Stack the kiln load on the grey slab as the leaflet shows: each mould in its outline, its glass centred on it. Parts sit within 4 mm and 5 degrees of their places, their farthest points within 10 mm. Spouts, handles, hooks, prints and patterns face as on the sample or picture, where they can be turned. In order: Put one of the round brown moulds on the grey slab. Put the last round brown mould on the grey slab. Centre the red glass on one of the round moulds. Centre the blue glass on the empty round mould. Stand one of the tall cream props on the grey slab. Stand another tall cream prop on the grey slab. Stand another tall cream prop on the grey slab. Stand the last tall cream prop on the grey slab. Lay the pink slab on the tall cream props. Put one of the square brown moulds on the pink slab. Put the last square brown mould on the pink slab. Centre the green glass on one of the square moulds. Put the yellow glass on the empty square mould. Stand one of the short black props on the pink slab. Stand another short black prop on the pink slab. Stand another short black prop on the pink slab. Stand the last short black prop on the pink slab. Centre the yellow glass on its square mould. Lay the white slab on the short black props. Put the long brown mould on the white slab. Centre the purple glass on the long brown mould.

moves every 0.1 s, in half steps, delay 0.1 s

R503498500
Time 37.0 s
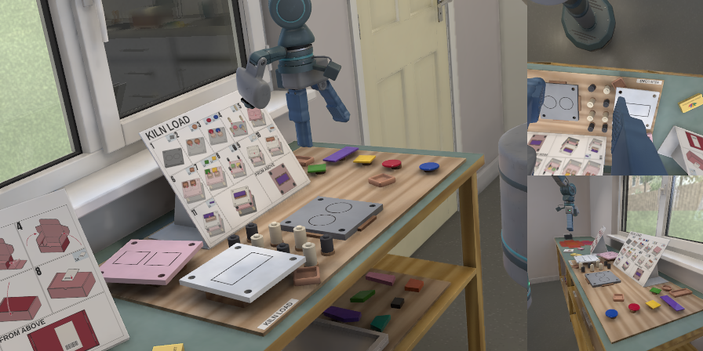C519 R506597590500600500426500433090e585479591

E510501
E535504
R503496500 E565508
E586510
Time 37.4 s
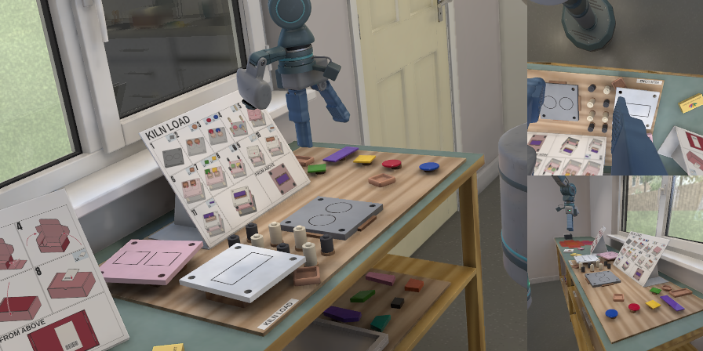C519 R506597590500600500426500433090e584479591

E586510
E564507
hold
hold
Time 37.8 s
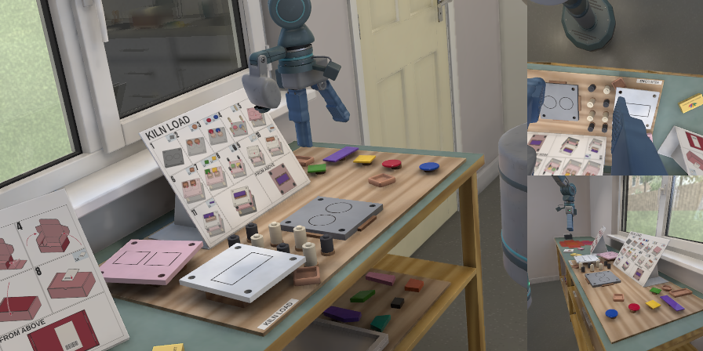C519 R506597590500600500426500433090e584479591

hold
hold
hold
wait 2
B500505500
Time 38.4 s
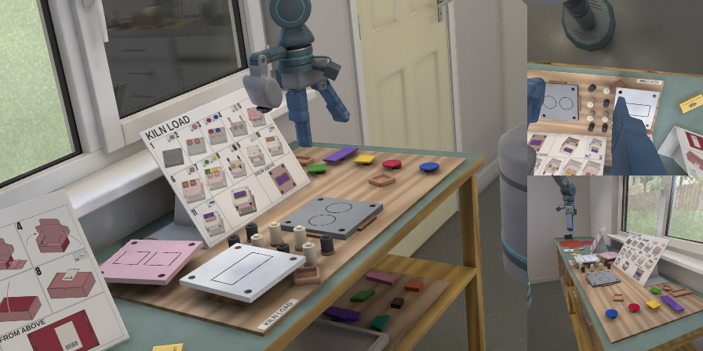C519 R506597590500600500426500433090e584479591

B499516500
B497530500
B496543500
B495553500
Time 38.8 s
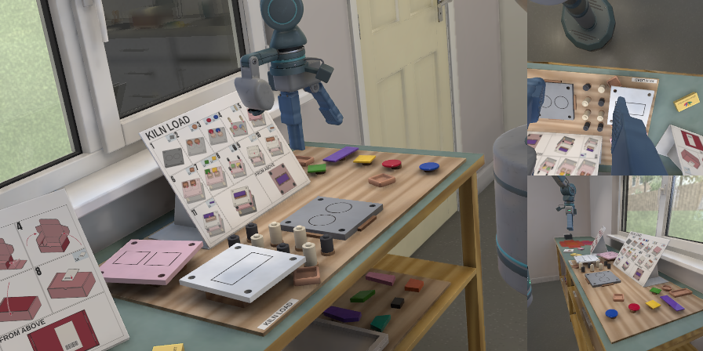C519 R500597585500600500426500433090e580479587

B495560501
B495563501
B495563501
B495558500
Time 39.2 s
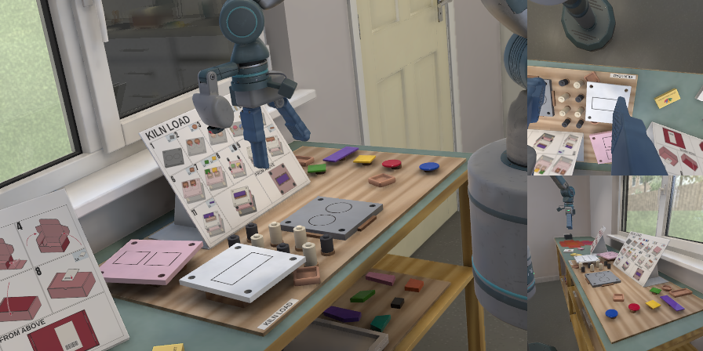C519 R483597566500600500426500433090e564479570

B496549500
B497537500
B498524500
hold
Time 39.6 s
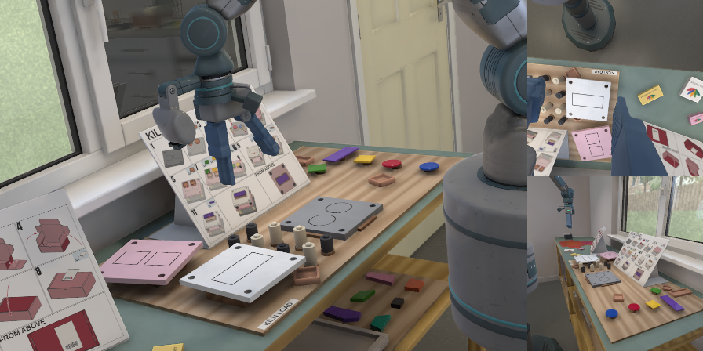C519 R470597552500600500426500433090e550479554

hold
hold
hold
hold
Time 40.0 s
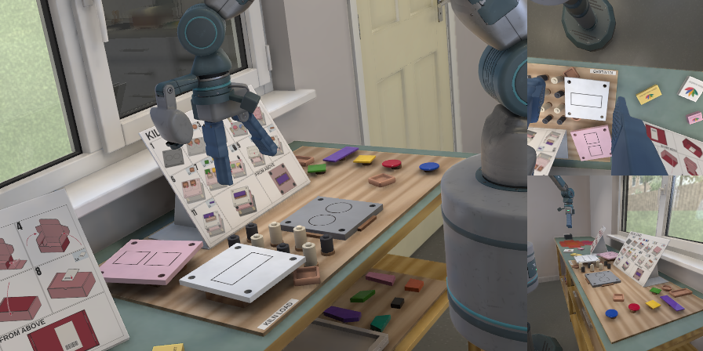C519 R470597552500600500426500433090e548479553

hold
hold
R503496503
R499486513
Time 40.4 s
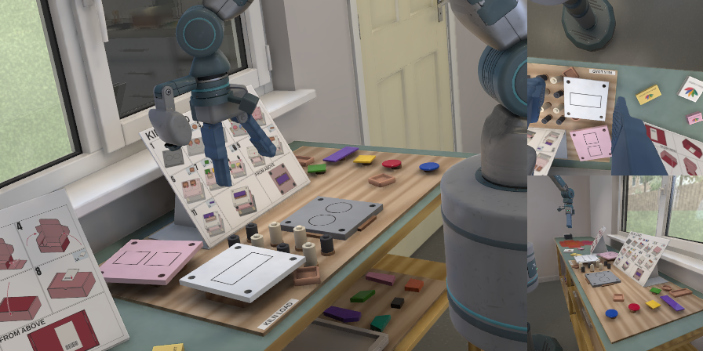C519 R469597551500600500426500433090e548479553

R496478529500500500480
R489488557
R482506583500502500460
R476522602500502500461
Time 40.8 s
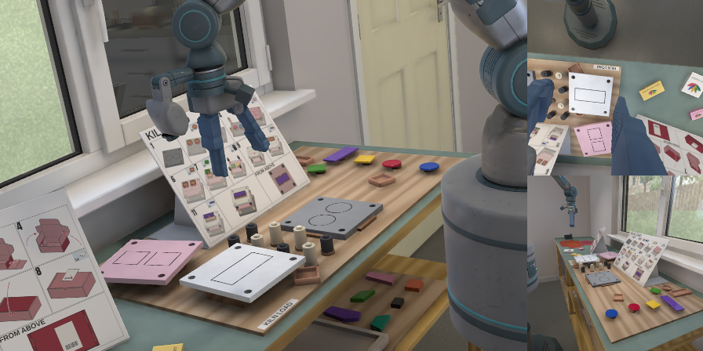C519 R467595560500600500426500433071e548479555

R475530606500502500460
R477534605501502501467
R477536605502502501471
R478538605
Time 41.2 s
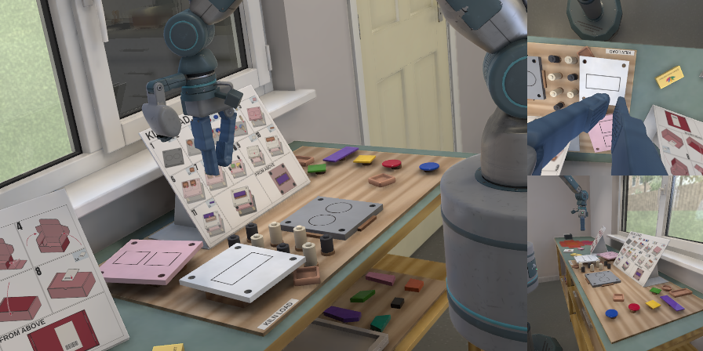C519 R461602581500600500425500434006e540484564

R475540605502502501500
R476544601
R478552597502502501500
R481568584
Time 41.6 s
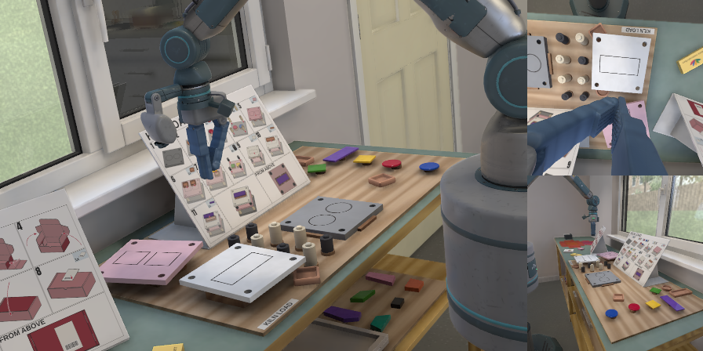C519 R456611603500600499424500435000e532493575

R484586568502502501500
R490600549
R495604535503502503500
R498604519
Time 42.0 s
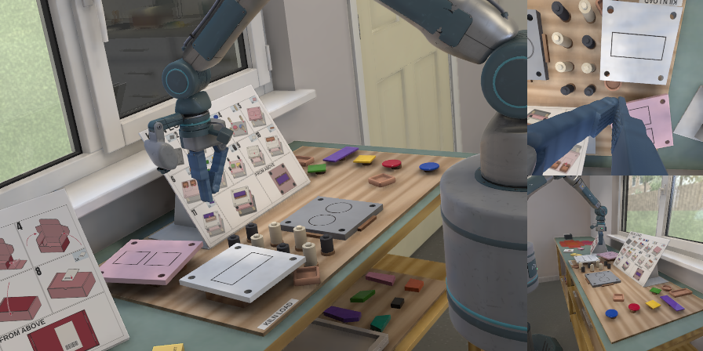C519 R453630616501600499423500436000e523506585

R501596508502502501500
R503576503
R502550501
R501522498
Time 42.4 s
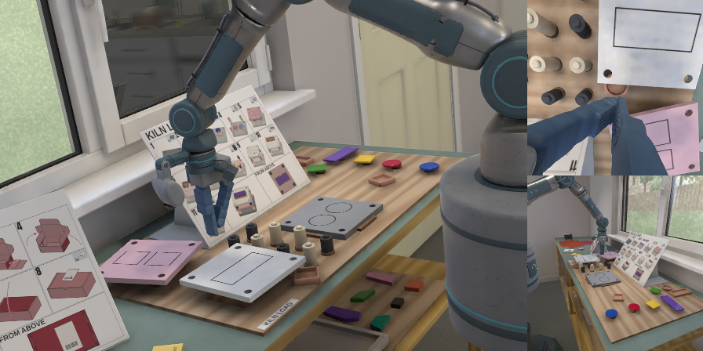C519 R452648619500600500422500437000e516518590

hold
R503496500
hold
hold
hold
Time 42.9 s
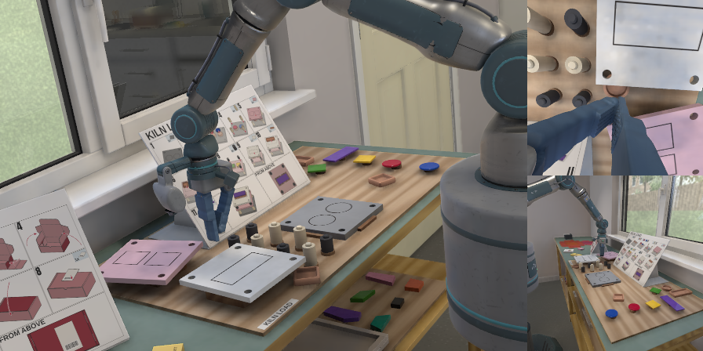C519 R452650619500600500422500437000e515520590

R504496498
R504494498
hold
hold
hold
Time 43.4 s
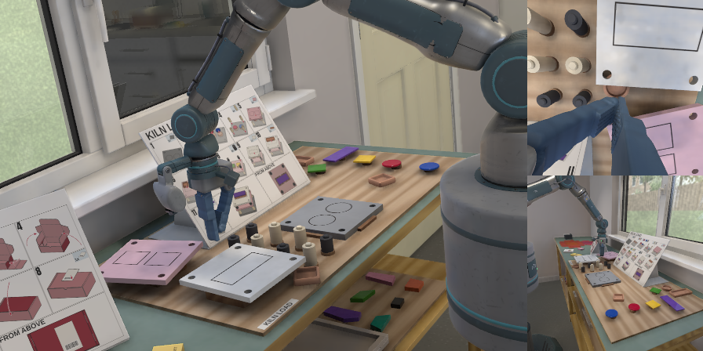C519 R452650618500600500422500437000e515519590

R500510503
R497524503
R499540502
R501542498
R511530493
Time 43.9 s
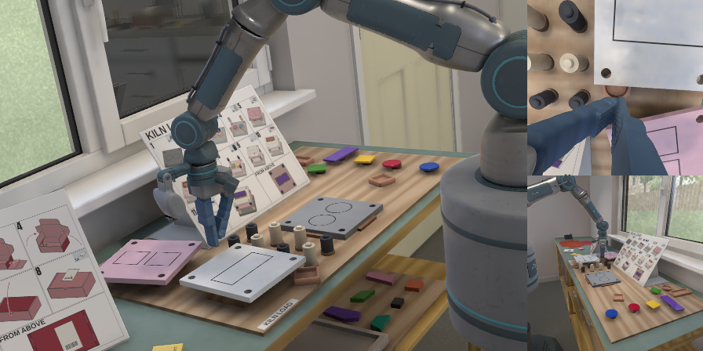C519 R451655619500600500422500437000e513523591

R517512488
R523500485
R523498485
R521498484
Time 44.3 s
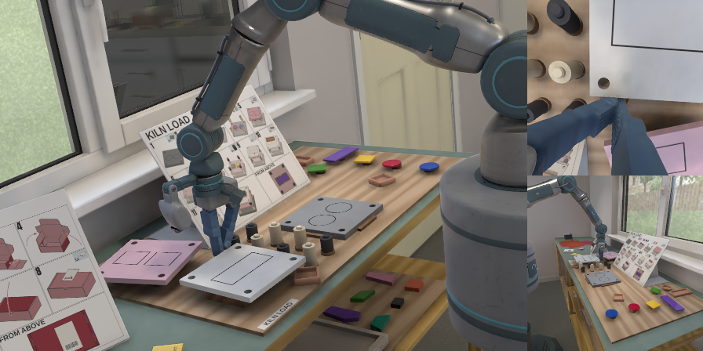C519 R454659617500600500422500437000e513524591

R521498484
R521496484
R520496485
R520498485
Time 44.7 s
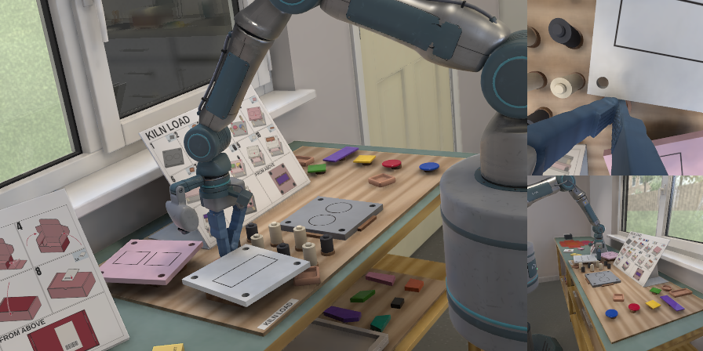C519 R458659614500600500422500437000e514521589

R519498487
R515498491
hold
R503498500
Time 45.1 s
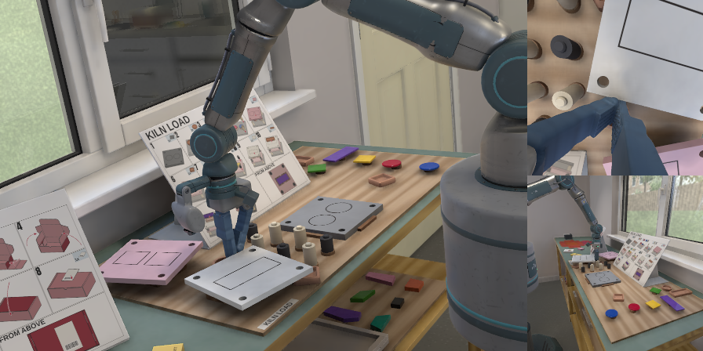C519 R461659611500600500422500437000e515519588

hold
R500496500
R499484502
R495470503499500502540
R485454503497500503540
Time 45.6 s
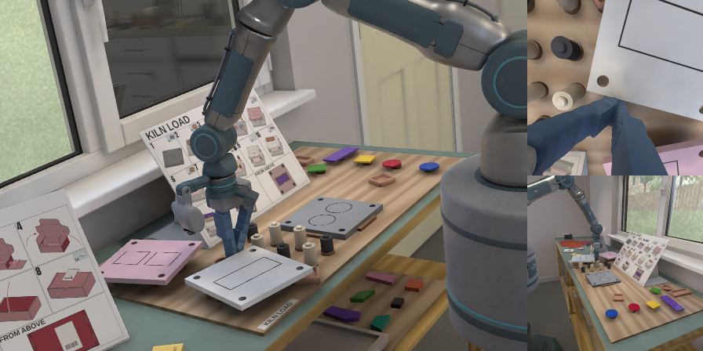C519 R460658611500600500422500437000e515519588

R472454500496500505540
R454486496497502507540
R447524496494502511527
R464544497
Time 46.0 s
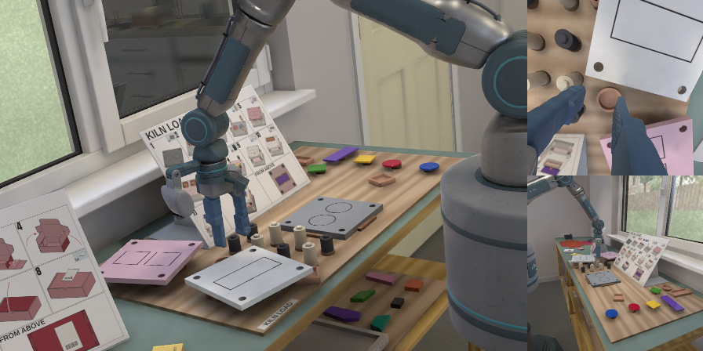C519 R454651612497600498422496438055e516517588

R487536500496500505500
R501518498
hold
hold
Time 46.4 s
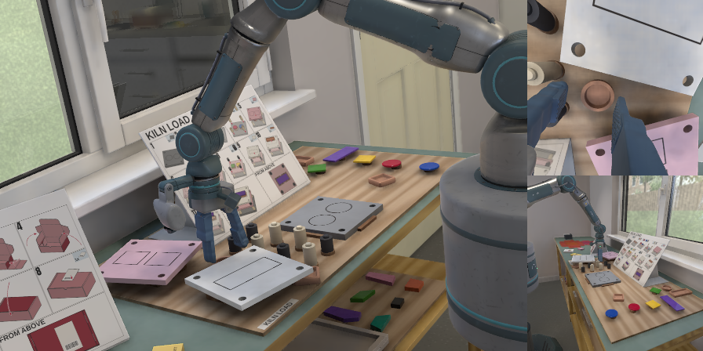C519 R449659611493600495422492438068e512524589

R501510498
R502524497500498500500
R504530498
R504526501
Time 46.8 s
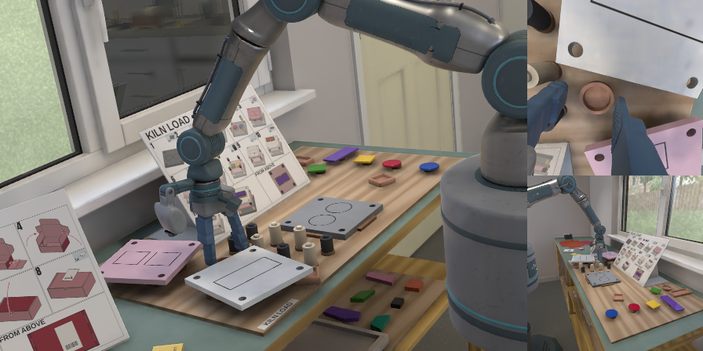C519 R449662611493600495422492438068e512526590

R504514501
hold
R503496500
R503498500502500501482
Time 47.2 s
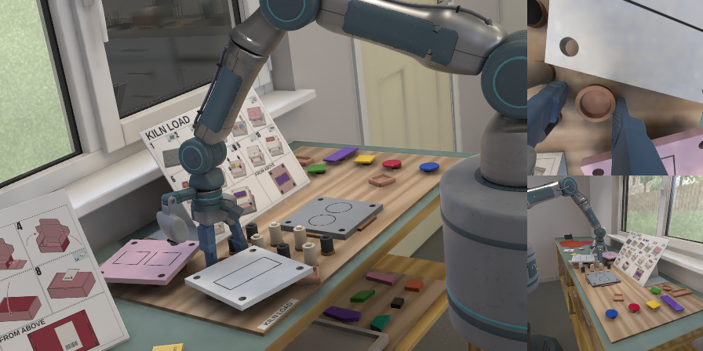C519 R449666611493600495423492437068e511528590

hold
R503496500500500500500
hold
R503488500
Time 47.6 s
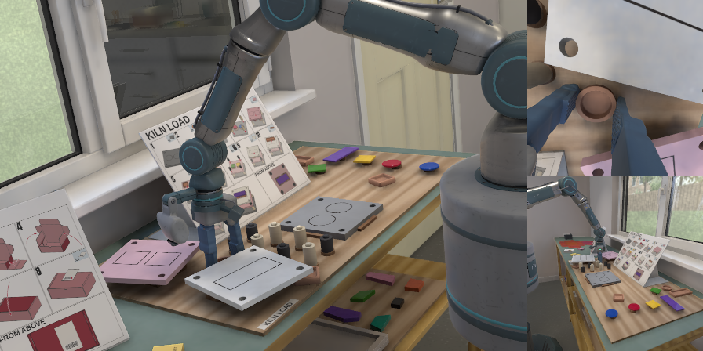C519 R449666611493600495423492437053e511528590

R503472500
R509448505
R518422512
R538416526
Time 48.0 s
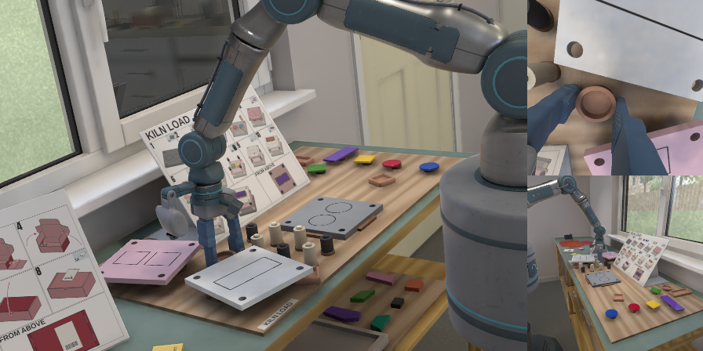C519 R450661611493600495423492437053e512524590

R564428542
R584452555
R593472563
R597486565
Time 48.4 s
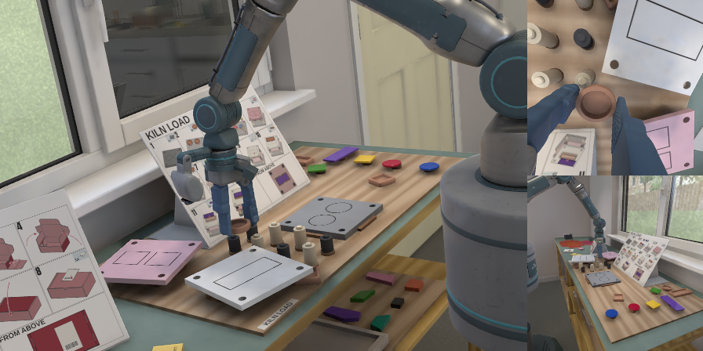C519 R461647619493600495423491437053e522511593

R598492564
R596492565
R597494565
R597500565
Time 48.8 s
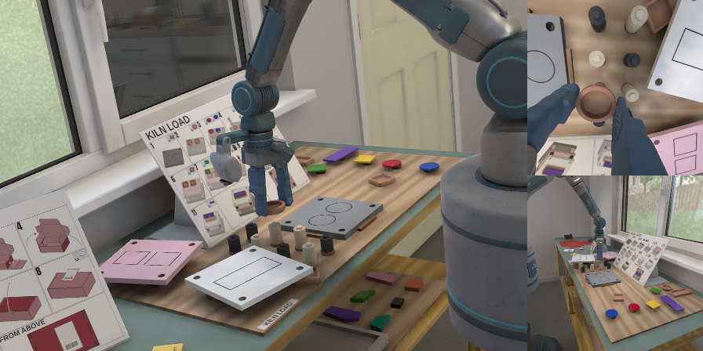C519 R481645633493600495423491437053e533505601

R596512562
R584532555
R563556540
R540566524
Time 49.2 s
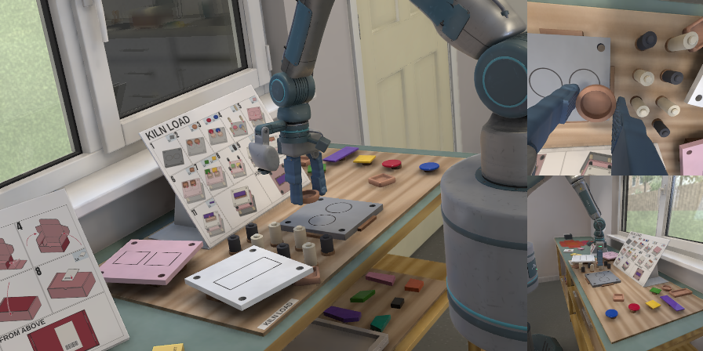C519 R500648646493600495423491437053e542505611

R517556511
R504534501
hold
hold
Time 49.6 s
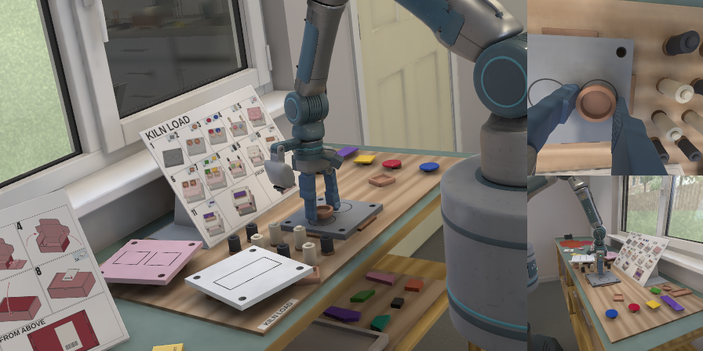C519 R505660649493600495423492437053e540512617

R501498498
hold
R501500498500500500509
R500504500
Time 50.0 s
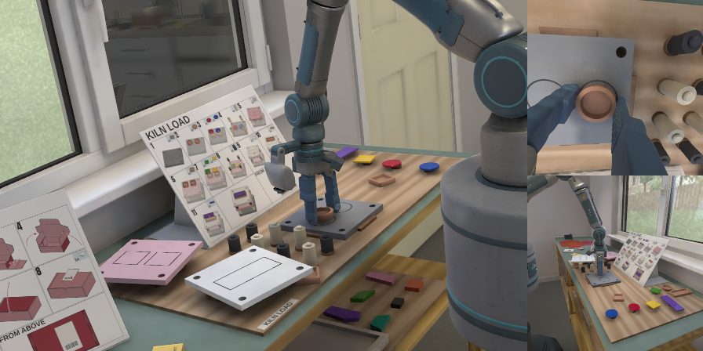C519 R505660649493600495423492437053e540513617

R498508499
R498508499
R501506498
hold
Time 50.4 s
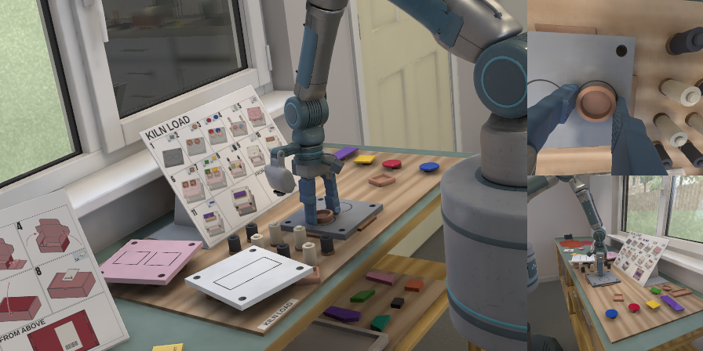C519 R505662649493600495423492437054e540514618

hold
R501500498
hold
R501500498500500500510
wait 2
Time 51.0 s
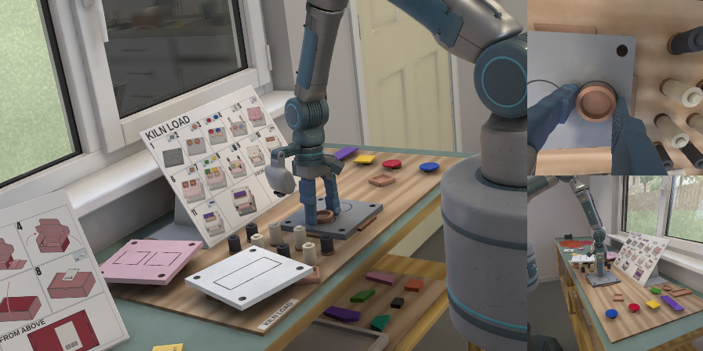C519 R505662649493600495423492437054e539514618

R501498498
hold
R500494497
R498490496
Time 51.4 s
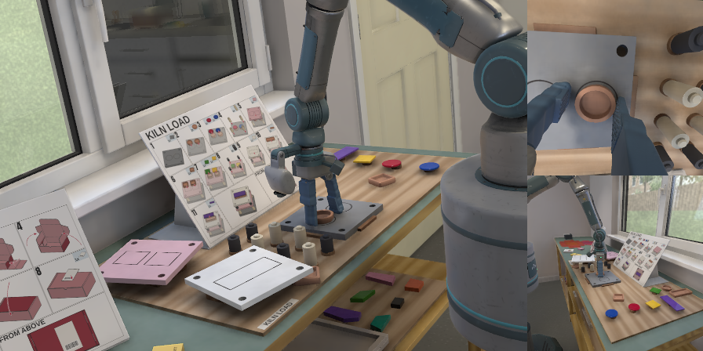C519 R505662649493600495423492437064e539514618

R498478496
R500464500
R507452511501498498500
R518448525
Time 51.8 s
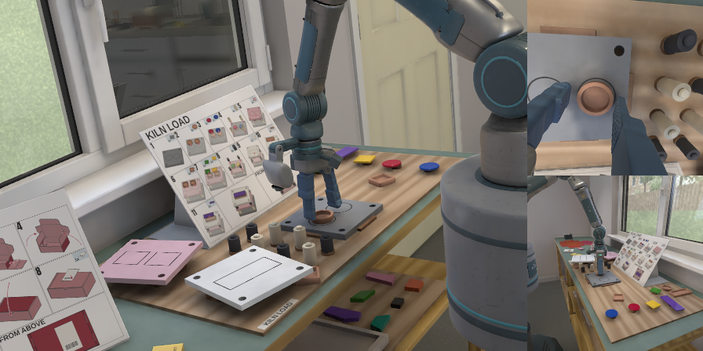C519 R504657649493600495423492437064e540512617

R534452553501494498500
R551464580501490498500
R559478594501486496500
R563488598502486494500
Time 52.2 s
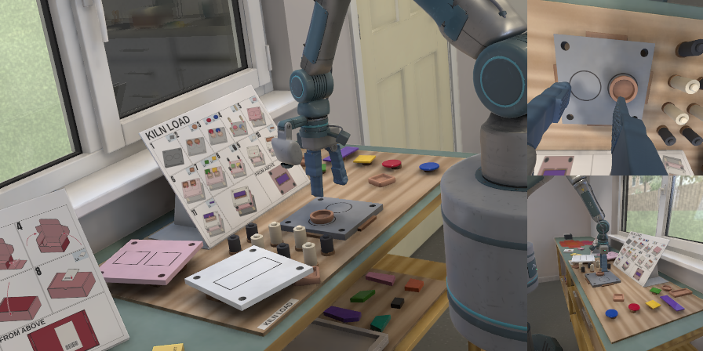C519 R512649662495600496426494433064e547507618

R562492598504486496500
R562492597506484497500
R562496596504484496500
R560498596504486496500
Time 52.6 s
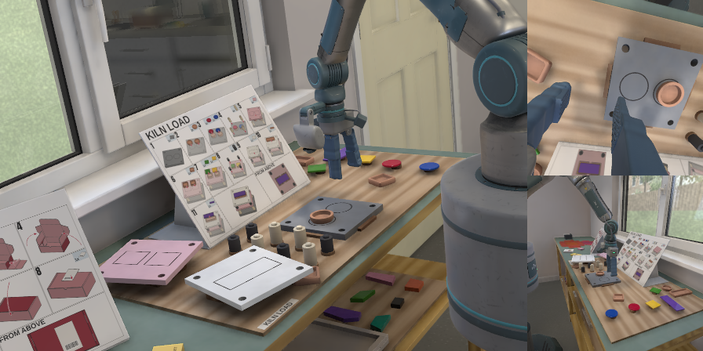C519 R525647683498600498434497425064e556511627

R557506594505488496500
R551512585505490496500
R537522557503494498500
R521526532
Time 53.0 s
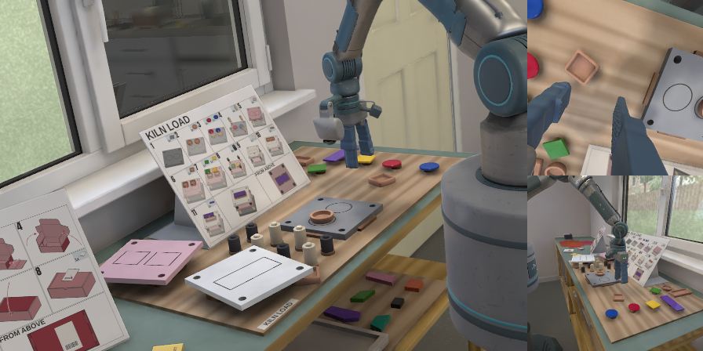C519 R536649702501600499440500420064e562519636

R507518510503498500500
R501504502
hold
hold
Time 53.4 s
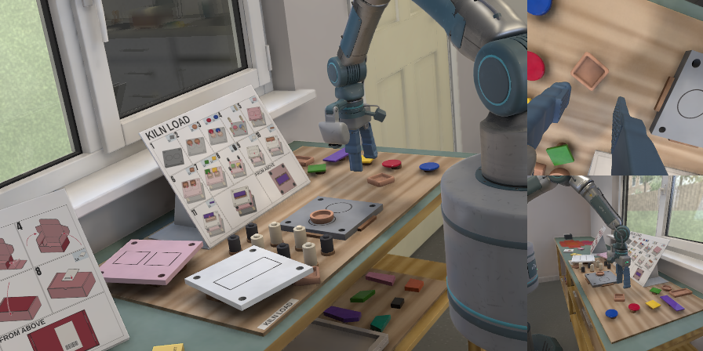C519 R538653704500600500442500419064e564524639

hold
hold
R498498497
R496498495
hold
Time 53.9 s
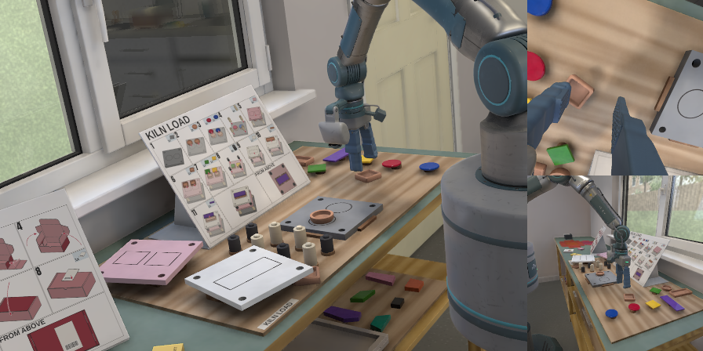C519 R538653704500600500441501419064e563524639

hold
hold
R496484491
R488472479
R471468457
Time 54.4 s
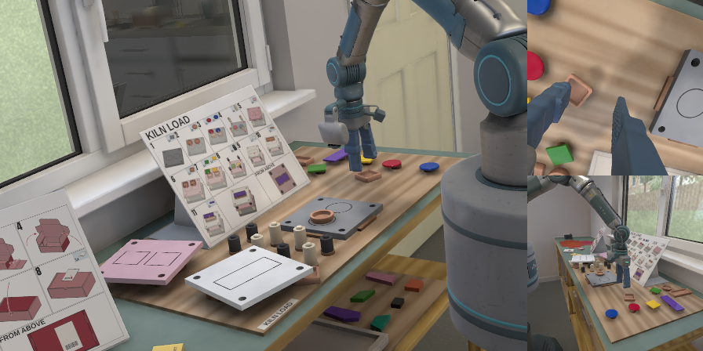C519 R537652704500600500441500419064e563523638

R454476437
R444486422
R438492414
R437496410
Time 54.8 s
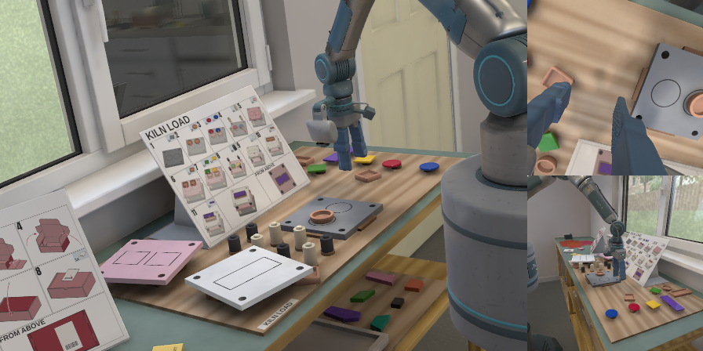C519 R529648692501600501441501419064e558515632

R438500411
R442506416
R449512426
R465520449
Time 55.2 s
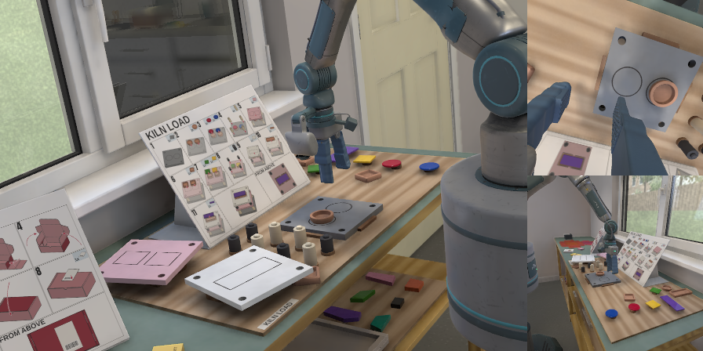C519 R516648675501600501441501419064e550511623

R482524471
R493518487
hold
R502498499
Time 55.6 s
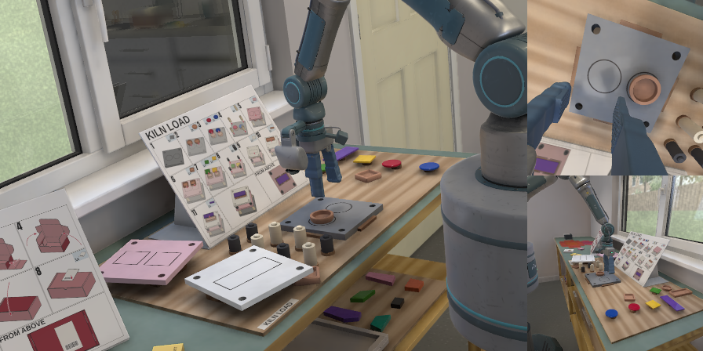C519 R511653668501600501441501419064e545512621

hold
hold
hold
R502498499
R503498500
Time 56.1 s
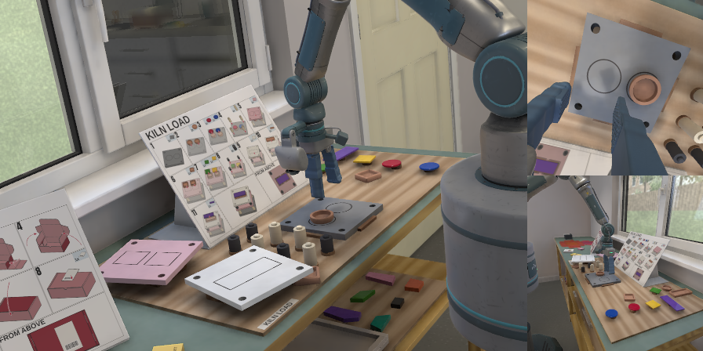C519 R511653668500600500441501419064e545512621

hold
hold
hold
B501498500
B503491500
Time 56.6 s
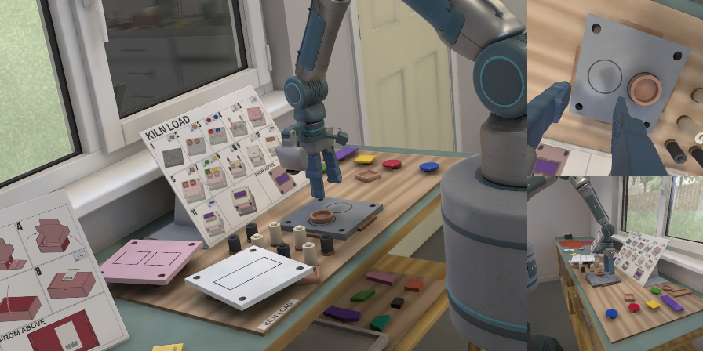C519 R511653668500600500441501419064e545513622

B506481500
B510470500
B513460500
B516452500
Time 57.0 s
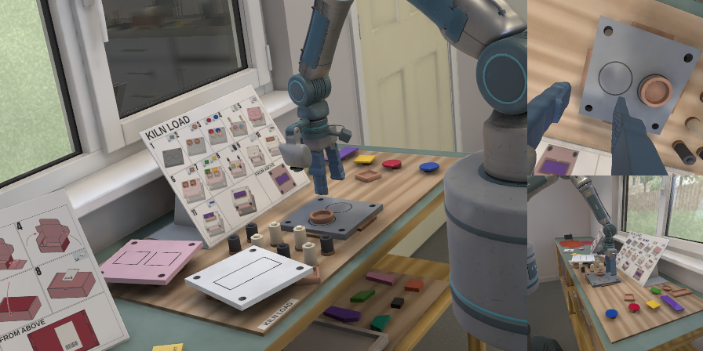C519 R514653674501600501441501419064e549513628

B518445500
B520439500
B521435500
B522433500
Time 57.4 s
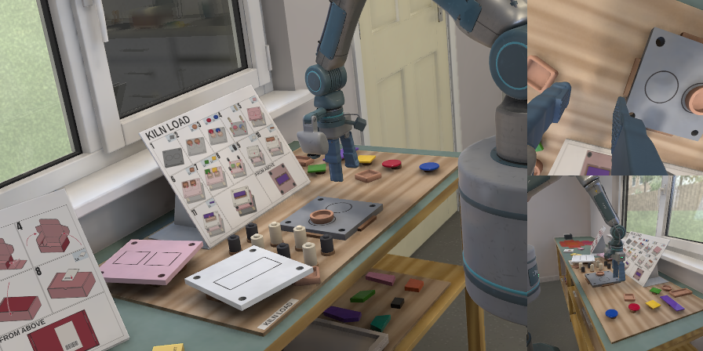C519 R526653694500600501441501419064e561513648

B522433500
B521434500
B520437499
B519441499
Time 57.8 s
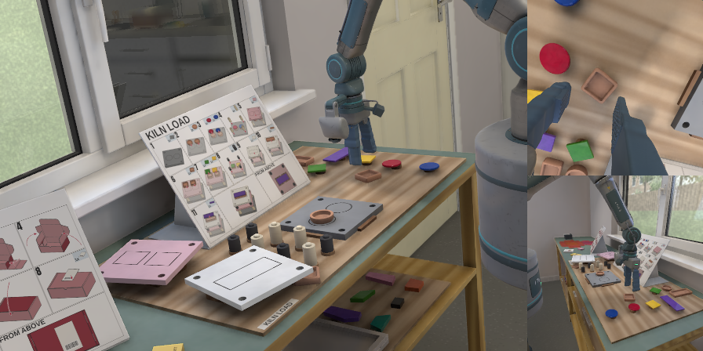C519 R541653720500600500441500419064e575513673

B517448500
B515455500
B512464500
B509474500
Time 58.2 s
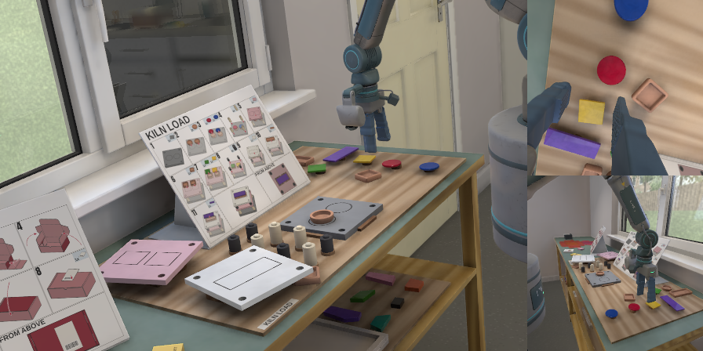C519 R553653740500600500441500419064e587513694

B505484500
hold
hold
hold
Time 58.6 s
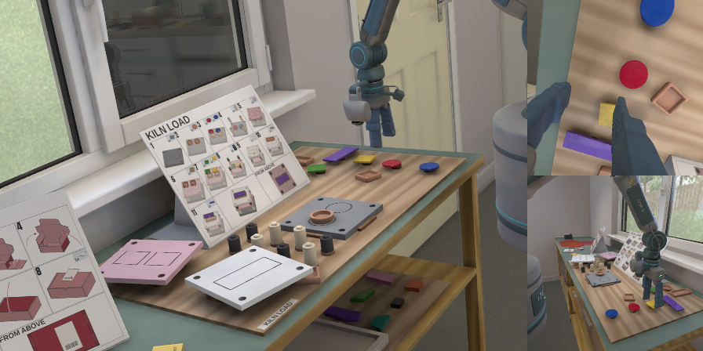C519 R557653747500600500441500419064e591512701

hold
hold
hold
hold
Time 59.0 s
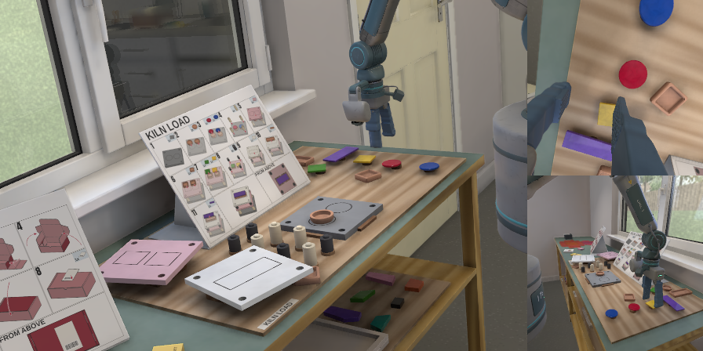C519 R557653747500600500441501419064e591513701

R492484499501496502500
R478472501501490502504
R458470503501480504500
R445478504502470506500
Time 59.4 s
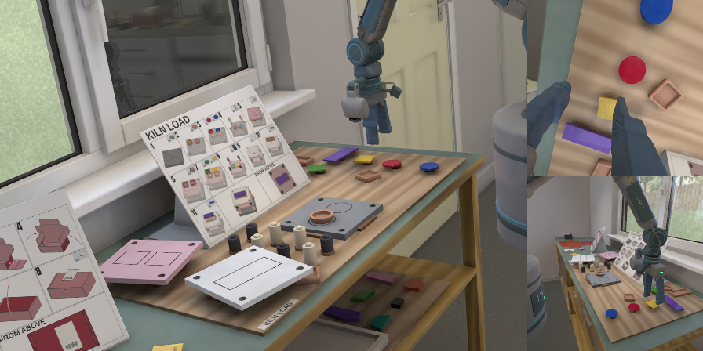C519 R554650747499600501445500416064e591511699

R437486504501464509500
R437492505501462511500
R441496505501460511500
R444496504500460511500
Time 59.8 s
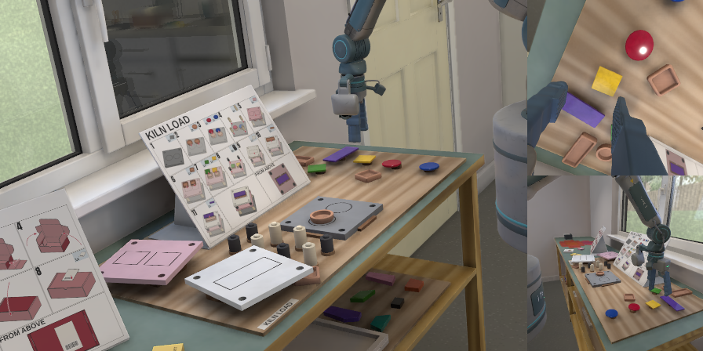C519 R541648748493600500469498405068e588513698

R445496504499462511500
R447498503500462510500
R448498501499462510500
R448498502497460510500
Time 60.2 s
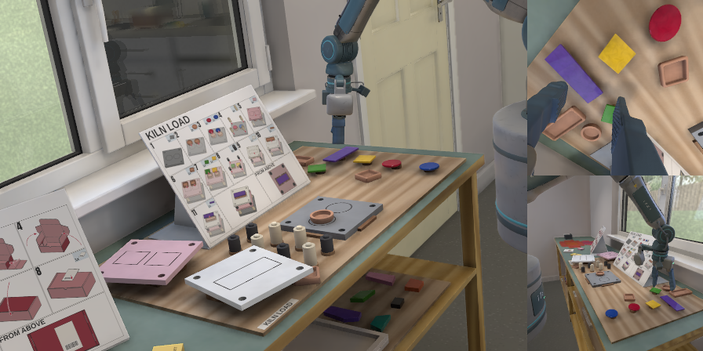C519 R529648749487599497497497400068e584518699

R448498502496460510500
R448500502497462510500
R447500503497462510500
R447502501494462509500
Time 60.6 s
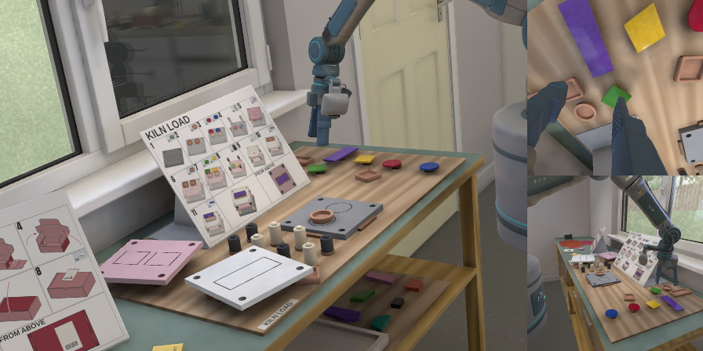C519 R518648750483598490525495403068e581525701

R443504502493462509500
R439508503495462509500
R440518502494462508500
R445530501494466506500
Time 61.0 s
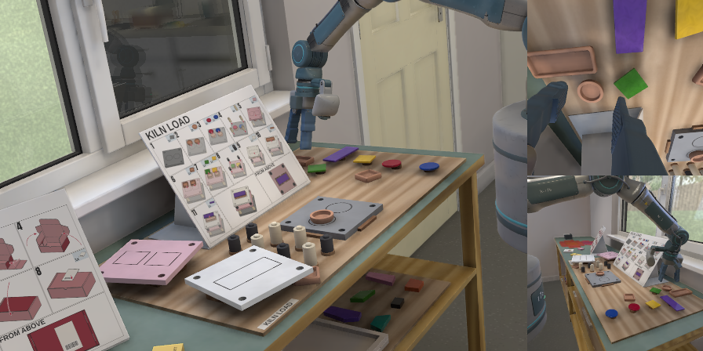C519 R505649751482596480552493415068e576538703

R465538499497480505500
R486536500498492503500
R500520500
R503506500502500501500
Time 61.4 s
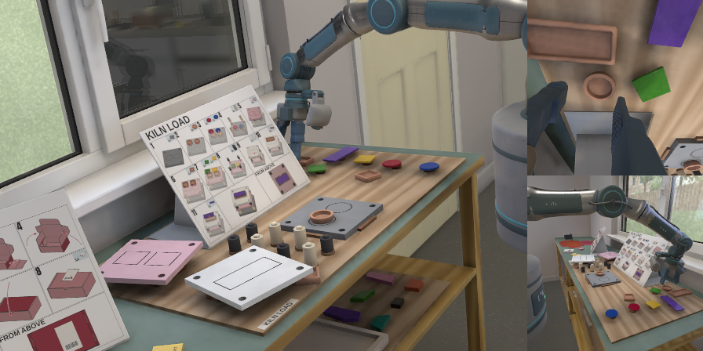C519 R499657751483595475563491423068e572556705

hold
hold
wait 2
R504496498
hold
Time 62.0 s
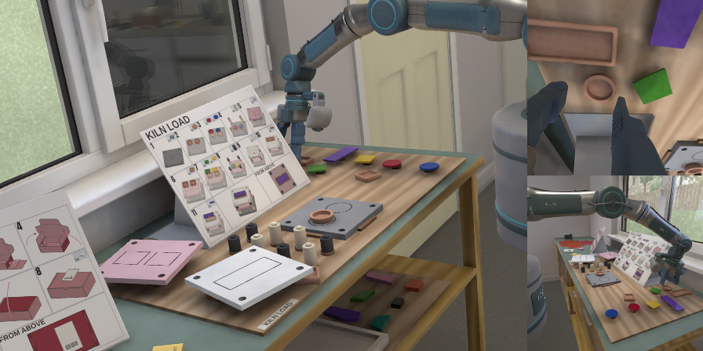C519 R499658751482595476563492423068e572557705

R504496498
hold
hold
R502510497
R501524496
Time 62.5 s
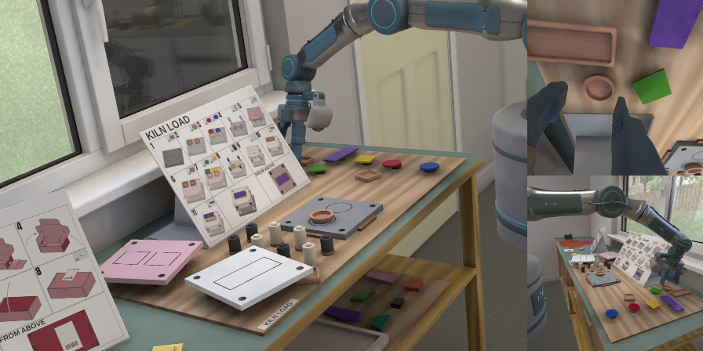C519 R499657751482595476563492423068e572557705

R501532496
R500528500
R500516500
hold
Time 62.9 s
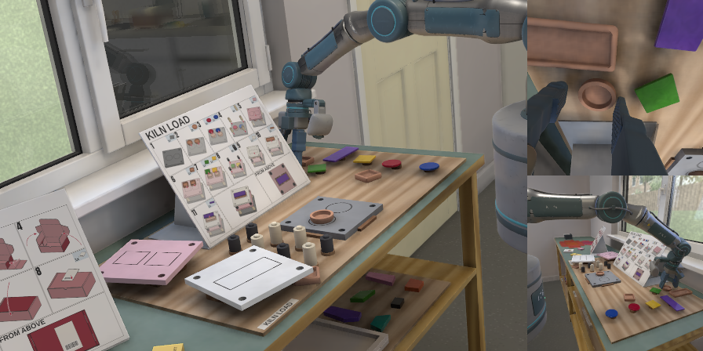C519 R499663751482595476563492423068e571562705

hold
R504496498499500502482
hold
hold
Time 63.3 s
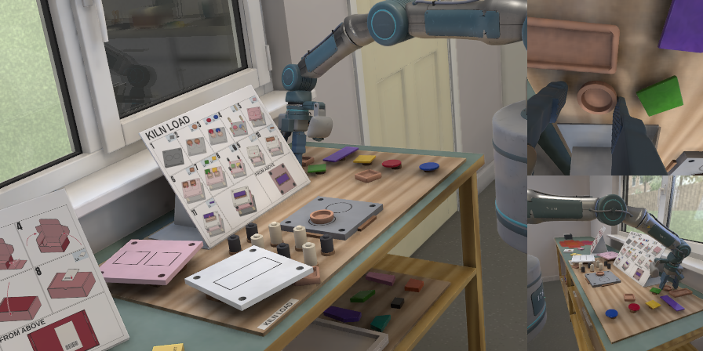C519 R499664751482595476563492423068e571563705

hold
hold
hold
R502494497500500500496
R506482495
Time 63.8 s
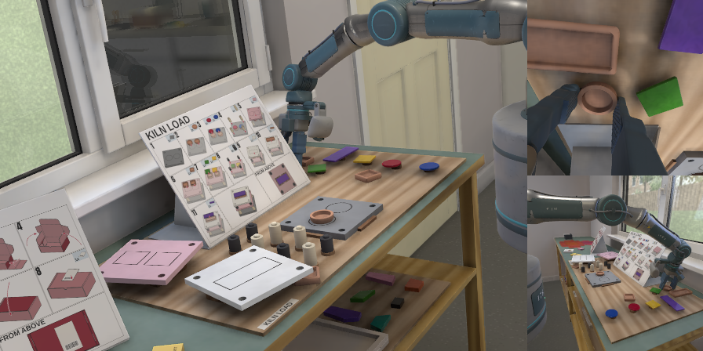C519 R499664751482595475563492423053e571563705

R514468491
R533452477
R552446462
R563446440
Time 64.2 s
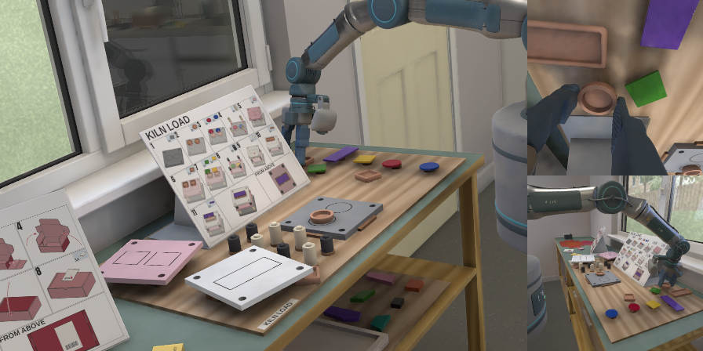C519 R503658748481595475563492423053e572553705

R566456424
R562472409
R555484401
R549496396
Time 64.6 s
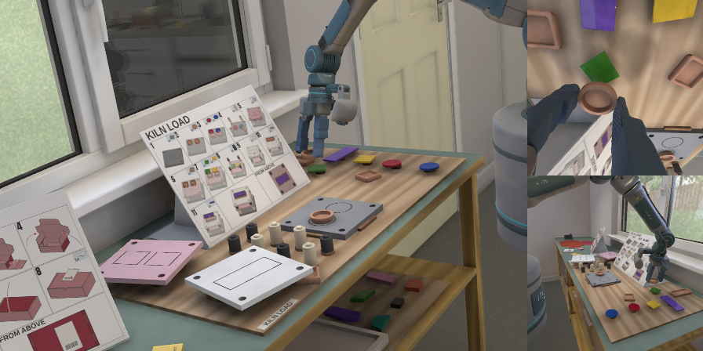C519 R516651733481595476563493422053e577527699

R542502396
R534502393
R527498392
R517494389
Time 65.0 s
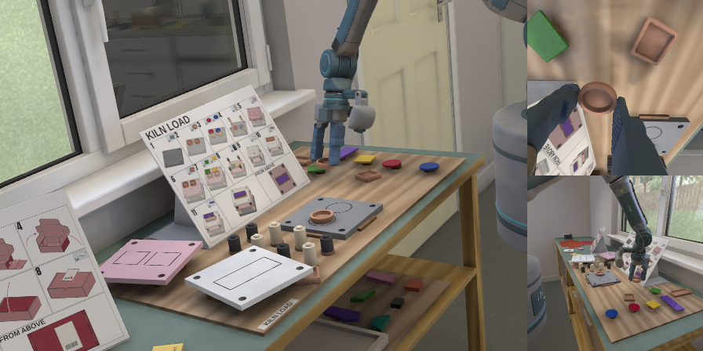C519 R523651711481595476563493422053e578514690

R508492388
R497486389
R490484391
R489494393
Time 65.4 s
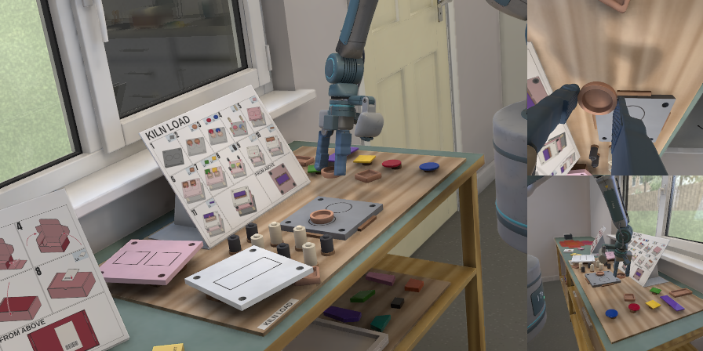C519 R524650688481595476563492423053e576507679

R493508394
R503524404
R511536420
R515538448
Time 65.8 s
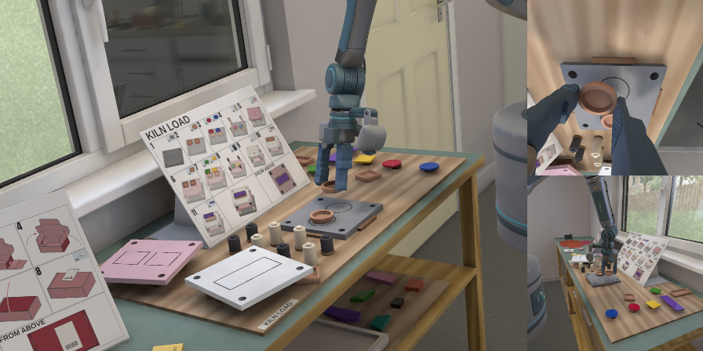C519 R523653667482595476563492423053e571504667

R509532475500500500500
R506516492
hold
hold
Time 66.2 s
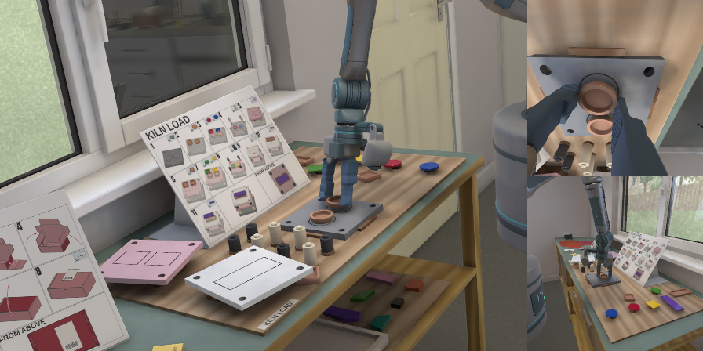C519 R524659662482595475563492423053e567508665

hold
R503498500500500500510
R503502500
R503506502
R503508502
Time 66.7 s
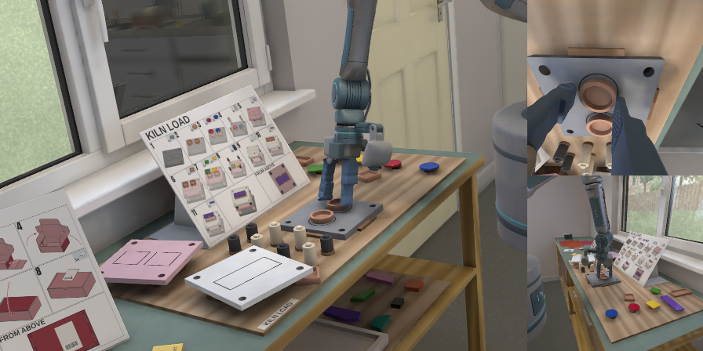C519 R524659662482595475563492423063e567509665

R503508502
R503506500500500503490
hold
hold
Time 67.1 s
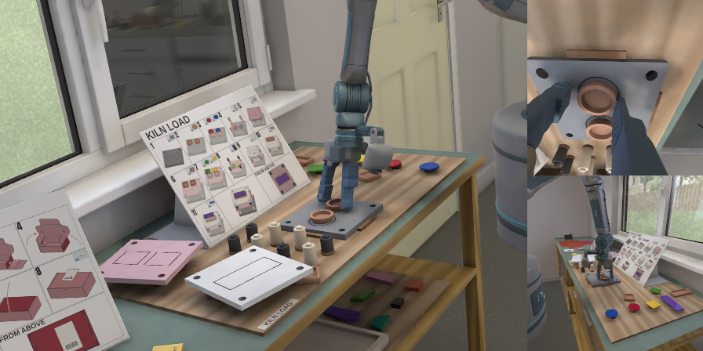C519 R524661662481595475563493423063e566510666

hold
hold
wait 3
R503498500500500500503
hold
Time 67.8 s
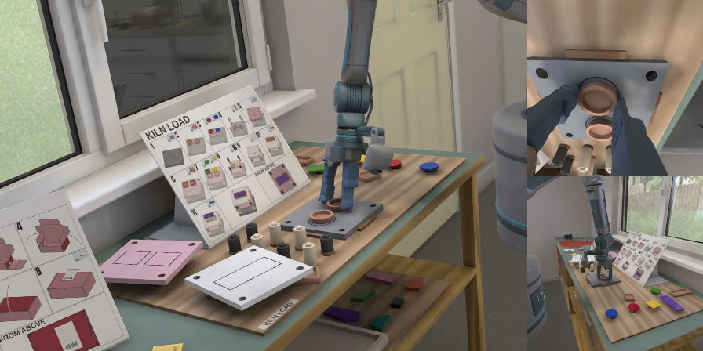C519 R524661662481595475563493423054e566510666

R503496500
R504496498500500500509
R505494496
R505486496
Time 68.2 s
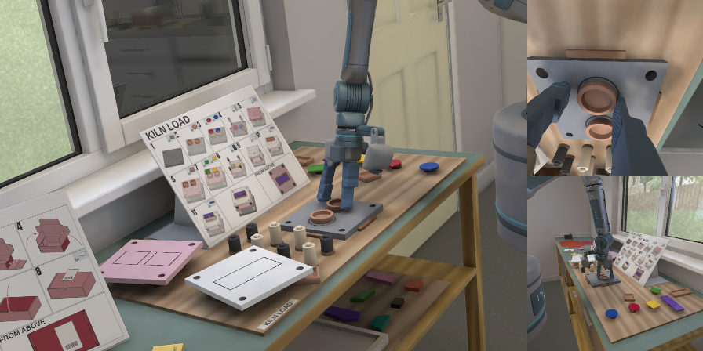C519 R524661662481595475563493423064e566510666

R504472498
R506460505500502500500
R514454518501504498500
R526458538503506492500
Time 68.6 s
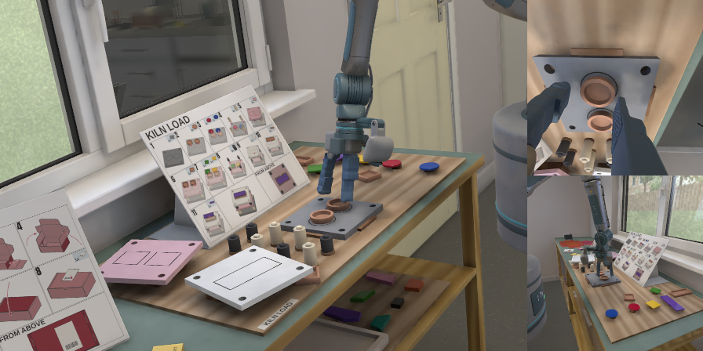C519 R525655663481595476562493422064e568506664

R542466564507510488500
R553478583509514484500
R561486591511516481500
R561492593513518477500
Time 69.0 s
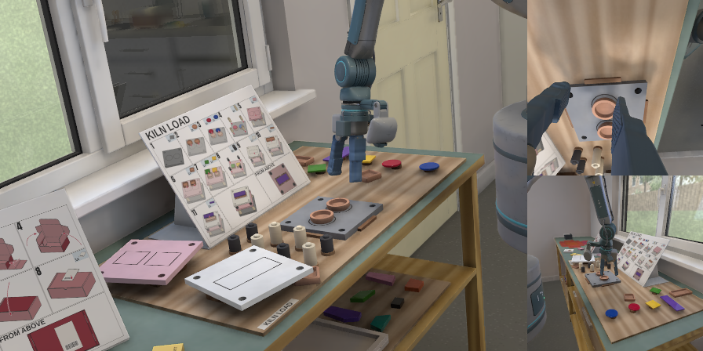C519 R534649677488598482555491417064e576500668

R563496593511520474500
R562498593511522472500
R564498594512522472500
R562498593511520472500
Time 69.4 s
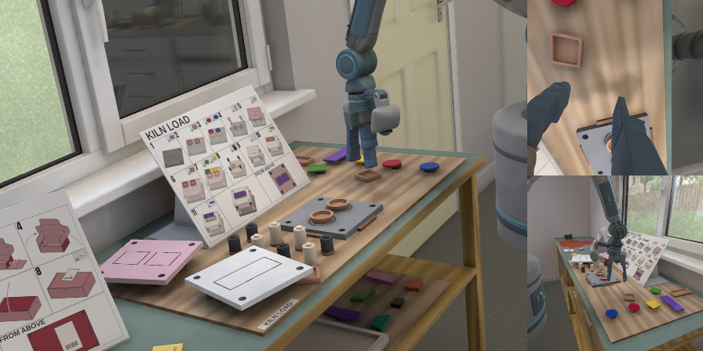C519 R546648696504599489541489409064e580500676

R563500594509520473500
R563502592508520473500
R562506591506518475500
R558512586505516476500
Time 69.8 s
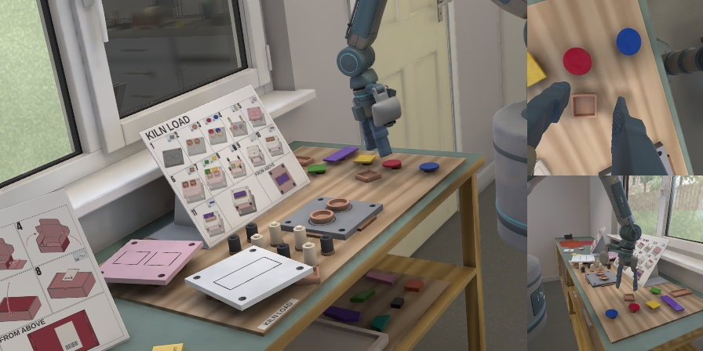C519 R559649715521598493525488404064e583504685

R552524576505512483500
R541534555503508486500
R523536527
R507528507
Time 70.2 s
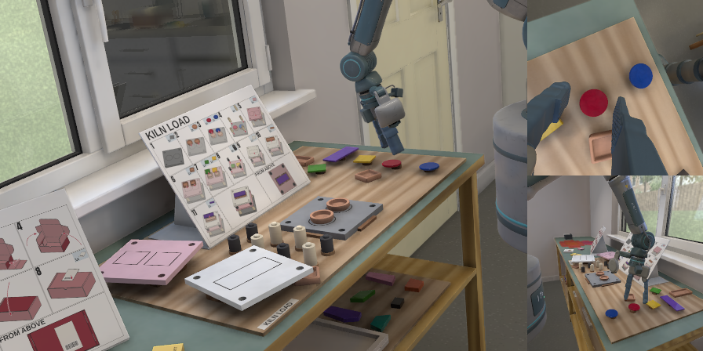C519 R568654730531595493515487402065e584513695

R500514500502500500500
hold
hold
hold
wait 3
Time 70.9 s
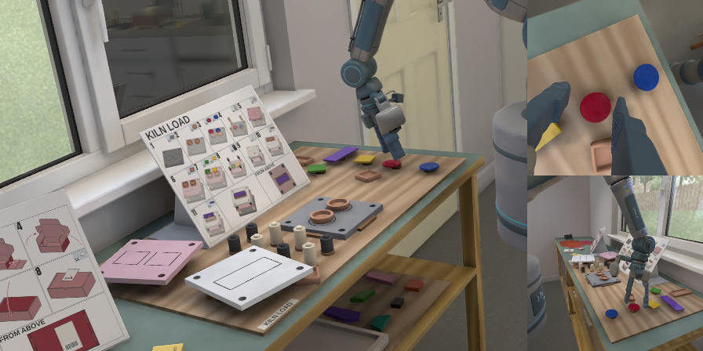C519 R568657730531595493515488402064e583516697

hold
R499506496
R499516494
R498522498
R500520502
R502512500
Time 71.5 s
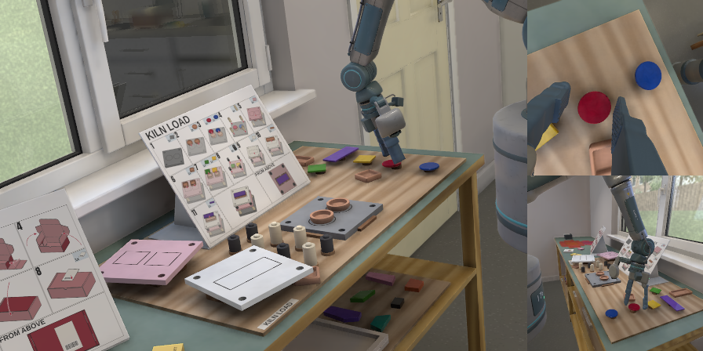C519 R568660730531595493515488402064e582518697

hold
hold
R500498500500500502481
R500498500
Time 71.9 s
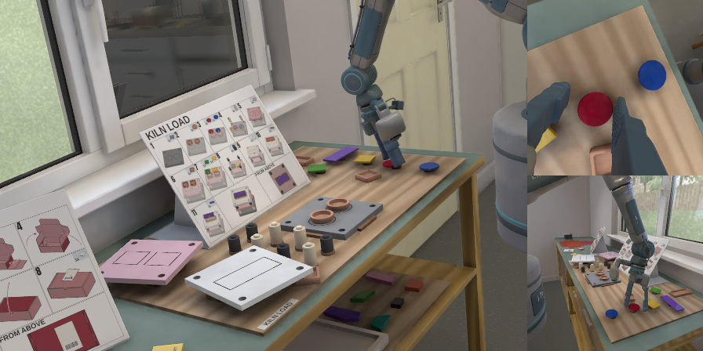C519 R568662730531595493515488402064e581520698

R502498498500500500500
hold
R500494498
R500480498500500500495
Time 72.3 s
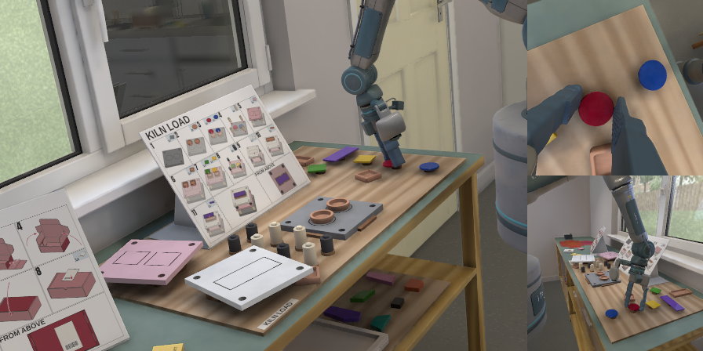C519 R568662730531595493515488402049e582520698

R497464493
R487448475
R472442454
R456448430
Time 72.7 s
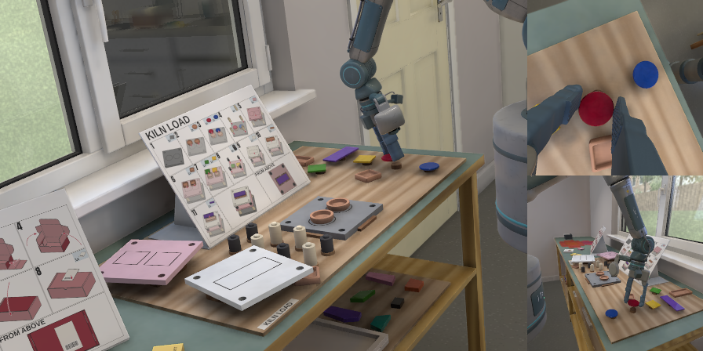C519 R567656728531595493515488402049e583515695

R445464416
R440478409
R439486405
R441488405
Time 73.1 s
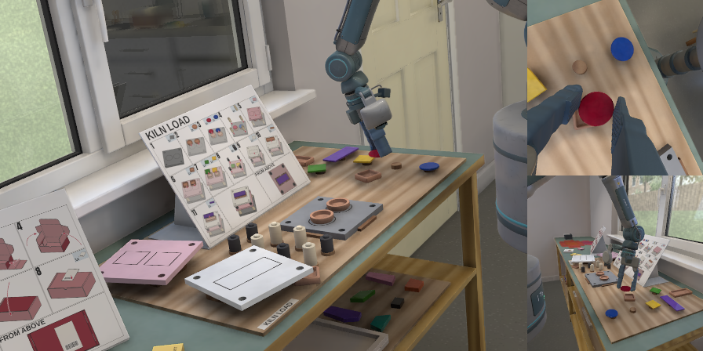C519 R556648712531595494515488402049e578508683

R441490405
R441492405
R439494405
R439496407
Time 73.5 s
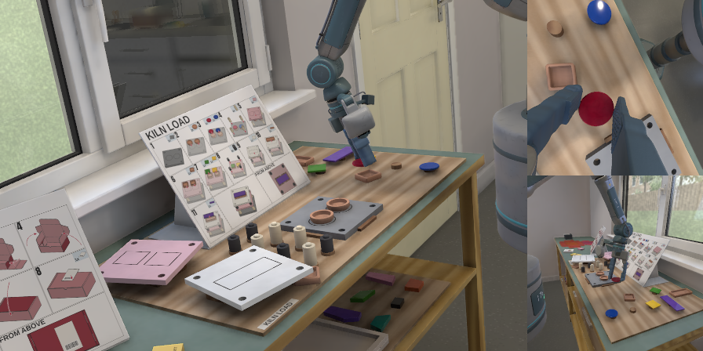C519 R543646692531595494516488402049e571507671

R441498407
R441498407
R441498407
R441502407
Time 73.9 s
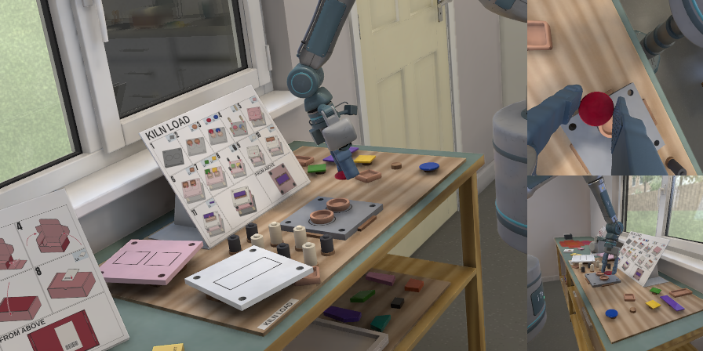C519 R530646673531595494515488402049e564509659

R443508407
R447520416
R455530430
R474536456
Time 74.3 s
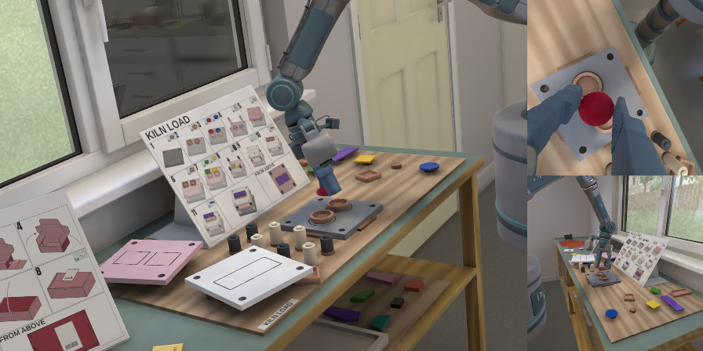C519 R518648654531595494515488402049e558514647

R489534482
R500520498
R502506500
hold
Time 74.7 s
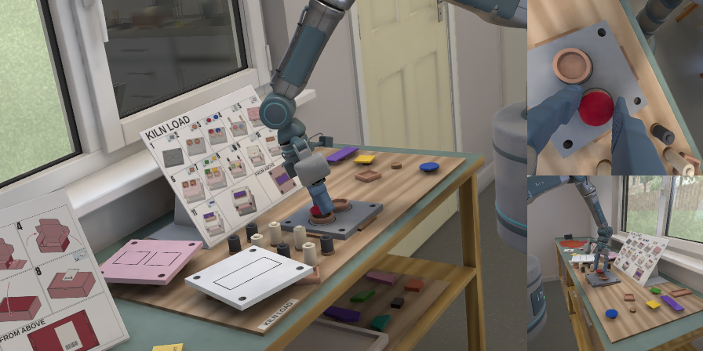C519 R514655648531595493515488402049e553520644

hold
hold
hold
R504496503
hold
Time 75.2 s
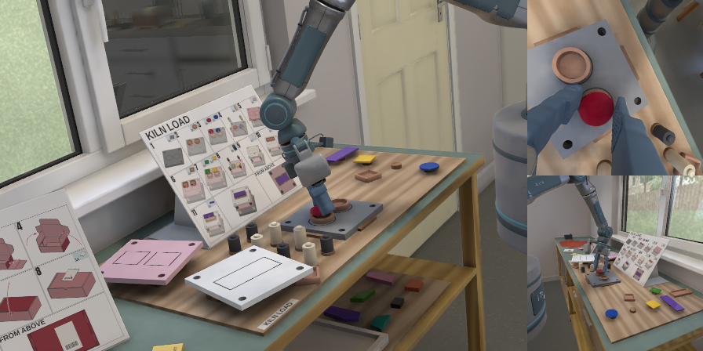C519 R514655648531595493515488402049e553520644

hold
hold
R502498500500500500509
R502502500
R502506498502500500500
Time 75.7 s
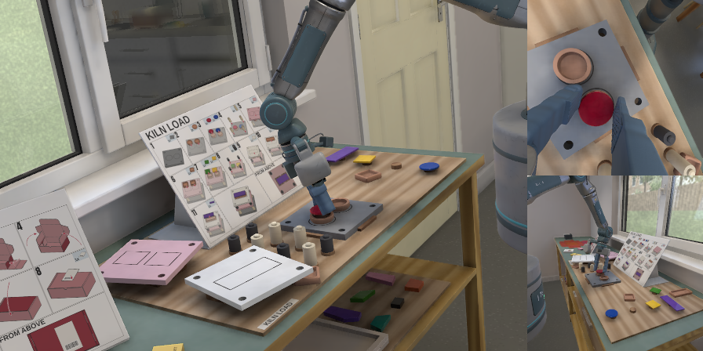C519 R514655648531595493515488402049e553520644

R502508498
R502506498
hold
hold
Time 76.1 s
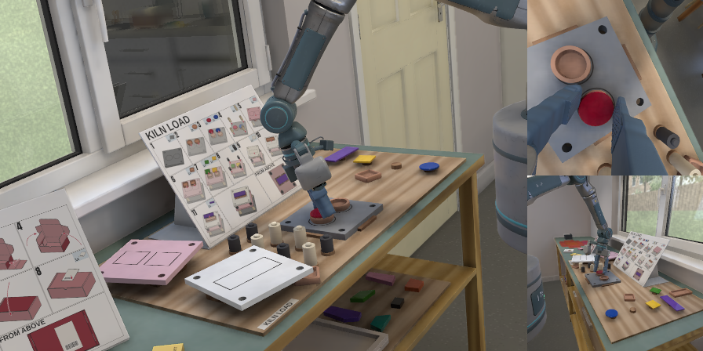C519 R514657648531595494515488402050e553522644

R504498501500500500510
hold
hold
R502496498
hold
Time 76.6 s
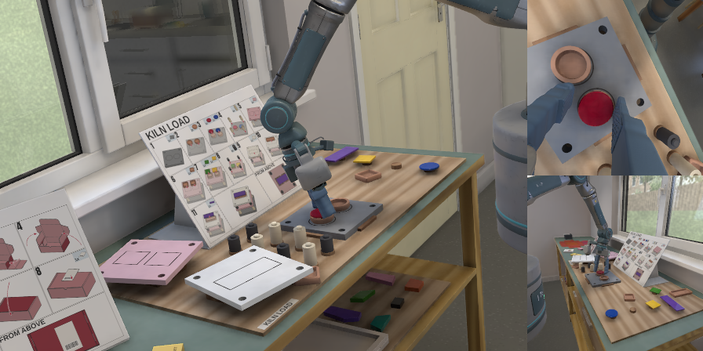C519 R514657648531595494515488402060e553522644

R502492498
R502490498
R503484496
R505478497500500502503
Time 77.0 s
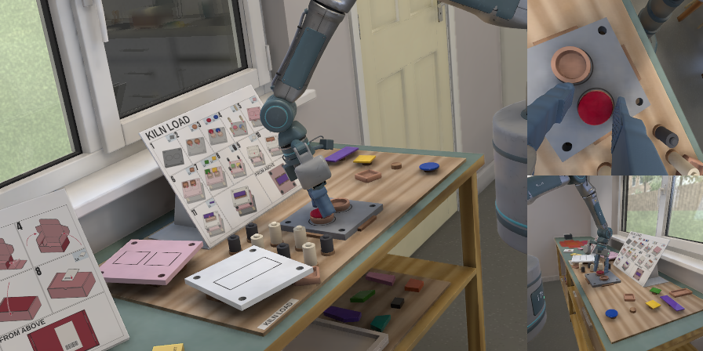C519 R514657648531595494515488402060e553521644

R509470504
R518462514500502500505
R539462532500506500500
R557468552500508500500
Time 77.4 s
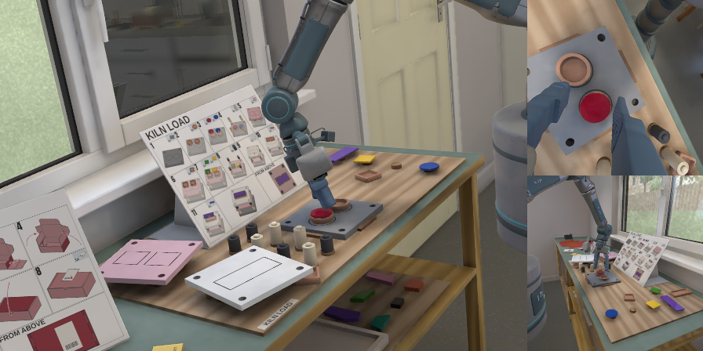C519 R516651648530595493515488402065e556516644

R574476564500512500500
R578484569500514500500
R581490569500516498500
R581494571500518498500
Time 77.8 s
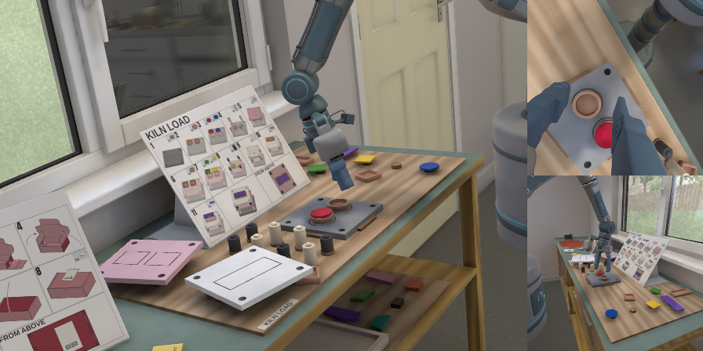C519 R529647661529595491507488401065e563507653

R581496570500518500500
R581496571500518500500
R581498571500518498500
R580498570500518498500
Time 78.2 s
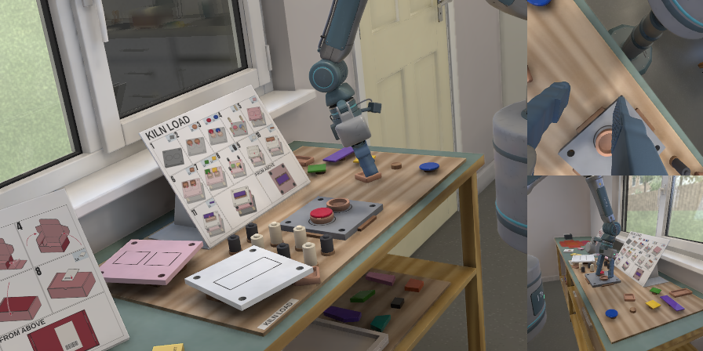C519 R545646675528595486494487401065e571503665

R580500569502518500500
R583500571502520500500
R581502570500518500500
R581504572500518498500
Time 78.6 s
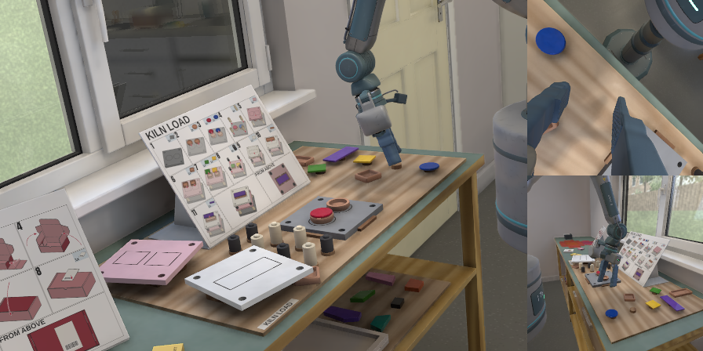C519 R562647690526595482480487403065e580501677

R579508570502516498500
R578512570502514500500
R570524562502512499500
R559536552502510499500
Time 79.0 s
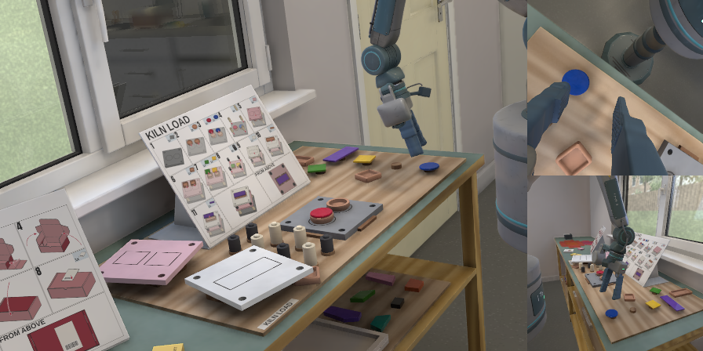C519 R578648705523595479469487406065e591501689

R537542532
R518536515
R503522503
R499508498
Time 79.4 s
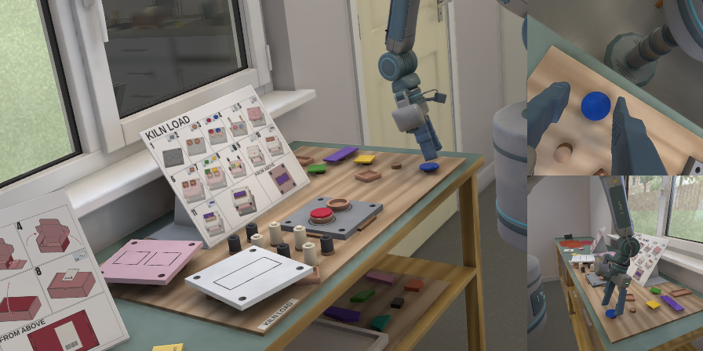C519 R587656713522595478464487408065e594507698

hold
hold
hold
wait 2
R499498496
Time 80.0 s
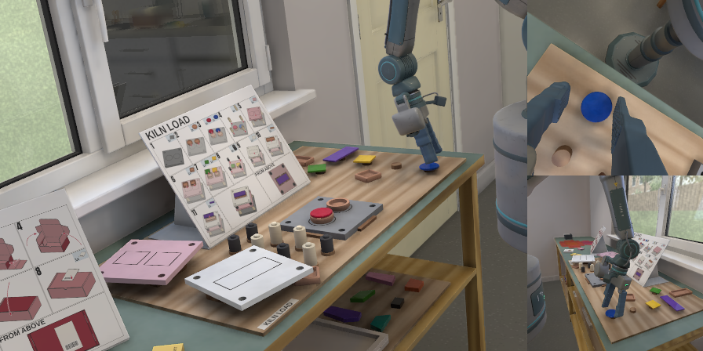C519 R587658713523595479465488407065e593508698

hold
hold
hold
R501506497
R501516496499500498500
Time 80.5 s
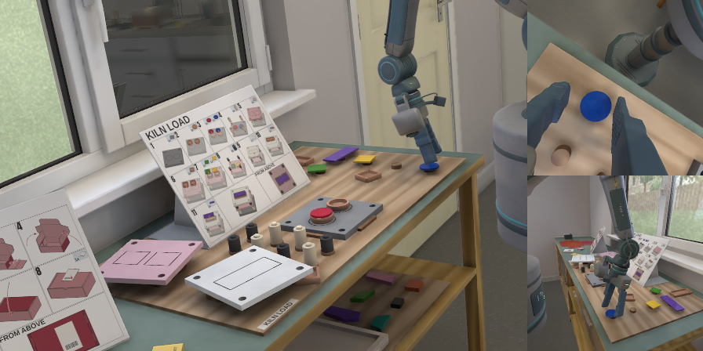C519 R587658713523595479465488407065e593508698

R501520497
R502518499
R502510499
hold
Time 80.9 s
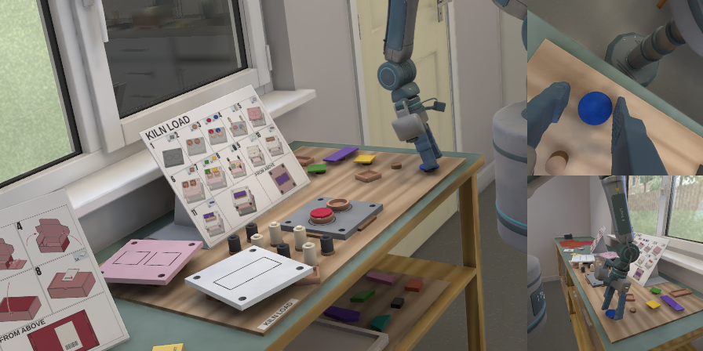C519 R587662713524595478465487407065e591512700

hold
R502498499500500500480
hold
hold
hold
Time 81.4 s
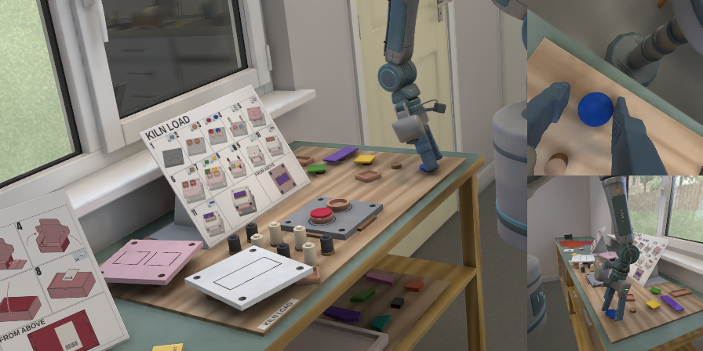C519 R587662713524595478465487407062e591512700

hold
hold
R499496498
R499482498
R496466495
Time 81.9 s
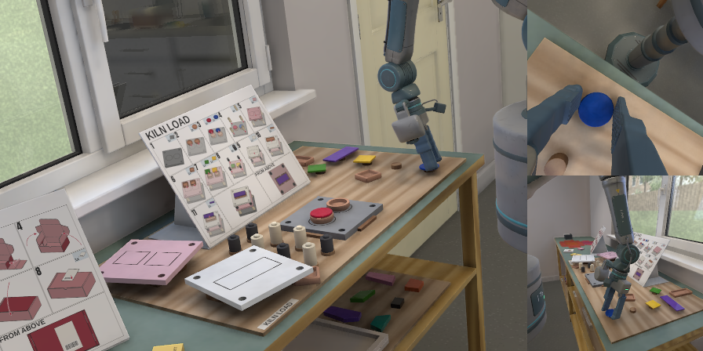C519 R587662713524595478465487407049e591512700

R482450483
R464442468
R442450452
R425464441500500500500
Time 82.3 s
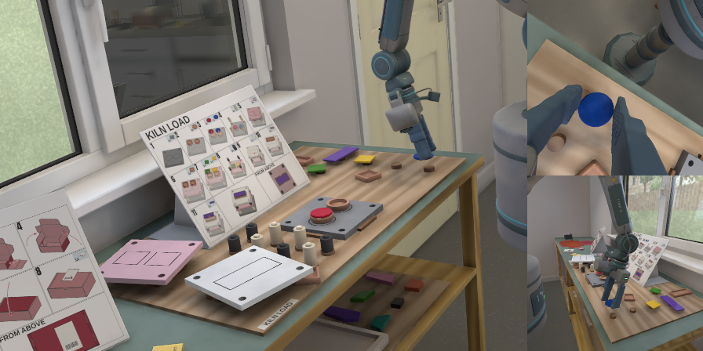C519 R581652709524595479465488407049e592505694

R416480433
R415486432
R415490432
R415492432
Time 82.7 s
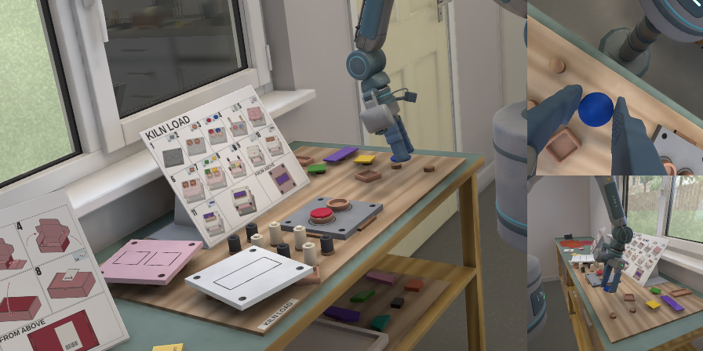C519 R564648695524595479465489407049e583502683

R415494432
R417496431
R416496434
R416498434
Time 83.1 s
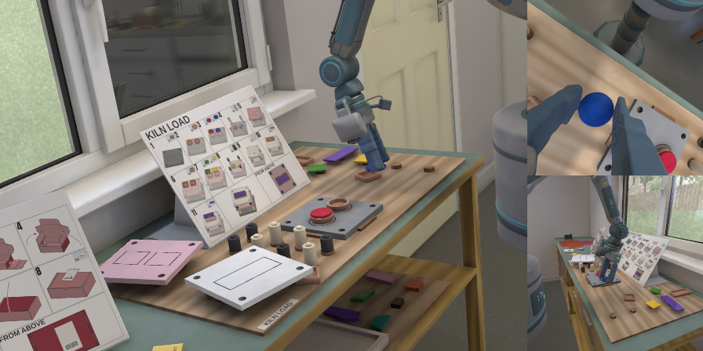C519 R546647681524595479465488407049e574504672

R416502434
R418506433
R427518441
R439528451
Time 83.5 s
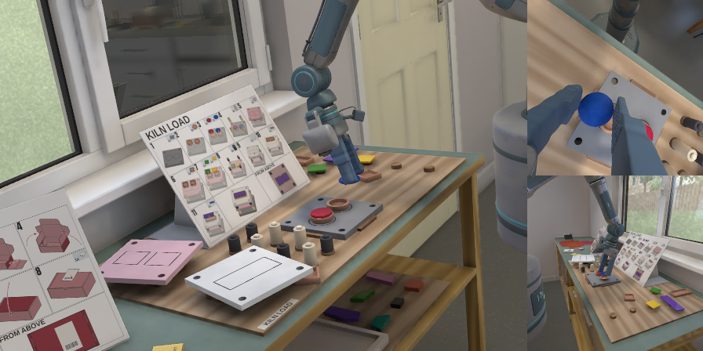C519 R529648667524595479465488407049e566509663

R462534471
R485532488
R499520498
hold
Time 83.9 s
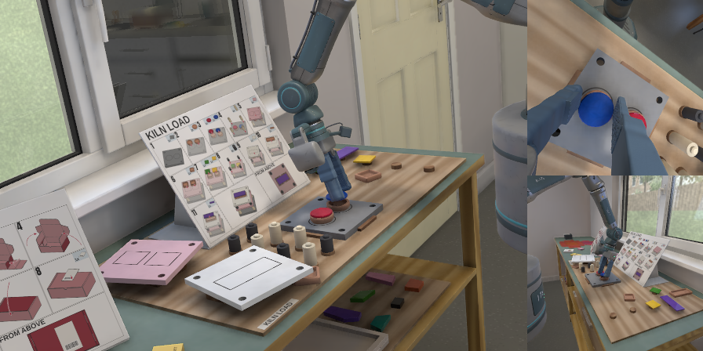C519 R522655662524595478465488407049e559516659

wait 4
R504498501
hold
hold
hold
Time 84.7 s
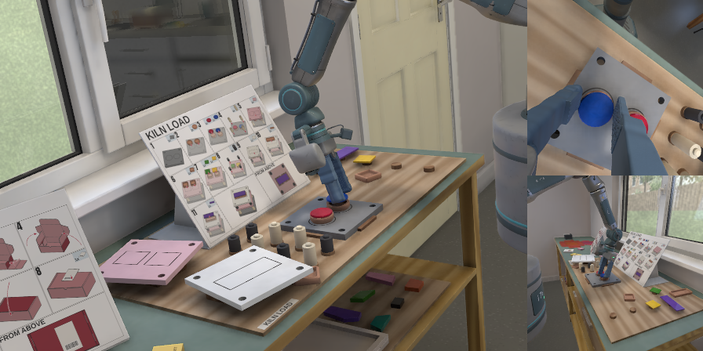C519 R522656662524595478464488407049e559517659

R504498501500500500509
R504504501501500502500
R504508499
R502508499
R502504499
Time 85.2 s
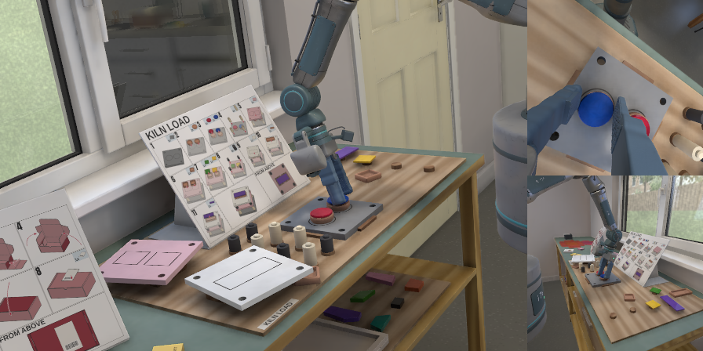C519 R522657662523595478464488407050e559517659

hold
hold
R504496499500500500510
hold
hold
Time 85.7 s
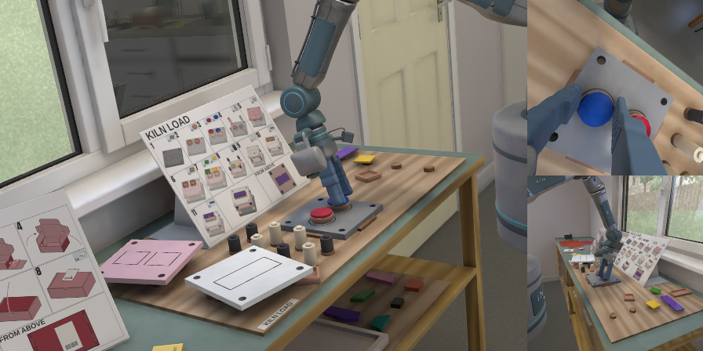C519 R522657662523595479464488407050e558518659

R502494499
hold
R501490497
R501484497
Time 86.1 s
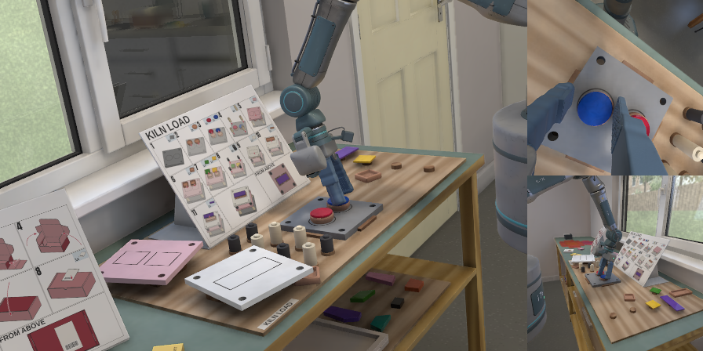C519 R522657662523595479464488407060e558517659

R501474496
R496462493503500501500
R485452488503500503486
R458450470507502508500
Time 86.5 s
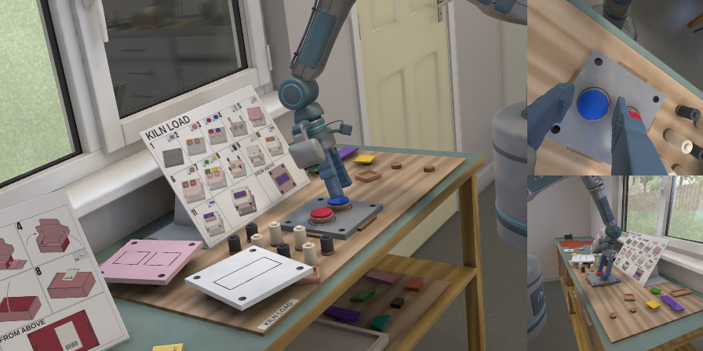C519 R521651660522595480465488407060e560514658

R431458452511502513481
R412472438514500516500
R408484433517500517500
R406490434517502517500
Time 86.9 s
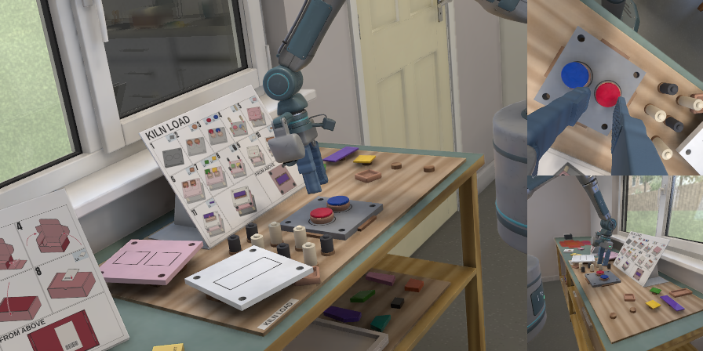C519 R506644650514598488465493407038e561510649

R407494434515502518500
R412504437513502517500
R425516443511502513500
R452528465507500508500
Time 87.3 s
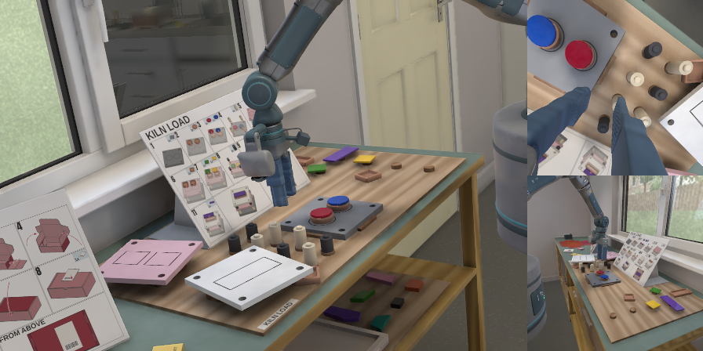C519 R487644637503600498464499407038e556514637

R482532486502500506500
R498522501
hold
hold
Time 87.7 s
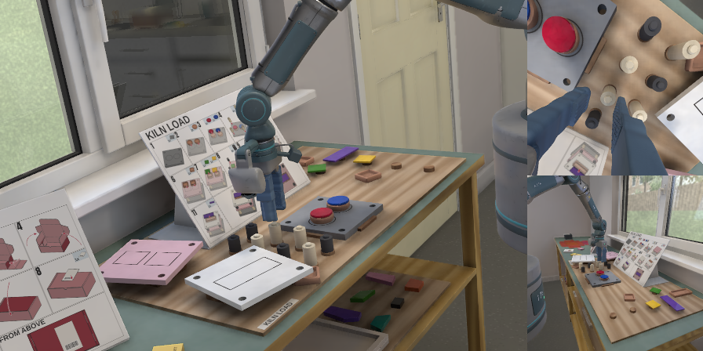C519 R482650634500600500464500407038e552521633

R504496499
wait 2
R501508497
R500520496
R500534496500498500500
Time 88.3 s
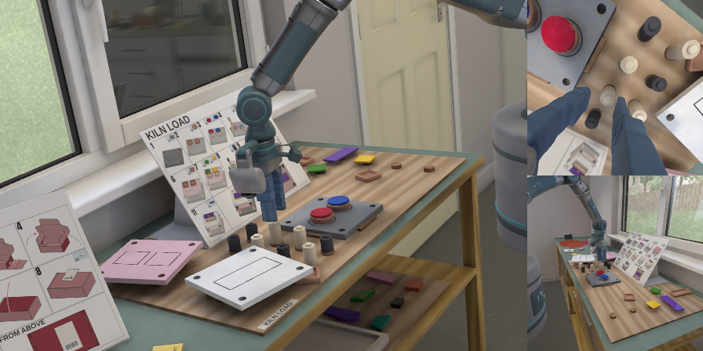C519 R482650633500600500464500407038e552521633

R502540499
R505538502
R504526505
R503512503
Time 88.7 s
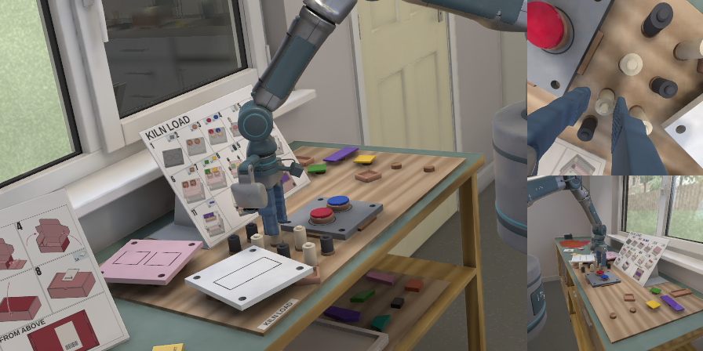C519 R482659633500600500464500407038e549527633

hold
hold
R502496499500500500483
hold
hold
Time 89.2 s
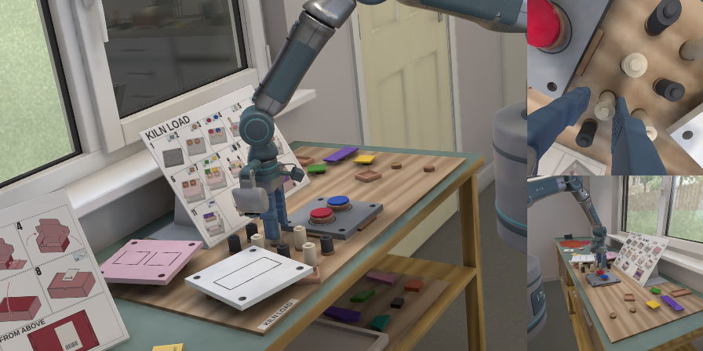C519 R482660633500600500464500407038e549528633

hold
hold
hold
R504494500
R504482500
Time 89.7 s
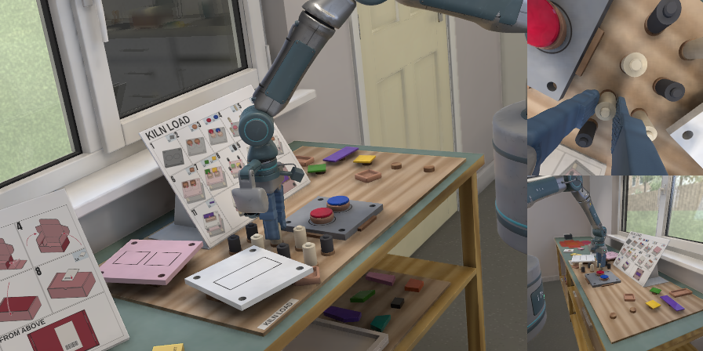C519 R482661633500600500464500407025e549528633

R504466505
R514452520
R526448539
R539456564
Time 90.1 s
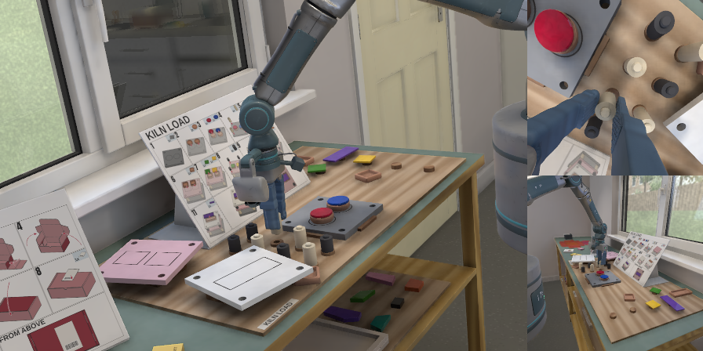C519 R483654636500600500464500407025e551524634

R548470580
R553484589
R554488591
R556492590
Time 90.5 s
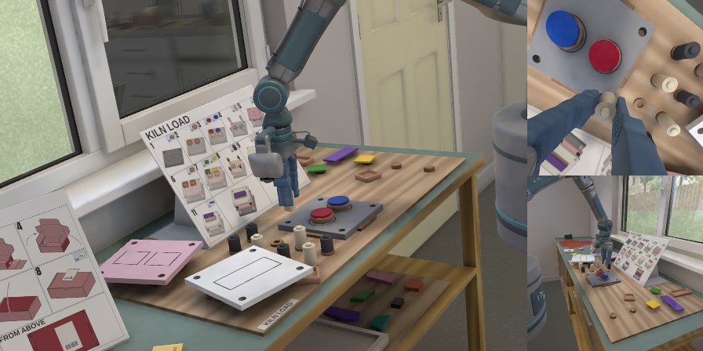C519 R493649653500600500464500407025e556515643

R556492590
R556496590
R553500589
R548512580
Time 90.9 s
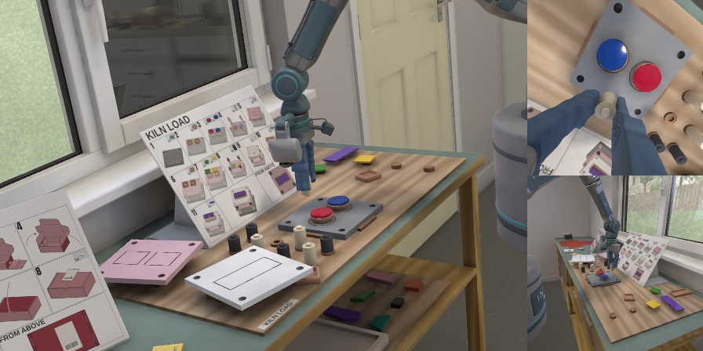C519 R504648672500600500465500406025e561510654

R540524566
R526530539
R512528515
R505516502
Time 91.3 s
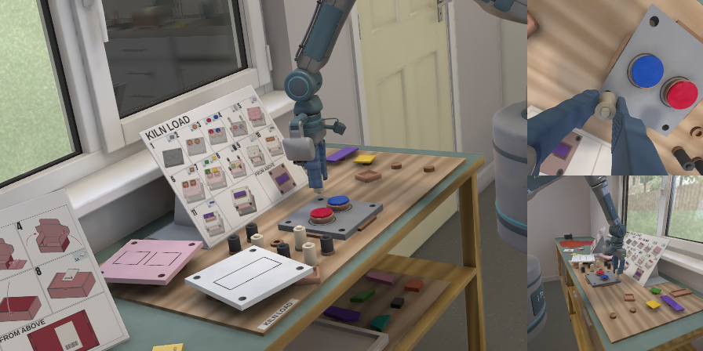C519 R510654683500600500464500407025e563512663

R502506499
hold
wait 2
R502500499
R502504499499500503500
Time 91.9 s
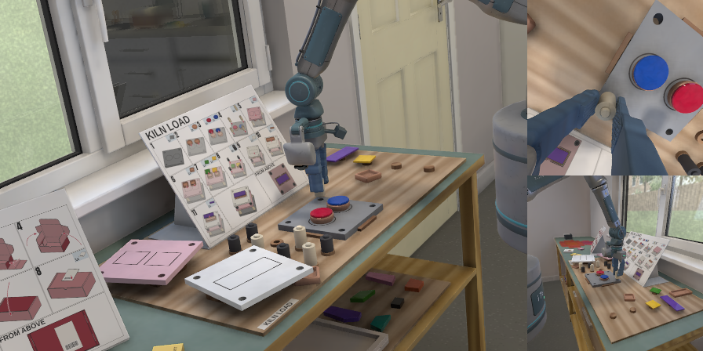C519 R510656683500600500464500407025e562514663

R502508499
R503508501
R503506501
R502506499
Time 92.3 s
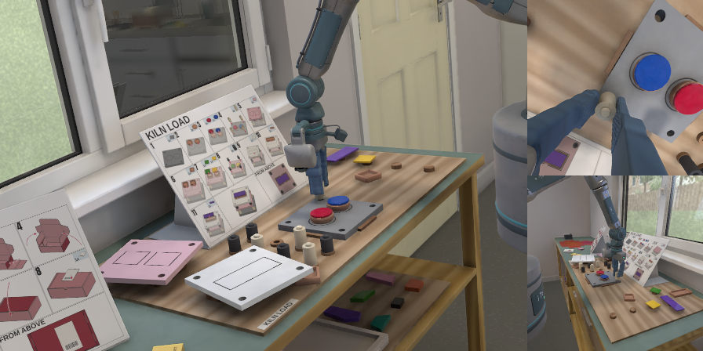C519 R510657683499600500464499407025e562515664

hold
R502500499
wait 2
R504496499500500500510
R504496499500500500505
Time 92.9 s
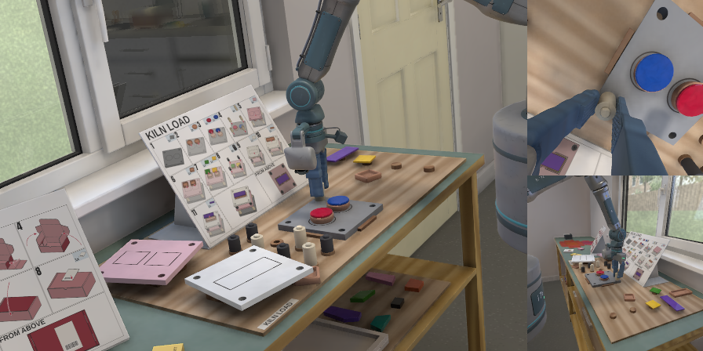C519 R510658683499600500464500407025e561516664

R502494499
R502494499500500500511
R501490497
R501486497
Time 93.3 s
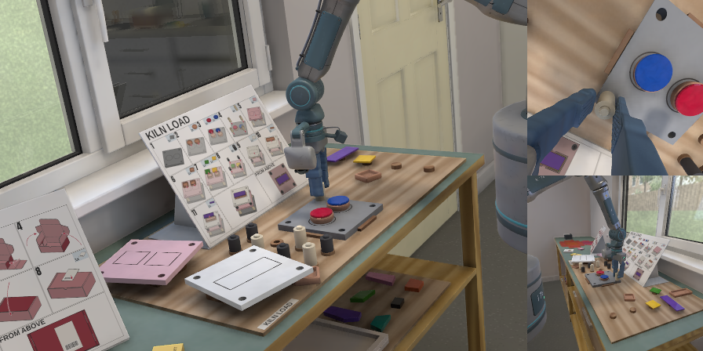C519 R510658683500600500464500407033e561515664

R501480497
R504476499
R502464499
R501454497
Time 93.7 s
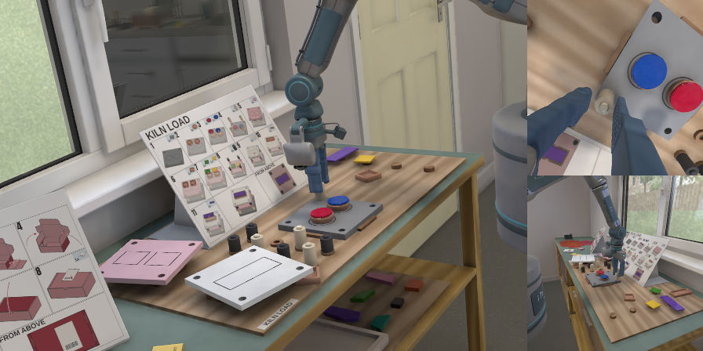C519 R510655683500600500465500407036e562513663

R497446482500502500500
R492448458500506500500
R483460429500508500500
R477474406500512500500
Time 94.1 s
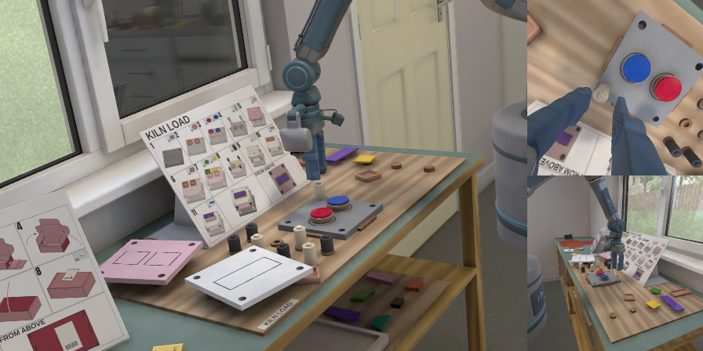C519 R509645679499600500463500407036e566507659

R473486394500514500500
R474492393500514500500
R475496394498516501500
R475496394498516501500
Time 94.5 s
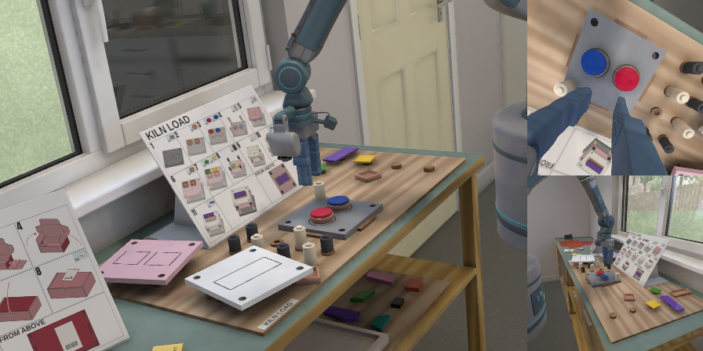C519 R503642658500600501454500411036e564505647

R475498393498516501500
R474502394500514500500
R477514403500512500500
R480524417497508499500
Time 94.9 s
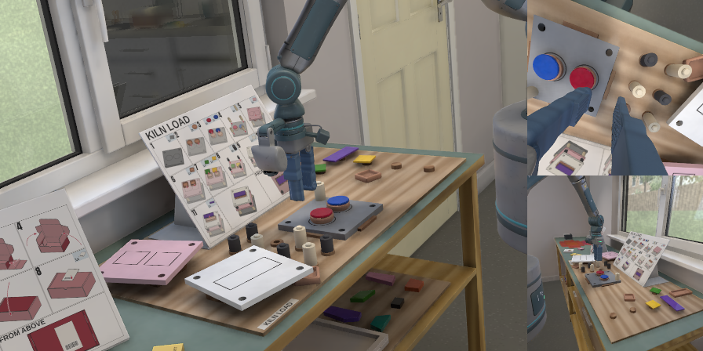C519 R497642636500600501444500417036e561507634

R489532449497504500500
R496532478498502501500
R502520496
hold
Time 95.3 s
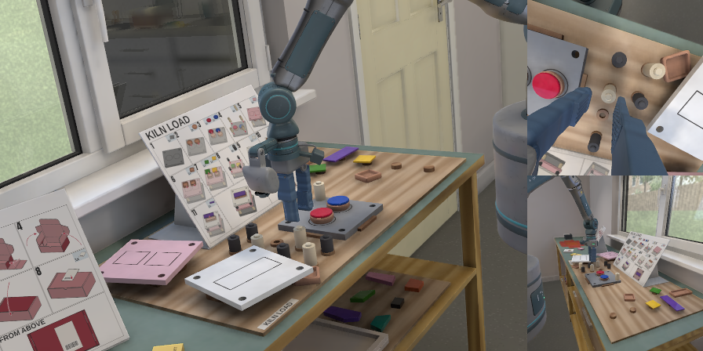C519 R494649624500600500441501419036e557513628

hold
hold
R502508499
R502520496
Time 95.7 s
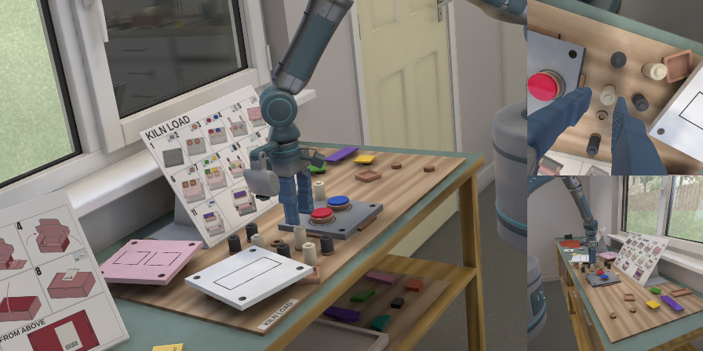C519 R494650624500600500441500419036e557513628

R502534496
R502540499
R504538502
R505528504
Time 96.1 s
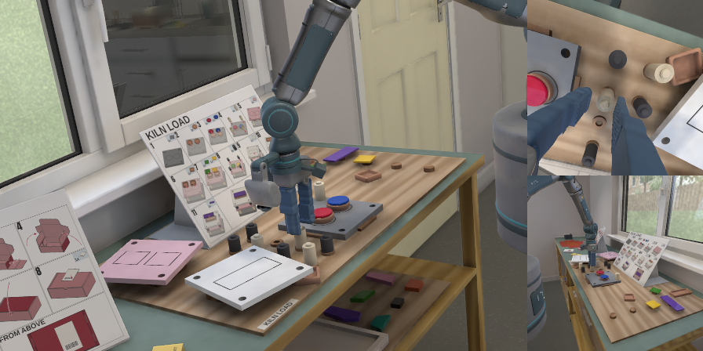C519 R494656624500600500441500419036e554518627

R505512504
R504502502
hold
R503498500501498502485
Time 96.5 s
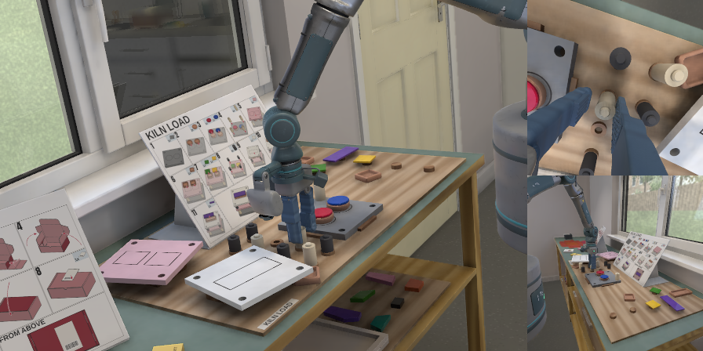C519 R494660624500600500441500419036e553520627

hold
R502496499500500500500
hold
hold
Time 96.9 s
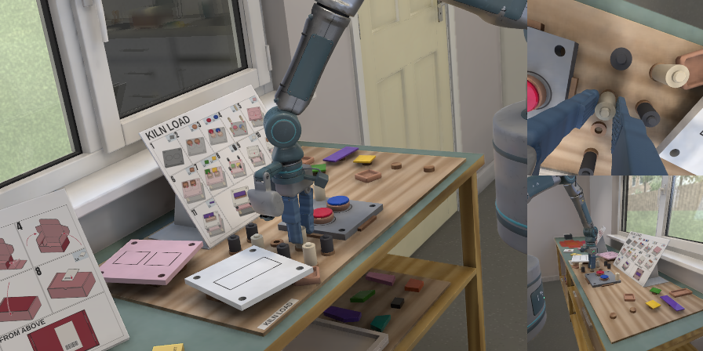C519 R494660624500600500441500419025e553520627

hold
R504494499
R504482499
R507468502
R520452517
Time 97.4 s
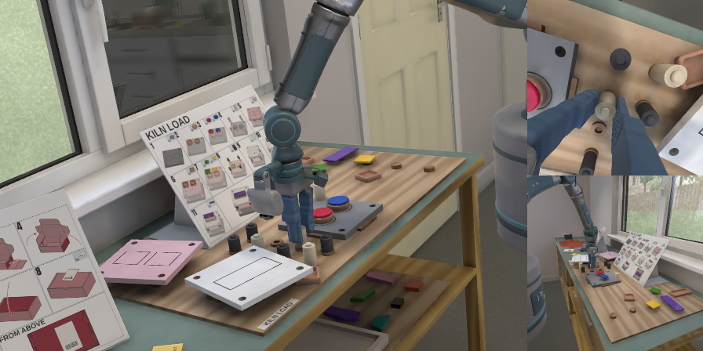C519 R495659624500600500441500419025e553520627

R539446533
R559456551
R575472562
R582484569
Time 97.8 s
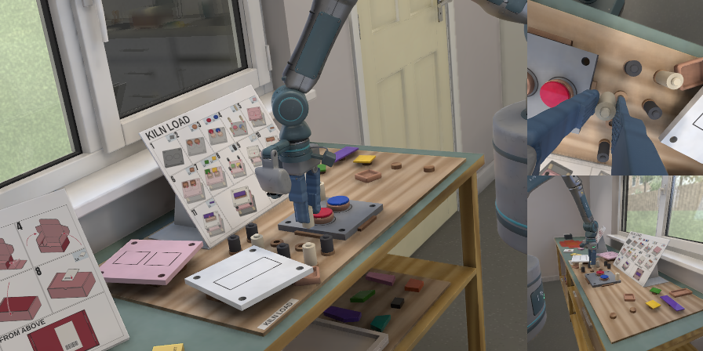C519 R501650630499600500441499419025e559510631

R582488569
R582492569
R582494569
R582498569
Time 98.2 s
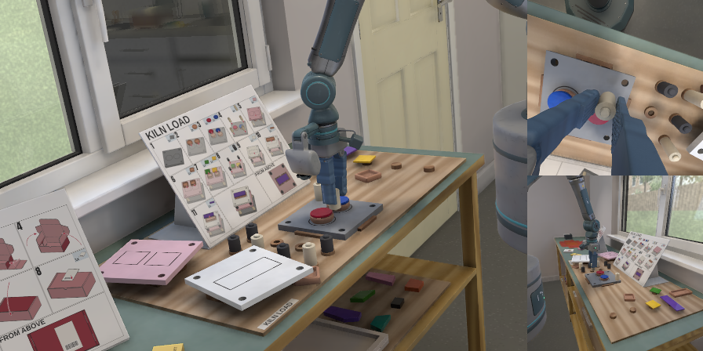C519 R518648645499600500441499419025e566501640

R579500568
R574512560
R562522551
R540532531
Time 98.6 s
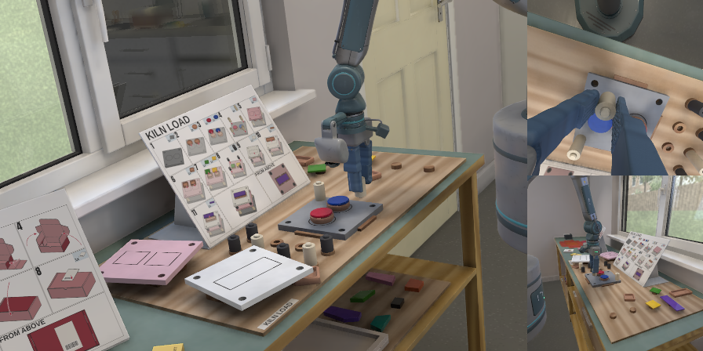C519 R534649659499600500441499419025e571498650

R517530513
R504518502
hold
hold
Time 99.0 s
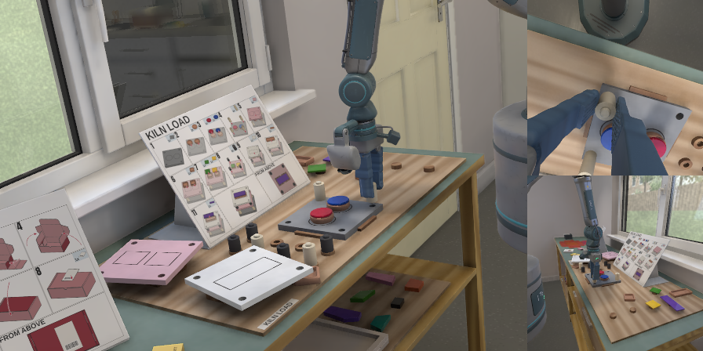C519 R539656663500600500441500419025e569501654

hold
R502498499
R503502498
R503506498500500503500
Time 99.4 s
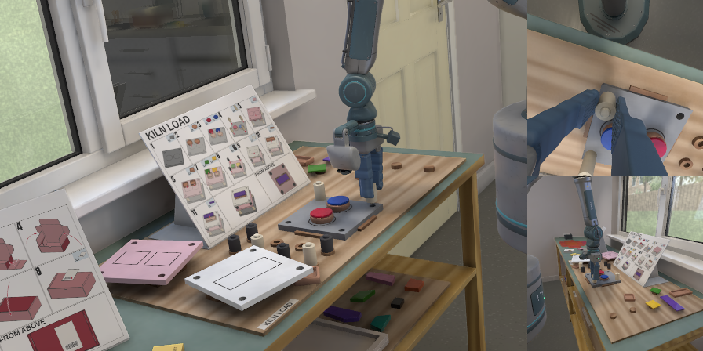C519 R539656663500600500441500419025e569501654

R504508499
R503508500
R503508500
R502506499
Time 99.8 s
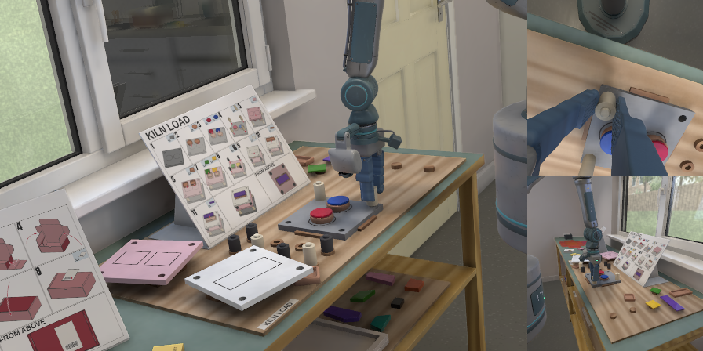C519 R539658663499600500441499419025e568503654

R503502500
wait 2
R502498499500500500510
R502498499500500500505
hold
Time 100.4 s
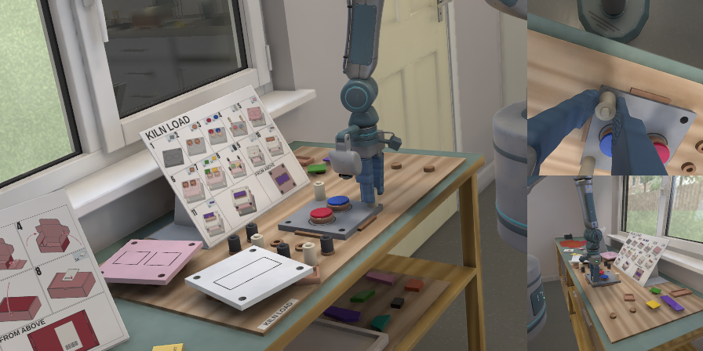C519 R539659663499600500441499419025e567504655

R500496497500500500510
R500490497
R500484497
R502480499
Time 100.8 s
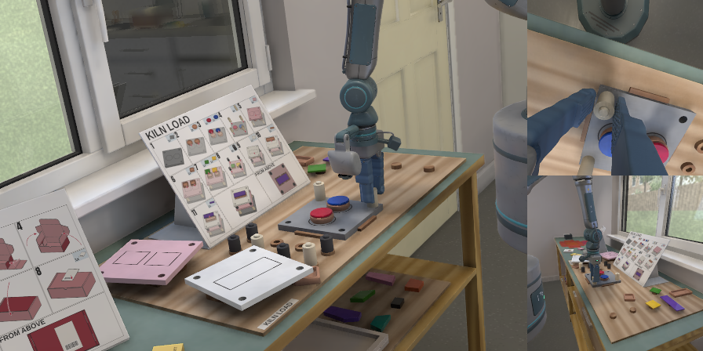C519 R539658662499600500441499419031e567503654

R502476499
R502466499
R500454497
R489448491500502500500
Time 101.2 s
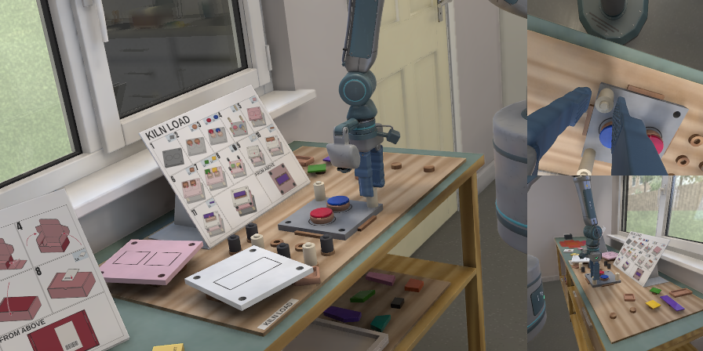C519 R538653662499600500441499419037e570500653

R469448481500506500500
R442458466500510500500
R423470455500514500500
R413482449500518500500
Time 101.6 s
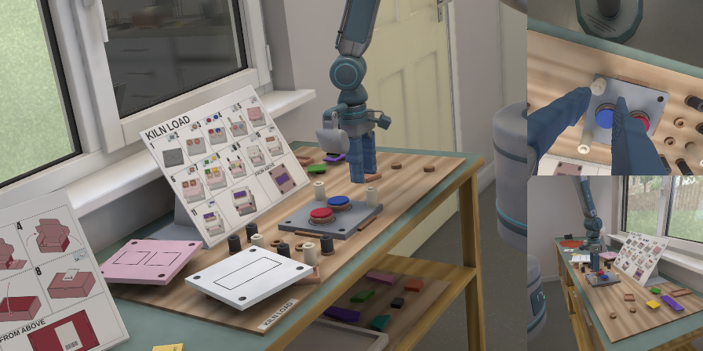C519 R532644658499600500438499421037e574494648

R411490447498522501500
R411494446499524501500
R410494445499524501500
R412494445500522500500
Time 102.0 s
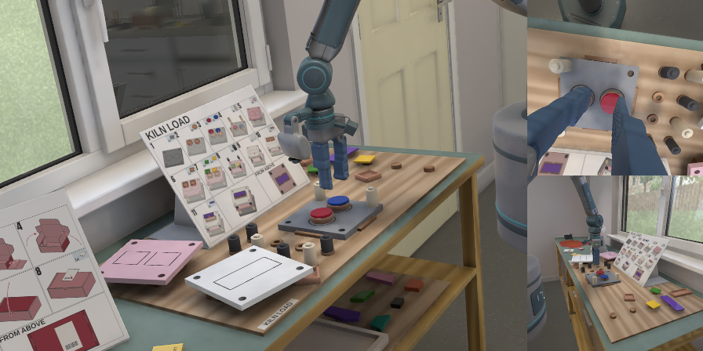C519 R513641647499600500427500432037e568499641

R412496446500522500500
R411498448499522502500
R410500447499522502500
R411504446499522502500
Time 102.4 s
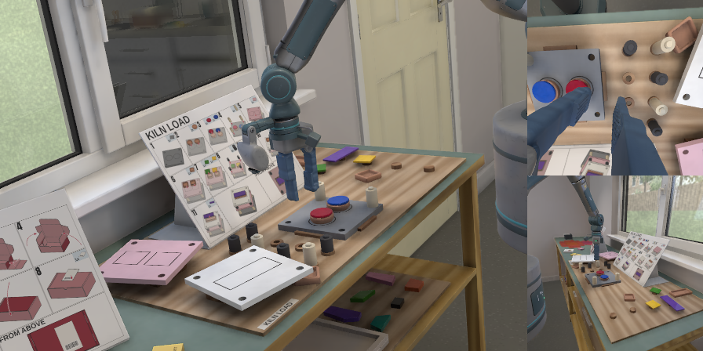C519 R494641636500600501417501445037e560508634

R414508445499520502500
R424518451499516502500
R437528461499512502500
R460534477
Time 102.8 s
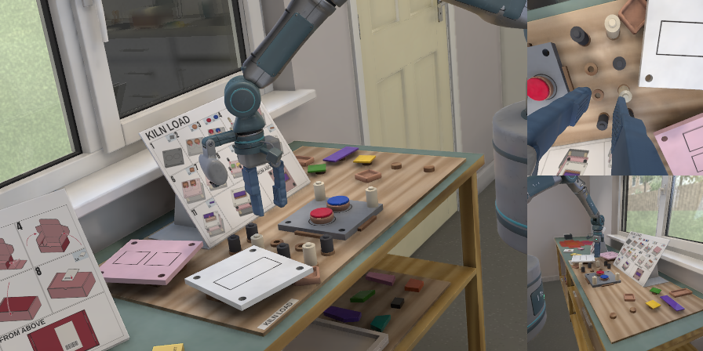C519 R476643625501600500410501457037e552522628

R484532491
R501518498
hold
hold
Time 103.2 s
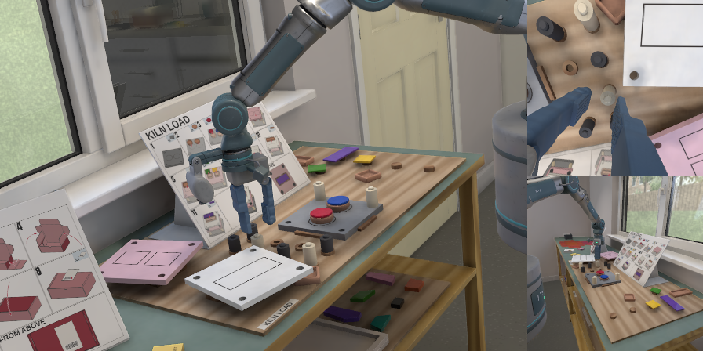C519 R470650622501600500409501460037e548530627

R500506500
R498520499501500503500
R498534499
R501538498
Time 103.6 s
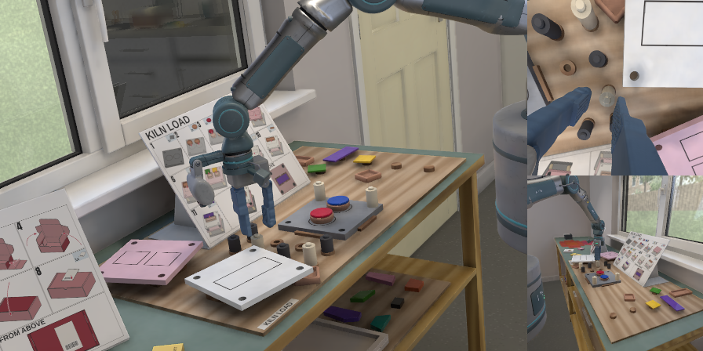C519 R470652622500600500409500460037e548532626

R504536500
R506526501
R506512501
R504502502
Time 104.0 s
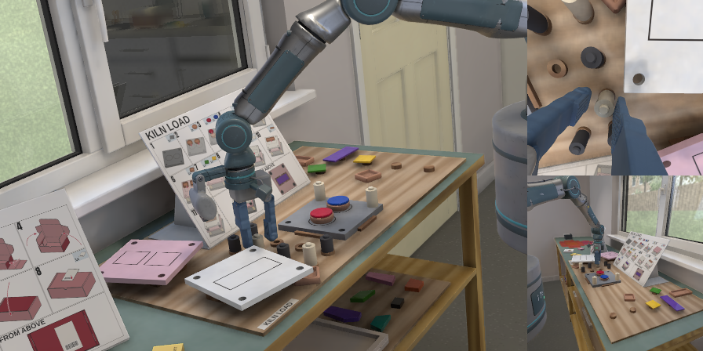C519 R470660622499600500409500460037e546537626

hold
R502496501500500500484
R503496499
hold
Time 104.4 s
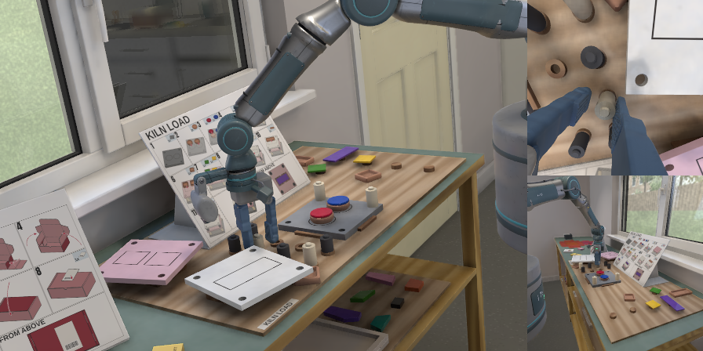C519 R470660622499600500409499460037e546537626

hold
hold
hold
R502494501
R502480501
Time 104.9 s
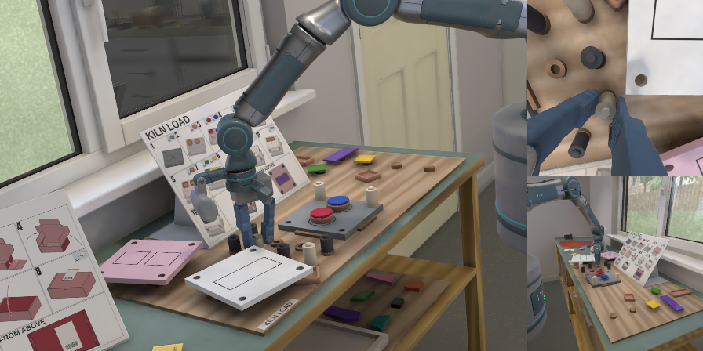C519 R470660622499600500409500460025e546537626

R505462504
R512444516
R523440537
R536454566
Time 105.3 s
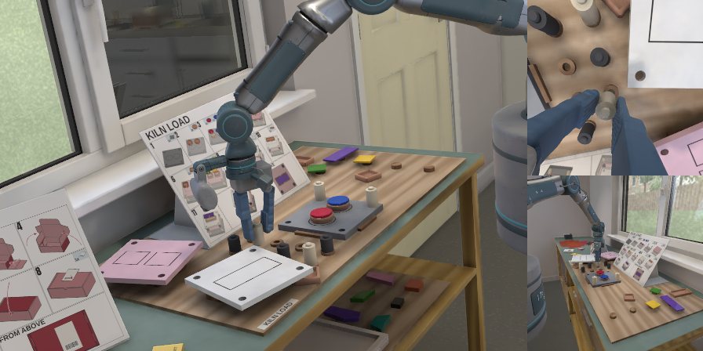C519 R471652624499600500409499459025e547532627

R548476589
R554492600
R552498600
R549508592
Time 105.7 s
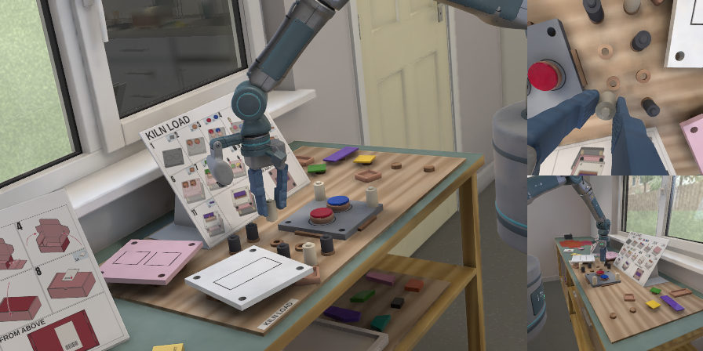C519 R481648642499600500409499459025e552521636

R542520578
R527528549
R513530519
R505520502
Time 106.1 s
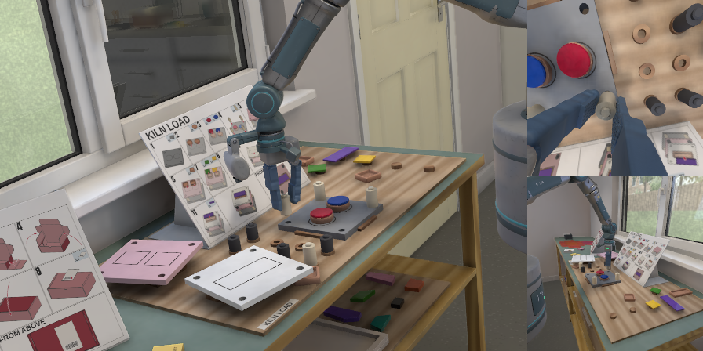C519 R487653656499600500409499459025e554520646

hold
hold
hold
hold
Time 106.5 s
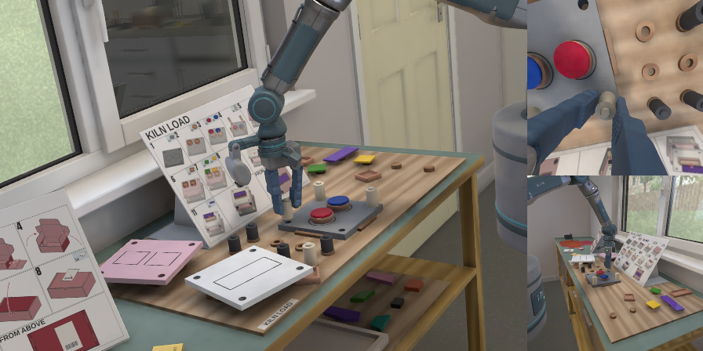C519 R488655656499600500409500459025e553522646

hold
R502502501
R502506501499500502500
R503508499
R503506499
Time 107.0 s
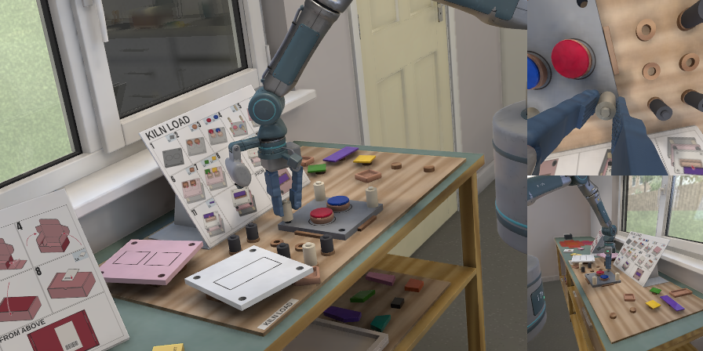C519 R487657656499600500409499459025e553522646

R503506499
R503506499
hold
hold
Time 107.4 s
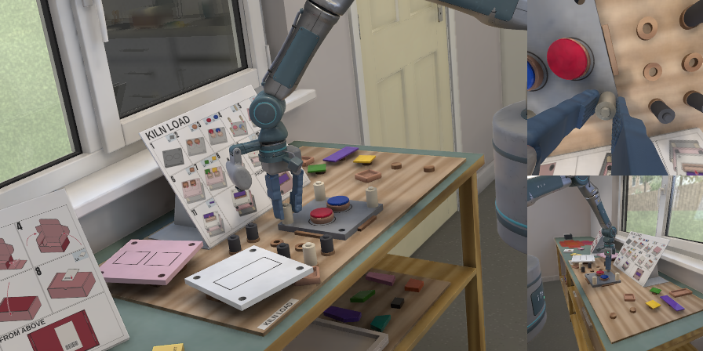C519 R487658656499600500409499459025e552524646

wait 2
R502498501500500500510
R502496501500500500506
hold
R501494498500500500506
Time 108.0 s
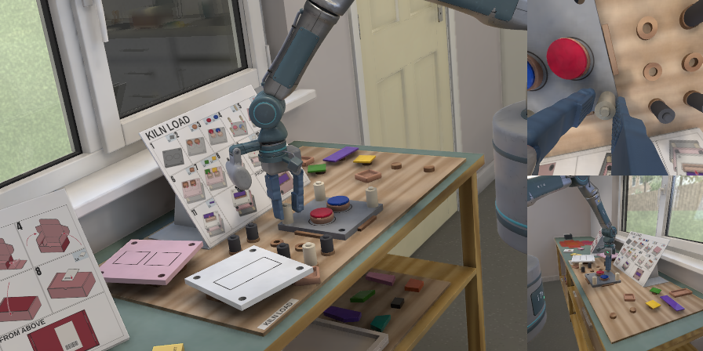C519 R487658656499600500409499459031e552524646

R501490498
R499486497
R501480498
R503476499
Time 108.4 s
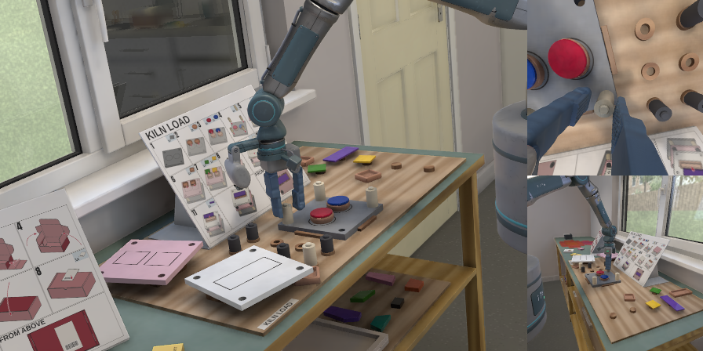C519 R487657656499600500409499459037e552523646

R502464501
R501454498
R505448485
R509450465
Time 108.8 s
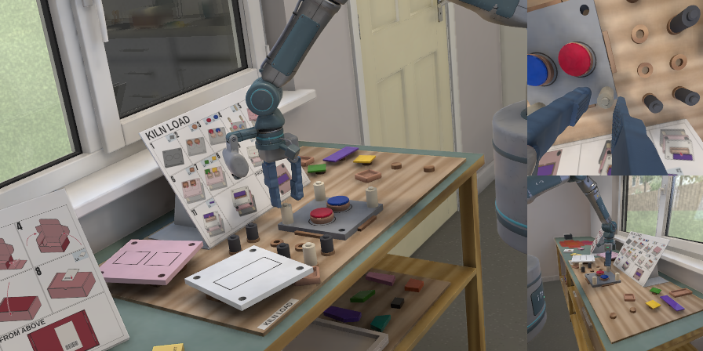C519 R487649655499600500409499460037e554519646

R515460437
R520474415
R522484400
R521492398
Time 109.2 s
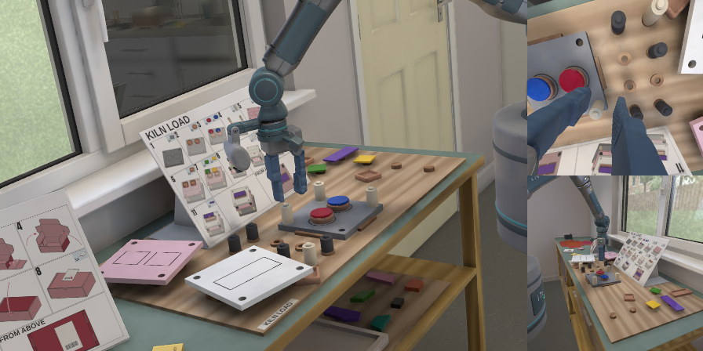C519 R490643641499600500409499459037e558512639

R522494400
R522496400499500497500
R522498400
R522504400
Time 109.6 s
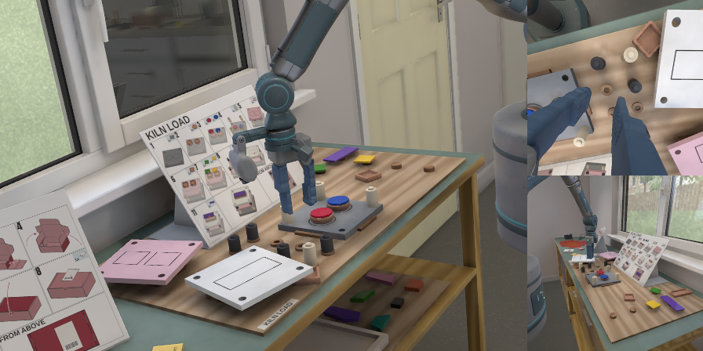C519 R493642620500600500409500460037e560509627

R522514411
R519524427
R510530458
R505530485
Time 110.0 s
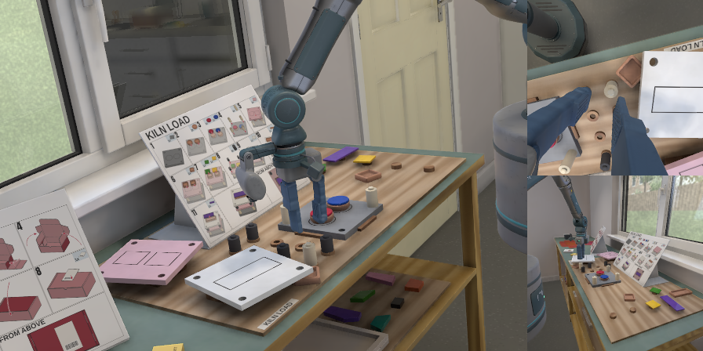C519 R497646603500600500409500460037e560511616

R503518499
hold
hold
hold
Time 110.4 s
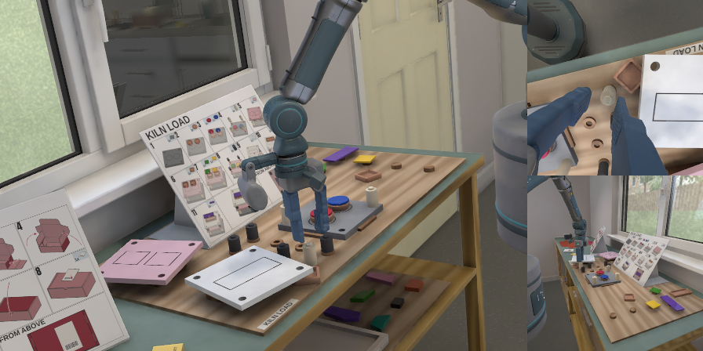C519 R497650602500600500409500459037e558513615

R501506498
R499520497
R499534497
R501540498
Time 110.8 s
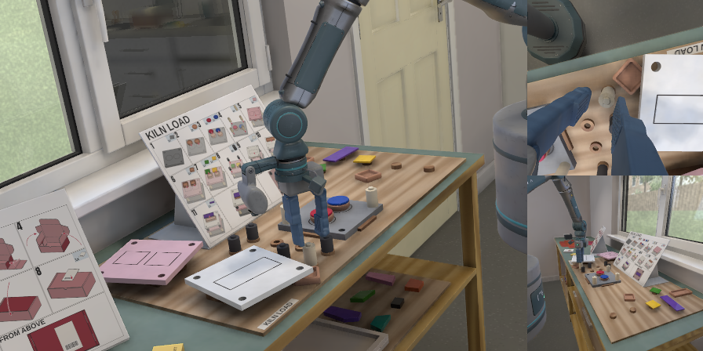C519 R497653602500600500409500459037e557515615

R506536501
R507526503
R505512502
hold
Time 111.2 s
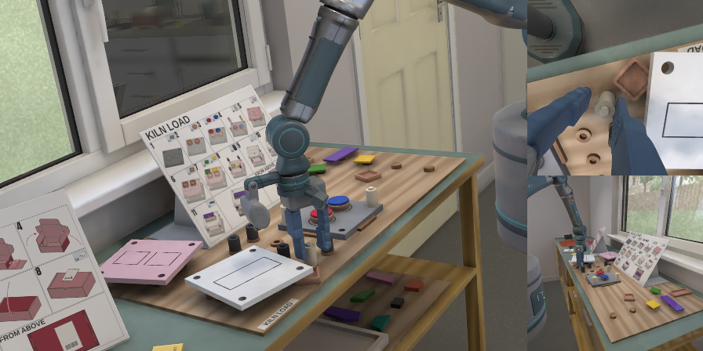C519 R497660602500600500409500459037e555520614

R503498499
R503498499502500501484
hold
hold
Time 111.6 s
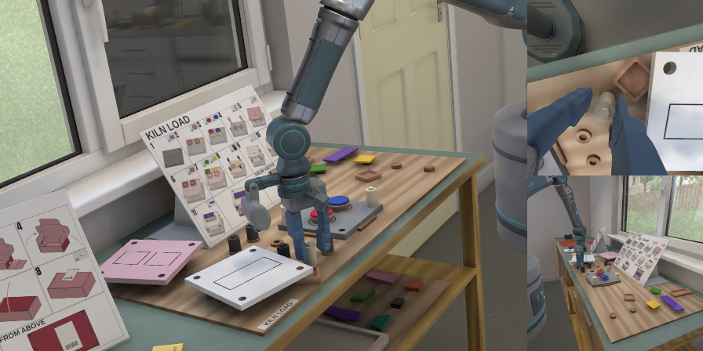C519 R497660602500600500409500459027e554521614

hold
R502494501
R502480501
R505460504
R514438517
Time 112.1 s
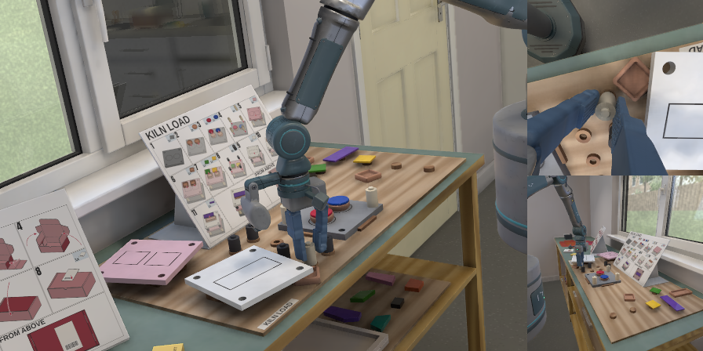C519 R497659602500600501409500459025e555520614

R525426537
R541440566
R555466588
R562486597
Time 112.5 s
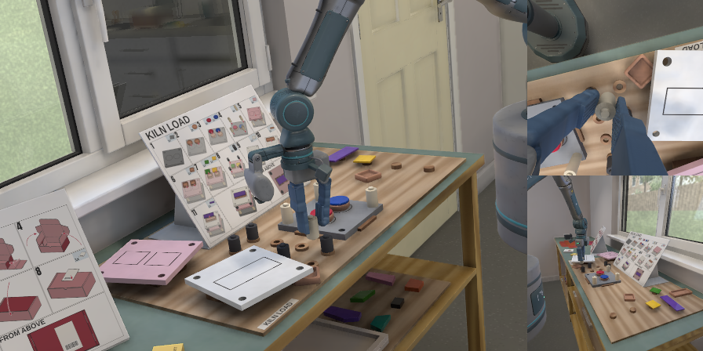C519 R501647610499600500409499459025e561508619

R562494597
R554516585
R544538568
R526548540
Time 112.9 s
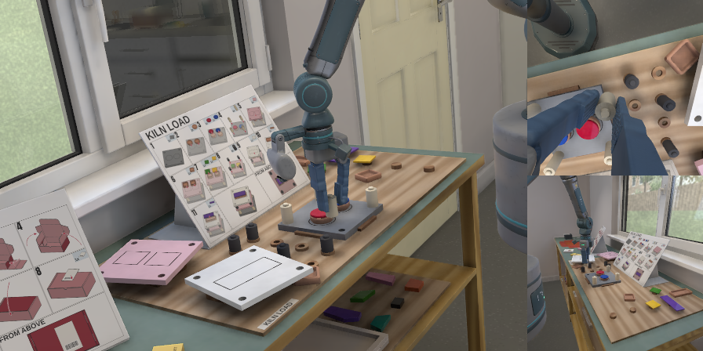C519 R513646629499600500409499459025e565502630

R512540516
R505522502
hold
hold
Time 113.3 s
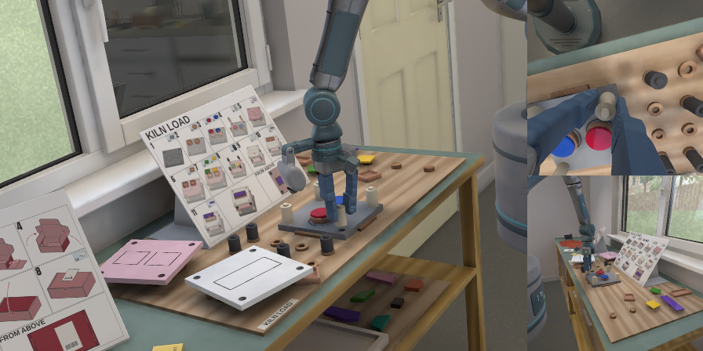C519 R516655635500600501409500459025e561507634

hold
hold
R502502501
R502506501
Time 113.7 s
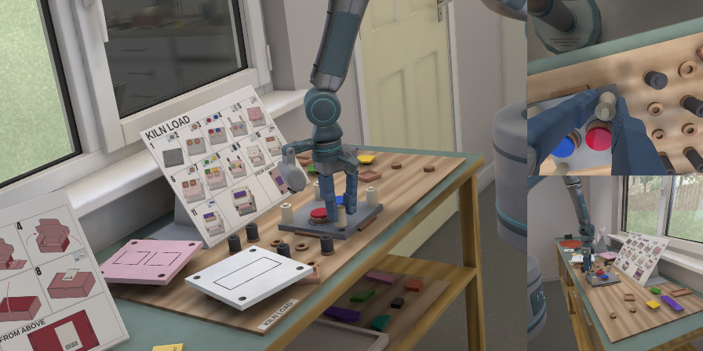C519 R517655635500600501409500459025e561507633

R502508501
R503508499
R503506499
R501506498499500502500
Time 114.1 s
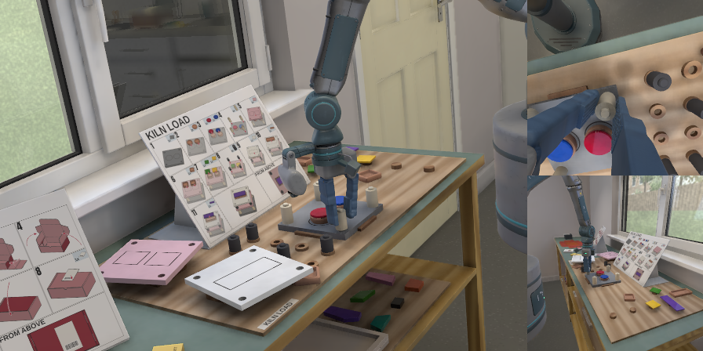C519 R517658635500600501409500459025e560508634

hold
R502500501
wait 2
R503498499500500500510
R503496499500500500506
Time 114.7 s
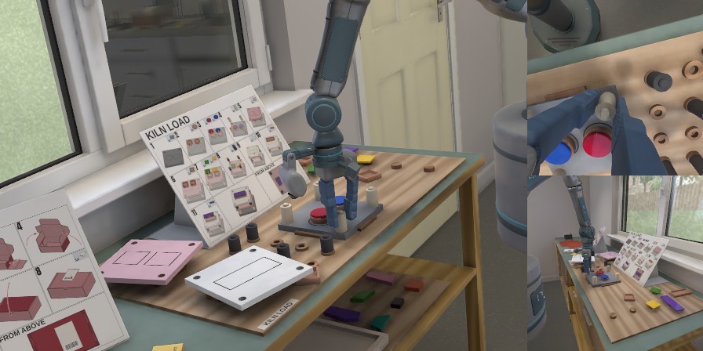C519 R516658635499600500409499459025e560509634

hold
R500494500500500500511
R498490499
R498486499
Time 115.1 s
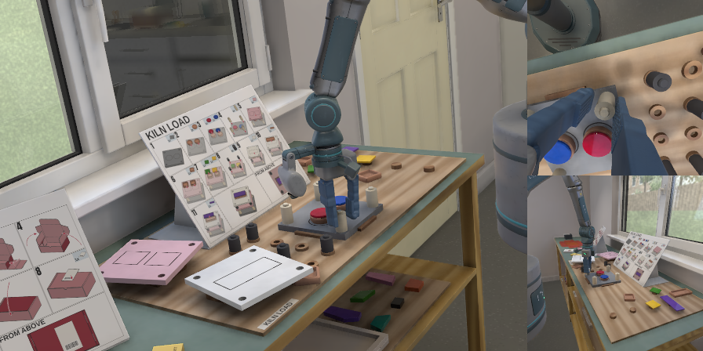C519 R516658635500600500409500459036e560509634

R501482498
R503476499
R503464499
R504456500
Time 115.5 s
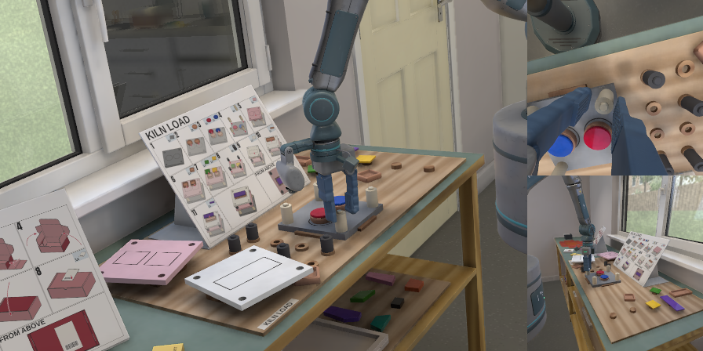C519 R516654634500600500409500459036e561507633

R502454501
R502460501
R502476501
hold
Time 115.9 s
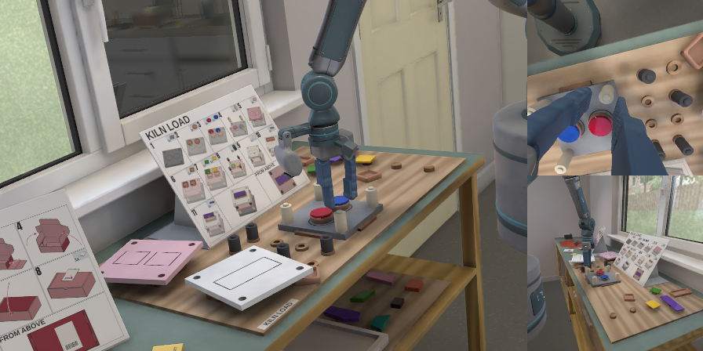C519 R516646634499600500409499460036e566501633

R504498500
hold
hold
B499506500
B496517500
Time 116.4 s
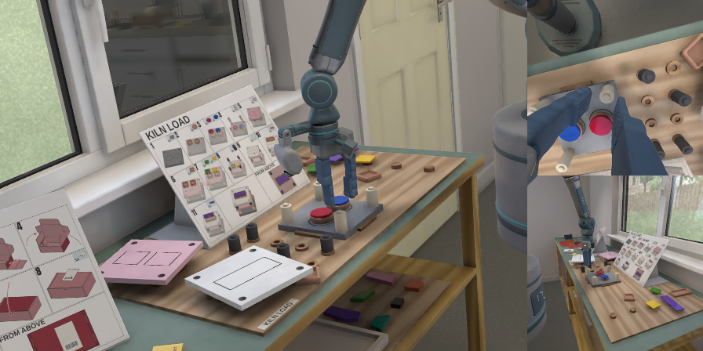C519 R516646634500600500409500459036e566500633

B494530500
B491542500
B489552500
B488559500
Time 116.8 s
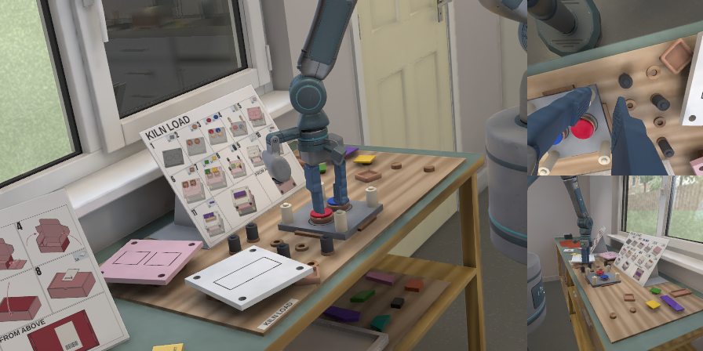C519 R508646623499600500409499459036e560500624

B487563500
B486565500
B486565500
B487563500
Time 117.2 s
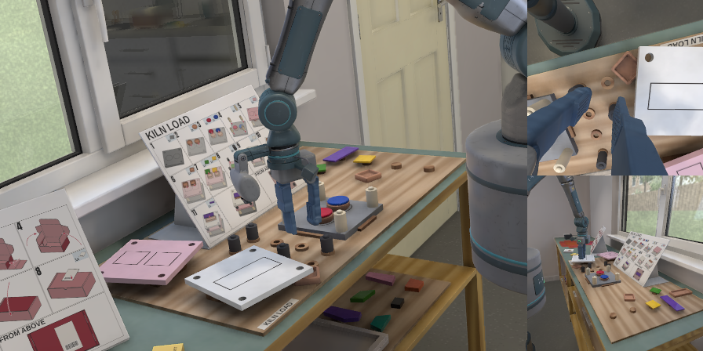C519 R492646602500600500409500460036e544501603

B489557500
B490549500
R504496502 B492538500
B494527500
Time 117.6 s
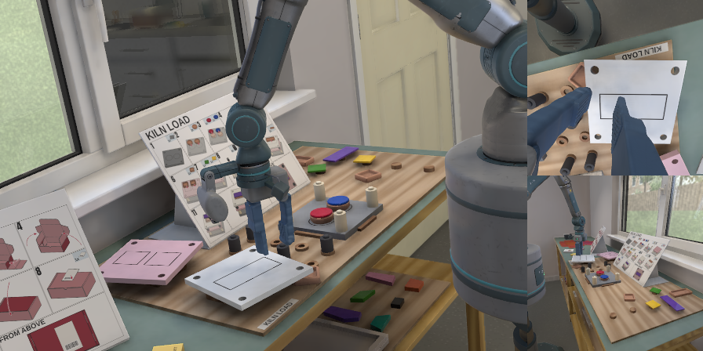C519 R478646583500600500409500460036e530500584

B497514500
hold
hold
hold
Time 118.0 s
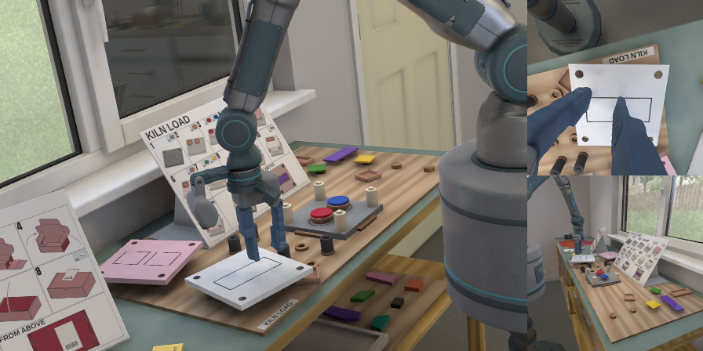C519 R475646579500600500409500460036e526500578

hold
hold
hold
hold
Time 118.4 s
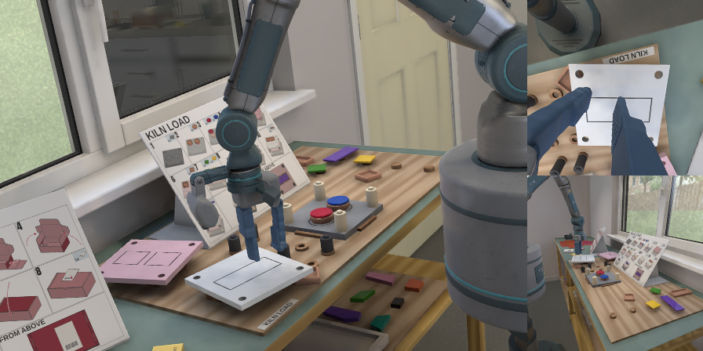C519 R475646579500600500409500460036e526500578

R493484501500496500500
R482472501500490500489
R462470502500480500500
R447476504500470500478
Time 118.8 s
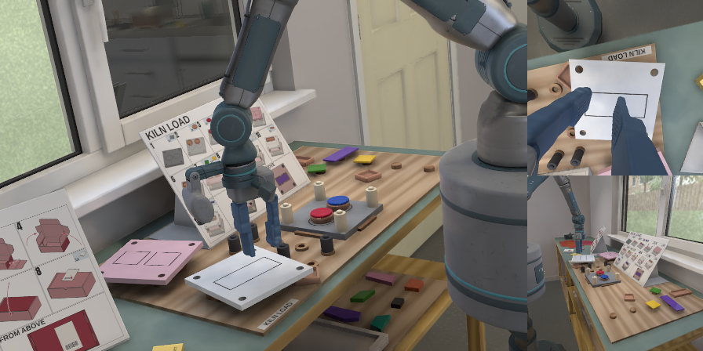C519 R472642579500600500411500455033e526500578

R438486506500464500500
R439492505500462500494
R442496503499460502500
R445496504499460502493
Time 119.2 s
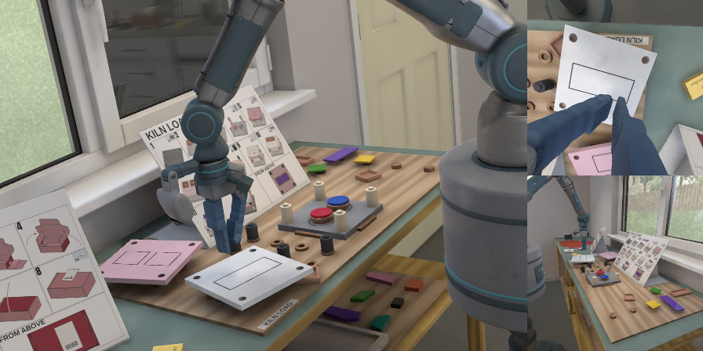C519 R459640580500600500425500434007e523504578

R448496505500460500500
R447496504501460501500
R448498502500460503500
R451498502499460503500
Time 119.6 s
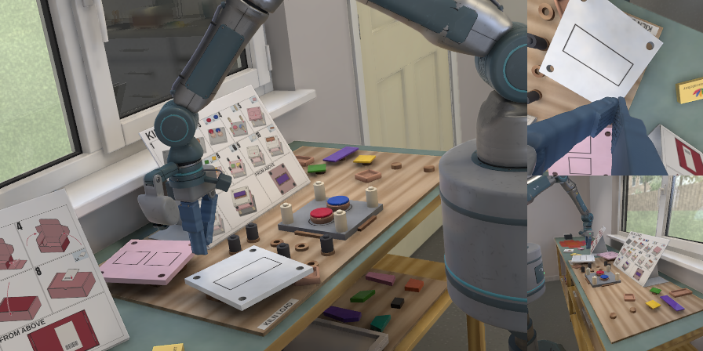C519 R448640581500600500448500415000e518510579

R452498504500462500500
R449500504500462500500
R446500504501460502500
R445500505501460502500
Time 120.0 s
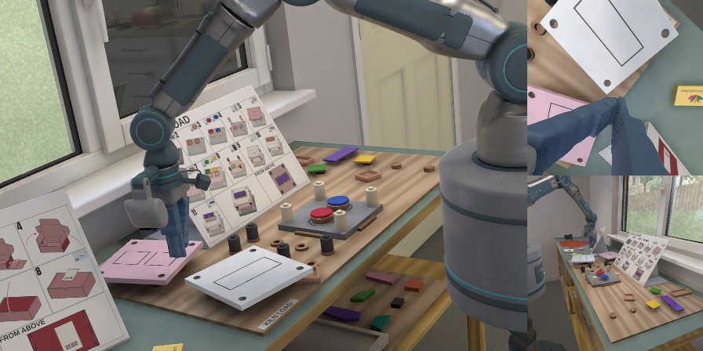C519 R436640582500600500474500404000e513517579

R443502503500460502500
R440508503500462500500
R440520505500464500500
R446532505500466502500
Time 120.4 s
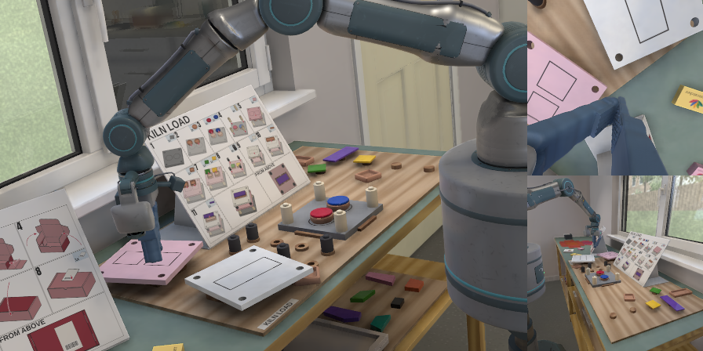C519 R424642582501600500502500400000e508529580

R466538502500478502500
R486534500
R500520500500498502500
hold
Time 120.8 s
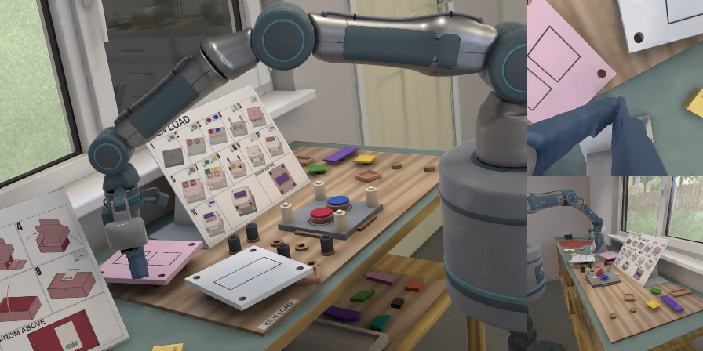C519 R417650583501600500515500401000e503543580

hold
R502496500
hold
hold
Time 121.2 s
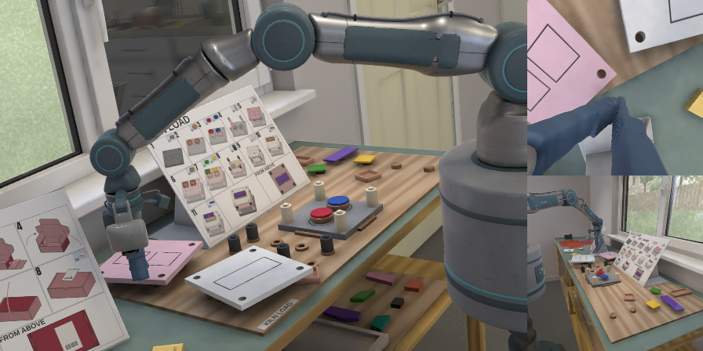C519 R417650583500600500516500401000e503543580

R504508501
R504524501
R504538501
R504542501502502500500
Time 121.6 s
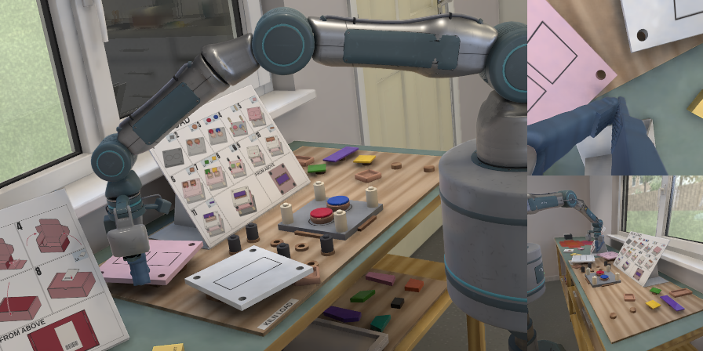C519 R417654583500600500516500401000e502545580

R509528507
R516512515
R519498519
R519496519
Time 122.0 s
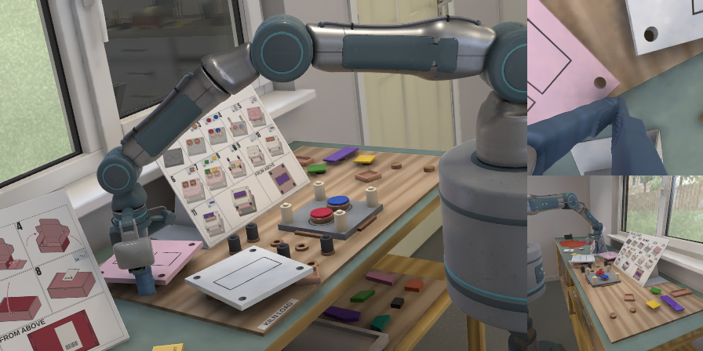C519 R419659585500600501515501401000e502548581

R519498519
R517498519
R517498519
R517498519
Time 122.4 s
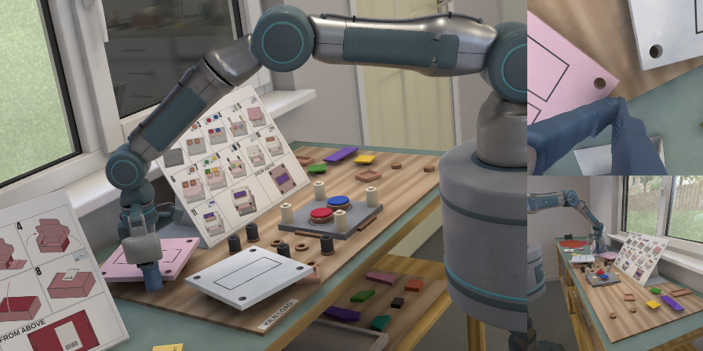C519 R422659589500600501515501401000e503544583

R518498517
R516498516
hold
R507498505
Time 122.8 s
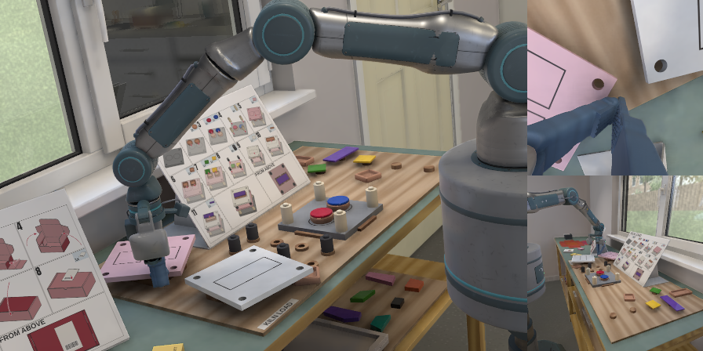C519 R425659592500600501515501401000e504542585

hold
hold
R501484496
R497470493
R497446493
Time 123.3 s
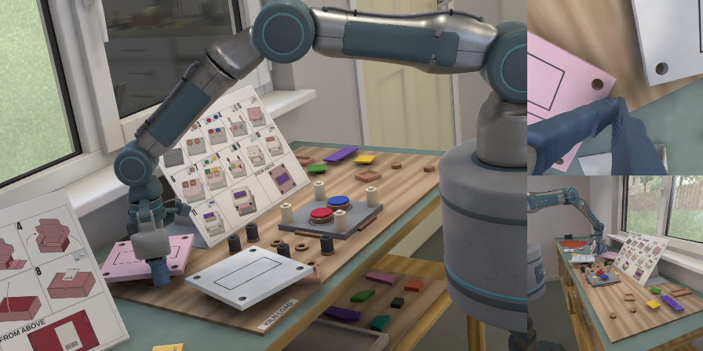C519 R425659592500600501515501401000e504541585

R502428500
R514416516
R528418532
R537436548
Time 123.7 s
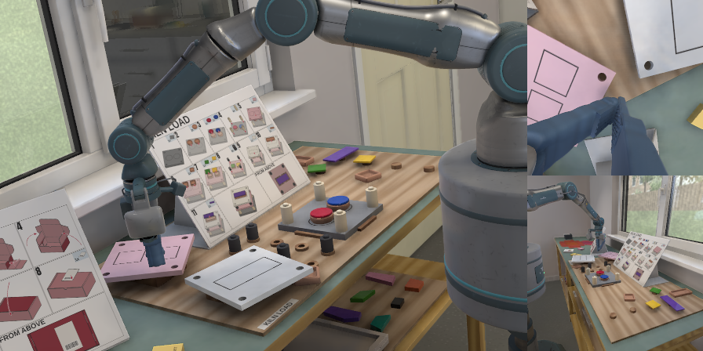C519 R425646593500600501515501401000e507532585

R543460553
R534490543
R521508523
R509512509
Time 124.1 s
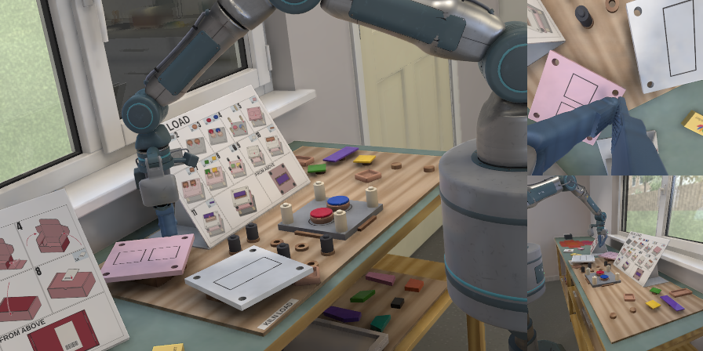C519 R432637603500600501515501401000e512522590

hold
hold
hold
hold
B500501500
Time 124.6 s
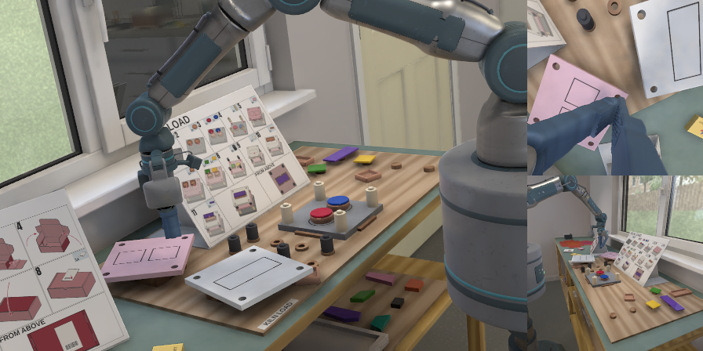C519 R433639604500600501515501401000e512522591

B498509500
B495524500
B492540500
B490550500
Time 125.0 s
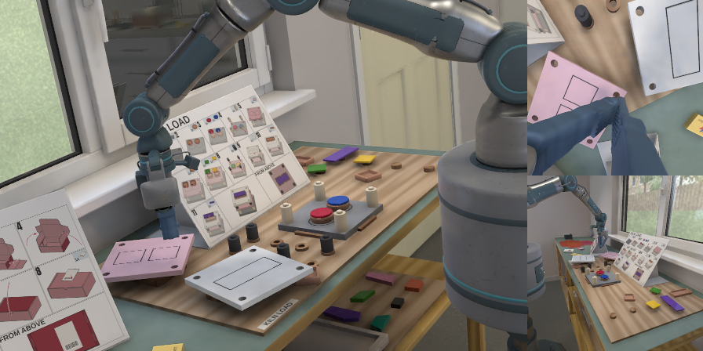C519 R431639601500600501515501401000e509522587

B489552500
B490547500
B493535500
B496519500
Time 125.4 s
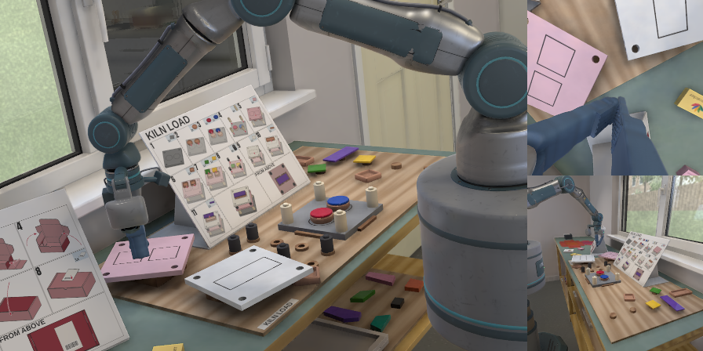C519 R418639583500600501515501401000e497522571

hold
hold
hold
hold
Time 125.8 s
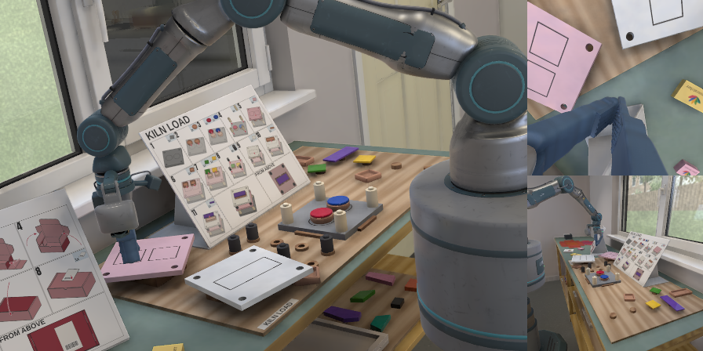C519 R416639580500600501515501401000e494522567

hold
hold
hold
R498488514
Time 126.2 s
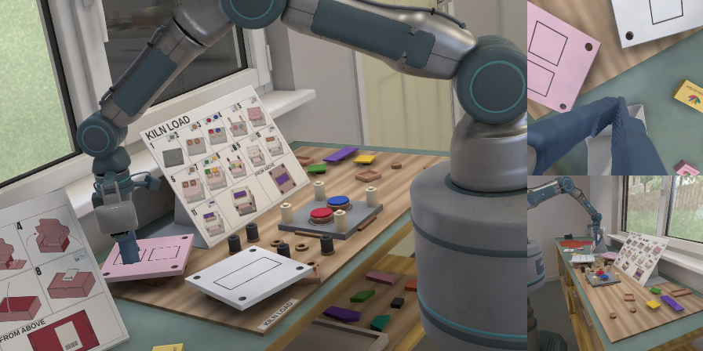C519 R415639580500600501515501401000e494522567

R495482534500504502500
R495478562499512506500
R503482583498520512500
R514494594498528516500
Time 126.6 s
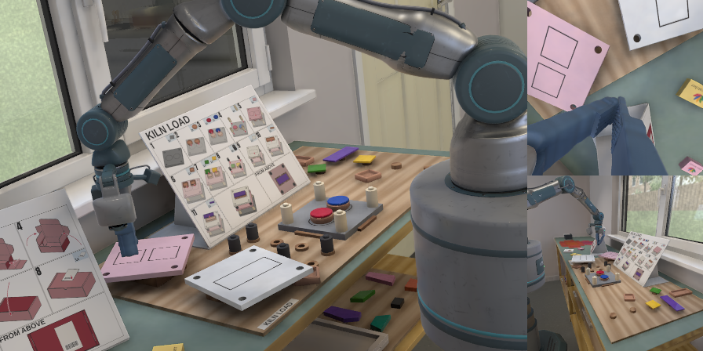C519 R414637586499600501511501401000e495522570

R523510598501532516500
R513512596502534518500
R494506594503534518500
R480498595504534518500
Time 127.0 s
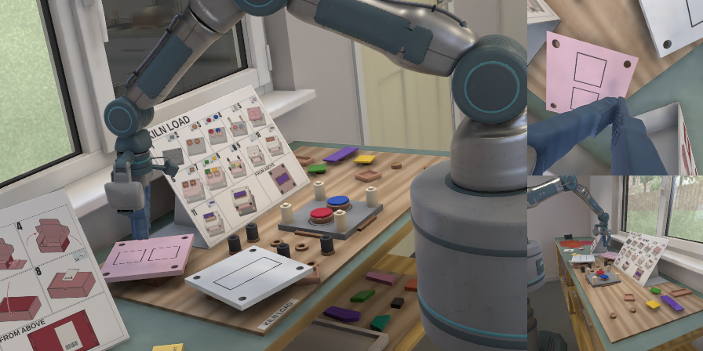C519 R416638606487599502489501401000e499519581

R474496594505534517500
R468494592507534519500
R463496591508534519500
R456506595508534516500
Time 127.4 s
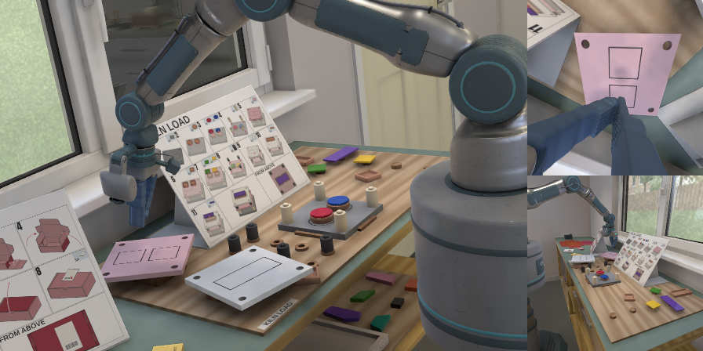C519 R411638626477597509465500406000e500523589

R452518594509532516500
R453534583507526514500
R457542565507520512500
R471542543504512507500
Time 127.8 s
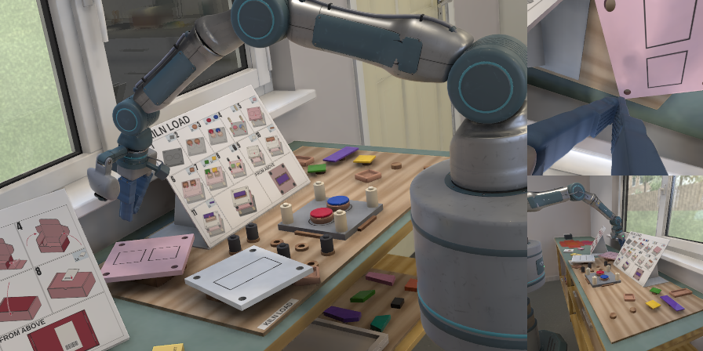C519 R401642645470593519445500416000e497537595

R485534520
R496518505
hold
hold
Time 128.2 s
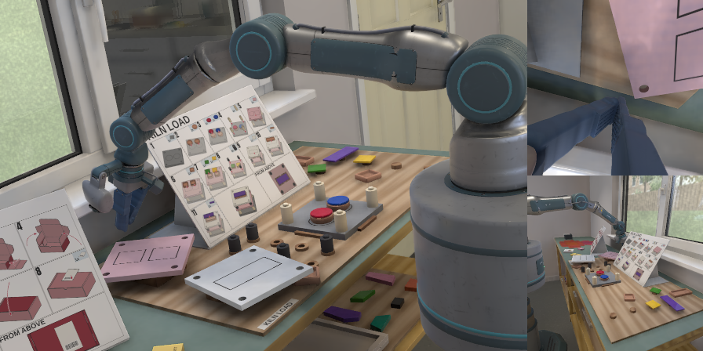C519 R396650651469592523441500419000e494549598

hold
hold
hold
R503496498
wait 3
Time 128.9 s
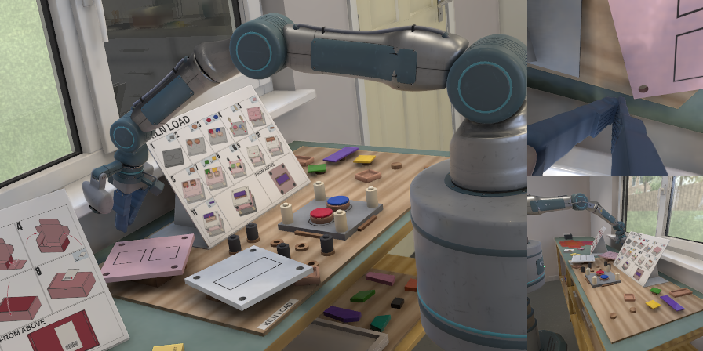C519 R396649651468592523441500419000e494549597

R503508500
R503522500
R504536499
R503536498503500500500
R500522490
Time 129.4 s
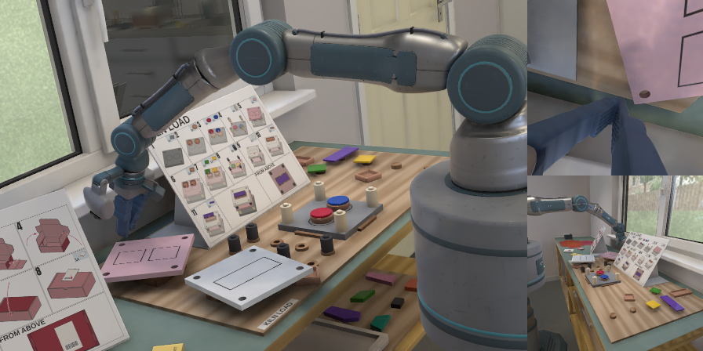C519 R396654651469592523441500419000e494553598

R496508481
R494498478
R495496479
R495496479
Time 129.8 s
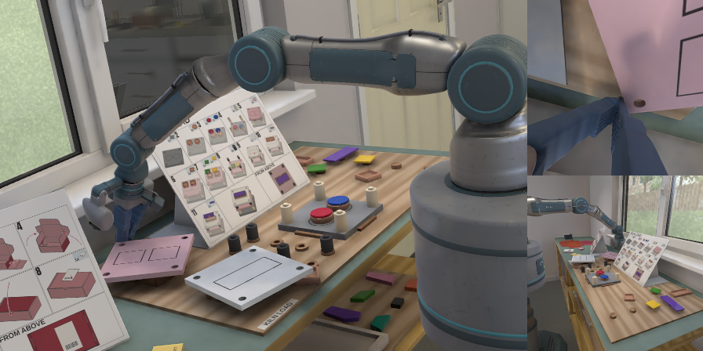C519 R395657648468592524441501419000e493555596

R496498481
R498498487
hold
hold
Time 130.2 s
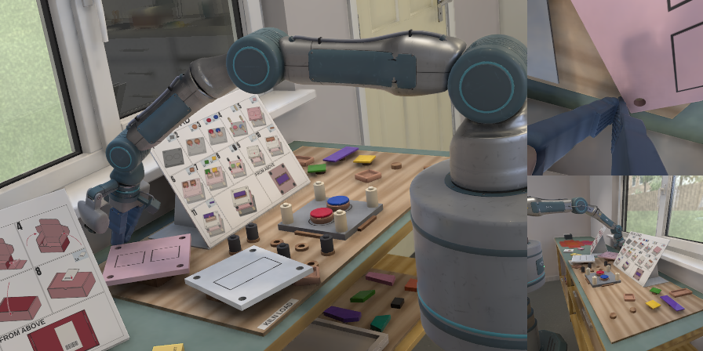C519 R393657645468592524441501419000e492555594

hold
R507482502
R509464506498502501500
R516436501497504502500
R520418490494506502510
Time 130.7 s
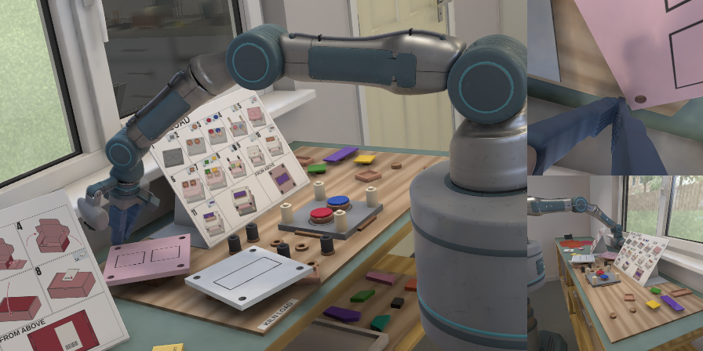C519 R394655645468592524441500420000e492552594

R515406474488512511506
R510412461484518518508
R508422454481524521500
R510430449478526521500
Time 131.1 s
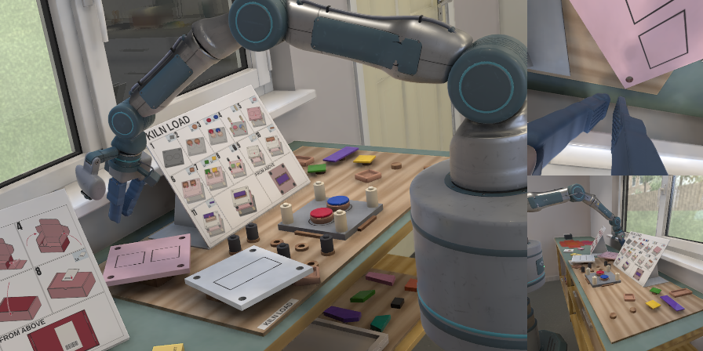C519 R396638640463591520435490425010e497534593

R513442444478526521500
R519450444478526518504
R521462444479528517500
R522468446481528517507
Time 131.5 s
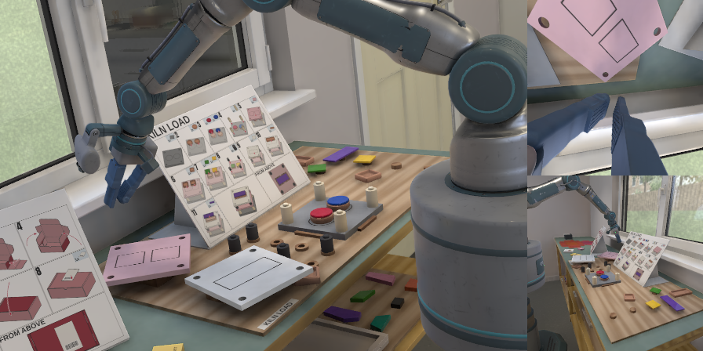C519 R399626629453587514425469442013e503518588

R528478443483528516500
R535482441487528516509
R543488428493528521500
R547490415500526525500
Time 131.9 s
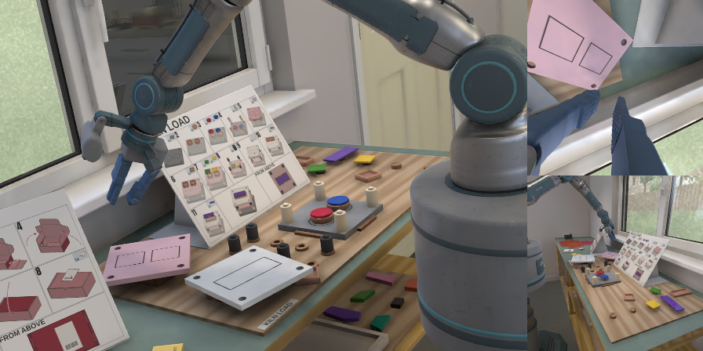C519 R404621618446583515420454462029e508507582

R541490414501524525500
R527490427499524524500
R516494449494528522500
R512498466490530520500
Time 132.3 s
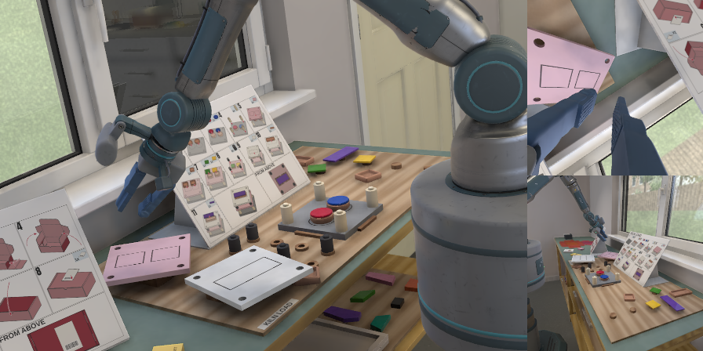C519 R411619601435572525424439477029e511499570

R511498475489532519500
R509498479490532519500
R506498478491532518500
R505500480493534519500
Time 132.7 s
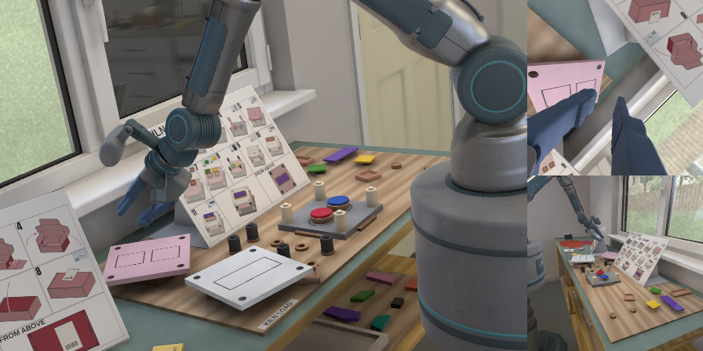C519 R413620595432565535431428499029e510499564

R503500484494534519500
R503502486497534519500
R506506490498534519500
R509514492498534517500
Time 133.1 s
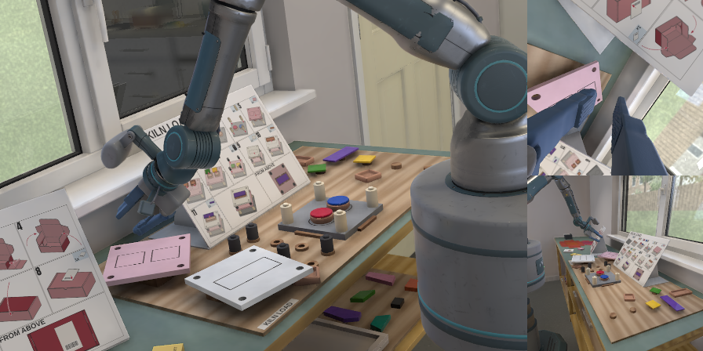C519 R413620591434558548443420518029e506502557

R515520497499536517500
R520526500499536516500
R527532503502536514500
R530536507503536514500
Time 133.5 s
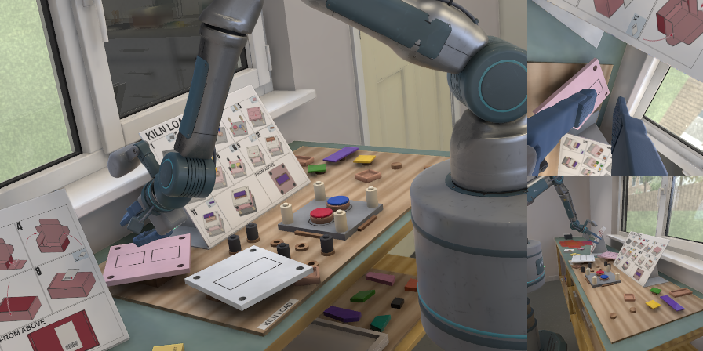C519 R415625590442551563460414532029e501510550

R534544506505536512500
R538548506506538512500
R543554504508538510500
R542560503507536508500
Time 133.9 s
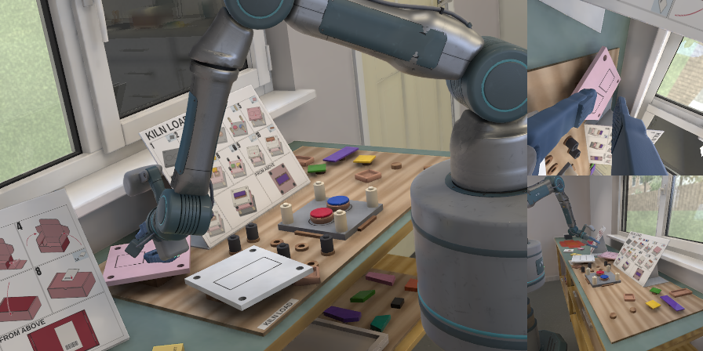C519 R421634591456544578477410538029e494521544

R524570496506524505500
R506574491503512503500
R496560501
R495536515
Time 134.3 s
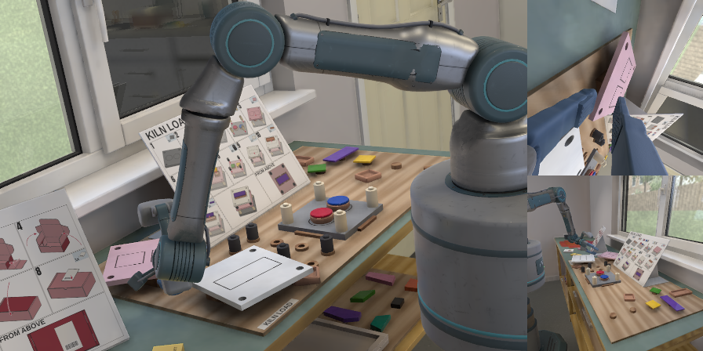C519 R426649591469540587488408538029e487538540

R497514516
hold
hold
hold
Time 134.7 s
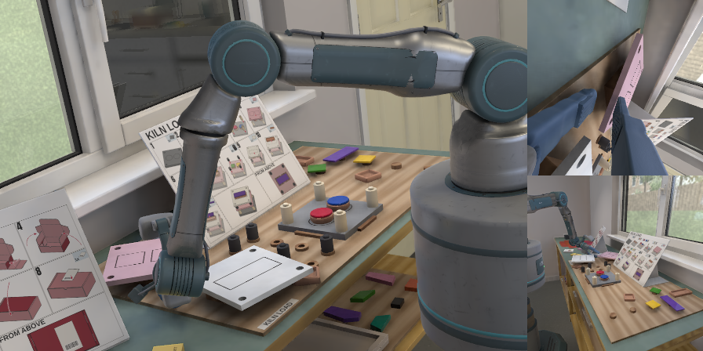C519 R425654593469540587488408538029e486543541

R498498512
R493498525502498501500
R490498537
R488498540
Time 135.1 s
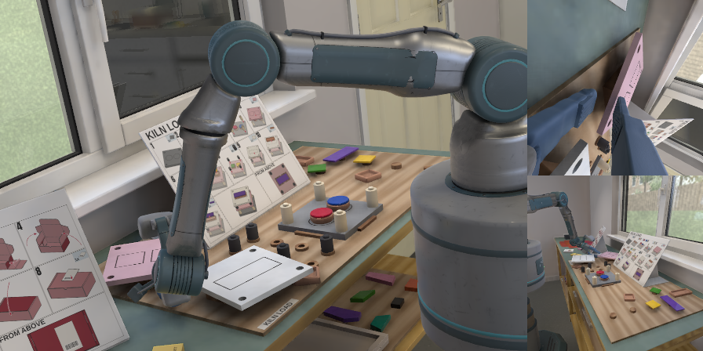C519 R424654595469539587488408537029e486544543

R489498538
R491496531
R497496516
hold
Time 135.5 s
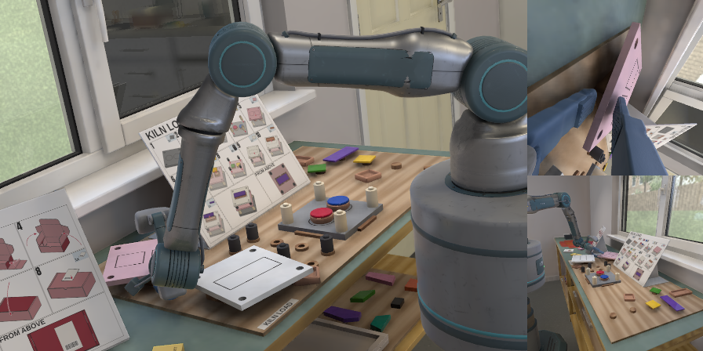C519 R421654603469539587488408537029e485545548

hold
R504496499500500500471
hold
R502498501
R502498501
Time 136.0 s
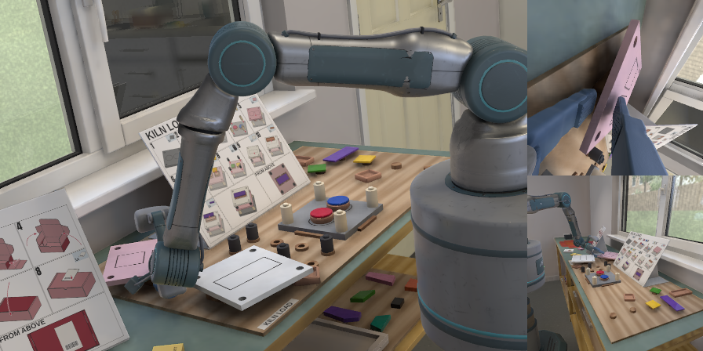C519 R421654604469539587488408537028e485545549

hold
hold
hold
hold
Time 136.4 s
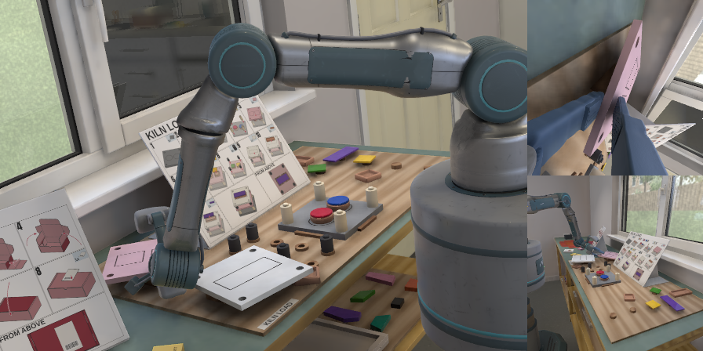C519 R421654604469537587488407536017e485545549

R502486501502500501500
R502474501508500503500
R502464501509500505500
R503458499511500506500
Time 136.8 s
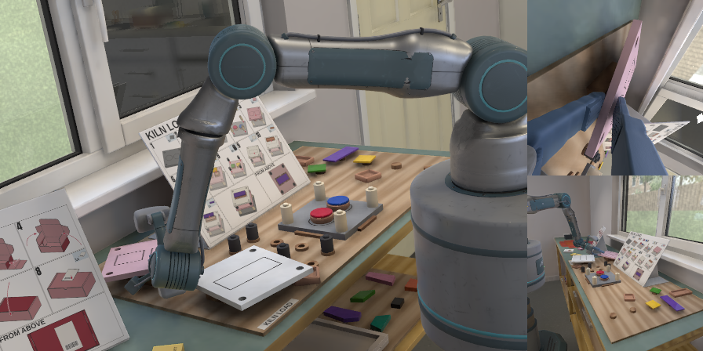C519 R421652604468533589489406532015e485546548

R504456499511500504500
R505456498511500504500
R503454499513500507500
R500448500514500507500
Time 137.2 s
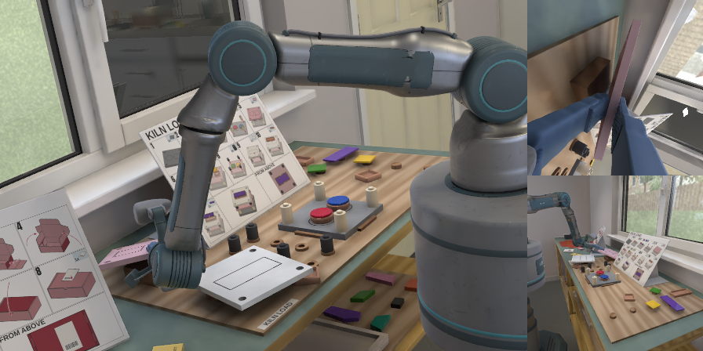C519 R421645604467525591491403523010e485544547

R503450499517500506500
R503450499517500506500
R503452499519500507500
R502452501517500506500
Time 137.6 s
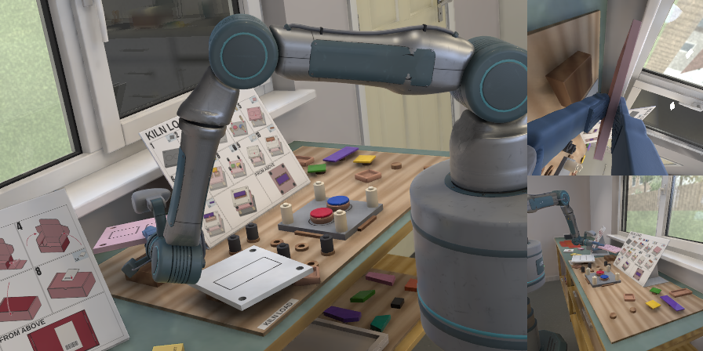C519 R421635604466515593495401514010e486541546

R503454499517500506500
R506452500516500508500
R516450504512500507500
R529446508508500503500
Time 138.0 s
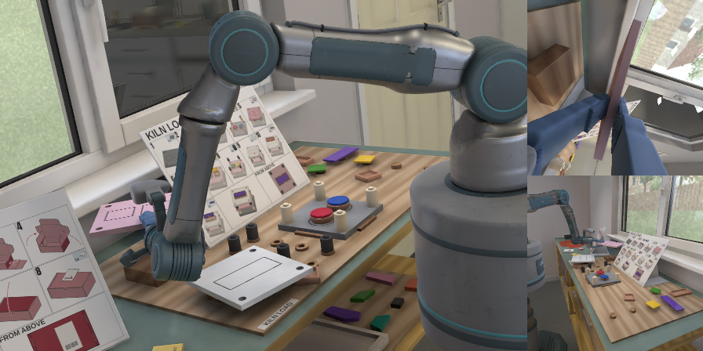C519 R421627604466504594499400504010e486540546

R544438518506496502500
R556430527506488502500
R567430538504480501500
R574434551504476502500
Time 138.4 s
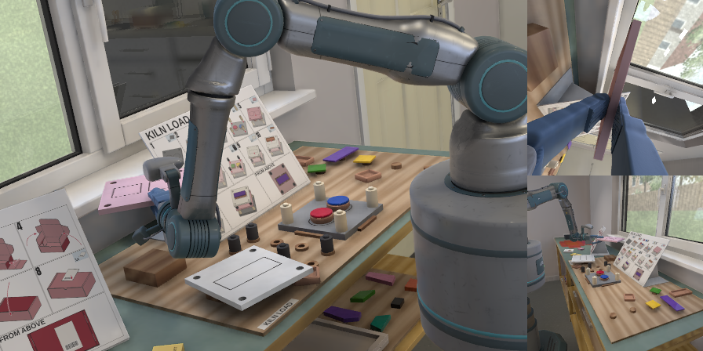C519 R429615607461501592500400501010e491527549

R577448561504472502500
R578462570504468502500
R575476576502466501500
R574486579502466501500
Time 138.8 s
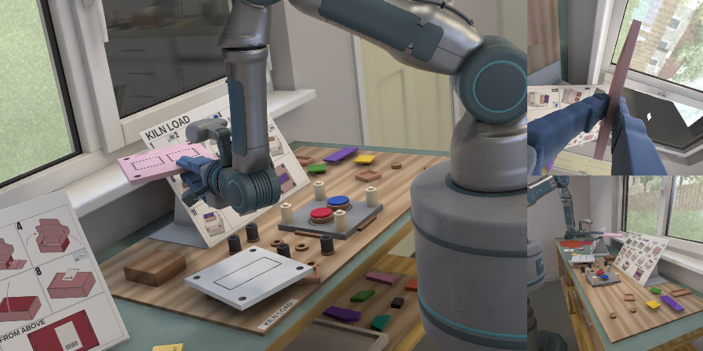C519 R444605619441501581499400500010e500512564

R573496577503466503500
R576502574503466503500
R581506569501466504500
R587508566502468503500
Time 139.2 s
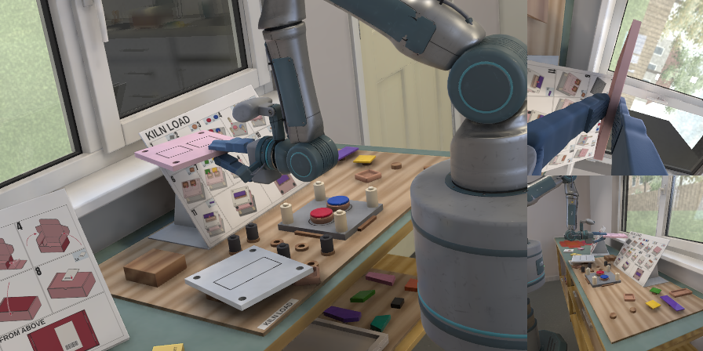C519 R459605634421501561499400500010e511510594

R592514561502470503500
R595516555502474503500
R599520548502482504500
R600524543503488503500
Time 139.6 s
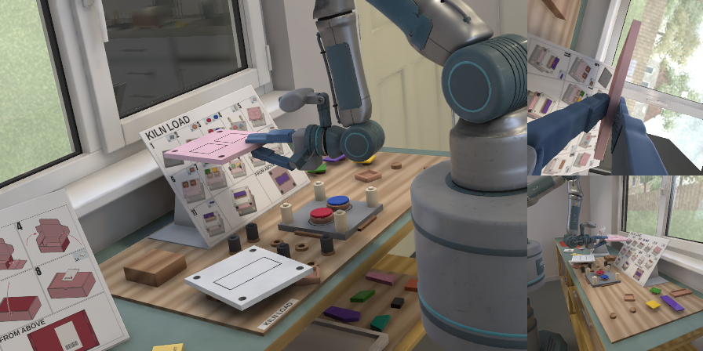C519 R478608646409501541499400501010e535513623

R601530536
R600536532
R598544527
R596550522
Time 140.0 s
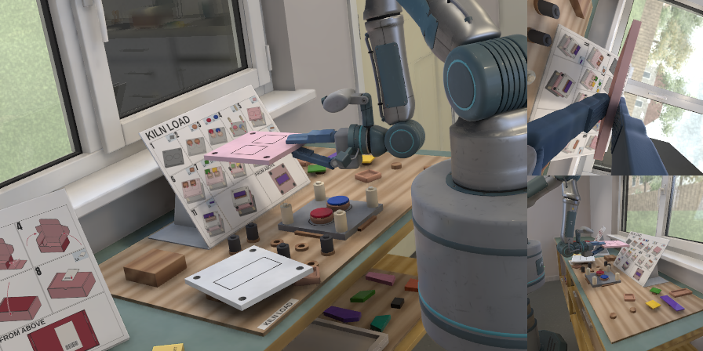C519 R499615654406501535499400500010e558520639

R592558517
R587564510
R579570504
R568570500
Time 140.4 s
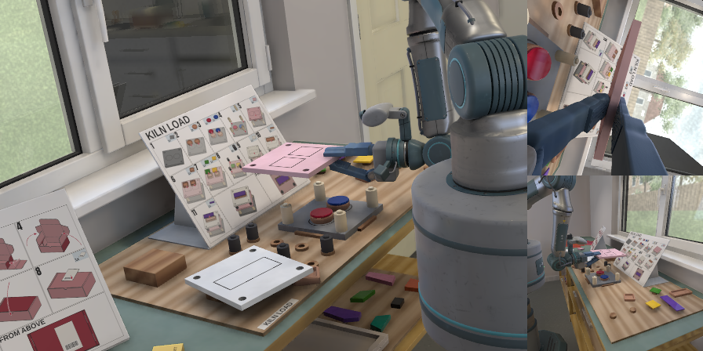C519 R519627658406500535500400500010e579534649

R554562496
R540552493
R521540494
R505528496
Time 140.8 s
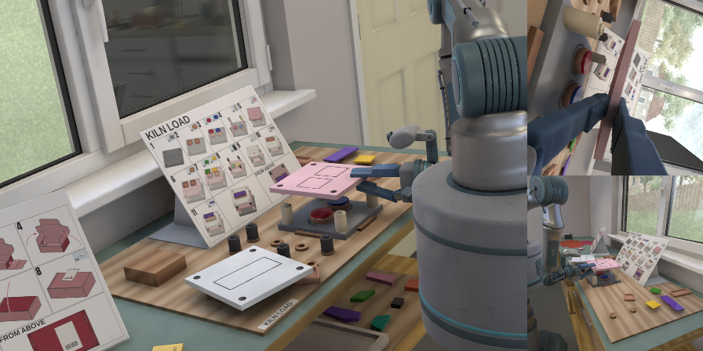C519 R531641658406501535499400500010e594548652

R499512498
hold
hold
hold
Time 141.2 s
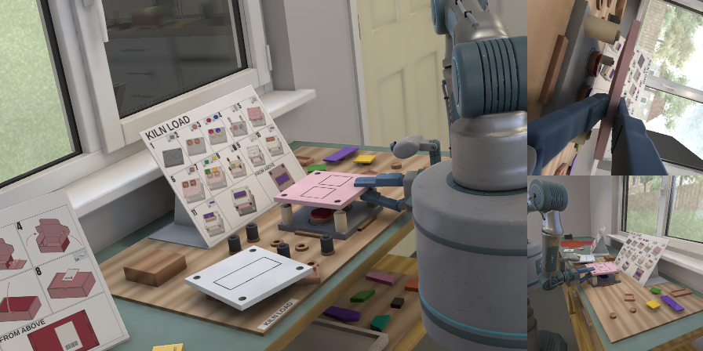C519 R532646657407501536499400500010e595553653

hold
R499496498501500504500
R499498498502500506500
R499502498500498506500
R500506496
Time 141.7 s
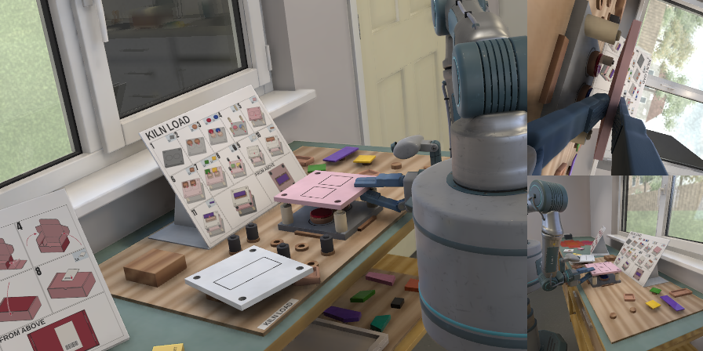C519 R532646658407500535500400499010e595553653

R500506496
R500506496501500504500
R499506498
R499506498
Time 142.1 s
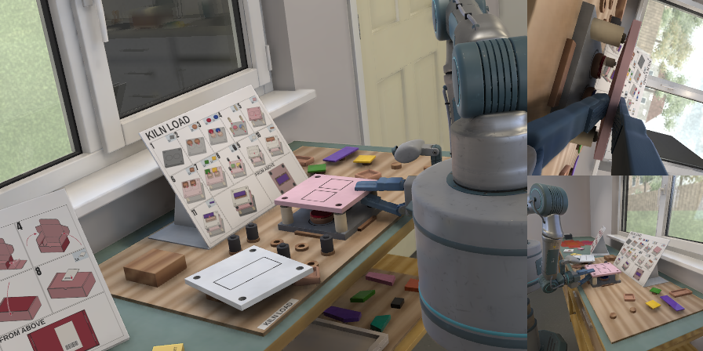C519 R532648657406499535501400500010e595556653

R499506498501500504500
hold
R499500498
hold
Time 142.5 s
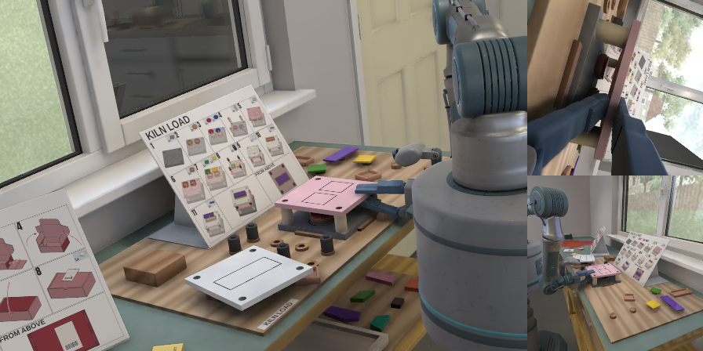C519 R532650657406499535501400499010e595558654

hold
R499498498498500501510
R501498497498500501503
R500496496
R500496496500500500500
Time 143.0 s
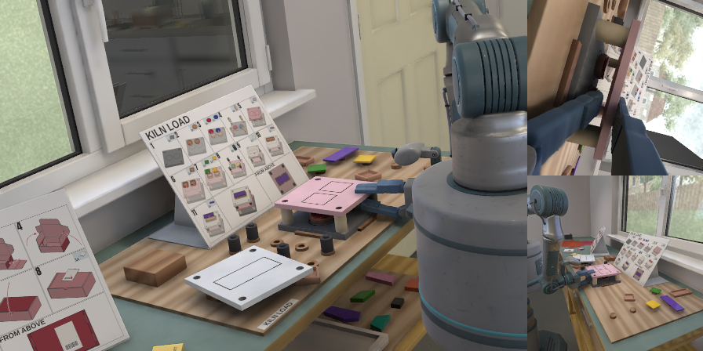C519 R532650658406500535500400500021e595557653

R500494496499500498500
R503492497499500496506
hold
hold
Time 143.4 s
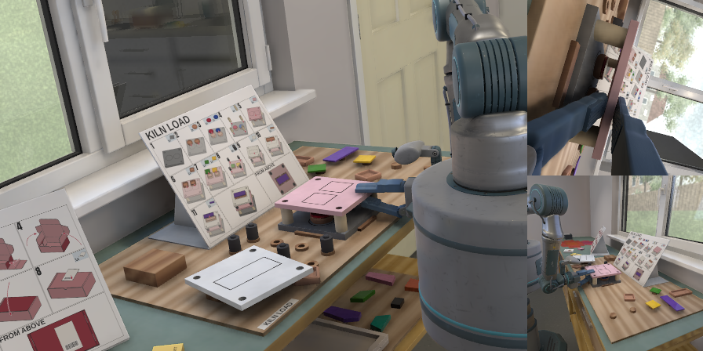C519 R532649657406501535499400501014e595556653

hold
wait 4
R497498497
hold
hold
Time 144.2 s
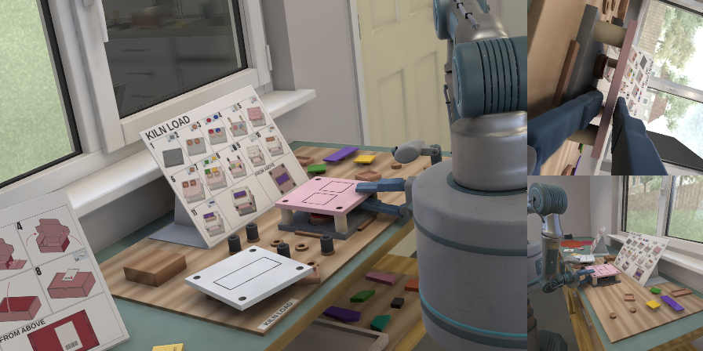C519 R532649657406502535499400501020e595556653

hold
R503496497
R509494496
R515496494
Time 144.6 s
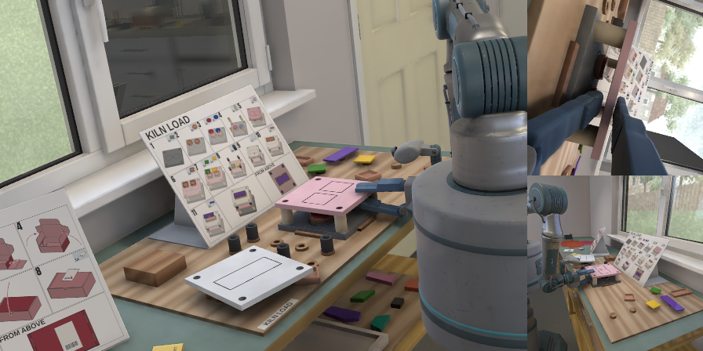C519 R532649657406502535499400501020e595556653

R518496491
R522498490
R526498488
R531498486
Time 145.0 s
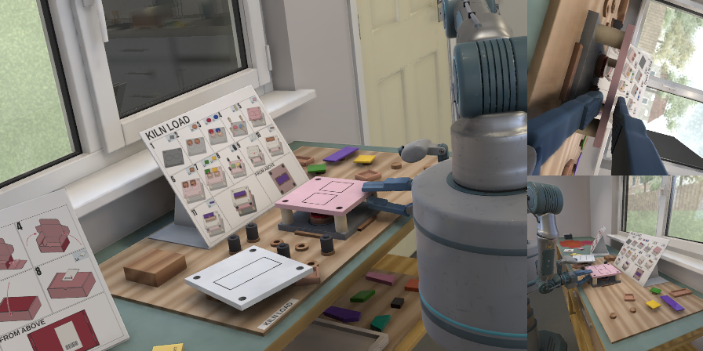C519 R537649656406502535499400501020e600555653

R535494485
R539486483
R535478485
R521480488
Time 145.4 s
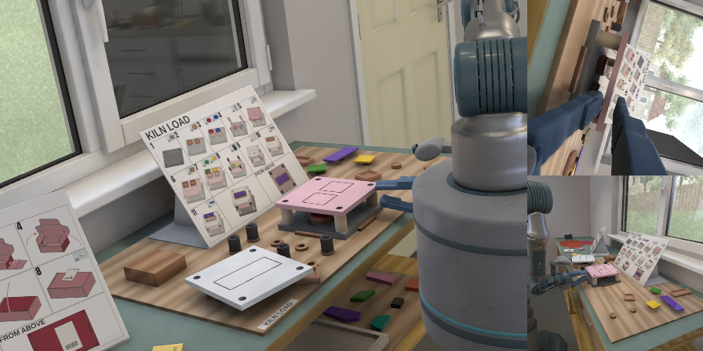C519 R544647653406502535499400501020e609555651

R508490493
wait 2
R499498498
hold
B500495500
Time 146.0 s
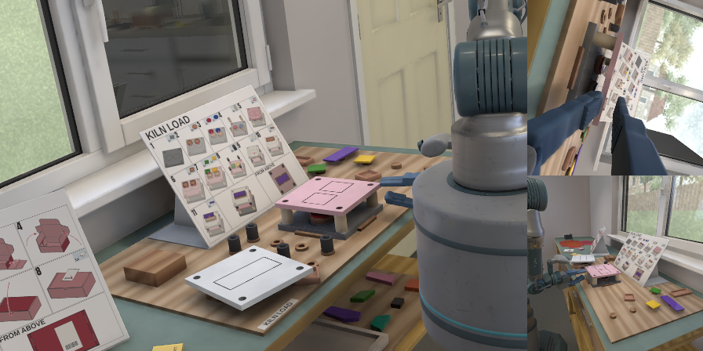C519 R546645652406502535499400501020e613553649

B501485500
B503473500
B504463500
B505454500
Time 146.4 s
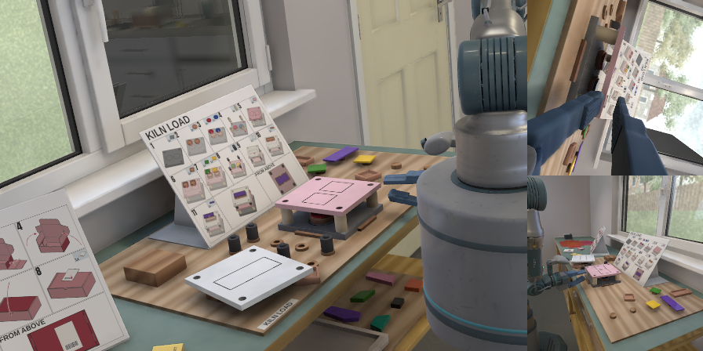C519 R549645656406502535498400501020e617553653

B506445500
B506438500
B507434500
B507431499
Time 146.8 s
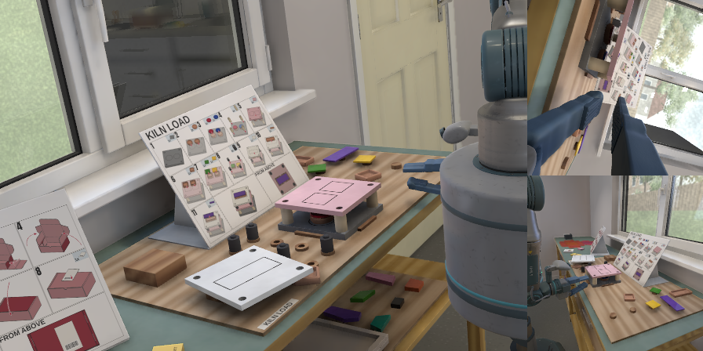C519 R564646672406502535499400501020e631553669

B507430499
B507430500
B507433500
B506437500
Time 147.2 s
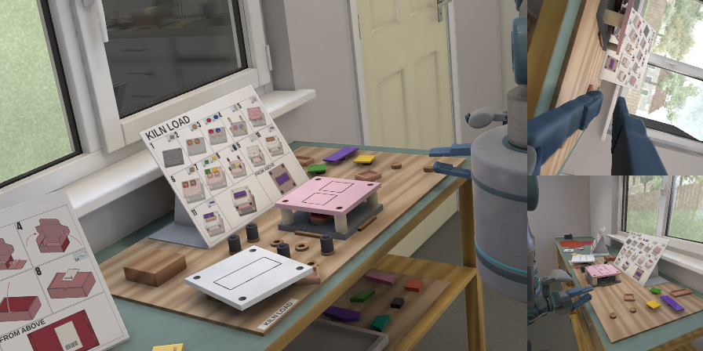C519 R584646694406502535499400501020e651553691

B506443499
B505451500
B504460500
B503470500
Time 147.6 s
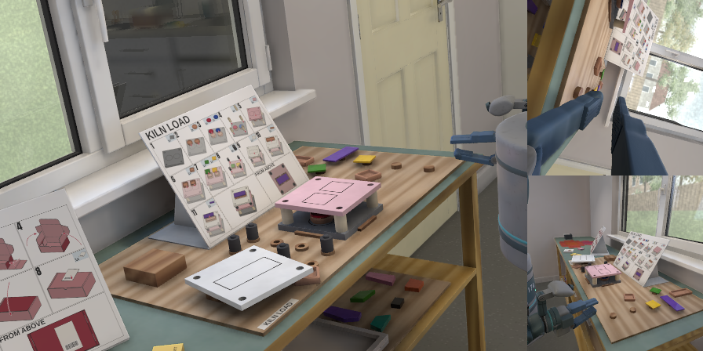C519 R601646712406502535499400501020e667553709

B502481500
B501492500
hold
hold
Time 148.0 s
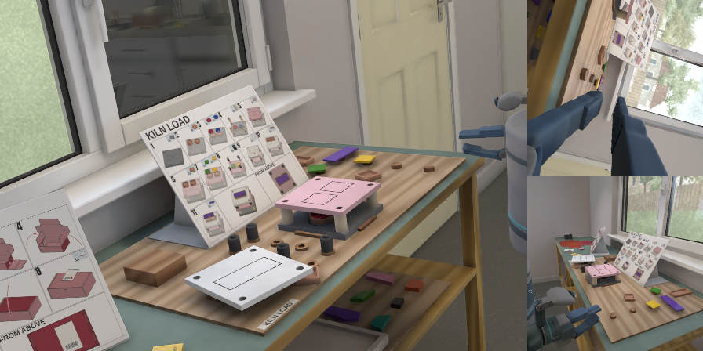C519 R607646718406502535499400501020e673553715

hold
hold
R489482493500496500500
R473466485502492499500
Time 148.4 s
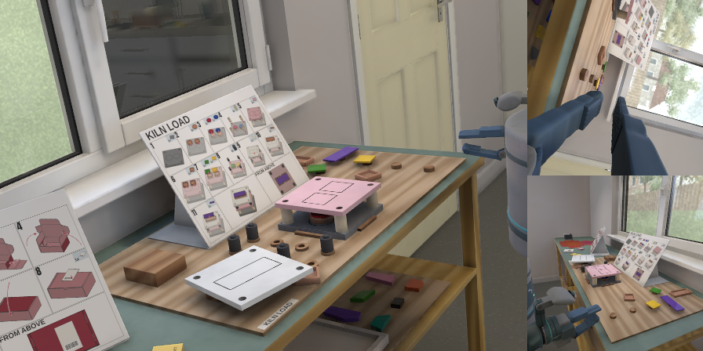C519 R606646718406502535499400501020e673553715

R447454473504486499500
R427450462504478499510
R412448455504472501500
R407448448506470500519
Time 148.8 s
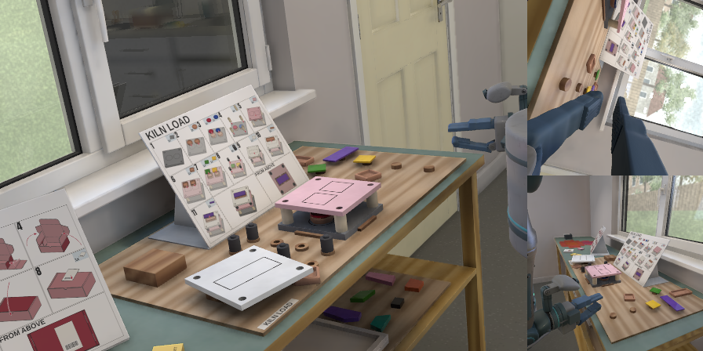C519 R597638714403502526498400499021e663544716

R404448445510468500500
R406448444512468502510
R406448445514468503500
R408452450516470501510
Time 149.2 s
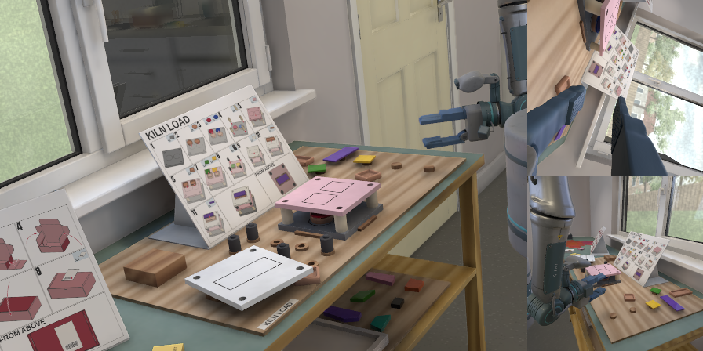C519 R577627703400501504498400493051e641533714

R418476471522478492500
R430506495527490484500
R446528520529500477503
R458538533528506473505
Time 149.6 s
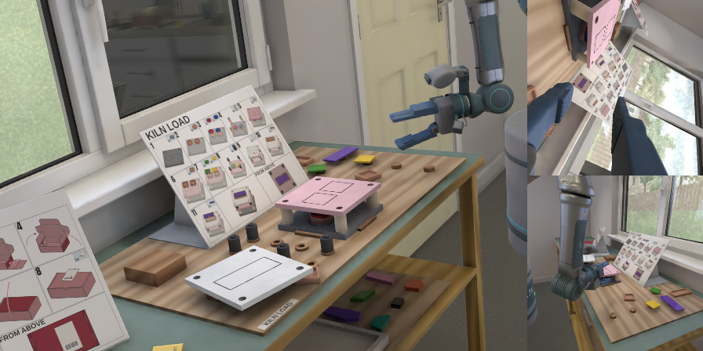C519 R559623697401507489495403477061e623524708

R468542540528510472500
R474542545526512471500
R479540550526514471500
R483538552525514469500
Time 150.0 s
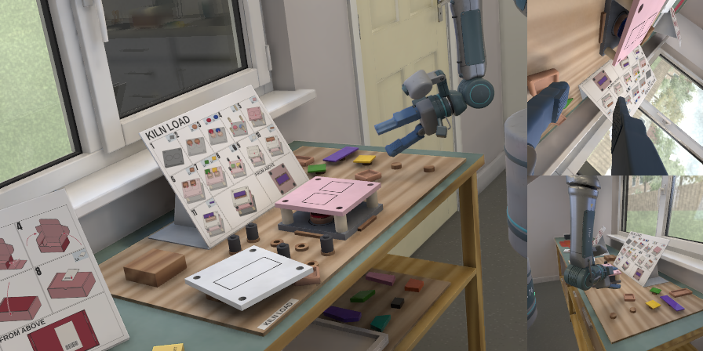C519 R552631706404528497476412460066e615519703

R489538553523516469500
R494538556521516469500
R500534557521516467500
R506532555519516467500
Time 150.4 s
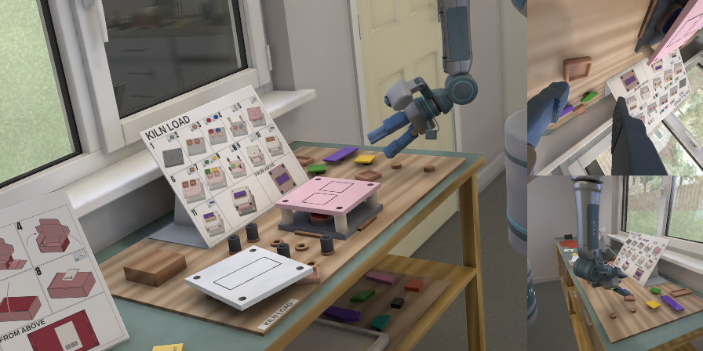C519 R549640717412546513454427450066e610516699

R510530552516518466500
R515530551512518466500
R519526548511518463500
R524524544507520463500
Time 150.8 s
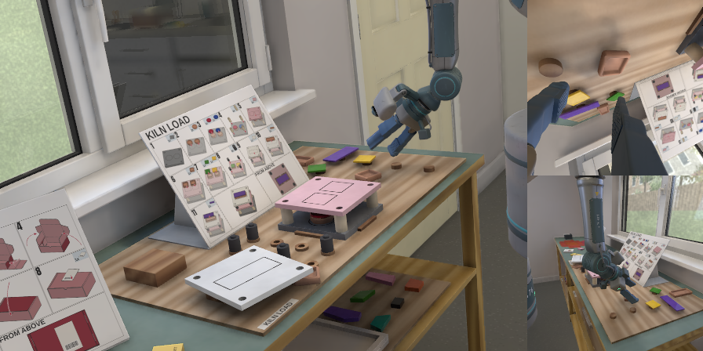C519 R550647729428563529433446449066e605513695

R527522536502520464500
R526520528498520463500
R527518516494520464500
R524516504490518465500
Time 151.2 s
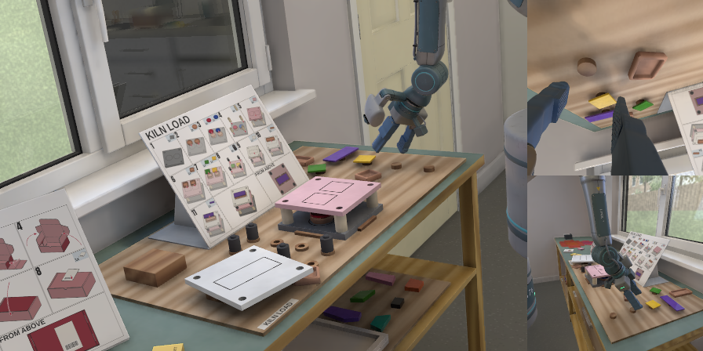C519 R555652737451578538415467459066e601510690

R515512487487508468500
R504508476485498470500
R494502467484486471500
R489500466485478473500
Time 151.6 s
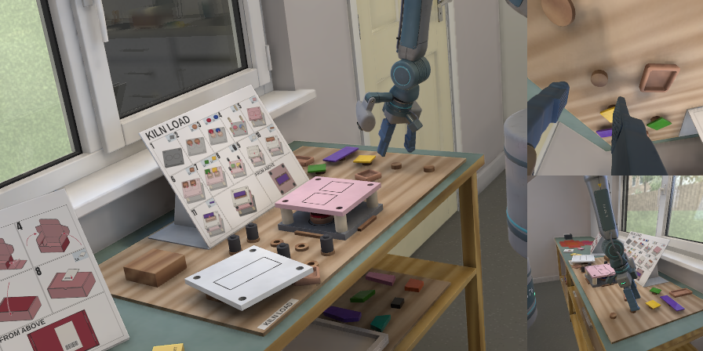C519 R558655736473590533407485466066e596508686

R488496466485472474500
R487494469484474474500
R472492460479482479500
R456490451472490485500
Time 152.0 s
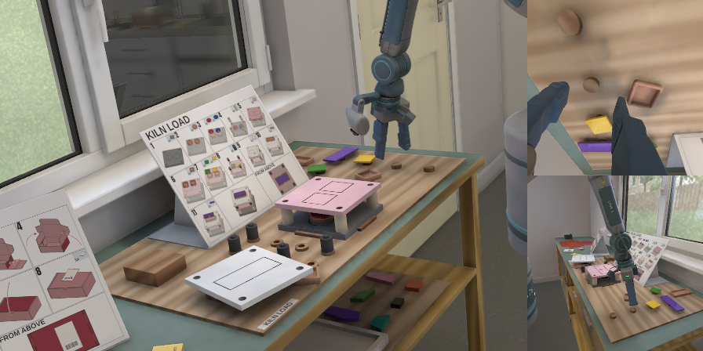C519 R556655729486597520413497451066e592508683

R435496448470496492500
R427504454472500497500
R448522471481500500500
R475530487
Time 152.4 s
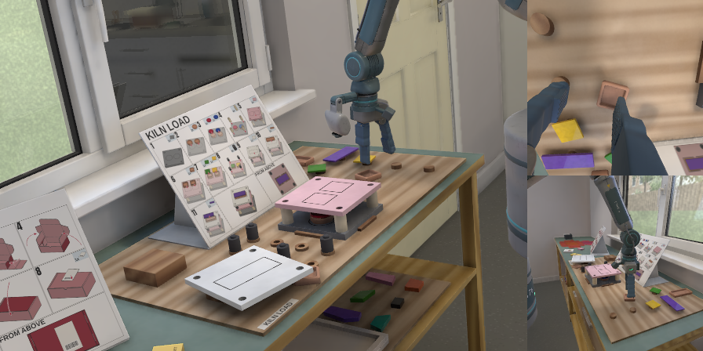C519 R544655720494600500414494449066e586512680

R497522498
hold
hold
hold
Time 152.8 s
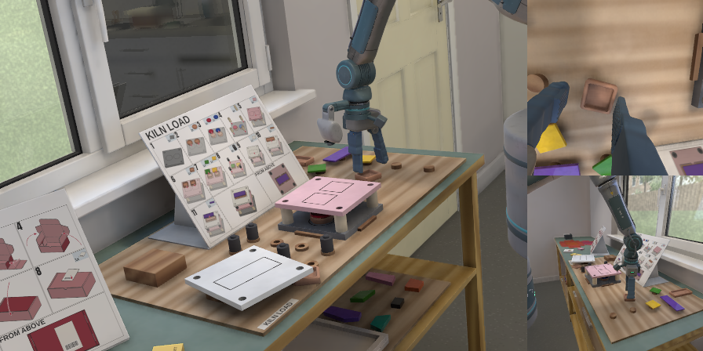C519 R540659718493600496415492448066e583517682

hold
R501498498
R503498499
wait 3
R497510498
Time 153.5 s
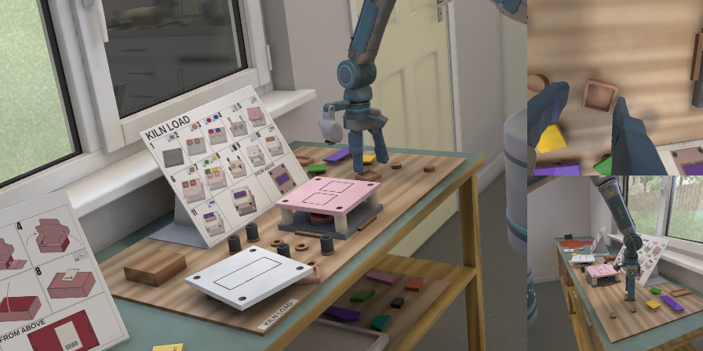C519 R541659718493600496415492449066e583517682

R495524497500498500500
R497532498
R503528499
R504514500
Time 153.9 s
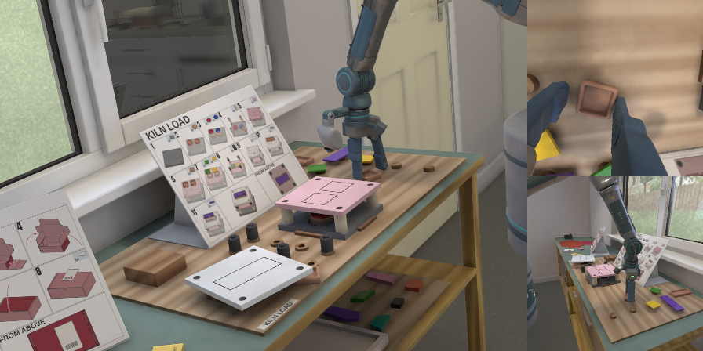C519 R540664718493600496415492448066e581520683

hold
hold
R501498498500500500482
hold
hold
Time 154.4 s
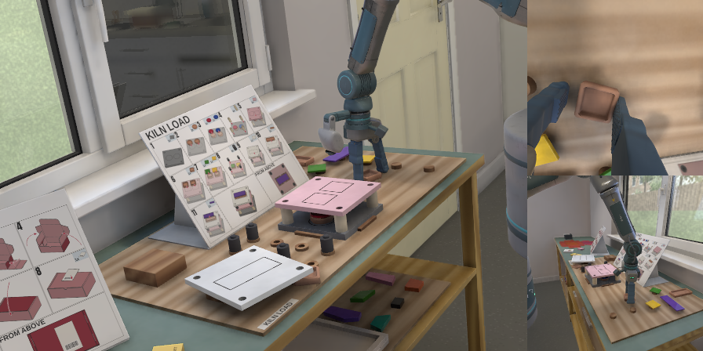C519 R540666718493600496415492448066e581522684

hold
hold
hold
R503494499500500500495
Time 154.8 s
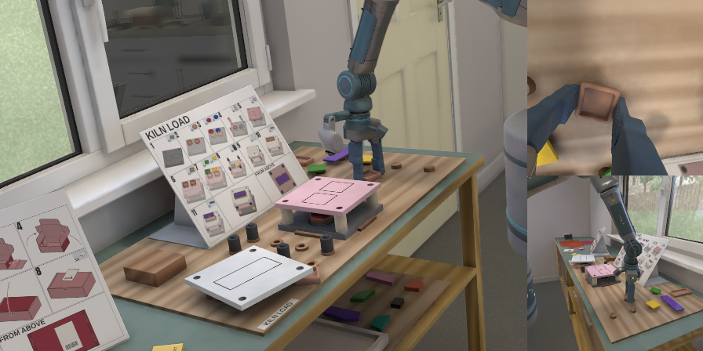C519 R540666718493600496415492448052e581522684

R501482498
R499464497
R496440488500498500500
R490424475500494500500
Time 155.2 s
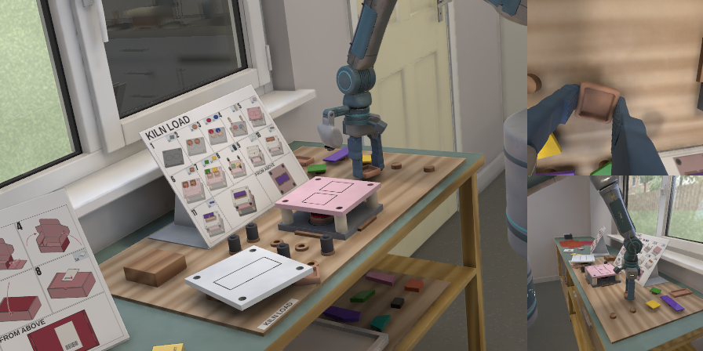C519 R540661718493600496415492448052e582519683

R478422451500490500500
R467434429500488500500
R459452413498486499500
R456466406497484500500
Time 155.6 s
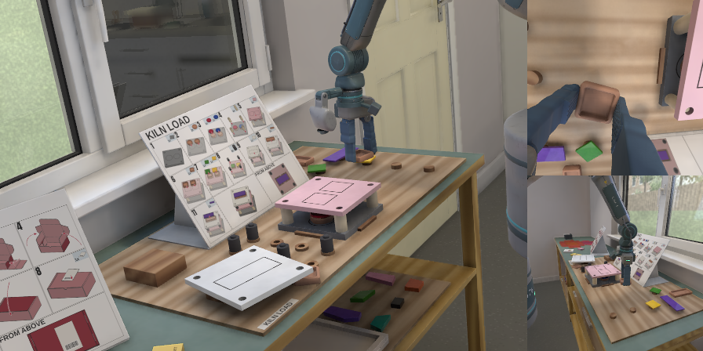C519 R534647707493600496419492442052e583508673

R454478404497482500500
R455482401499482502500
R455484402500484500500
R455482403500484500500
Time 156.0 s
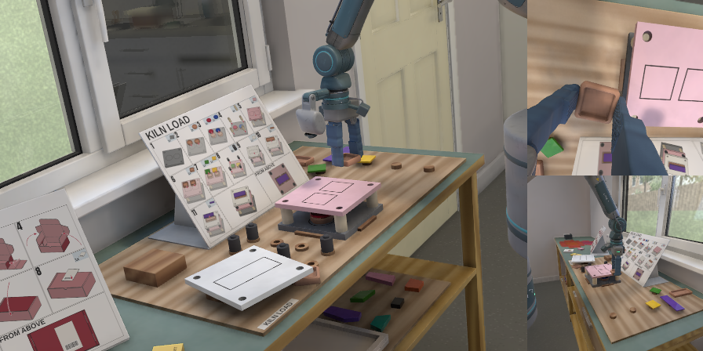C519 R525643687494600495427492432052e578503661

R455484402499484501500
R456488402499484501500
R457490401499484501500
R456494402499486501500
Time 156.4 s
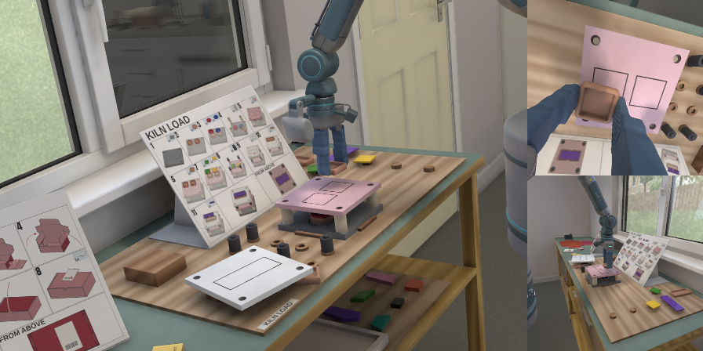C519 R515640667495600495435492424052e574501649

R460506411498488501500
R467520427498490501500
R480528455
R493528480
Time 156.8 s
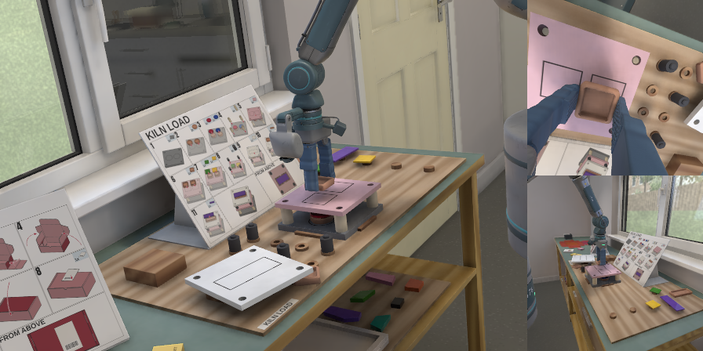C519 R507643649495600494442492419052e568504639

R499518496
hold
hold
hold
hold
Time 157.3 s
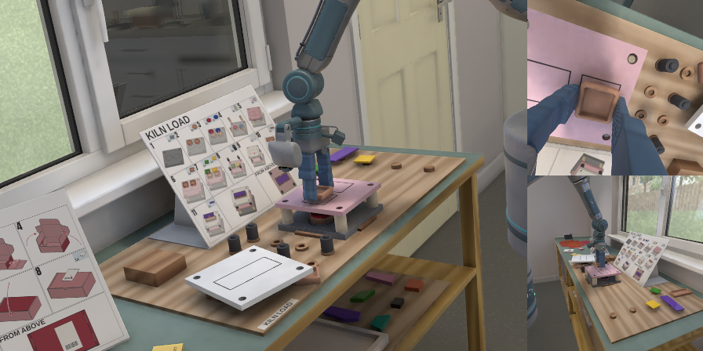C519 R506647648495600493442491419052e565507638

hold
R504496502
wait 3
R503498500500500500509
R504502499502500499500
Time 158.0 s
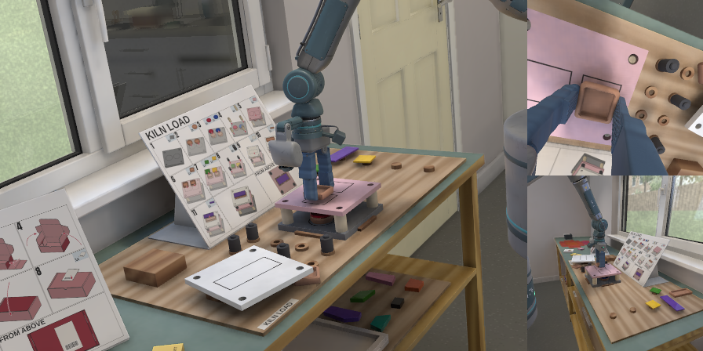C519 R506647648495600493442491419052e566507639

R504506499
R503508498
R503508498
R504504499
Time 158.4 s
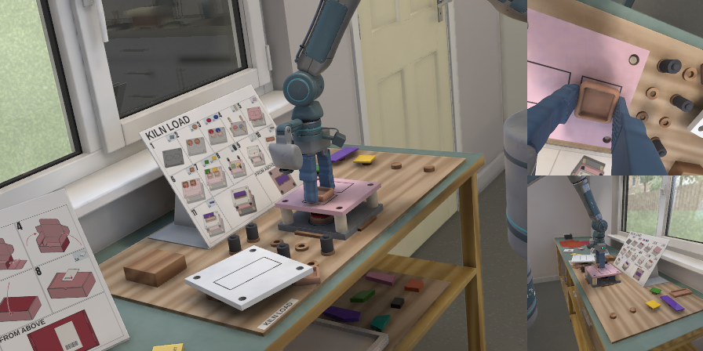C519 R506648648495600494441492419052e565508638

R503500500
hold
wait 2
R504498499499500498510
hold
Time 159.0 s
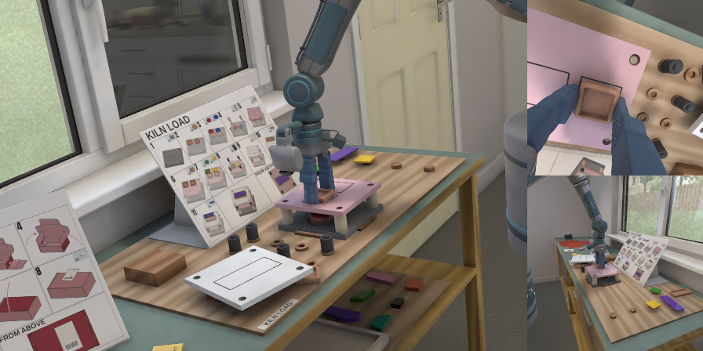C519 R506649648495600494442492419052e564508638

R502496499
hold
R502492499
R500490497
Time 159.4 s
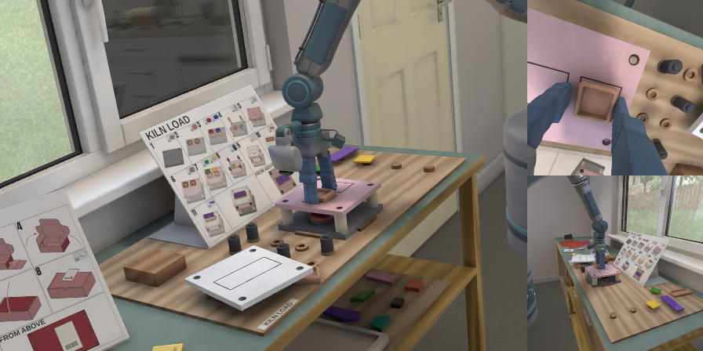C519 R506649648496600493441492419063e564508638

R500478497
R501466494501500502495
R501458482
R501458460502500499468
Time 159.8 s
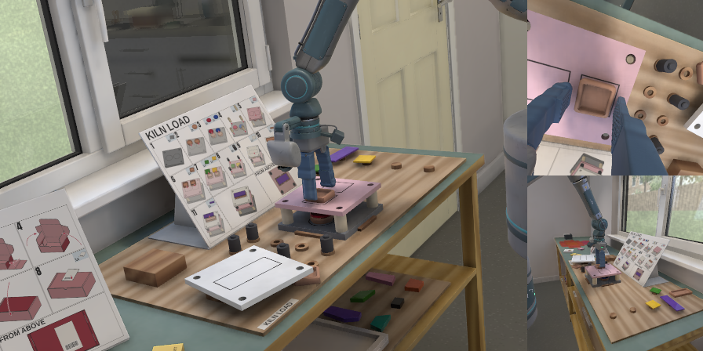C519 R506645647496600494441492419062e566506638

R495468429
R494480403503502498460
R494492390503500498470
R494496388503500498500
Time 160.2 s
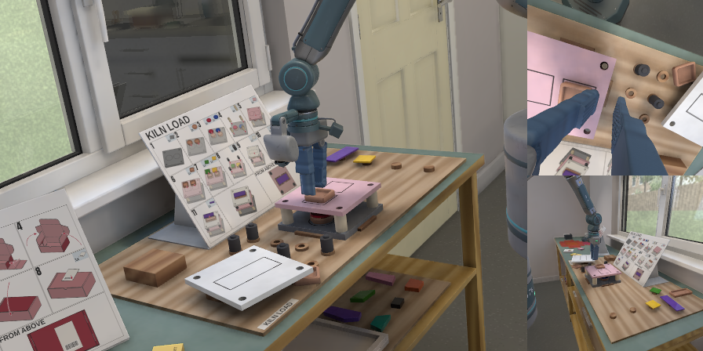C519 R505639634497600495441494419016e568502629

R495500389503500498500
R496502389
R495506389500500497500
R497510391502500496500
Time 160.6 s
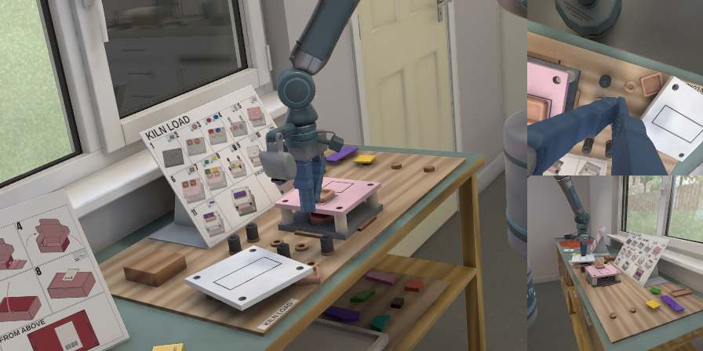C519 R503639611498600498441498419000e566503615

R495526402
R496540421502500499500
R500544453
R501536482
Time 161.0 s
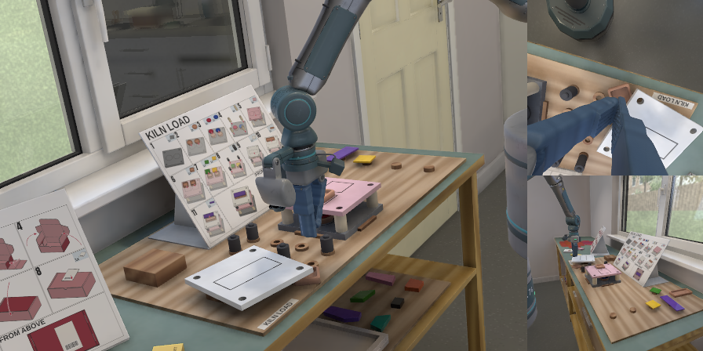C519 R502645591501600501441501420000e563509603

R504520499
R503506500
R503498500
hold
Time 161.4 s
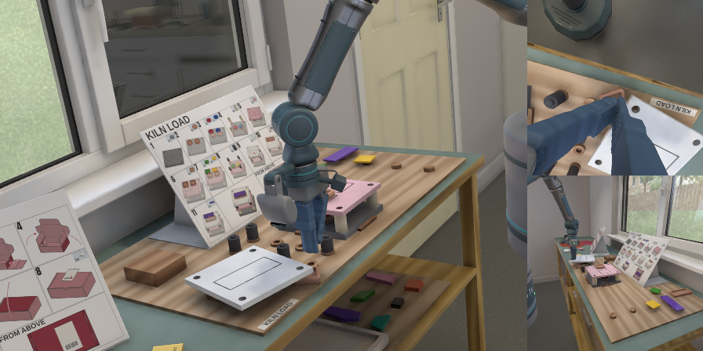C519 R501650588501600500441501420000e561513601

R503498500
R503510500
R503524500500500503500
R503538500
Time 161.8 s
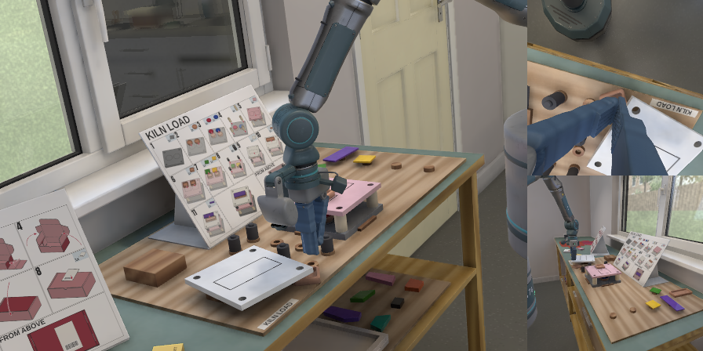C519 R502652588501600500441500419000e560513601

R502542499
R495530494
R485510486
R484498485
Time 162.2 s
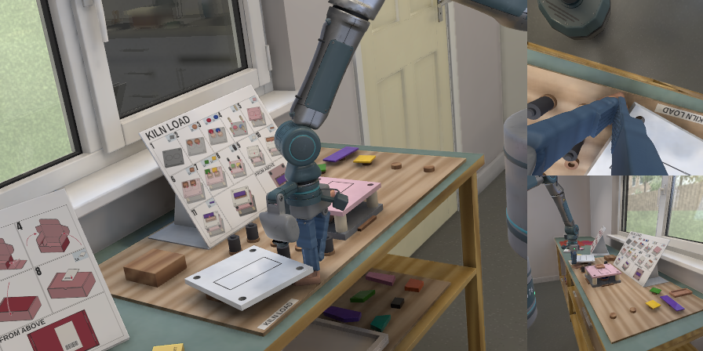C519 R500659587500600500441500420000e557519600

R484496485
R484496485
R484498485
R484498485
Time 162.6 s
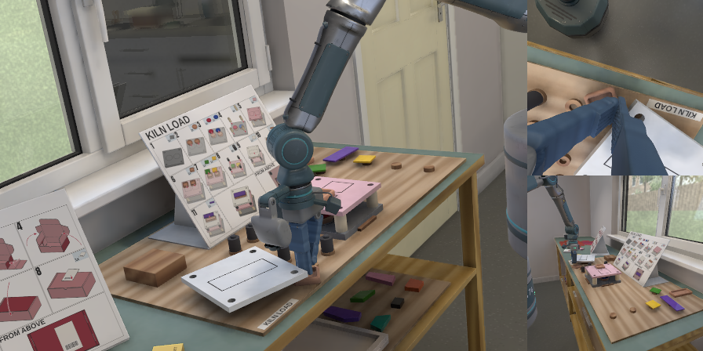C519 R497659584500600500441500419000e556521598

R484496485
R484496485
R485496486
R485498486
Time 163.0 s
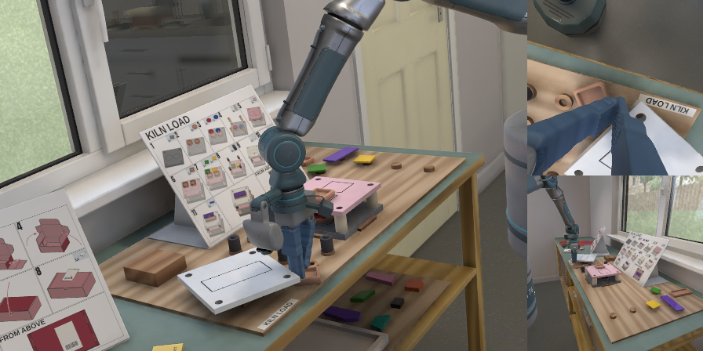C519 R493659581500600500441500420000e555524597

R488498487
R493496490
hold
hold
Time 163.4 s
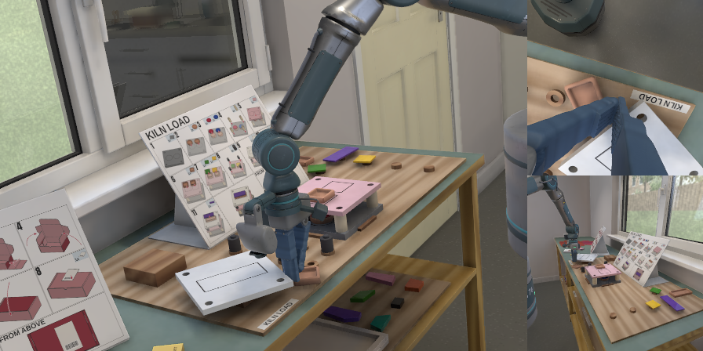C519 R490659579500600500441500420000e555526595

R503498500
R503496500
R505484504
R508470504
R509454506500504500500
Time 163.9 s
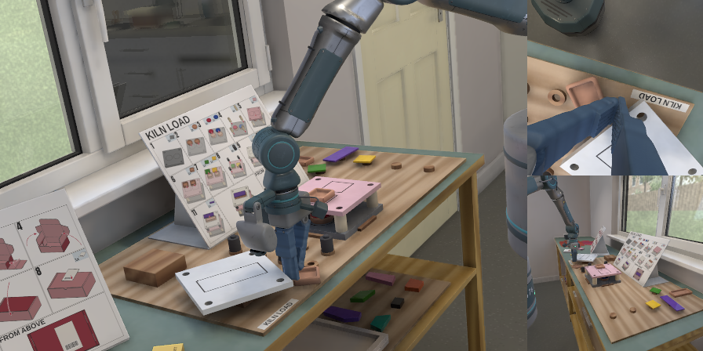C519 R491658579499600500441500420000e555525596

R505450506500512500530
R501462512498522501500
R501482517498532501540
R500496518498536501540
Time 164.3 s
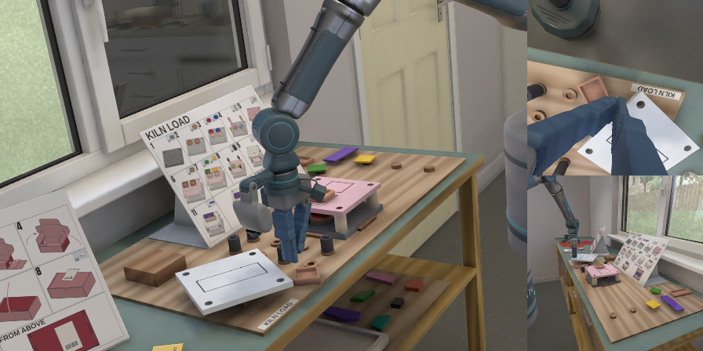C519 R491650581499600499432499427007e558519597

R500500520499536504540
R501502517499536504526
R502500517498536503500
R502500516499536502500
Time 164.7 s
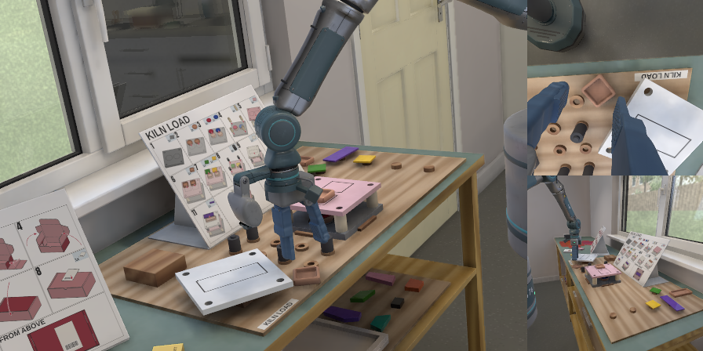C519 R491650585496600498415496447066e558517600

R502502517499536502500
R501504516498536504500
R500508515498536504500
R500510513501536504500
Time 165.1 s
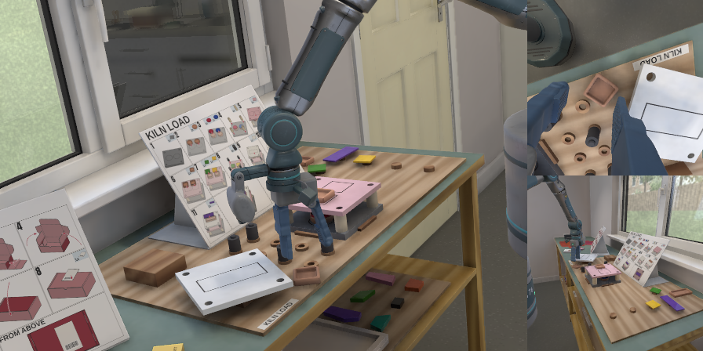C519 R491652588494600498404494471066e558517602

R500514508501536502500
R503516505500534502500
R502518502500530502500
R502520502500520502500
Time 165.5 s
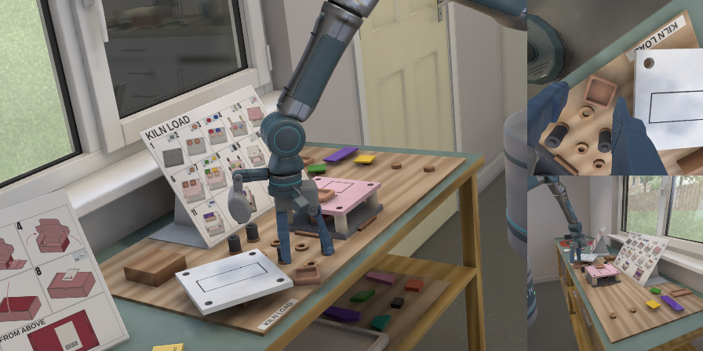C519 R490655590493600500400493496066e557519602

R502520500
R502514500500502502500
hold
hold
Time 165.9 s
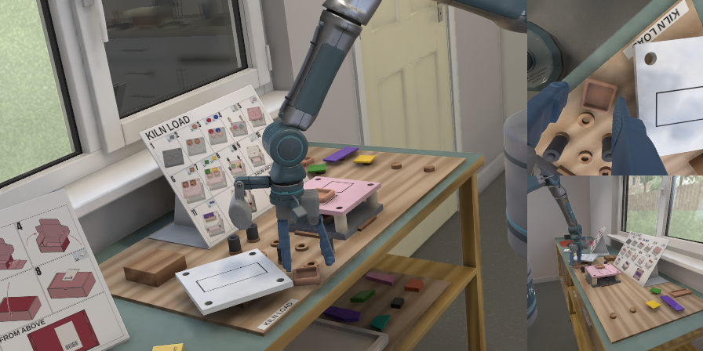C519 R490659590492600500400492503066e555522602

hold
R502508500
R500520500
R502528500
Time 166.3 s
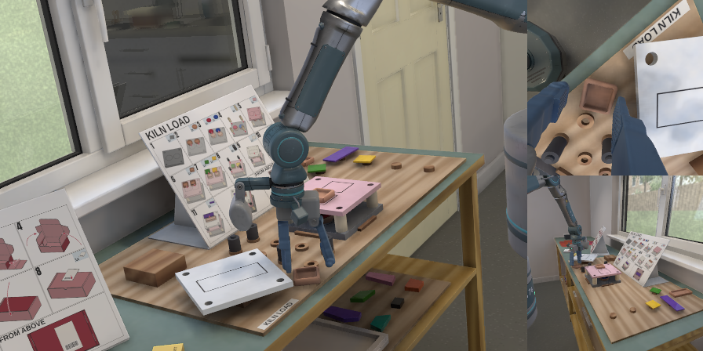C519 R490661590492600500400492503066e555522601

R504524500
R506514500
hold
hold
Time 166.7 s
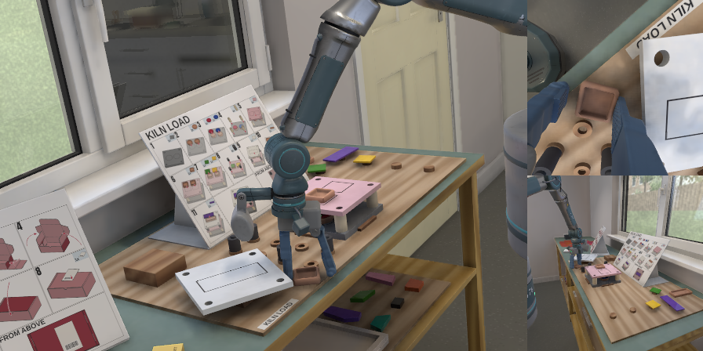C519 R490665590491600500400491503066e553526601

R504498500500500500481
R502498500
hold
hold
hold
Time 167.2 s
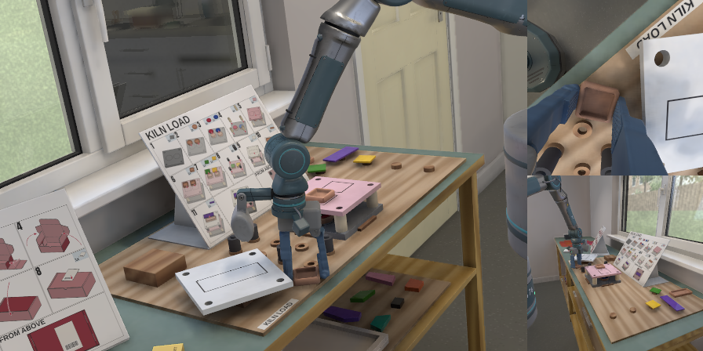C519 R490665590492600500400492503052e553526601

hold
R504494500
R504480500
R504462504
R506436514500492500500
R511420528500484500500
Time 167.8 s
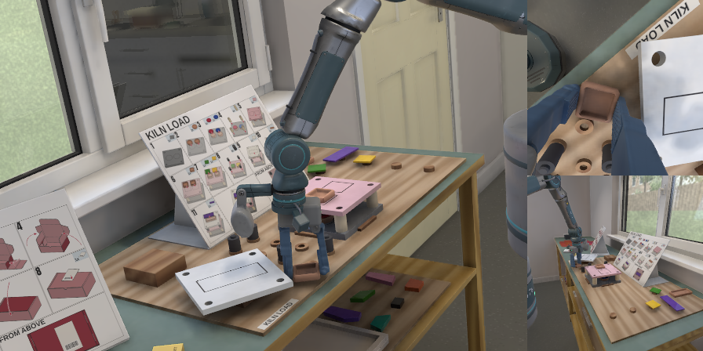C519 R490662590491600500400491503052e554523601

R522418554500474500500
R532432577500468498500
R537454591500464498500
R537470596502464498500
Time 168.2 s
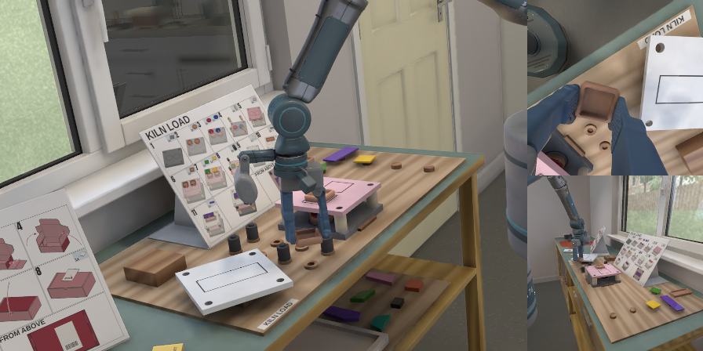C519 R494647601491600499401491486052e561510609

R537480596502462500500
R538482594500460500500
R539484593501460498500
R537484593501462498500
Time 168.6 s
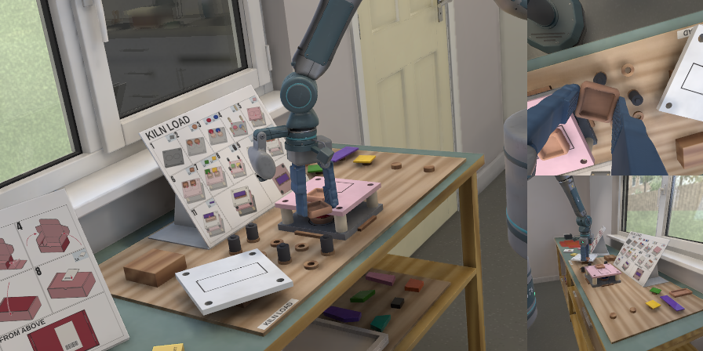C519 R501642620492600497409491459052e566503621

R538486595502462501500
R540486598502462501500
R541488601501462498500
R540494601501464498500
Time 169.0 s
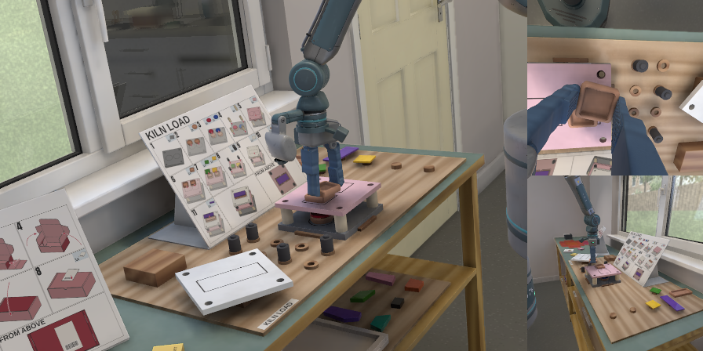C519 R509640640493600495424491436052e570500633

R537506597501470499500
R533518584501476499500
R521528553
R510532523
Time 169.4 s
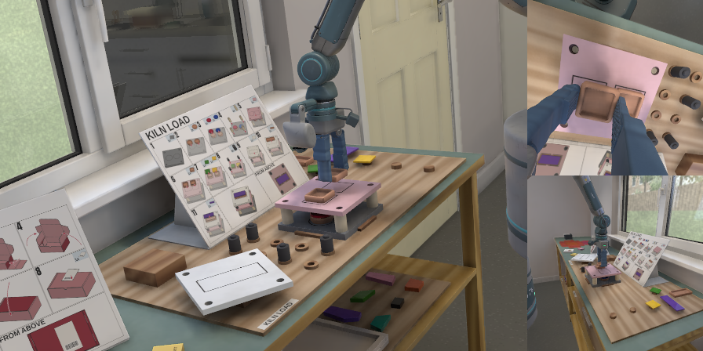C519 R516641660495600493440492421052e573501645

R505520504
R504506499501500502500
hold
hold
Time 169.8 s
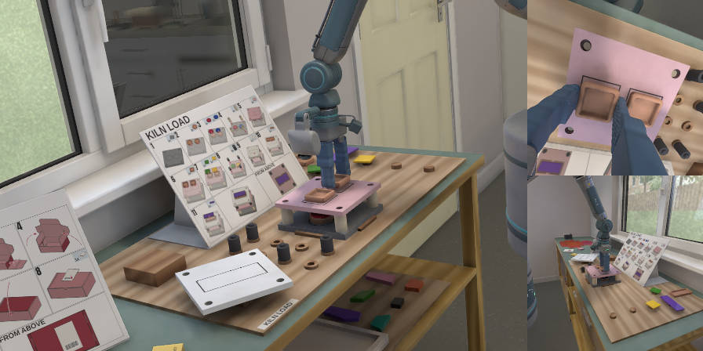C519 R517646663495600494441492420052e571504647

R502498499500500500509
R500502500
R500506500
R503508500
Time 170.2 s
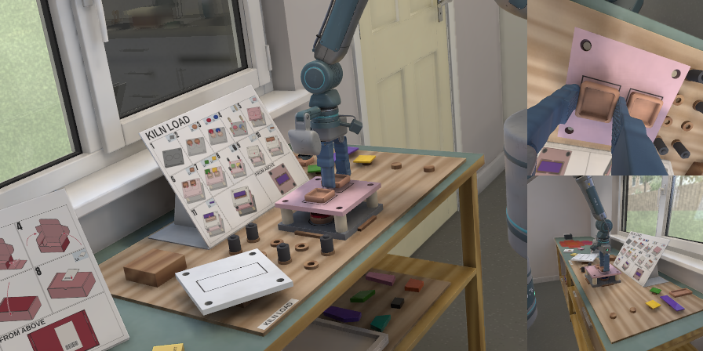C519 R517646663495600494441492420052e571504648

R503508500500498503500
R503506500
R503502500500500500500
R502496499
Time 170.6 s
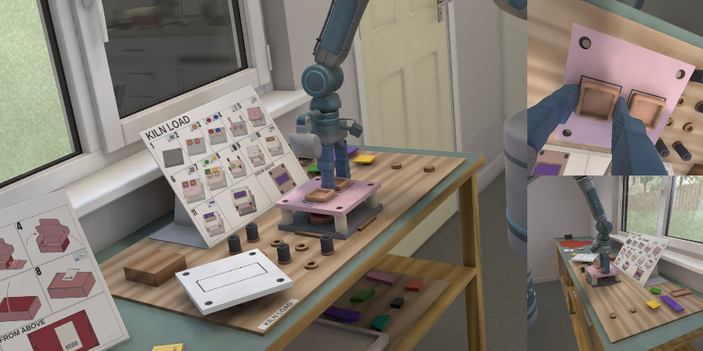C519 R517648664494600494442492419052e570505648

hold
hold
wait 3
R503498500500500500510
hold
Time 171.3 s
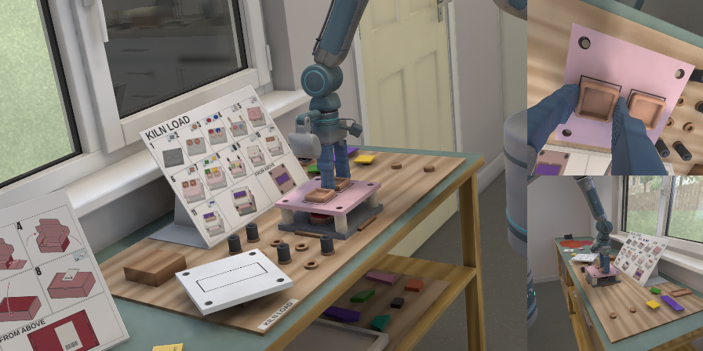C519 R517648663495600494441492419052e570505648

hold
hold
R503496498
R503492498
R500488497
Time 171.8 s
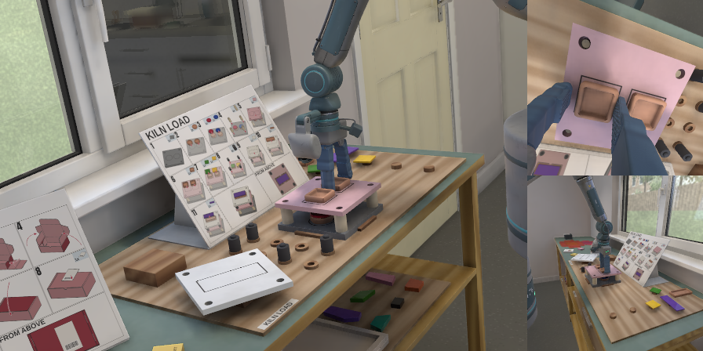C519 R517648663495600494441492419062e570505648

R500478497
R500470503
R501462519501498502500
R499462540501496504500
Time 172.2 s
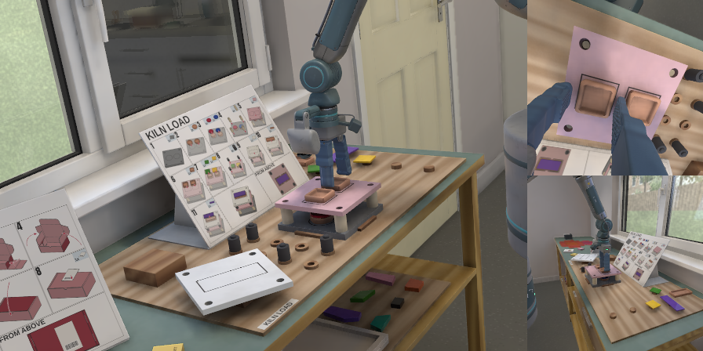C519 R517645663495600494442492419062e571503647

R497470571502490506500
R495480597503486508500
R493492608504482509500
R494498610505480511500
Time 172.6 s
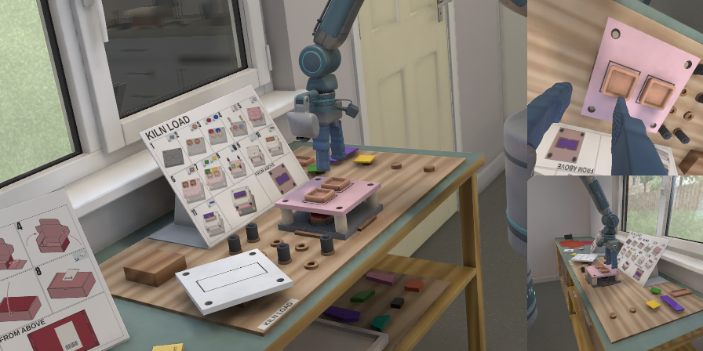C519 R516639677491599495447491416062e575501653

R493502611505478513500
R493504610505478513500
R493506610503478514500
R493506610503478516500
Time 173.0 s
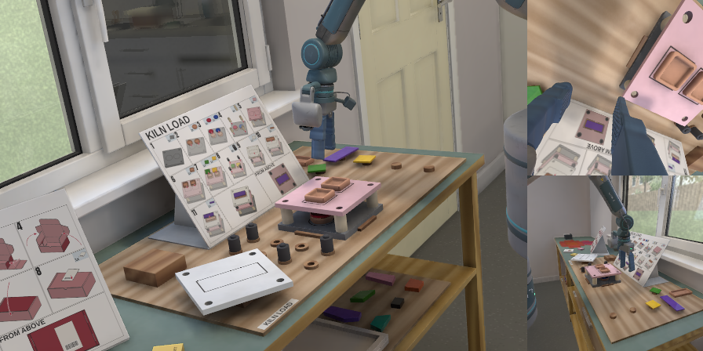C519 R514640700484599495462489408062e578507665

R494506610504478516500
R493510608503478514500
R492520607502480512500
R494536597501482512500
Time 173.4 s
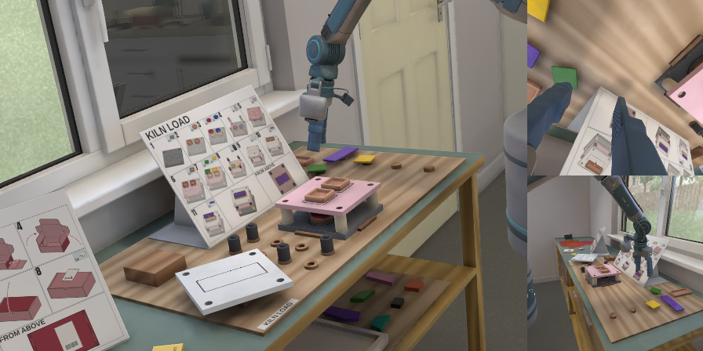C519 R512641723475597493478487403062e580516679

R496552577502486510500
R497562551501490508500
R498554525
R501538506
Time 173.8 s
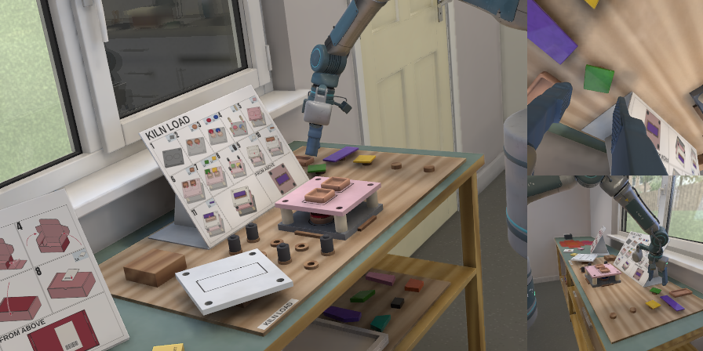C519 R511652740470595489490486401062e581532690

R500516498
hold
hold
hold
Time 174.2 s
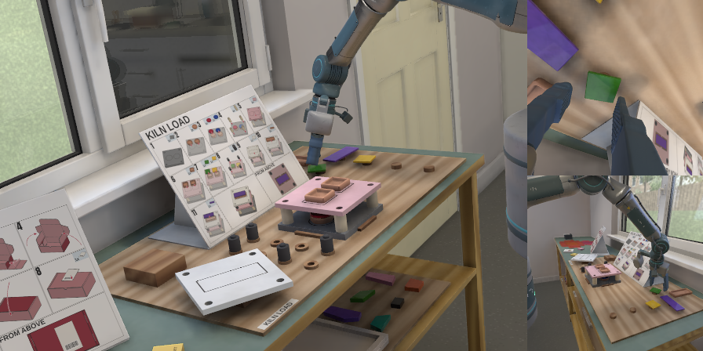C519 R510657741469595490490486401062e580537691

hold
hold
R501496496
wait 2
R500498498
hold
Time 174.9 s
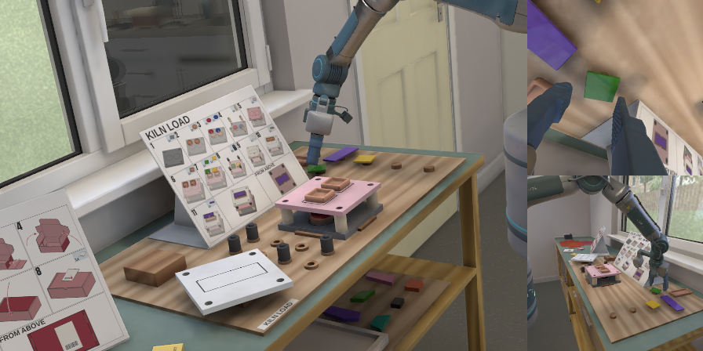C519 R510657740469595490490486401062e580536691

R502500498
R501508496502498500500
R499518496
R500522498
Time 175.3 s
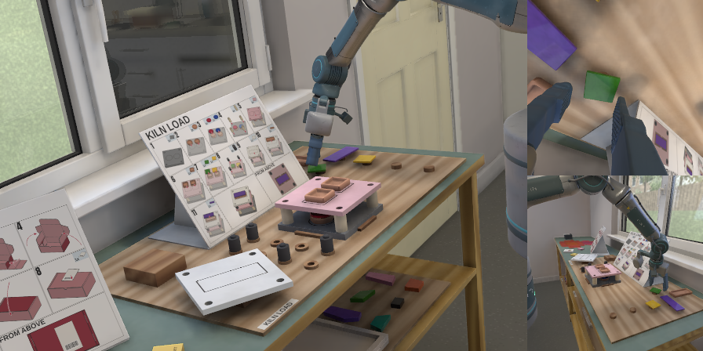C519 R510658740469595490491487401062e580537691

R500518502
R502508502
R502500500
hold
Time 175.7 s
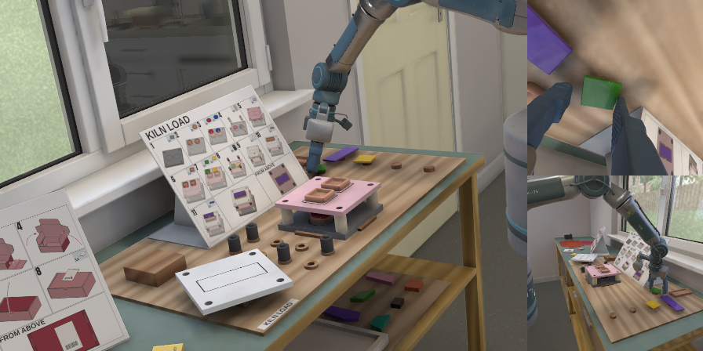C519 R510662740469595490491487401062e579540692

R502496498500500500482
hold
hold
hold
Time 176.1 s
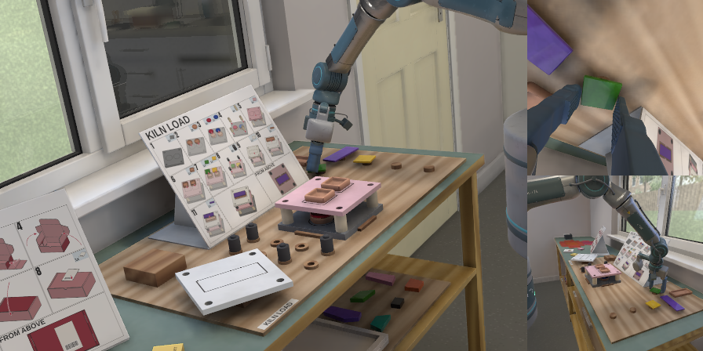C519 R510662740469595490491487401049e579540692

R502498500
hold
R502492498500500500495
R502478498
R501456494500498500500
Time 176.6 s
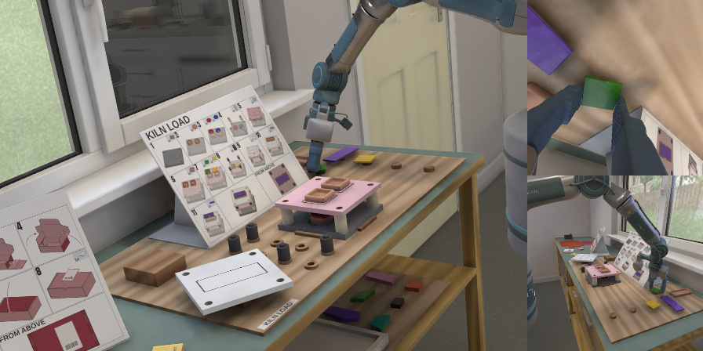C519 R510661740469595490491487401048e579540692

R502432482500492500500
R503420461500484500500
R503422435500476500500
R505436413500472500500
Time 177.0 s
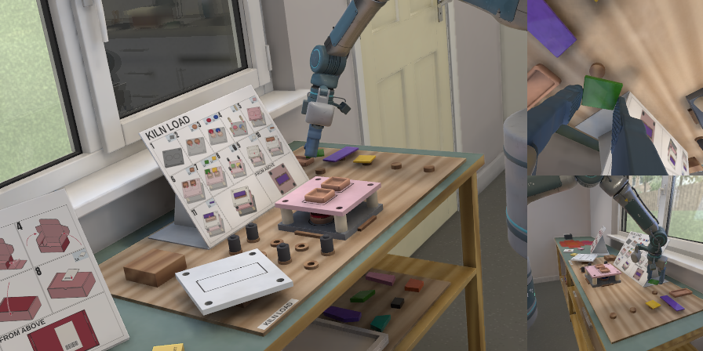C519 R510648735470595488499487401048e581530688

R505452396500468500500
R505468388498464498500
R505478386498460498500
R507484388498460500500
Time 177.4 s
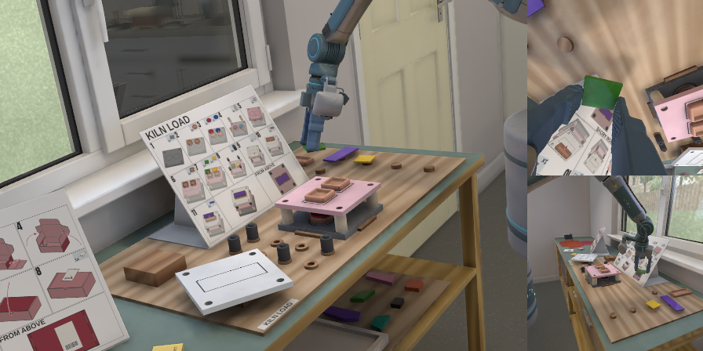C519 R511639714474595482522488403048e581516679

R507484389498460500500
R507486387498460499500
R507486387498460499500
R506488388498462499500
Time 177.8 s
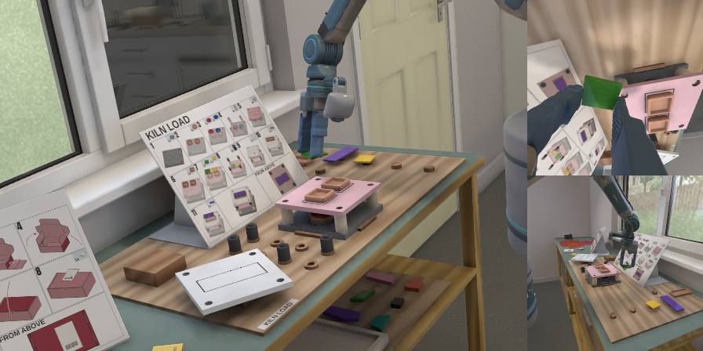C519 R512637691480595475549487414048e579508669

R508488388500462500500
R507490386500464500500
R508494386498466499500
R506500392498470499500
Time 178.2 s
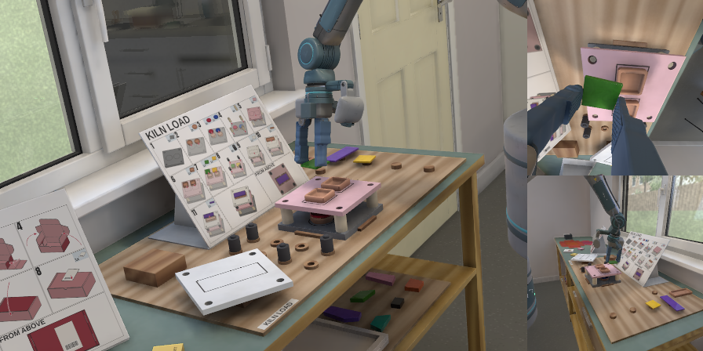C519 R513635667488595471570488429048e576503657

R507512401499476501500
R506522418499482501500
R505530451
R503530482
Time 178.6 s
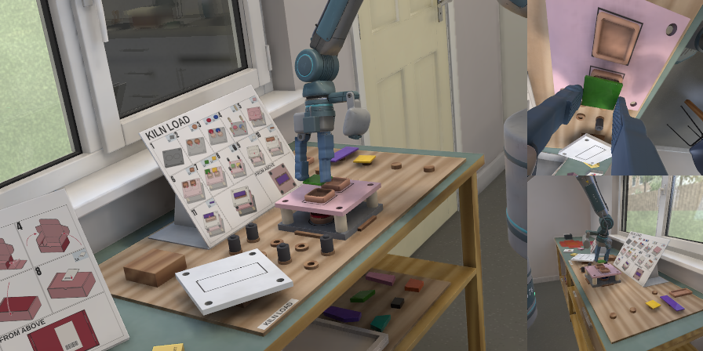C519 R513639648493595469580487442048e573502648

R503518498
hold
hold
hold
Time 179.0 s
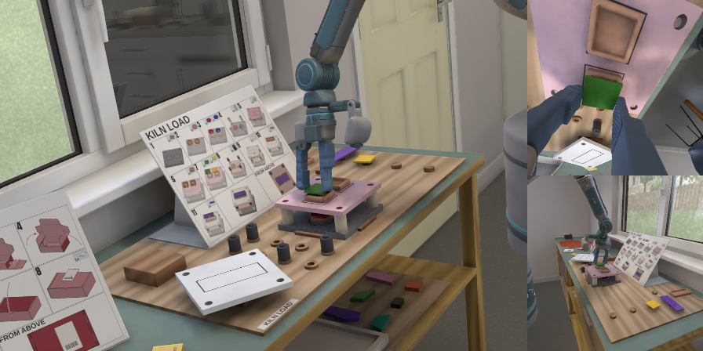C519 R513643647493595469580487442048e570504647

hold
hold
R504498502
hold
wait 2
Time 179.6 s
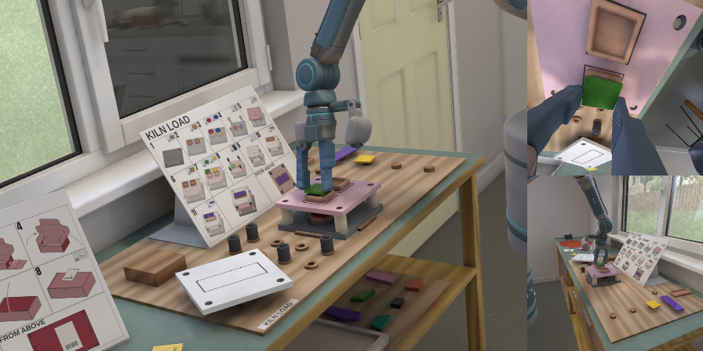C519 R514643648493595469580487442048e570504648

R502498499500500500509
R502500499
R502504499
R502506499
R502504499
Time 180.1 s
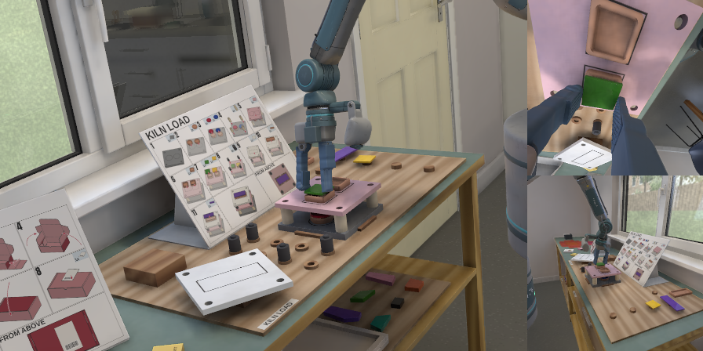C519 R513643647493595469580487442049e570505648

hold
R503498500
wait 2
R503496500500500500510
hold
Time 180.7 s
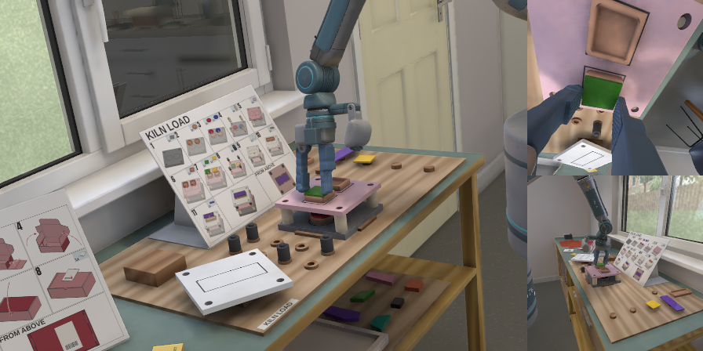C519 R513644647493595469580487442049e569505648

hold
R502494499
R503492498
R504490499
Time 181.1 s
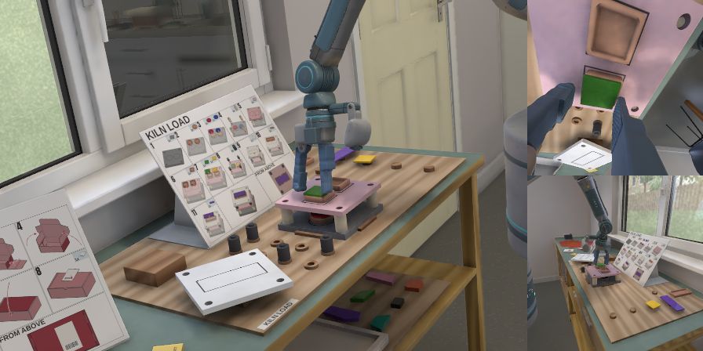C519 R513644647493595469580487442059e569505648

R506484498
R507476499
R509466511501502502500
R514460530503504500504
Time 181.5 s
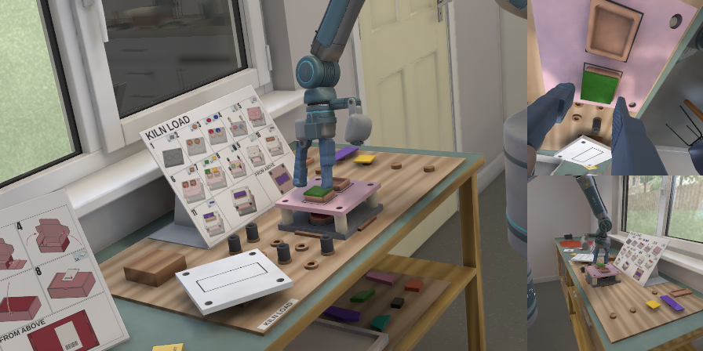C519 R514640647493595469580487442059e571503647

R522466559505514496500
R530476584506524492500
R534486600509532489500
R534492601510534487500
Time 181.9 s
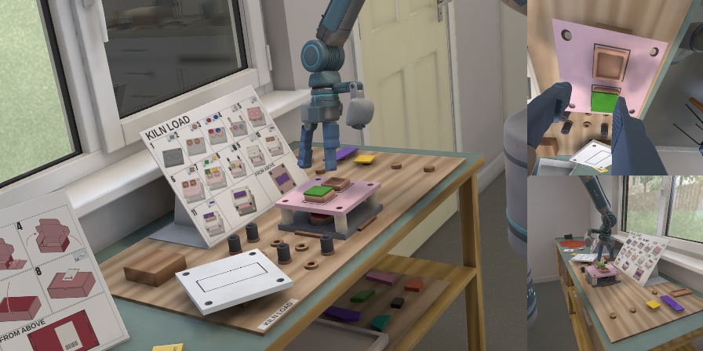C519 R519635661492596473572487432063e577499651

R532498595511534488500
R533502590510536488500
R532502586509536487500
R530502584508536486500
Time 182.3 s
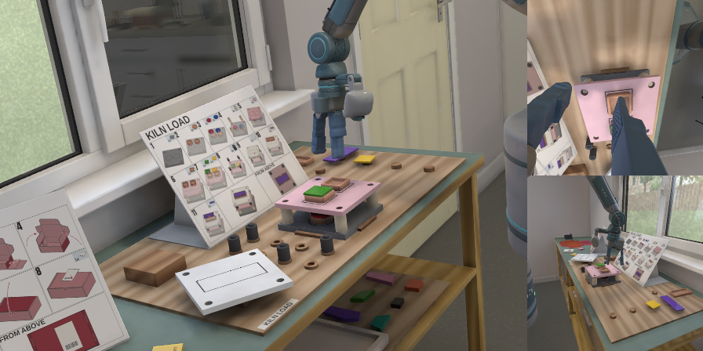C519 R525635681495598481551486415063e580499658

R531504582507534486500
R530504579507534485500
R531504578504536484500
R529504576505536483500
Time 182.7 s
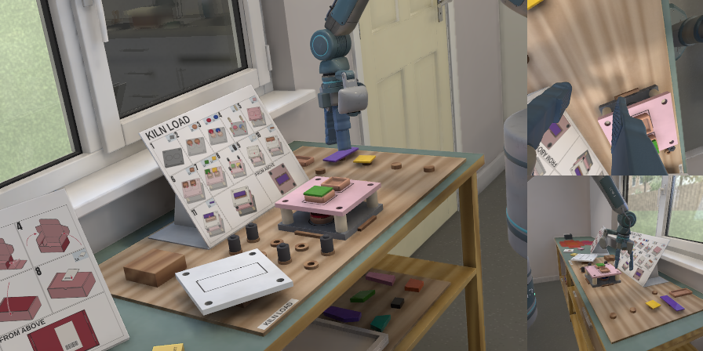C519 R531636698501599486526486405063e582502666

R529504577504534484500
R530506578503534484500
R530506579502536484500
R529508579501536484500
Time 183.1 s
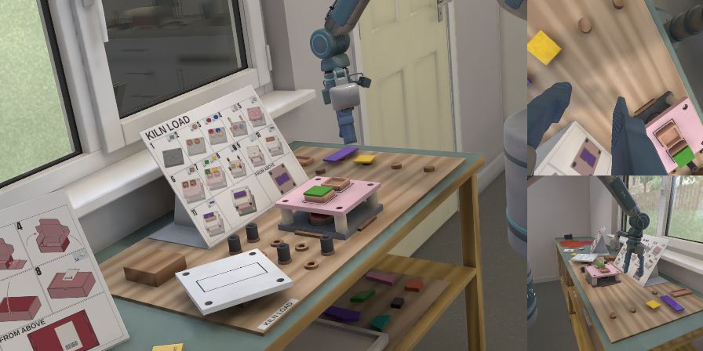C519 R537637714509599486499486401063e583509674

R530510581500534484500
R532516585498534484500
R534528588497534484500
R533542585497534486500
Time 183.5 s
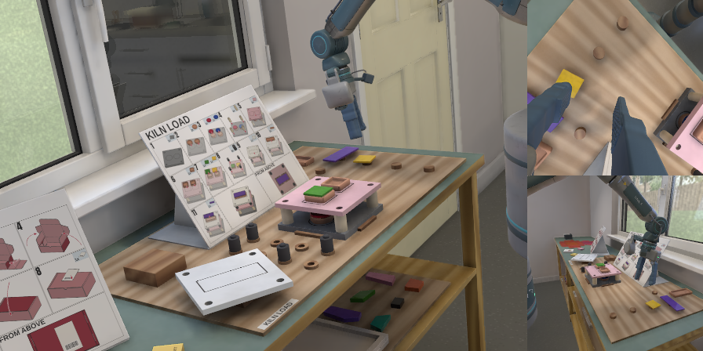C519 R543640732516597481472486405063e584520685

R526558569497528488500
R520568548497522492500
R509562522500512496500
R503544505
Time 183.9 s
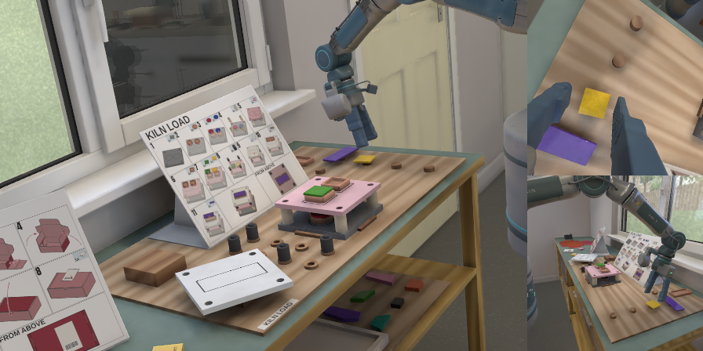C519 R548653745520595474454486413063e585540696

R499522498
hold
hold
hold
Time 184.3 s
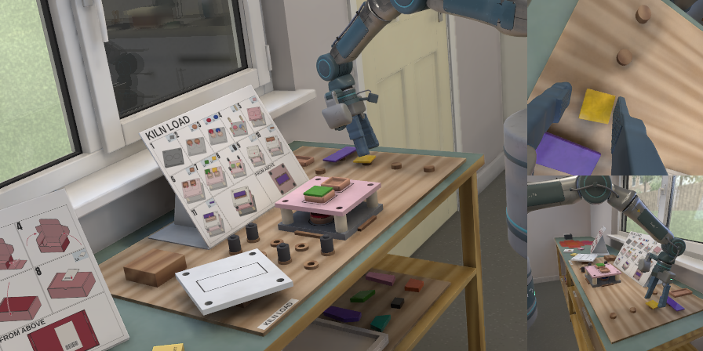C519 R548658746520595475453487413063e584545698

hold
hold
R500496496
hold
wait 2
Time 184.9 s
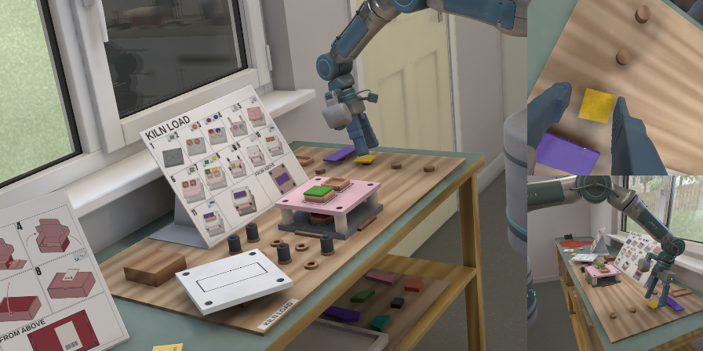C519 R548657745520595475453487412063e584545697

R502506495
R501516493499500498500
R502522495
R502518499
R503508501
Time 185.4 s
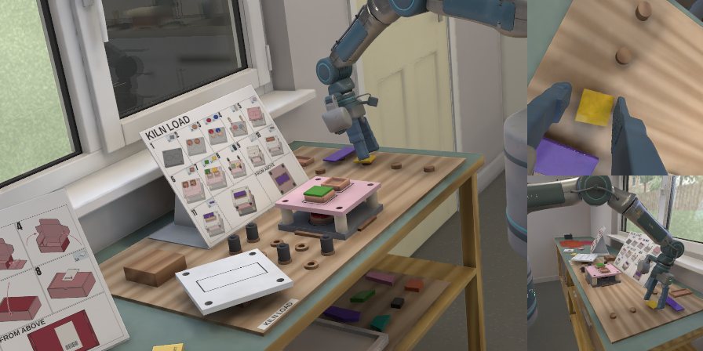C519 R548660745521595475453487413063e583547698

R504502498
hold
R501498497500500500481
hold
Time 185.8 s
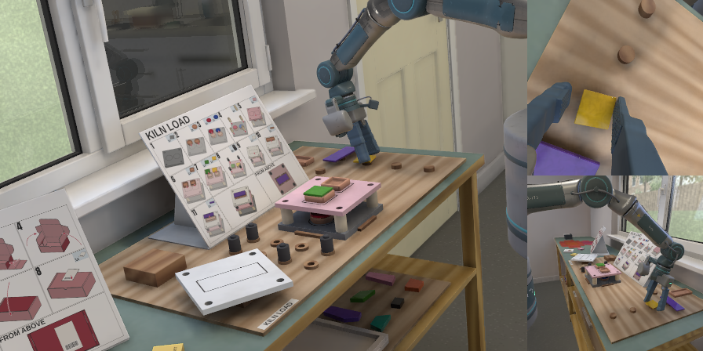C519 R548662745521595475453487413063e583549698

hold
hold
hold
hold
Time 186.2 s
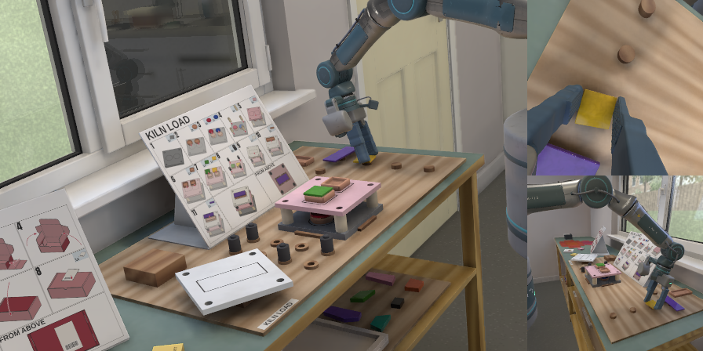C519 R548662745521595475453487413048e583549698

R501494497
R501480497
R500464496
R498440487
R492424475500502500500
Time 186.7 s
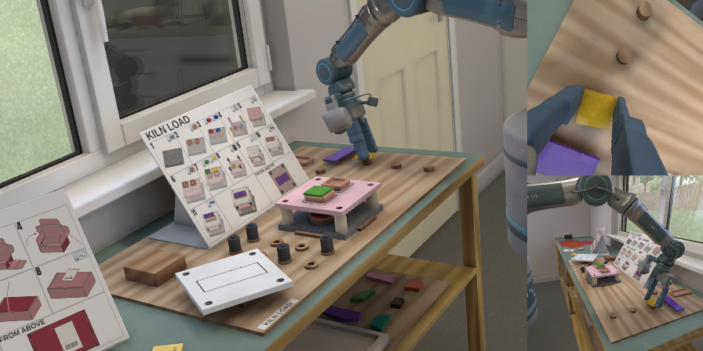C519 R548659745520595475453487413048e584546698

R485420451
R478430428500504500500
R472446411500504500500
R469462404498504501500
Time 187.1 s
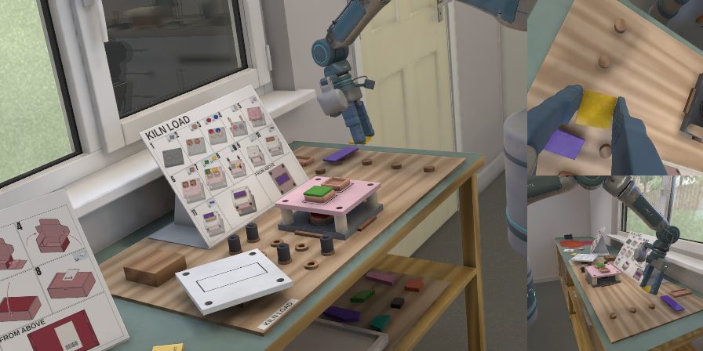C519 R545644736520595475452487413048e583530691

R468474399497506499500
R467480398497506499500
R467482397500506500500
R468484397500506500500
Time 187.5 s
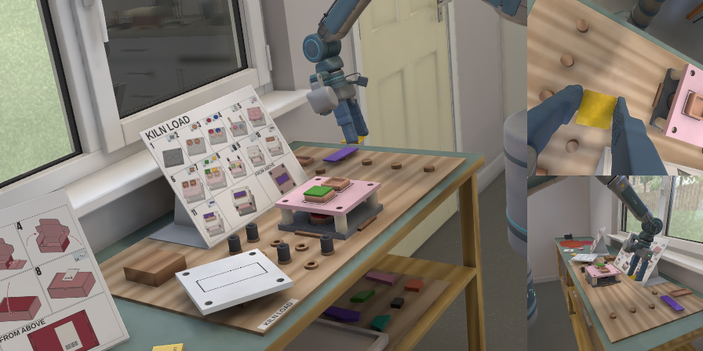C519 R538639716519595474449487415048e580519680

R468484399498506501500
R469486398498506501500
R468486398498506501500
R468488398
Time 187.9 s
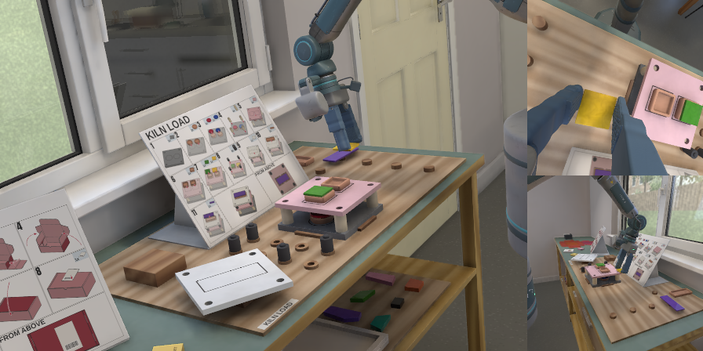C519 R531636694518595473445487417048e576511669

R469492397500504500500
R470498399500506500500
R472510408
R477522424498502501500
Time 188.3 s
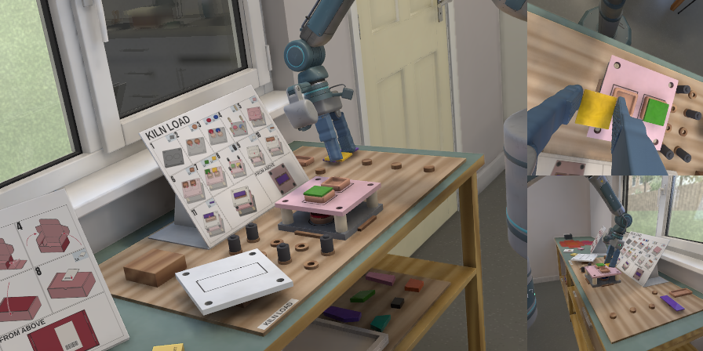C519 R524635673517595473442488419048e572507658

R488530453
R497530481
R502518496
hold
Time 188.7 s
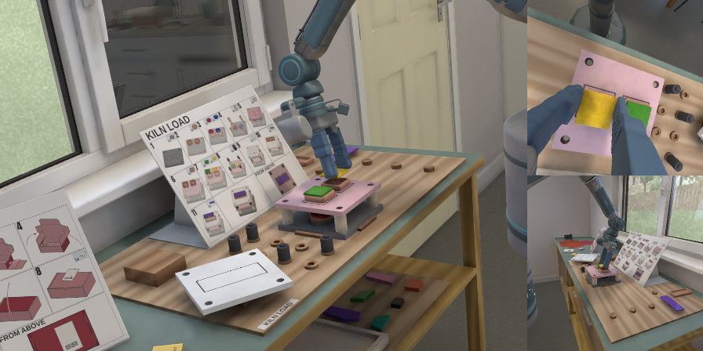C519 R520641662517595473442487420048e568510653

hold
hold
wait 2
R504496502
hold
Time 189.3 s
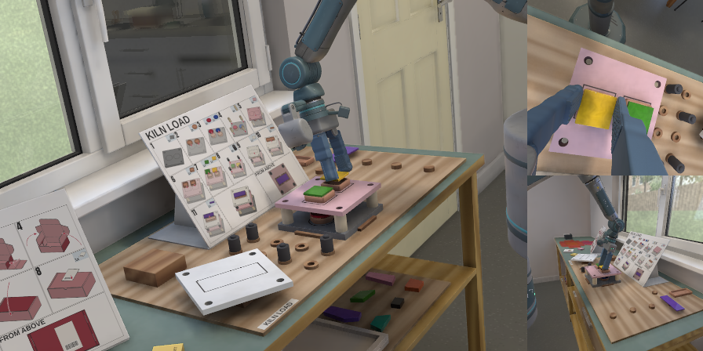C519 R520642662517595472442487420048e568510653

hold
R503498501
hold
R503498501500500500509
R504502499500502500500
R504506499
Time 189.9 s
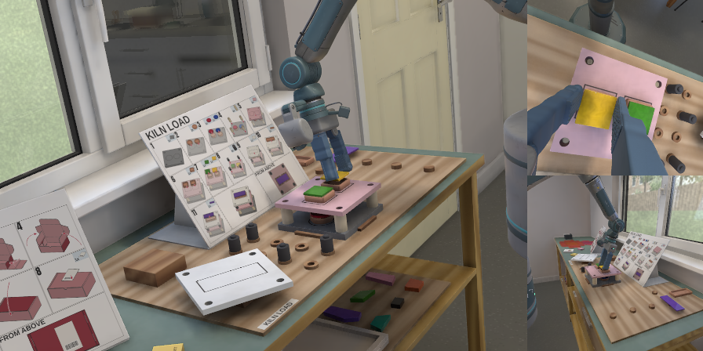C519 R520642662517595472442487420048e568511654

R503508498
R502506499
R502504499
hold
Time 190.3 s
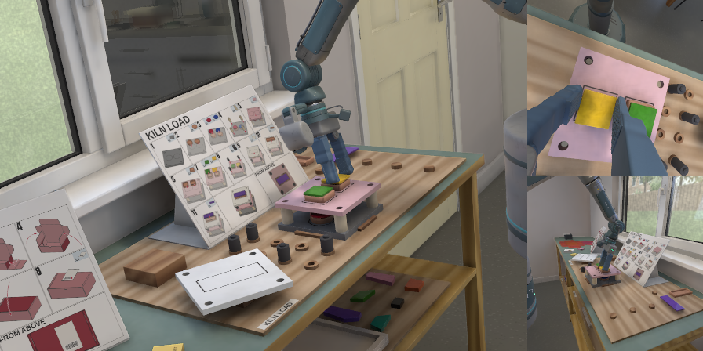C519 R520644662517595472441487420049e567512654

R504498499
hold
hold
R503498501500500500510
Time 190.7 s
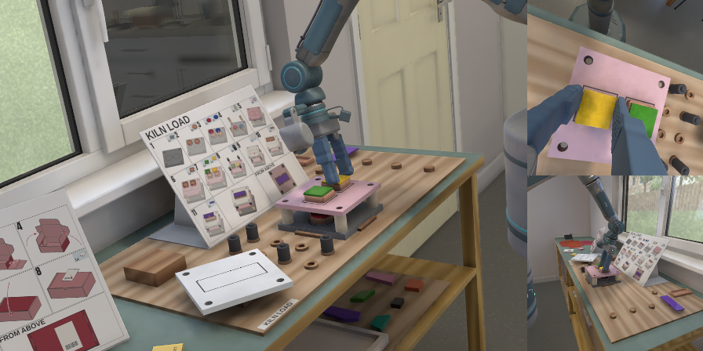C519 R520644662517595472441487420049e567512654

hold
R503496501
hold
R502494499
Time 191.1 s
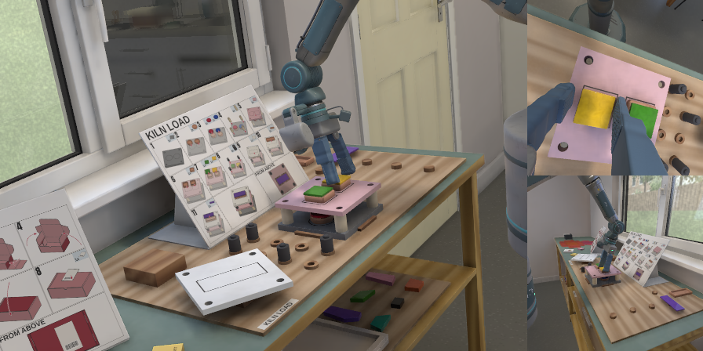C519 R520644662517595472441487420059e567512654

R501492497
R501488497
R501480497
R497470495501500502500
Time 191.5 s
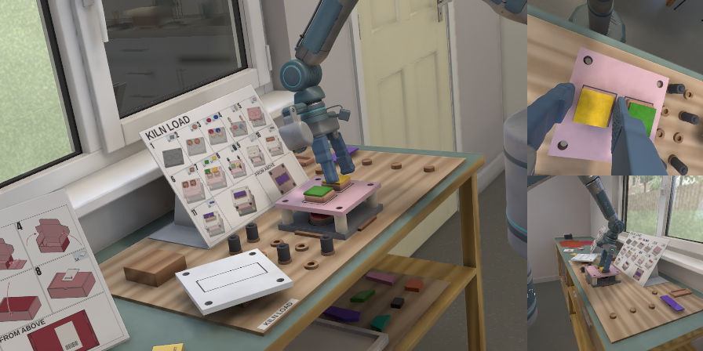C519 R520643662517595472441487420059e567511654

R483464492502500503500
R460468484505500504489
R430478475509500506500
R410490467512502507478
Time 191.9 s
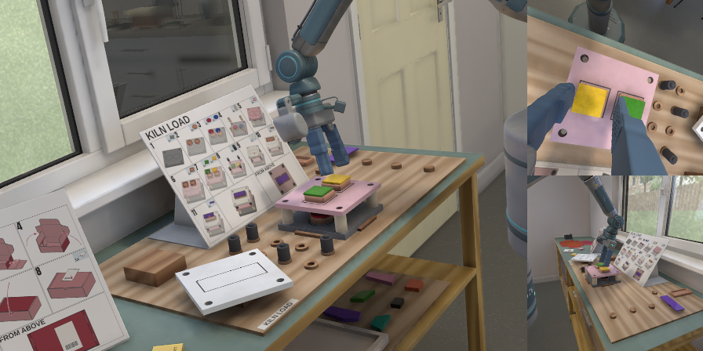C519 R516637660515595474441487420059e568508651

R400500464514502510500
R399506463518500512500
R396506463518500512500
R397510462518502512500
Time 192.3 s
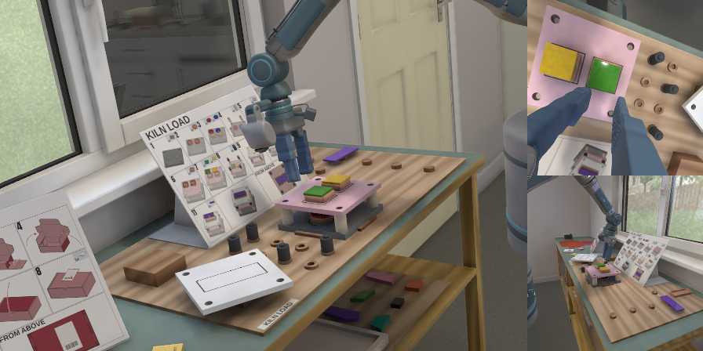C519 R496637653510598484441492419037e561514643

R398518464516502513500
R409532470515502511500
R429550477513500511500
R454560484509500508500
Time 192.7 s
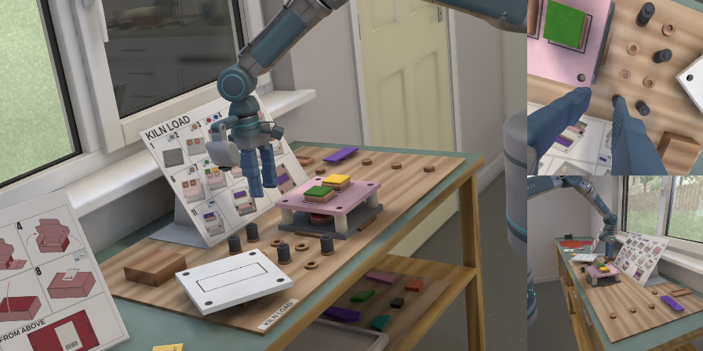C519 R474641646503600496441498419037e553526635

R480552493
R497534500502500503500
R504514502
hold
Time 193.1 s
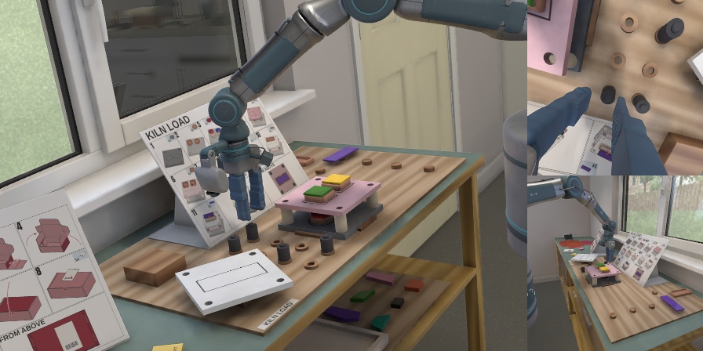C519 R468652644500600500441500419037e548537632

hold
hold
R500506497
R498516494
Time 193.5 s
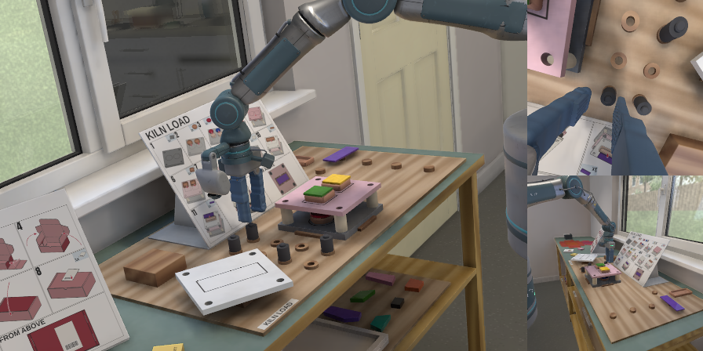C519 R468652644499600500441500419037e548537632

R499530496
R502536499
R504534502
R505522504
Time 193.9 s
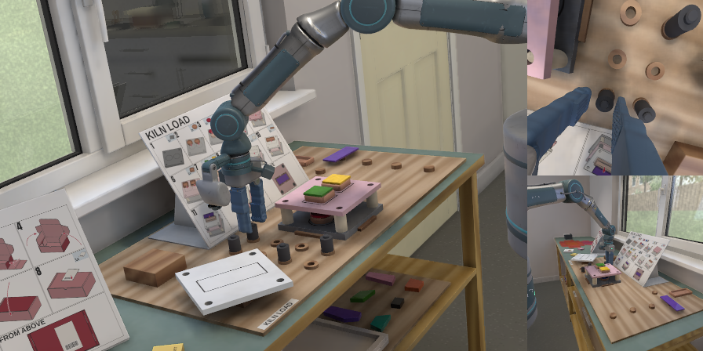C519 R467659643499600500441500419037e547541632

R505510504
hold
hold
R503498498500500500484
hold
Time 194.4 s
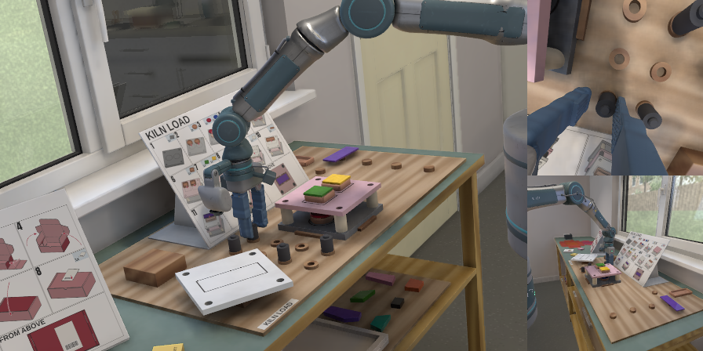C519 R467662644499600500441500419037e546544633

hold
R503496500
R503492500
R503480500
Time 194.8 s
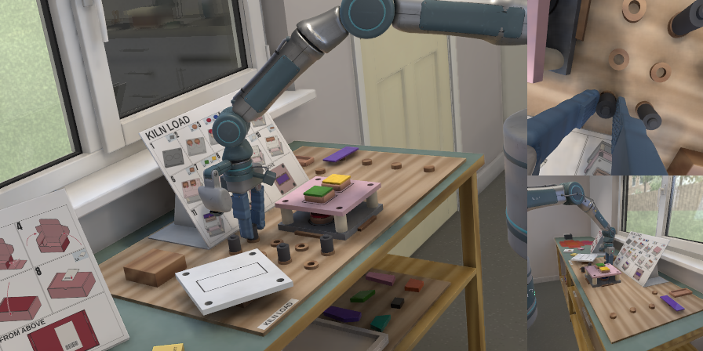C519 R468662644499600500441500419025e546544632

R504462502
R512436509
R524418519
R544420540
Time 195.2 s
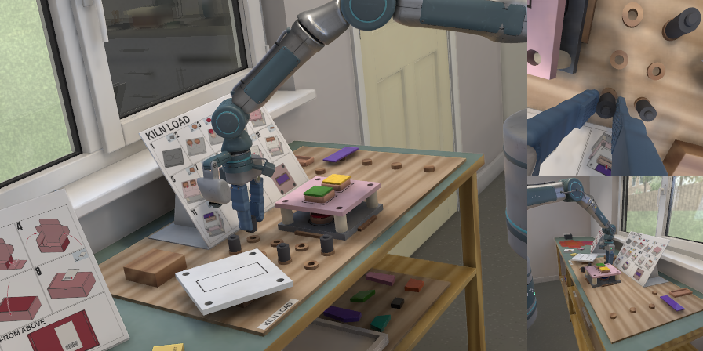C519 R468655644499600500441500419025e548538633

R563436555
R575456569
R582468574
R584478577
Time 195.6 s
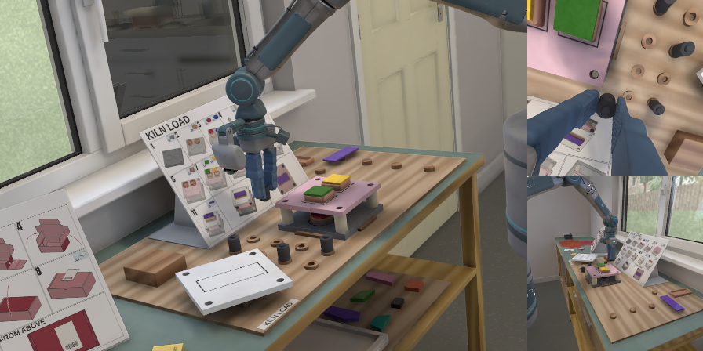C519 R479642655499600500441499419025e556522638

R583480576
R583482576
R583486576
R578498572
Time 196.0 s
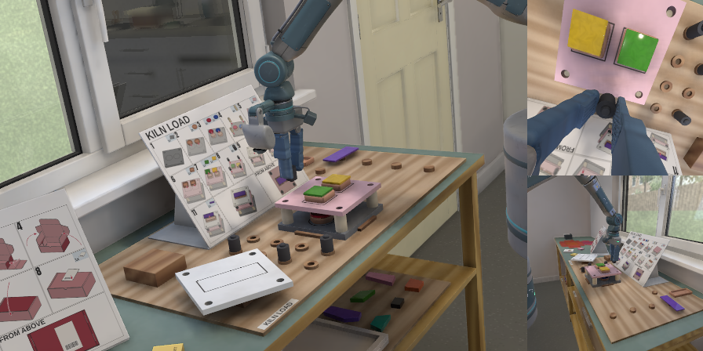C519 R496639671499600500441499419025e565511647

R568512562
R544524540
R522528516
R507520502
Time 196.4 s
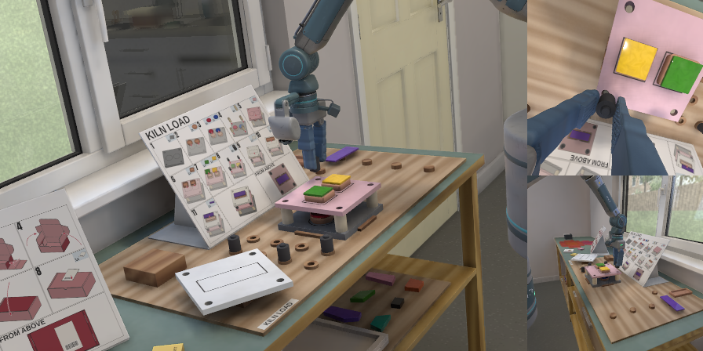C519 R509641683499600500441499419025e570508655

hold
hold
hold
R503500500
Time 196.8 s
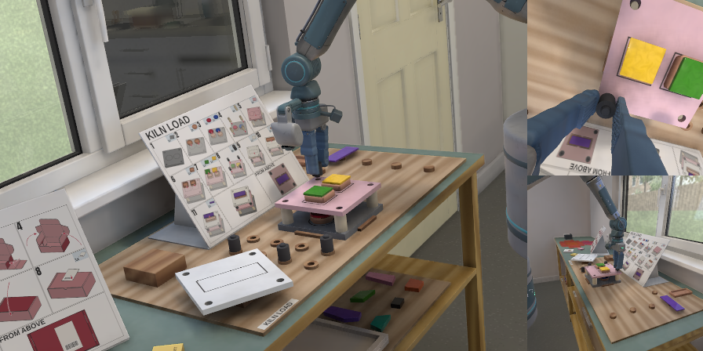C519 R510644684500600500441500419025e569510655

R503504500
R503508500
R503506500
R503506500
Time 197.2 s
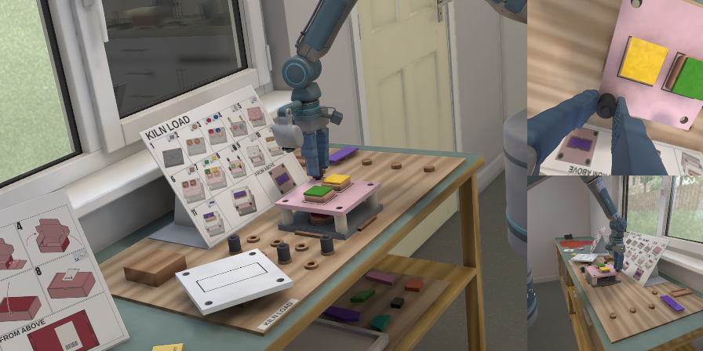C519 R510645684500600500441500419025e569511656

R503504500
R503504500
hold
hold
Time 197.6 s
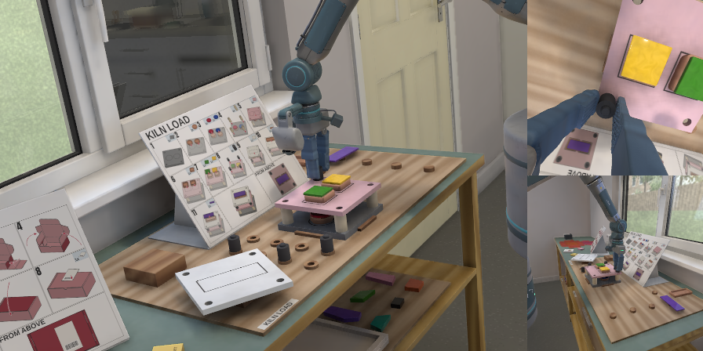C519 R510647684499600500441500419025e568512656

R502496499500500500510
R502496499500500500506
R502496499
R502494499
R500490497500500500505
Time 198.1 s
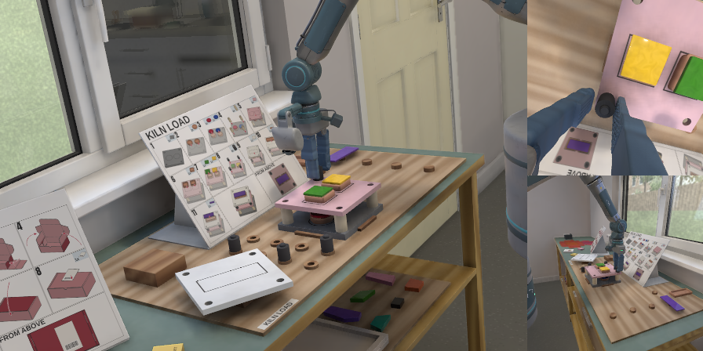C519 R510647684500600500441500419031e568512656

R500486497
R500482497
R502478499
R503470500
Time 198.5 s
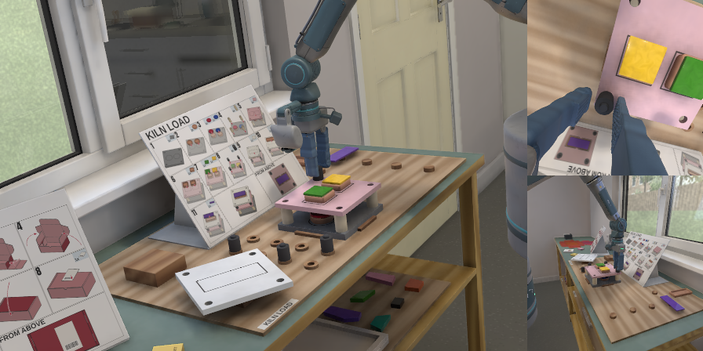C519 R509645684500600500441500419036e568511655

R505460496
R503454478
R501456454
R500470423
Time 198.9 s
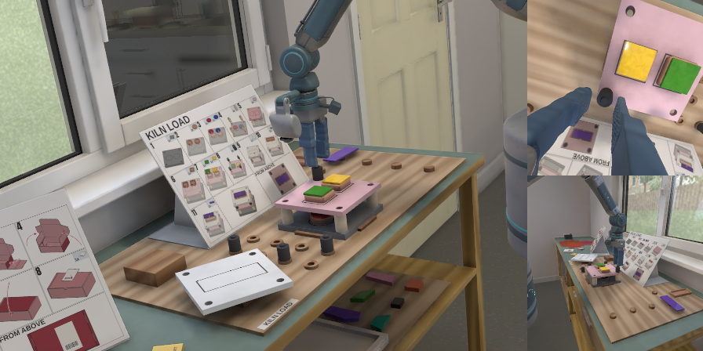C519 R510637682500600500441500419036e571506653

R499484401
R500496388
R500502388
R500504388
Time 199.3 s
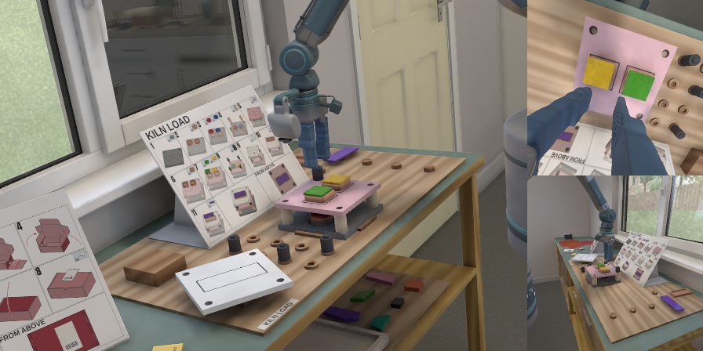C519 R509634663500600501441500419036e572501642

R501506387
R501508387
R500512388
R498518390
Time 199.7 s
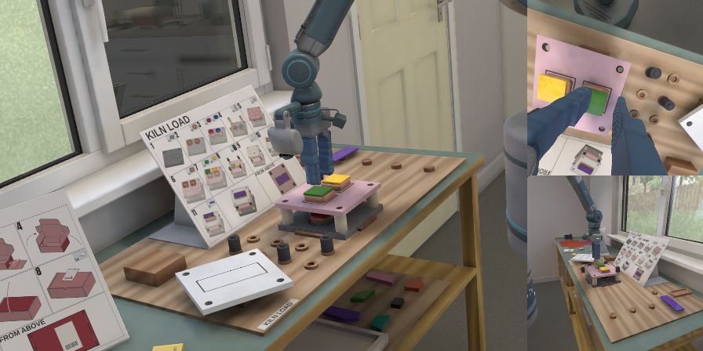C519 R509636640500600501441500419036e570499630

R500530396
R502548414
R502562439
R502558469
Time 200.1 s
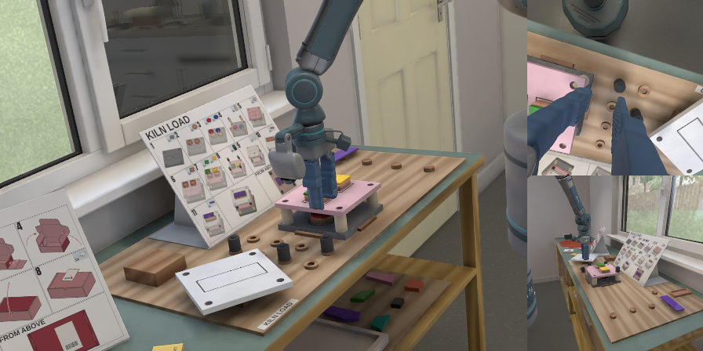C519 R508643618500600501441500419036e566503618

R502544489
R502520499
R504506499500500500500
R503496500
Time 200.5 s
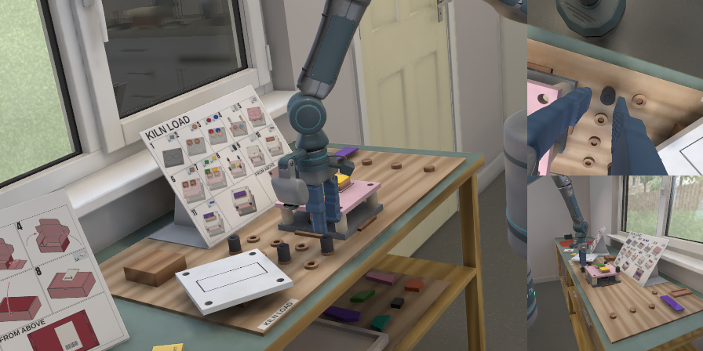C519 R508653614500600500441500419036e561509616

hold
R503498500
R502508499
R500518497
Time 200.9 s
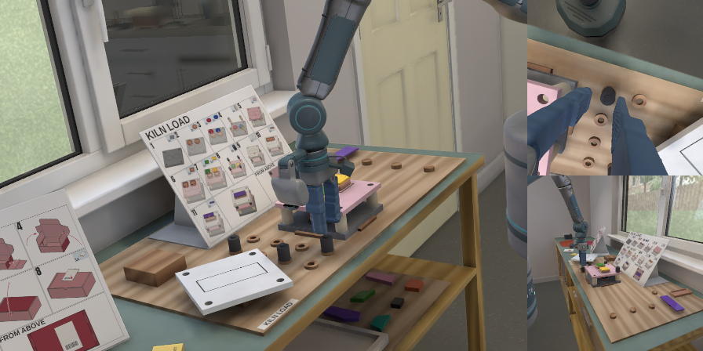C519 R508653614500600500441500419036e561509616

R500530497
R502536499
R503532500
R504522502
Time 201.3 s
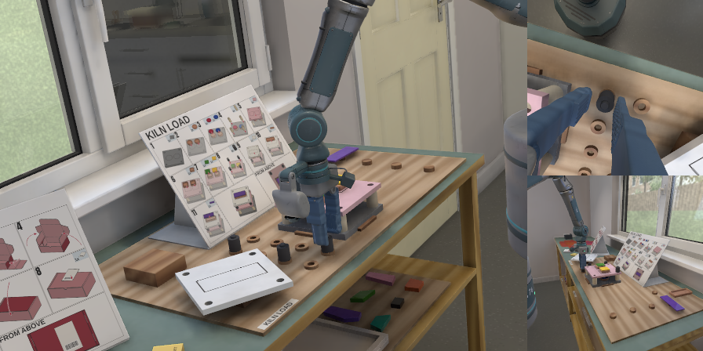C519 R508660614500600500441501419036e558514616

R504510502
hold
R503498500
R503496500498500501485
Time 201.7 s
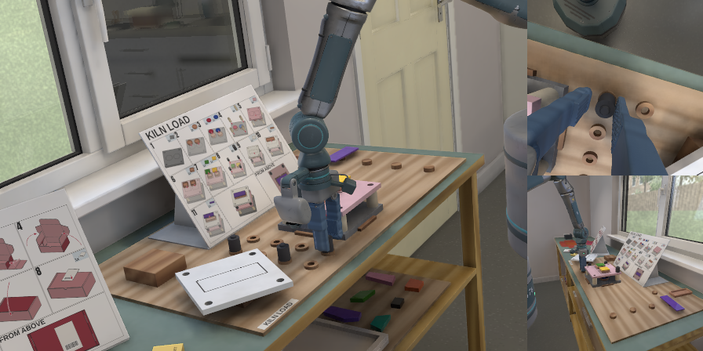C519 R508662614500600500441500419036e557516616

hold
hold
hold
hold
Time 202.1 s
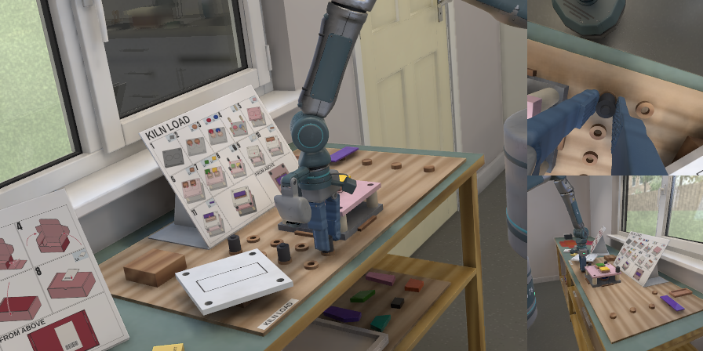C519 R508662614500600500441500419025e557516616

hold
R502496499
R503484500
R503466500
R506442505
R511424512
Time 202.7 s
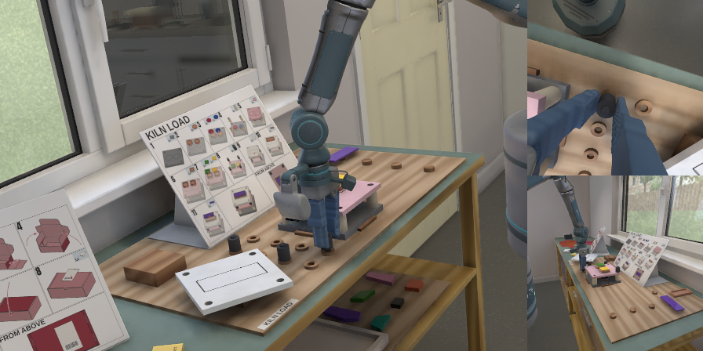C519 R508659614500600500441499419025e558514616

R521414529
R532418546
R544436567
R552458578
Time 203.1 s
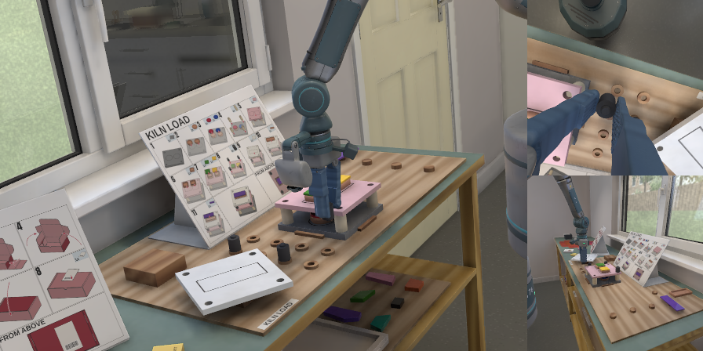C519 R511643620499600499441499419025e567501620

R557472585502500499500
R558478586
R558482586
R559484588
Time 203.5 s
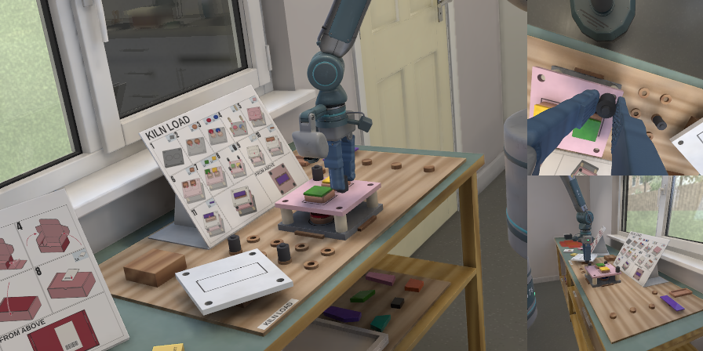C519 R522637637499600499441499419025e576494629

R559488588
R557496585
R549518573
R536538556
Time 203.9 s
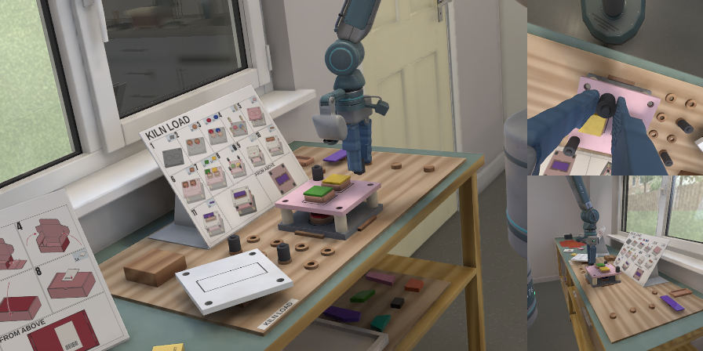C519 R534635655499600499441499419025e582490639

R522544531
R510536510
R503520500
hold
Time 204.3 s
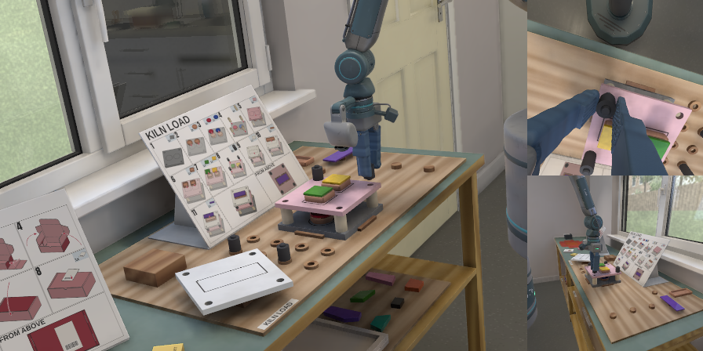C519 R539643663500600500441500419025e580494646

hold
hold
R504500499
R506504501
R506508501
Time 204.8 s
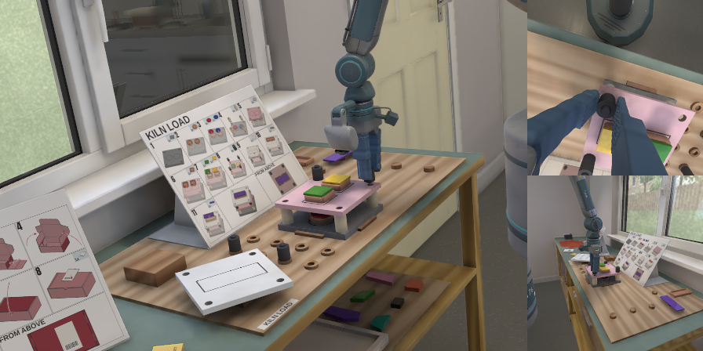C519 R539644663500600500441500419025e579495646

R503508500
R502506499
R502504499
R503504500
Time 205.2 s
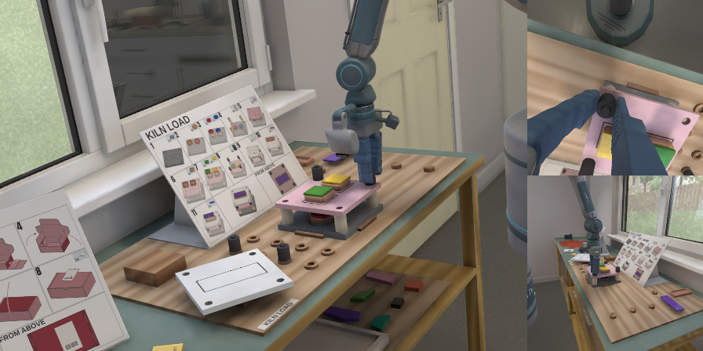C519 R539646663500600500441500419025e578496647

hold
R503500500
R503498500
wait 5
R502498499500500500510
R502496499
R502496499500500500506
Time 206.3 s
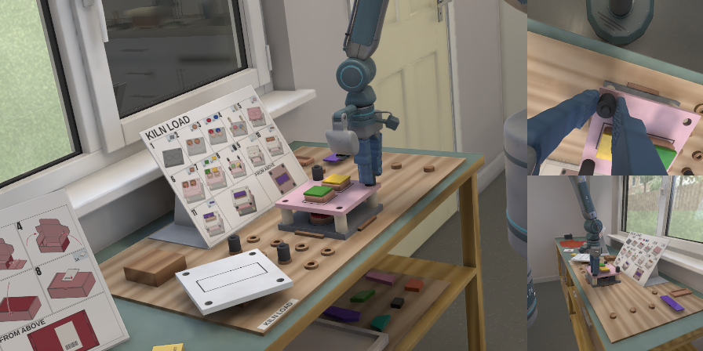C519 R539647663500600500441500419025e577497647

hold
R502494499
R500488497498500501505
R502484496
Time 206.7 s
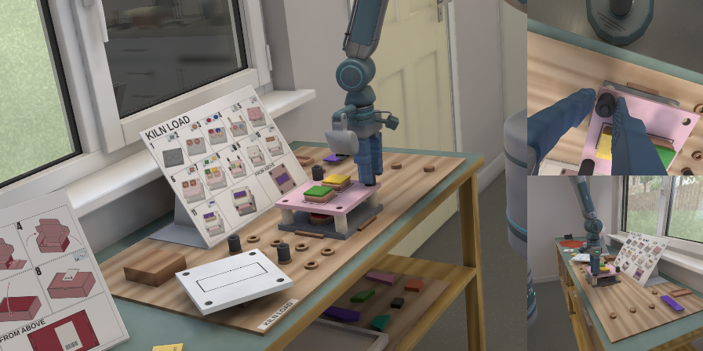C519 R539646663500600500441500419031e577497647

R503482498
R503478500
R501468502
R496458495
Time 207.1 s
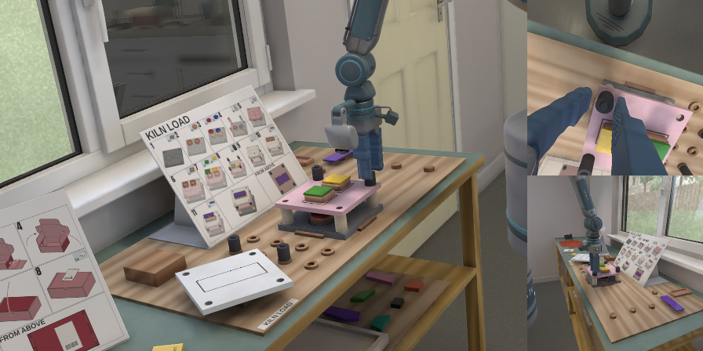C519 R539643662500600499441499419036e579494646

R484454482
R466462463
R445476446
R431488434
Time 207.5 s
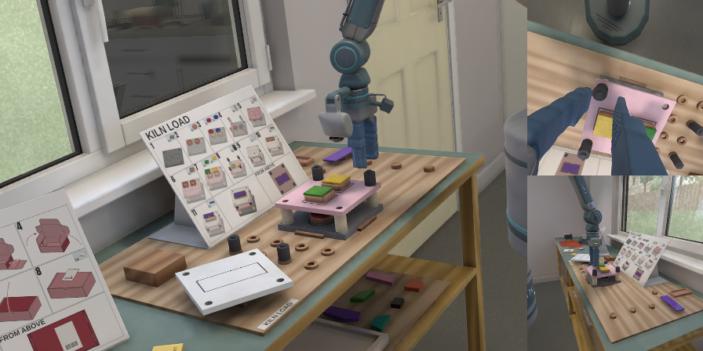C519 R535635659500600499441499419036e583490641

R427496427
R427500424
R426502426
R426504426
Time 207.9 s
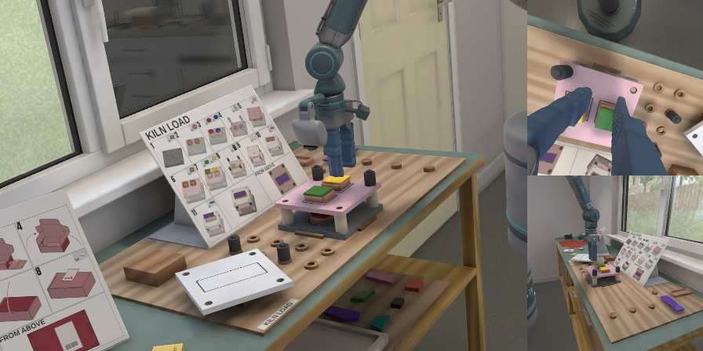C519 R520634644500600500441500419036e576494633

R426506426
R426506426
R427508427
R428514429
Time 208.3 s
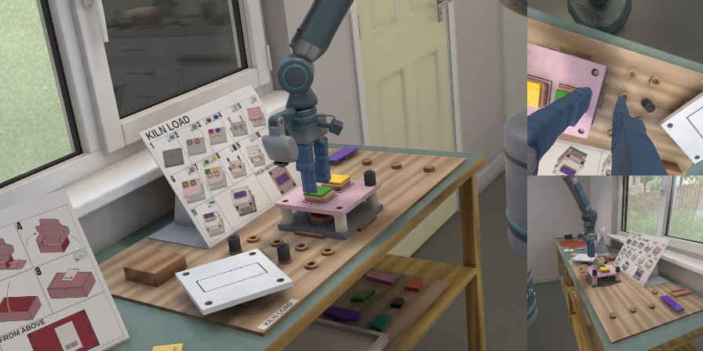C519 R504636629500600500441500419036e568501624

R431526429
R439540438
R454556454
R473558473
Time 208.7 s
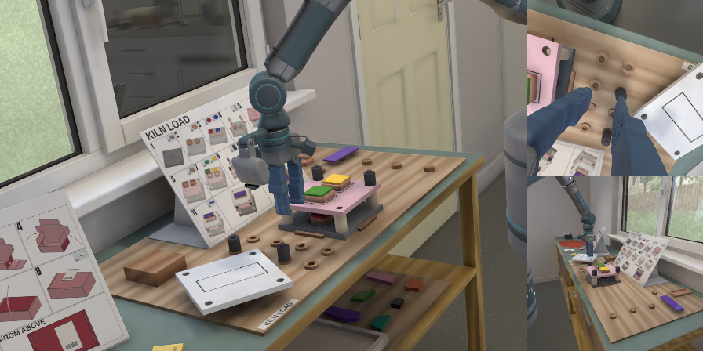C519 R489641614500600500441500419036e559512616

R488548487
R499530496
R503512500501500502500
hold
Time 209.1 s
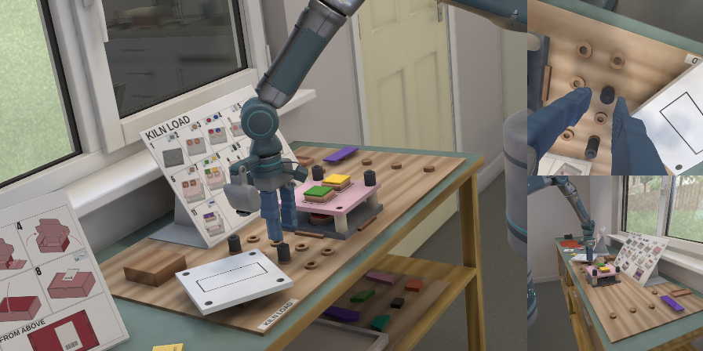C519 R485652610500600499441500419036e554521614

R503496500
hold
R503502500
R502512499
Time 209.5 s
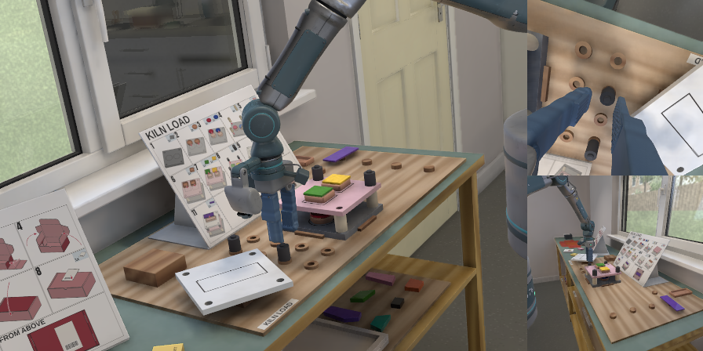C519 R485652610500600500441500419036e554522614

R500524497
R502534499
R503536500
R502530503
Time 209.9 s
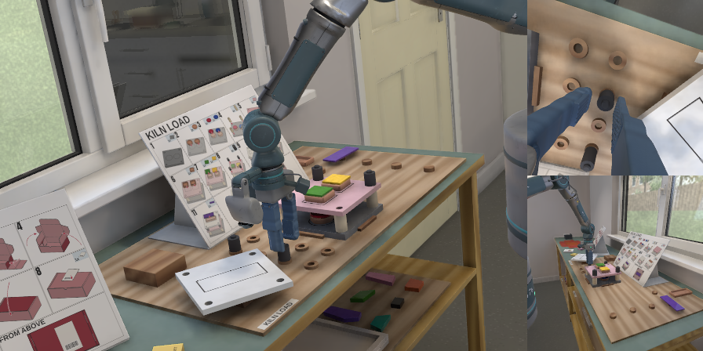C519 R485658610500600500441500419036e552525614

R504518502
R504508502
hold
hold
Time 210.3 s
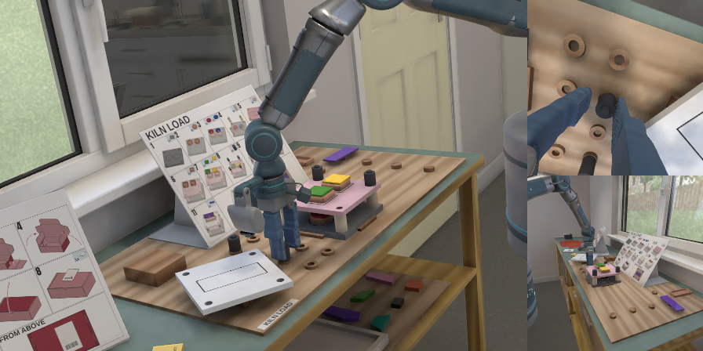C519 R485662611500600500441500419036e551529614

R503496500498500501485
hold
hold
hold
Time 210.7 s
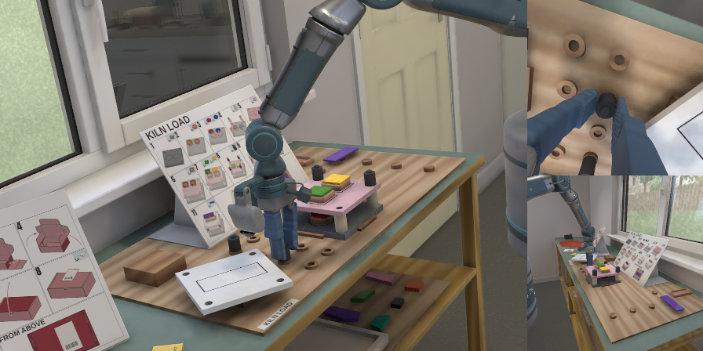C519 R485662611499600499441499419025e551528614

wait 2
R503490500
R503476500
R504454505
R504428512
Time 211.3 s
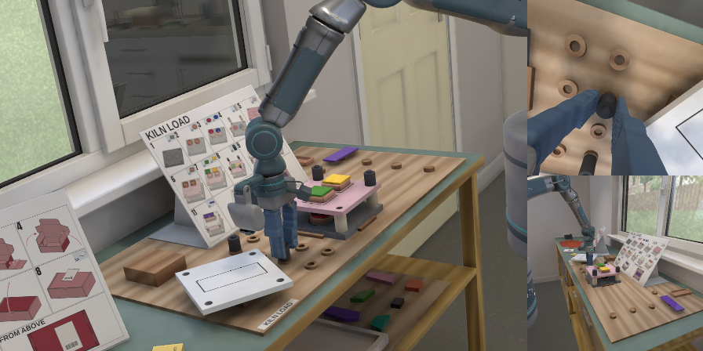C519 R485661611499600499441499419025e551527614

R506418532
R508426561
R511444586502500499500
R512460601
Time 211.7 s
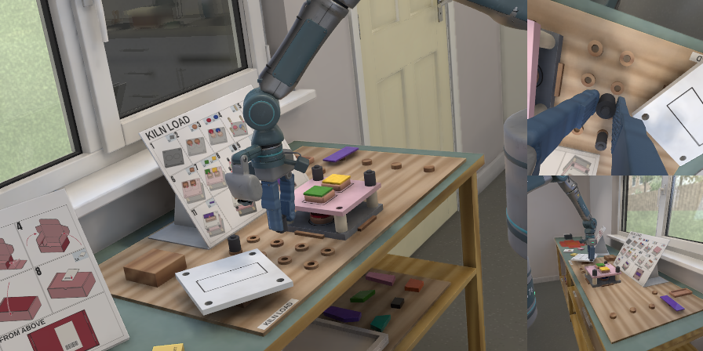C519 R485646618499600499441499419025e556517618

R512470605
R511476606
R511484603
R511496596
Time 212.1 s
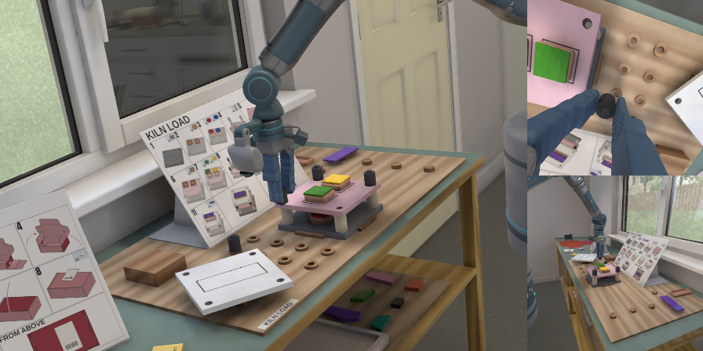C519 R487640639499600500441499419025e559513630

R510512575
R505524541
R502524513
R503512500
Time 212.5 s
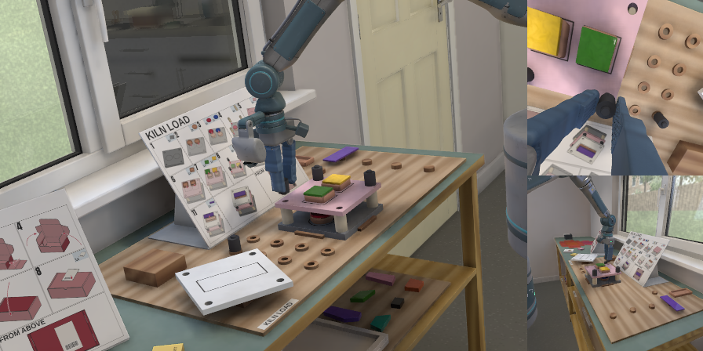C519 R489642655500600500441499419025e559515638

hold
hold
R503496500
R503500500
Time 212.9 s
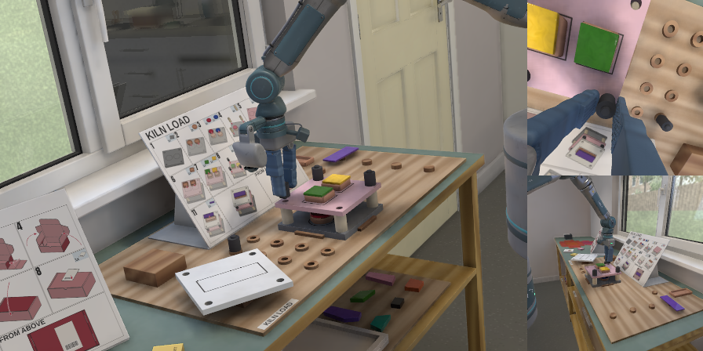C519 R489644655500600500441500419025e559516638

R503504500
R503506500
R503506500
R504506499
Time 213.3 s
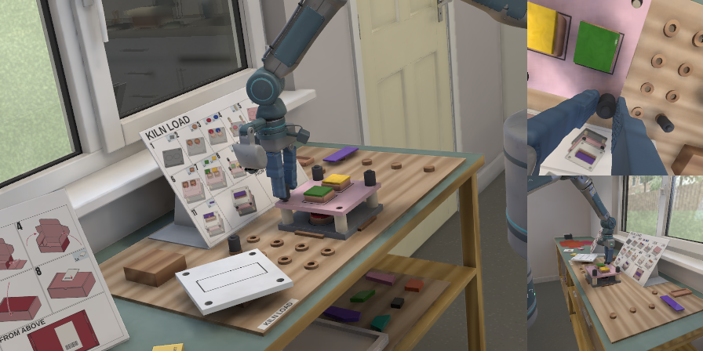C519 R489645655500600500441500419025e558517639

R504506499
R503504498
hold
R503498500
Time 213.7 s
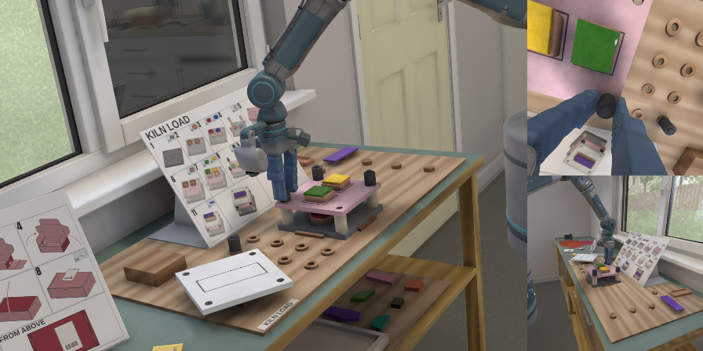C519 R489647655500600500441500419025e558518639

R503498500
hold
R503498500498500501510
hold
R502496499500500500503
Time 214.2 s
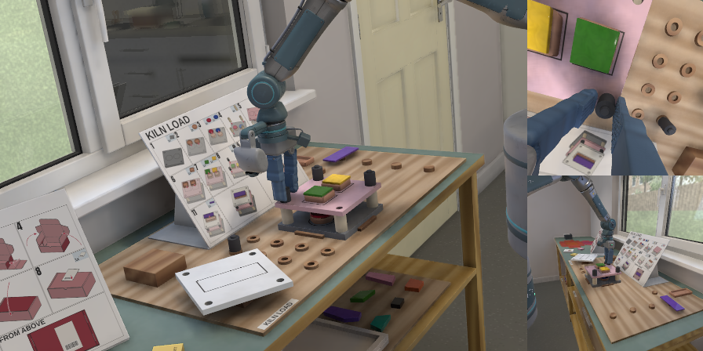C519 R489647655499600500441499419035e558518639

hold
R500494497
R503490498500500500505
R503484498
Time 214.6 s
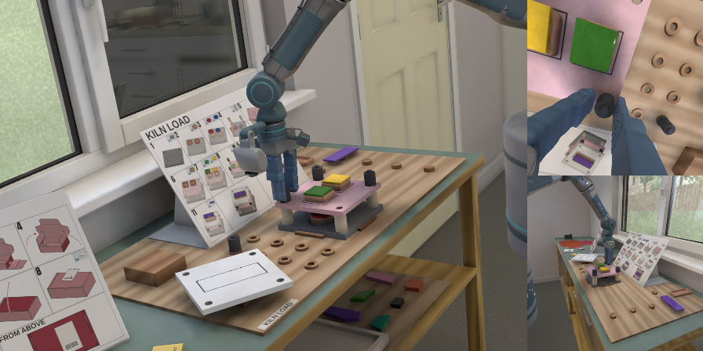C519 R489647655500600500441500419031e558518639

R502480499
R502476499
R502464499
R496458495
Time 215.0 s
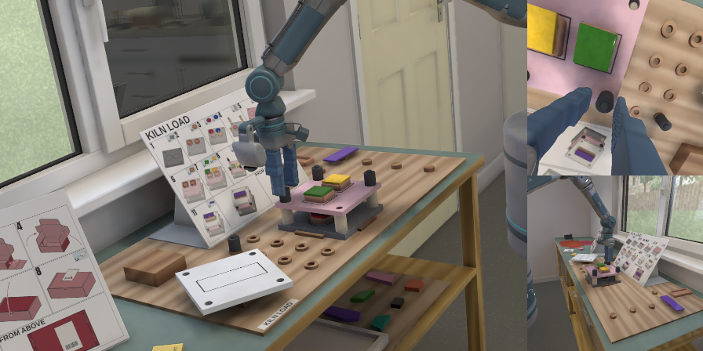C519 R489643654500600500441500419036e559516638

R484456485
R466468470
R444484454
R430502442
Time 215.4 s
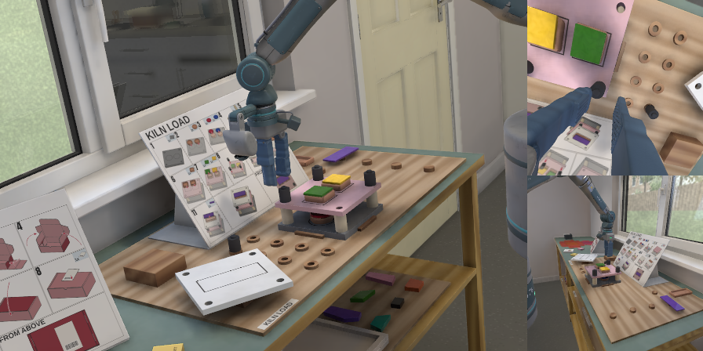C519 R483635650500600500441500419036e560514636

R424510437
R425514438
R426522440
R435536446
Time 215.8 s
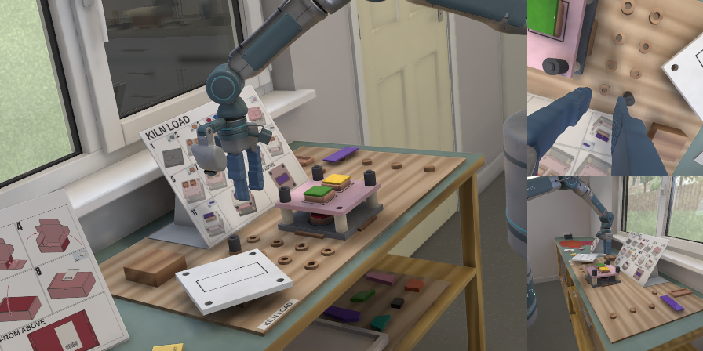C519 R467638637500600500441500419036e552527629

R456552460
R476558478
R492550493
R499532498
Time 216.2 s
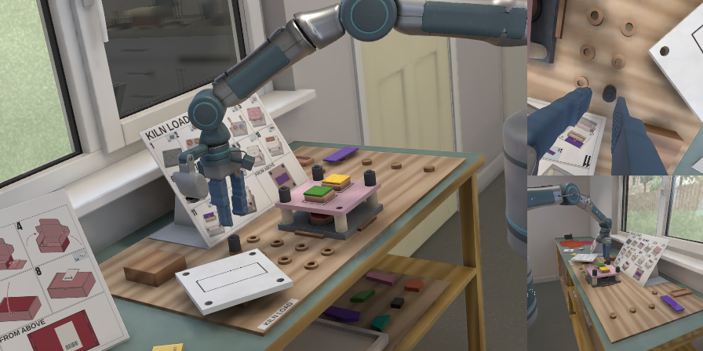C519 R458649630500600500441500419036e545544625

R503512500
hold
hold
hold
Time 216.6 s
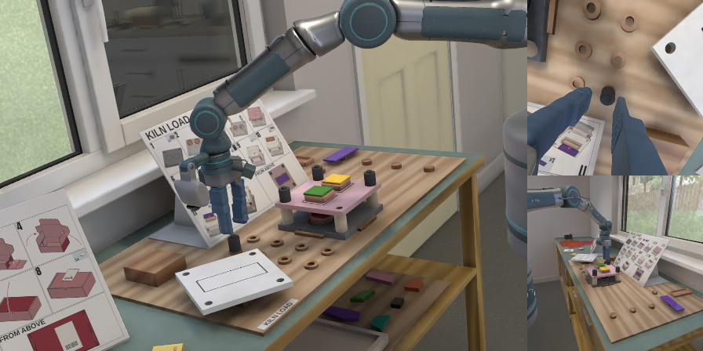C519 R458652630500600500441500419036e545547625

R502508499
R500518497
R503532498
R504536499
R506534501
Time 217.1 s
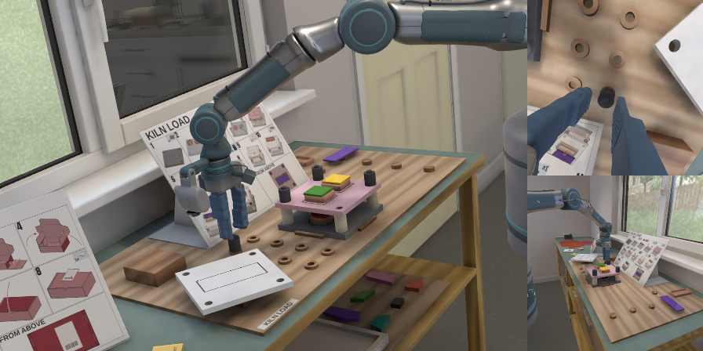C519 R458656630500600500441500419036e544551625

R504524502
R504510502
hold
hold
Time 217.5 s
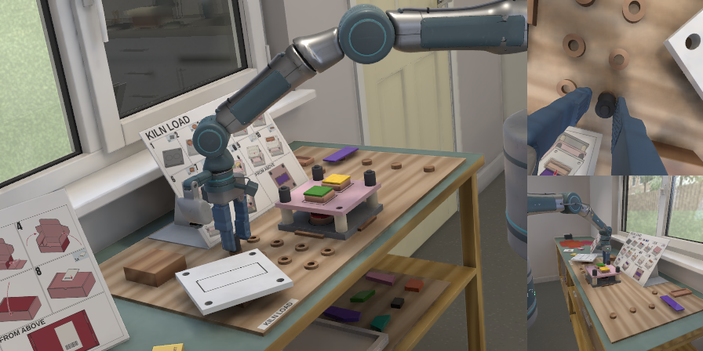C519 R458662630500600500441500419036e543555625

R503496500500500500485
R503496500
hold
hold
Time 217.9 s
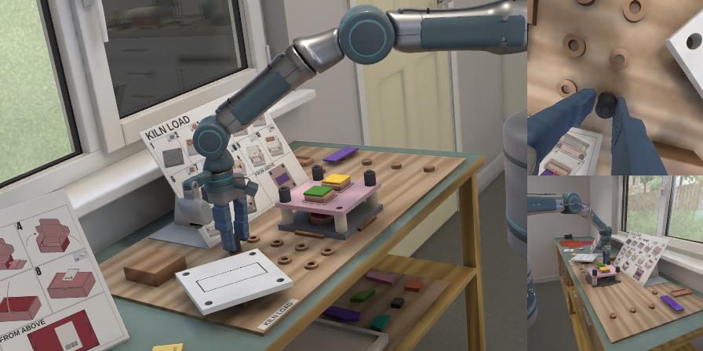C519 R458662630500600500441500419025e543555625

R504492499
R504480499
R507460500
R517436500
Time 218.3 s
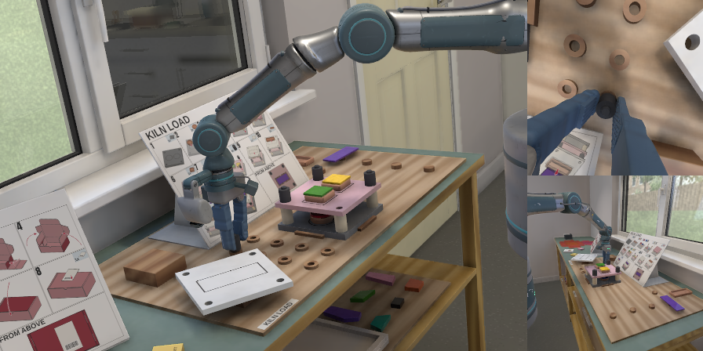C519 R458661630500600500441500419025e544554625

R533418501
R562420504
R588434505
R606454507
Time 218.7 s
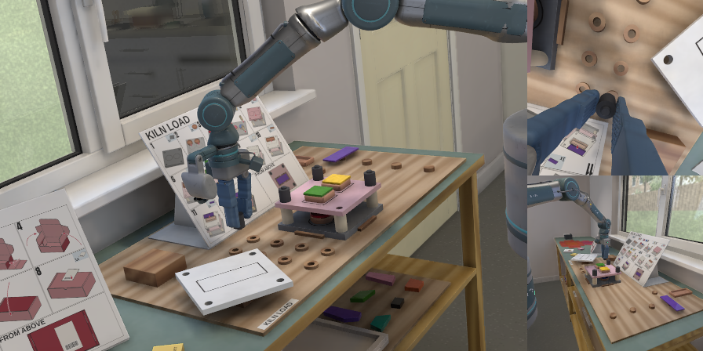C519 R464647631499600500441499419025e548535625

R614468506
R616480507
R616482507
R616484507
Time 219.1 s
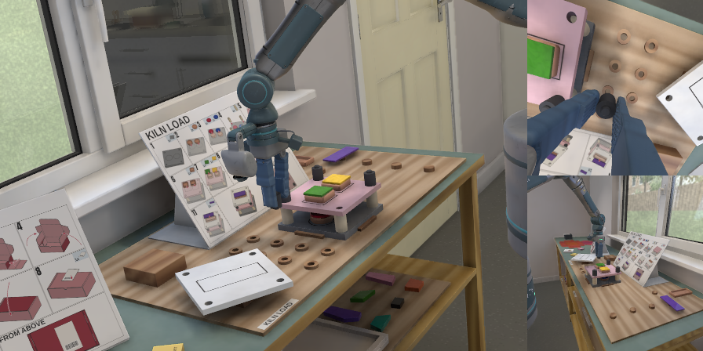C519 R487640632499600500441499419025e559513626

R616486507
R609498507
R595510505
R562524504
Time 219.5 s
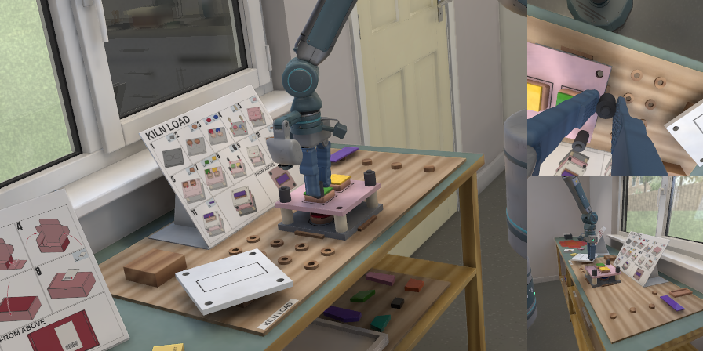C519 R510638633499600500441499419025e569499627

R528530502502500499500
R508522501
hold
hold
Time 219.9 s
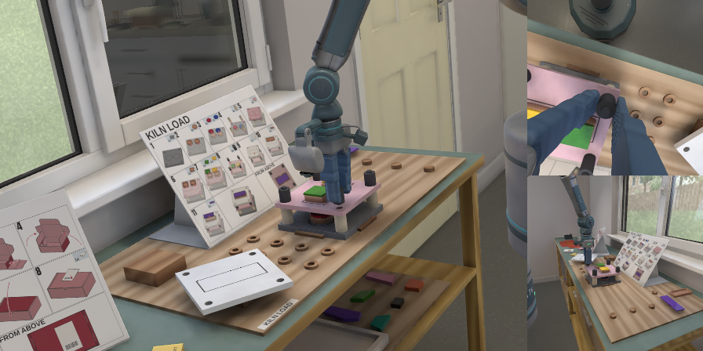C519 R518644634500600500441500419025e569500627

hold
R502498499
R502504499
R503508500
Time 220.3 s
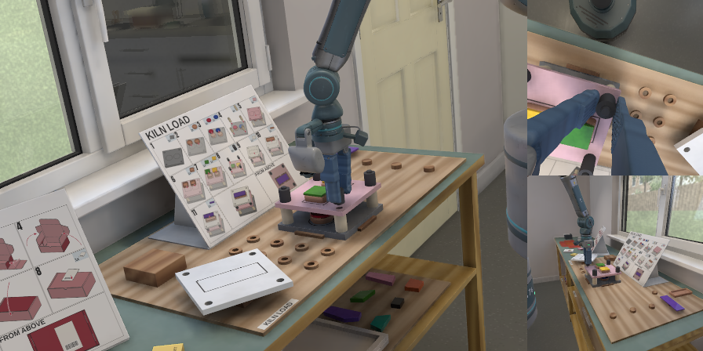C519 R518644634500600500441500419025e569500627

R503508500498500501500
R503506500
R503504500
R502504499
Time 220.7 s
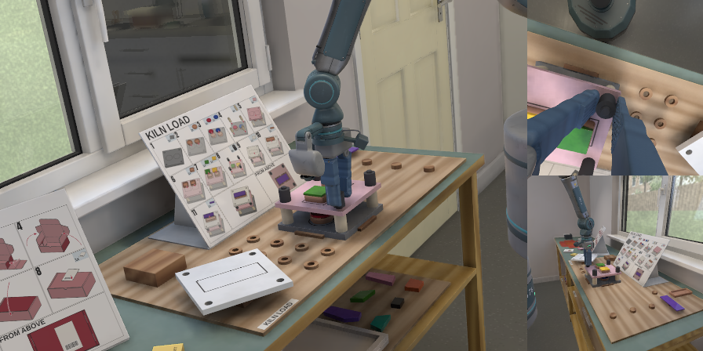C519 R518646634499600500441499419025e568501628

R502502499
hold
hold
R504498499500500500510
hold
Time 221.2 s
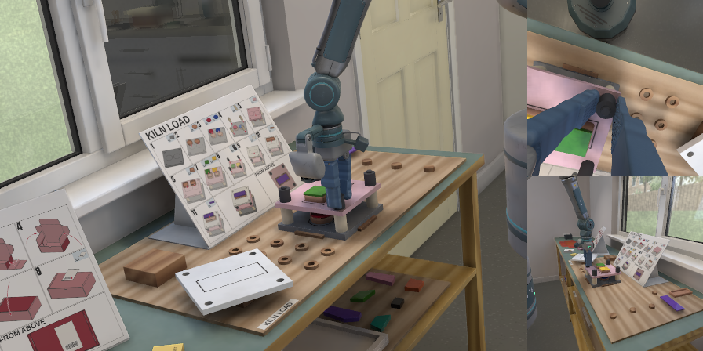C519 R518647634499600500441499419025e568502628

R502498499500500500506
hold
R502496499
R502490499
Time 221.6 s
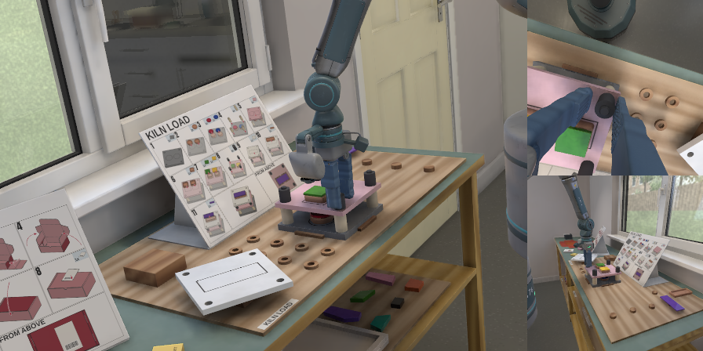C519 R518647633500600500441499419035e568502628

R500486497500500500505
R500482497
R502478499
R503468500
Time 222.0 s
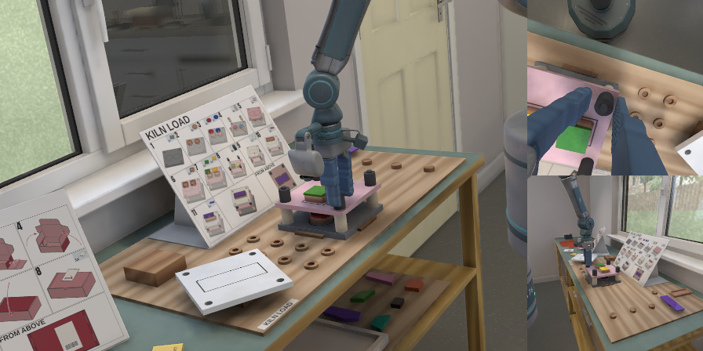C519 R517645633500600500441499419036e568501627

R504460502500500500506
R504454512497500500500
R504454526492500496521
R507464554486500491500
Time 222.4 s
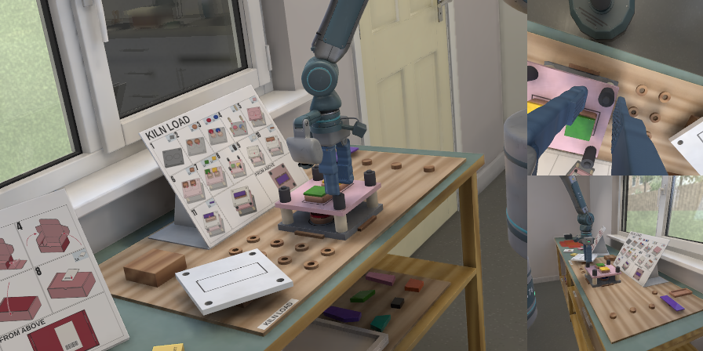C519 R518638634500600499441499419042e573496628

R509478577479498485500
R513490592475498483500
R514496591476500483500
R514508581478500486500
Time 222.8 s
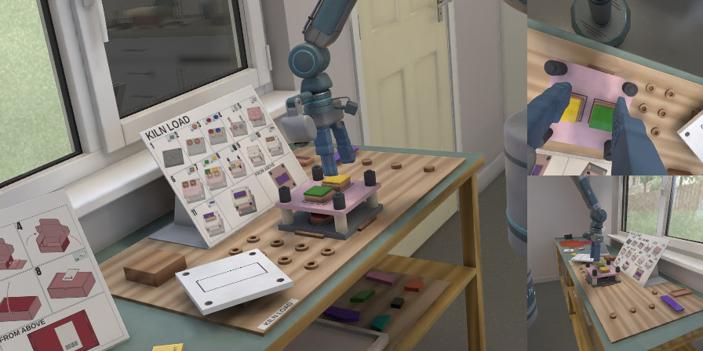C519 R519633648509599486442493419063e574498640

R510518566483500490500
R507526541491498494500
R506526515
R504518502502500499500
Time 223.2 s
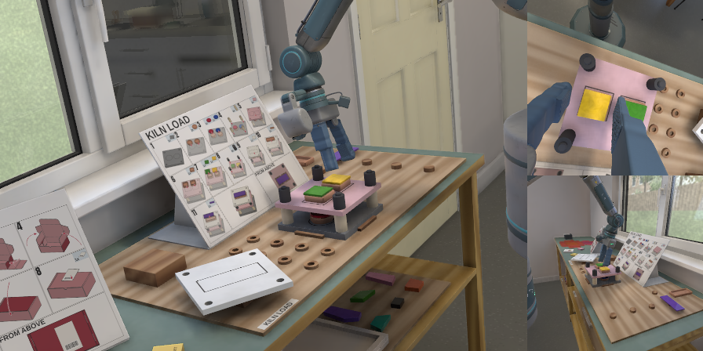C519 R521637663516595473441488420063e570507652

hold
hold
hold
R501506497
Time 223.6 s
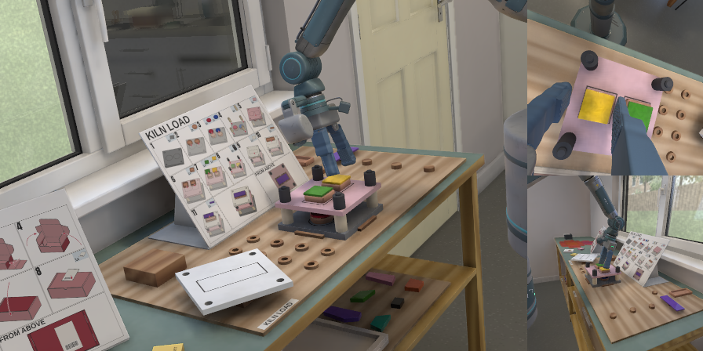C519 R521639663517595474441489420063e569508653

R499516496
R501520497498500501500
R504518502
hold
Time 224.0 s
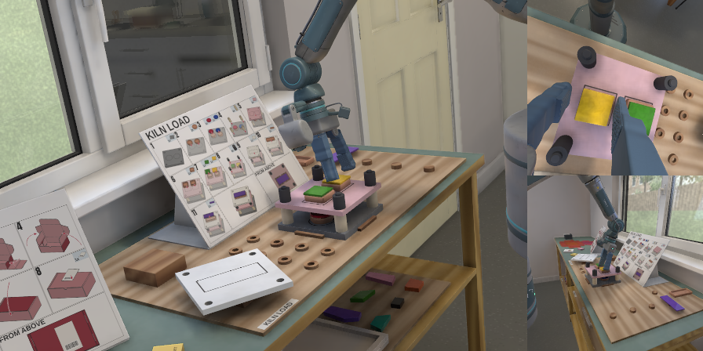C519 R520643662517595473441488420063e568510653

hold
hold
R503498498500500500481
hold
R503498501
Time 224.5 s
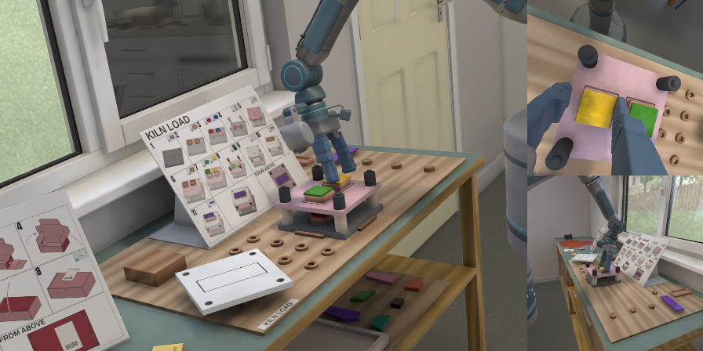C519 R521644663517595473441488420063e567511654

hold
hold
hold
R502490499
R502480499
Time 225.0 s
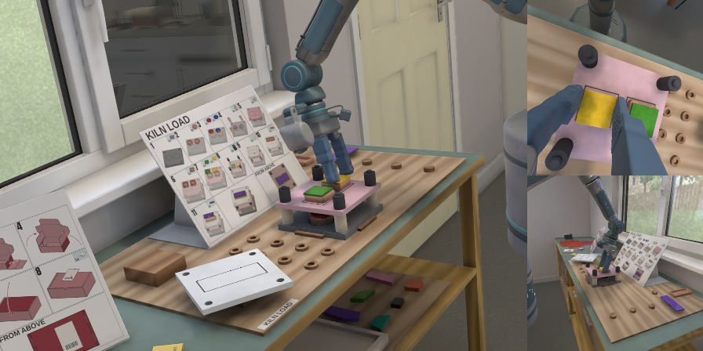C519 R521644663517595473441488420048e567511654

R501478497
R501490497
R501502497500498500500
hold
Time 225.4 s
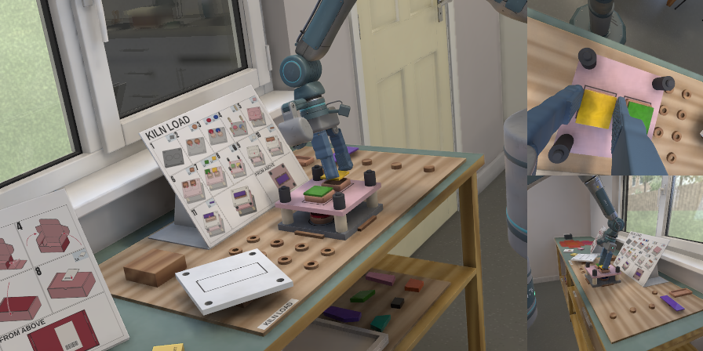C519 R520641662517595473441488420048e568510653

hold
hold
R503498501501500502509
R503502498
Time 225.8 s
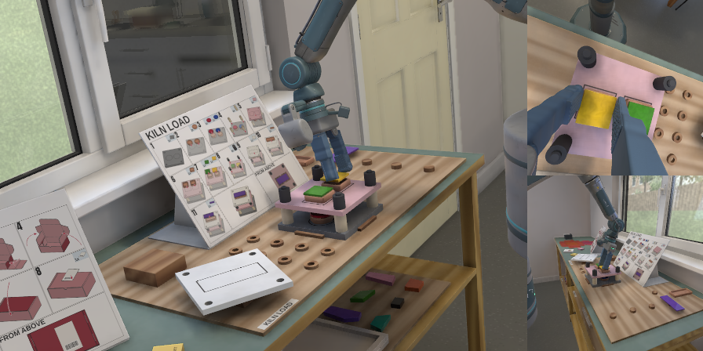C519 R520642662517595473442488420048e568510653

R502506496500502500500
R502506496500502500500
R502504499
R503502501
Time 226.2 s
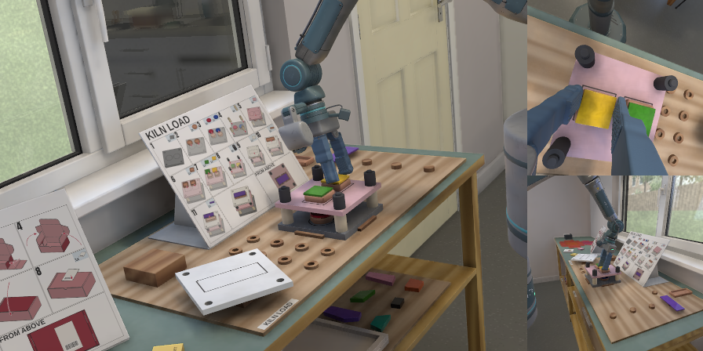C519 R520643662517595473441488420049e567511653

hold
hold
R503496501501500502510
hold
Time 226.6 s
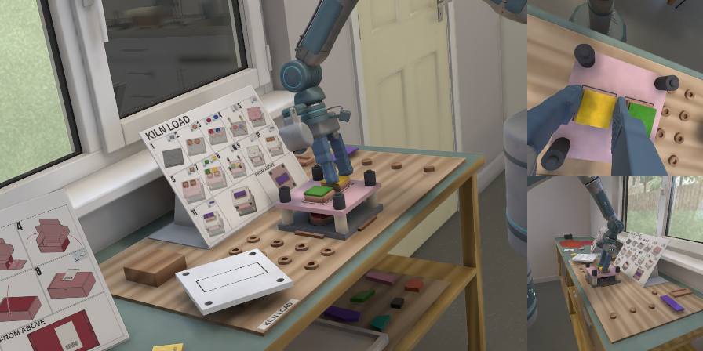C519 R520644662516595473441488420049e567511653

R503494501
R502494499
R502492499
R501490497
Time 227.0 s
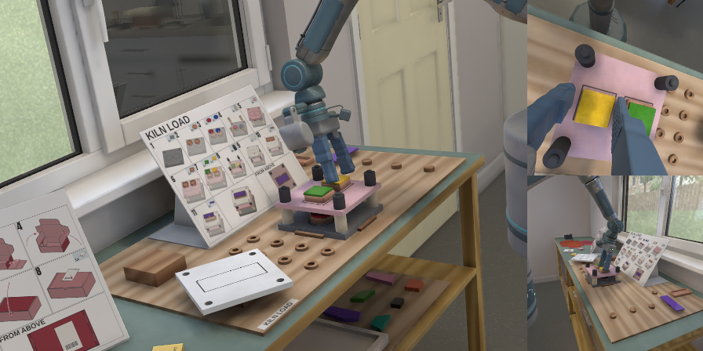C519 R520643662516595474441488420059e567511653

R502484496
R502478496
R502472499
R502468499
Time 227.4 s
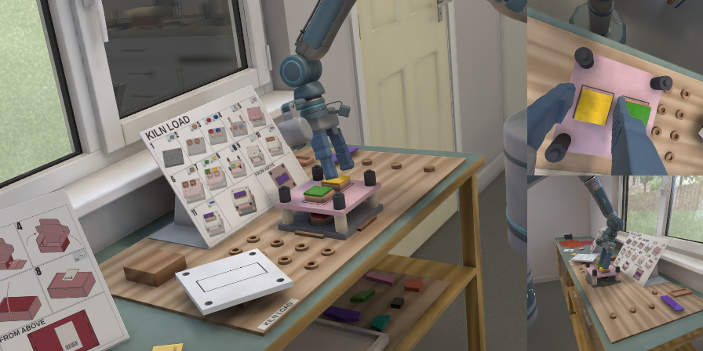C519 R520640661516595474441488420059e568509652

R502466499
R504470499
R503482501
R503492501
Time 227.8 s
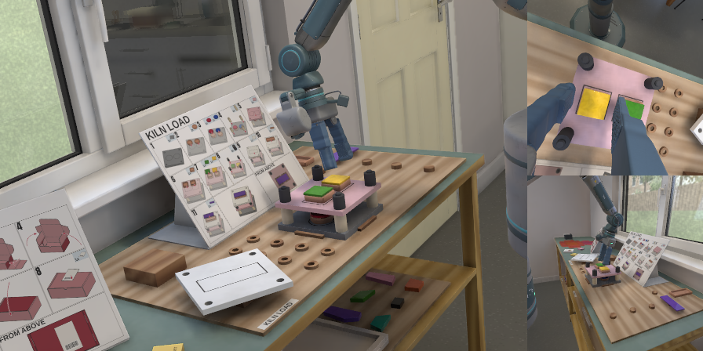C519 R520634661516595474441488420059e571505651

hold
hold
R497482499502500503500
R490470500505502507500
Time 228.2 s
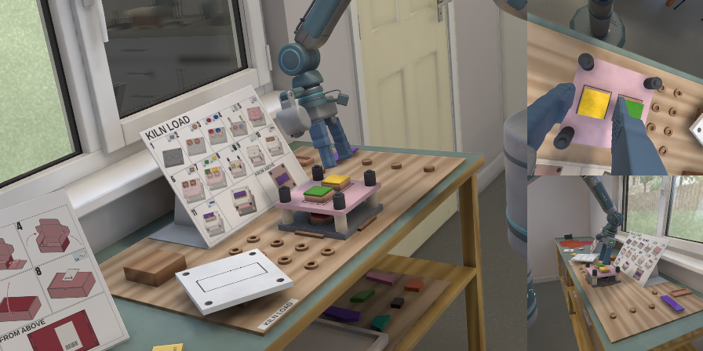C519 R520634661516595474441488420059e571505651

R483470497511510512500
R478482493517516517494
R473496490518520521500
R471508489518524524492
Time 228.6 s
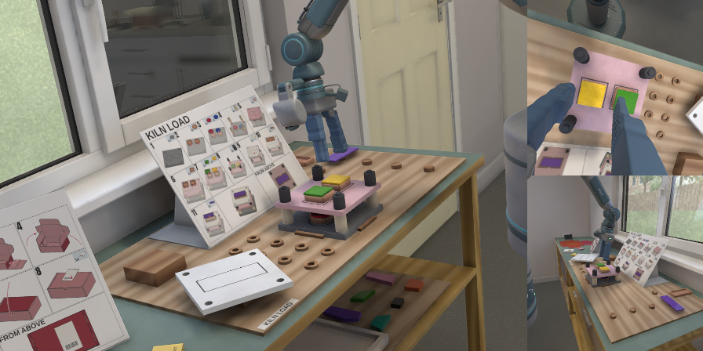C519 R515629660505598482436489424058e574500648

R471516493518526524500
R468514495517526525495
R465510499516526527500
R463508499514524529497
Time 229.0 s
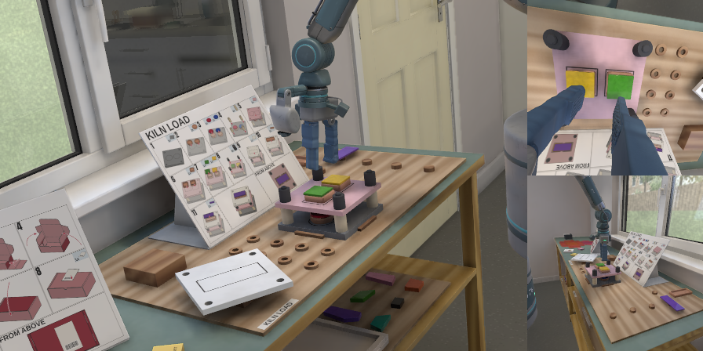C519 R508633659486599495425486435046e576497643

R462504500512524530500
R461498499510524530497
R461494498509524530500
R462490498507522532495
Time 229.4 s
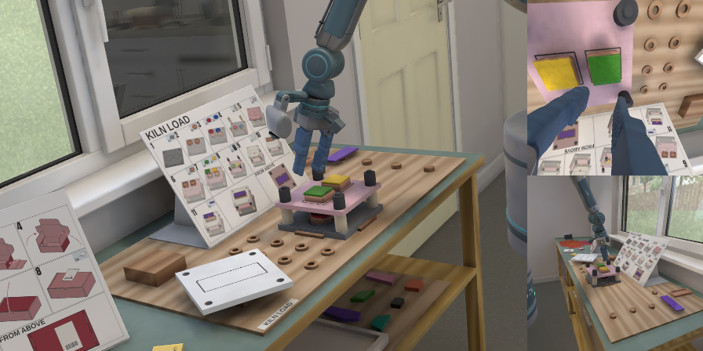C519 R500634659466594507419474448040e575496639

R462486496505522534500
R462480496504522535497
R464476492501520535500
R465474491501518536500
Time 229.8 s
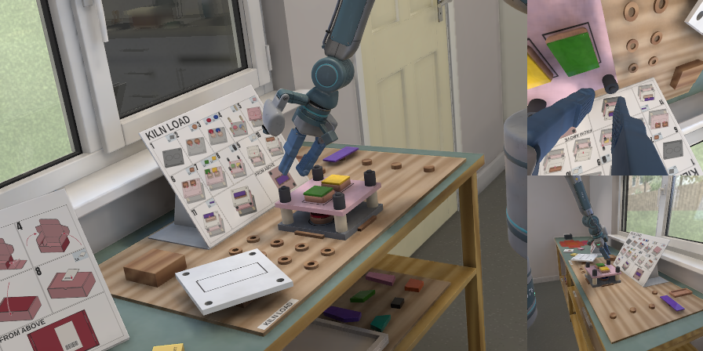C519 R491631658447583516420456459032e574497636

R468470489499516535500
R468466485499514536495
R470464481496514538500
R474462479496512538496
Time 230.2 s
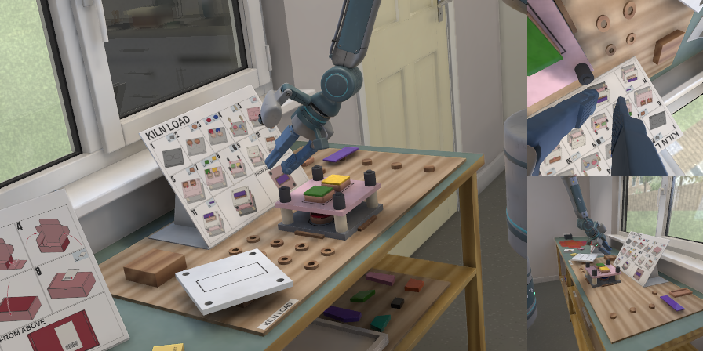C519 R484625655429567523429436469027e572497633

R477458475494510538500
R480454474492508538500
R482454469490506539500
R487454465489504537500
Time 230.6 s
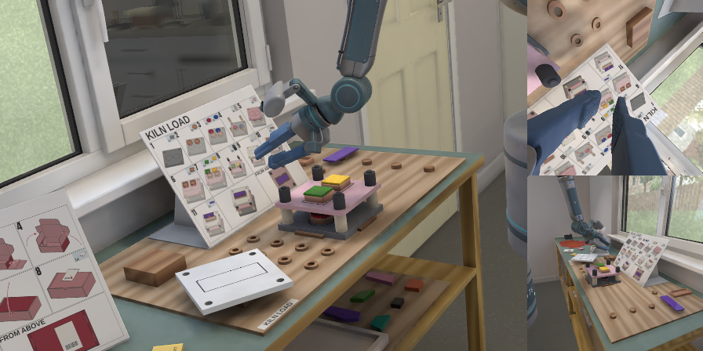C519 R479617650416548525447418477023e570499629

R491452459489504538500
R493452456488502538500
R498452452487498539500
R502454449487496537500
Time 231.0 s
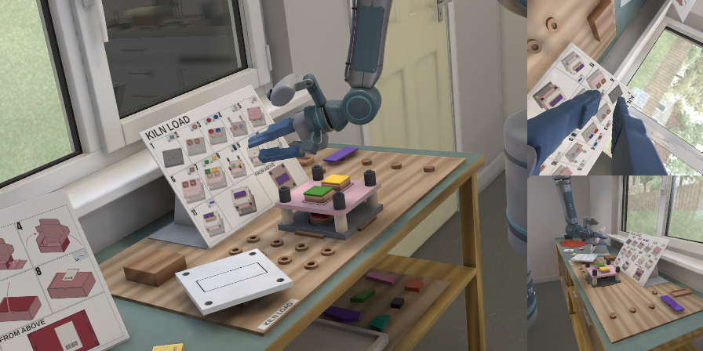C519 R476608641406526524470406486023e568501624

R508456441485494536500
R513458436485492536500
R518462427482488534500
R523474420483486530500
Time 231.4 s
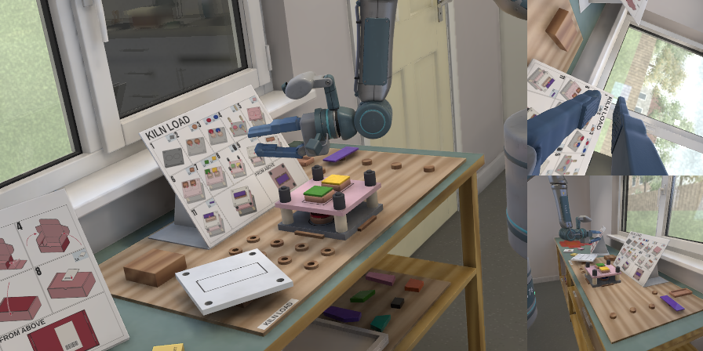C519 R478599629402504518496400496023e565504619

R526506412489484516500
R525540408494484501500
R526564410499482492500
R527574415503482488500
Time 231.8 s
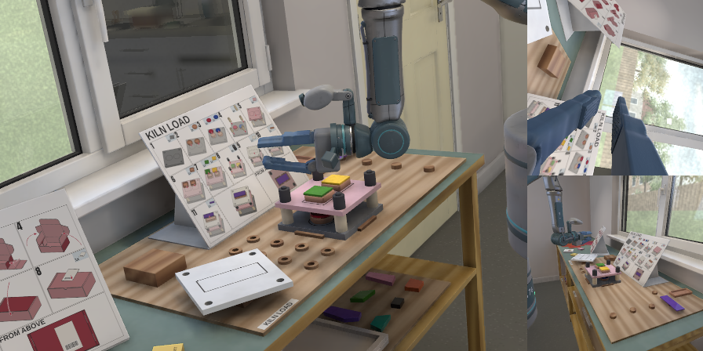C519 R482603611400497507503400505023e561510609

R528580420503484486500
R526582423502486486500
R526588430502486488500
R525592437504486488500
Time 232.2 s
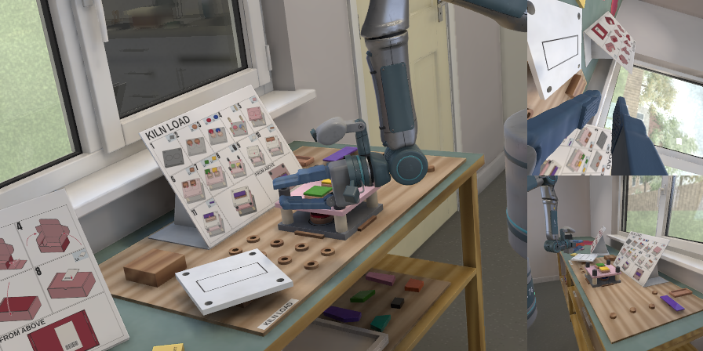C519 R487620594400506496493400503023e556520599

R522598447505488488500
R519600457503492488500
R514600473501494490500
R508592485501496492500
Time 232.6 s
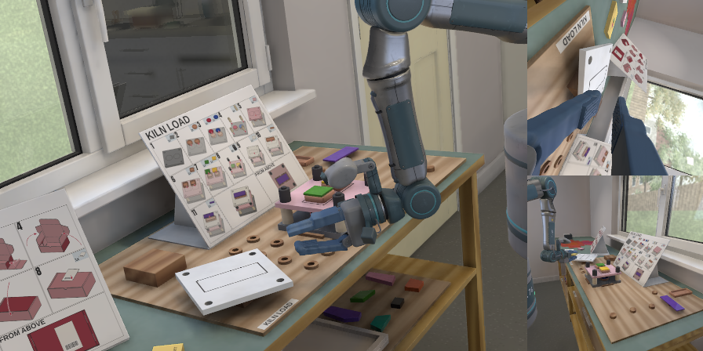C519 R491641584402514489486401500023e552536590

R495568493
R485540494
R486516496
hold
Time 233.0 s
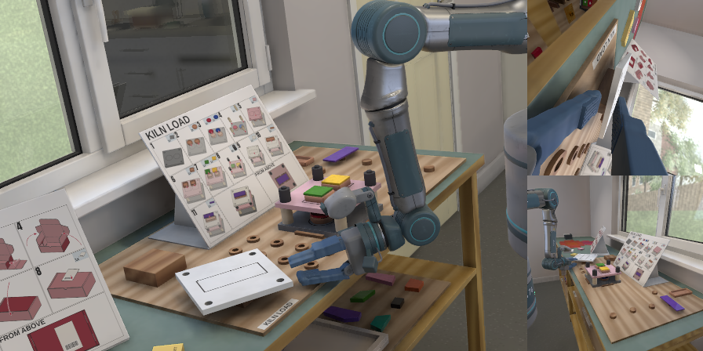C519 R489655582402517488483401499023e549549588

hold
hold
hold
R492494501
R478494499502498500500
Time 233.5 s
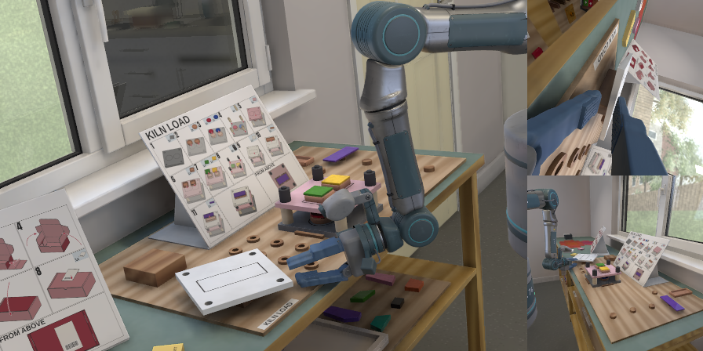C519 R489655582402517488483401499023e549550589

R466494496
R460496495
R465496494
R472496497
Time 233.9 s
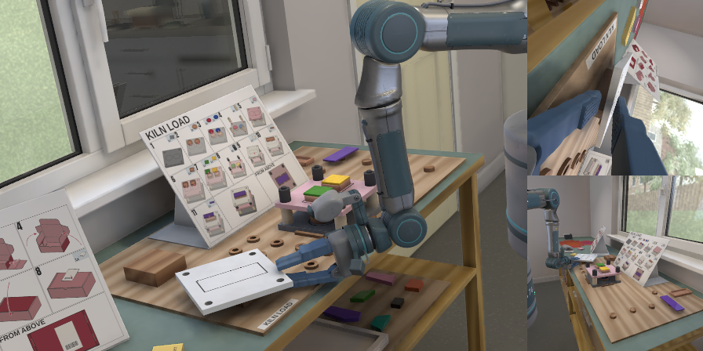C519 R482654582402517487483401498023e548549590

R486496498500500502500
hold
hold
R504496499500500500477
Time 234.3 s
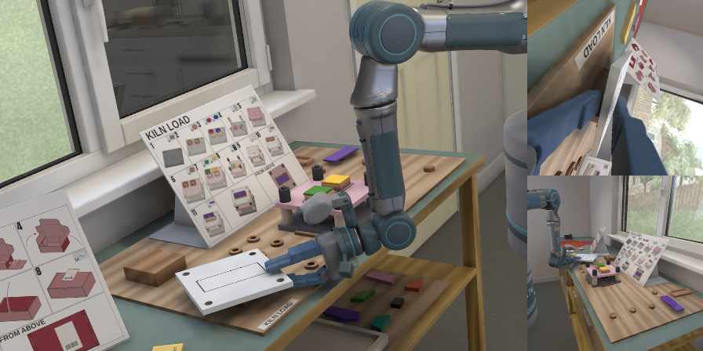C519 R478654581402516487484401498023e548549591

hold
hold
R502496500
hold
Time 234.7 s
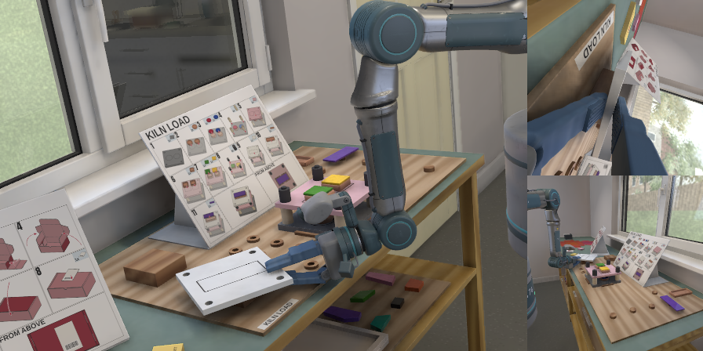C519 R478654581402516487484401498013e548549591

hold
hold
R502492500500500500500
R502482500499500506500
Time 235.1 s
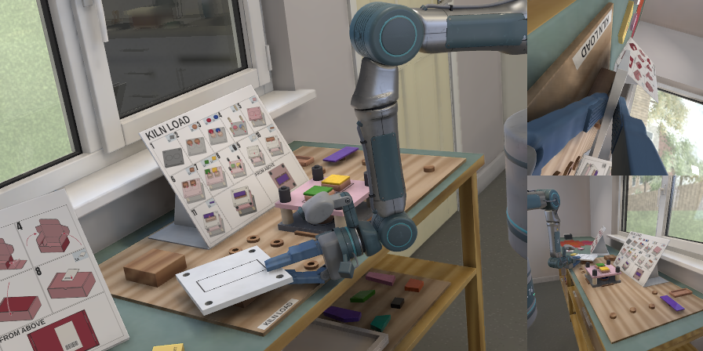C519 R478653581402514487486401498012e548550591

R504476500499500510500
R504470500498500514500
R502462500498500518500
R502462500498500518500
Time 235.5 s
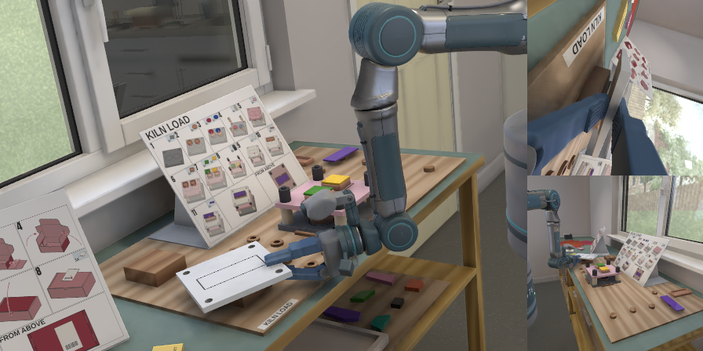C519 R478650581401508487492400499011e548550591

R504454502499498512500
R505440505
R512422516501496504500
R520412529501492504500
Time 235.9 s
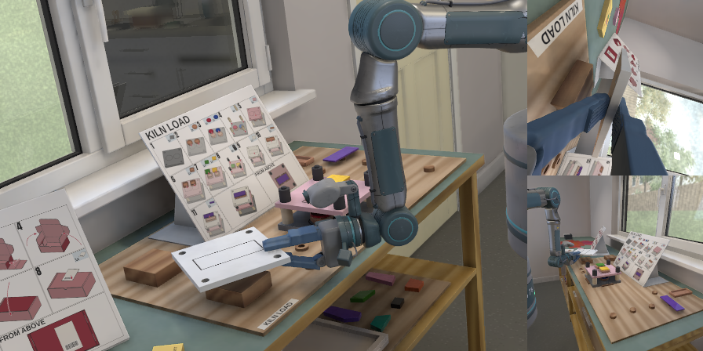C519 R478641582401502486498400500011e548546592

R531416553499488504500
R539426571499488504500
R549446585499486504500
R554460589499486504500
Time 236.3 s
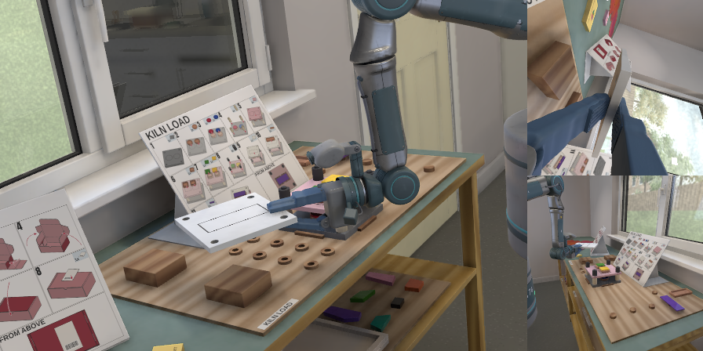C519 R484625591402502479499400499011e551530605

R557474594499486504500
R556482596499484504500
R556486597499484504500
R557486598499484502500
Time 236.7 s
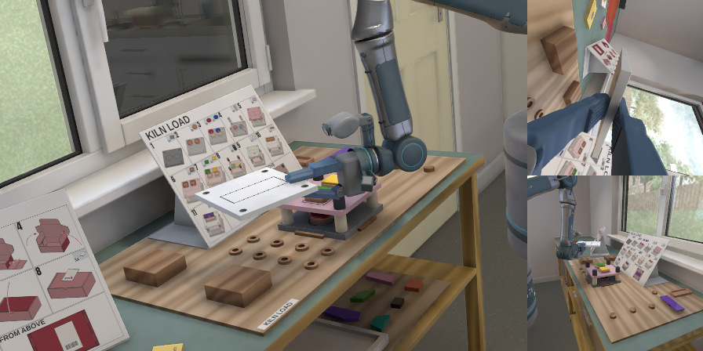C519 R495620610406501467499400499011e553525632

R558486597499484502500
R559488598498484504500
R559490597498484504500
R557490597499484502500
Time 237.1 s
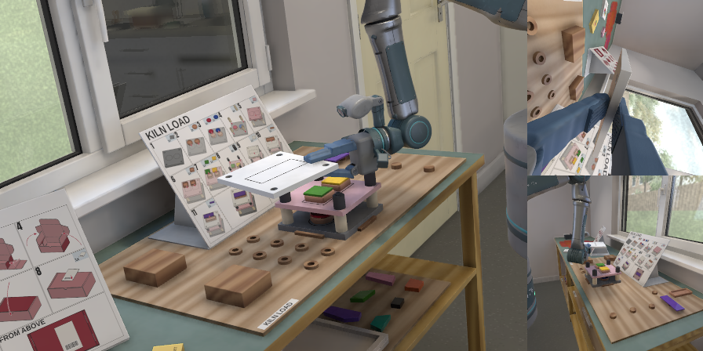C519 R507618630411501455499400499011e563523660

R558492596499484502500
R559496598499486502500
R558504600498486503500
R554512596499488504500
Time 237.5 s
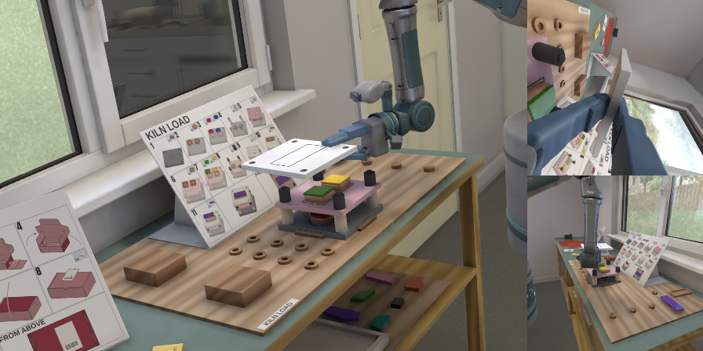C519 R519617650417502445499400499011e578522681

R550530586500490503500
R543548569499492502500
R529558545499494502500
R514560524
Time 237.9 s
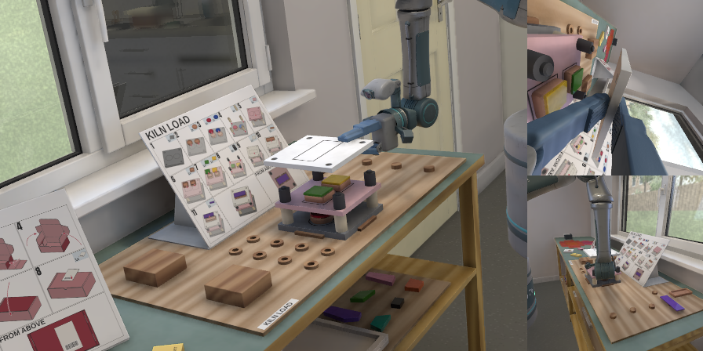C519 R529623668422501437500400498011e589529695

R505548507499500502500
R503532500
R501514498
hold
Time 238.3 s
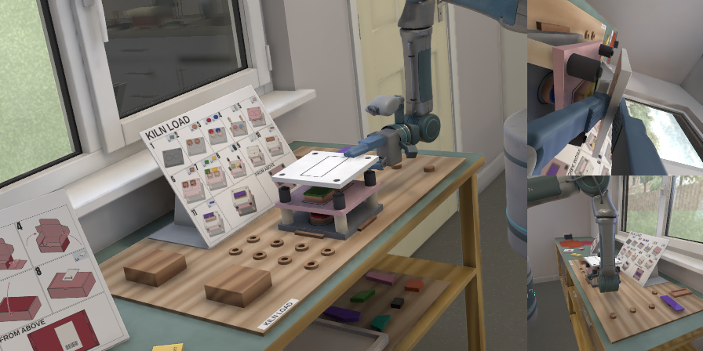C519 R531634671423501436500400499011e589540700

hold
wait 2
R500496497497500503500
R498496496
hold
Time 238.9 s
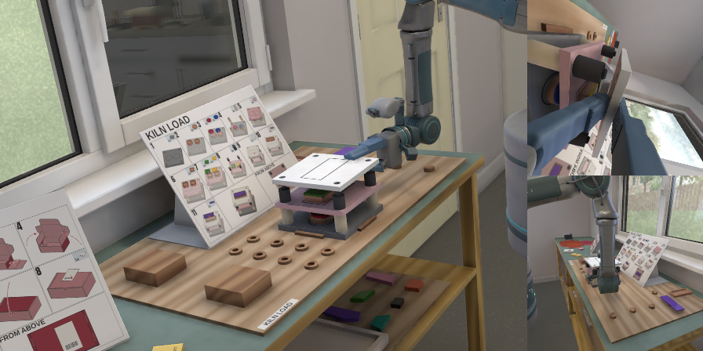C519 R530635671423501437500400499011e589541700

hold
hold
hold
R503500497
R503506497
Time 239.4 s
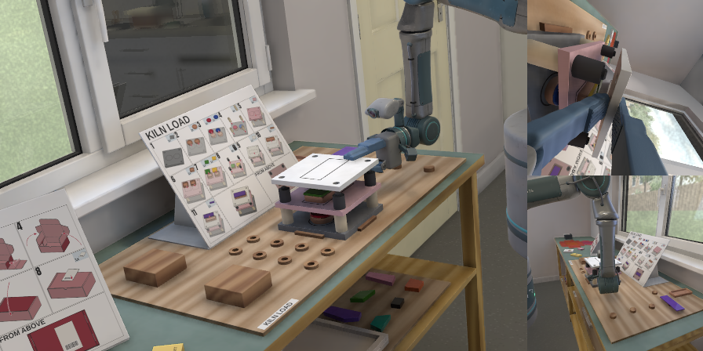C519 R530635671423501437500400499011e589541700

R503508497497500503500
R501508498
R501508498
R501506498
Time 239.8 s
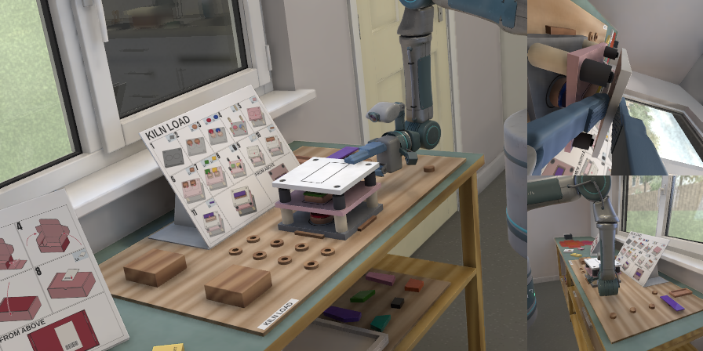C519 R530637671423500437500400500011e589543700

R503506497
R501504498
R501504498
hold
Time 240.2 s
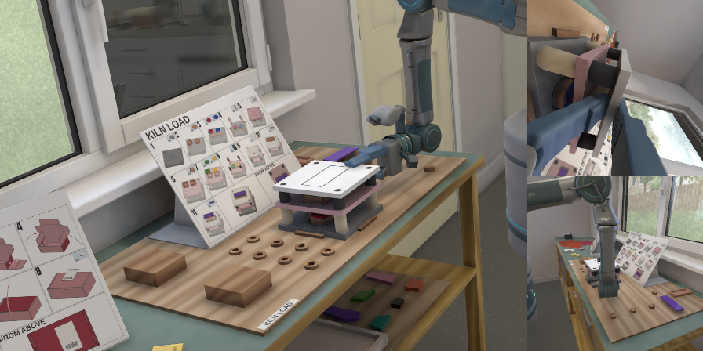C519 R530639671423500437500400500011e588545701

R501500498
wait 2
R501498498502500501510
R501496498503500500503
R501496498503500500500
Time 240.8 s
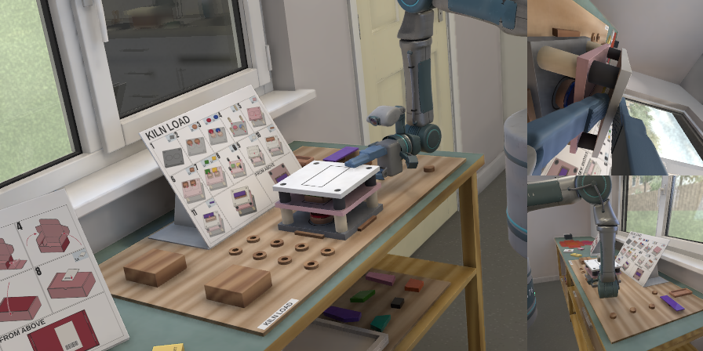C519 R530639671423500437500400500011e588546701

R501496498504500498509
R503494500504500495500
R503492500505500494500
R503492500
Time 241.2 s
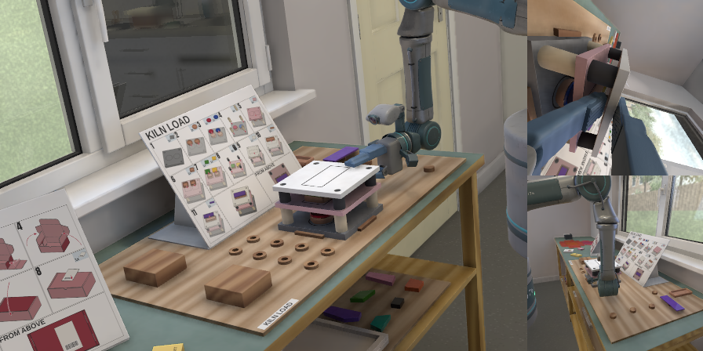C519 R531639671423503437498400498020e589543700

hold
hold
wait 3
R503498500
R506500502
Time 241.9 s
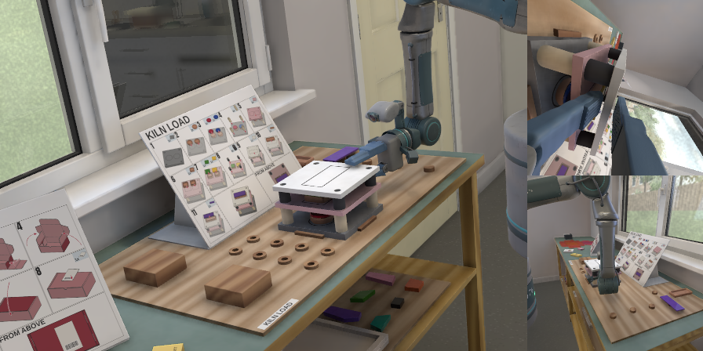C519 R531638671423505437496400496020e589541700

R509500505
R512498507
R518498512
R521498515
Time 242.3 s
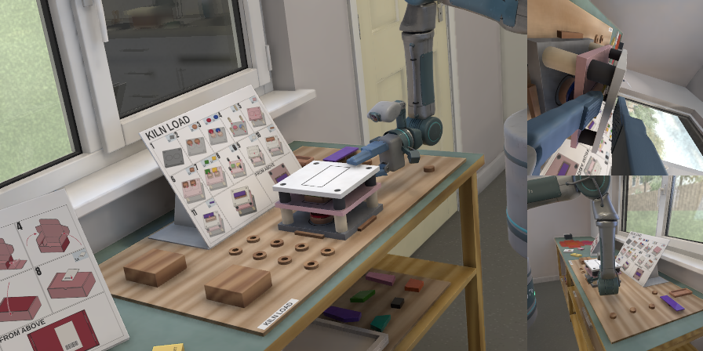C519 R532638672423505437497400496020e590542701

R525498517
R528494520
R532486521
R527476524
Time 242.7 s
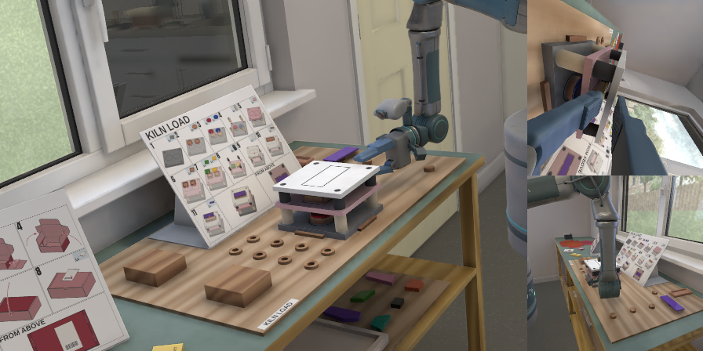C519 R537638676423505437496400496020e595542704

R505472529505506497500
R475474537508514493503
R451486553510522487500
R441500571510528483509
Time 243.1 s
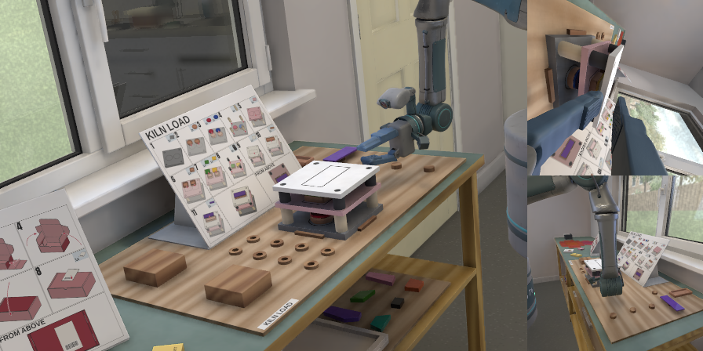C519 R538633683420509441494400494020e599535704

R438506584508532481500
R441508586506536483515
R447508587504538484500
R453506589501538483506
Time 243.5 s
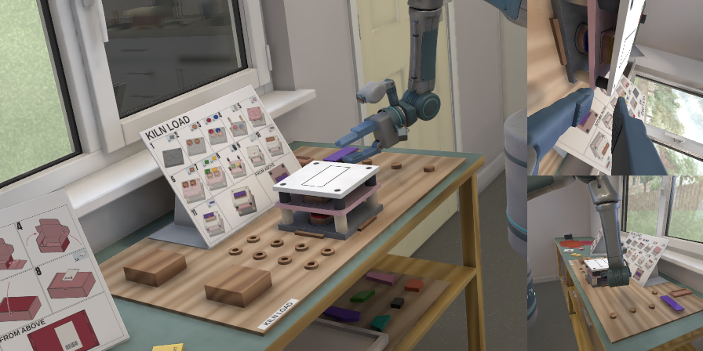C519 R526634699411522459480402491035e598530701

R460506590499538485500
R464504591498540487503
R471502590496540489500
R476500587494540489506
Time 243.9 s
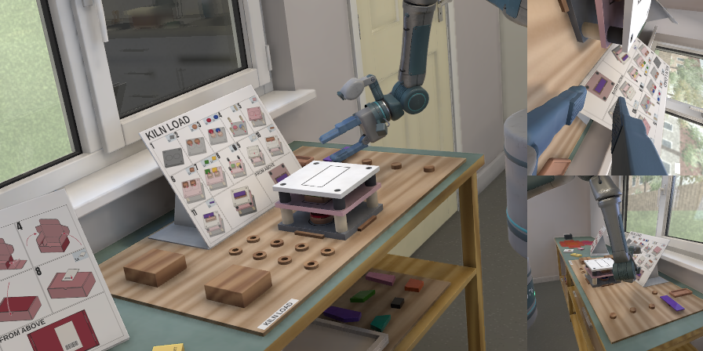C519 R517636718406531483469405499044e596528699

R480500585493540489500
R484500582492540490503
R488498581490538492500
R493498577489538493506
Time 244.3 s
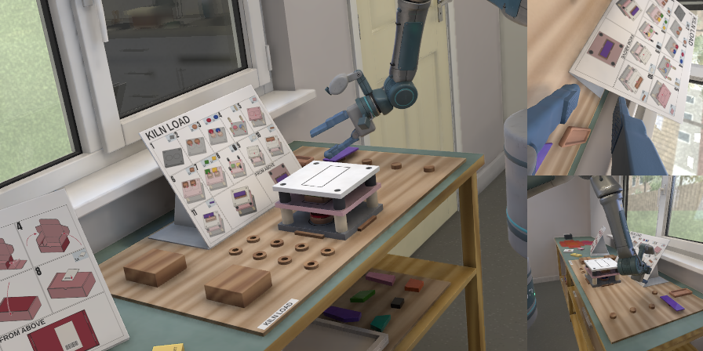C519 R512636736408538507463408513053e594526697

R497498574487538494500
R500498564489536497500
R501498542493524498500
hold
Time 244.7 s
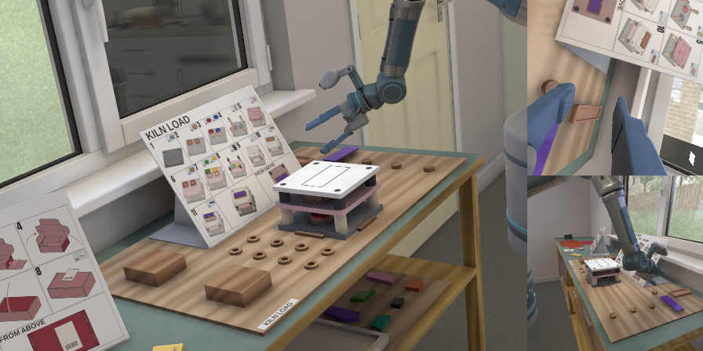C519 R511636751413542526466411531059e593526696

hold
hold
hold
R504498523493516499500
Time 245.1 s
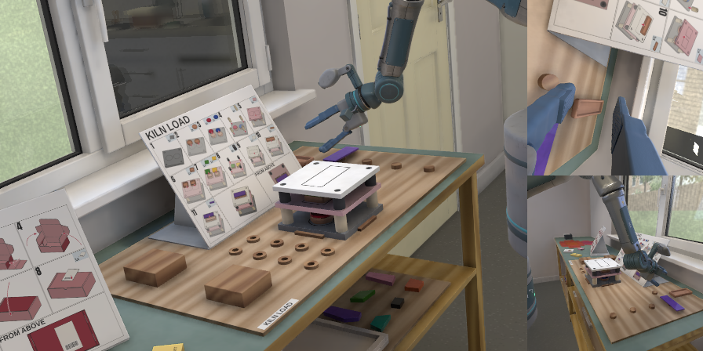C519 R511636754415543530467412533059e593526696

R506498548487530499500
R506496557484536499500
R507496556482536501500
R509496549482534502500
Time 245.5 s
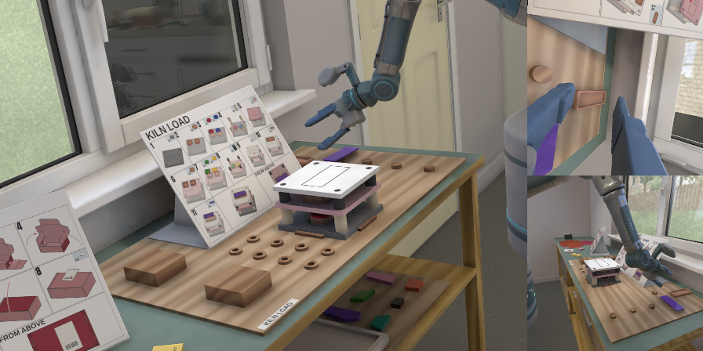C519 R512636761421546540473415545059e592525695

R512498547482534504500
R513500542481536503500
R512500539480536503500
R511500533481534505500
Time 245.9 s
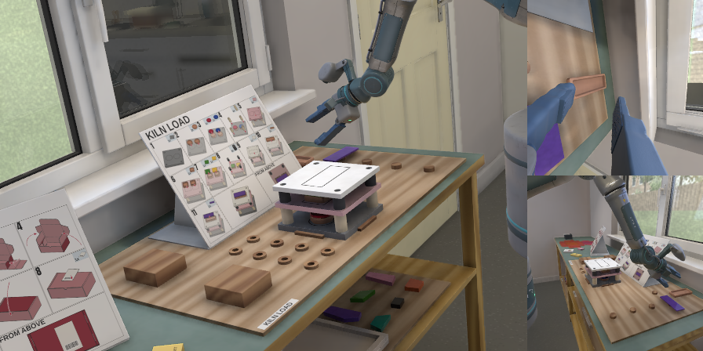C519 R514636772431550551488422561059e591526694

R511500530480532508500
R509500524479532508500
R507500522477530508500
R504502517478530510500
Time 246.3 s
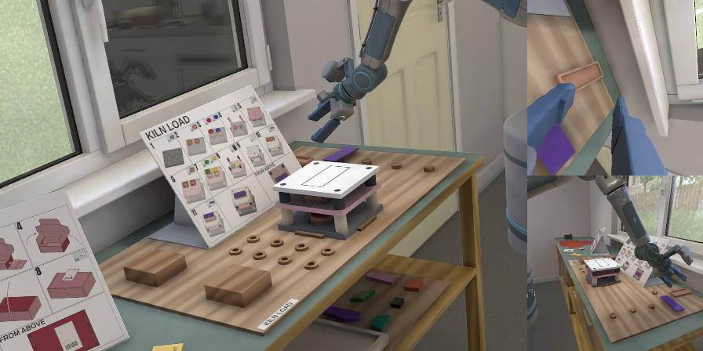C519 R516637779441556558508432573059e589526693

R503502516477530511500
R501502513476530510500
R498502510476528510500
R487504505473526509500
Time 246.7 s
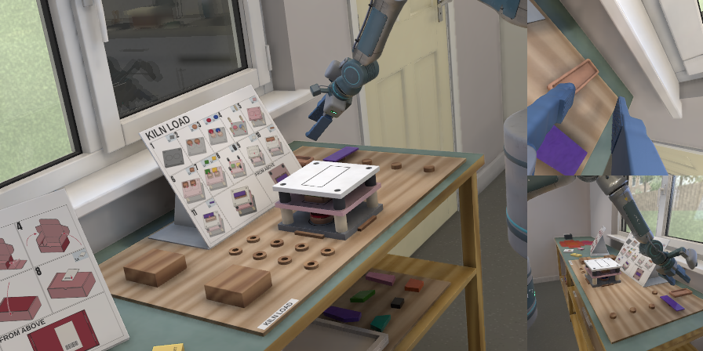C519 R516638782449562560529447580059e588527693

R474504501472522505500
R468502500476516503500
R474502504482512500500
R479502506484510501500
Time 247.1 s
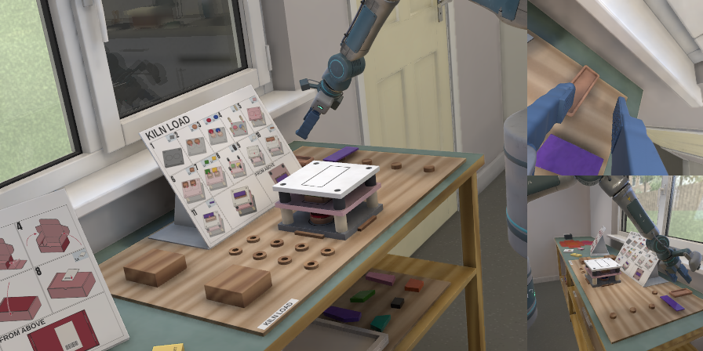C519 R511639783455571555544464582059e585530692

R474500504484510502500
R465512502481512505500
R456528502477518508500
R462544495474522510500
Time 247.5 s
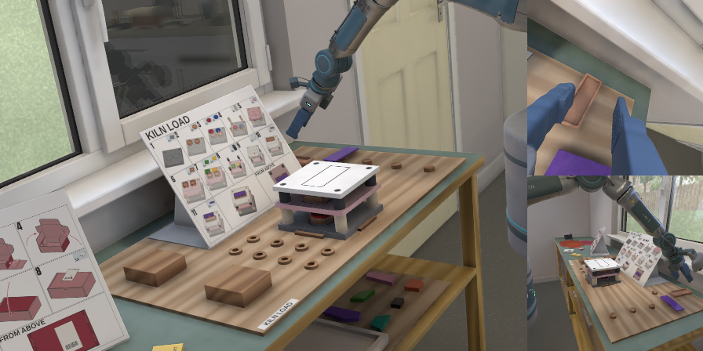C519 R506641784458577549551475582059e582536693

R479550488476522509500
R496548489483514507500
R503542493494506502500
R503526498
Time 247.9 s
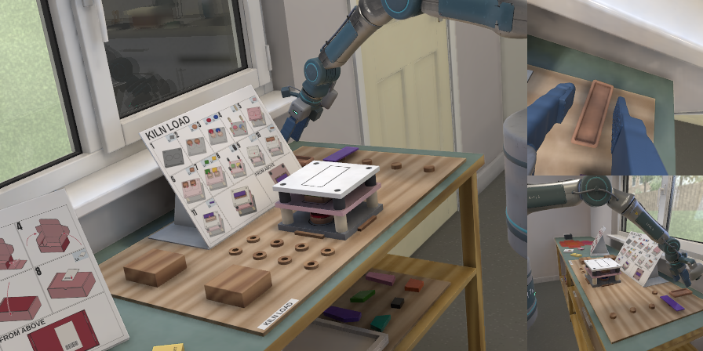C519 R500651783460582541563492577059e579548695

hold
R502498499
hold
hold
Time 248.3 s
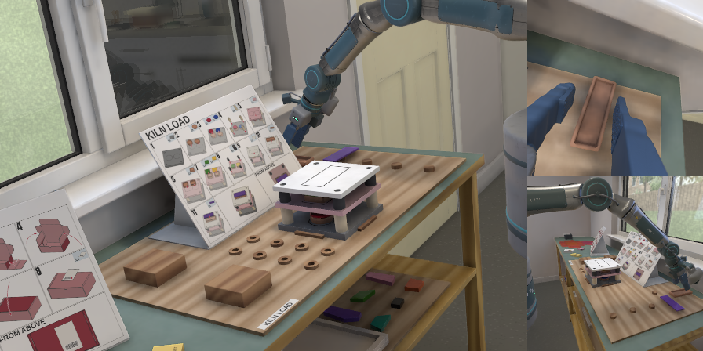C519 R500655783461582541564492577059e579551695

hold
R502512499
R502526499
R500536497
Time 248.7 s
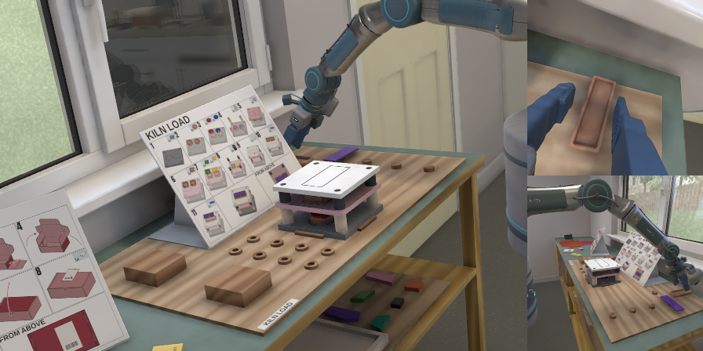C519 R500657783461582541564492577059e579552695

R499532496
R499518496
R502504496
hold
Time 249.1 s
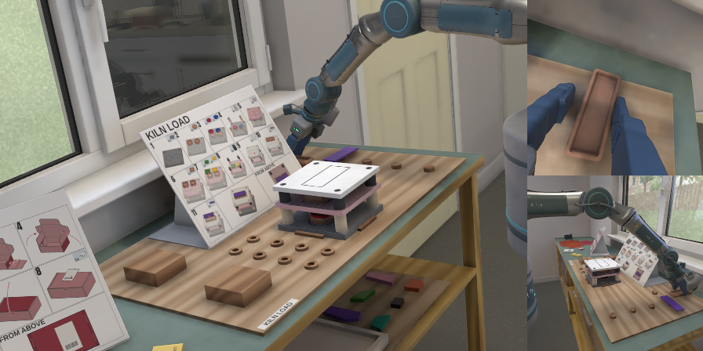C519 R500663783461582541564492577059e578558695

R503496498500500500483
R502498499
hold
hold
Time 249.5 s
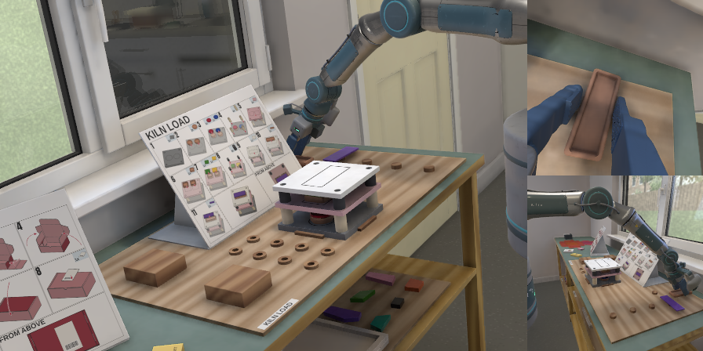C519 R500663783461582541564492577047e578558695

R503494498
R503480498
R505460494
R510434483500494500500
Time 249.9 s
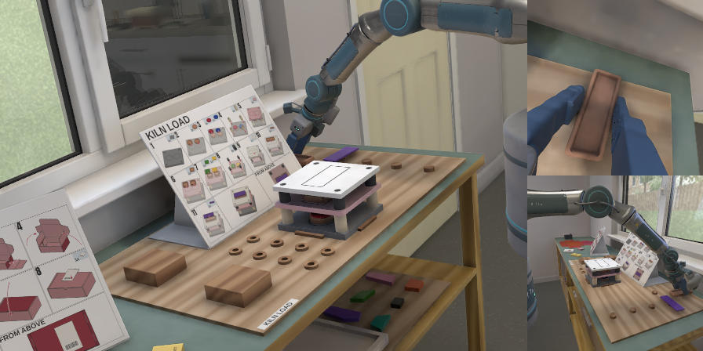C519 R500661783461582541564492577046e578557695

R518418467500486500500
R527412449498476501500
R532418430497470499500
R535430415497464499500
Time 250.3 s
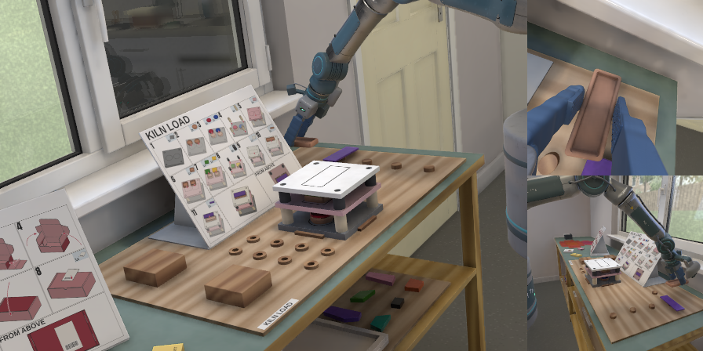C519 R504645775456582537554492584046e581538693

R537444403500462500500
R538458399500460500500
R537466399498460501500
R535476400498458501500
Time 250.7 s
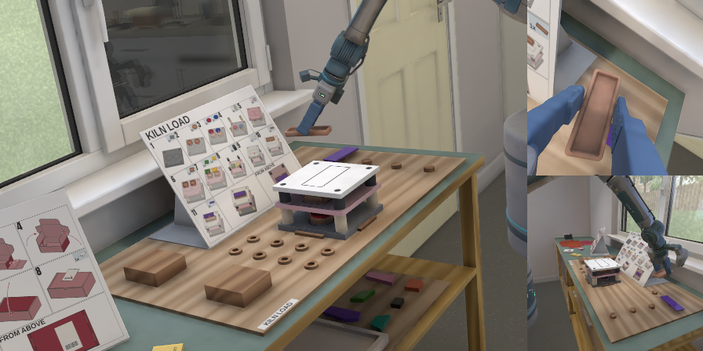C519 R511635756448582524530491595046e588518687

R534482402498458500500
R532486402498460498500
R531486404498460500500
R529488404498458500500
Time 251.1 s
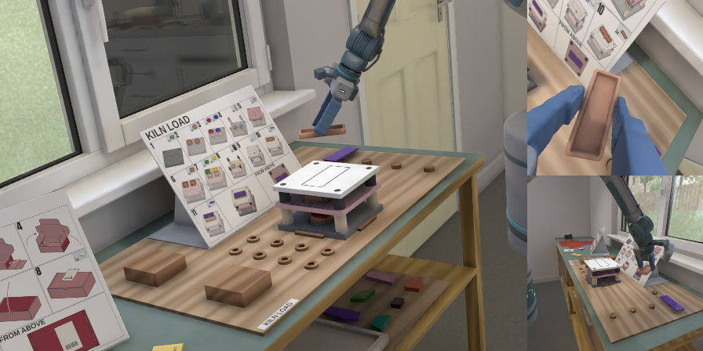C519 R518631736444582508502491600046e593508683

R528488404498458500500
R526488403498460500500
R523488401500460500500
R518488399498458499500
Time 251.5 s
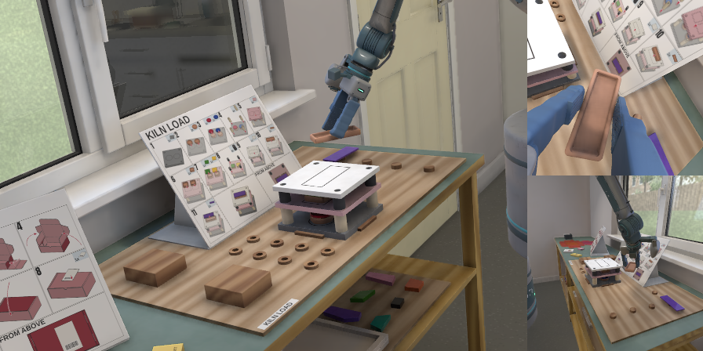C519 R523629717443582492474491596046e596501678

R512488398498458499500
R504486394498460499500
R497486392497460501500
R484484391499460502500
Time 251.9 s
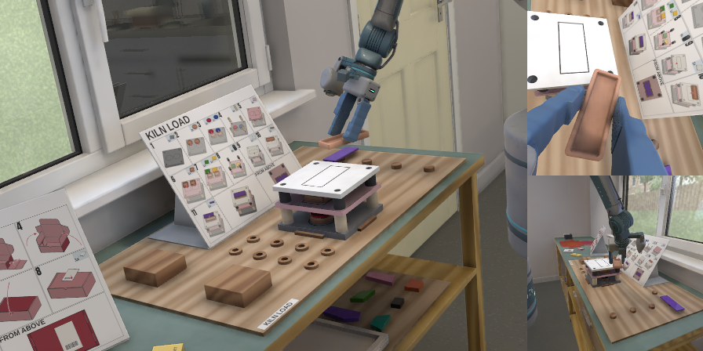C519 R525627696448582477448492585046e596496672

R471486391500460500500
R453490394498462499500
R446496401497466500500
R445512415499474501500
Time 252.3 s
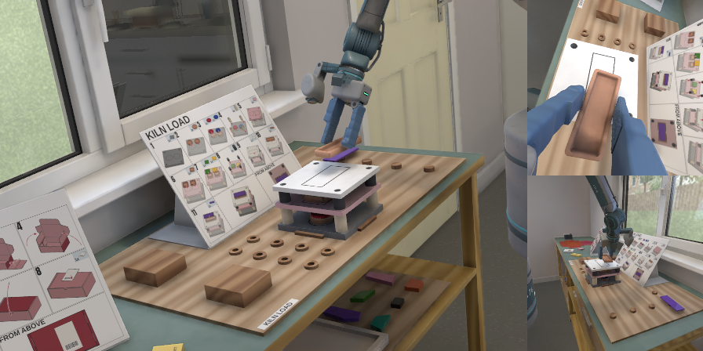C519 R518625674457582463427492568046e590495664

R455528431500480503500
R472536458
R489536483
R499520498500500500500
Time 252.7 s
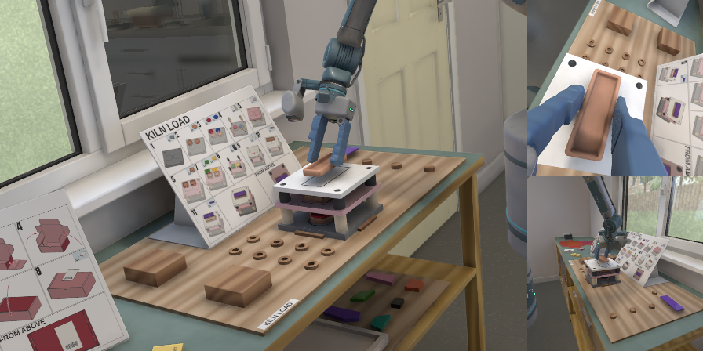C519 R509631662461582458419492558046e581500660

R503506501
hold
hold
hold
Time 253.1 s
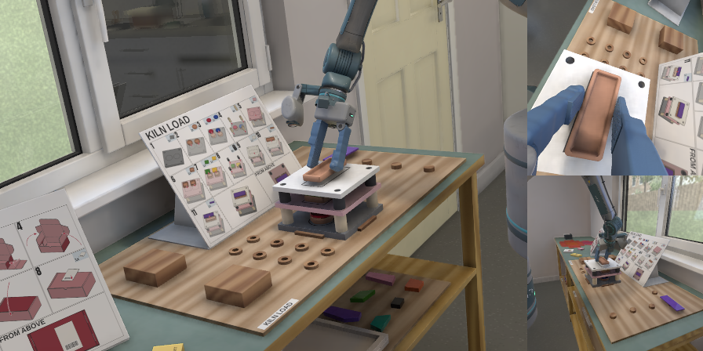C519 R509633662461582458419492558046e579502660

hold
R506496501
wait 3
R503498501500500500509
R501502502
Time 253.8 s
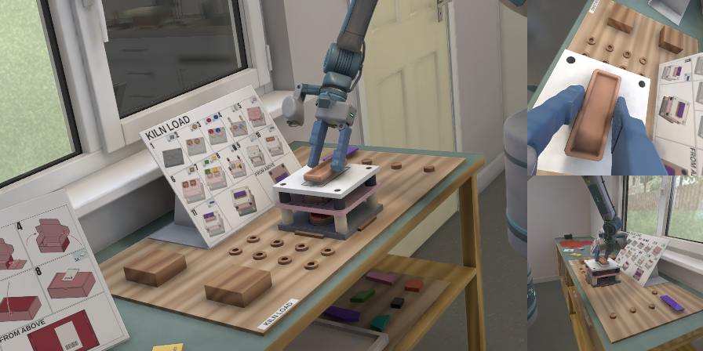C519 R509633662461582458419492558046e579502661

R500506500
R500508500
R500508500
R503506501
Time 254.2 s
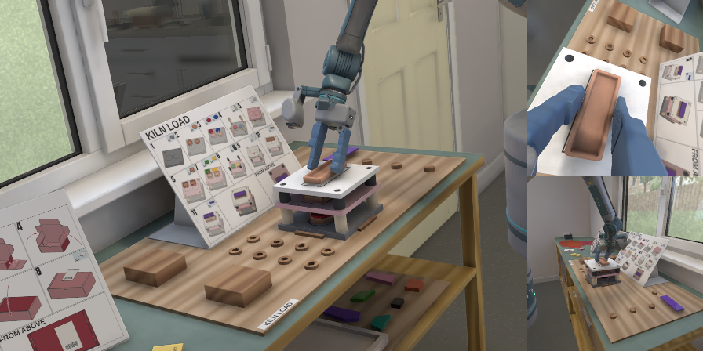C519 R509635662462582458419492558047e578503661

R503502501
R503496501
hold
hold
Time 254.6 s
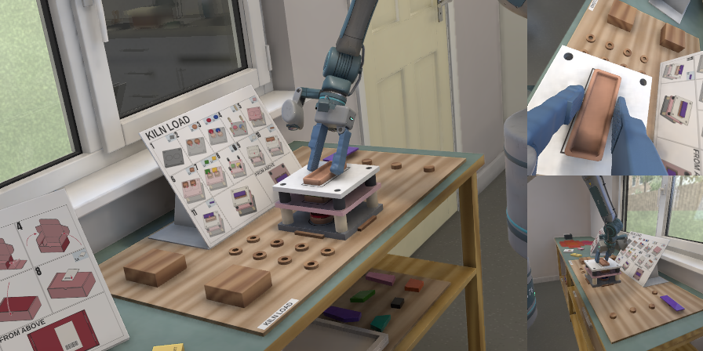C519 R509636663462582458419492558047e578503661

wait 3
R503498498500500500510
hold
R503496501
R503496501
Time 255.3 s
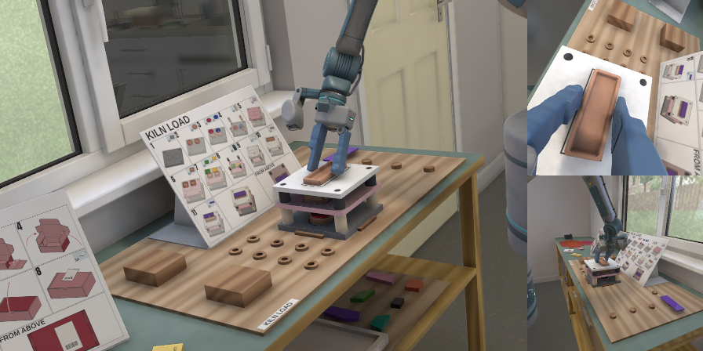C519 R509636662462582458419492558056e578503661

R503496501
R500494500
R499486503
R501472502
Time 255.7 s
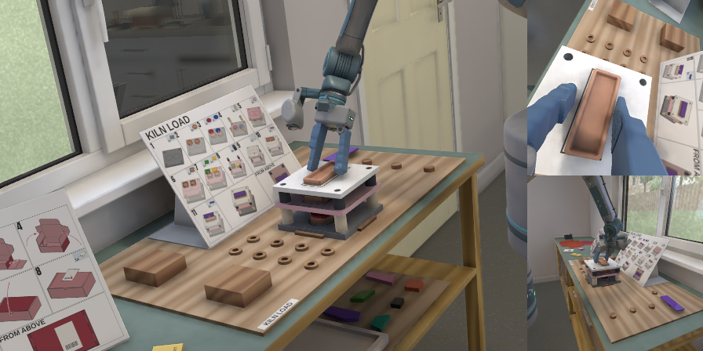C519 R509635663462582458419492558057e578503661

R503462508
R506456524502502499500
R512460552505502497500
R519470581511502495500
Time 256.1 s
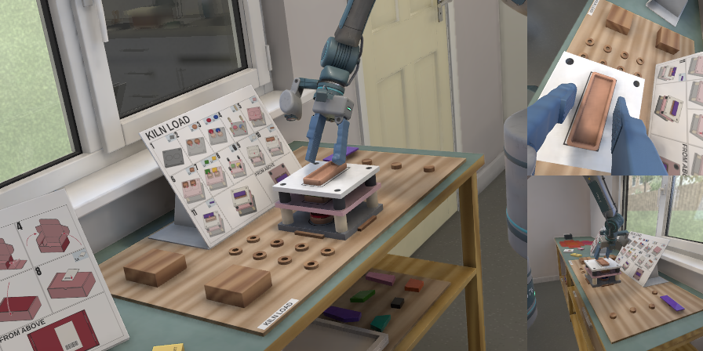C519 R509629665462583459419492559057e581500660

R524484602514504493500
R525496613518504491500
R526504615520506487500
R524506614523506484500
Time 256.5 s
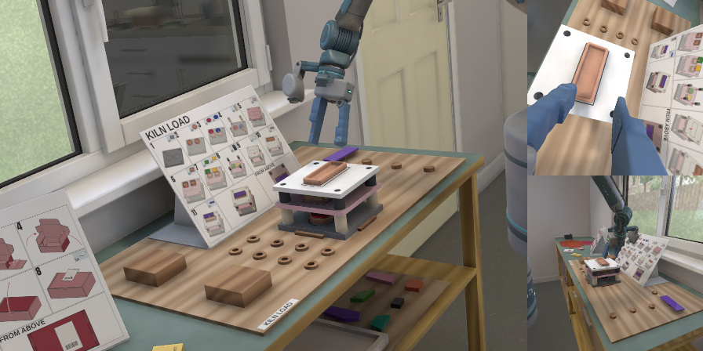C519 R513625684465588467420491560057e586499665

R526508614524506486500
R525510615526506484500
R526512614525506484500
R526512615525506484500
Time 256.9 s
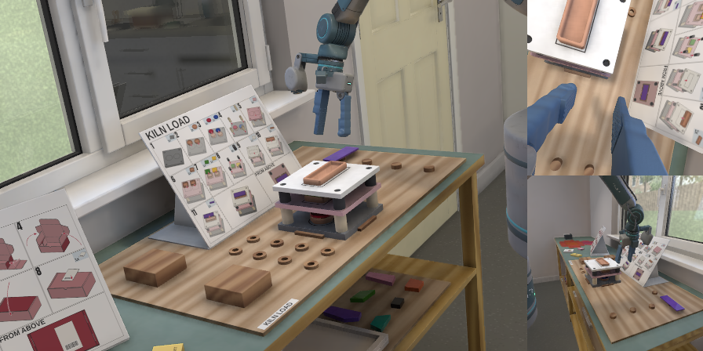C519 R518627708474595483422489561057e587502671

R526512614527506482500
R527512613527506482500
R525514613526506482500
R526516612525506483500
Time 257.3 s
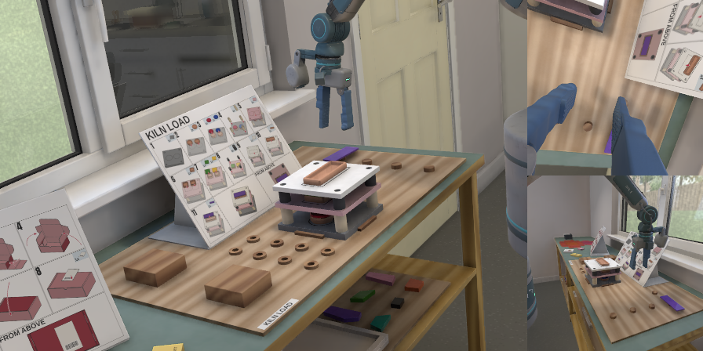C519 R523630733485599501423488563057e586509678

R525520613525506483500
R525526612523506484500
R523536604521506485500
R522552595522506486500
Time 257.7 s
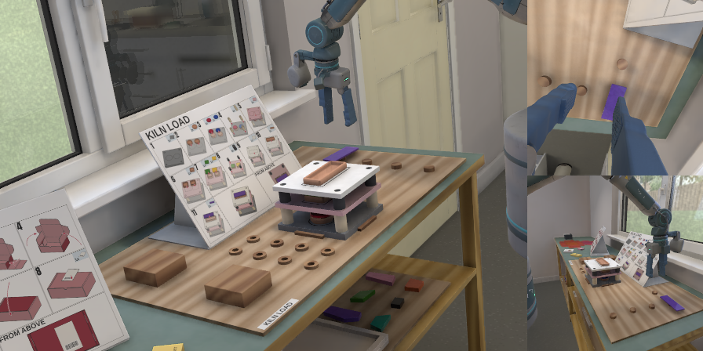C519 R528634756498599517424488564057e584520685

R520568579521504487500
R513580556515502489500
R509578533510502493500
R504564513507502496500
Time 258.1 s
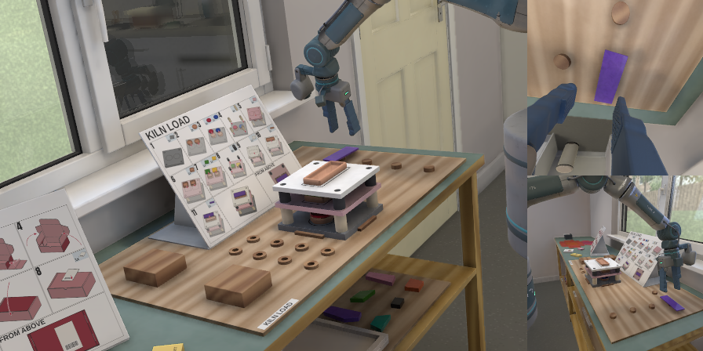C519 R532647774508596528425487565057e581538692

R501542501504500499500
R499518496
R502504496
hold
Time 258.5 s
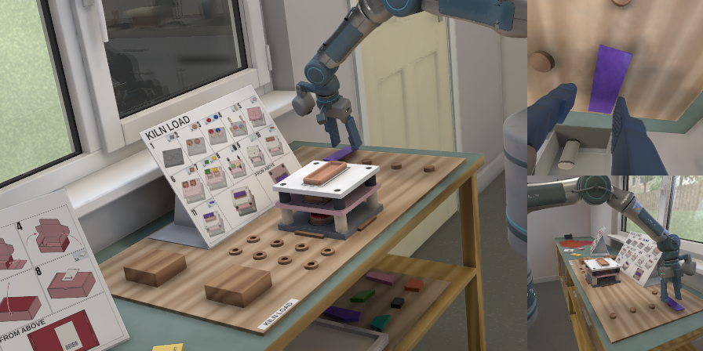C519 R532657776510595531425486565057e579546694

hold
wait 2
R499498496
hold
hold
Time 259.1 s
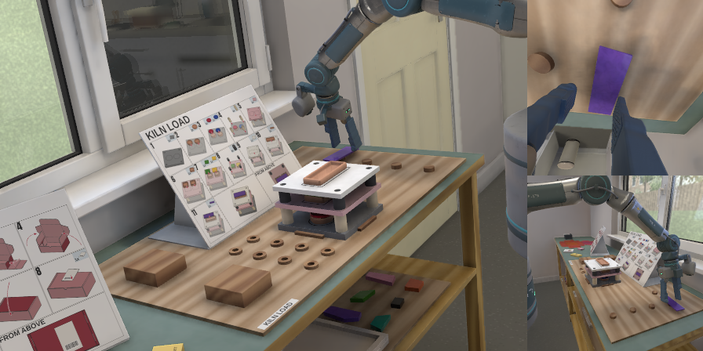C519 R532657775510595531425486565057e579546694

R503496497
hold
hold
R497504500
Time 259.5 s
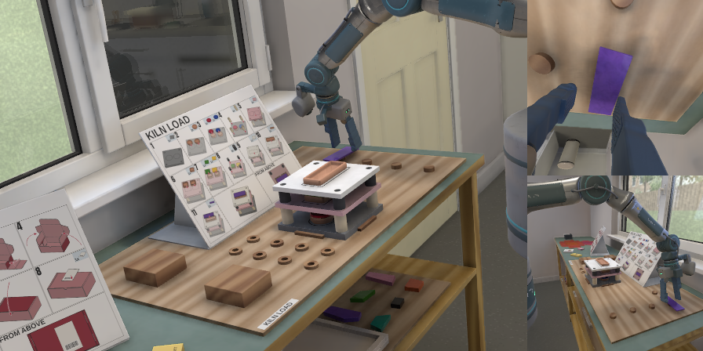C519 R532657775510595531425486565057e579546694

R493512504
R494520503
R501520499
R503512497
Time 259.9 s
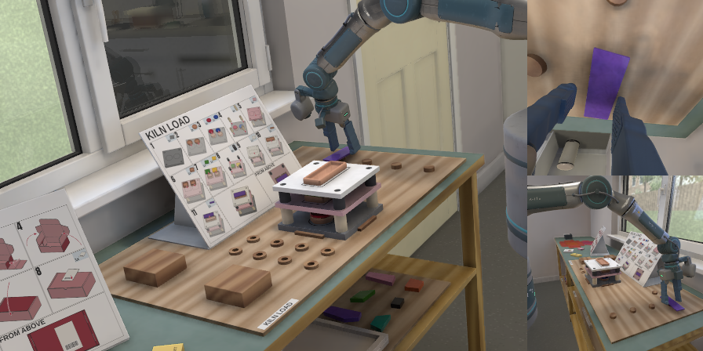C519 R531660776510595531425487565057e578549694

R503502497
hold
R503496497500500500482
hold
hold
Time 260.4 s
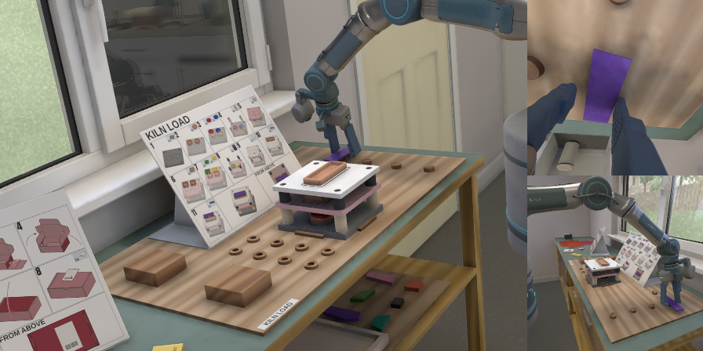C519 R531662776510595531425486565057e578550694

R500498497
R500496497
R500484497
R501466499500500500495
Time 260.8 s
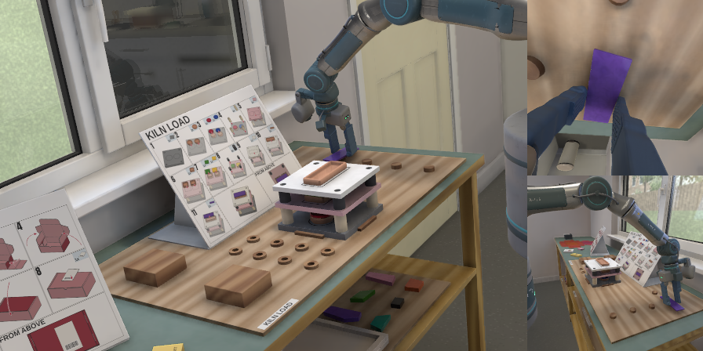C519 R531662776510595531425486565043e578550694

R500440492
R499418482500498500500
R495408463
R493408443
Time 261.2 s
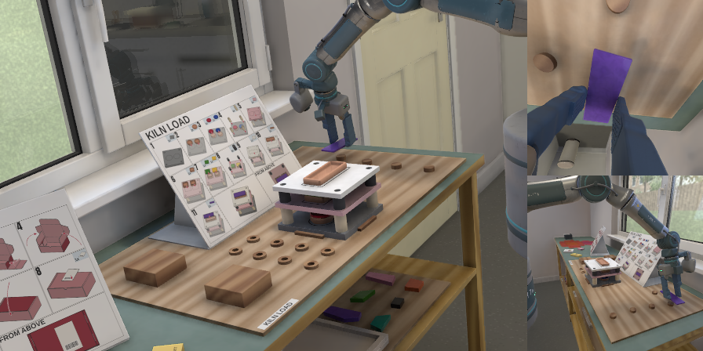C519 R531651774509595531425486565043e579541692

R489422420
R486436406499498499500
R484454398
R483466393499498499500
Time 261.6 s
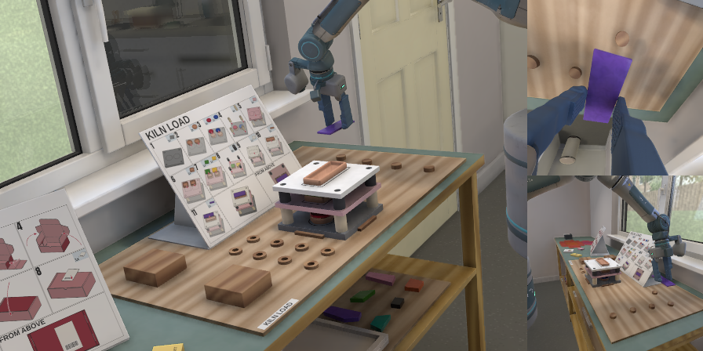C519 R528636760509594532424486564043e580522683

R484476390499498499500
R484478390500498500500
R485480390499498501500
R484480389497496500500
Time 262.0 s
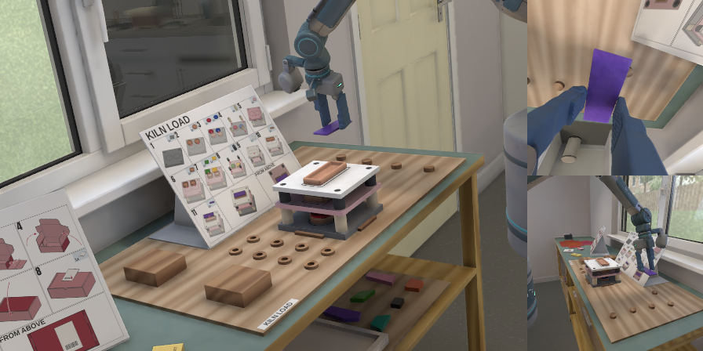C519 R525630738508594532423486562043e578510670

R483482390
R484484390499498498500
R485484390500498500500
R485484390
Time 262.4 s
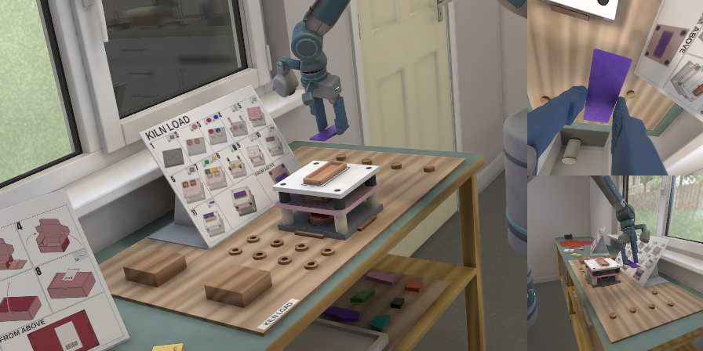C519 R521627715508594532422486561043e577502658

R485486389497498500500
R484488391497498500500
R483490392
R485496391500498500500
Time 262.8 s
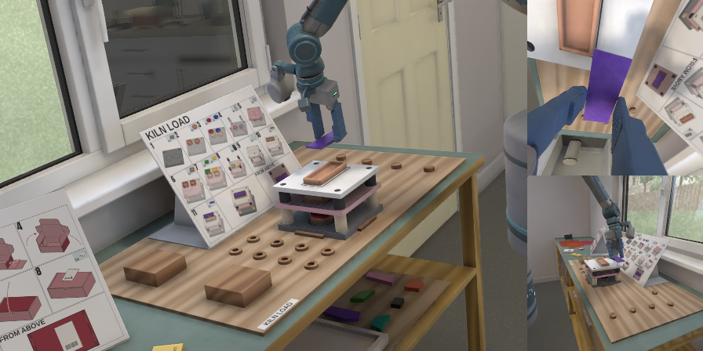C519 R517624692507594532421486559043e576497646

R486508398
R489520411
R493530441497500500500
R499532473
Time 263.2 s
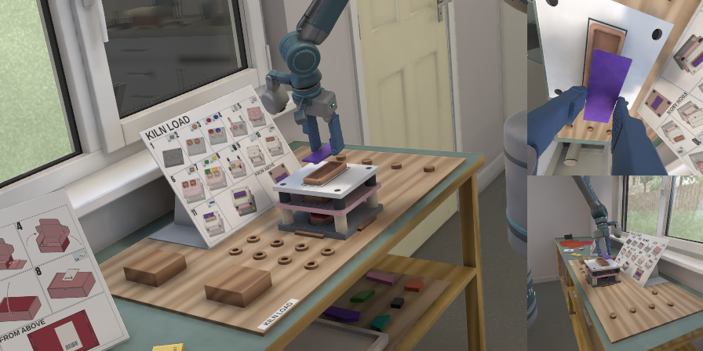C519 R513626671507594533420485559043e573497635

R502522493
R502508499
hold
hold
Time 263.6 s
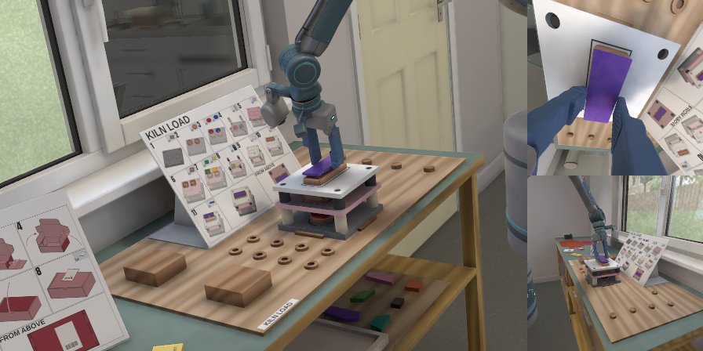C519 R513632667507595532420486559043e570499634

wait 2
R504496502
hold
R504496502
hold
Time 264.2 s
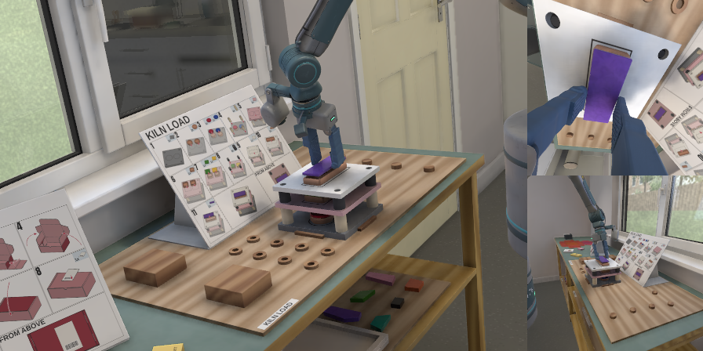C519 R513632667507595532420486559043e571499634

hold
R504496499500498500509
R503500500
R503506500
R503506500
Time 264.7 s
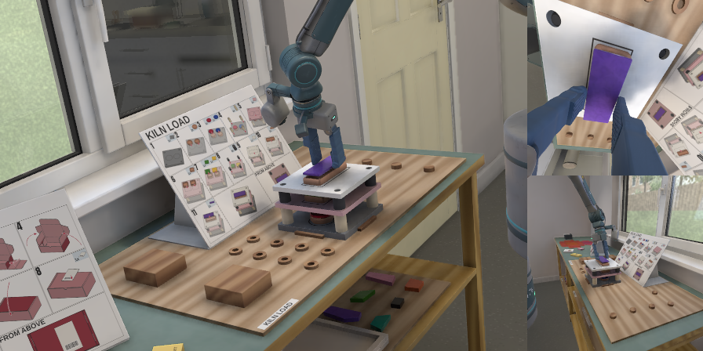C519 R513632667507595532420486558043e571499634

R503504500
hold
hold
R502498499
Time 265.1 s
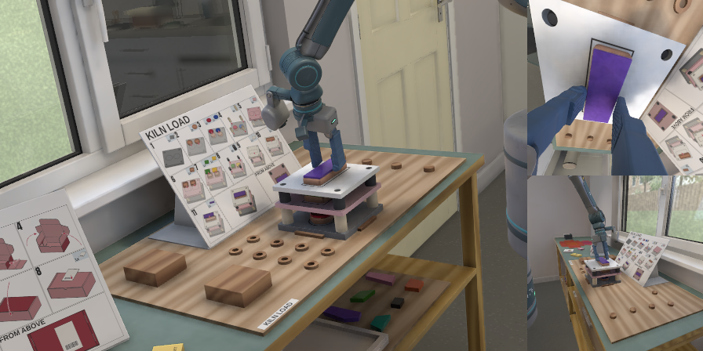C519 R513633667507595532420486558043e570500634

hold
R503498500501500502510
hold
R503496500
hold
R502494499
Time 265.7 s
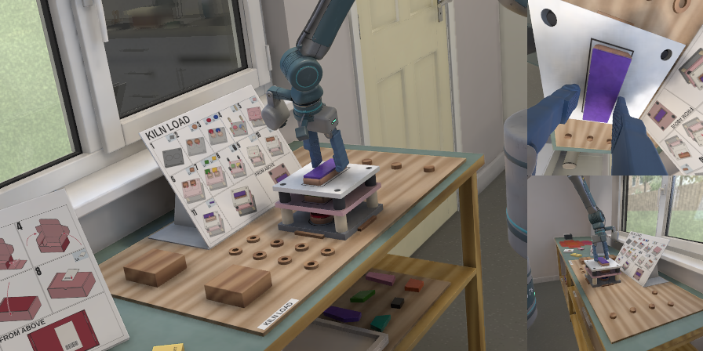C519 R513633668506594532420486558053e570500634

R503494500
R501492502
R501484502
R501476502
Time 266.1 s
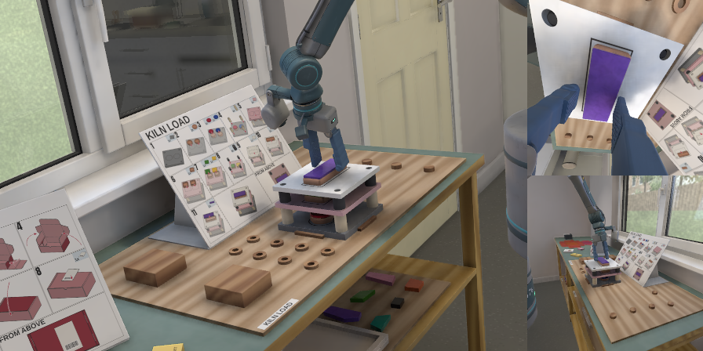C519 R513633668506594532420485558053e570500634

R503462500
R503450500
R509432495
R517420489
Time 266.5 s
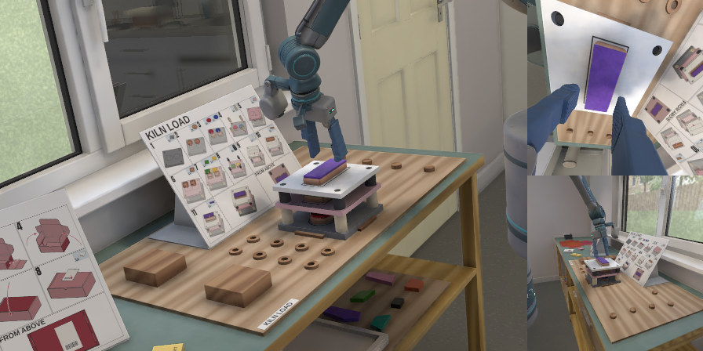C519 R512626668506594532420485558053e573496633

R522430485
R522454485
R515480490
hold
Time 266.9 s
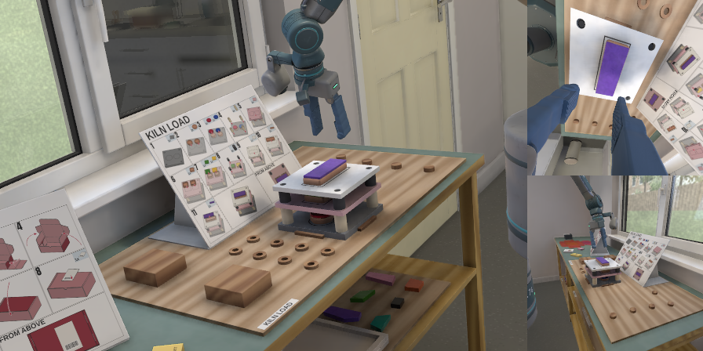C519 R516613665506594532420485558053e582489631

hold
hold
hold
hold
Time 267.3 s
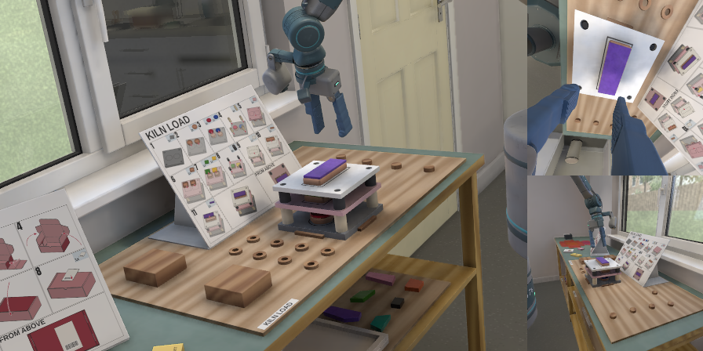C519 R517612665506594532420485558053e582488630

hold
hold
hold
hold
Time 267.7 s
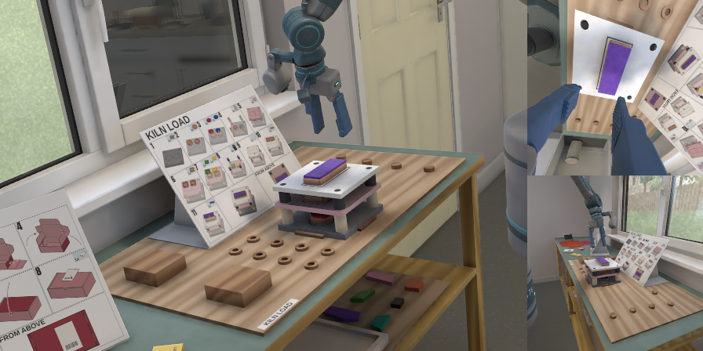C519 R517612665506594532420485558053e582488630

hold
hold
hold
hold
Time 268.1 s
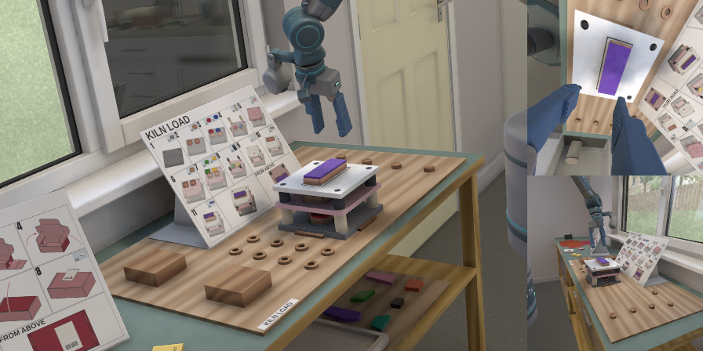C519 R517612665506594532420485558053e582488630

done
